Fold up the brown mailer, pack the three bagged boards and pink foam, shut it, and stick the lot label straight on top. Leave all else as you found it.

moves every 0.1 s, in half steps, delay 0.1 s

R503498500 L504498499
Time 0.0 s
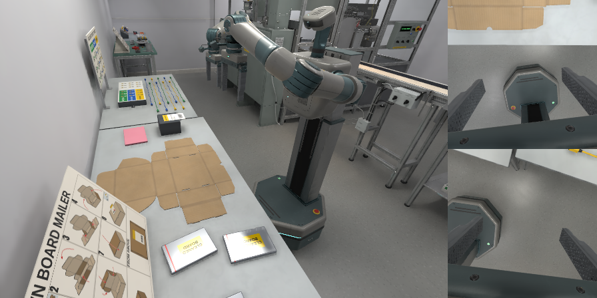C534 R491611604500600500451500587128e531530678 L516588490500600500451500587128e571551433

R504494499 L504494499
R504484499e496484495 L504484499e498488501
R504468499e496468495 L503468500e498472501
R503450500e496452495 L503452500e497456502
R503436500e498444497 L503436500e498444504
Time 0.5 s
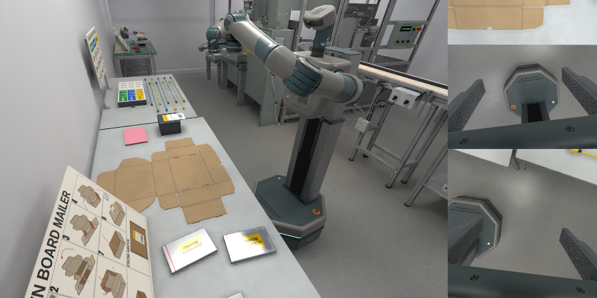C534 R491608604500600500451500587128e532526678 L516585490500600500451500587128e571547433

R503430500e499440496 L504430499e498440504
R503432498e499440496 L504434499e498440504
R503440498e496444495 L503442498e498446501
R502444499e496444495 L502446499e498448501
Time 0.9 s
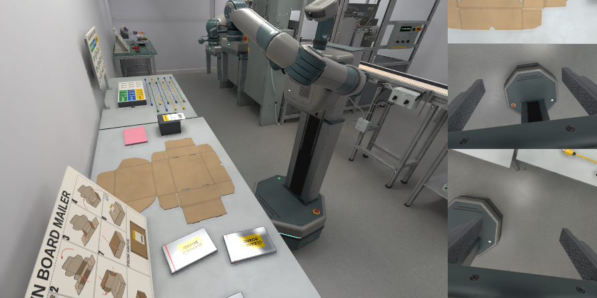C534 R491598604500600500451500587128e532517678 L516574491500600500451500587128e571537434

R503446500e495446497 L502446499e498450501
R503442500e498444497 L503442500e497448502
R504444499e498444497 L504444499e498448501
R504444499e496446495 L504446499e498448501
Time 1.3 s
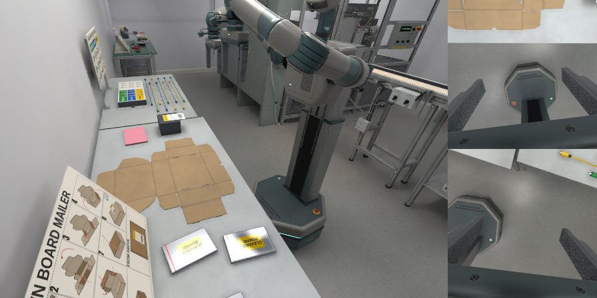C534 R491589604500600500451500587128e532508678 L516566491500600500451500587128e571529434

R504446499e495446497 L504448499e498450501
R503448500e495446497 L504448499e497450500
R503454500e492448496 L504454499e496454498
R503468500e492460496 L504468499e497466500
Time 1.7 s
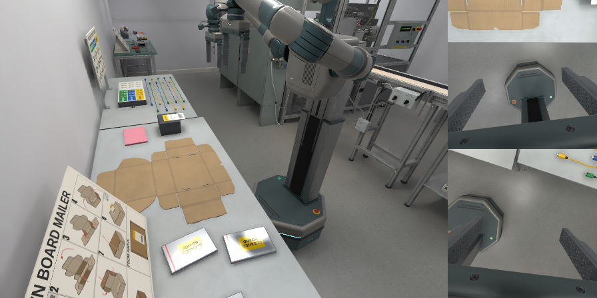C534 R491581604500600500451500587128e532500678 L516558491500600500451500587128e571521434

hold
hold
hold
hold
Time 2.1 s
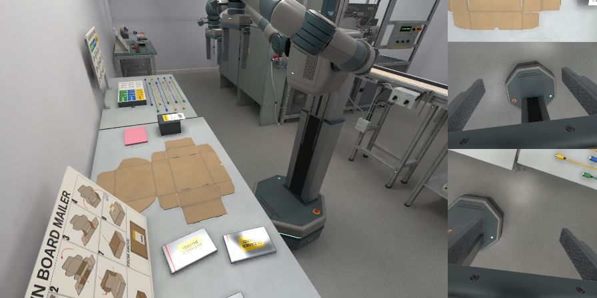C534 R491579604500600500451500587128e531497678 L516555491500600500451500587128e571518433

hold
B500501500
B501507498
L503496498 B502518494
B503531489
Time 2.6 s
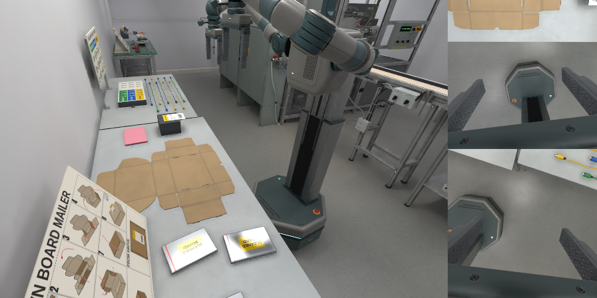C534 R491579604500600500451501587128e534497675 L516555490500600500452501587128e571518430

B504542485
B505551483
B505558481
B506561479
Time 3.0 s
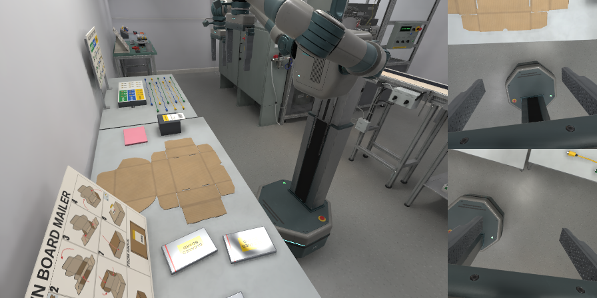C534 R502578591500600500456500590128e548496660 L521555476500600500456500590128e574518413

B506562478
B506559479
B506554481
B505546484
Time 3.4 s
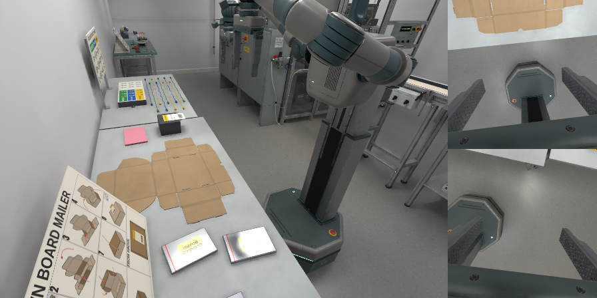C534 R515578575500600500461500592128e565497642 L526555459500600500462500592128e574518395

B503537488
B502525492
B501512496
R501500507
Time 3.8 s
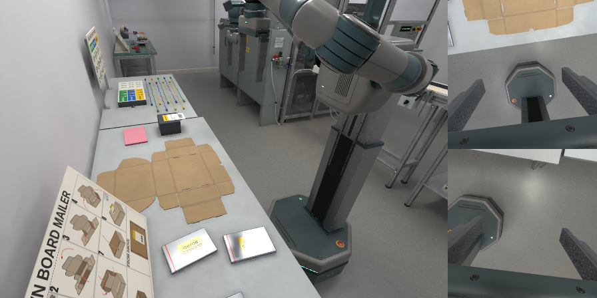C534 R521578565500600500465500594128e572497633 L529555449500600500465500594128e574518385

hold
hold
hold
hold
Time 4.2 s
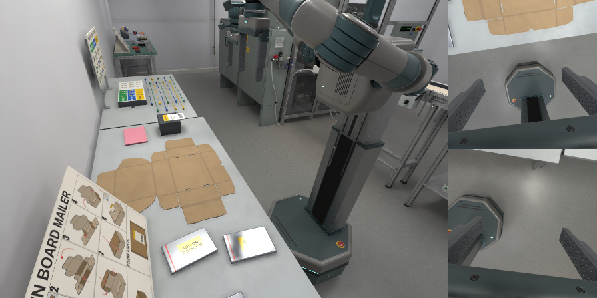C534 R520579567500600500465500594128e572497633 L528555451500600500465500594128e574518386

hold
hold
hold
hold
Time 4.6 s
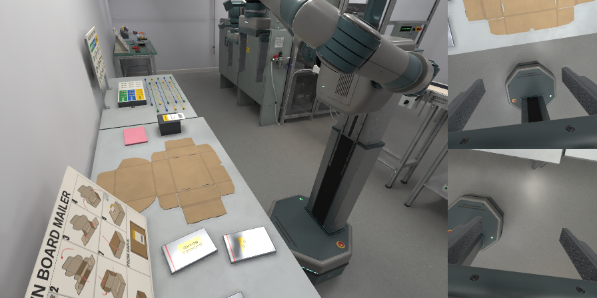C534 R521578566500600500465500594128e572497633 L529555450500600500465500594128e574518385

hold
L506500501504498499500
L509504508508496497500
L510510520513494494500
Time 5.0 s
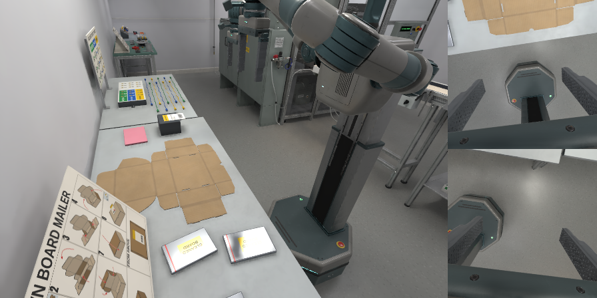C534 R521578566500600500465500594128e572497633 L529555451501600501464499593128e574519385

L512514531521490491500e498518494
L515516542526486487500e498522491
L520514551533482484500e499528488
L523512561540478479500e497536487
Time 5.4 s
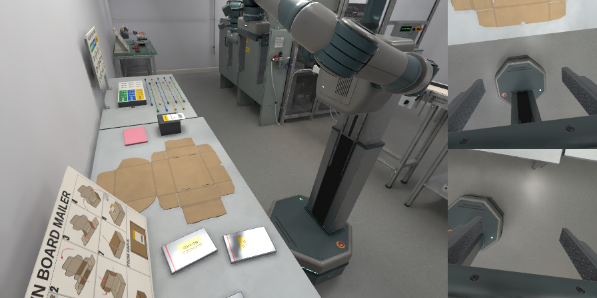C534 R521578566500600500465500594128e572497633 L530557456505599512459491591128e574522384

L524506570546472474500e499544483
L525500577551468468500e499548483
L524490583554464462500e498554484
L522476587558460454500e499558483
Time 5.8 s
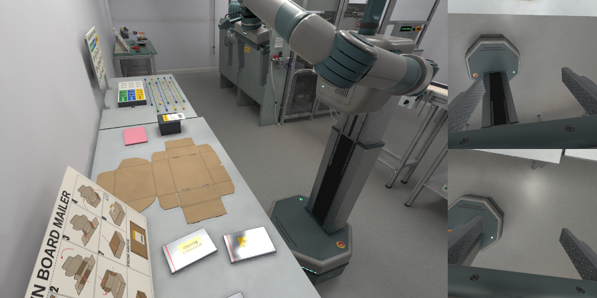C534 R521578566500600500465500594128e572497633 L533559467515592537443478579128e574528381

L518460588562454446500e504566476
L509444582566450438500e507572474
L497428574567446430500e507576477
L481412560568444418500e510580477
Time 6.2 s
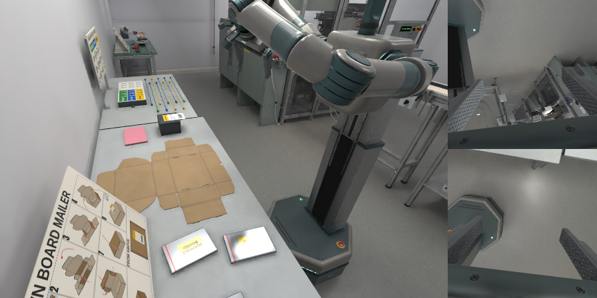C534 R521578566500600500465500594128e572497633 L536553481525567569419476554128e575538377

L461400544571442409500e513584474
L436392522573442399500e519584472
L409392495574442391500e520592477
L383400465574444381500e524592476
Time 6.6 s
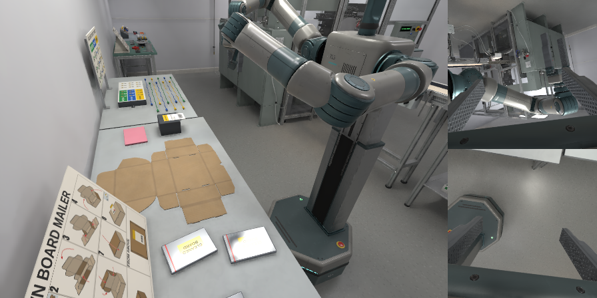C534 R521578566500600500465500594128e572497633 L529538488522523595402507520128e578550373

L358416433578448373500e528598478
L335444401580450366500e533596477
L317476371584454360500e538598478
L308520343587456355500e541594478
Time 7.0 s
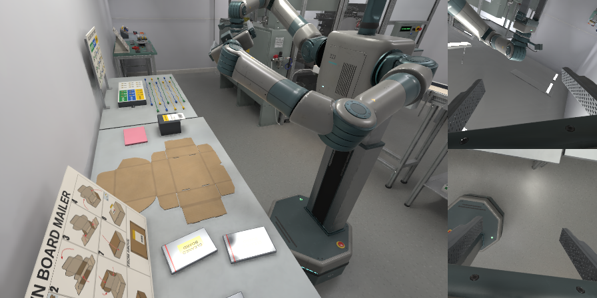C534 R521578566500600500465500594128e572497633 L506525479492477597425565510128e582564369

L306568322590460353500
L314620308595464352500
L330672300597466352500
L357720302600466352500
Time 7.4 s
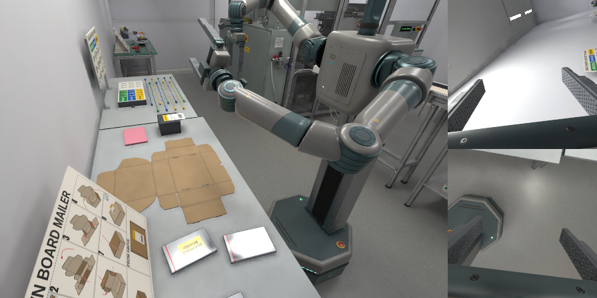C534 R521578566500600500465500594128e572497633 L476535451445460573488591541128e590578366

L392764308603466353500
L431794325603466356500
L468802352599466364500
L498784387588466372500e538548496
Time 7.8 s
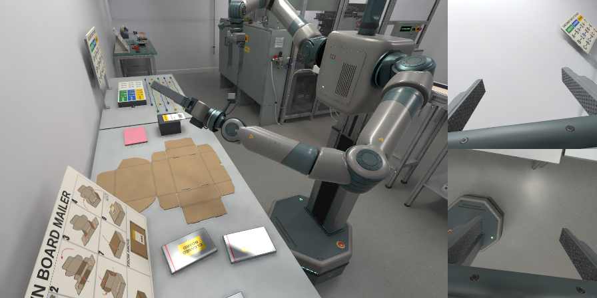C534 R521578566500600500465500594128e572497633 L458576422411487544535543583128e599590363

L518746422574468383500e518528501
L526696452556472397500e498502504
L527646476541474409500e478480507
L524600489527478421500e462460510
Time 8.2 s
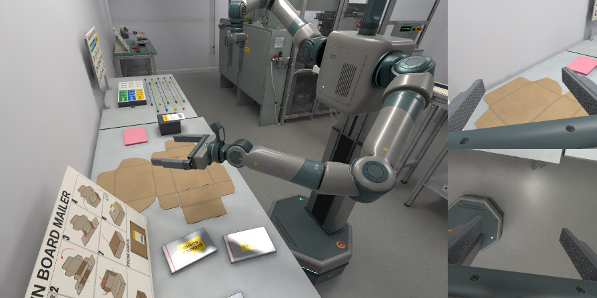C534 R521578566500600500465500594128e572497633 L459614409410530531528484595128e601593363

L523568494517480431500e451450513
L526544495511480436500e450444514
L533532497507482441500e450442514
L538520496504482443500
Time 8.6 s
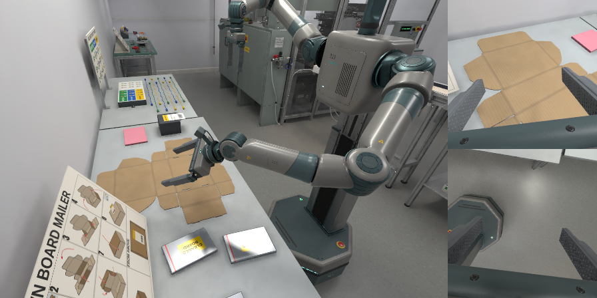C534 R521578566500600500465500594128e572497633 L462626408424559526507467594128e594586365

L541512493502482448500
L542506492500482452500
L544500491499484457500
L544496491499484460500e468452515
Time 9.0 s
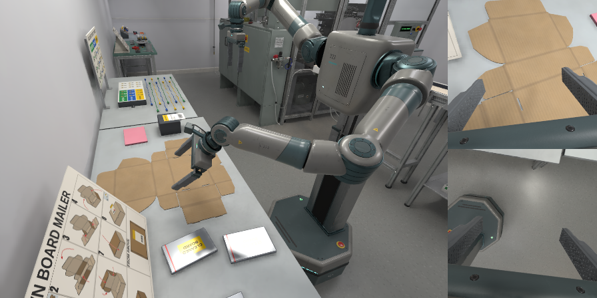C534 R521578566500600500465500594128e572497633 L467629407439576521490466594128e590580366

L544494491499486463500
L541490491498486468500
L539488492498488471500
L535488493497490477500
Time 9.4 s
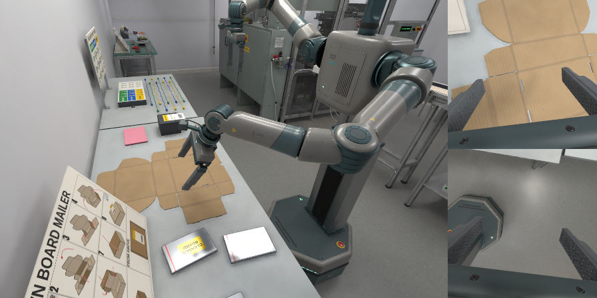C534 R521578566500600500465500594128e572497633 L474628406455588516474470592128e585572368

L528488493498492481500
L523492494498494484500
L518492496
L512494499498496494500
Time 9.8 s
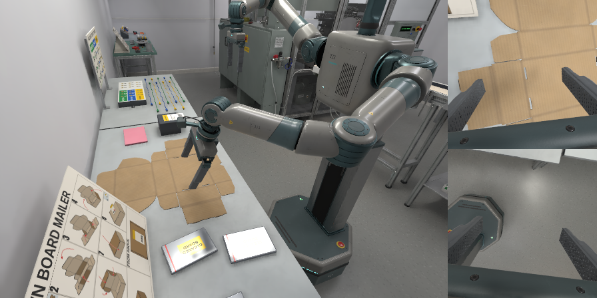C534 R521578566500600500465500594128e572497633 L479627405464593513467475591128e583569369

hold
hold
hold
hold
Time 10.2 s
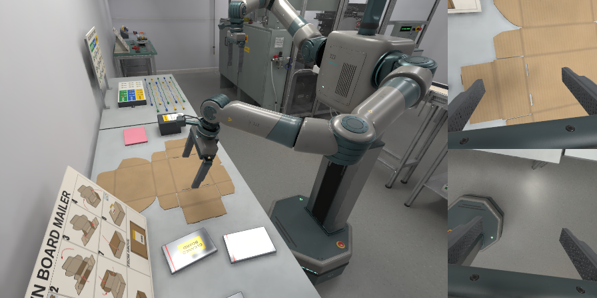C534 R521578566500600500465500594128e572497633 L479626405466593512465476591128e583568369

hold
L503498498
L506496498
hold
L506496498
hold
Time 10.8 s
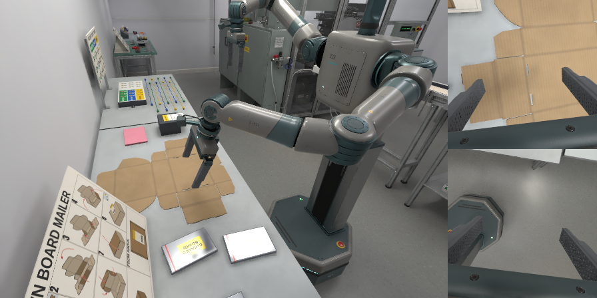C534 R521578566500600500465500594128e572497633 L480626405466593512466476591128e583568369

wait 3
R505498496497502500500
R505500491494508499500
R506500485488514497500
R505502478481522495500e503514510
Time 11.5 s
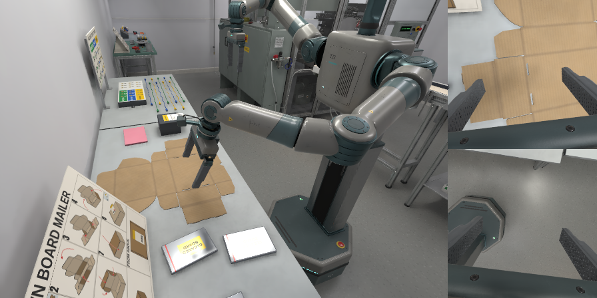C534 R521579565501600497468503595128e572498634 L480626405466593512465476591128e583568369

R506502469473530491500e505522516
R506500462466540489500e509528521
R503498452459548484500e508540527
R500492444452556481500e511550530
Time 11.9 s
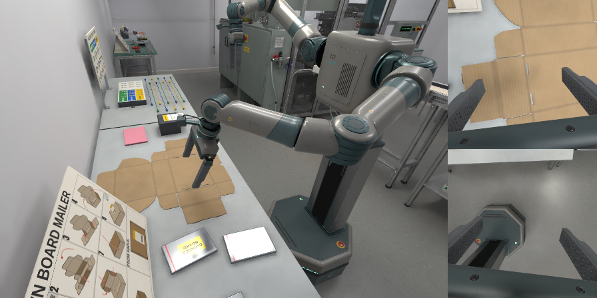C534 R521579560504598480488521597128e574503638 L480626405466593512466476591128e583568369

R492486435445564475500e510560533
R483476430440570469500e510568535
R475466426433576461500e507578535
R462454426427580453500e507588535
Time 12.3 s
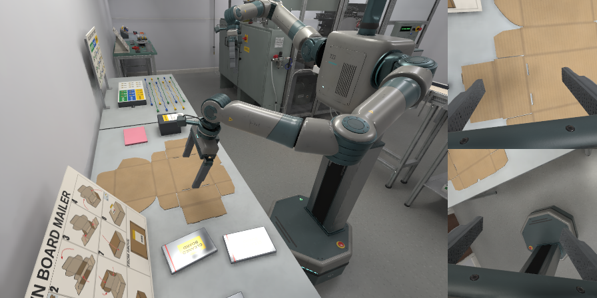C534 R519576549506585448528549583128e576513644 L480626405466593512466476591128e583568369

R447442430423584444500e505596532
R429430436418584435500
R412422447414584423500
R397422459409584414500
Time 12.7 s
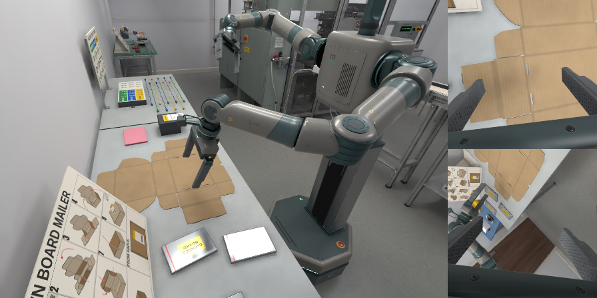C534 R508567539497554416575556534128e577529649 L480626405466593512466476591128e583568369

R381424474405580402500
R365434490402576391500e476638501
R352450502397570382500e466644489
R341474511395562374500e459644477
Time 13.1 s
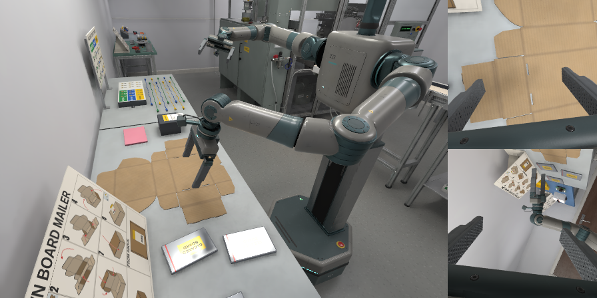C534 R488556535476512404597505476128e574548649 L480626405466593512466476591128e584568369

R333502511393554368500e448638462
R332532503392546363500e435634447
R336566489393538358500
R346598469395532354500 L503498498
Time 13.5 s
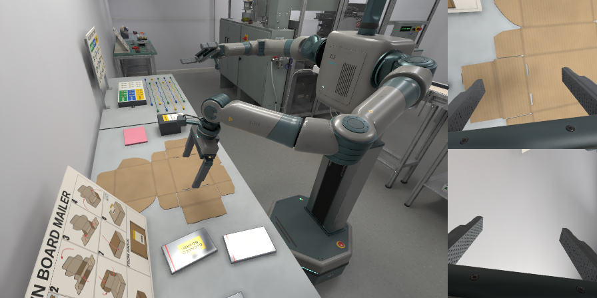C534 R461559537448487415561425475128e566568643 L480626405466593511465476591128e584568369

R360626442398526351500
R382650412403520350500
R408666379408516348500
R438674350417514349500
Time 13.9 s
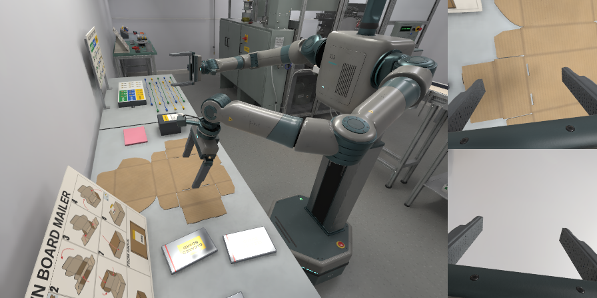C534 R439581526430495429483404523128e553584628 L480626405466593511465476591128e584568369

R470674325428512350500
R501668311438512353500e405532366
R527654308453512359500e406510365
R542634327469514369500e411488371
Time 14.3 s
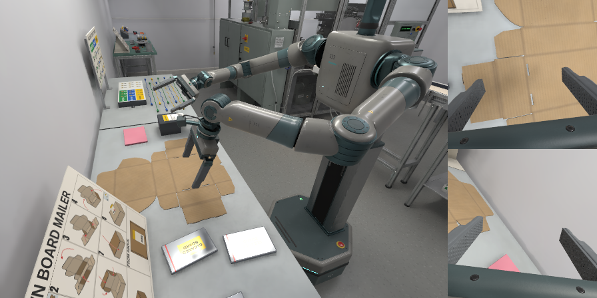C534 R436608498434526429426460554128e538591609 L480626405466593511465476591128e584568369

R547610356484516386500e419472381
R544586391497518403500e426454393
R541564422508520417500e433446402
R535546447514522428500e441438412
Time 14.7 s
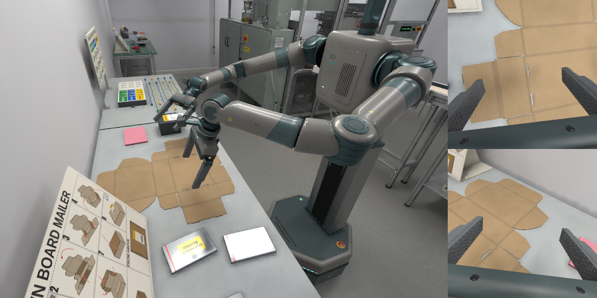C534 R442624478451555432423509563128e527585592 L480626405466593512465476591128e584568369

R533534464519522437500e449436418
R530522477520522444500e454436422
R530512487522522450500e459438425
R529504492521524456500e464436432
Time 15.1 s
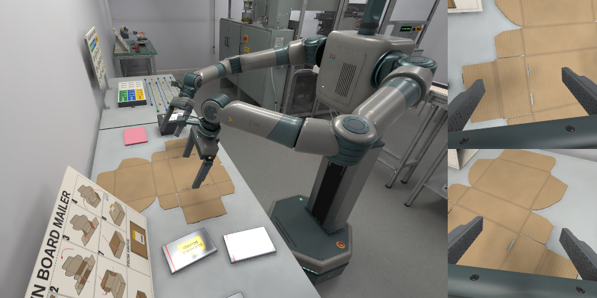C534 R446630473465575444437526573128e520575581 L480626405466593512465476591128e584568369

R527496499523524461500e472440438
R525492503521522466500e476446440
R525486506521520471500e481452446
R521486507517518476500e484456454
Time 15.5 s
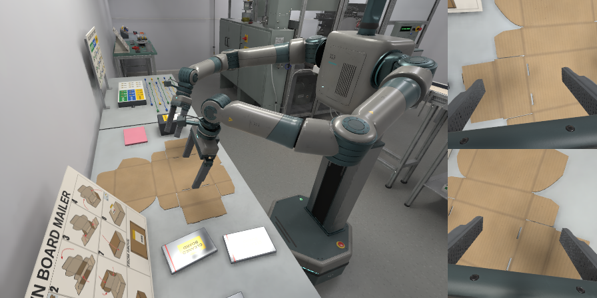C534 R450629473475587457453528584128e516566573 L480626404466593512465476591128e584568369

R519484508515516480500e485462456
R515484509513514484500e490466465
R512484509510512487500
R511488507508508491500
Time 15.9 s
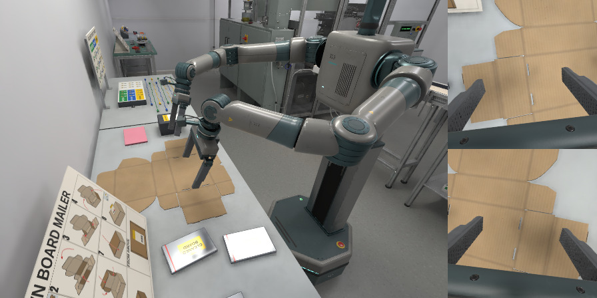C534 R452627474480591465462526589128e514561569 L480626405466593512466476591128e584568369

R507490505506506495500
hold
hold
hold
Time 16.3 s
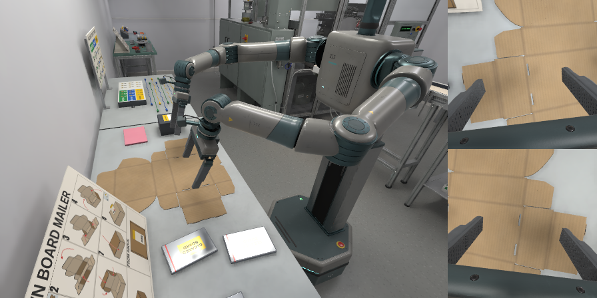C534 R453626475482593468466524591128e514559567 L480626405466593512466476591128e584568369

hold
hold
hold
R504496499
R507496499
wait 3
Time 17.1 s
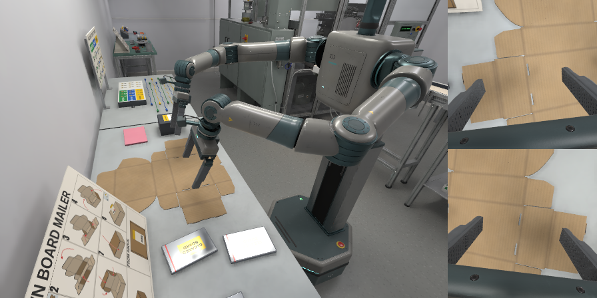C534 R453626475482593468466524591128e514559567 L480626405466593512466476591128e584568369

hold
R501518502500500500469 L501518502500500500469
R501540502499500498460 L501540502500500500460
R501558502500500497460 L501560504500500500460
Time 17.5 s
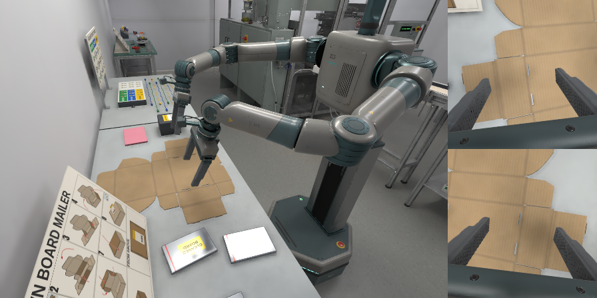C534 R453628475482593468466524591088e514560567 L480628405466593512465476591088e584569369

R500566503502500499460 L500566503500500500460
R500568503500500500466e502534483 L501568504500502500466e495532517
R502570503500500500460 L501570504501502502460
R502572503 L502572503
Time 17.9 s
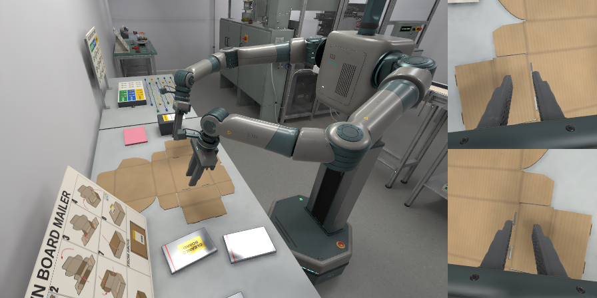C534 R453639475483593469466524591006e514565566 L479639405466593512466476591006e584575371

R502574503500500500494 L502574503500500500494
R502570503 L501568502
R501560502 L501560502
R501550502 L501550502
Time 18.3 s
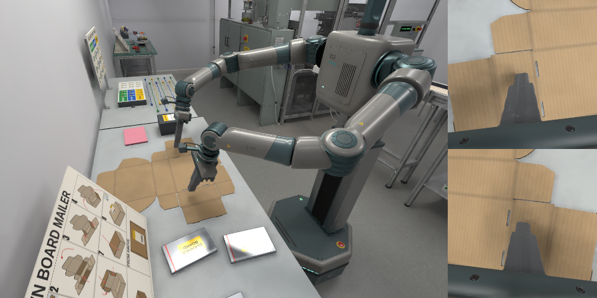C534 R453651476484594469466524591000e515571564 L479651405467593512466476591000e584580373

R506540501 L504542502
R517528505 L517528505
R529514511 L529514511
R544508517e505498532 L545508515
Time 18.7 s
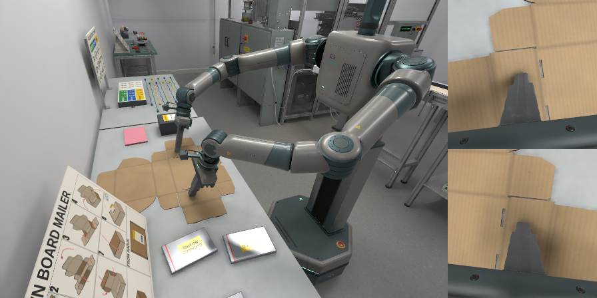C534 R454655476483593468466524591000e516574565 L480655406466593512466476591000e585583373

R557508521 L556508520e529508472
R566508522 L566508522502500499500e534508468
R574506523 L574508523e538508465
R580506521 L580508521
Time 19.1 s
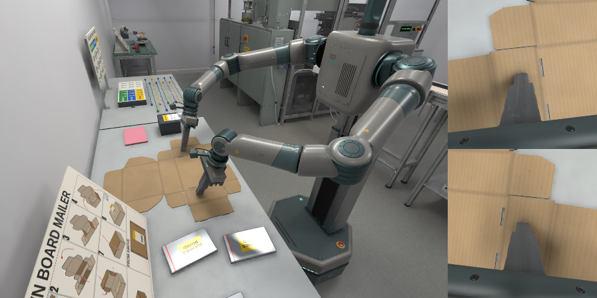C534 R461656479482593468466524591000e516573570 L487655408465593512466476591000e589584369

R586506519 L586508522
R591506515 L590508518
R594508515 L594510515
R595508511 L595508511
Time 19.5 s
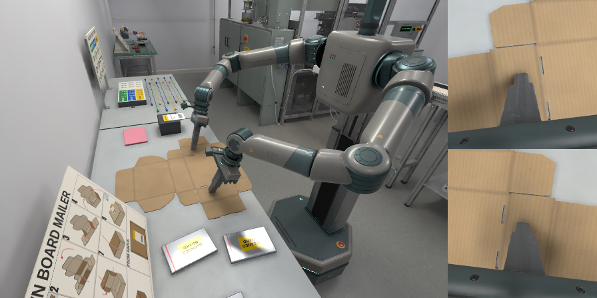C534 R475655482482593468466524591000e519573580 L501655412465593512466476591000e599585361

R596508509 L595510507
R595508504 L595510504e553502464
R592508501 L592510501
R589506496e505506509 L587510498
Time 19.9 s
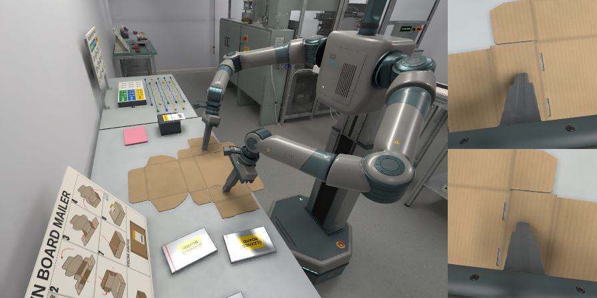C534 R489655483482593469466524591000e520574585 L515655413464593512466475591000e608586355

R582506494500500497500 L582508497
R575506495 L575508495
R565506495 L566508494
R546506497 L548508496
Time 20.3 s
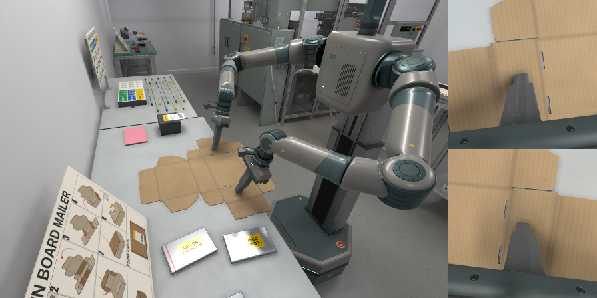C534 R500655482482593469466524591000e521575586 L526655412465593512466475591000e615585350

R529506498
hold
hold
hold
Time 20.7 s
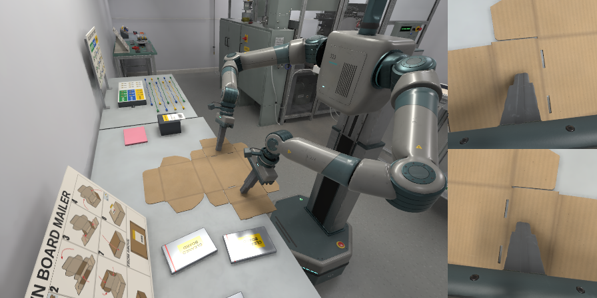C534 R502656482482593469466524591000e521575586 L529655412465593512466475591000e617585349

R509478493502494499514 L505478493504500499500
R515454483503486500513 L499450483510500500500
R522454467507470505500 L487432457525502503500
R532462444506452508510 L476426437541504506500
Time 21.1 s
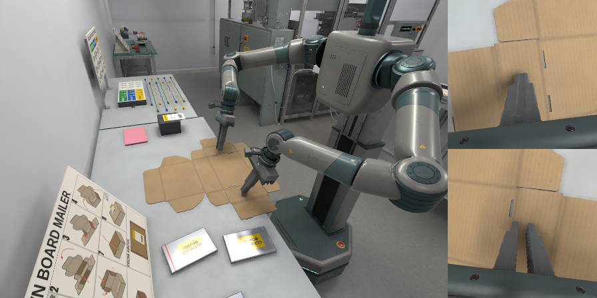C534 R504651479484594469460523589013e520573584 L528650409465592517467471590000e620583347

R541480432510440510500e474476429 L470434417552506508500
R543490425510434510510e474476416 L463438407557506511500
R543494423511432511500 L454442406560504514500
R545496424510432510510 L446450412561504516500
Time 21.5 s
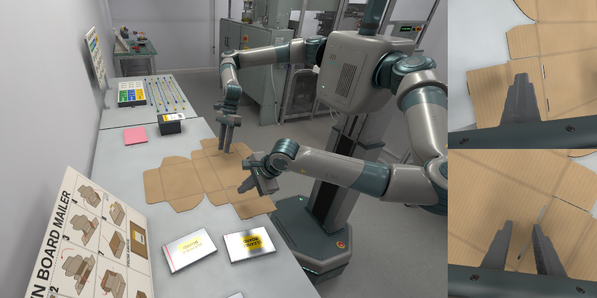C534 R510649468489595469431515571033e516569573 L523641396463582544471445578000e630580342

R546498426510432510500 L435468434558502518500
R544498427509432511510 L425492460552502518500
R544498427510432513500 L420512482545500518500
R543500428510434513507 L418524496541500516500
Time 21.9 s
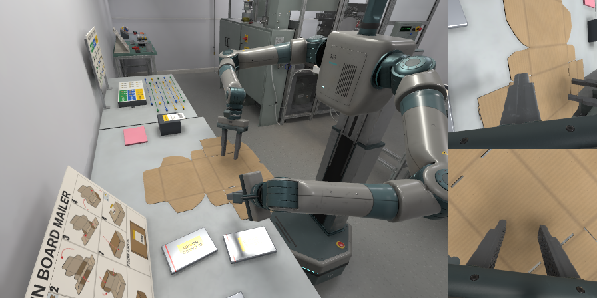C534 R517649456495596472409507541053e514567558 L512638386458562566478422558000e625588347

R539508433510438510500 L420530502537498514500
R534520443509446508500 L425530505533498512500
R524534463505464506500e504510441 L448522508522498508500
R515540480502480506500
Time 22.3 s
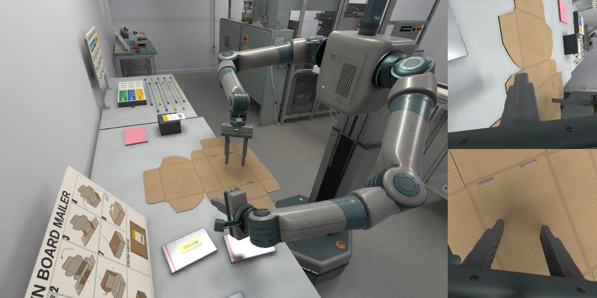C534 R522652446498597476401501511060e514567545 L499643386454545577484411542000e612597358

R506532495494492518500 L491504507502500503500
R504520502489498534500
R505508503483500549500
R505500503479500557500 L501498507500500500500
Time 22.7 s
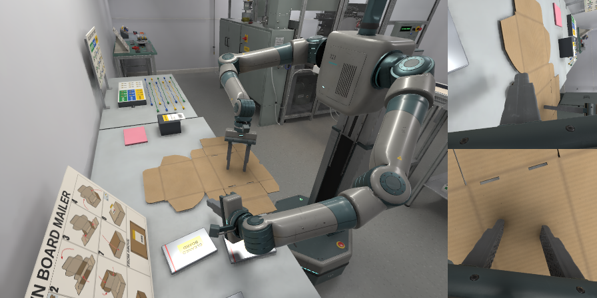C534 R523655445485595472401487508060e514569544 L498644387453543577485410541000e610598359

R505500503476500560500 L490498523
R504500502478500556500 L477500546502502499500
R504500502482500539500 L468500569503504498500e455500530
L460500582504506499500
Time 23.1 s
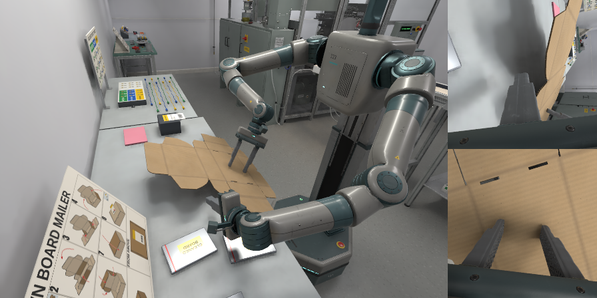C534 R524654445457581461410458512060e516577545 L496644392454542578485410540000e607598362

R500504500496500508500 L458498589504506499500
R500504500500500500500 L458498589504506499500
R498508501506500485500 L462498584503506498500
R497510500512500470500 L465498576
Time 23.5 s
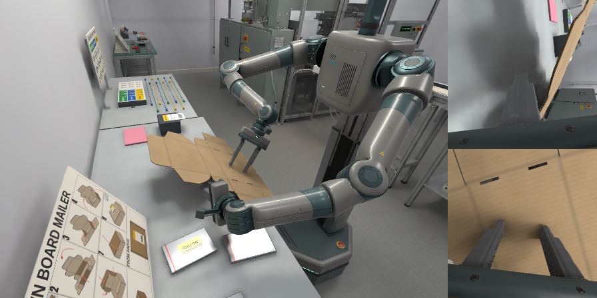C534 R524654445456580460411457512060e516577545 L489644406457541581485409538000e599599368

R497512500517500456500e489456499 L476498554502504499500
R497512500517500451500e489454499
R500514500515500448500e492462496 L500494516
R504514499514500446500e495474497 L506490511500502500500
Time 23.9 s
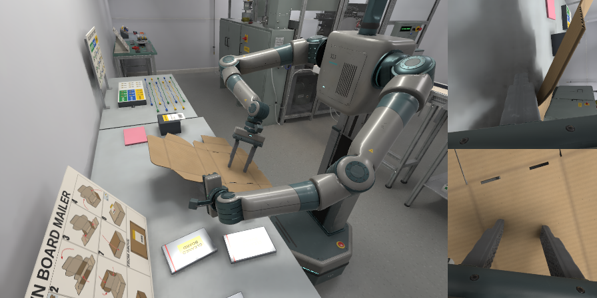C534 R523655445474591467404475509061e515572545 L486645411459540582486409538000e596599372

R507514499512500445500e499494493 L512488509
R509516498508502445500e502508496 L516486510502504499500
R508514494492516461500 L527476515506508498500
R504512489474534477500 L539464520509514495500
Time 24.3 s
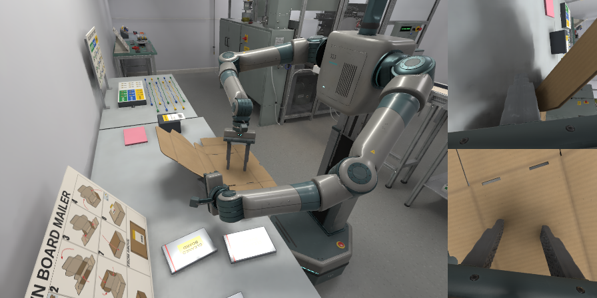C534 R523655445500596473401503510061e514567544 L488643413461539583486408537000e597600371

R502508486460552491500 L553460525512520496500
R498506484453564499500 L559460527512520496500e506492488
R496508485451568508500 L563470529509518495500
R493508485450568514500 L562480527505516496500
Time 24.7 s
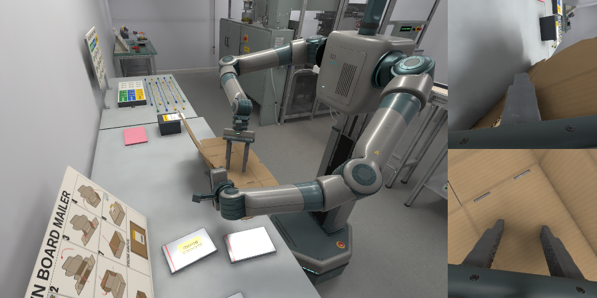C534 R522655443488588454408507538060e516577555 L496637417470535589487406533000e600599368

R493508485450568521500 L563492529499512496500
R492508486450568524500 L563504532493508495500
R491508489455568530500 L560516534488502494500
R491510492459568535500e587650465 L554524539483498495500
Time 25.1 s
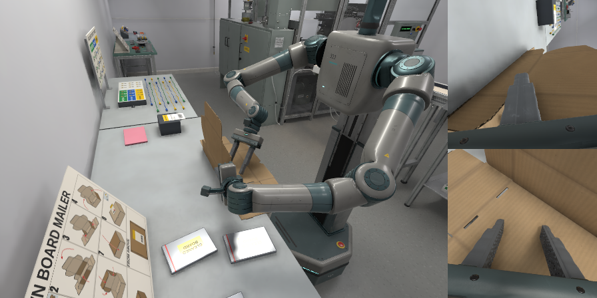C534 R520654441455569443426506567060e525600559 L505637422475538589487408536000e607600363

R489510496467564539500e585630443 L547530540482494496500
R490512500475556540500e578606431 L544532539480490498500
R494512502487540528500 L537538537482490499500
R498512504493524513500 L530538532484492500500
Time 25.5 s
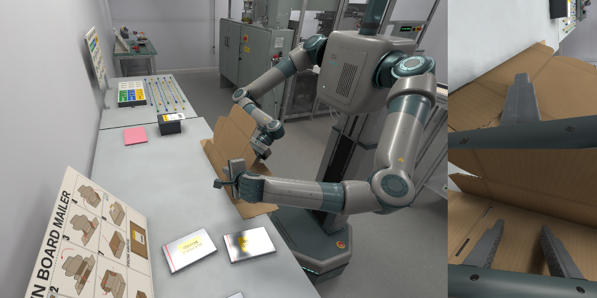C534 R518654439427548451446503584060e535615552 L512641426472546584484411543000e613600359

L525538526489496499500
L520536520490498497500
L515528516
L510524513
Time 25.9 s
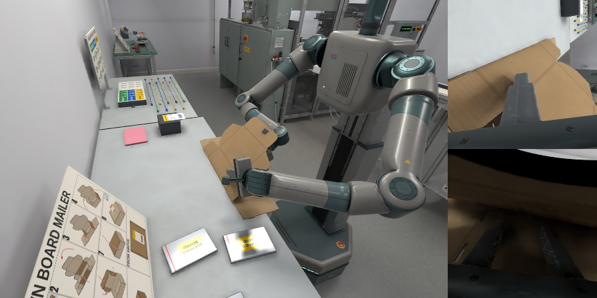C534 R518654439421543455452502588060e539620548 L515645429469552580482414549000e618600356

hold
L505514509
L490492500506504498500e482498509
L473466485513508500500
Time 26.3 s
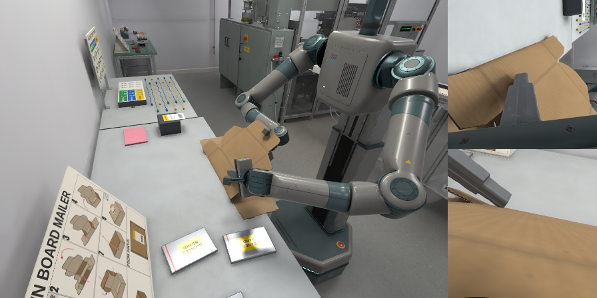C534 R518654439421543456452503588060e539620548 L516646429470552580482414548000e618601357

L457452468520510502500
L446450451522512503500
L449466448520510502500
L456486453
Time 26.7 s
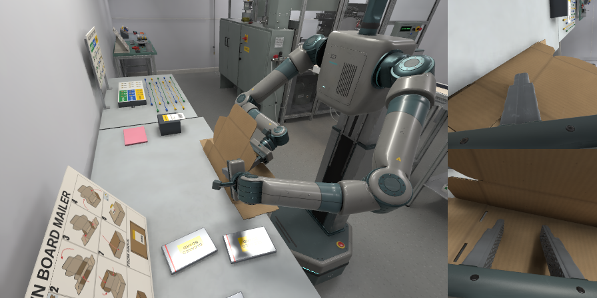C534 R518654440421543456452503588060e539620548 L508639423475542587485409539000e610600361

L464500464504500502500
L468508472
L472512474498496501500
R499510506499500493476 L472514471496496501500
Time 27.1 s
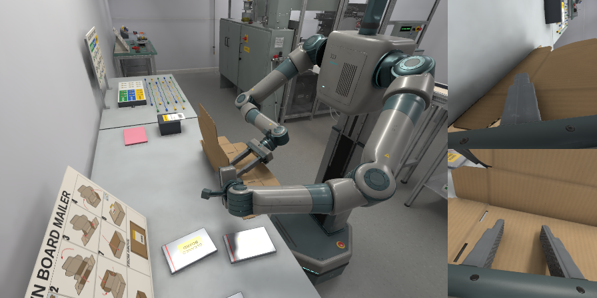C534 R518654439421543456452502588060e539620548 L503640418475540588486408537000e604599365

R494502512503502478500 L475516449488496497500
R486490518506504459464 L477516422479498493500
R482488522507502438500e459452522 L484516393470498491500
R481488518507498425491e451438528 L496514376464498490500e464434490
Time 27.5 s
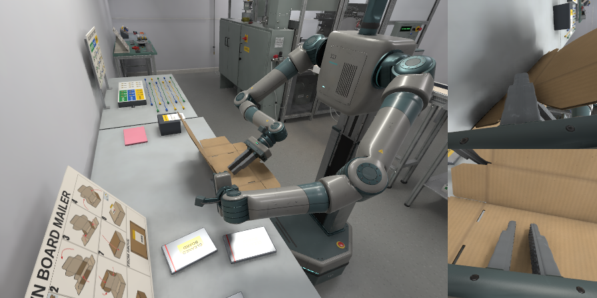C534 R516653441429557458454508589022e536617550 L499643406475548584483412545000e598595367

R484490515507496418500e448430531 L520510380461494490500e503440465
R489494509506492414494e453430527 L538504393463492491500
R492496509505492412500e459434522 L540502425471492495500
R494496505502490412495
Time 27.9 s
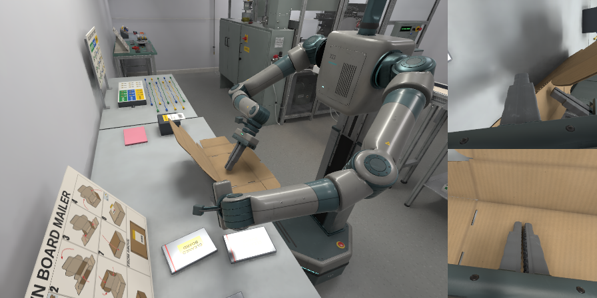C534 R513653443463584460459524588005e529606554 L502645389475564572477424560000e602587359

R492500506501492423500
R494506505500494439500
R498518504499496460500
R501526502
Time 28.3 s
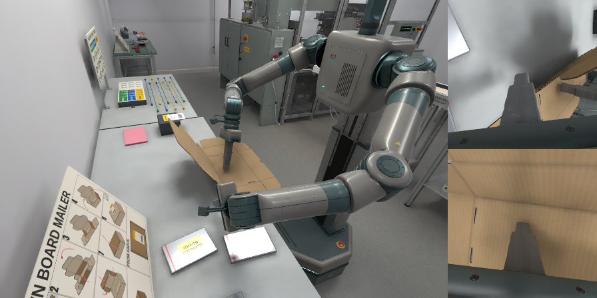C534 R512655444497592460467536587000e526601554 L504645387474567570477426563000e604586357

R504522502 L504496502
R504518502
hold
hold
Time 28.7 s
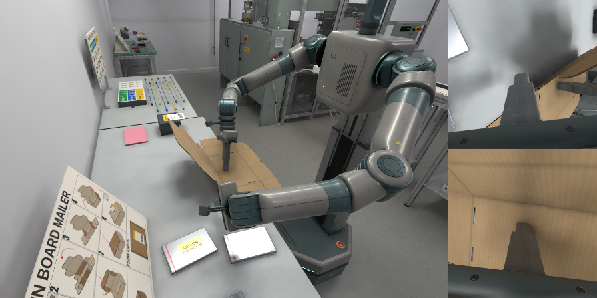C534 R512656444500591459468538587000e526602554 L504645387474567570477426563000e604586357

R504514502503500500500
hold
hold
hold
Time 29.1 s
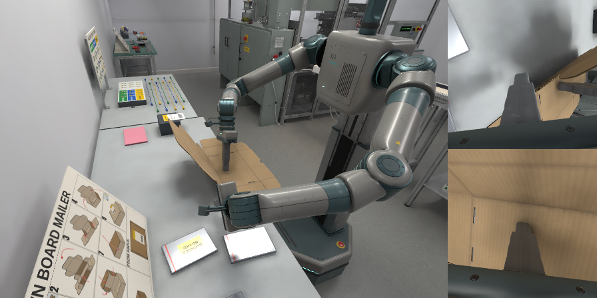C534 R512656444500592460468538587000e526602554 L504645387474567570477426563000e604586358

hold
L500498503
hold
hold
L500498503
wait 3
L529500511498494504500
L557502521498490507500
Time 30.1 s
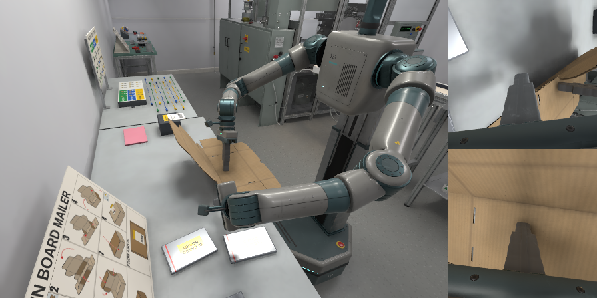C534 R512656444500592460468538587000e526602554 L504645387474567570477426563000e605586357

L589502532496484511500
R504514502 L605500540496482514500
L615500552497478515500
L618502570499476518500e662496447
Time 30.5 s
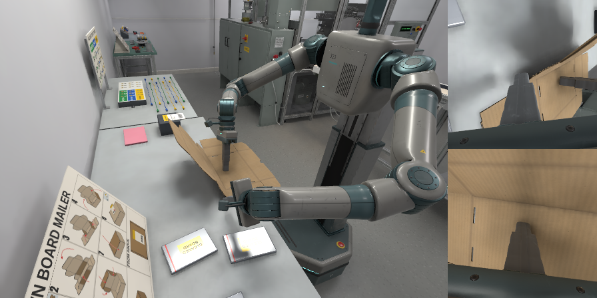C534 R512656444500592460468538587000e526602554 L516646392465567565475426563000e628588346

L619504590505474522500e650492458
L612504610507472525500e635492470
L601502619510472525500
L583498613510476523500
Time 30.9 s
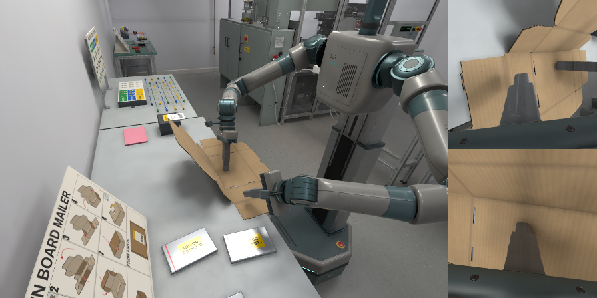C534 R512656444500592460468538587000e526602554 L532647403450564559474424560000e646587341

L569494601510482520500e567534508
L560496590511484517500e564560523
L556498584510484515500e570582537
L554498582508484517500
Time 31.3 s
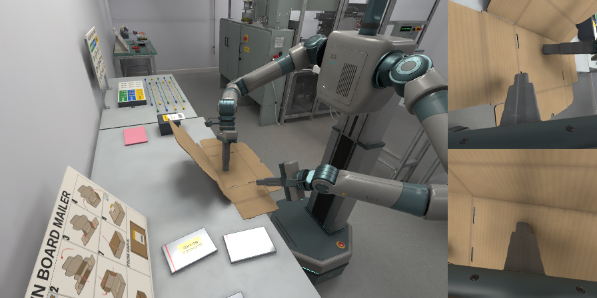C534 R512656444500592460468538587000e526602554 L545648420435554554476418553000e662594343

L556500581508482517500
L556502581506482518500
L556504581508480519500
L556506581508478519500
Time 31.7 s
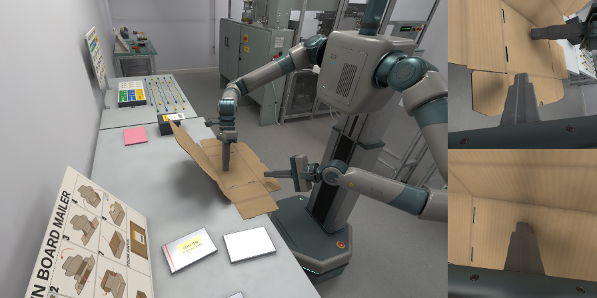C534 R512656444500592460468538587000e526602554 L554648434426545550479414547000e675612354

L553520583508476519500
L544542585510474520500
L526564584510474520500
L501578578511474517500
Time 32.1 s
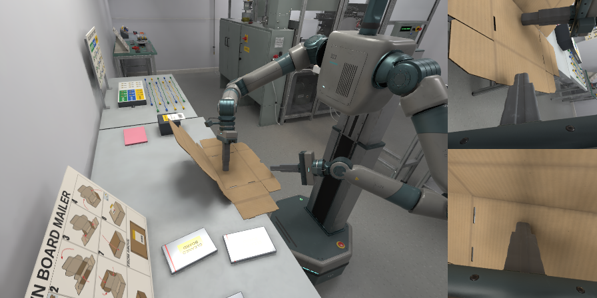C534 R512656444500592460468538587000e526602554 L561651445418536544483411541000e689626371

L468566566507480512500
L436536551
L428490534498494501500
L444448519493498498500
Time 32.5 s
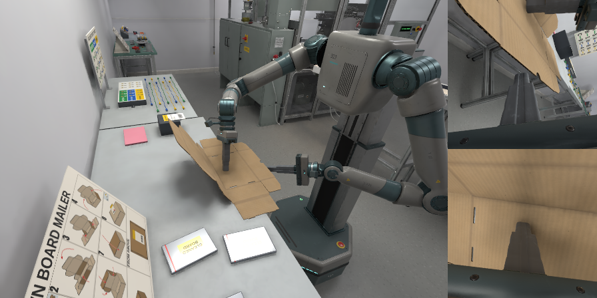C534 R512656444500592460468538587000e526602554 L556661457410527535486407535000e693643400

L462420507489500496500e436514489
L466408496486500496500e426508474
L453410486486500496500
L434422478485502494500
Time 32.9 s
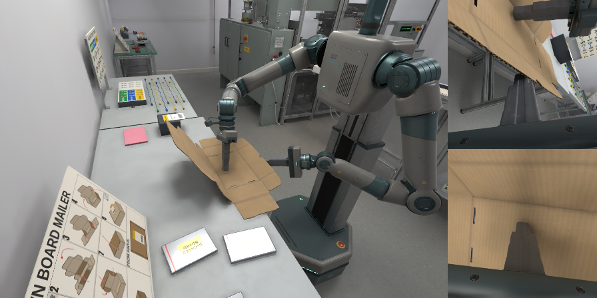C534 R511655444500592460468538587000e526601554 L550651458411531533483410540000e683645398

L418440470485506491500
L411462468486512488500
L414484468487516487500
L422504469487516487500
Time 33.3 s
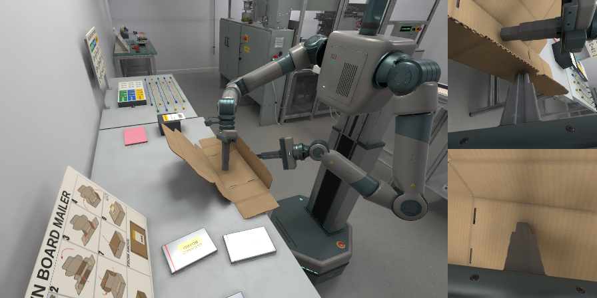C534 R511656444500592460468538587000e526602554 L538643454414539533479415548000e662643388

L436514474490514490500
L453524479493510491500e440466456
R508502504502498499500 L468524485e463478473
R511478504
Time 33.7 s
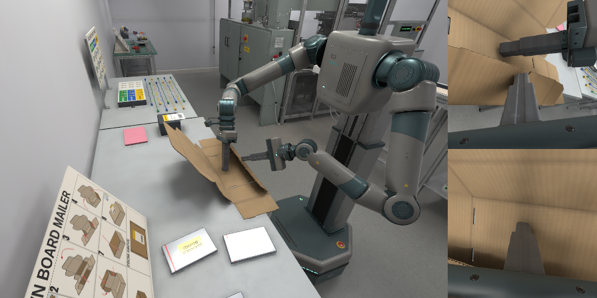C534 R511656444500592460468538587000e526602554 L528645450419546537478418553000e651637381

R510450513500494500500
R504424525497490500500
R492408552493486501514
R484408586486480501508
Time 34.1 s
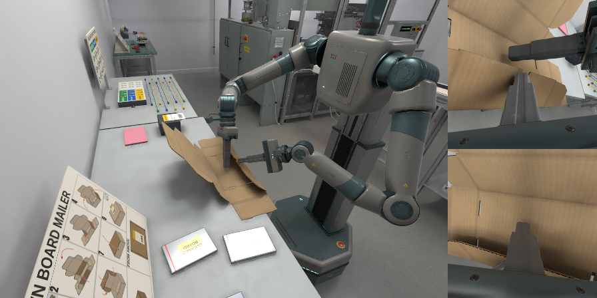C534 R512648446502591459465539585000e524598558 L526646449419545537479418554000e650637380

R475412617481474502514
R468418634477468503500
R463430641472458509522e526464660
R456444644466446519500
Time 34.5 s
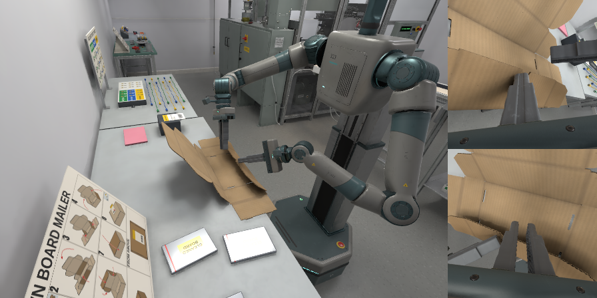C534 R508635463507587451453546575027e525592580 L526646449419545537479418554000e650637380

R452460642462436530518
R451474635460432537500
R450482624460430539517
R444492597459428545500e546536545
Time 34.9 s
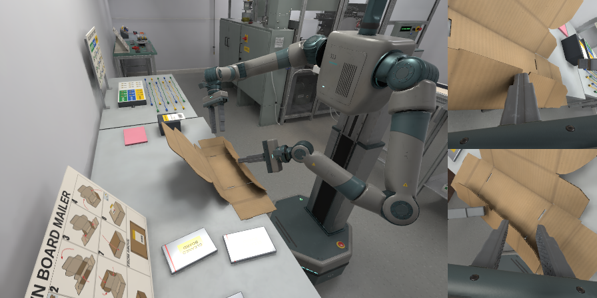C534 R500628486514577438425549544060e534589602 L526646449419545537479419554000e650637380

R436500571459428548516e531568491
R426516523458426551500e502576432
R416528477458426553511
R415536444461430551500
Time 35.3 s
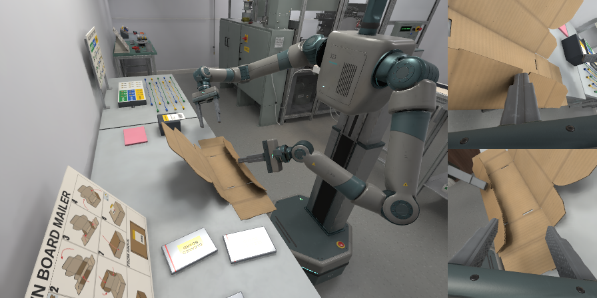C534 R489629496523566428405532500090e536599597 L526646449419546536479419554000e650637380

R422534434466438547500
R447526445476456534500
R471514467 L504508499
R490506485496488511500
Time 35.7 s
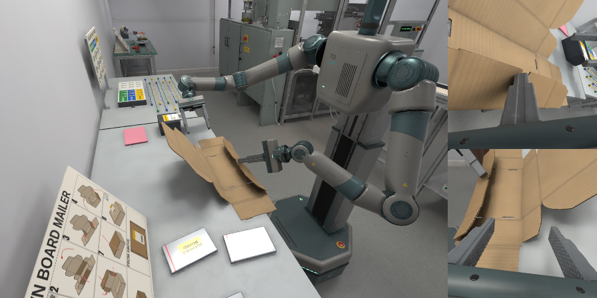C534 R477634487532558425406507465090e529601579 L526646449419546537479419554000e650637380

R498502494
hold
hold
R502516473500502500508
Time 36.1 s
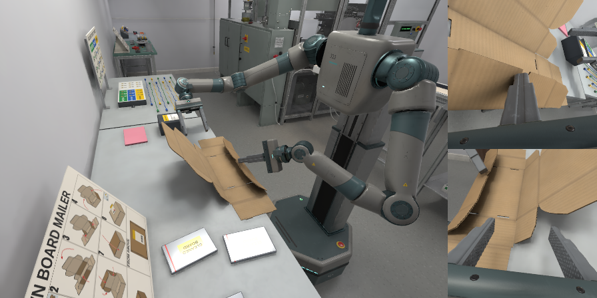C534 R477634486533558426408504462090e529600577 L526646449419545537479419554000e650637380

R505532448500502500512
R513548426
R520556418
R526560416
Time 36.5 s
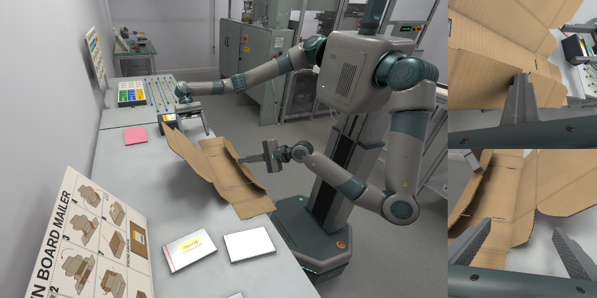C534 R477639478533558426407504462102e529603570 L526646449419545537479418554000e650637380

R533560418500500500488
R536558423
R539554433501502502465
R538538455
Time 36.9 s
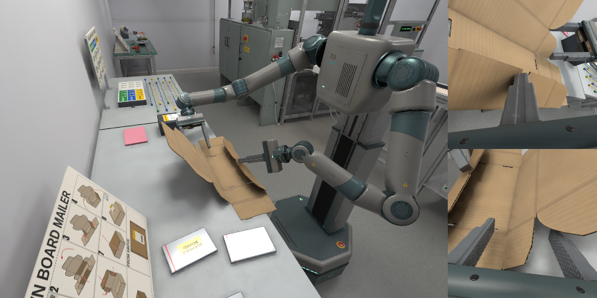C534 R482649465533558426407504462076e531609563 L526646449419545537479418554000e650637380

R540522479500502500460e515520506
R539508498500500500500
R535504506500500500473
R525502506
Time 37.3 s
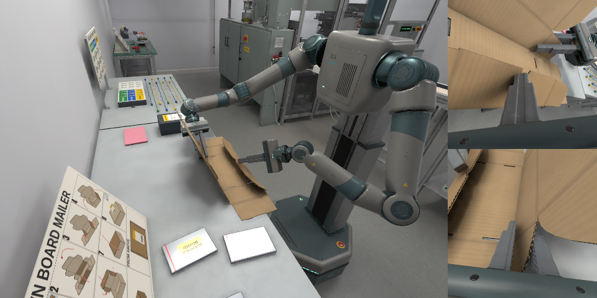C534 R488653462532559426407504463009e534612565 L526646449419545537479419554000e650637380

hold
hold
hold
hold
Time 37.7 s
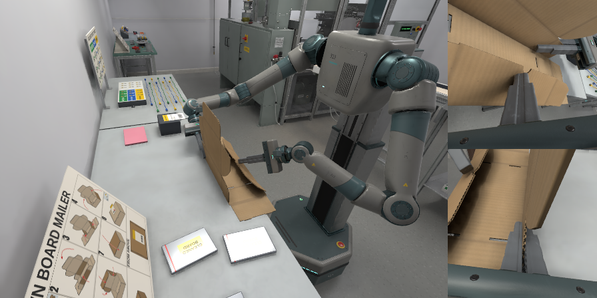C534 R489653462531559425407503464003e534612567 L526646449419546537478419554000e650637380

L500504500
L495506497499502498500
L489508493498504497500
L483510491496506495500
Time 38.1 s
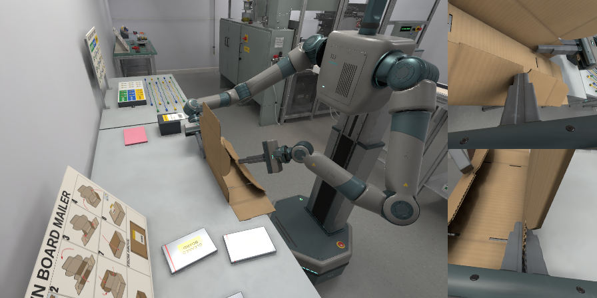C534 R489653463531559425407504464003e534612567 L526647449420546537478419554000e650636379

L480512488497506492500
L483510491
hold
L492508496499502498500
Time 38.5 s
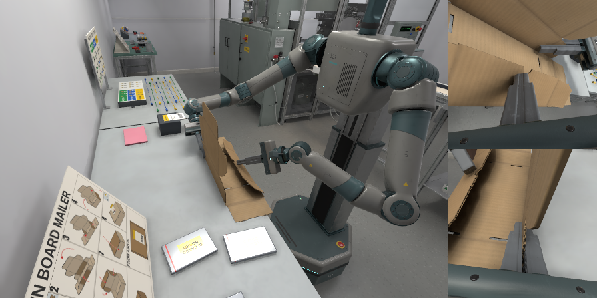C534 R489653463530559425406503466003e535613567 L524647447422549539477420556000e646634377

L493506498
hold
hold
hold
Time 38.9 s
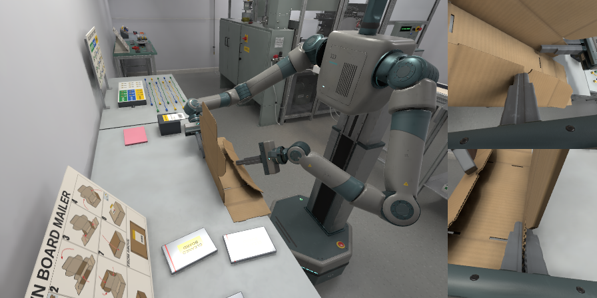C534 R489653463529559424406503466003e535613568 L524647447422549539478421556000e646633376

L497504500500498500500
L511490507504496505500
L527476512505490509500
L544468521508488514500
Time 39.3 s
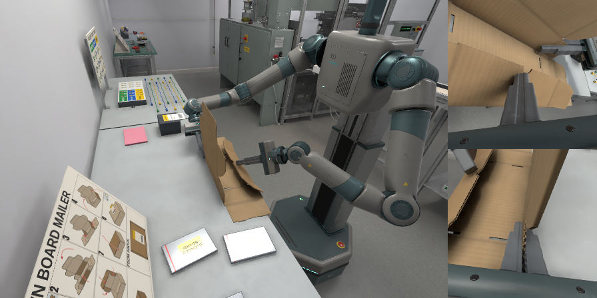C534 R489653463530559425406503465003e535613567 L525647447421548538478420556000e648635378

R513502500 L557466521510486515500
R512508506502500499500 L566472516511484514500
R513514510500502500500 L575482507510488513500
L584496487507498505500e590488482
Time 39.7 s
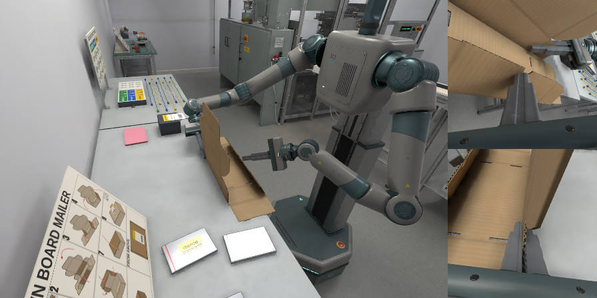C534 R490653463531558425407504464003e535613568 L533642450415540534480416550000e661641386

L594506467501510494500e578444421
R507516505 L598516441494526479500e556400367
L599522419485538468500e536368345
L588528398480542462500e512346340
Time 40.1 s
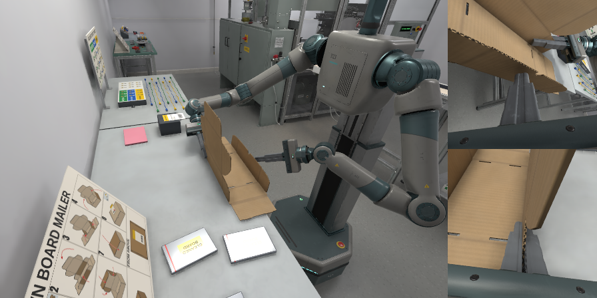C534 R491653463530558424406503465003e536613568 L548643445419544539479417551000e672629370

L572534385475540459500
L545542386473532460500
L522544401476526463500
L508532433483518475500
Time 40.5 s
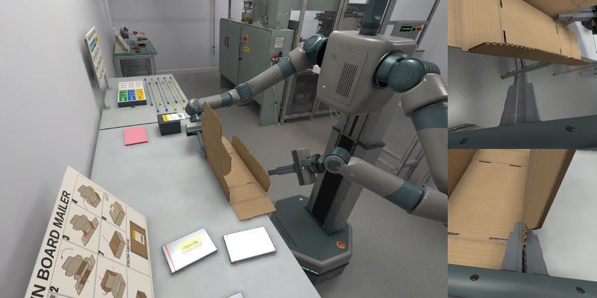C534 R491653463530558424406503465003e536614569 L558649428439565546475429566000e670608351

hold
hold
L502502496498502497500
R507516505502500499500
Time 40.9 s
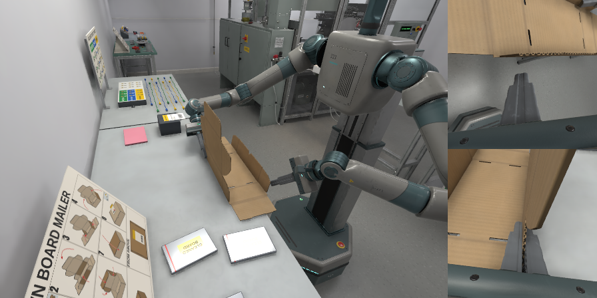C534 R491653463530558424406503465003e535614569 L559653421448572546474435571000e667604348

hold
L496498498
L476494479
L447490458
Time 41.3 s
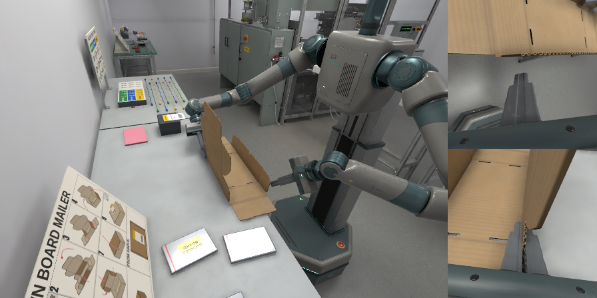C534 R491653463530558424406503465003e536614569 L558653421448572546473436572000e667604348

L417486456502502499500
L397484472502506496500
L388484507502508493500
L391484543503508490500
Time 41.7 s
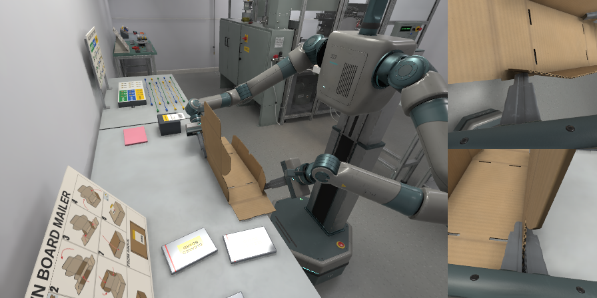C534 R491653463530558424406503466003e536614569 L546651415450573547474435572000e654605349

R507516505 L412488579503508490500
L441492603503508490500
L476498605503508490500
L504502596502506493500
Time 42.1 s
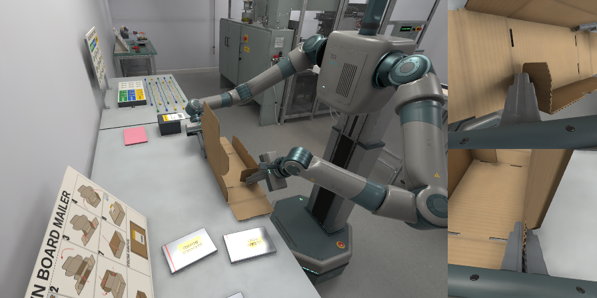C534 R491653463530558424406503465003e536614569 L532650426457574551474435572000e636611356

L522504577
L529506556500502497500
L523504535
L513502520
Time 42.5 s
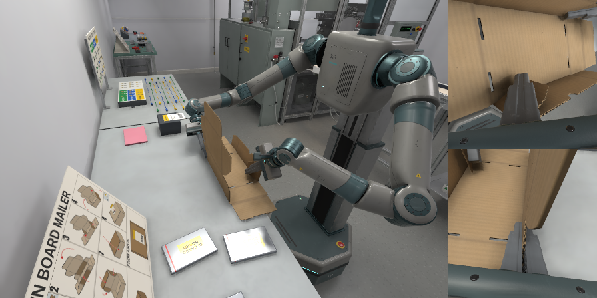C534 R491653463530558424406503465003e536614569 L535650438460575552474436572000e634614360

hold
L499500498
L485496471501500502500
L471490441500498503500
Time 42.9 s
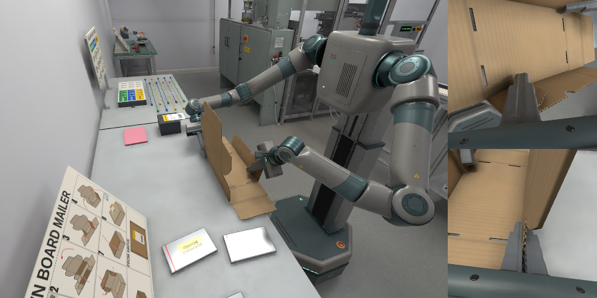C534 R491653463530558424406503465003e536614569 L536651439460575553474436572000e634614360

L474484409497496505500
L486474389495494507500
L501444385491494505500
L506412391488492504500
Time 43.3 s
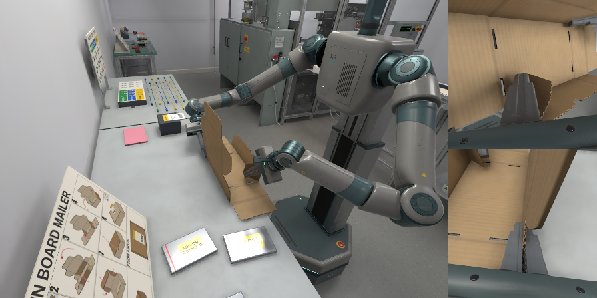C534 R491653463530558424406503465003e536614569 L532648425457575551474436572000e638608354

L486382417481492505500
L460368443478490507500
L435368462476488509500
L417380469477488510500e407442502
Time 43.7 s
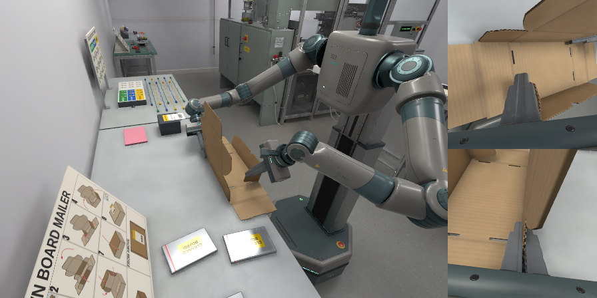C534 R491653463530558424406503465003e536614569 L529630412453578541472443577000e634598349

L407414469482490509500
L400446467486492508500
L399476465489494506500
L400488464492496506500
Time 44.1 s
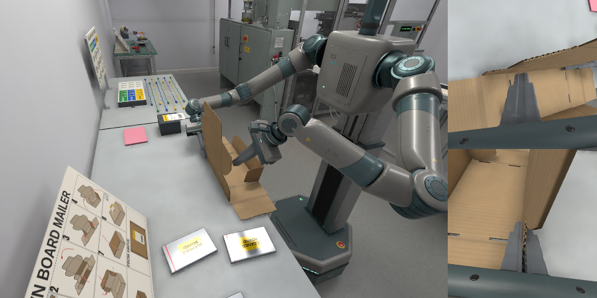C534 R491653463530558424406503465003e536614569 L515617406447579531470449581000e621592351

L413496467
L435498475
L480502490502500499500
L528502503506502495500
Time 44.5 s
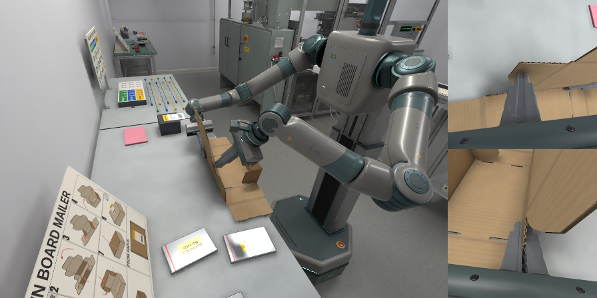C534 R490653463530558424406504467003e536614569 L502617401446579529470450582000e613591354

L567506504511506491500
R508516504501496502500 L586516496516510488500
L582534461522516483500
L564552429525520477500
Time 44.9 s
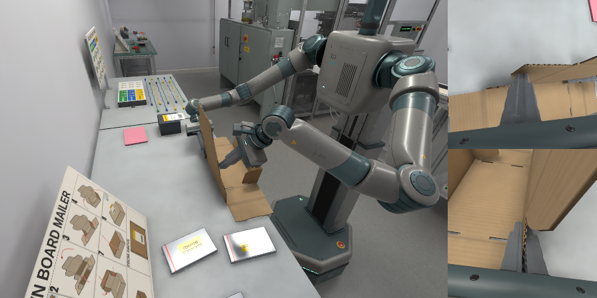C534 R491653463530558424406504466003e536614569 L511618401451580535471447580000e621592350

L523570423527524473500
L484584434527524473500
L456590463523524474500
L446592489520522477500
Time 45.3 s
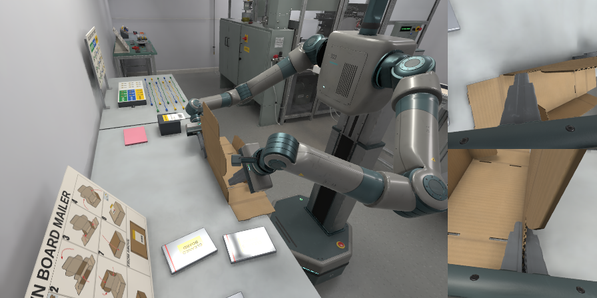C534 R491653463530558424406503466003e536614569 L514630390468579552473439575000e617593353

L446590512515522478500
L461582548511518481500
L482572588506512488500
L518552590499502496500
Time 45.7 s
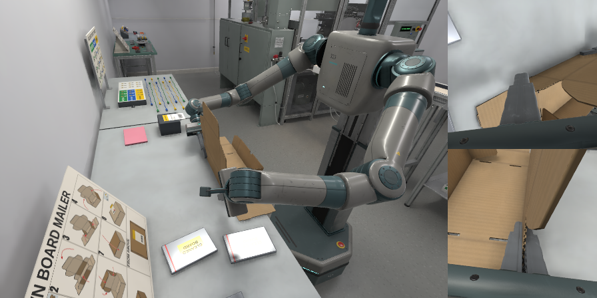C534 R491653463530558424406504465003e536614569 L507642390482576562474435571000e603594362

L553530570497494505500e574548477
R505516503 L576510555494488512500
L582500565494484518500
L565496589495484519500
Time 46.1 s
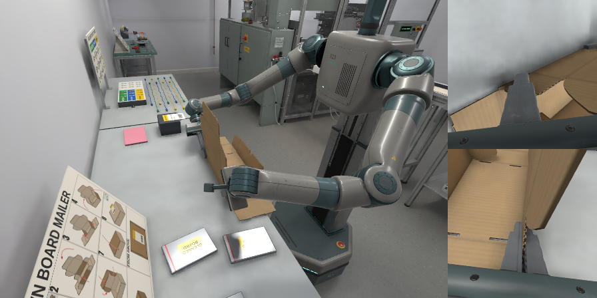C534 R491653463531558425407503465003e535614569 L513649403479577560473436572000e615602359

L534494611495486517500
L496496615497488515500
L463498598497490512500
L447500575499492511500
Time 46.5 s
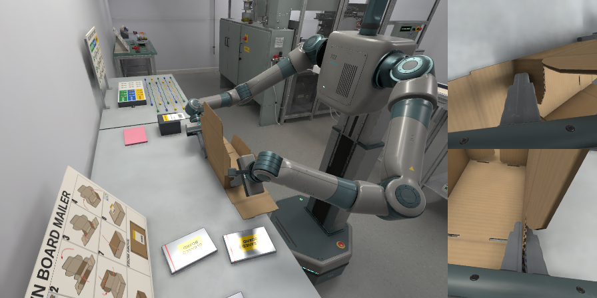C534 R491653463531558425407503464003e535614569 L518648419467577555473436572000e621608360

L442498549
L450498527499496506500
hold
hold
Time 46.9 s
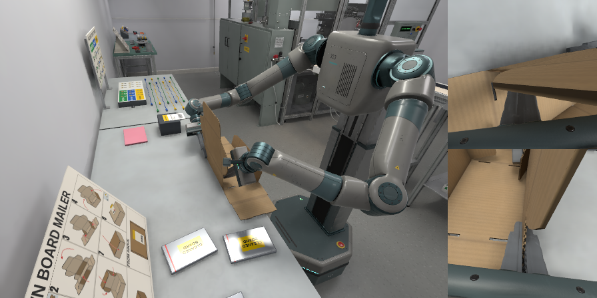C534 R491653463530558424406504465003e536614569 L510649427463575554474436572000e615610365

hold
hold
hold
hold
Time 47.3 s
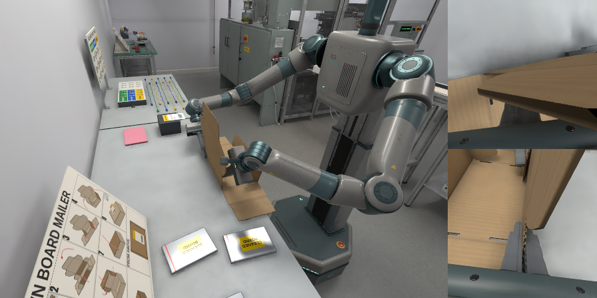C534 R491653463530558424406504466003e536614569 L509649427462575554474436572000e614610365

hold
L497500500
hold
hold
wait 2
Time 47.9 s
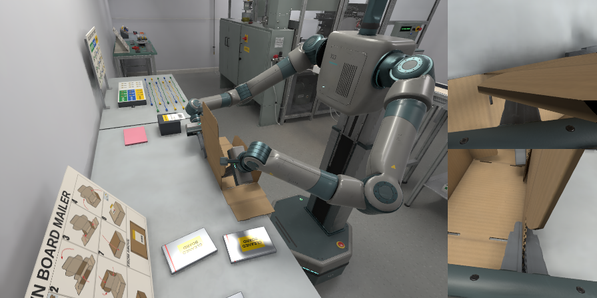C534 R491653463530558424406504466003e536614569 L508649427462575554474436572000e614610365

hold
L504500499
L530498489500502497500
L559498474502504493500
L582496449502506493500
L594494429
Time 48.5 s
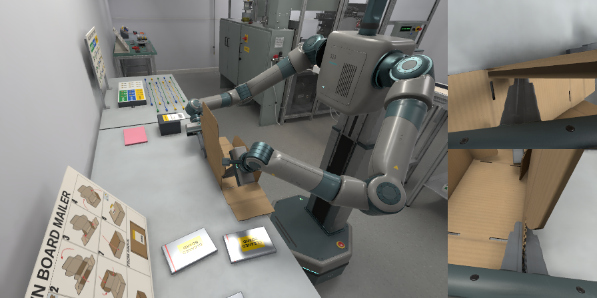C534 R491653463530558424406504466003e536614569 L513648425464576554473436572000e619609361

L606490422500498503500
L616486431496490511500
L625484471490482520500
L626482515487478526500
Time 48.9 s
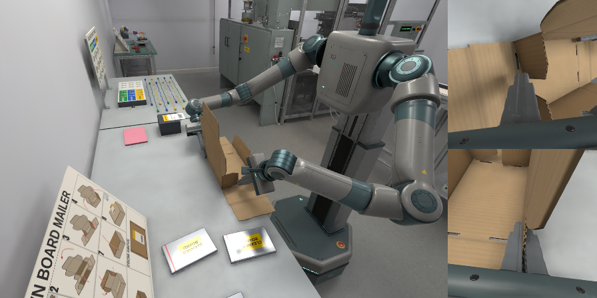C534 R491653463530558424406504465003e536614569 L530647413461575553473436572000e641606352

L623482553485474530500
L612480575485474530500
L581484587487476528500
L545488589487480526500
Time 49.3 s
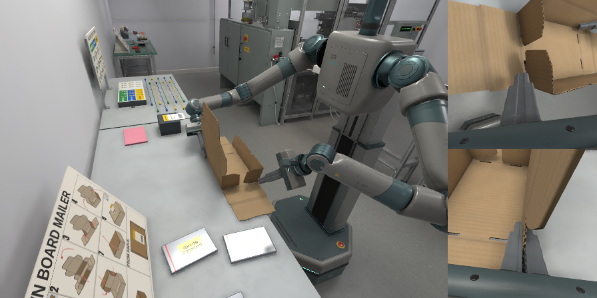C534 R491653463530558424406503465003e536614569 L547645418445573541473438574000e657607350

L507494586488484520500
L483496575490486516500
L470494552
L464490526497494505500
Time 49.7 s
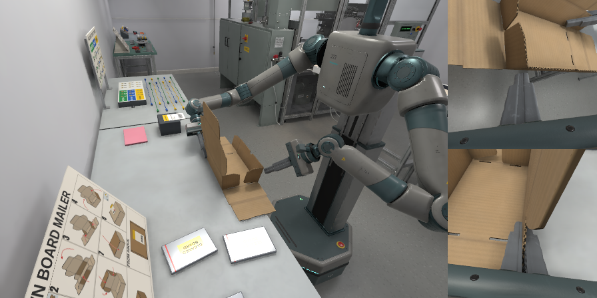C534 R491653463530558424406503465003e536614569 L551644433432568529473440575000e658622362

L464486506
L465486494
L475490494
L489496496498500501500
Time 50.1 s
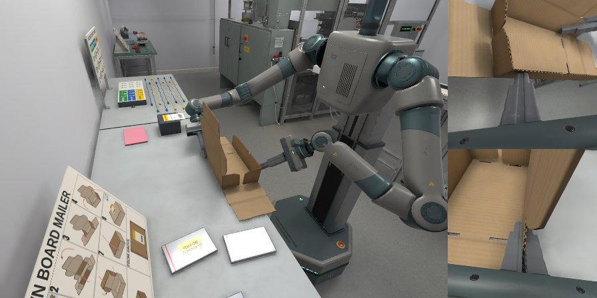C534 R491653463530558424406504466003e536614569 L545642434431567527472441575000e653624364

L518506496497498502500
L543518487492496503500
L557530450483490511500e591488487
L557542414475484517500e620482484
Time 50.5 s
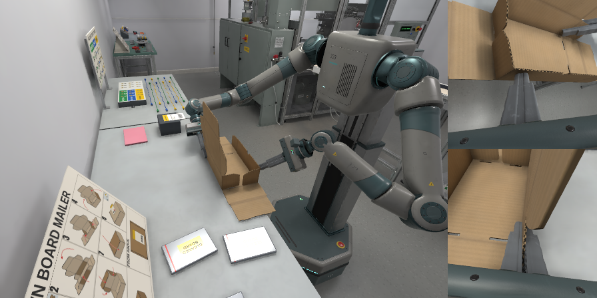C534 R491653463530558424406504465003e536614569 L548644433430567525472442577000e659624363

L539572408470480523500e624500509
L520600426469480525500
L504614456472484522500
L495610478478486517500
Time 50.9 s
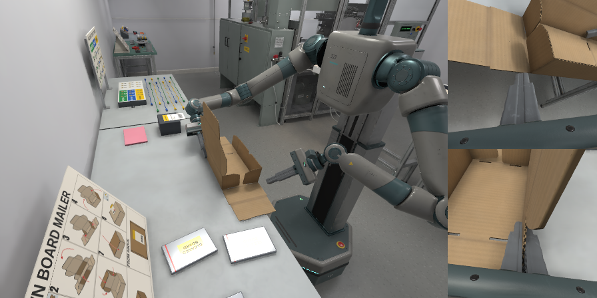C534 R491653463530558424406503465003e536614569 L554656419421560508470451582000e677626367

L495578494486490511500
L497544500
L498518501
hold
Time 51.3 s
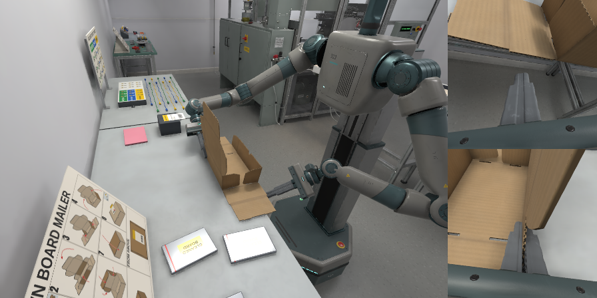C534 R491653463530558424406503465003e536614569 L553667418417555499469455584000e682631375

L500502500497500500500
hold
hold
L475500491
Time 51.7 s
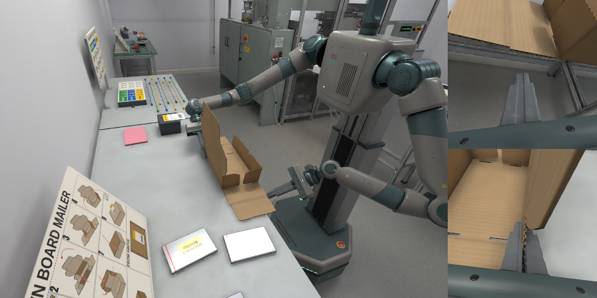C534 R491653463530558424406503465003e536614569 L553668418417555498469456584000e682632375

L453496479500502500500
L442484469
L449468464e451476460
L468446469503502500500
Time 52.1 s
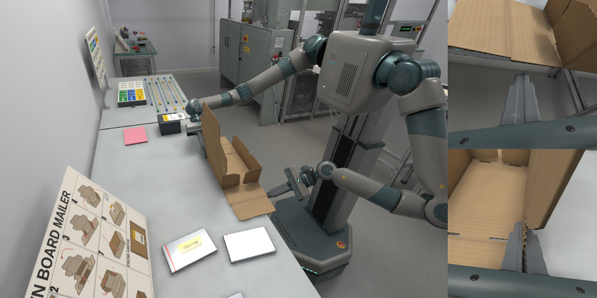C534 R491653463530558424406504465003e536614569 L546667414417555499470456585000e675631372

L484428477507502502500
L492418496512502503500
L491416515518504501500
L486418531529510495500
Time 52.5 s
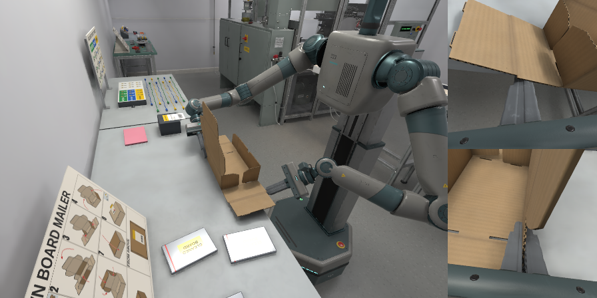C534 R491653463530557423406504466003e536614569 L543656411416555502471452583000e671625365

L482428542537516489500
L479446534540524479500
L476464524539532472500
L475478510535536467500
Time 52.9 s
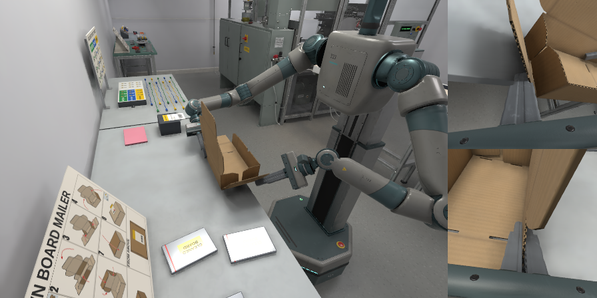C534 R491653463530556423406505466003e536614569 L541647417422559520473440575000e663616356

L471482502535536467500
L467486493534536468500e423424457
L462490487534538468500e422460482
L456490483533538471500e416484503
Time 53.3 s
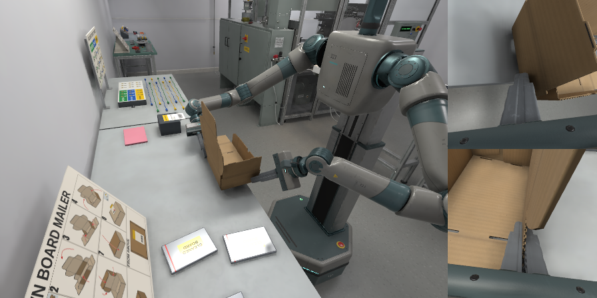C534 R491653463530557423406504466003e536614569 L536645416440566545476432569000e651603348

L451486483534536476500
L446476484535532483520
L447466488531526491500
L450458498525518496540
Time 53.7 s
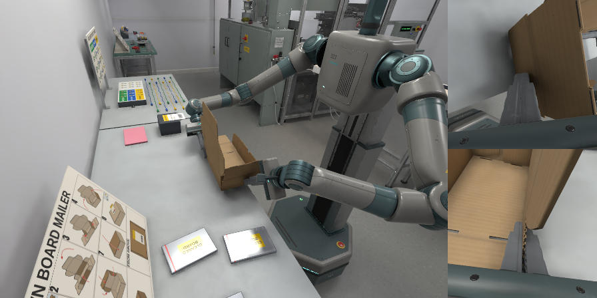C534 R491653463530557424406504466003e536614569 L529643413460563566478423560020e638603351

L458456515513510497535
L463458534503504498520
L468462553492500496500
L473476562479498493505
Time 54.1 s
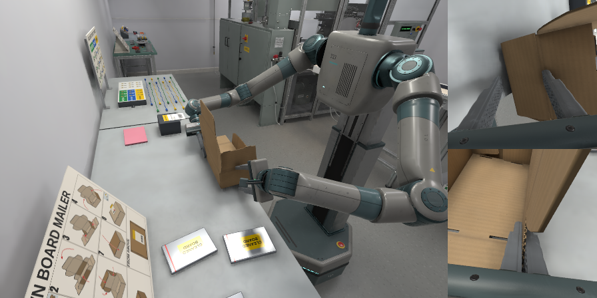C534 R491653463531557424406505466003e536614569 L523637414466559573481419556067e629602353

L477490559463498486500
L483504549450500481500
R504514502 L487514536440500479500
L492518522436498479500
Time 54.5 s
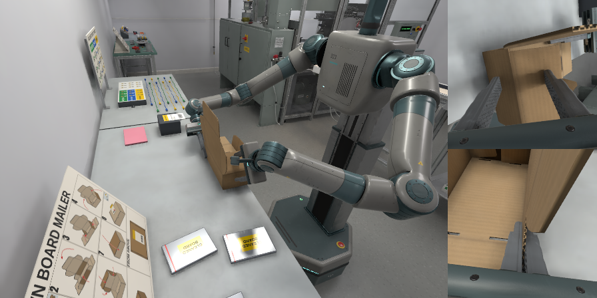C534 R491653463530558425406503465003e536614569 L520635423471574560475433570072e616596355

L496524511434498478500
L497528505434498478496
L498532501434500478500
L499538498436500479495
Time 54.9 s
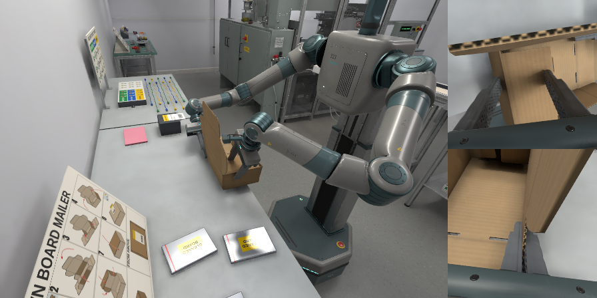C534 R491653463530559425406504465003e536613569 L519639425481593531469465588068e601588361

L501546494445500482500
L503552490457500488490e443488547
L506556485471500492500
L508554484483500495484
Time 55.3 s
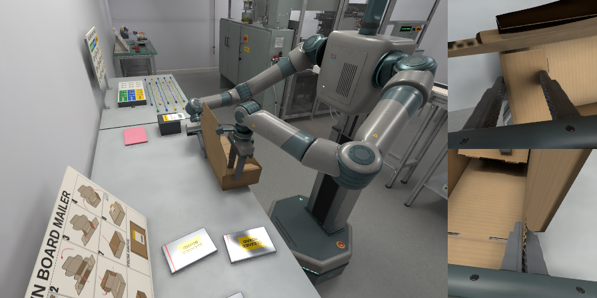C534 R491653463530560426406504465003e535613569 L519645424490599503467493594054e591585368

L512540473500500500500
L513530474510500503490
L511520476511500501470
hold
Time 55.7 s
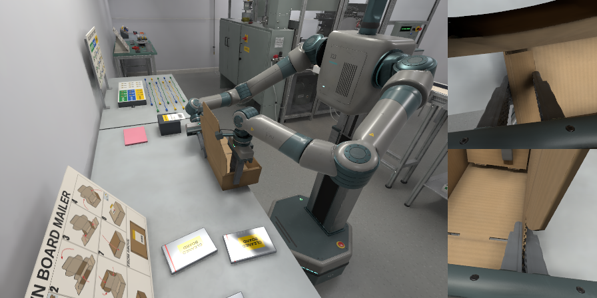C534 R491653464530559425406504465003e535613569 L520650421489599502466495594026e594587366

L505512493
L503510498502502499492
L503510498500500500493
L503510500499500498494
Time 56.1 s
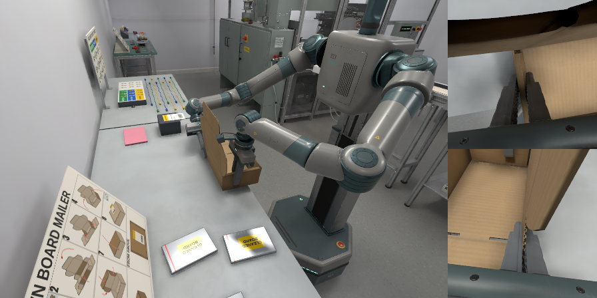C534 R491653464530559425406504465003e535613569 L520650419489599503467493594012e595587365

L503510500492500496494
L503510500488502494494
hold
L501508502496502498495
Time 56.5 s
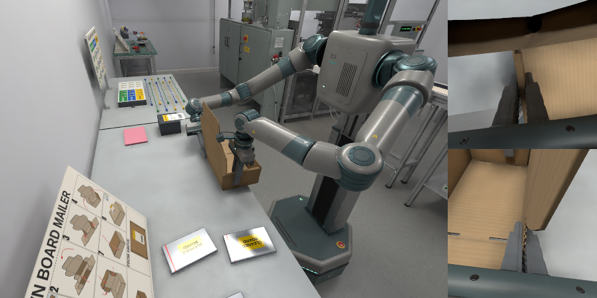C534 R491653464530559425406504465003e535613569 L521650419491600498466499594009e592586367

L502508503499502498495
hold
hold
R504512499499500498527 L502504503
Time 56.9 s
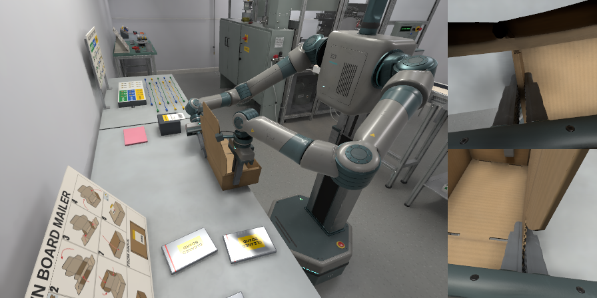C534 R491653464530559425406504465003e535613569 L521650419491600497466500594009e592586367

R502510503 L502500503
R492482522 L503498500
R478460550
R467432574
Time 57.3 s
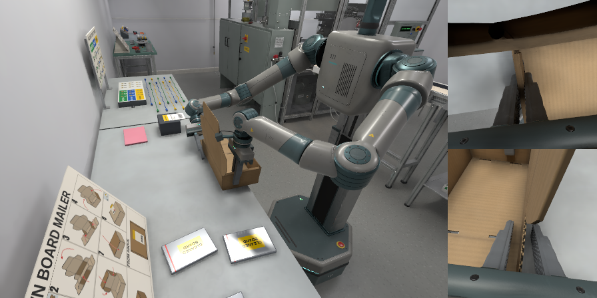C534 R490653466530559425406504465030e536613571 L520650419492600497467500594008e592586367

R462416591499502498500
R468410599502508493500
R488412598504516482497
R535426580508532461500e523480597
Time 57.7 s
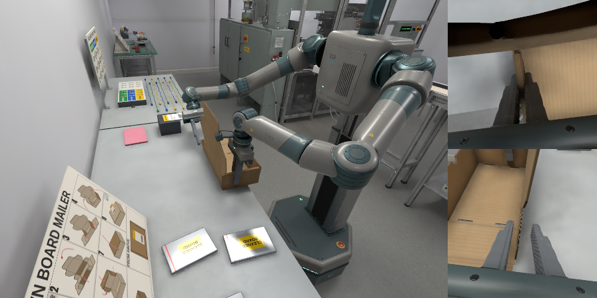C534 R484639481529559424405508469027e534607581 L520650419492600497467500594008e592586367

R585444556513550439495
R618460511517560421500
R629468467518564412493
R619476419516560411500
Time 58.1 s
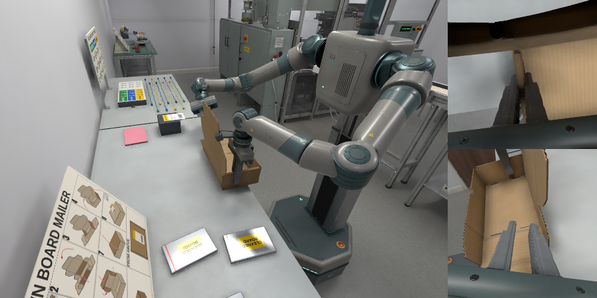C534 R498632486526555421410543500015e542607598 L521650419492600497467500594008e592586367

R607482383514552415495
R594484360513548419500 L502500499
R589486351511544423497
R583486350510544426500
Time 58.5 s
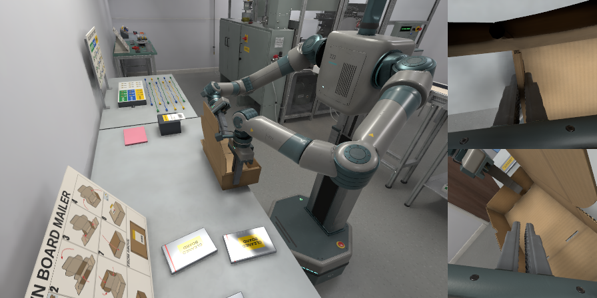C534 R514630466527550417442577527002e542612592 L520650419492600497467500594008e592586367

R582486352510540429495
R574490361509534440500
R565494370507526454500
R557500381505518471500
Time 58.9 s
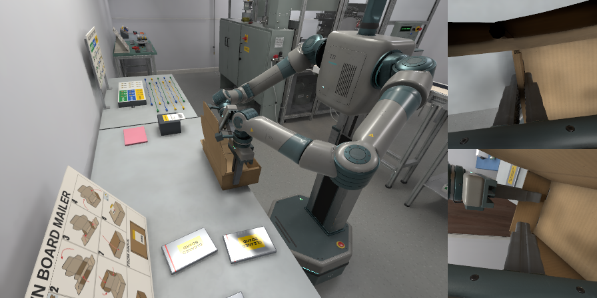C534 R525628444527545415477589540000e541618577 L520650419492600497467500594008e592586367

R549504390e495518410
R541512404e497516418
R534516417
R524516443
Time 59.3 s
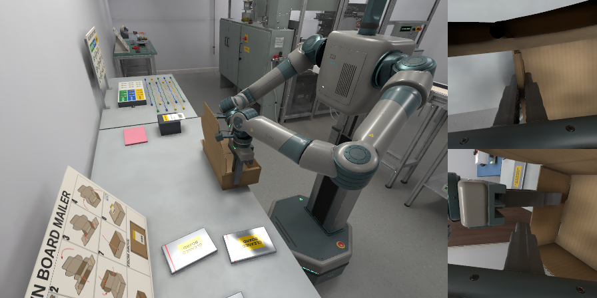C534 R532630427526544414485590542000e540621564 L521650419492600497467500594008e592586367

hold
hold
hold
hold
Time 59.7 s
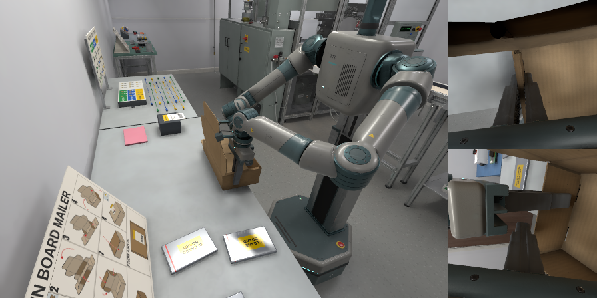C534 R534632423526544414485590542000e541621560 L521650419492600497467500594008e592586367

hold
hold
L504498502
R501500502
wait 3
R503510500499502498500 L503506500
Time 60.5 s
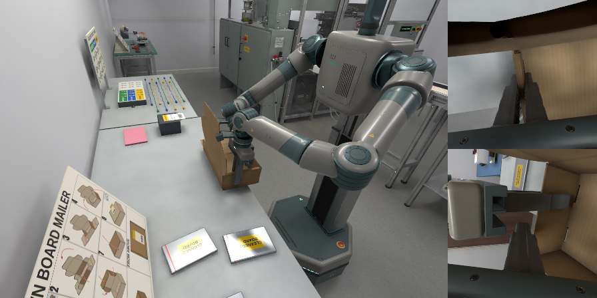C534 R534632423526544414485590542000e541622560 L521650419492600497467500594008e592586367

R504522499 L504514502
R506532498500502500500 L504520502
R504534499 L503528500
R502528499
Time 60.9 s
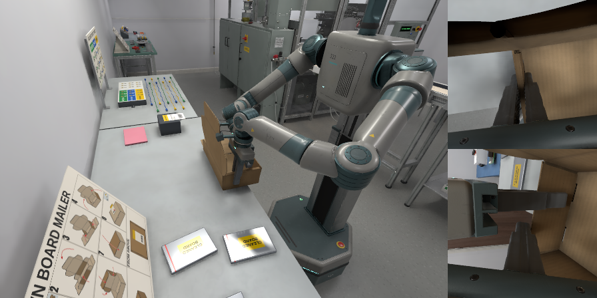C534 R534635423525544414486590541000e543623560 L521650419492600497467500594008e592586367

R501526502
R500528500
R502530499
R502532499
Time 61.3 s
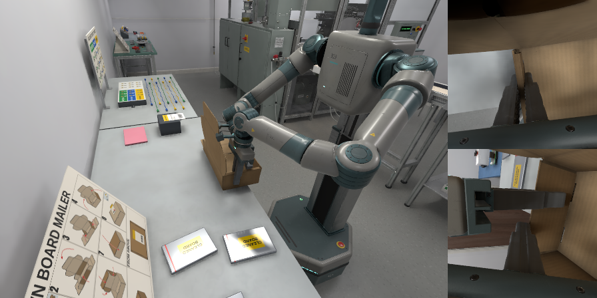C534 R534635423525541413486591539000e544624561 L521650419492600497467500594009e592587367

R502532499
hold
hold
hold
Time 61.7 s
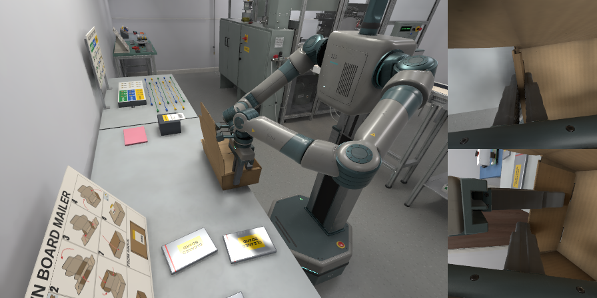C534 R534636423525541412486591539000e544625561 L521650419491600497467500594009e592587367

hold
hold
hold
hold
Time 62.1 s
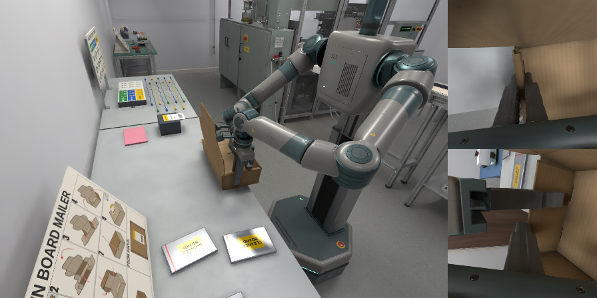C534 R534636423525541412486591539000e544625561 L521650419491600497467500594009e592587367

R503526495 L502526503
L502526503
hold
hold
hold
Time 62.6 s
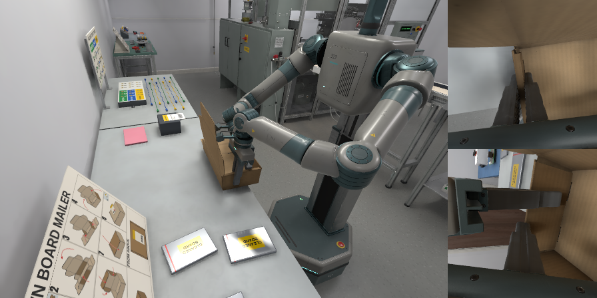C534 R534637424525542413486591540000e544625561 L521651419491600497467500594009e592587367

R503518495
R503506498
R503494500
R503482498
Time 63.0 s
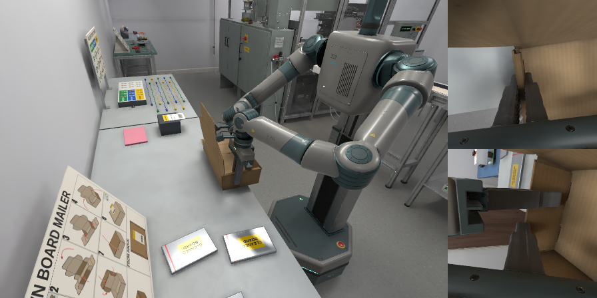C534 R534637424525543413486590541000e544624561 L521651419492600497467500594009e592587367

R505474493
R505480491
R502502493
R500518497
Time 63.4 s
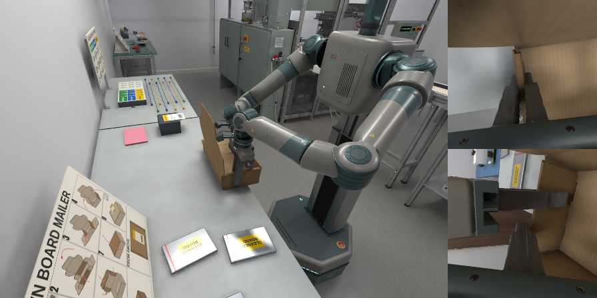C534 R535634423525544414486590542000e542623560 L521651419492600497467500594009e592587367

R500526497
R500522500
R500522500
R500524500
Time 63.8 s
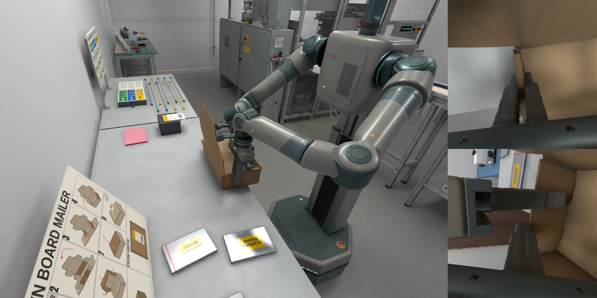C534 R535636423525543413486590540000e543624560 L521651419492600497467500594009e592587367

R502524499
R502526499
R502528499
hold
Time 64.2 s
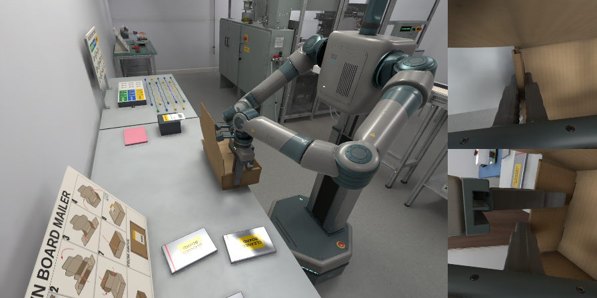C534 R535636423525542413486591539000e544624560 L521651419491600497467500594009e592587367

hold
hold
hold
hold
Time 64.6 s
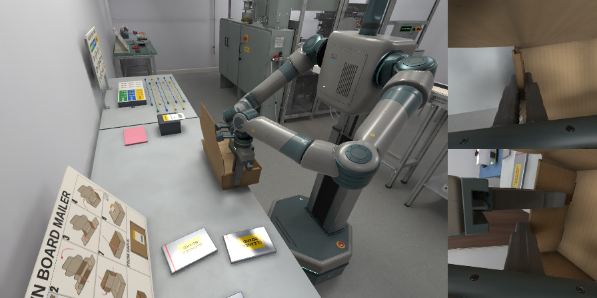C534 R535636423525541412486591539000e544625560 L521651419491600497467500594009e592587367

hold
hold
hold
hold
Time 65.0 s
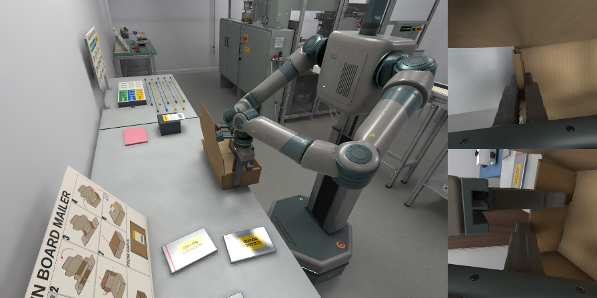C534 R535636423525541412486591539000e544625560 L521651419491600497467500594009e592587367

hold
R500500503 L504512502
R497476512 L504500502
R483460549 L503498500
R467450594 L503498500503500500519
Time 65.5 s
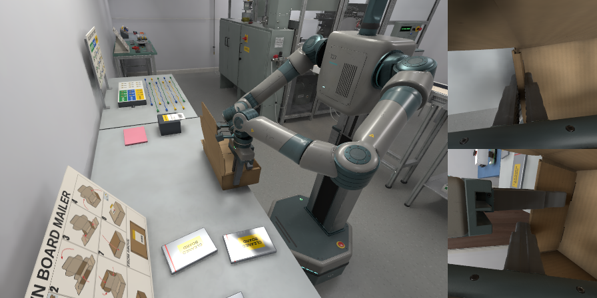C534 R533634424525543413486590541000e543623562 L521651419492600497467500594009e592587367

R454454635503500500500
R443466657504500502500 L504490505
R432484666510498503500 L502464503
R425500666515496503500 L501434502
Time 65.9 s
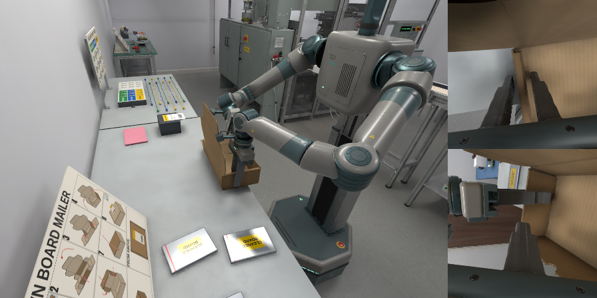C534 R525628447524546414486589544000e541617581 L521649419492600498467499594028e592586367

R416510665518494504500 L501404502e482448494
R413516665521494504500 L501394507503500500500
R412518666521494504500 L492412539513500507500
R409518663521496504500 L484448576528500513489
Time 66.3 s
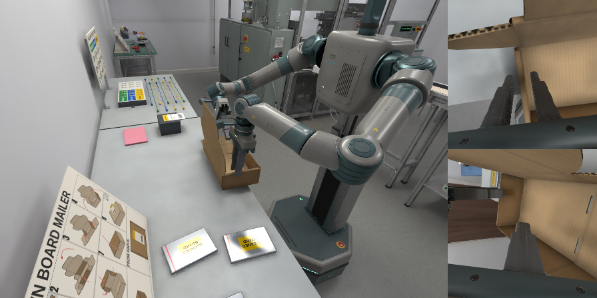C534 R512630470525554420483584551000e541610593 L521636420491600499467498594028e591580366

R397524647524494504500e480440536 L476500595538500519500
R382532621528492503500 L471544596542500521487
R370542567532490502500 L473572575538498519500
R364548515534488501500 L475588553534498517495
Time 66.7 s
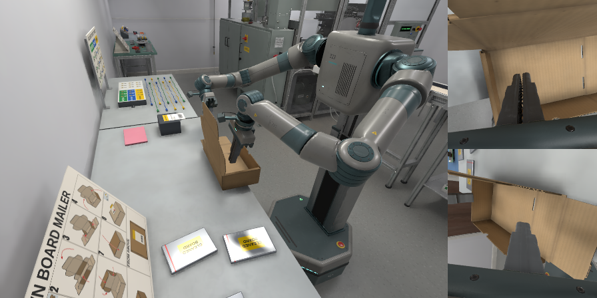C534 R493635494527566430479575562000e537599599 L516637435481596519468475592003e593587367

R388554461532488498500 L482586532526498513500
R419558423527490499500 L490580520517500509500
R463556404 L496564511
R498550400 L501552507
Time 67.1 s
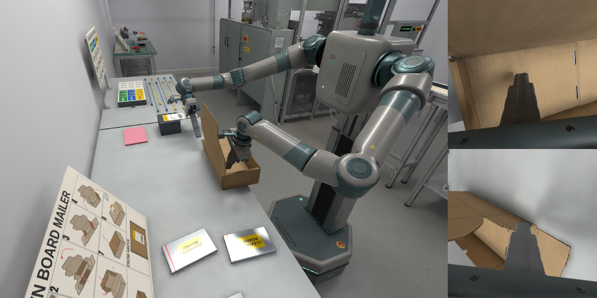C534 R477644486532574441476567571000e525595575 L513650440476592530469463588000e597597369

R513536423 L501544504
L502540503e505516506
R507508479 L501530502
R504502492501500502500 L503520500
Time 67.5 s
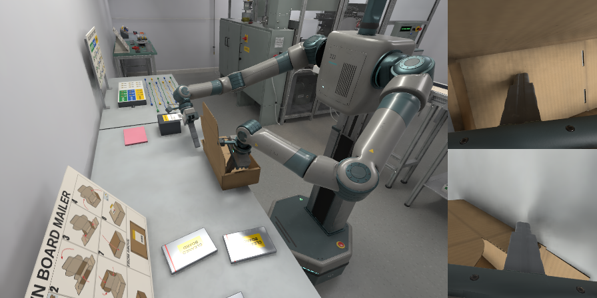C534 R479649476532576443475565572000e525597567 L513656440475592531470462588000e599600370

hold
hold
hold
hold
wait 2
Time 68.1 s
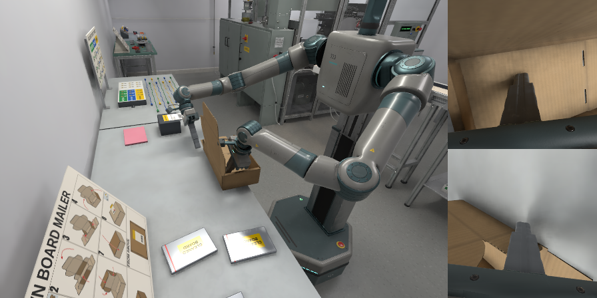C534 R479649476532576443475564572000e525597567 L513656440475592531470462587000e599600369

R499498498
hold
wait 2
R521500517498506504500
R543500532497512510500
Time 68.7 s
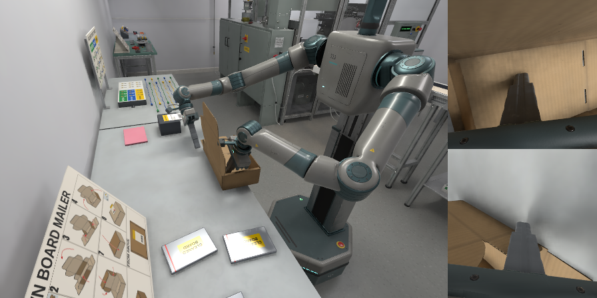C534 R479649476531576443475564572000e525597568 L513656440475592531470462587000e599600369

R571500538496516514500e548528623
R591498528494516518500
R600496498494516518500
R598496466494514515500
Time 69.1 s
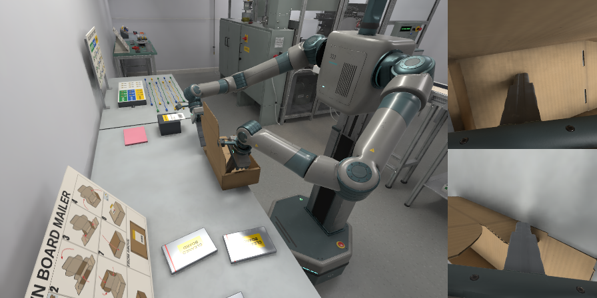C534 R489649481520577439476564573000e533602587 L513656440475592531470462588000e599600369

R582496433493512513500
R558496411494512512500
R527498408494510512500
R502498415495508509500
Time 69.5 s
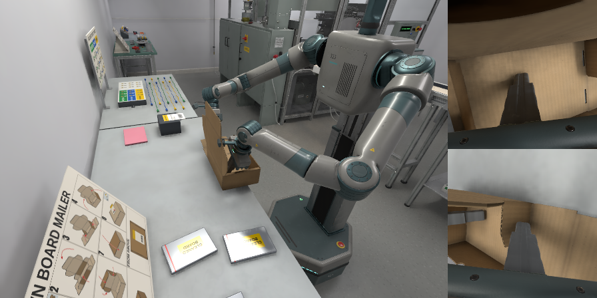C534 R501649471509577436476564573000e536606587 L513656440475592531470462588000e599600370

R486498430495506507500
R478498449497504505500
R481498469
R489498483500502503500
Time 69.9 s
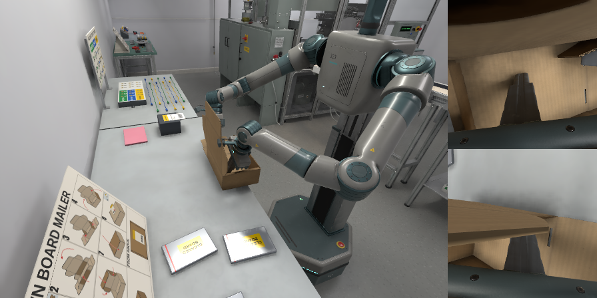C534 R499649460504575434476564573000e534608579 L513656440475592531470462588000e599600370

hold
R500500503
R513500530500498497500
R529498563502494493500
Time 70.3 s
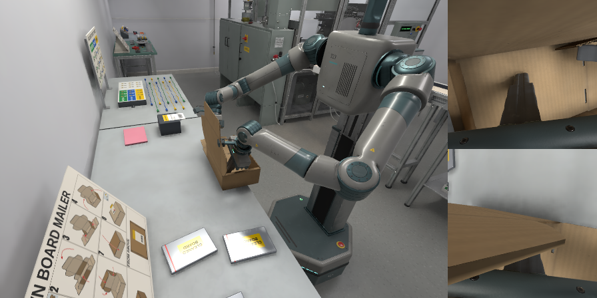C534 R498649459503575434476564573000e534608580 L513656440475592531470462588000e599600370

R532498602503492490500
R530496629503492490500
R531496649
R540496657500498497500
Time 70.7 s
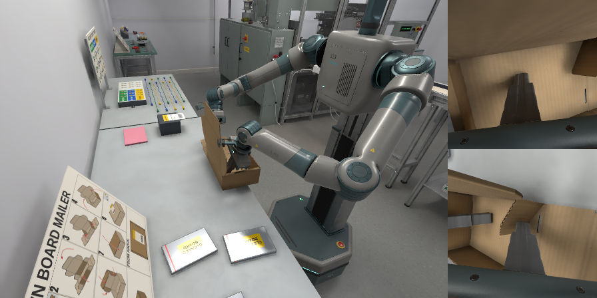C534 R503648475508576436476564573000e539605595 L513656440475592531470462587000e599600369

R554496656498502504500
R573496644496506508500
R601498612497508510500e587444640
R622498567497508510500
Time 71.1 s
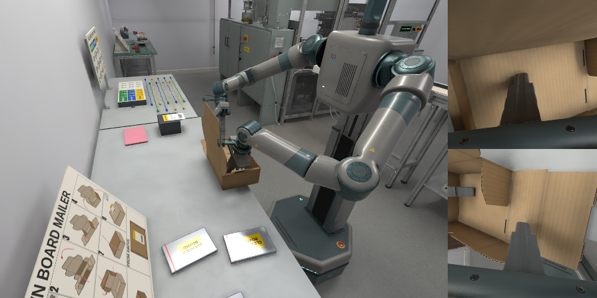C534 R511648500505576435476565573000e552598620 L513656440475592531470462588000e599600369

R615500494
R585502433
R517502415499498498500
R455502426501496494500
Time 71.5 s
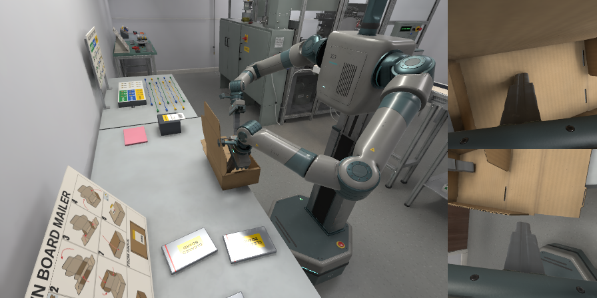C534 R527648499501575434476564573000e555600621 L513656440474592531470462588000e599600370

R420500431503494490500
R421498419504490489500
R450498397504490489500
R482496387504490489500
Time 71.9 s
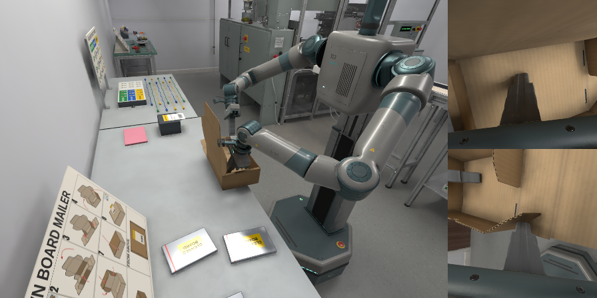C534 R517649487507576435476565573000e545605606 L513656440475592531470462588000e599600370

R522498396503492490500
R550498415504492492500
R560498443
R556498464502496496500
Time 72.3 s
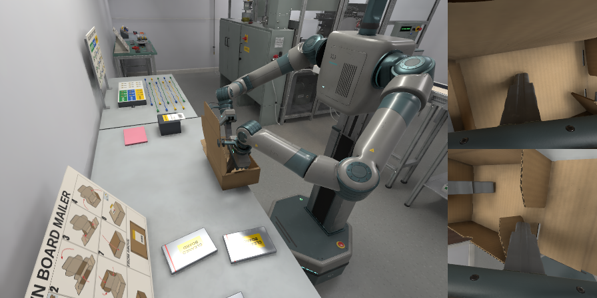C534 R519649472515576437476564573000e540609592 L513656440475592531470462588000e598600370

R539498482
hold
hold
R500500500
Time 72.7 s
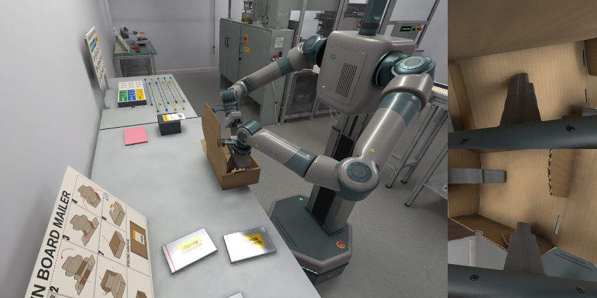C534 R525648469516577438476564573000e540610590 L513656440475592531470462588000e599600369

R474500513498502501500
R447498529498504504500
R429498558497508510500
R430496586495514517500
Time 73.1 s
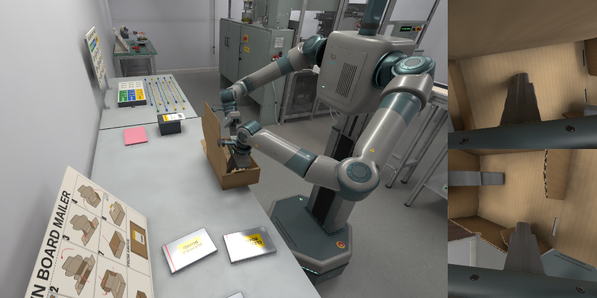C534 R521648471515576437476564573000e540608593 L513656440475592531470462587000e599600369

R450496605494522528500
R474496612494530541500
R507498596497534548500
R534498572500534551500
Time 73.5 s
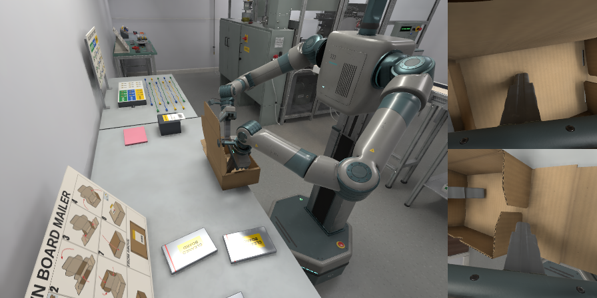C534 R513648487495575435475562574000e550605612 L513656440475592531470462588000e599600369

R551500552501534553500
R555504538502534554500
R555514531502534554500
R545546515501532550500
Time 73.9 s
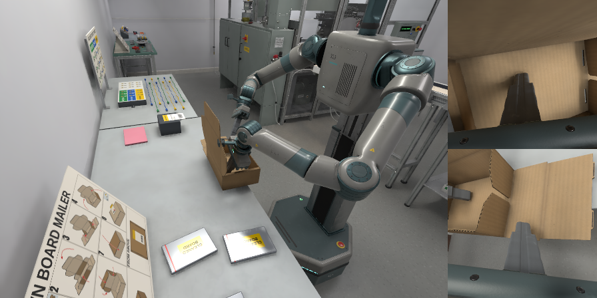C534 R520650496462570439472554580000e566613619 L513656440475592531470462588000e599600369

R534578498503528546500
R526596485504520538500e621606450
R521594478505514529500
R514568482
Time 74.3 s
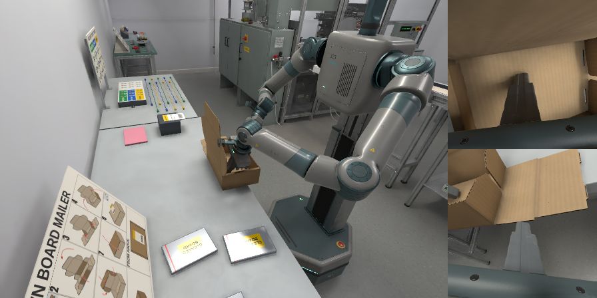C534 R525661496439558447472547584000e585630614 L513656440475592531470462588000e598600370

hold
hold
R500506500501502502500
R500502500
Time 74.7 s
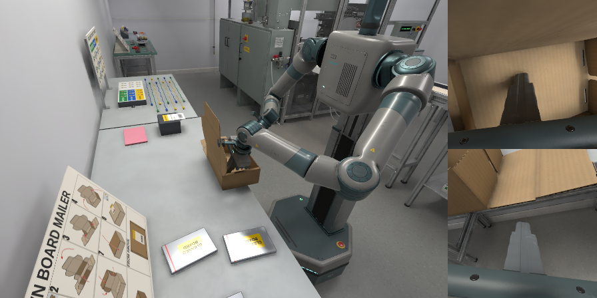C534 R527667494434556449471544585000e590633611 L513656440475592531470462588000e598600370

hold
hold
R502468503499496493500
R505436509497494487500
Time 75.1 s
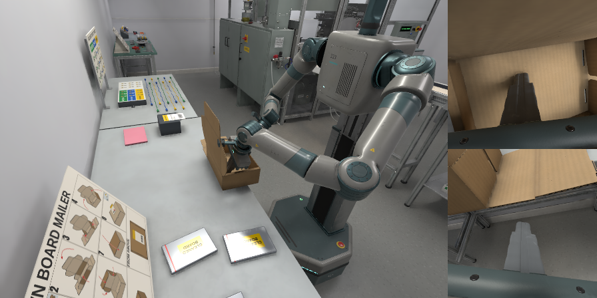C534 R527667494434556449472544585000e589633611 L513656440475592531470462588000e598600370

R507404512497490480500e422438536
R513394510495486474500e406422539
R518402496493478462500e389408537
R522418480490470452500e384402527
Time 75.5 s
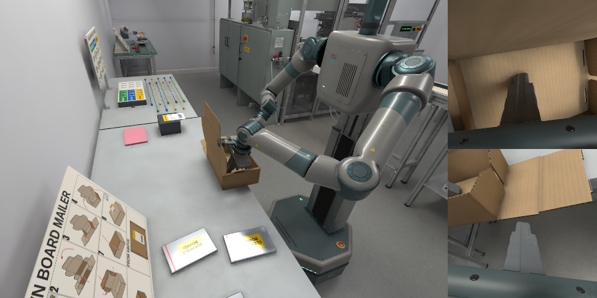C534 R528653496443561445472549583000e576623617 L513656440475592531470462588000e599600370

R527438456490472455500
R532458434491480466500
R534478420495490484500
R531492417498500497500
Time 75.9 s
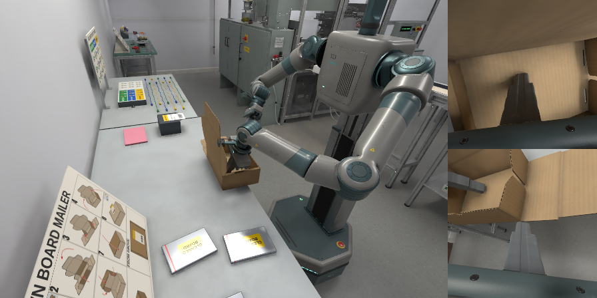C534 R532644489465568436474559576000e564617613 L513656440475592531470462588000e598600370

R514494430499504506500
R495492448
R476486466
R468486479
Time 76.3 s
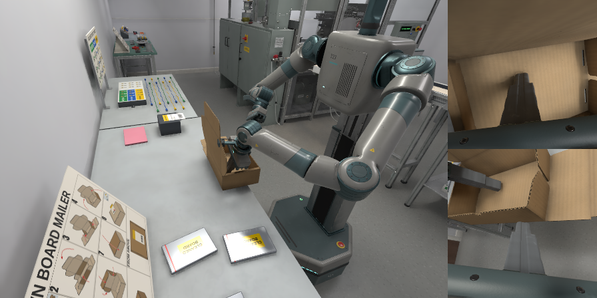C534 R533643478464567436474559576000e562625601 L513656440475592531470462588000e598600370

R474488487
R485494494
R506502511500502503500
R522514531502504506500
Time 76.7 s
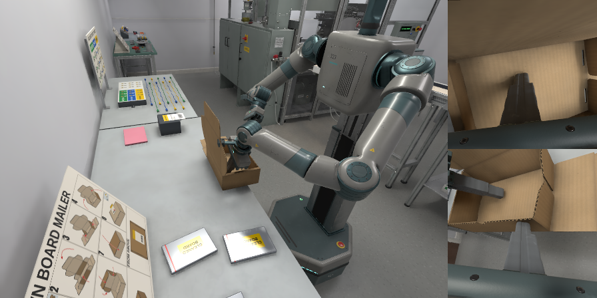C534 R530642476464567436474559576000e560624600 L513656440475592531470462587000e599600370

R516528566505510516500e554496562
R495538601508514527500
R475566601510518535500
R468596579510520538500
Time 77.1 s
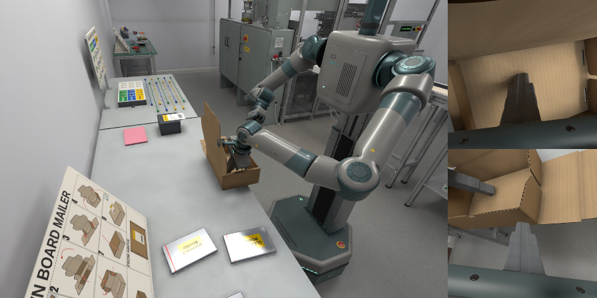C534 R531646487454565440473554580000e570623611 L513656440475592531470462587000e599600370

R473614544508518537500
R481614518506514531500e594556490
R491586505505510522500e565544482
Re536528484
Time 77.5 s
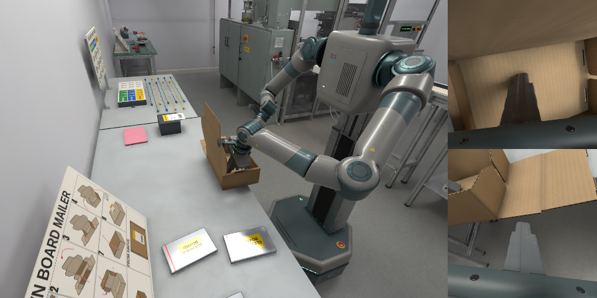C534 R526663494438558447471546584000e585630613 L513656440474592531470462588000e599600370

R499522498
hold
hold
hold
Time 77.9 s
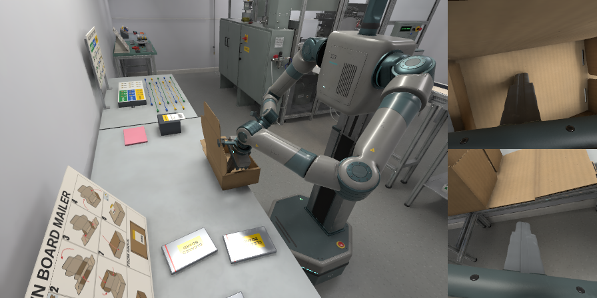C534 R526667494435555448471544585000e587632612 L513656440475592531470462587000e598600370

R477498493
R452496487
R436484489
R438468498500498500500
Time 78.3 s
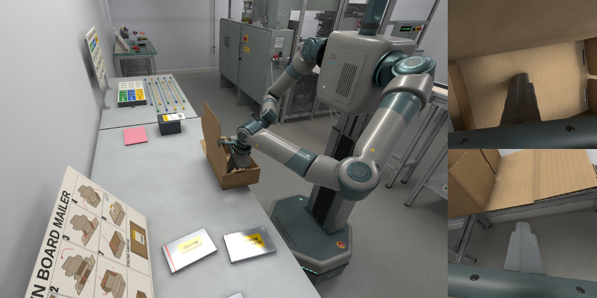C534 R522667493434555449471544585000e584632610 L513656440474592531470462588000e598600370

R454446506497498500500
R473428508495498497500e454462519
R490416497489498493500e456464515
R500412484486496488500e452466507
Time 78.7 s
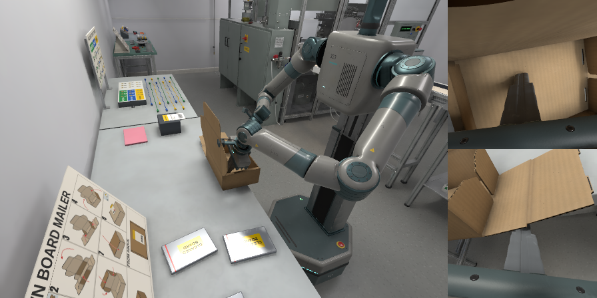C534 R515661494435555447470545584000e578628611 L513656440474591531470462587000e598600370

R510418467481492479500e444462503 L507516499499500498500
R511426456478484469500e431452503
R504446456482476458500e412426511
R496462462487468451500e398404516
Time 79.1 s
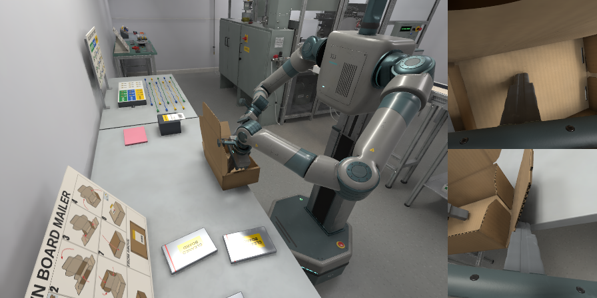C534 R515648489445557439473557578000e567620613 L512656440474591531470462587000e599600370

R486474473492462451500e398392516
R482482481492462451500
R473486485493462452500
R464490487493464455500e434442481
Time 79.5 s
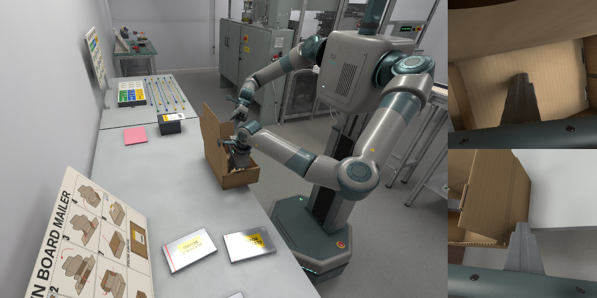C534 R514645485475566429475567570000e552604614 L512656440474591531470462587000e599600370

R454490487491464459500e446476461
R449484484488466461500e453498443
R448474480486468466520
R453462476483476472500
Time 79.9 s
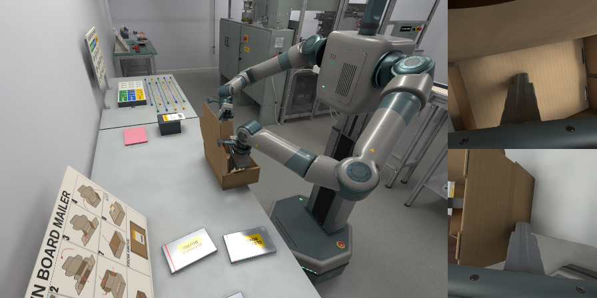C534 R506644484505565424478575563000e544601607 L512656440474591531470462587000e599600369

R463458473485484481540
R479456463491490492535
R496460452500496497528
R508466445510498503500
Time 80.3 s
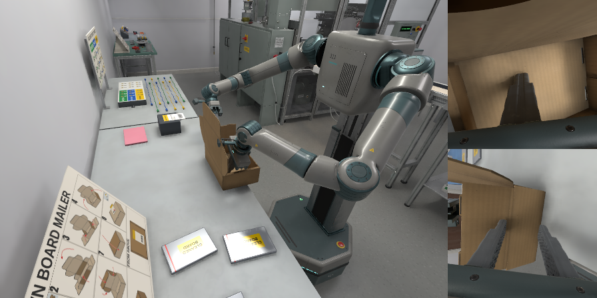C534 R501638479518559421481581556067e539601600 L512656440474591531470462587000e599600369

R517476441521500507505
R518490445537500512500
R519502452549500517500
R512512467560500521500
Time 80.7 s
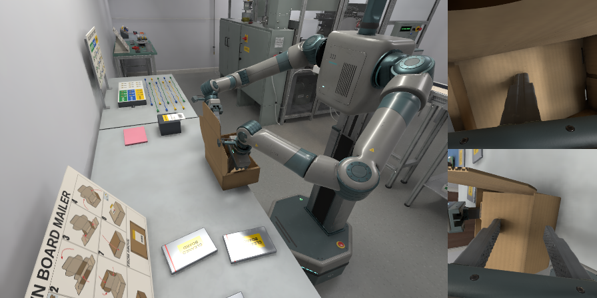C534 R503635471517569429477573565072e531596591 L512656440474591531470462587000e599600369

R508518478564500523500
R504522489565500525500
R502526493565500525496
R500532497565500525500
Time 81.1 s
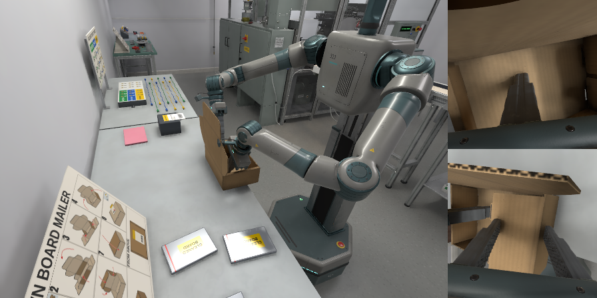C534 R504638467507590456470544585072e522588575 L512656440474591531470462587000e599600370

R498536501563502522491
R498542507554502521500e477472396
R497548512544502517481
R495550517529500511500
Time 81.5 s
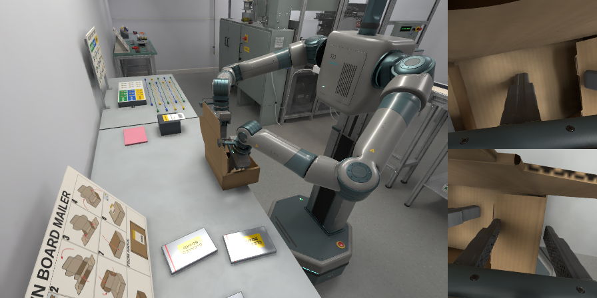C534 R504644467496599487467511594071e518583559 L512656440474591531470461587000e599600370

R493548521515500506479
R492538529500500500500
R493528526489500496469
R493512526489500496500
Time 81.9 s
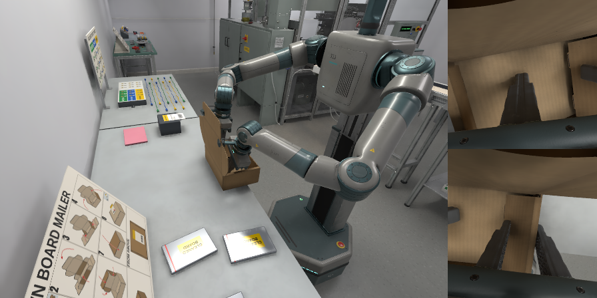C534 R502650471493600496467502594027e519585560 L512656440474591531470462587000e599600369

hold
hold
R499508508502502499490
R501504507506502501491
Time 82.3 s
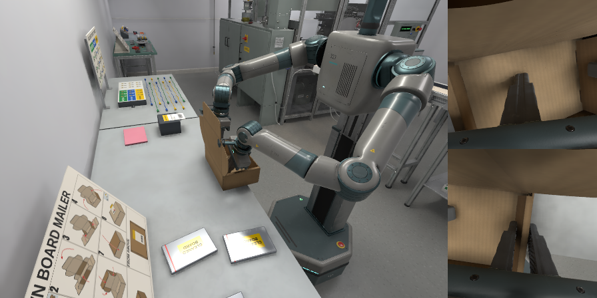C534 R502650472494599490466507594018e519585563 L512656440474591531470461587000e599600369

R501498507510502503491
R501494507512502503491
R501490507512502503500
R499490506
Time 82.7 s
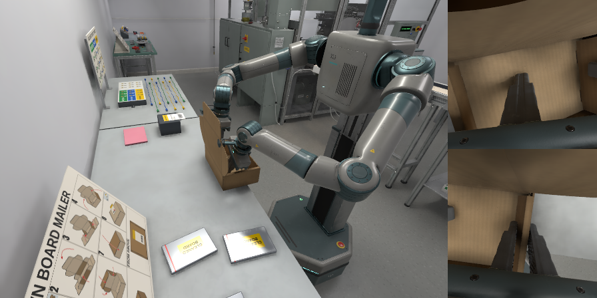C534 R502650473493600493466504594016e519584561 L512656440474591531470461587000e599600369

R501490504507502499492
R500492503504502499493
R500492500503502500495
R500494500502502499495
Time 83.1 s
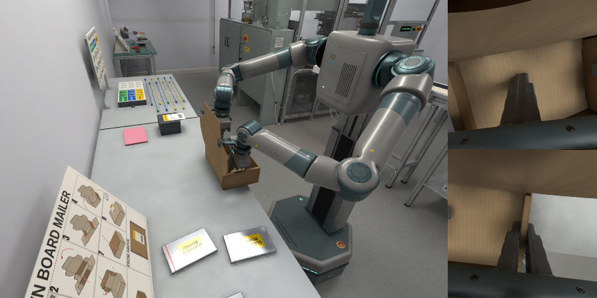C534 R502649473492600496466501594009e518584560 L513656440474591531470462587000e599600369

hold
hold
L504492499499498498500
R502496499 L504462502504496499500
L510426520522496505500
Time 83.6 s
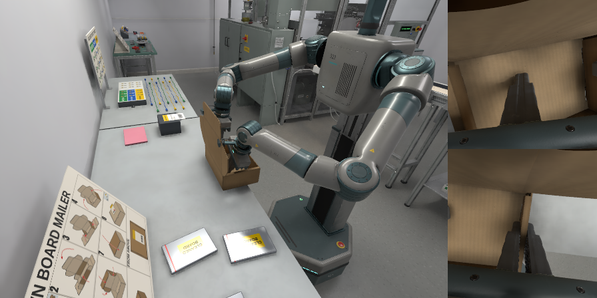C534 R502649474492600497465500594009e518584559 L513656440474591531470462587000e599600369

L521394542546498513500
L531384572569502520500
L537388593581504523500
L524412605576506522500
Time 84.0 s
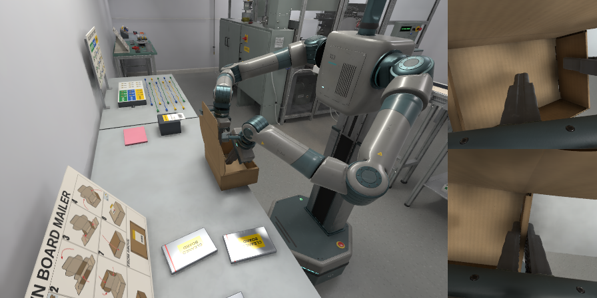C534 R502649473492600498467500594009e518584559 L516641448468579552472440575000e608603365

L510438609562504517500
L496462615548504513500e507562548
L491478614540504512500e495558558
L490494604530504509500
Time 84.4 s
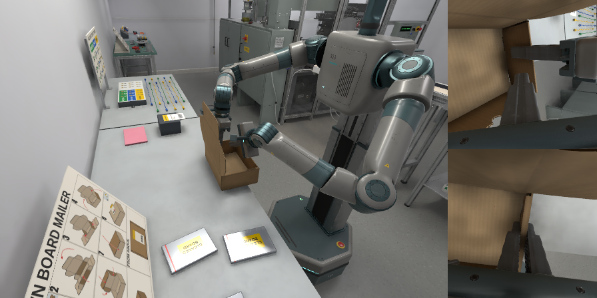C534 R502649473493600498466500594009e518584559 L517631465464555576480416551000e611613370

L491504589521502507500
L491506560514500504500
L496506534507500502500
L500502513
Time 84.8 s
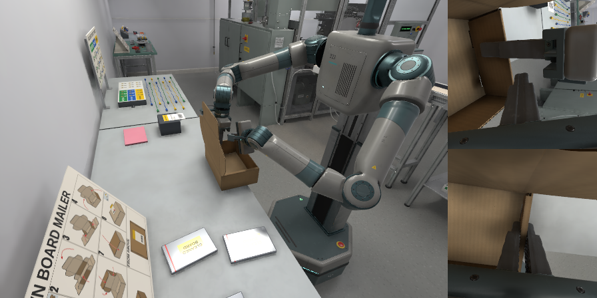C534 R502649473493600498466500594009e518584559 L515632478463544582484410541000e610619377

hold
hold
hold
hold
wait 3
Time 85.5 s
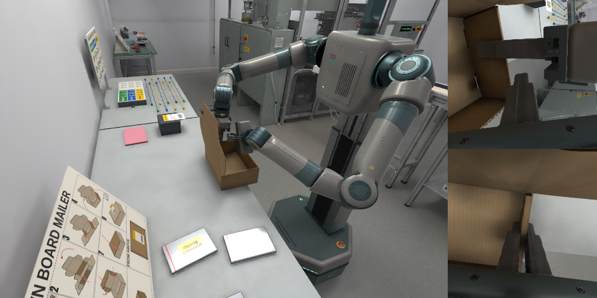C534 R502649473493600498466500594009e518584559 L515632479463543582484410541000e610619378

R504504502 L501510502500502500500
R504512502 L500522503500506500500
R503518500 L500534503
R501524502 L500536503
L501528502
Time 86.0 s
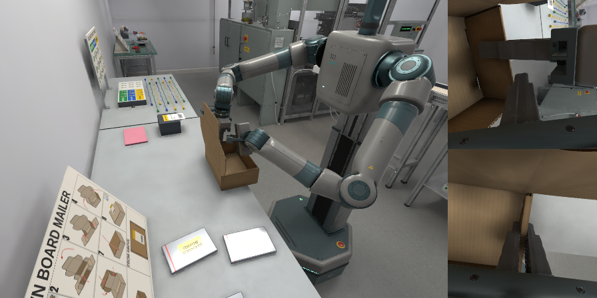C534 R502649473492600497466500594009e518584559 L515635479465543583485410541000e610620379

L500524500
L500526500
L498526501
L498528501
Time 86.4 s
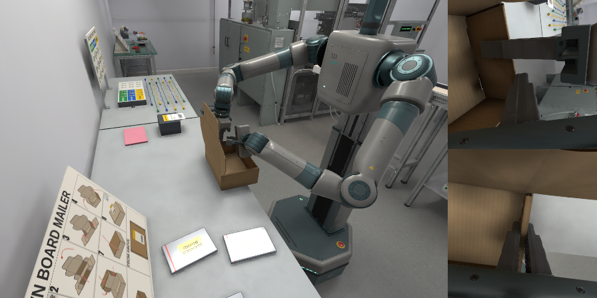C534 R502649473492600497466500594009e518584559 L515636479465541584487409539000e610621380

hold
L498528501
hold
hold
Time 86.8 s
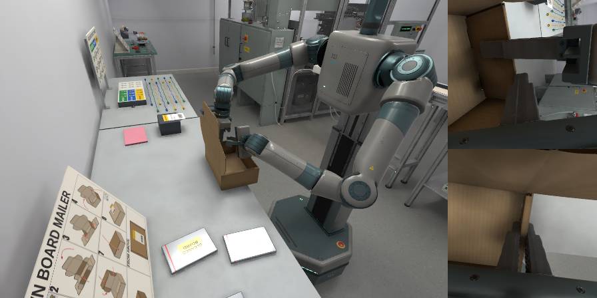C534 R502650473492600497466500594009e518584559 L515636479465541584487409539000e611622380

hold
hold
R503510500 L500500497
R500498500 L504476489
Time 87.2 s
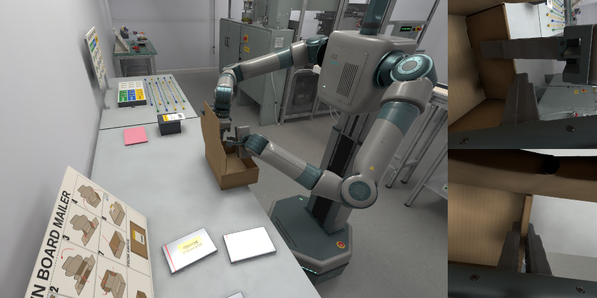C534 R502650473492600497466500594009e518584559 L515636479465541584487409539000e611622380

R482496494 L516460452
R462496487 L532450408494500499514
R447496481 L549450368492500499507
R443496476500498500500 L558460345485502497513
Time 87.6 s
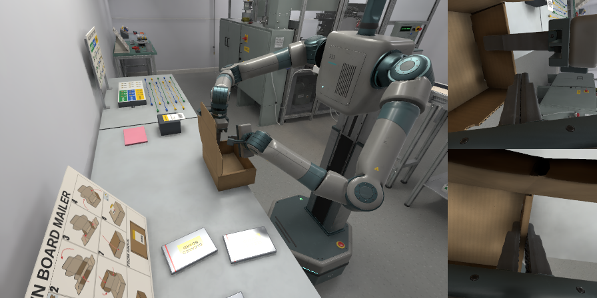C534 R497649472493600497466500594009e518583557 L518630468465544583485410542014e615617371

R437498475e495484461 L559470329471504495500
R439498477 L557476323455508492512
R455498485 L553480318443510489500
R475498494500498503519 L550484318435514488530
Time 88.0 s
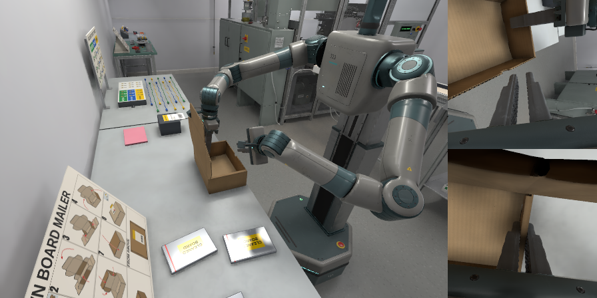C534 R487649468493600498465500594009e517581551 L527626440469561573484421559026e623602355

R492498499 L541486323428518486500
R498492501 L530486331424524484518
R501468502498500501500 L519486340421528481500e440392481
R501438502 L508486349421532481515
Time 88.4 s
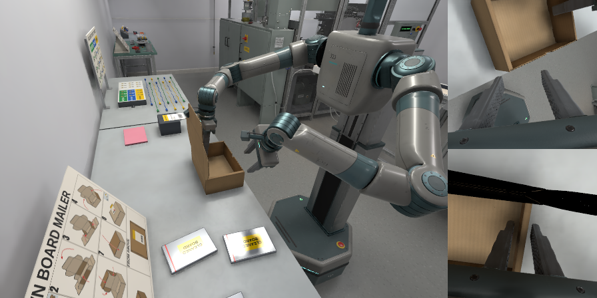C534 R486648467492600497465500594028e517580551 L533625413481587546487451586062e621585348

R500406503 L504484359426532480500
R503388510499496498517 L503484378432530482500
R511388537498482497500 L503486414452520487500
R518400572497464492532e493450575 L503490452471512492500
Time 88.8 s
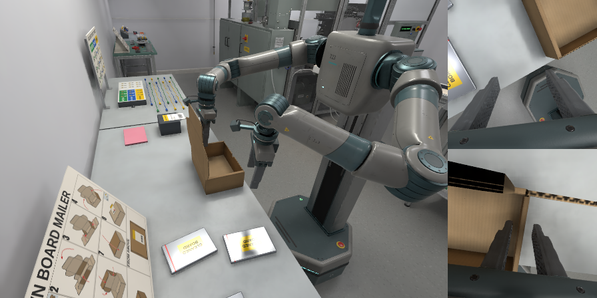C534 R486632469493600496462501593045e515573553 L533623393495599515499485599077e612573348

R516428607495444491500e500460607
R509452631496434488512
R503474630496434488500
R499482615497440490500
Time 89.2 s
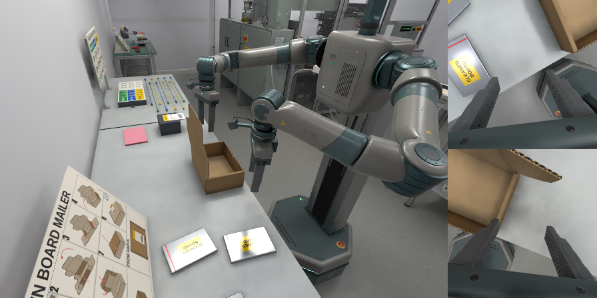C534 R488623486500600493435505576077e515568571 L533622390497600509501491600077e610572348

R501490578498458494500
hold
hold
hold
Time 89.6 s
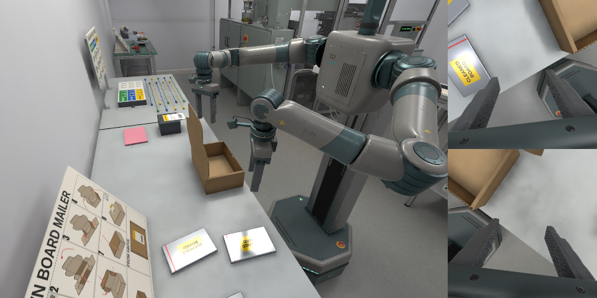C534 R487622496503600492423508563077e517567579 L533622391497600509501491600077e610572349

hold
hold
R536498510502484503495 L509508470497488500508
R572498517505466503488 L519522434496474498520
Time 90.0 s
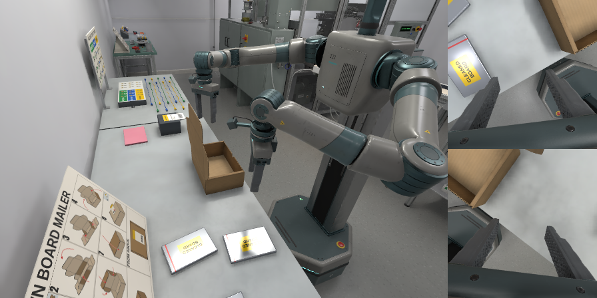C534 R488622496504600492422508562073e517567580 L533623390497600508500492600085e611572348

R613498528508446507500 L530536390495460497500
R637498532509434505495 L538548361493450495513
R638498534509432505500e508496527 L543554341493442495500
R623498530508440504500 L545556340491440495508
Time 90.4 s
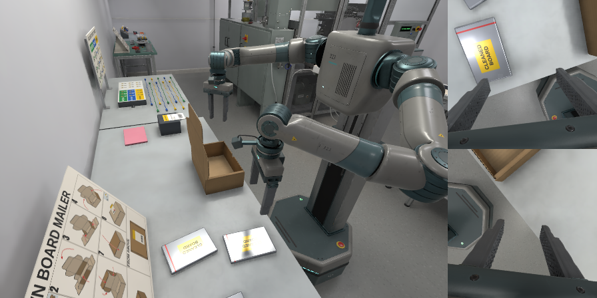C534 R507622501501600497406502534060e519567586 L538629370498600505475495597110e621573344

R584498523507458502500 L540550354491446495500
L534540379492456496500e537498486
L524526420495470497500
hold
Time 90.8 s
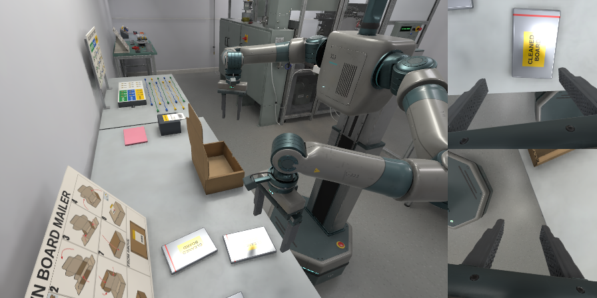C534 R517622503500600500401500517060e520566587 L543637349500600501451499587118e628573341

L506504485497494500500
hold
hold
hold
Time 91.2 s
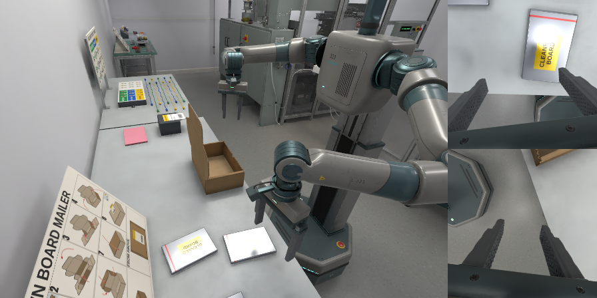C534 R517622503500600500401500516060e519566587 L544637347500600500448500586118e629573341

B502499500
B509496500
B519492500
B528488499
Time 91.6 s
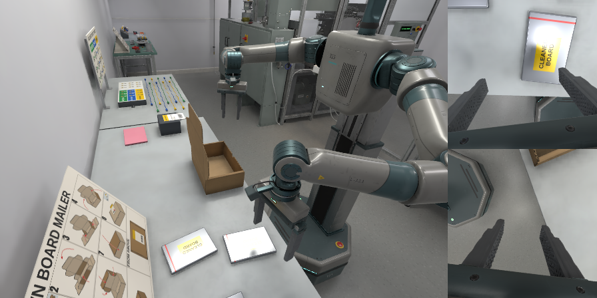C534 R514621503500600501401500516060e515566587 L541637347500600500448500586118e625573341

B536485499
B542482499
B546480499
B548479498
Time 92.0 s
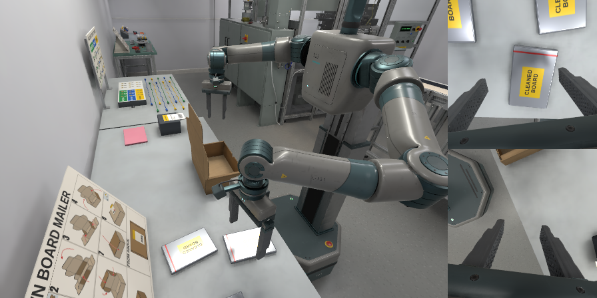C534 R494622505501600501401500517060e496566588 L520638349500600500449500586118e605573342

B549479498
B547480499
B543481499
B537484499
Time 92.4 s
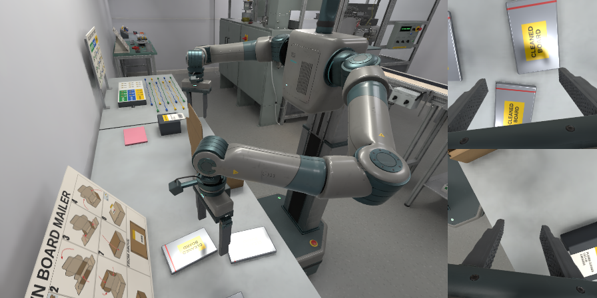C534 R471622507501600500402501517060e474566590 L496638350501600500449500586118e582573343

B530487499
B522491499
B512495500
hold
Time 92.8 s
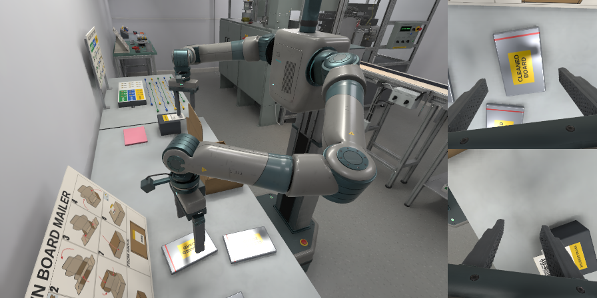C534 R460622508501600500402501517060e464566591 L485638351501600500449500586118e571573343

hold
hold
hold
hold
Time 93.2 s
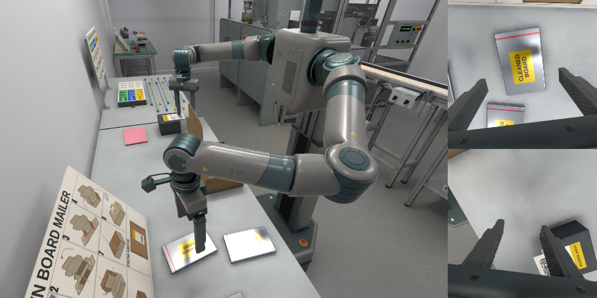C534 R461621507500600500402500517060e464566591 L487637351500600500449500586118e571573344

hold
hold
hold
hold
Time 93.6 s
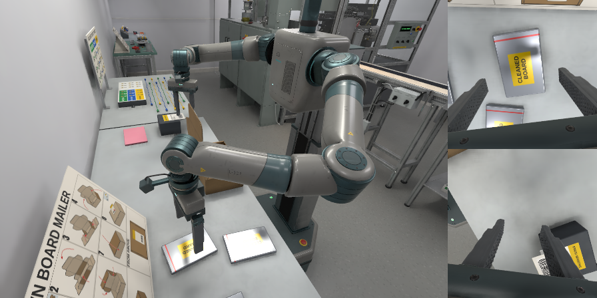C534 R461622507501600500402500517060e464566591 L486638351500600500449500586118e571573344

hold
hold
hold
hold
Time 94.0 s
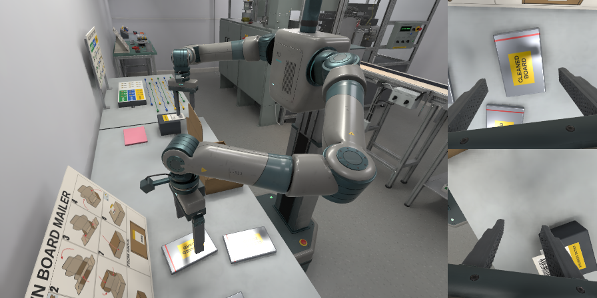C534 R461622507501600500402500517060e464566591 L486638351500600500449500586118e571573344

R470498491500494500506 L504528502
R433498479500488500518 L504558502
R388504471500478500500 L504580502
R357512473498472501514 L503582500
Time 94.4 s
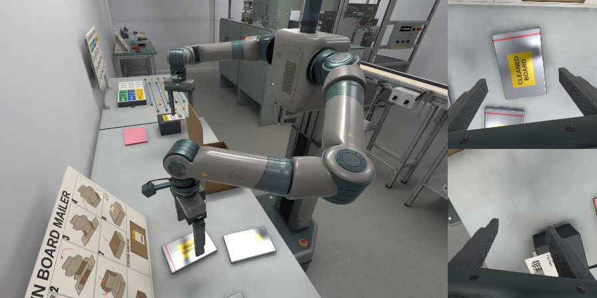C534 R452622505501600501401501512078e462566588 L486644351501600500449500586118e571576344

R337524491498466501500 L503574500
R331532511500460503514 L502562503
R328540531500458503500 L502540503
R329544538498456504514e489496457 L502522503498500501460
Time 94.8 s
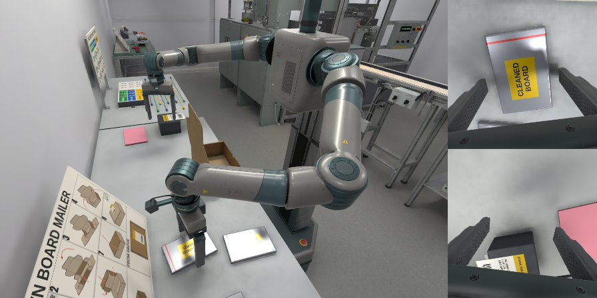C534 R426627504502600501400502492106e460566581 L486655351501600500449500586118e571581346

R330548542498458504500 L501506502498500501460
R333548543499458506508 L501502502500500500460
R351542541499462506500 L503500500500500500460
R378534535499468506500 L503500500500500500490
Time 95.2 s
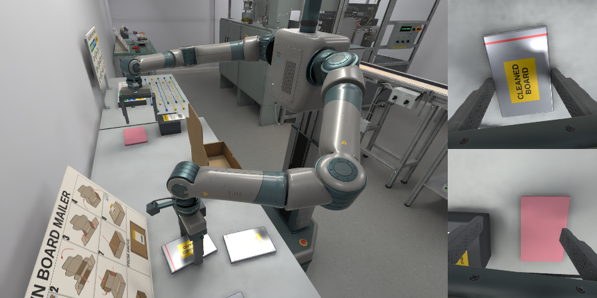C534 R400634510502600500405502469128e458566571 L486656351500600500449500586094e571581346

R420522525 L503500500500500500490
R457510513501490504500 L503494500500500500490
L503466500
L501432502
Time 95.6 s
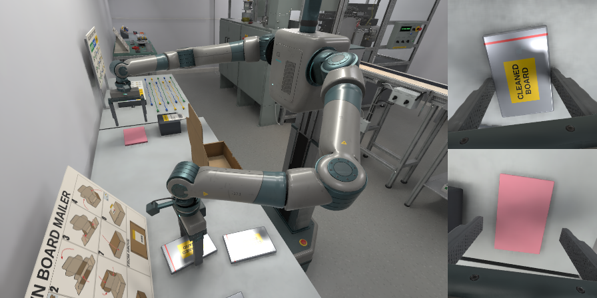C534 R389637512501600500408501461128e458566564 L486656351500600500449500586094e571581346

L501394502
R502498503 L501374504e493448488
L502372503
L502386503
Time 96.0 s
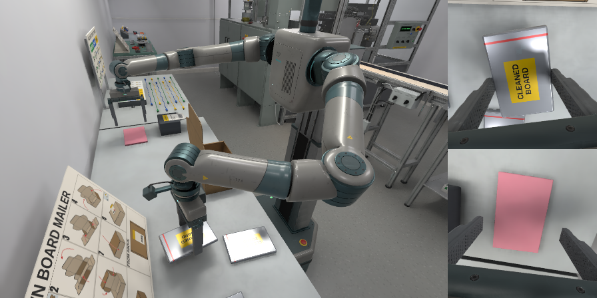C534 R389637512500600500408500461128e458566564 L486638351500600500449500586094e572574344

L503420500
hold
L501480502
hold
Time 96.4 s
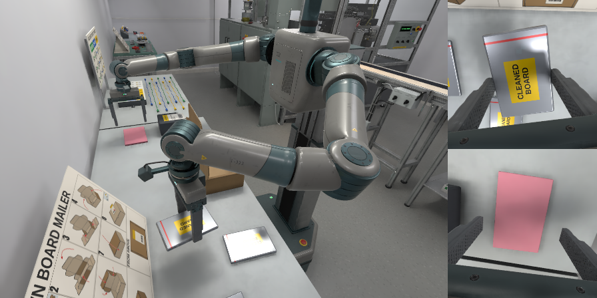C534 R389637513500600500408500461128e458566564 L486629351500600500449500586094e571570343

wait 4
R502498503 L502498503
hold
hold
R502498503 L535496516500508500500
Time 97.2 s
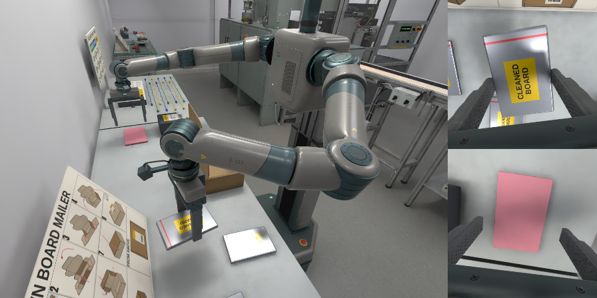C534 R389637513500600500408500461128e458566564 L486628351500600500449500586094e571570343

L573496529500518500500
L619496544501532502500
L647496555501542502500
L656496563502552499500
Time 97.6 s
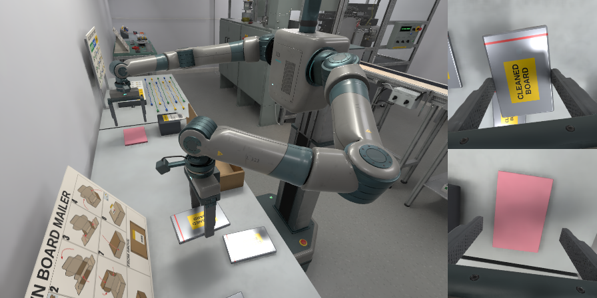C534 R389637513500600500408500461128e458566565 L501628356499600499462500592094e585569339

L650498568502562499500e615470481
L617498568500572497500
L581500564500580497500
L547498560500586497500
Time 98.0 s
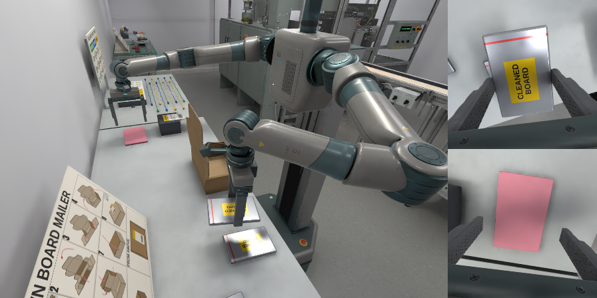C534 R389637513500600500408500461128e458566564 L521628367499600499498501600094e600565337

L526498556502588499500
L514498553502588499500
L509498554502588499500
L508498552500588500500
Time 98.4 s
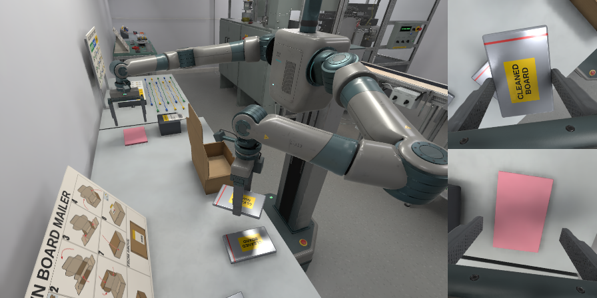C534 R389637513500600500408500461128e458566564 L524628375500600500545500589094e600566337

L508498552500586500500
L505498555500586500500
L499498567500584500500
L483498592500574500500
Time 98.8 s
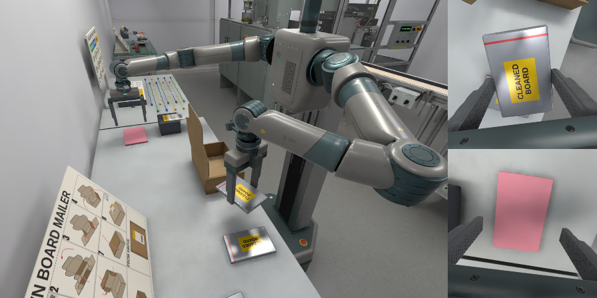C534 R389637513500600500408500461128e458566564 L524628383500600500581500559094e595567337

L469498619500560500500e385532525
L455498640500538500500e354538538
L445500647e338540553
L441500651e334536564
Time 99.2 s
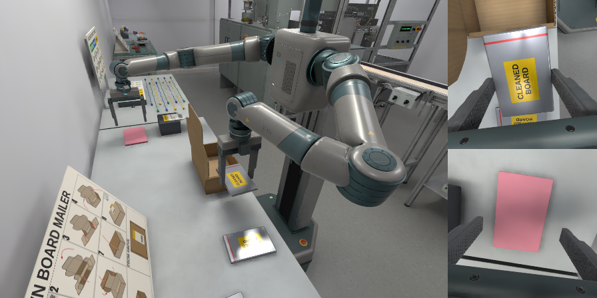C534 R389637513500600500408500461128e458566564 L518629403500600500593500536094e575573342

L439500652e332516574
L439498652e335506584
L439500649e342490591
L445516637e366490588
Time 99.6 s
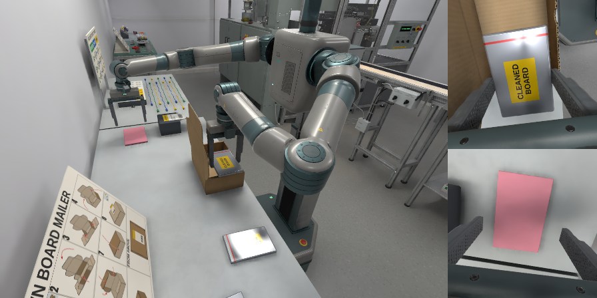C534 R389637513500600500408500461128e458566564 L508629427500600500594500535094e549575355

L453538616e396506582
L469570578
L484594541
L494602515
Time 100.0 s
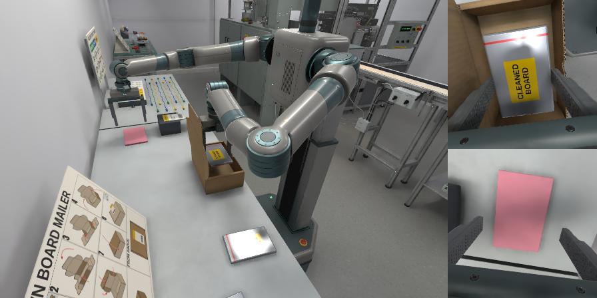C534 R389637513500600500408500461128e458566564 L501638442501600499594500535094e536578365

L498598501
L502584499
L502568499500502500514
L503544500500502500507
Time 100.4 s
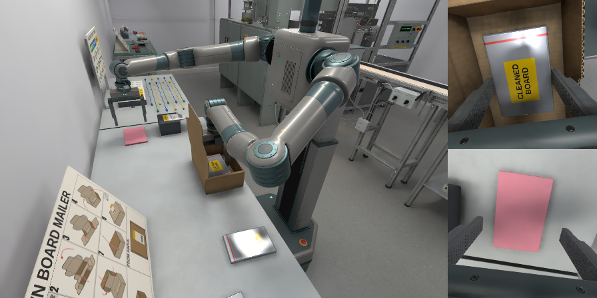C534 R389637513500600500408500461128e458566564 L501653442500600500594500535099e539586367

hold
hold
hold
hold
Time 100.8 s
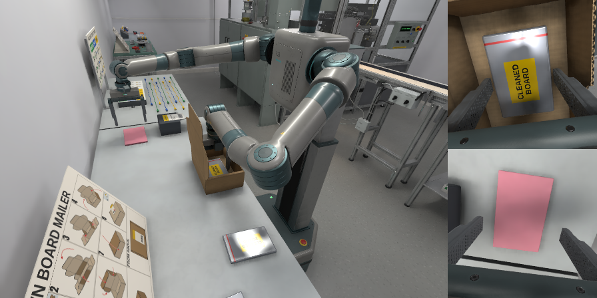C534 R389637513500600500408500461128e458566564 L501656442500600500594500534101e539588367

hold
hold
hold
L503500498
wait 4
L503466500
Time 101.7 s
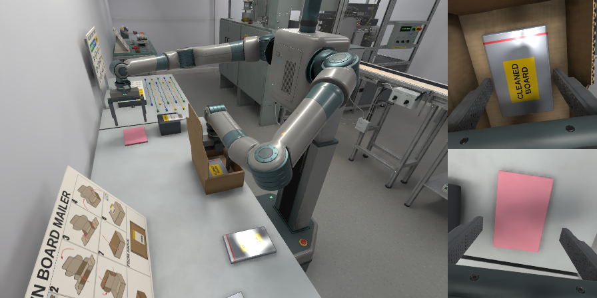C534 R389637513500600500408500461128e458566564 L501656442500600500594500534101e540588367

L503432500
L503396500
L505378496
L519380475
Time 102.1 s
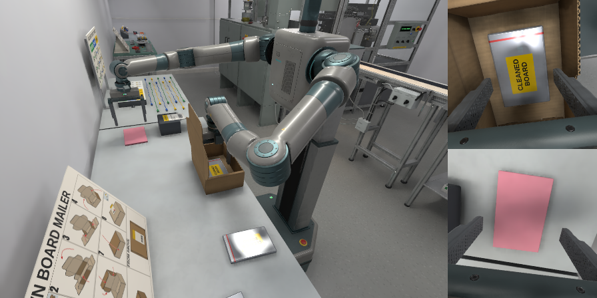C534 R389637513500600500408500461128e458566564 L501643442500600500594500534101e537581365

L536396446500498500500
L558424409
L576450379500492500503
L587472365500476500500
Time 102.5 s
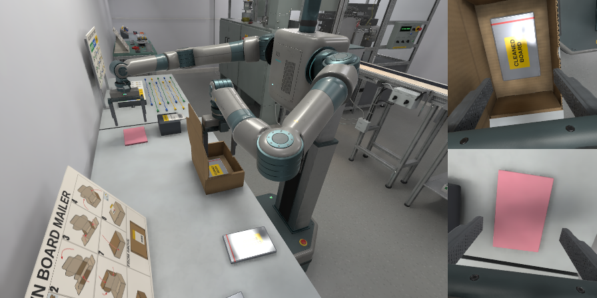C534 R389637513500600500408500461128e458566564 L508629430500600500593500535104e547572355

L593484363500456500500
L591492373499438498500e663470423
L587496384499428498504e657466438
L580498391499422498500e651470453
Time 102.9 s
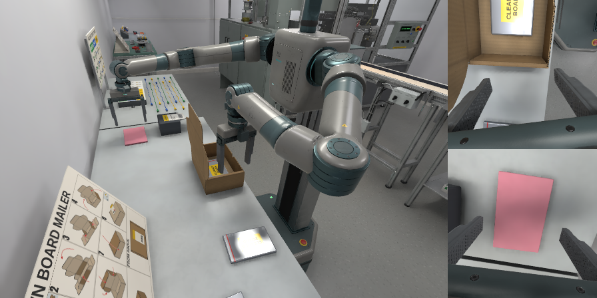C534 R389637513500600500408500461128e458566564 L522627409499600500580500560108e573567342

L571502393499420498503e650472461
L559506390500418500500
L545514383500418500500
L528520377500418500500
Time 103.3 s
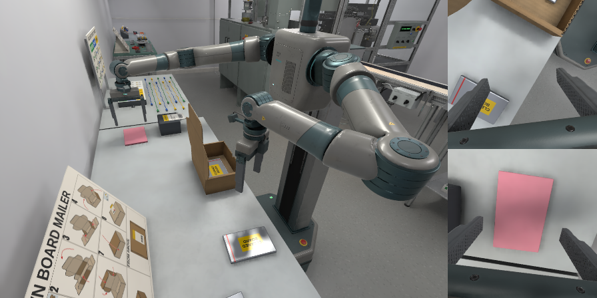C534 R389637513500600500408500461128e458566564 L532628392500600500545500589111e597562336

L511526372499418498505
L500532368499418498500
L493534368499420498500
L492532377498426501500
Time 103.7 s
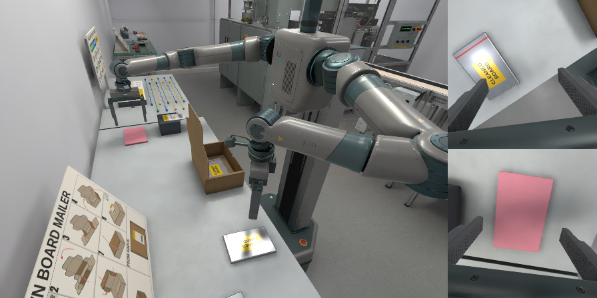C534 R389637513500600500408500461128e458566564 L533633371501600501502499600116e610560336

L492526392498436501500
L496518427498456501500
L498508461498476501503
hold
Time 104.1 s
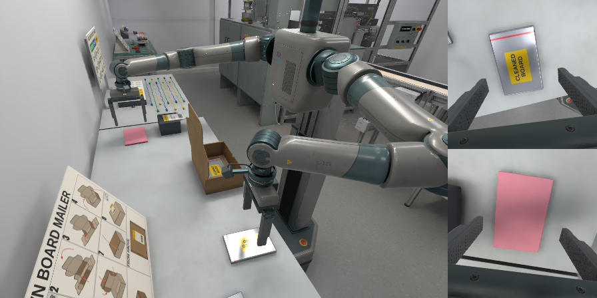C534 R389637513500600500408500461128e458566564 L532637357500600501473499596119e614559336

L500498497
hold
hold
hold
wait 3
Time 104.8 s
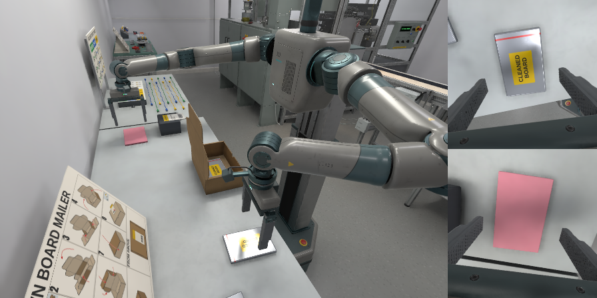C534 R389637513500600500408500461128e458566564 L531637356500600500472500596119e614559336

L499498506
hold
hold
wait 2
L501528502
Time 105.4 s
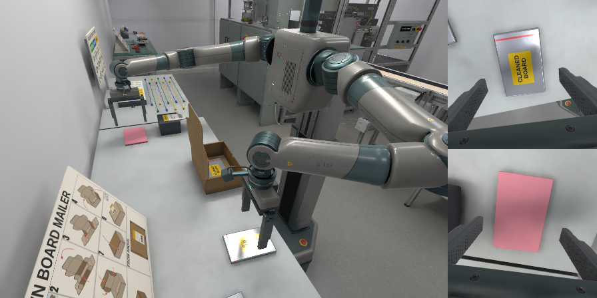C534 R389637513500600500408500461128e458566564 L531637356500600500472500596119e614560336

L501558502
L501580502
L501582502
L502574503
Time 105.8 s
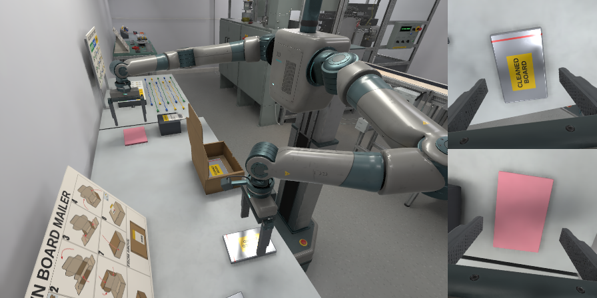C534 R389637513500600500408500461128e458566564 L531648356500600501472500596119e612563337

L502562503e481518502
L502542503
hold
hold
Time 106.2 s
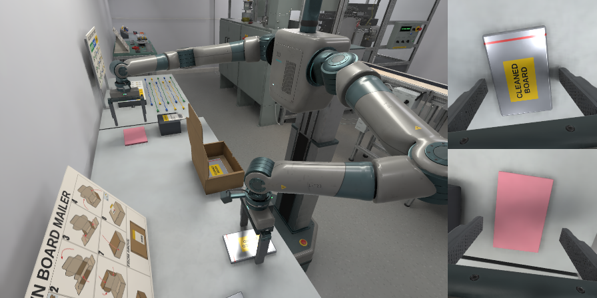C534 R389637513500600500408500461128e458566564 L531656357500600500472500596119e611565337

hold
hold
L501498502500500500460
L501498502500500500460
L501498502500500500460
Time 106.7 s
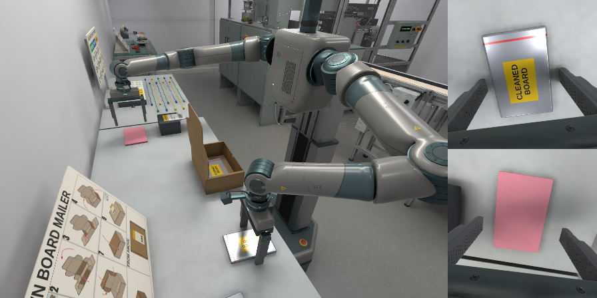C534 R389637513500600500408500461128e458566564 L531657356500600500472500596098e611565337

L501498502500500500490
L501498502500500500490
L501498502500500500490
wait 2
L502492503
L502464503
L500430503
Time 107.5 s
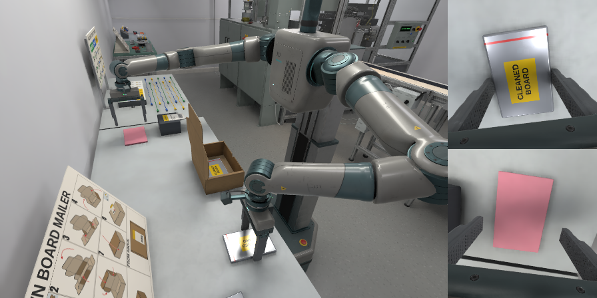C534 R389637513500600500408500461128e458566564 L531655356500600501472499596094e611565337

L500396503
L502376503
L502374503
L502386503
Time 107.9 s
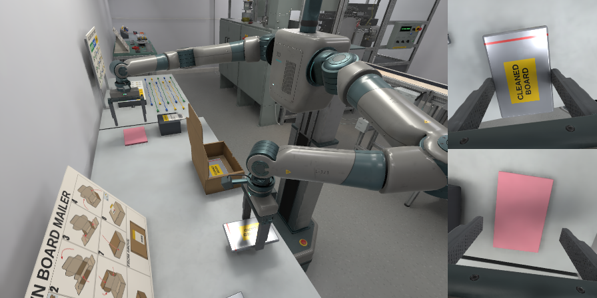C534 R389637513500600500408500461128e458566564 L531638356499600500472499596094e614559336

L501420502
hold
hold
hold
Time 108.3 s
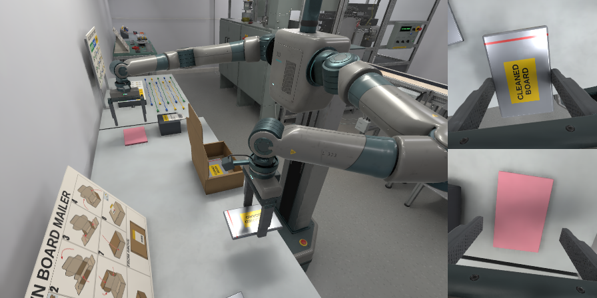C534 R389637513500600500408500461128e458566564 L531629356500600501472499596094e614557336

hold
hold
L499496518498522501500
L494498535498544501500
L491498550498566501500
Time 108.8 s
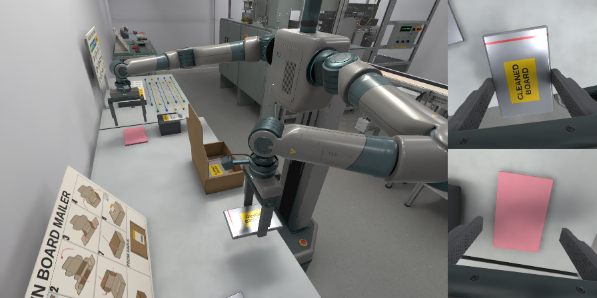C534 R389637513500600500408500461128e458566564 L531628357500600500477500597094e614557336

L489498557499576498500
L490498561499582498500
L490496561500584500500e459508499
L491496563500584500500e459504499
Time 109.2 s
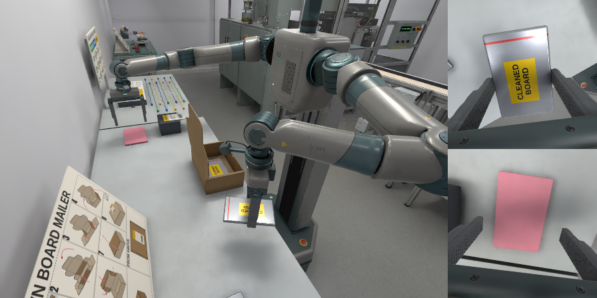C534 R389637513500600500408500461128e458566564 L529628366500600500519500598094e608559336

L491496563500584500500
R502498503 L489498564500584500500
L489498564502586499500
L488498568502586499500
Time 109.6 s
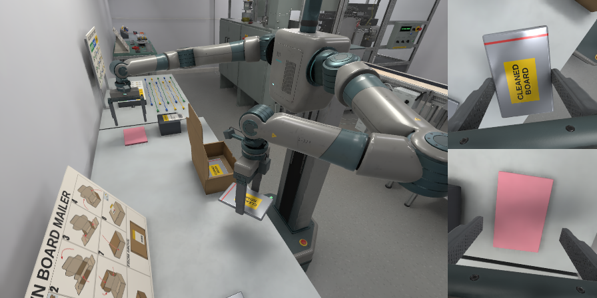C534 R389637513500600500408500461128e458566564 L527628376500600500561500579094e602560336

L482498578500582500500
L471498599500572500500
L458498622501558502500
L449498639500538500500
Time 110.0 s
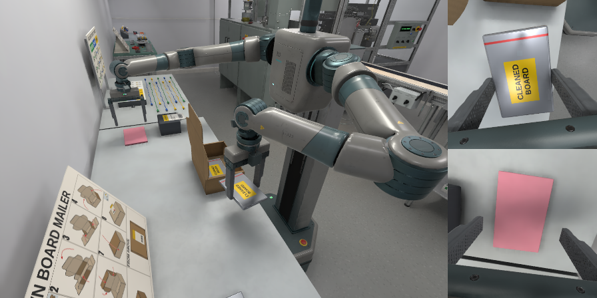C534 R389637513500600500408500461128e458566564 L524628389500600500589500546094e588564338

L443500647e339534545
L441500648
L441500648
L441498648
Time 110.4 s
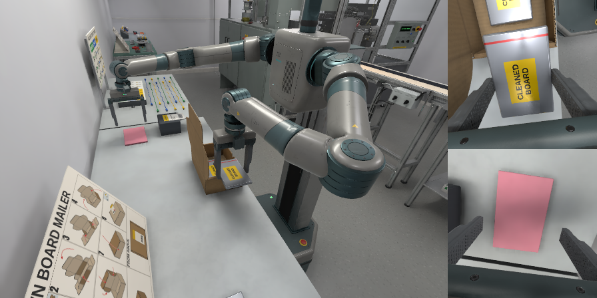C534 R389637513500600500408500461128e458566564 L514629411500600500594500535094e562569346

L443502647
L444512639501500502500
L448526625
L462556588
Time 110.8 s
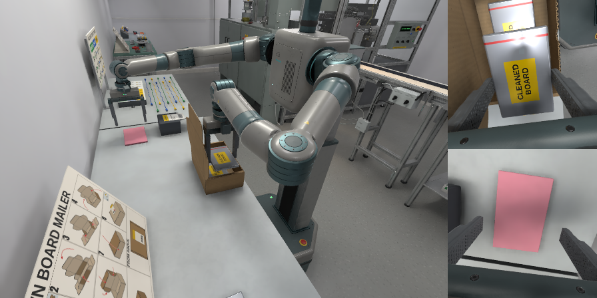C534 R389637513500600500408500461128e458566564 L505630434501600500594500534094e540574361

L481584550
L493596521
L498594504
L502580499
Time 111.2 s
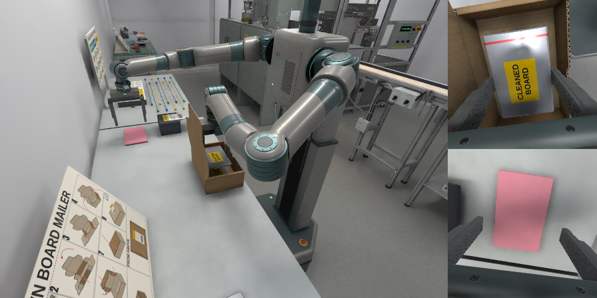C534 R389637513500600500408500461128e458566565 L501642442501600500594499535094e537583366

L502566499500500500514
L503542500500500500507
hold
hold
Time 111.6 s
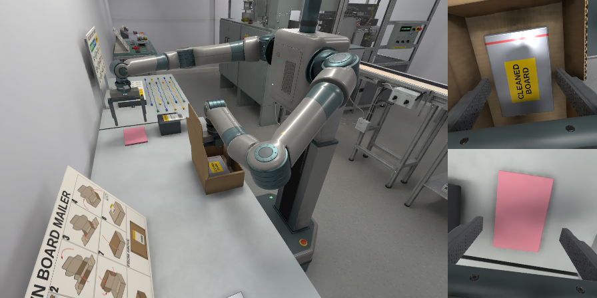C534 R389637513500600500408500461128e458566565 L500652442501600500594499535101e539588367

hold
hold
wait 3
L503500498
hold
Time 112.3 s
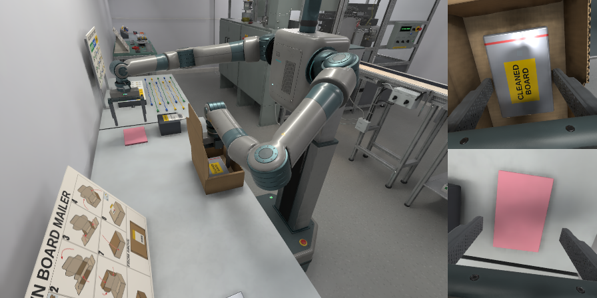C534 R389637513500600500408500461128e458566564 L501653442500600500594500534101e539588367

hold
L503498498
hold
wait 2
L503464500
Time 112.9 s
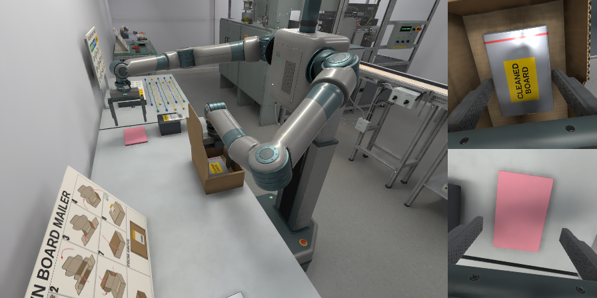C534 R389637513500600500408500461128e458566564 L501653442500600500594500534101e540588367

L503426500e482456494
L506388501
L509372493
L531388455
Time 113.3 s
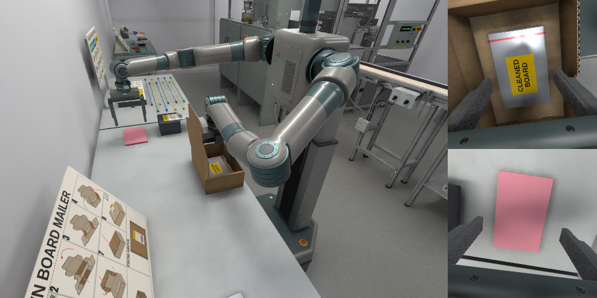C534 R389637513500600500408500461128e458566564 L501642442500600500594500535101e537580365

L555416411
L575446372500494500500
L585466349500488500503
L583482338500472500500
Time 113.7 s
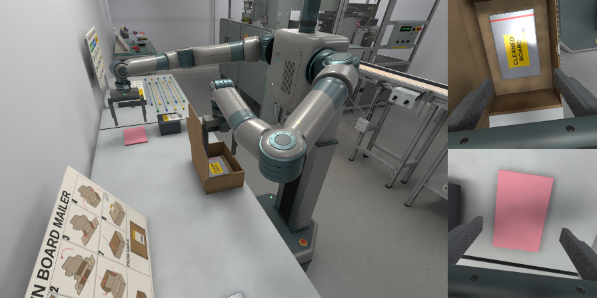C534 R389638513500600500408500461128e458566565 L507629431500600500594500535101e546573356

L577490333499458498500
L570494330499446498500
L567496330499440498503
L568498327499438498500
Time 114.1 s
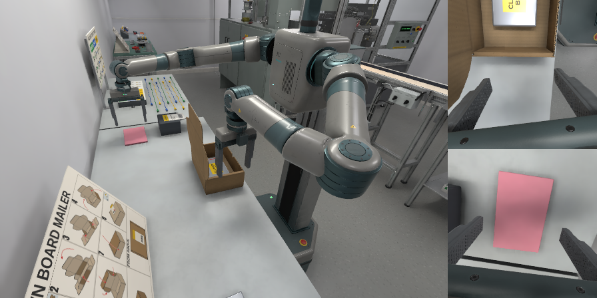C534 R389637513500600500408500461128e458566564 L521627401500600500583500556107e583566339

L568498327500438500500
L566498326498436501500
L566498326497436500504
L561498325497434500500
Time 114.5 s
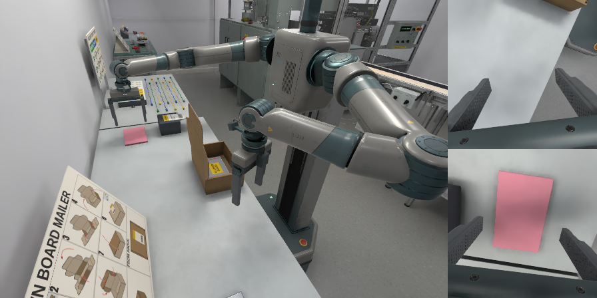C534 R389637513500600500408500461128e458566564 L531627374500600501559499581111e610559336

L548500325497434500500
L516508327497432500500
L480516330498430501504e492500499
L442524339498430501500e439518494
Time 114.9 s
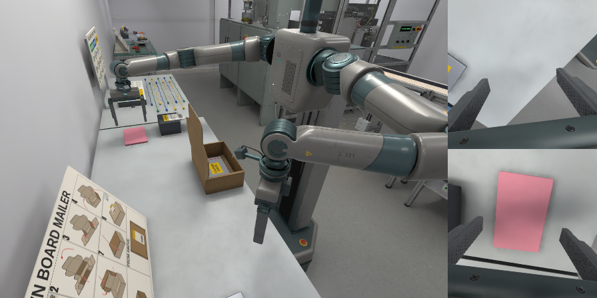C534 R389637513500600500408500461128e458566564 L537628346500600501526499597115e621555337

L413530347497432500500e403528493
L398532354497432500500
L394532362497434500503
L402528379497440500500
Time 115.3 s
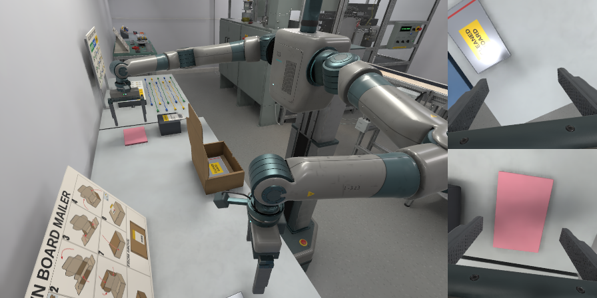C534 R389637513500600500408500461128e458566564 L524633320500600502488498599118e605560336

L418524402496452501500
L445514439496468501500
L469506471
hold
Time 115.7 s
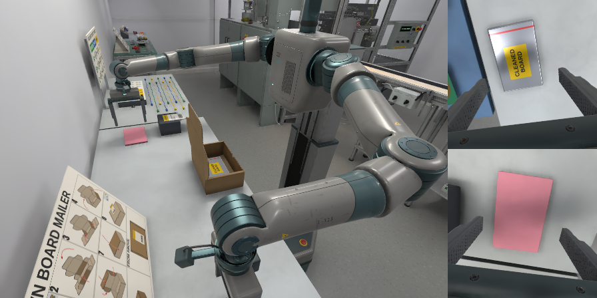C534 R389637513500600500408500461128e458566565 L513637305500600502463499593118e591563337

hold
hold
hold
L500498503
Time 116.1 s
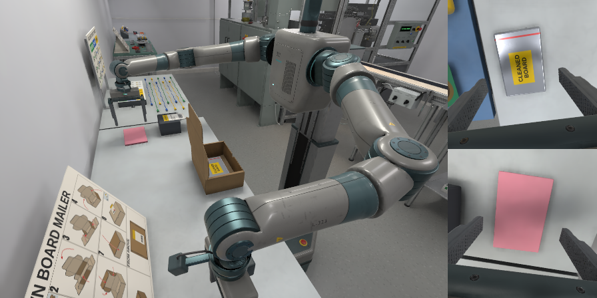C534 R389637513500600500408500461128e458566564 L511637304500600500461500592118e590564337

hold
L500496503
L498496504
hold
hold
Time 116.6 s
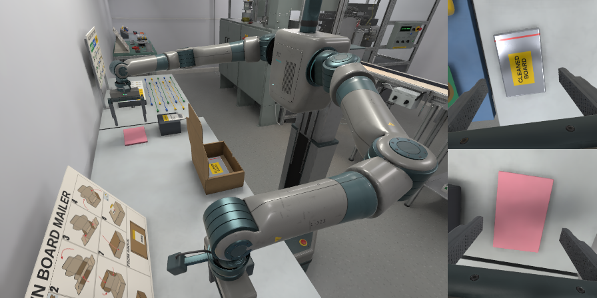C534 R389637513500600500408500461128e458566564 L511637304500600500462500592118e590564337

L501496504
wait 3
L502528503
L504558502
L504580502
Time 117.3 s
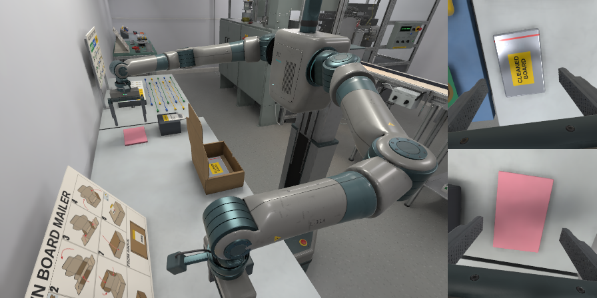C534 R389637513500600500408500461128e458566564 L511639305500600500462500592118e590565338

L501582502
L501574502
L502562503
L502540503
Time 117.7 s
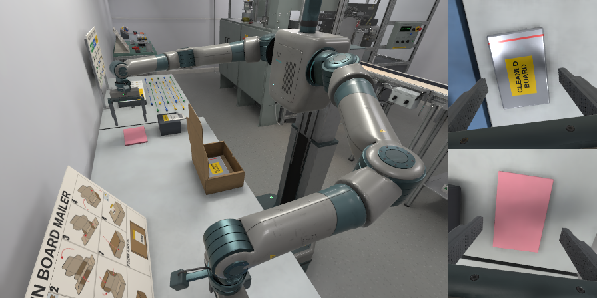C534 R389637513500600500408500461128e458566564 L511652304500600500462500592118e588570339

hold
hold
hold
hold
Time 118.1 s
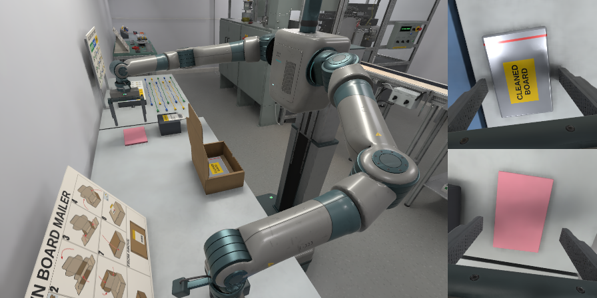C534 R389637513500600500408500461128e458566564 L511656304500600500462500592118e588571339

L502498503500500500460
L502498503500500500460
L502498503500500500460
L501498502500500500490
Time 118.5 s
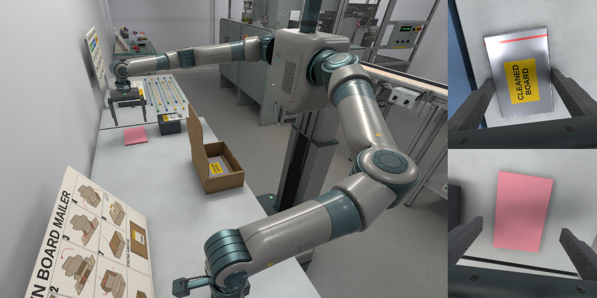C534 R389637513500600500408500461128e458566564 L511656304500600500462500592094e588571339

L501498502500500500490
L501498502500500500490
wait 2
L501480504
L501448504e499476496
L500410503e505462493
L502380503e505452491
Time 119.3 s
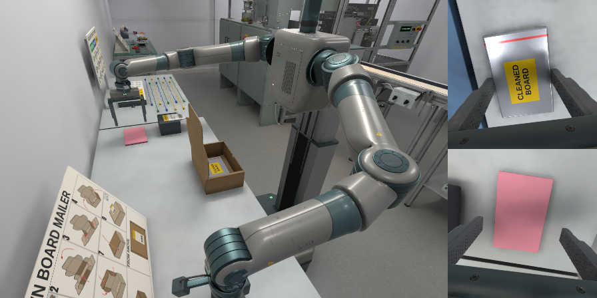C534 R389637513500600500408500461128e458566564 L511653304500600500462500592094e589568338

L502372503
L502376503
L502402503
L501438502
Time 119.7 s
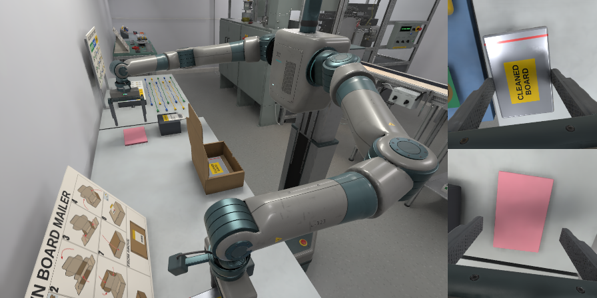C534 R389637513500600500408500461128e458566564 L511634304500600500462500592094e591561337

hold
hold
hold
hold
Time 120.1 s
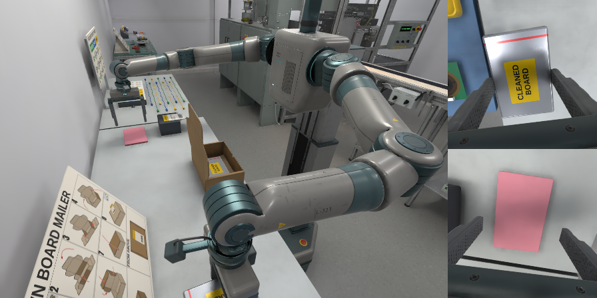C534 R389637513500600500408500461128e458566564 L511629304500600500462500592094e590560337

hold
L502496503
L504496505
hold
L504496505
hold
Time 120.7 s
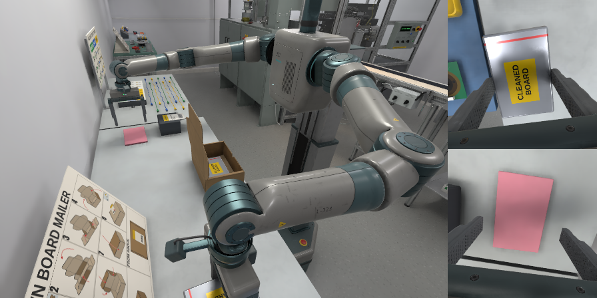C534 R389637513500600500408500461128e458566564 L511628305500600500462500592094e591560337

hold
hold
L507496535500518500500
L514496570500538500500
L521496608500558500500
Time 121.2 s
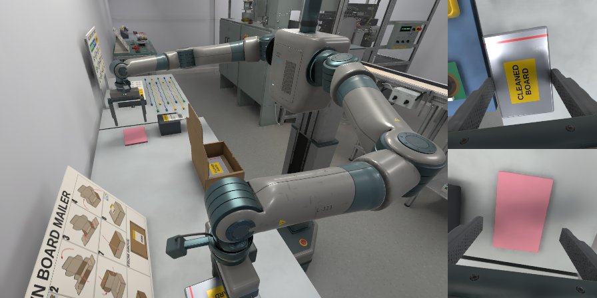C534 R389637513500600500408500461128e458566564 L512628308500600500469500595094e593560336

L525496633500570500500
L528496646500578500500
L529496650502582499500e532494498
L527498651503584500500e524494499
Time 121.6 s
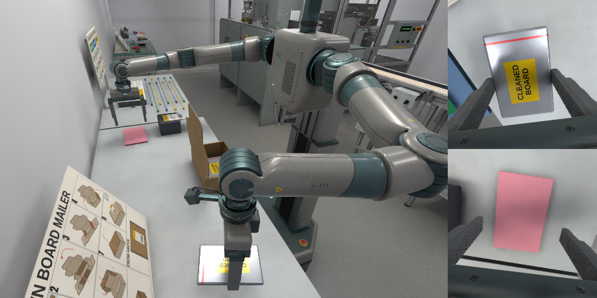C534 R389637513500600500408500461128e458566564 L516628329500600498509502600094e601560336

L527498651504584499500e510498500
L529498653503584498500e500502500
L529498653502584499500
L526498653502584499500
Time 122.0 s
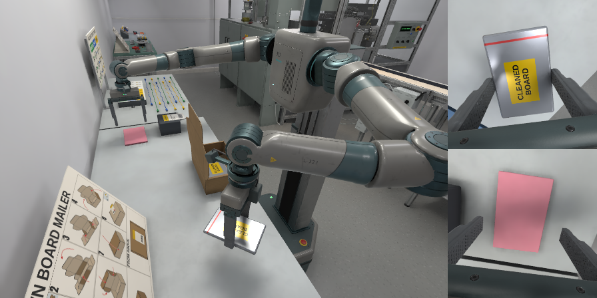C534 R389637513500600500408500461128e458566564 L520628353500600499552501585094e604559336

L524498654502584499500
L521498656502582499500
L515498658502578499500
L501500660502564499500e403524513
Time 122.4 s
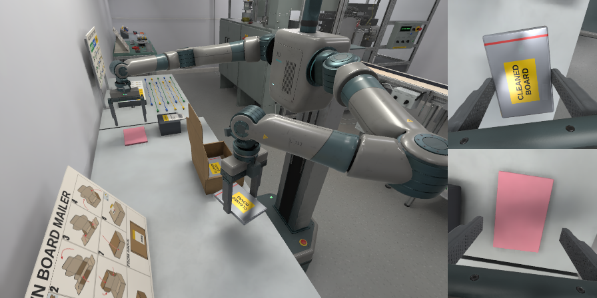C534 R389637513500600500408500461128e458566564 L523628377500600499584501554094e598562336

L484500660502548499500
L467500656502530499500
L453500651
L445498647
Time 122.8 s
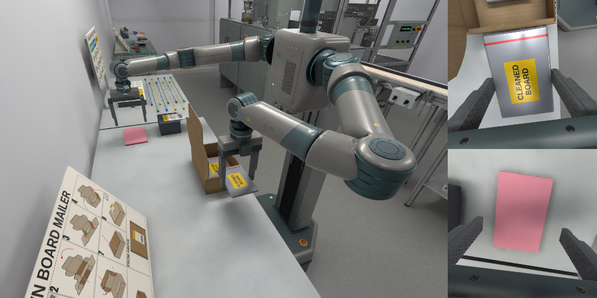C534 R389637513500600500408500461128e458566564 L519629401500600499594500535094e577567340

L444498646
L443498644
L443500644
L443504641
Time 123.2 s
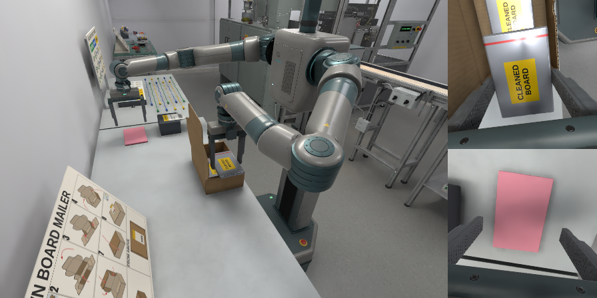C534 R389637513500600500408500461128e458566564 L509629424501600500594500534094e551572352

L446516632
L458544599e418534574
L474574561
L489588529
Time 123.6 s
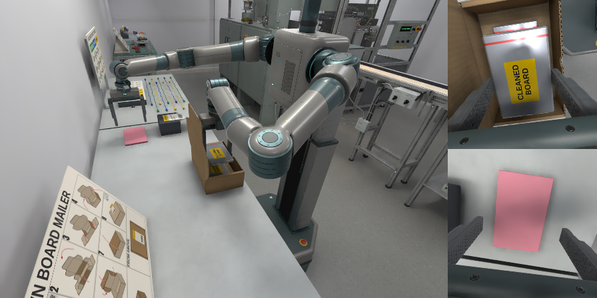C534 R389637513500600500408500461128e458566564 L501634442501600499594499534094e536577365

L497588510
L501576502
L502564499501500502514
L502542499501500502507
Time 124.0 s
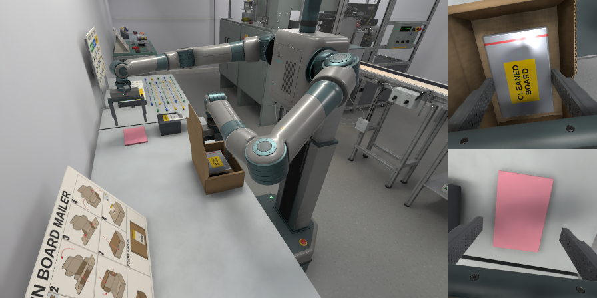C534 R389637513500600500408500461128e458566565 L501648443501600500594499534096e537585367

hold
hold
hold
hold
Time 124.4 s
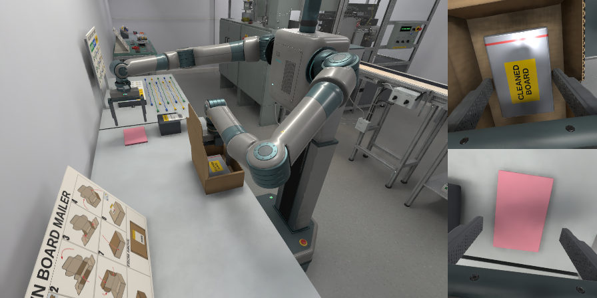C534 R389637513500600500408500461128e458566565 L500650443500600500594500534101e538586367

hold
hold
L503500498
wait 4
R506528501 L503466500
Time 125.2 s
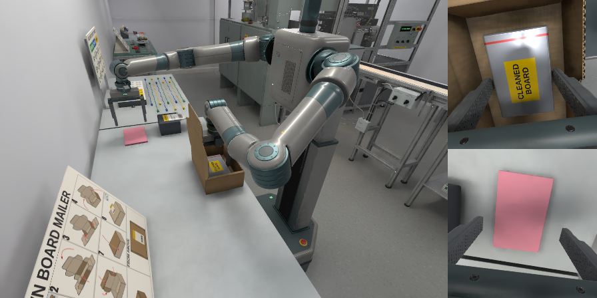C534 R389637513500600500408500461128e458566564 L501651442500600500594500534101e539586366

R508558501 L504430499
R510580500 L505394496
R508584501 L513380487
R507576499 L536398449
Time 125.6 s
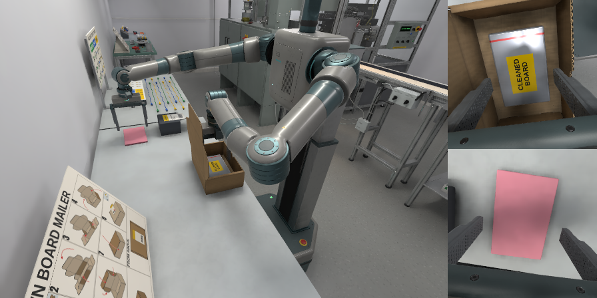C534 R390648513500600500408500461128e459571563 L501637442500600500594500534101e537579365

R506564501 L558426406499500498497
R504540499 L575454369499496498500
R504520499500500500460 L583468350499490498492
R503506498498500501460 L580474343500480500500
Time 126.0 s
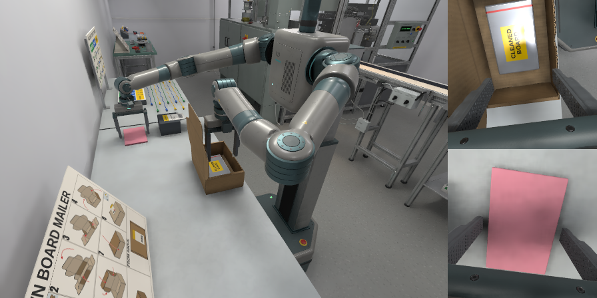C534 R390656513500600500408501461128e459575562 L509628428500600500594500535090e546573356

R503500500498500501460 L573476341500472500490
R503498500500500500490 L565476337499464498500
R504500502500500500490 L557476336499460498488
R503500500500500500490 L536478332499454498500
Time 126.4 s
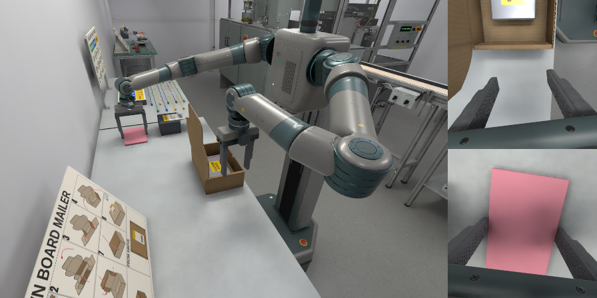C534 R390657513500600500408500461109e460576561 L521624399500600501586500552068e582565339

R501494502 L514482334499450498492e617460477
R501466502e496478501 L491488352498452501500
R501432502 L476494379498458501500
R502396503 L477496422498472501500
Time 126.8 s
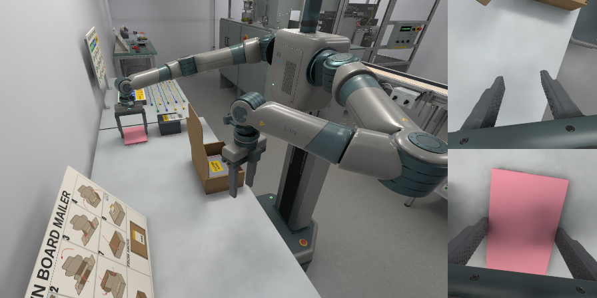C534 R390653513500600500408500461109e459573563 L522622374500600501569499572060e598559336

R504376505
R502374503 L493496485
R502386503
R502420503 L500498500
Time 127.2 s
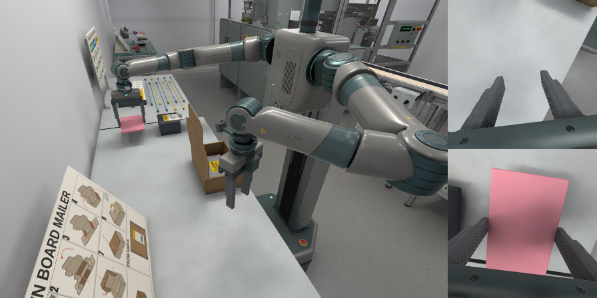C534 R390634513500600500408500461109e457565566 L520622369500600501564500576060e599559336

hold
hold
hold
hold
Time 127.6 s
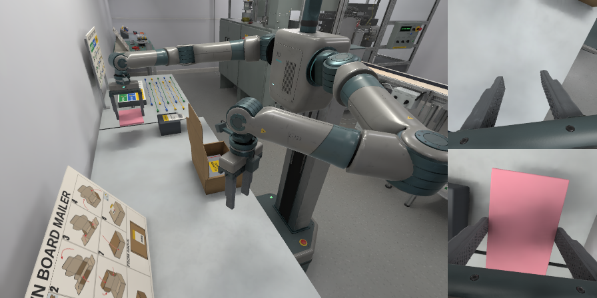C534 R390629513500600500408500461109e457562566 L520622369500600500565500576060e599559336

hold
hold
hold
L501498504
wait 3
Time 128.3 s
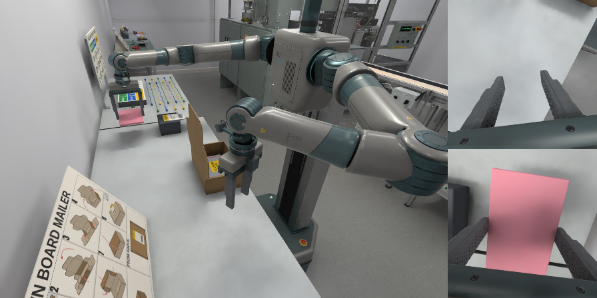C534 R390629513500600500408500461109e457562566 L520622369500600500565500576060e598559336

hold
R536498507
R572498514e512506570
R614498522500502500500
R643496530
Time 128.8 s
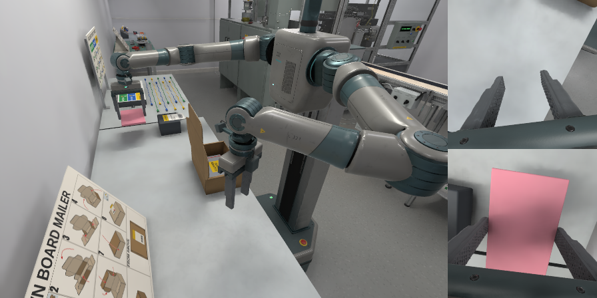C534 R396629514499600500408499461109e459563576 L519622369500600500565500576060e598559336

R664498534
R675498535
R680500534e540510603
R681500533499502496500
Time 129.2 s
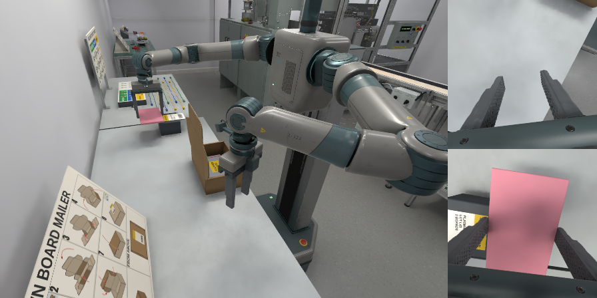C534 R421628518498600500408499462109e465565594 L520622369500600500565500576060e598559336

R683498522 L501498502
R683498506
R675498474500502497500
R666498443500502497500
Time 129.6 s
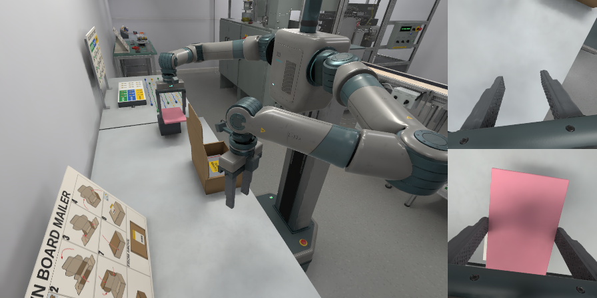C534 R449628521499600499407499463109e469567604 L520622369500600500565500576060e598559336

R655500416500504497500
R646500398e459524387
R632500383500504497500e456524359
R616498376
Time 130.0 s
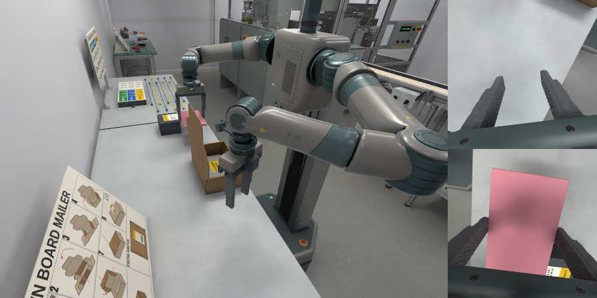C534 R473629508499600500406499465109e464571589 L519622369500600500565500576060e598559336

R594498367
R575500362
R561500355e482498331
R553500354e490478332
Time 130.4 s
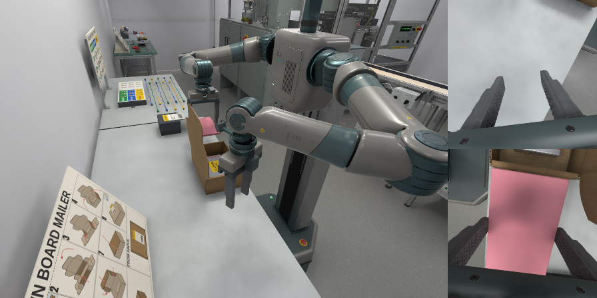C534 R487629486500600500406500466109e459573562 L520622369500600500565500576060e598559336

R550498354e499474338
R549498355
R549500355
R546504357
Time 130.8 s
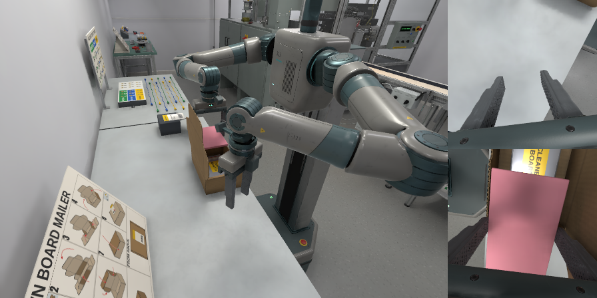C534 R495629463500600501406500466109e460570536 L520622369500600500565500576060e598559336

R537528382
R526556413
R514578450
R505584478
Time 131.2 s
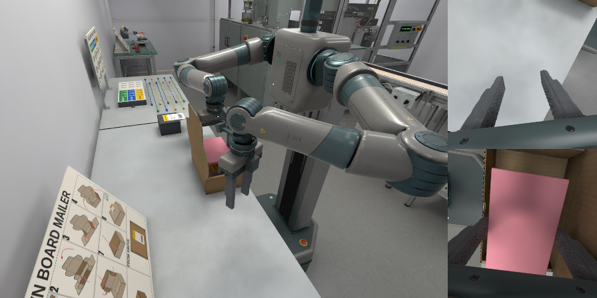C534 R501634444500600501406501466109e465574520 L520622369500600500565500576060e598559336

R502576493
R500564500498500501514
R501544502500500500507
hold
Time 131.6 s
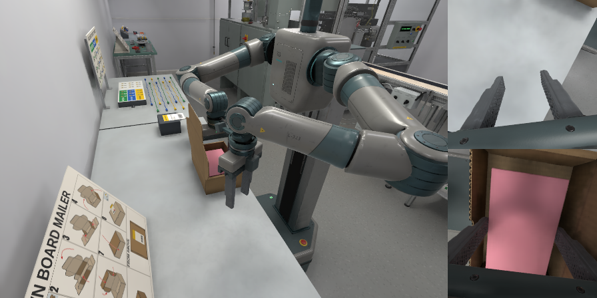C534 R501646442500600500406500466123e467581520 L519622369500600500565500576060e598559336

hold
hold
hold
hold
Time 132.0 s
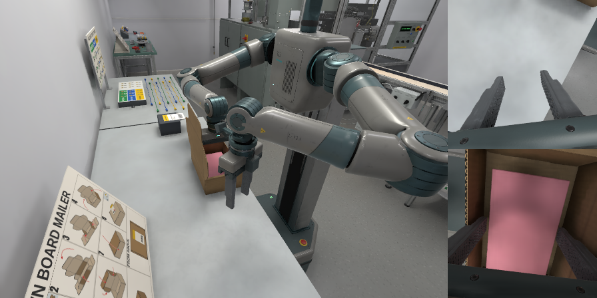C534 R501648442500600500406500466116e467581520 L520622369500600500565500576060e598559336

hold
R502464503
R502428506
R499396521
R497388545
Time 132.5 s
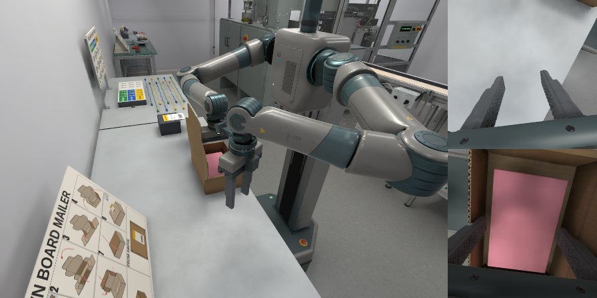C534 R501642442500600500406500466116e466577520 L520622369500600500565500576060e598559336

R488410591
R482436629500500500470e461462612
R479452641
R486454631500500500460
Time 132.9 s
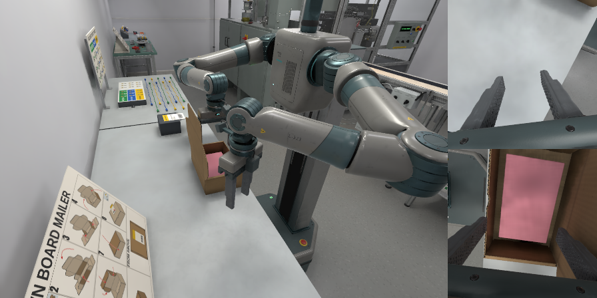C534 R499629456500600500406500466088e460570534 L520622369500600500565500576060e598559336

R494452599502500499464
R502452570
R504466540
R503480520
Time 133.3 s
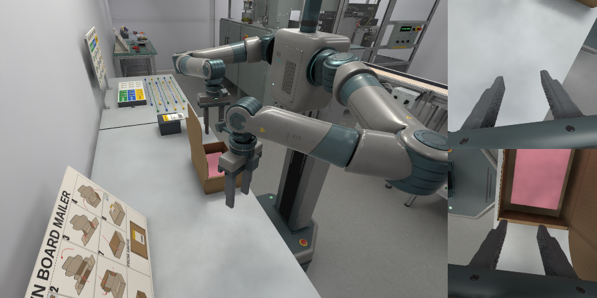C534 R497621471500600499406500466050e458565546 L520622369500600500565500576060e598559336

hold
hold
R501498504
hold
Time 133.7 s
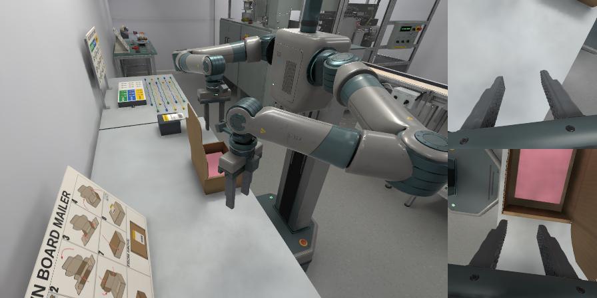C534 R498620473500600500406500466050e457565546 L520622369500600500565500576060e598559336

hold
B494503500
B482509500
B470515500
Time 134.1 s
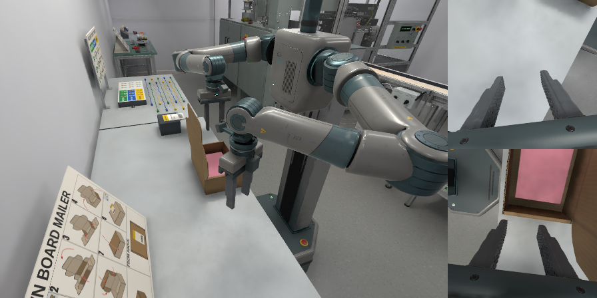C534 R500620472501600500406501466050e461565546 L522623369500600500565500576060e602559336

B460519500
B452523500
B447526500
B445527500
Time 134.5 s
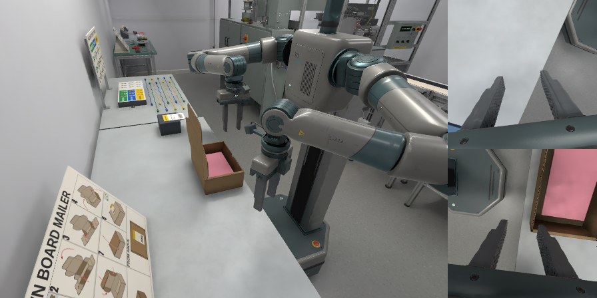C534 R521619471500600500406500466050e477565544 L543622367500600500565500576060e618559334

B446526500
B450524500
B457521500
B467517500
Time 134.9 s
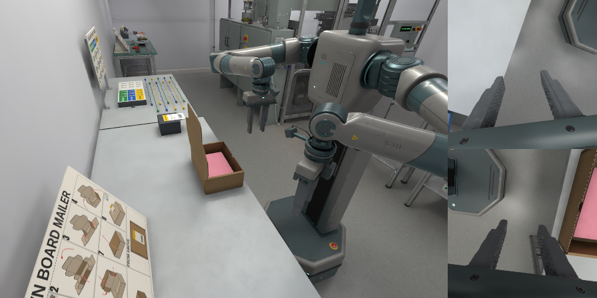C534 R548620468500600500406500466050e508565541 L570622364499600500565500576060e648559331

B478511500
B490505500
hold
hold
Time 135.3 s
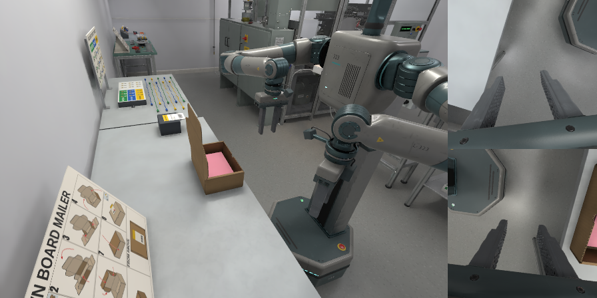C534 R554620467500600500406500466050e514565541 L576622363500600500565500576060e654559330

hold
hold
hold
hold
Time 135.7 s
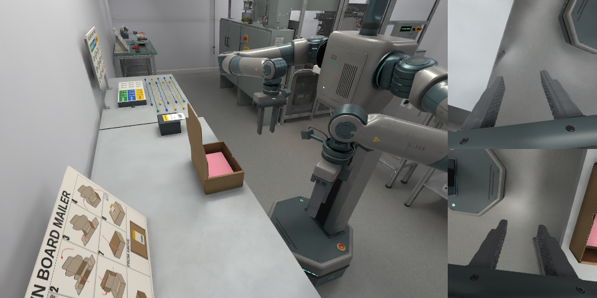C534 R554620467500600500406500466050e514565540 L576622363500600500565500576060e655559330

hold
hold
R471492512494500499500 L472488517505508503500
R442484523489500496500 L444478532512514509497
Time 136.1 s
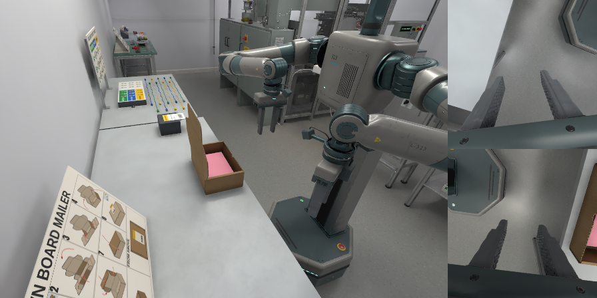C534 R553620467500600500406500466050e514565541 L575622363499600501565500576060e654559330

R403474538482500494500 L404464550518524514500
R374470551475500491500 L377456566524530517500
R356466557473500491500 L357450574529536521500
R348464559470500491500 L351446579530538522496
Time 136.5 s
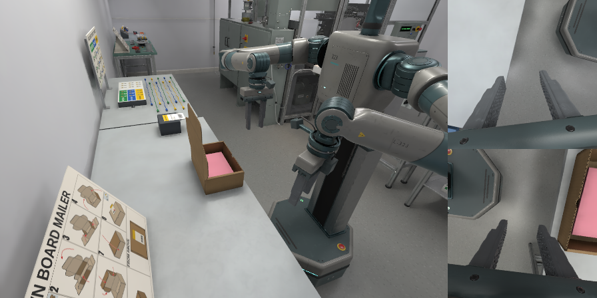C534 R536616473505599489406501466050e514564562 L558616372493599514576497565057e641561332

R345462558471500492500 L350444577530538522500
R345460558471500492500 L351444576531538524500
R345460558471502492500 L349444573531536524500e376506546
R345460558470502491500 L347448567530534522500
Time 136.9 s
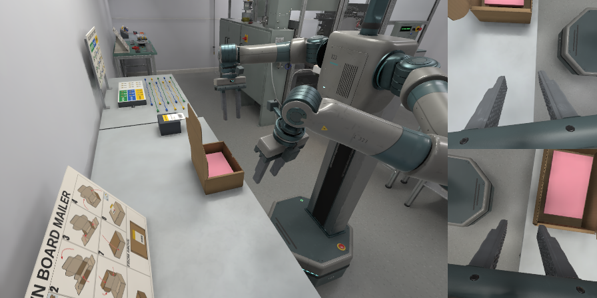C534 R511610482511596473406501465050e518564581 L534608384487594533588496547053e622563337

R342460555470502491500 L343452550529526521500
R342460545470500491500 L343460530529518518497
R342462520471500492500 L358468510525510516500
R346466489471500492500e478492436 L384480497521504511500
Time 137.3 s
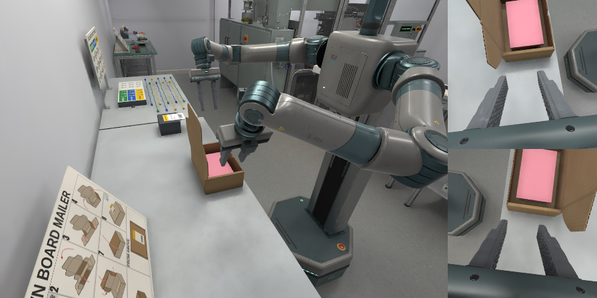C534 R485604489517589458406501465050e520564586 L509601390484585549594498535050e603563348

R368474464474502493500 L425488493
R394480453479502493500 L462494494
R435486462488502497500
R469490476
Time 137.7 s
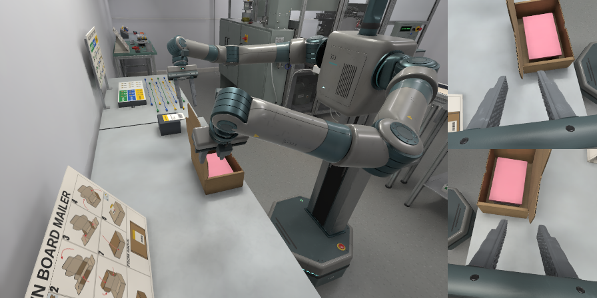C534 R466600484521582447406502465050e516563573 L499600389482582554594498534050e595563353

hold
hold
hold
hold
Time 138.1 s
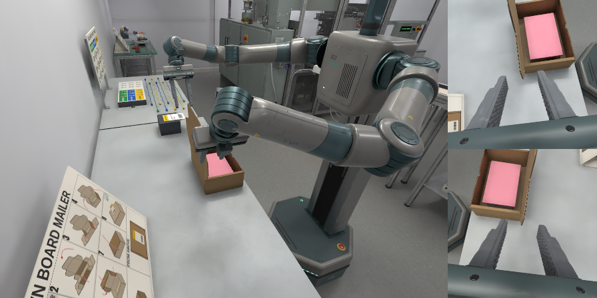C534 R465600482520582447406501466050e516563572 L499600389481582554594499534050e595563353

hold
hold
R503498498 L504498499
R502498496 L506498498
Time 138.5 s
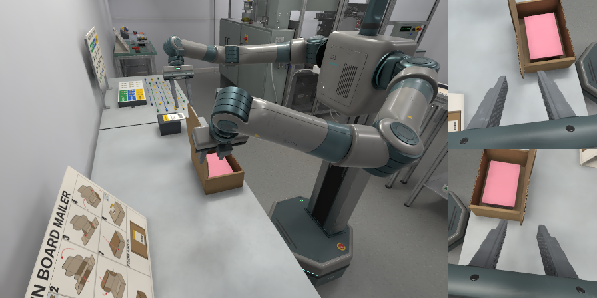C534 R465600482520582447406501466050e516563571 L499600389481582554594499534050e595563353

hold
hold
hold
hold
R507516487500498500500 L504516515500490500500
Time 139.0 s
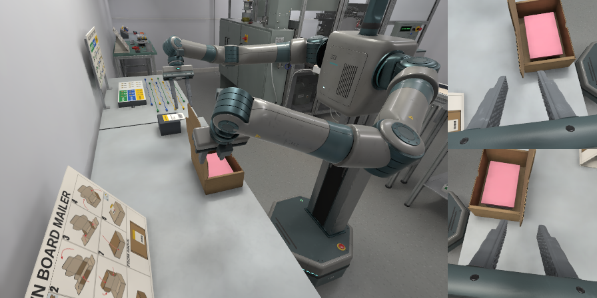C534 R464600481520582447406501466050e516563571 L499600388481582554594499534050e596563353

R510536474498496501497 L502536529500480500497
R514552463 L500552538500478500500
R515556460500498500493 L497556541501482502495e512534499
R518556461 L492556539
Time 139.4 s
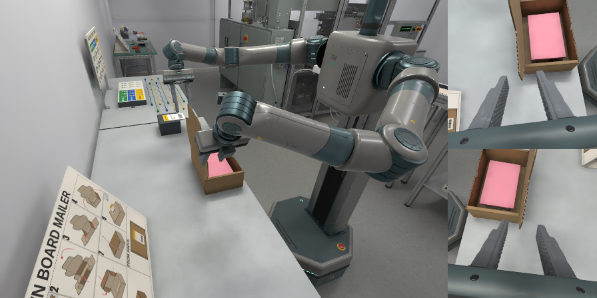C534 R466606478521582447407501464042e516566568 L499606392476582552590499543042e599567351

R516554462500500500482 L490554539500494500482
R518554465 L488554537500498500500
R517550466 L487550536
R513536477 L491536525
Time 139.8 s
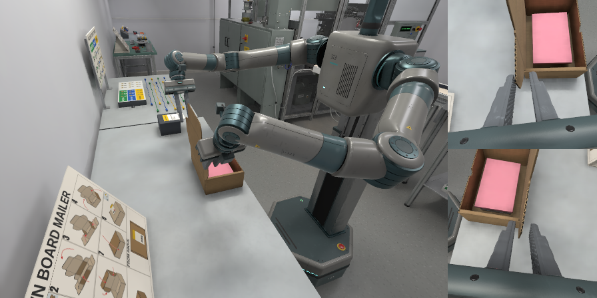C534 R468615471521582447407501464024e516571565 L497615398475582551589499546024e598572353

R509520488
L499506506
R504500499500500500476 L502500503500500500476
R503498500
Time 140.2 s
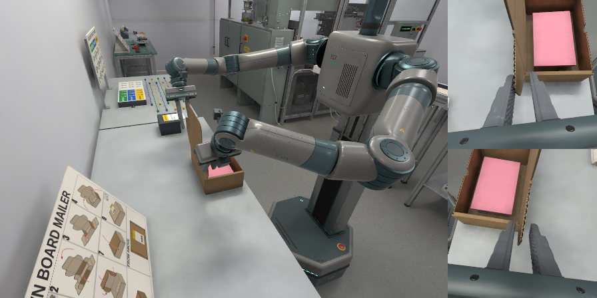C534 R469618469521582447407501464024e516573564 L496618400475582551589499546024e597573354

hold
hold
hold
hold
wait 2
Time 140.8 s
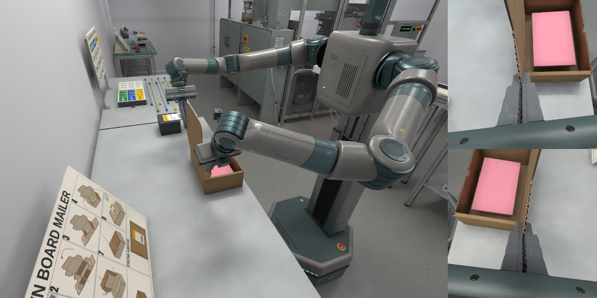C534 R469618469522582447407501464002e516573563 L496618401475582551589499545002e597573354

hold
hold
R502498503
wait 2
R508500504498518501500e505502529 L507500505498480501500
R514500504500538500500e512508554 L513500510498460501500
R521500504500556500500 L518502514498442501500
R525502503500564500500 L521502517500436500500
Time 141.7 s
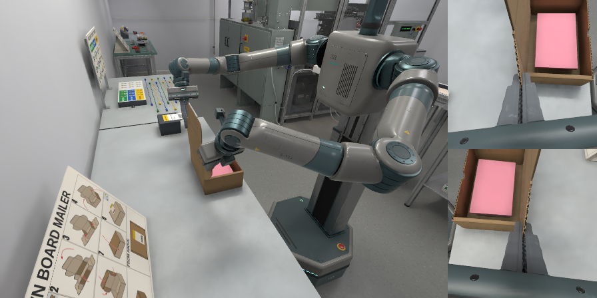C534 R470618469512582444402501479002e518574571 L497618401466582546580500559002e602574351

R527502502500566500500 L518502519500434500500
R527502502500566500500 L516502520500432500500
R526502500499566498500 L515502522500432500500
R526502497500566497500 L516502523502432499500
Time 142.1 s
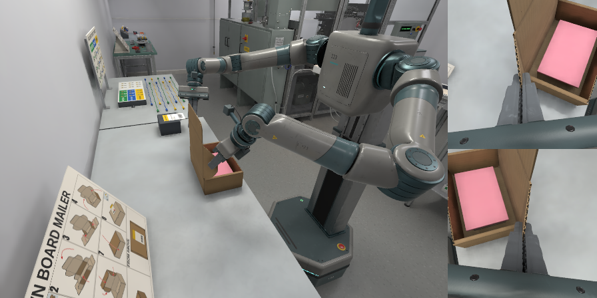C534 R474618470490582443401499516002e521575582 L499618404451582530553501585002e609575347

R525502496500566497500 L511502524500432497500e481506512
R525502493500566497500 L510502525500432497500e467510523
R524504491500566497500 L507502525502432499500e456512532
R523502490500566497500 L507502525502432499500
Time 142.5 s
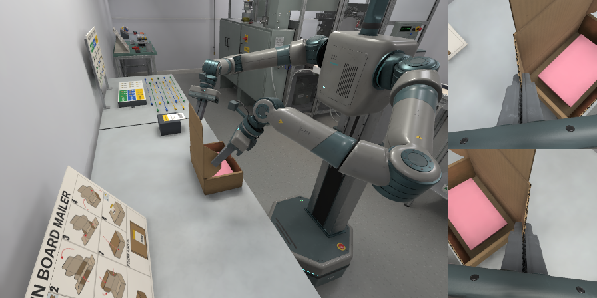C534 R477618468470581450414499551002e522577583 L501618408443581510518501598002e606577349

R521502488500566497500 L505504526501432502500
R522504485500568497500 L504504528500432503500
R520504484499568498500 L504506528501432507500
R519504482498568501500e486520411 L505510526499434511500
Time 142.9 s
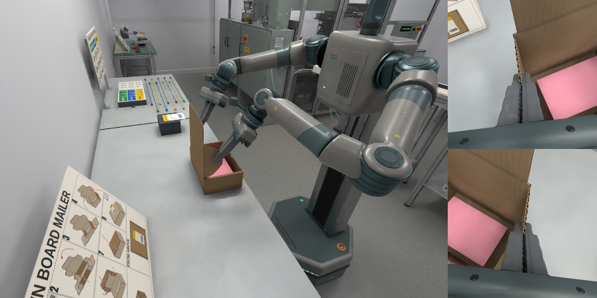C534 R481618466453580464438499579002e520580574 L501618412442580488480501598002e596580357

R519506482497566502500e488520407 L514518524495448527500
R520510484495562507500 L524526521491464540500
R527516492489548519500 L534536517485482555500e528574513
R534518501482534535500 L540542515481494560500
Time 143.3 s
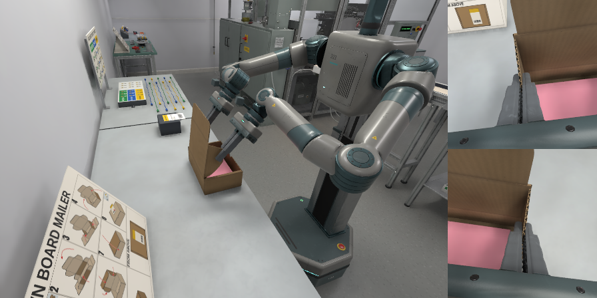C534 R483620463438575479468500595003e519585561 L504620415432567469458498591003e593589364

R539526510479518547500 L538548513479502560500
R537530514479508554500 L537552512476504557500
R535536516480500556500e541574529 L533552510475508553500e561574503
R532538515482498558500e543570532 L531550506474510548500e555560502
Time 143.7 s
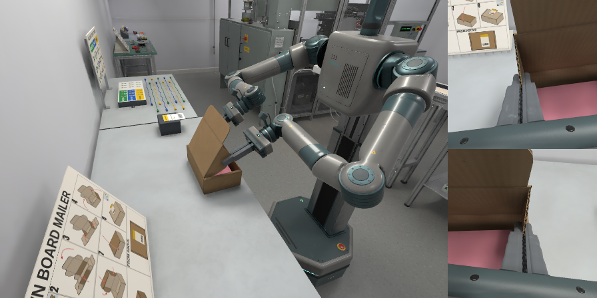C534 R489625465417550475473504596002e525597564 L509627417413533464461496592002e603602364

R530538515486494557500 L525538503482508532500
R526536513488490555500 L518526501490504516500
R520524510493492543500
hold
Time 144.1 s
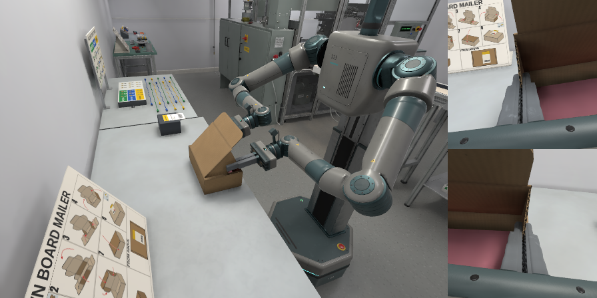C534 R493631467408525468468503595003e532606570 L511631417407515465465499594002e608607364

R505502503498498517500
hold
R503500500
hold
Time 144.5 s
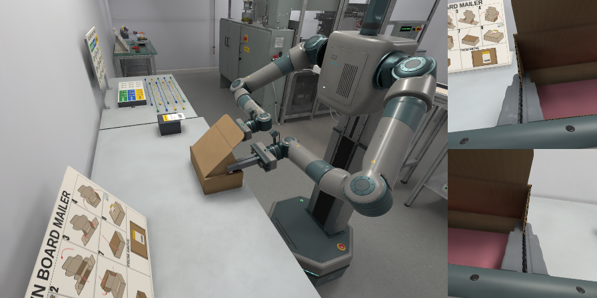C534 R493632467408519467467501594002e533607570 L512632417407515465465499594002e608608364

L501498502502500496518
hold
hold
hold
L507498502
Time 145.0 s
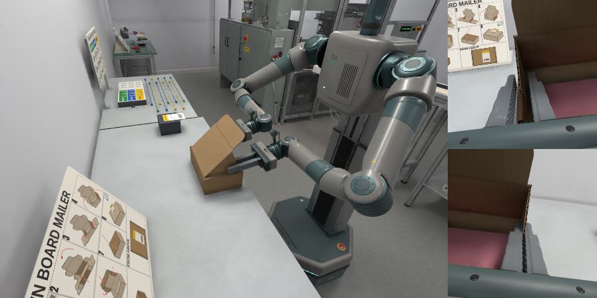C534 R493632467407518467467501594002e533608570 L512632417408517466465499594020e608607364

L530494509
L559488520e513512500
L583482524502500496500e521512494
L591478515505504491510e529500482
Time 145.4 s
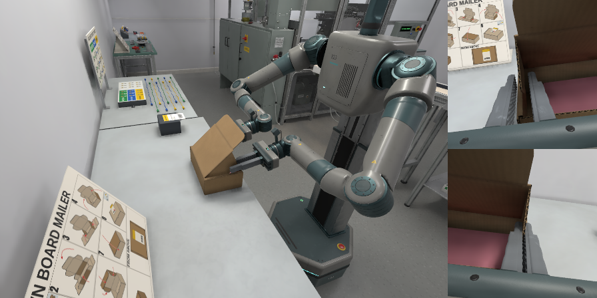C534 R493632467407518467467501594002e533608570 L517631419408518466465499594020e610609364

L574480475511510471500e547456437
L551478435517518454505e576416399
L523466423513528442500
L506452434506538439505
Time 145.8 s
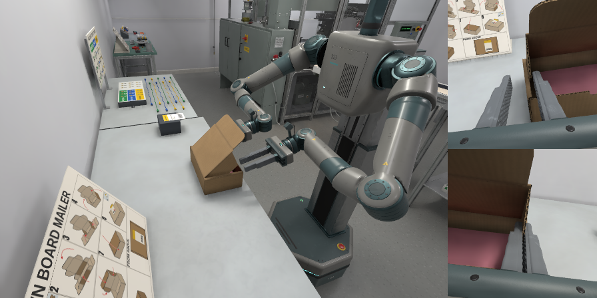C534 R493632467407518467467501594002e533608570 L527628414410535473470499596035e619599351

L492436458494546441500
L485424474487552441504
L478416485480556442500
L477412487479558440504
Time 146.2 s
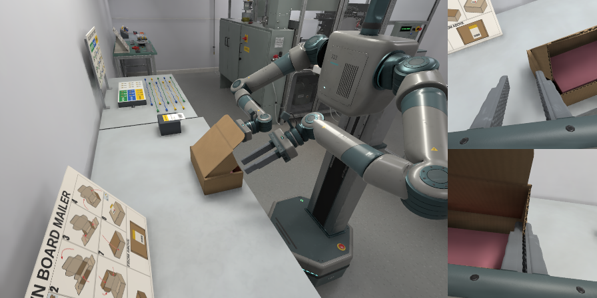C534 R493632467407518467467501594002e533608570 L526619407422562491496509600044e622572340

L477410490477560442500
L477410493478560443503
L475420507480562445500
L470432526478562446500
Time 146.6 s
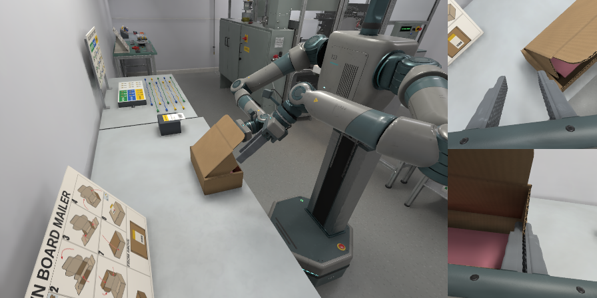C534 R493632467407518467467501594002e533608570 L521606404444583503532518593051e614550340

L463454557478566449500
L456476586477568452500
L449492606478570456500e346456624
L445502617478572459500
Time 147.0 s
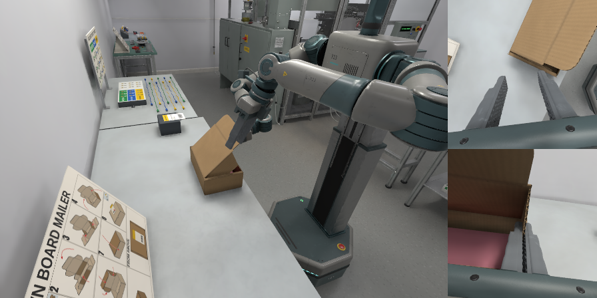C534 R493632467407518467467501594002e533608570 L516599410469595508563515577051e600541349

L448506622479568463500
L454510623481560466500
L469510616486546476500
L486510605490530485503
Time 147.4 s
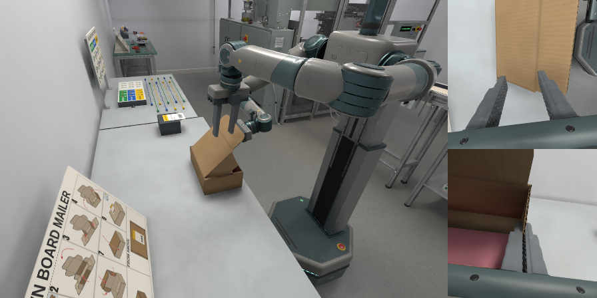C534 R493632467407518467467501594002e533608570 L506600431495600503590503543051e572537377

L503514592
L516520579496506498506e469504555
L524534560498502501500
L529550541498500504508
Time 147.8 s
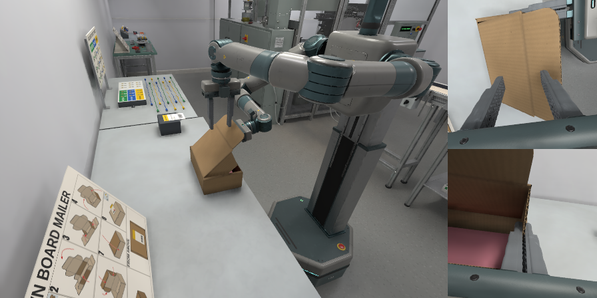C534 R493632467407518467467501594002e533608570 L505603446500600500594500535060e566537387

L524564521497500510500
L512576509495500517500
L489578496495500522500
L467572488493500526500
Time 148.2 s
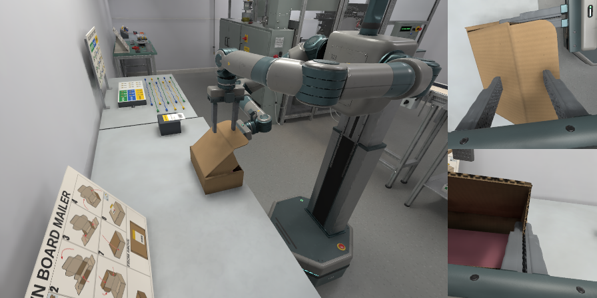C534 R493632468407517467467502594002e533608571 L508613450495600497594506534068e566542386

L463554486495500522500
L475532491497500515503
L499506498499500506500
L519490505500498500500
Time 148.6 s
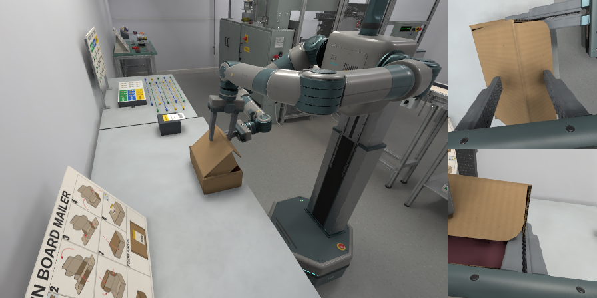C534 R492632468407517468467501595002e533608570 L504620448486599494593515533072e567545386

L534474511502498496500e503486495
R506496498500498497516 L541460513504498492500e505476493
R506496498 L536464510
R504496499500500500500
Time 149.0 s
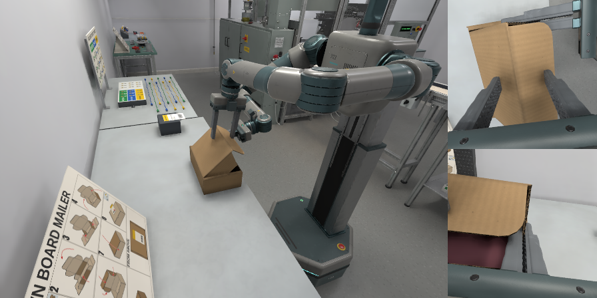C534 R493632468407518467467501594017e533608570 L509616450489599495593512534071e567542385

L512488503
L506494501
R522496505
R551490516e507508505
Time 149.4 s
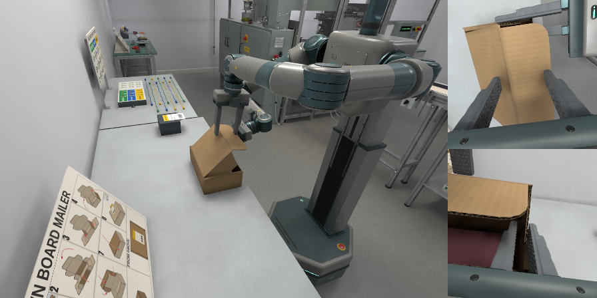C534 R493632468407517467467501594018e533608570 L510614451490599496593511534072e567541385

R576484532499498498500e511510517
R587480546498498494512e513508530
R557480570494494477500e508478578
R510484594490490455511e502426636
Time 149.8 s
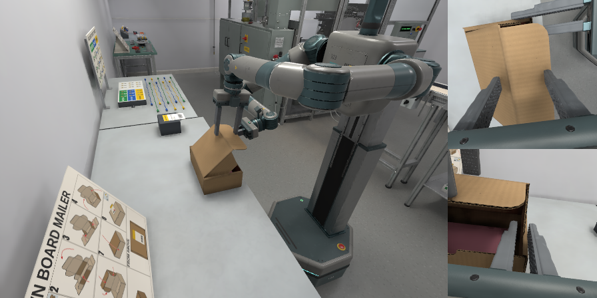C534 R504630473408519466466503594030e535609575 L510614451490599496593511534071e567541385

R462488591489486440500e491380657
R432490566492484432500e482354636
R418492534498484430509
R412492505504484431500
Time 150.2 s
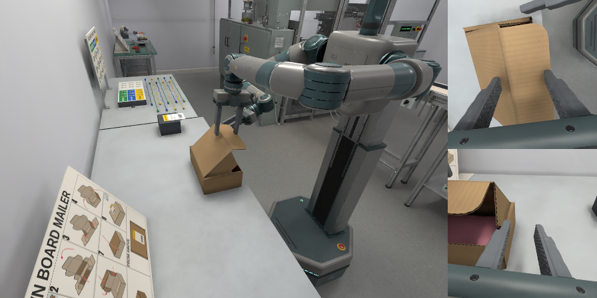C534 R498629485421545459463518591049e533590597 L511614451490599496593511534071e567541385

R410492486508484433500
R410490476511484436509
R411486474509484437500
R413486474509484440509e455430443
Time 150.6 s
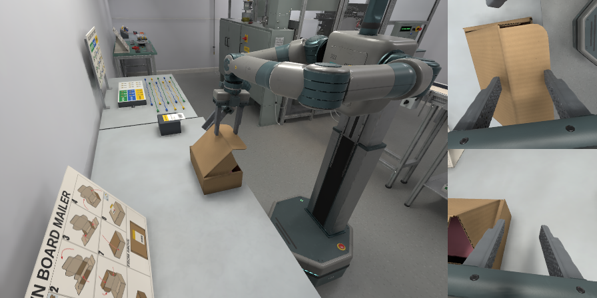C534 R483629484445572457463526589058e526572597 L510614451490599496593511534072e567541385

R418486473509486440500e456454425
R422486469508486443500e455468403
R427488468510486444511
R444494442512486450500
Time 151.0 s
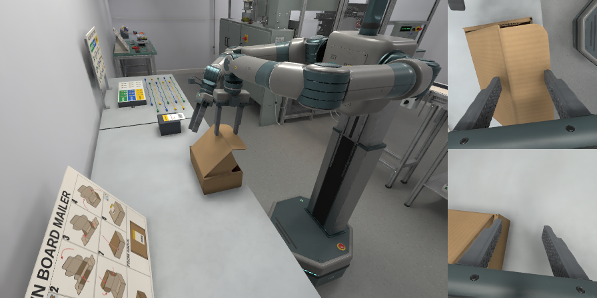C534 R469628480475587458466532588078e520565584 L510614451490599496593511534072e567541385

R464506406517486456500
R493518368521488466507
R520530347525492477500e481494266
R535534348526496487505e500494284
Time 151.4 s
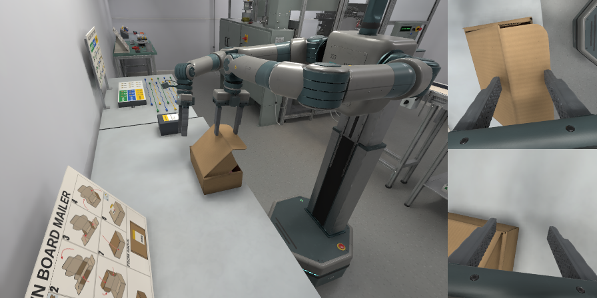C534 R462630466500594465467533589085e514564553 L510614451490599496593511534072e567541385

R539530365523498494500e514494308
R533522400517498499500
R521512440
hold
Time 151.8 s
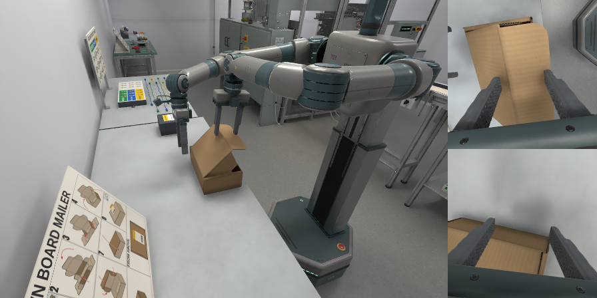C534 R467634445505597476467524591090e515563529 L510614450490599496593511534071e567541385

hold
R504500499500500500500
hold
hold
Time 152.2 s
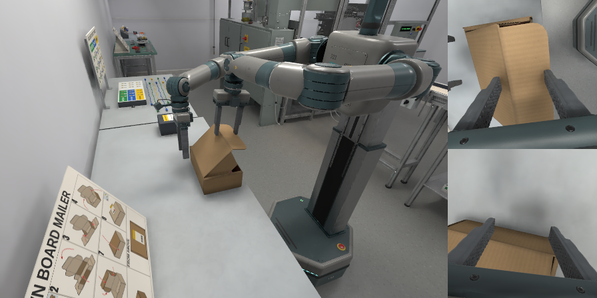C534 R468635443505597478467523591090e516563527 L511614450490599496593511534071e567541385

R503498500
hold
R508510497502500499500
R517532486504500499500
R528550481506500498500
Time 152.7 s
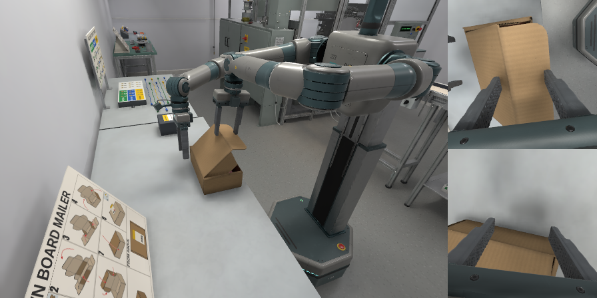C534 R468636443505597478467523592090e516564526 L511614450490599496593511534071e567541385

R534560478509500498500
R538554480 L500506500
R541540488507500499500 L497516500500502503500
R535526496 L492526499498502507500
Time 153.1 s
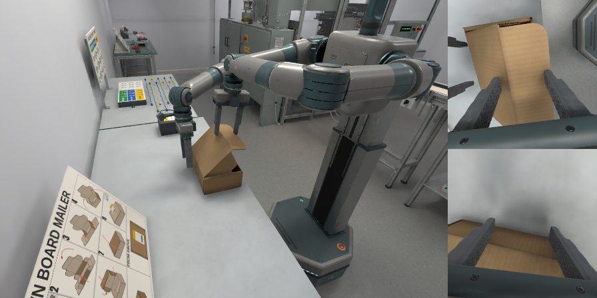C534 R473645439506598482467519592090e518568521 L510614450490599496593511534072e567542385

R524514499 L489530499497502510500
L485532497496500511500
L481532495496500514500
L477532493494500518491
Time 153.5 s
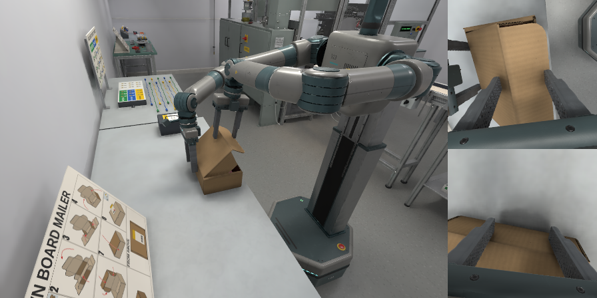C534 R476647439506598484467518593090e518569521 L508619450486599495593515533072e567544385

L478532495493500523500
L485532494491500525480
L495534497491500525500
L502536499494500518497
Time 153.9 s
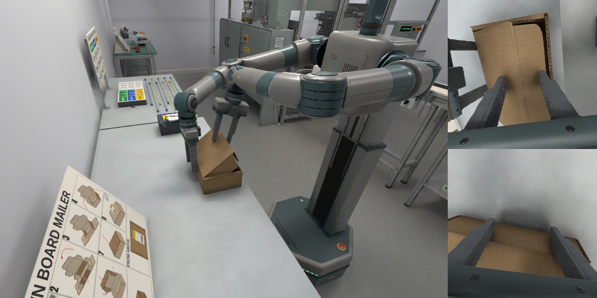C534 R476648439506598484466518593090e518569521 L505624449474596491591527532052e567547384

L506536501
L507538502500500503505
L507540502501500494500e498522504
L504534502504500492511e498516504
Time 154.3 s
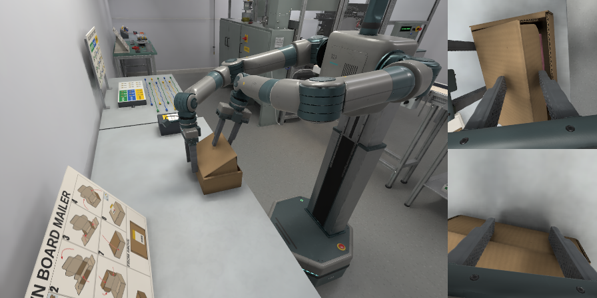C534 R476648439506598484467518593090e518569521 L506629449469594489589533532057e567550384

Le498512504
L502510499502500496500
hold
R498482504 L507512499503500490500
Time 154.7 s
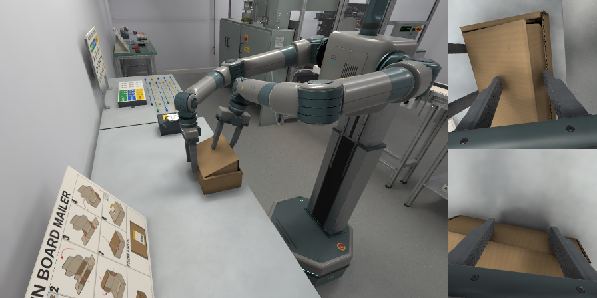C534 R476648439506598483467518593090e518569521 L506633450472595490590530532068e567551384

R489456509498500501500 L519520505507500479500
R479426512498502504500e490458510 L527532509509500473519
R470406516497502505500e488444517 L527540509511500469500
R469402535496498508491 L522534508509500475500
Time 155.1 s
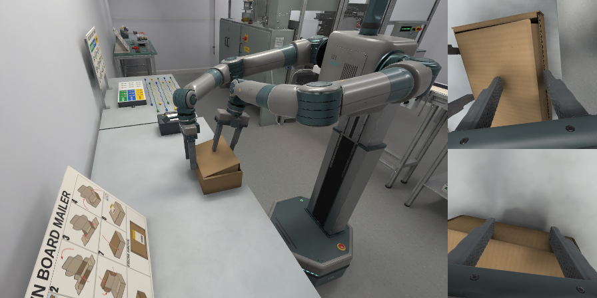C534 R474641440505598483467518593090e517564524 L509636450481598493592520533088e567554385

R468406566494492515500 L514524504506500482500
R471418599495488522489 L508494501503498490500
R472430626494484528500 L503456500
R474438642495480532488e493472669 L497430490503484498490
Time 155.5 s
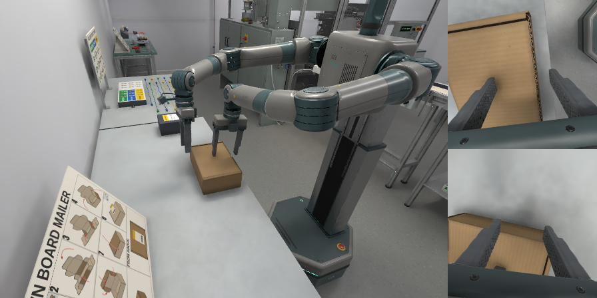C534 R468627450497598480462517591070e513557542 L510639450490599496594511534087e567555386

R478444647495478532500e504472670 L491426472508460497500
R482448639496480531493 L489438453511438494491
R484456619495482527500 L485454443513426494500
R491468589498486520500 L485464438515420493491
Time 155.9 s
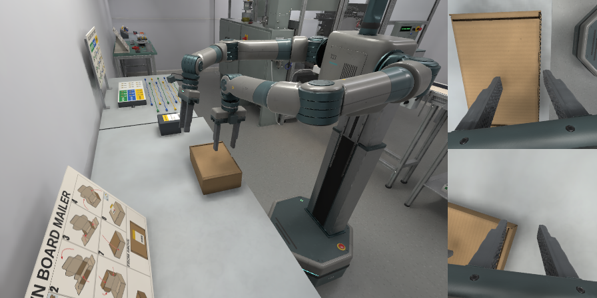C534 R464618473482595476449512585051e514553569 L509628446492600498584507553068e569550382

R495480552e512498554 L485470438515420493500e519494470
R499488524e504494518 L483472437515418493491
Re500500500 L485472438515418493500
L485472438515418493491
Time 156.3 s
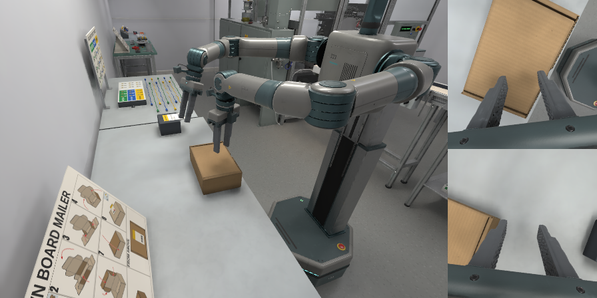C534 R463615482477594474444509583051e516552576 L506623437496600504553499585050e572549376

L483470440515418493500
L483470440515418493491
L483470440515418493500
L484472441515420493493
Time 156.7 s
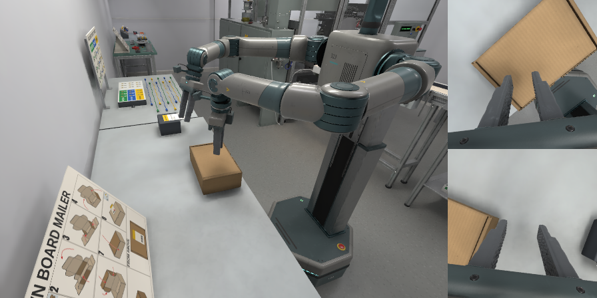C534 R463615482477594474444509583051e516552577 L503619427496599511510490599032e576549371

L484474444513426494500e517494476
L488480456509440495500
L493486472
hold
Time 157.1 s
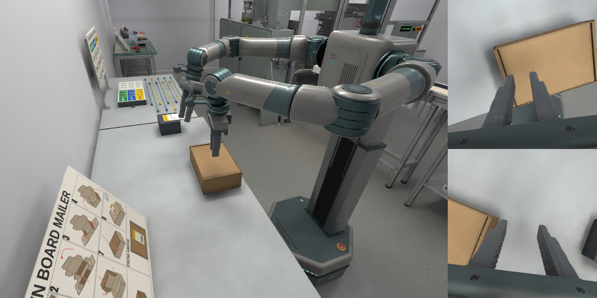C534 R463615482477594474444509583051e516552577 L500615419494599516471483594025e579548367

L502496496502494499500
hold
hold
hold
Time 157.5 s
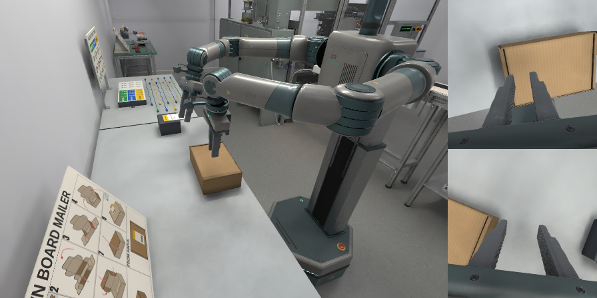C534 R463615482477594474444509583051e516552577 L499615418494599516467483593025e579548367

hold
hold
R503498498
hold
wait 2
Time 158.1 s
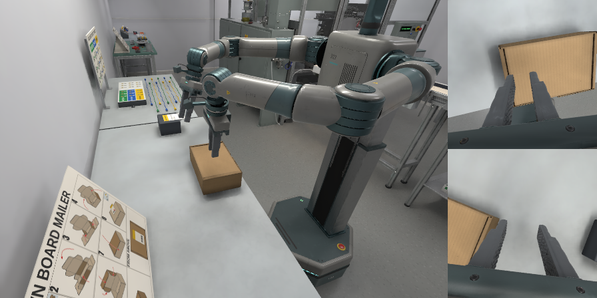C534 R463615482477594474444509583051e516552576 L499615418494599516467483593025e579548367

hold
R503506530508490517497
R504516560519480534495
R505526590528470549500e523500571
R506528605535464557500e529500582
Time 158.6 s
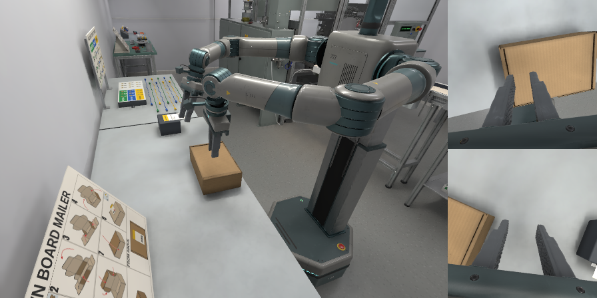C534 R463617487469592478439499579046e518552583 L499615418495598516467483593025e579548367

R507530612535460561500
R508528611537460563495
R508528611537460563500
R508526608537460563497
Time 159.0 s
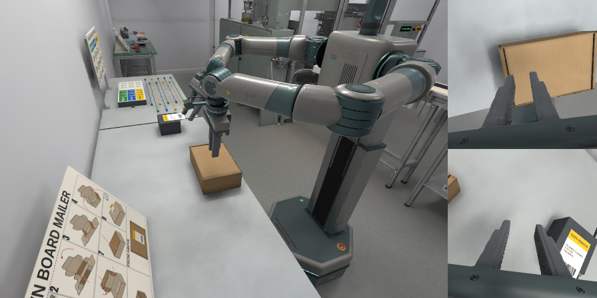C534 R463622505443581485430462561041e524554598 L500615418494599516467483593025e579548367

R511526608538460562500
R512522605537460563497
R513522604537460563500e574538594
R513522604538460564497e579532593
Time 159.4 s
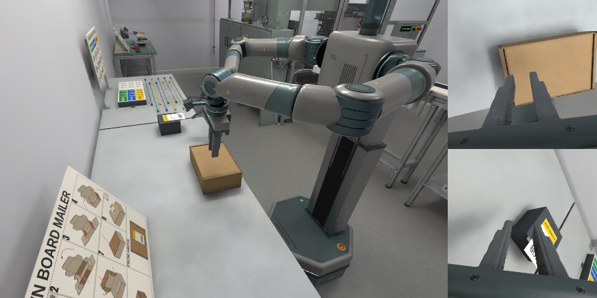C534 R464626522422561485438430535035e535560614 L499615418494599516467483593025e579548367

R514522601538460564500
R513524597536460566500
R500530584532464566500
R488538565525468564500
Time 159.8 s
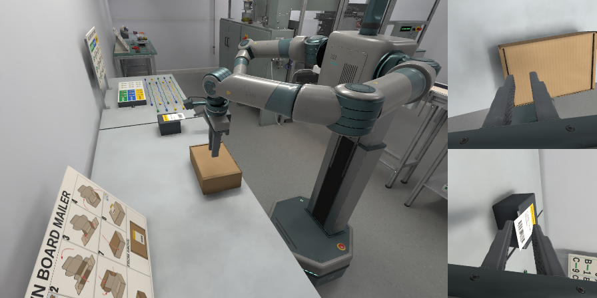C534 R465631539409534476463407508032e548566627 L500615418494599516467483593025e579548367

R470542533515478557500
R461542505503486546500
R467528490498494530500
R481514489498498517500
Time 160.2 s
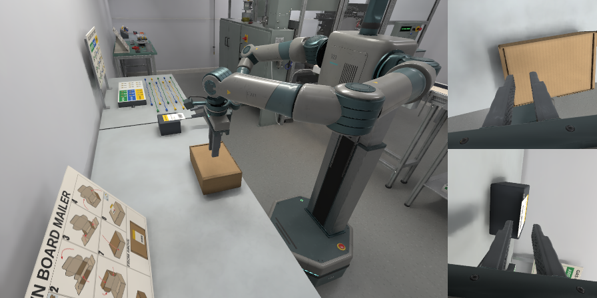C534 R460638545406509467492400498032e547575624 L499615418494599516467483593025e579548367

hold
hold
hold
hold
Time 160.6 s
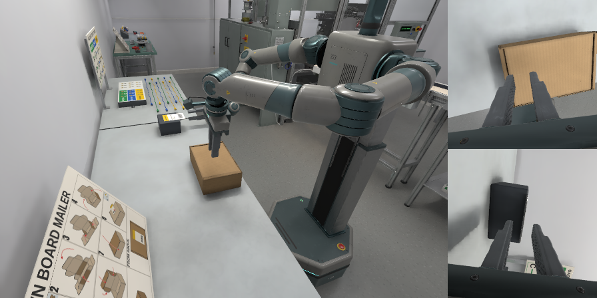C534 R458639544406504467497400499032e547577622 L500615418494599516467483593025e579548367

hold
hold
R503496498
R503496498
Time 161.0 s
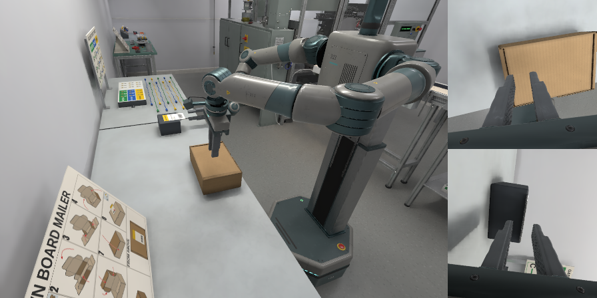C534 R458639544406504467497400499032e547577622 L499615418495599516467483593025e579548367

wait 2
R488496494500498500500e489498489
R473496491500496500495e481496482
R460496488
R458496485500498500493
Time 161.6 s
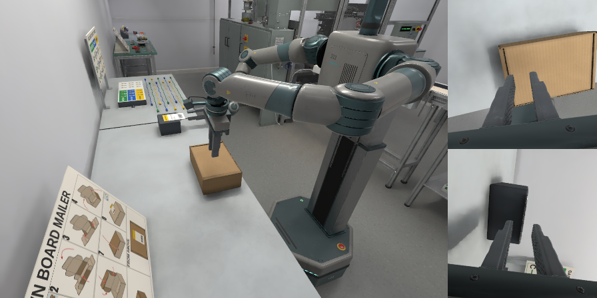C534 R456639543406504466497400499027e545577621 L500615418494599516467483593025e579548367

R458498485
R459496484
R472496487
R485496494
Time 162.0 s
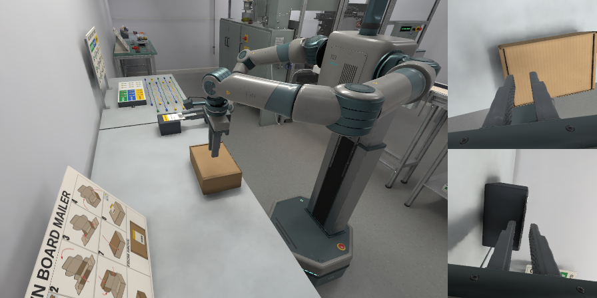C534 R448639541406504465497400499023e542577617 L499615418495599516467483593025e579548367

hold
R502498499500500500497
hold
R503498498500500500478
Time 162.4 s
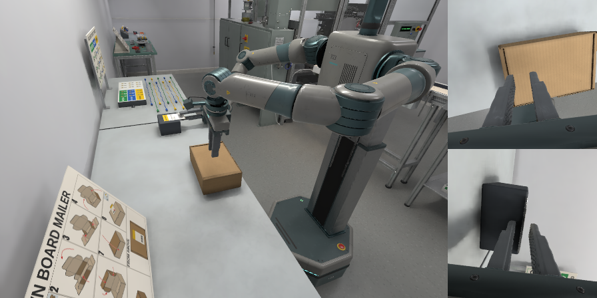C534 R447639540406504465497400499020e542577617 L499615418494599516467483593025e579548367

hold
hold
hold
hold
hold
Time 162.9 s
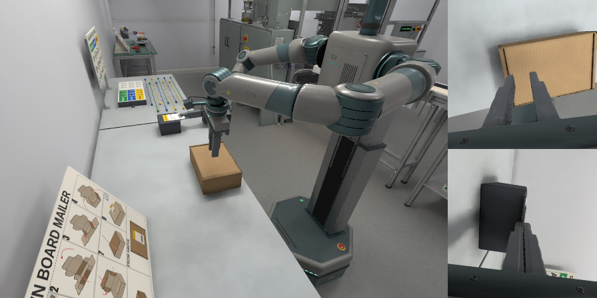C534 R447638540406503465497400499000e542578617 L500615418494599516467483593025e579548367

R517490505
R530476509
R551456516
R560438519
R568432505e528466539
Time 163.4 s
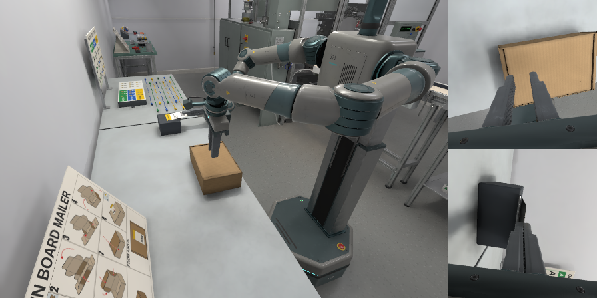C534 R452635542406504466496400499000e544576620 L499615418495599516467483593025e579548367

R572434484e519470528
R571452442e495492497
R570472404e470516465
R569488377500500500500e451536437
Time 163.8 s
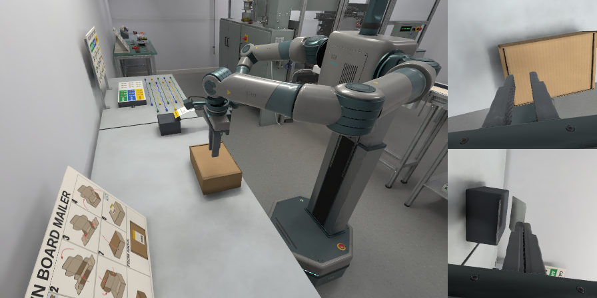C534 R464625536406504465496400499000e547571624 L500615418495599516467483593025e579548367

R567496366e443548420
R568496363e440554407
R569496362502500499500e440554397
R569496362e442556388
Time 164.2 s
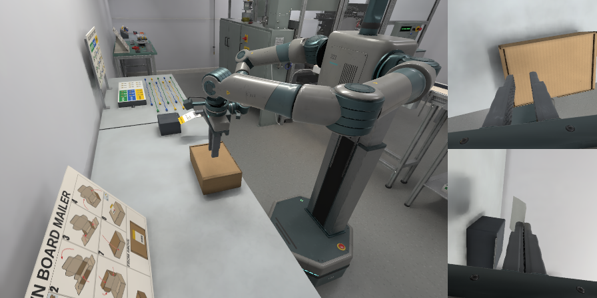C534 R474625515406505466496400499000e538579611 L499615418495599516467483593025e579548367

R569496362e448560378
R568498360502502499500e453564369
R568498360e458564363
R568496360e466562356
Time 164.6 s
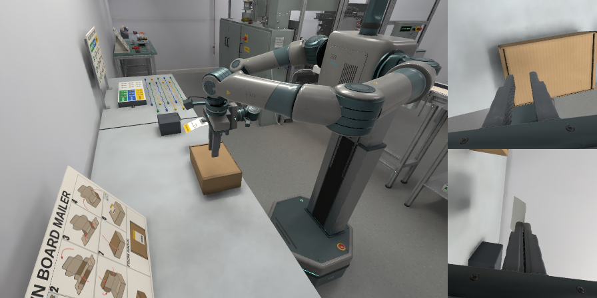C534 R484625493406505466495400498000e530589592 L499615418495599516467483593025e579548367

R569496362499500498500e473558353
R569496362499500498500e484556350
R570498363e493552348
R567496366e501548349
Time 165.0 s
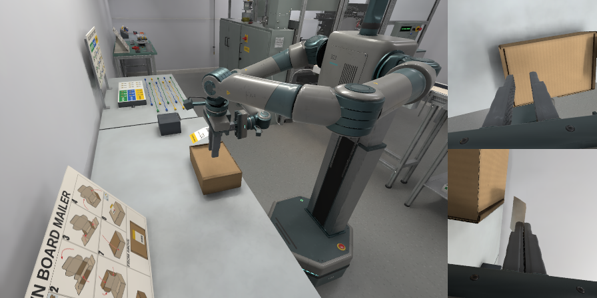C534 R495625471406506467494400498000e526598568 L499615418495599516467483593025e579548367

R565500372502500499500e509544356
R554512391e516540378
R543522415e520534406
R528520448
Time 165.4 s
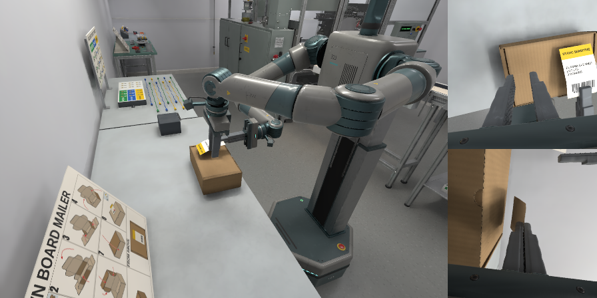C534 R504626452406507467494400497000e528605548 L500615418494598516467483593025e579548367

R516512475499500498500
hold
hold
hold
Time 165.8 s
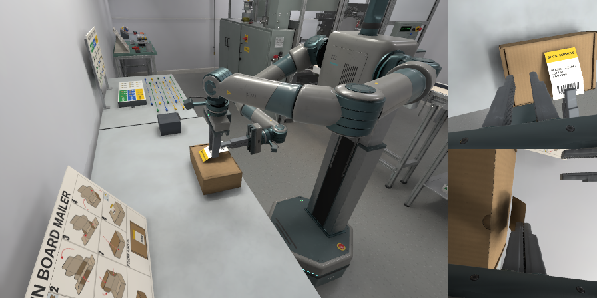C534 R505628449406507467493400498000e530606544 L500615418494598516467483593025e579548367

hold
hold
hold
R502498506
hold
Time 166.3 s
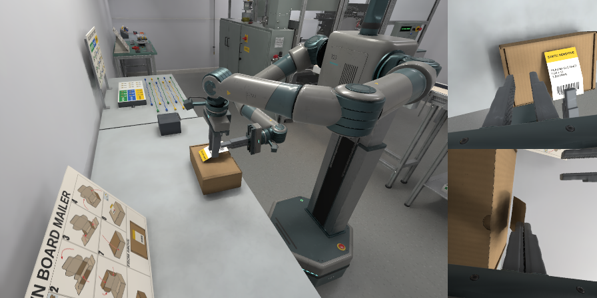C534 R505628449406507467493400498000e530606544 L500615418494598516467483593025e579548367

hold
hold
hold
R501510502502500499500 L492512522496500498500
R501522502502502496500 L482526545490500497500
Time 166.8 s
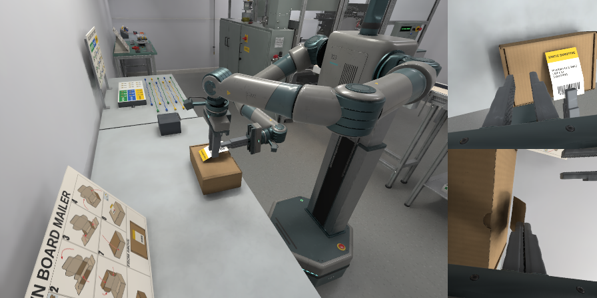C534 R505628449406507467493400498000e530606545 L500615418494598516467483593025e579548367

R501532504 L470542569488500497500
R501534504502502496500 L464548584485500497500
R501526504 L461552589483500495500
L461554589483500495500e433518619
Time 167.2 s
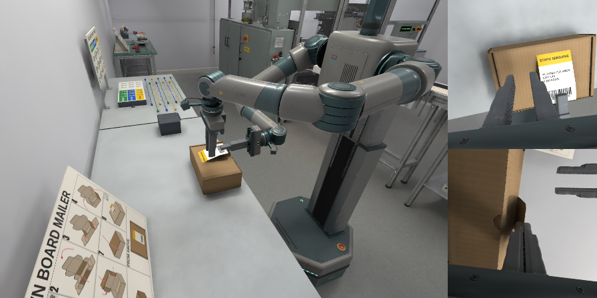C534 R505633450406510468491400497000e531609545 L495622428497599510467490594025e569551381

L465556581483500495500
R503500500 L469554570488502497500
L478550550492502499500
L488544530494500499500
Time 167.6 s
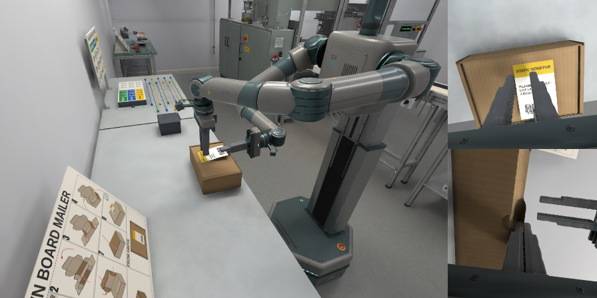C534 R505634450406510468490401497000e531609545 L489631440500600502467498594025e561554397

L497540512
R504498499500500500514 L502536506498500501500
R503494500500500500513 L503526500
R506490501
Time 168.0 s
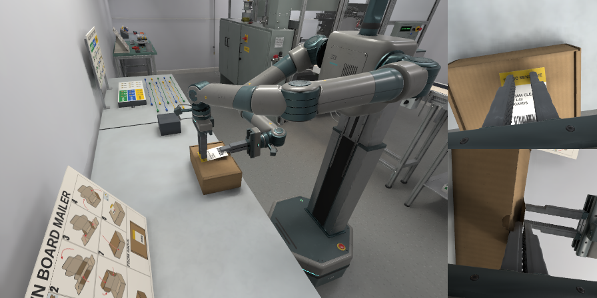C534 R505634450406510468491401497014e531609545 L488638443501600500467500594025e560558400

R519490505
R533492510
R544494514e523532510
R546494520500500497503e533544522
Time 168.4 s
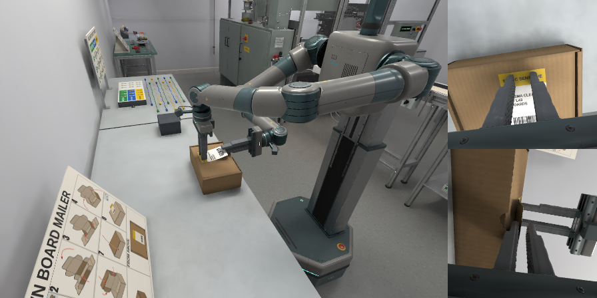C534 R508633451406510468490401496013e532611545 L487638443500600500467500594025e560558400

R525488539504502489500e532544554
R497478564507502479503e515516580 L503502500
R472470591511500469500e492478606 L507484502
R458462609512500460504e471444622 L517466505
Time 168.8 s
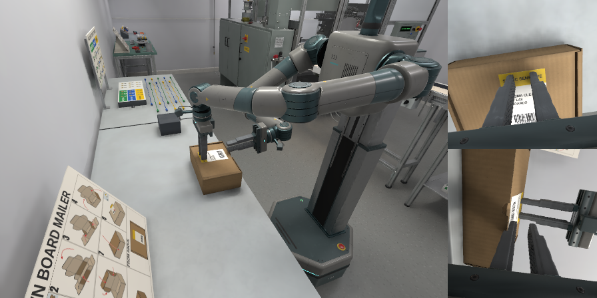C534 R512631457407518469483402494019e536615556 L487638443500600500467500594025e560558400

R454456620514500456500e463418628 L534462511
R456452626516500452504 L554470516
R458450627516500452500 L567486521
R461452625516500452503 L567498521e512494470
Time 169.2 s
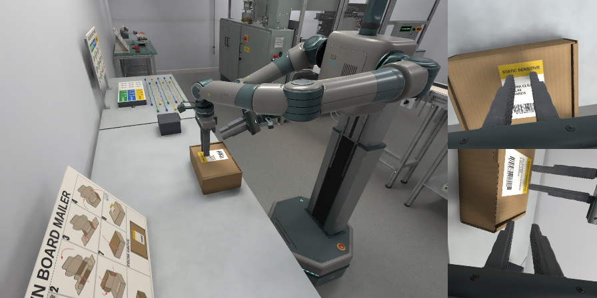C534 R503625477414543472459410486027e530601576 L493633445500600500467500594025e562555395

R465456614514500456500 L554510516
R471462596513500462500 L537522512
R482474565507500474500 L522532505
R492484535 L514534502
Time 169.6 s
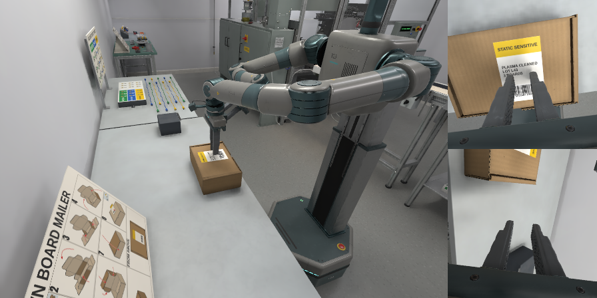C534 R497619494427564476440423480030e530585594 L500635448500600500467500594025e564555392

R500492513502500493500 L507526499
hold
hold
hold
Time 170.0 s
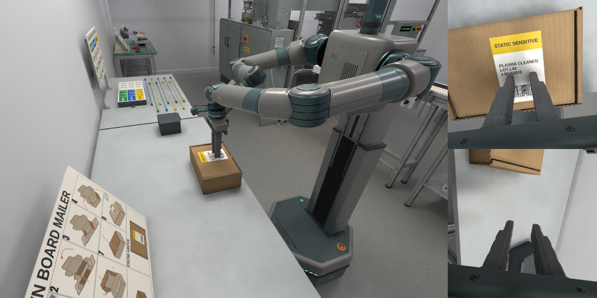C534 R497617497430567476436426479030e530584595 L501638448500600500467500594025e564557392

hold
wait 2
R501500494
hold
hold
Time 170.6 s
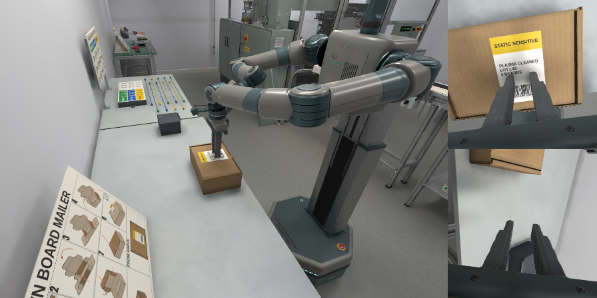C534 R497618497430567476436426479030e530584595 L501638448500600500467500594025e564557392

R502498499
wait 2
R502498499500500500540 L503478498500500500509
R502498499500500500540 L505448493500500500519
R502498499500500500538 L513420474501500502500
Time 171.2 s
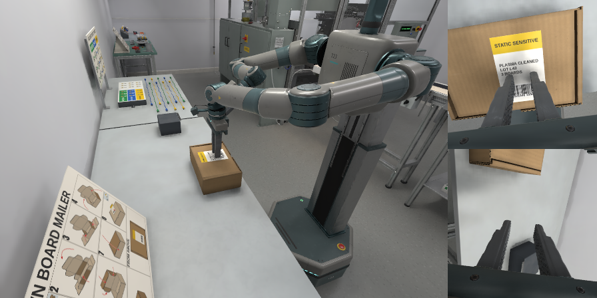C534 R496618497430567476436426479069e530584595 L501636448500600500467500594044e564555391

R504496499 L524408453502500503509
L536420429504500505500e541454419
L542432411505500506508e554458410
L545444401503500508500
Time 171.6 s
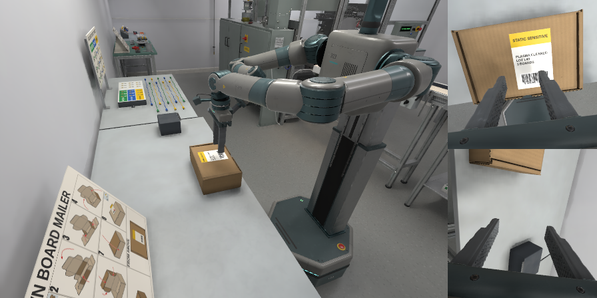C534 R497618497430567476436426479076e530584595 L505623439497600501467498594061e570548380

L546448397505500509509
L546448397505500509500
L548450399506498508507
L544452404505500506500
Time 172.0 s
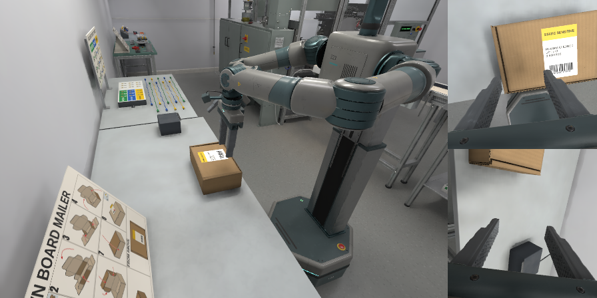C534 R496618497430567476436426479076e529584595 L512615422492600504467494594077e582544364

L540458415504500505500
L528470442501500504500
hold
L509494488
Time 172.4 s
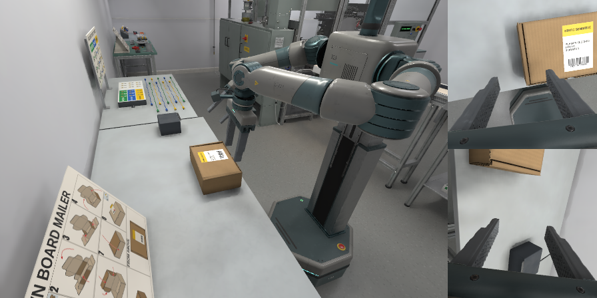C534 R497617497430567476436426479076e529584595 L517610412489599505467491594077e591542355

hold
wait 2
L503498500
hold
hold
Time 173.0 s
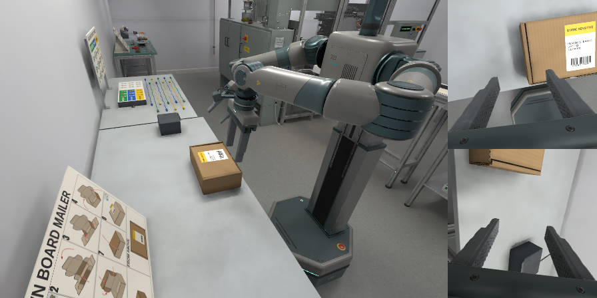C534 R497618497430567476436426479076e529584595 L517610411489599505467492594077e592542355

R504498502
hold
hold
hold
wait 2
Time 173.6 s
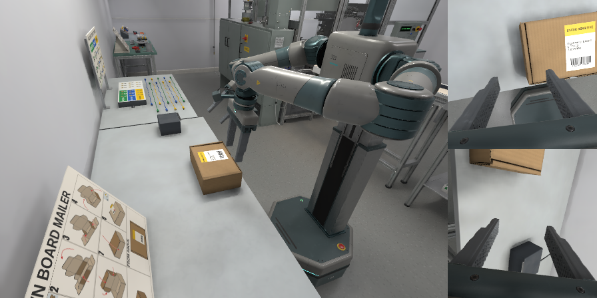C534 R497618497430567476436426479076e529584595 L517610411489599505467492594077e592542355

hold
hold
hold
hold
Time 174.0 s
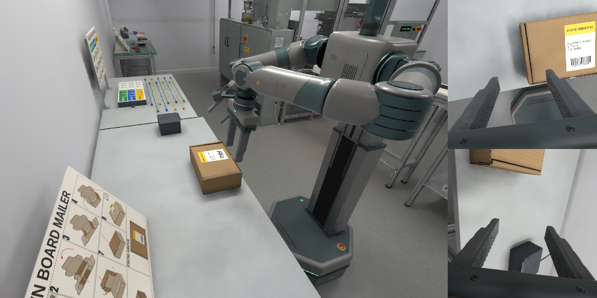C534 R497618497430567476436426479076e529584595 L517610411489599505467492594077e592542355

hold
hold
hold
hold
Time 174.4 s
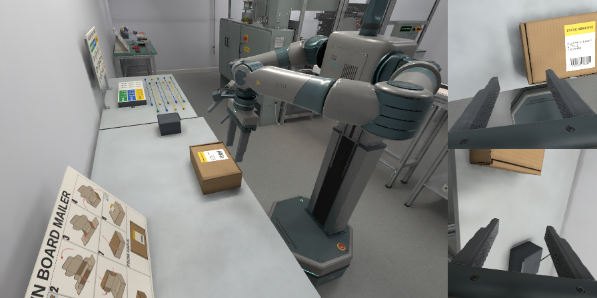C534 R497618497430567476436426479076e529584595 L517610411489599505467492594077e592542355

done
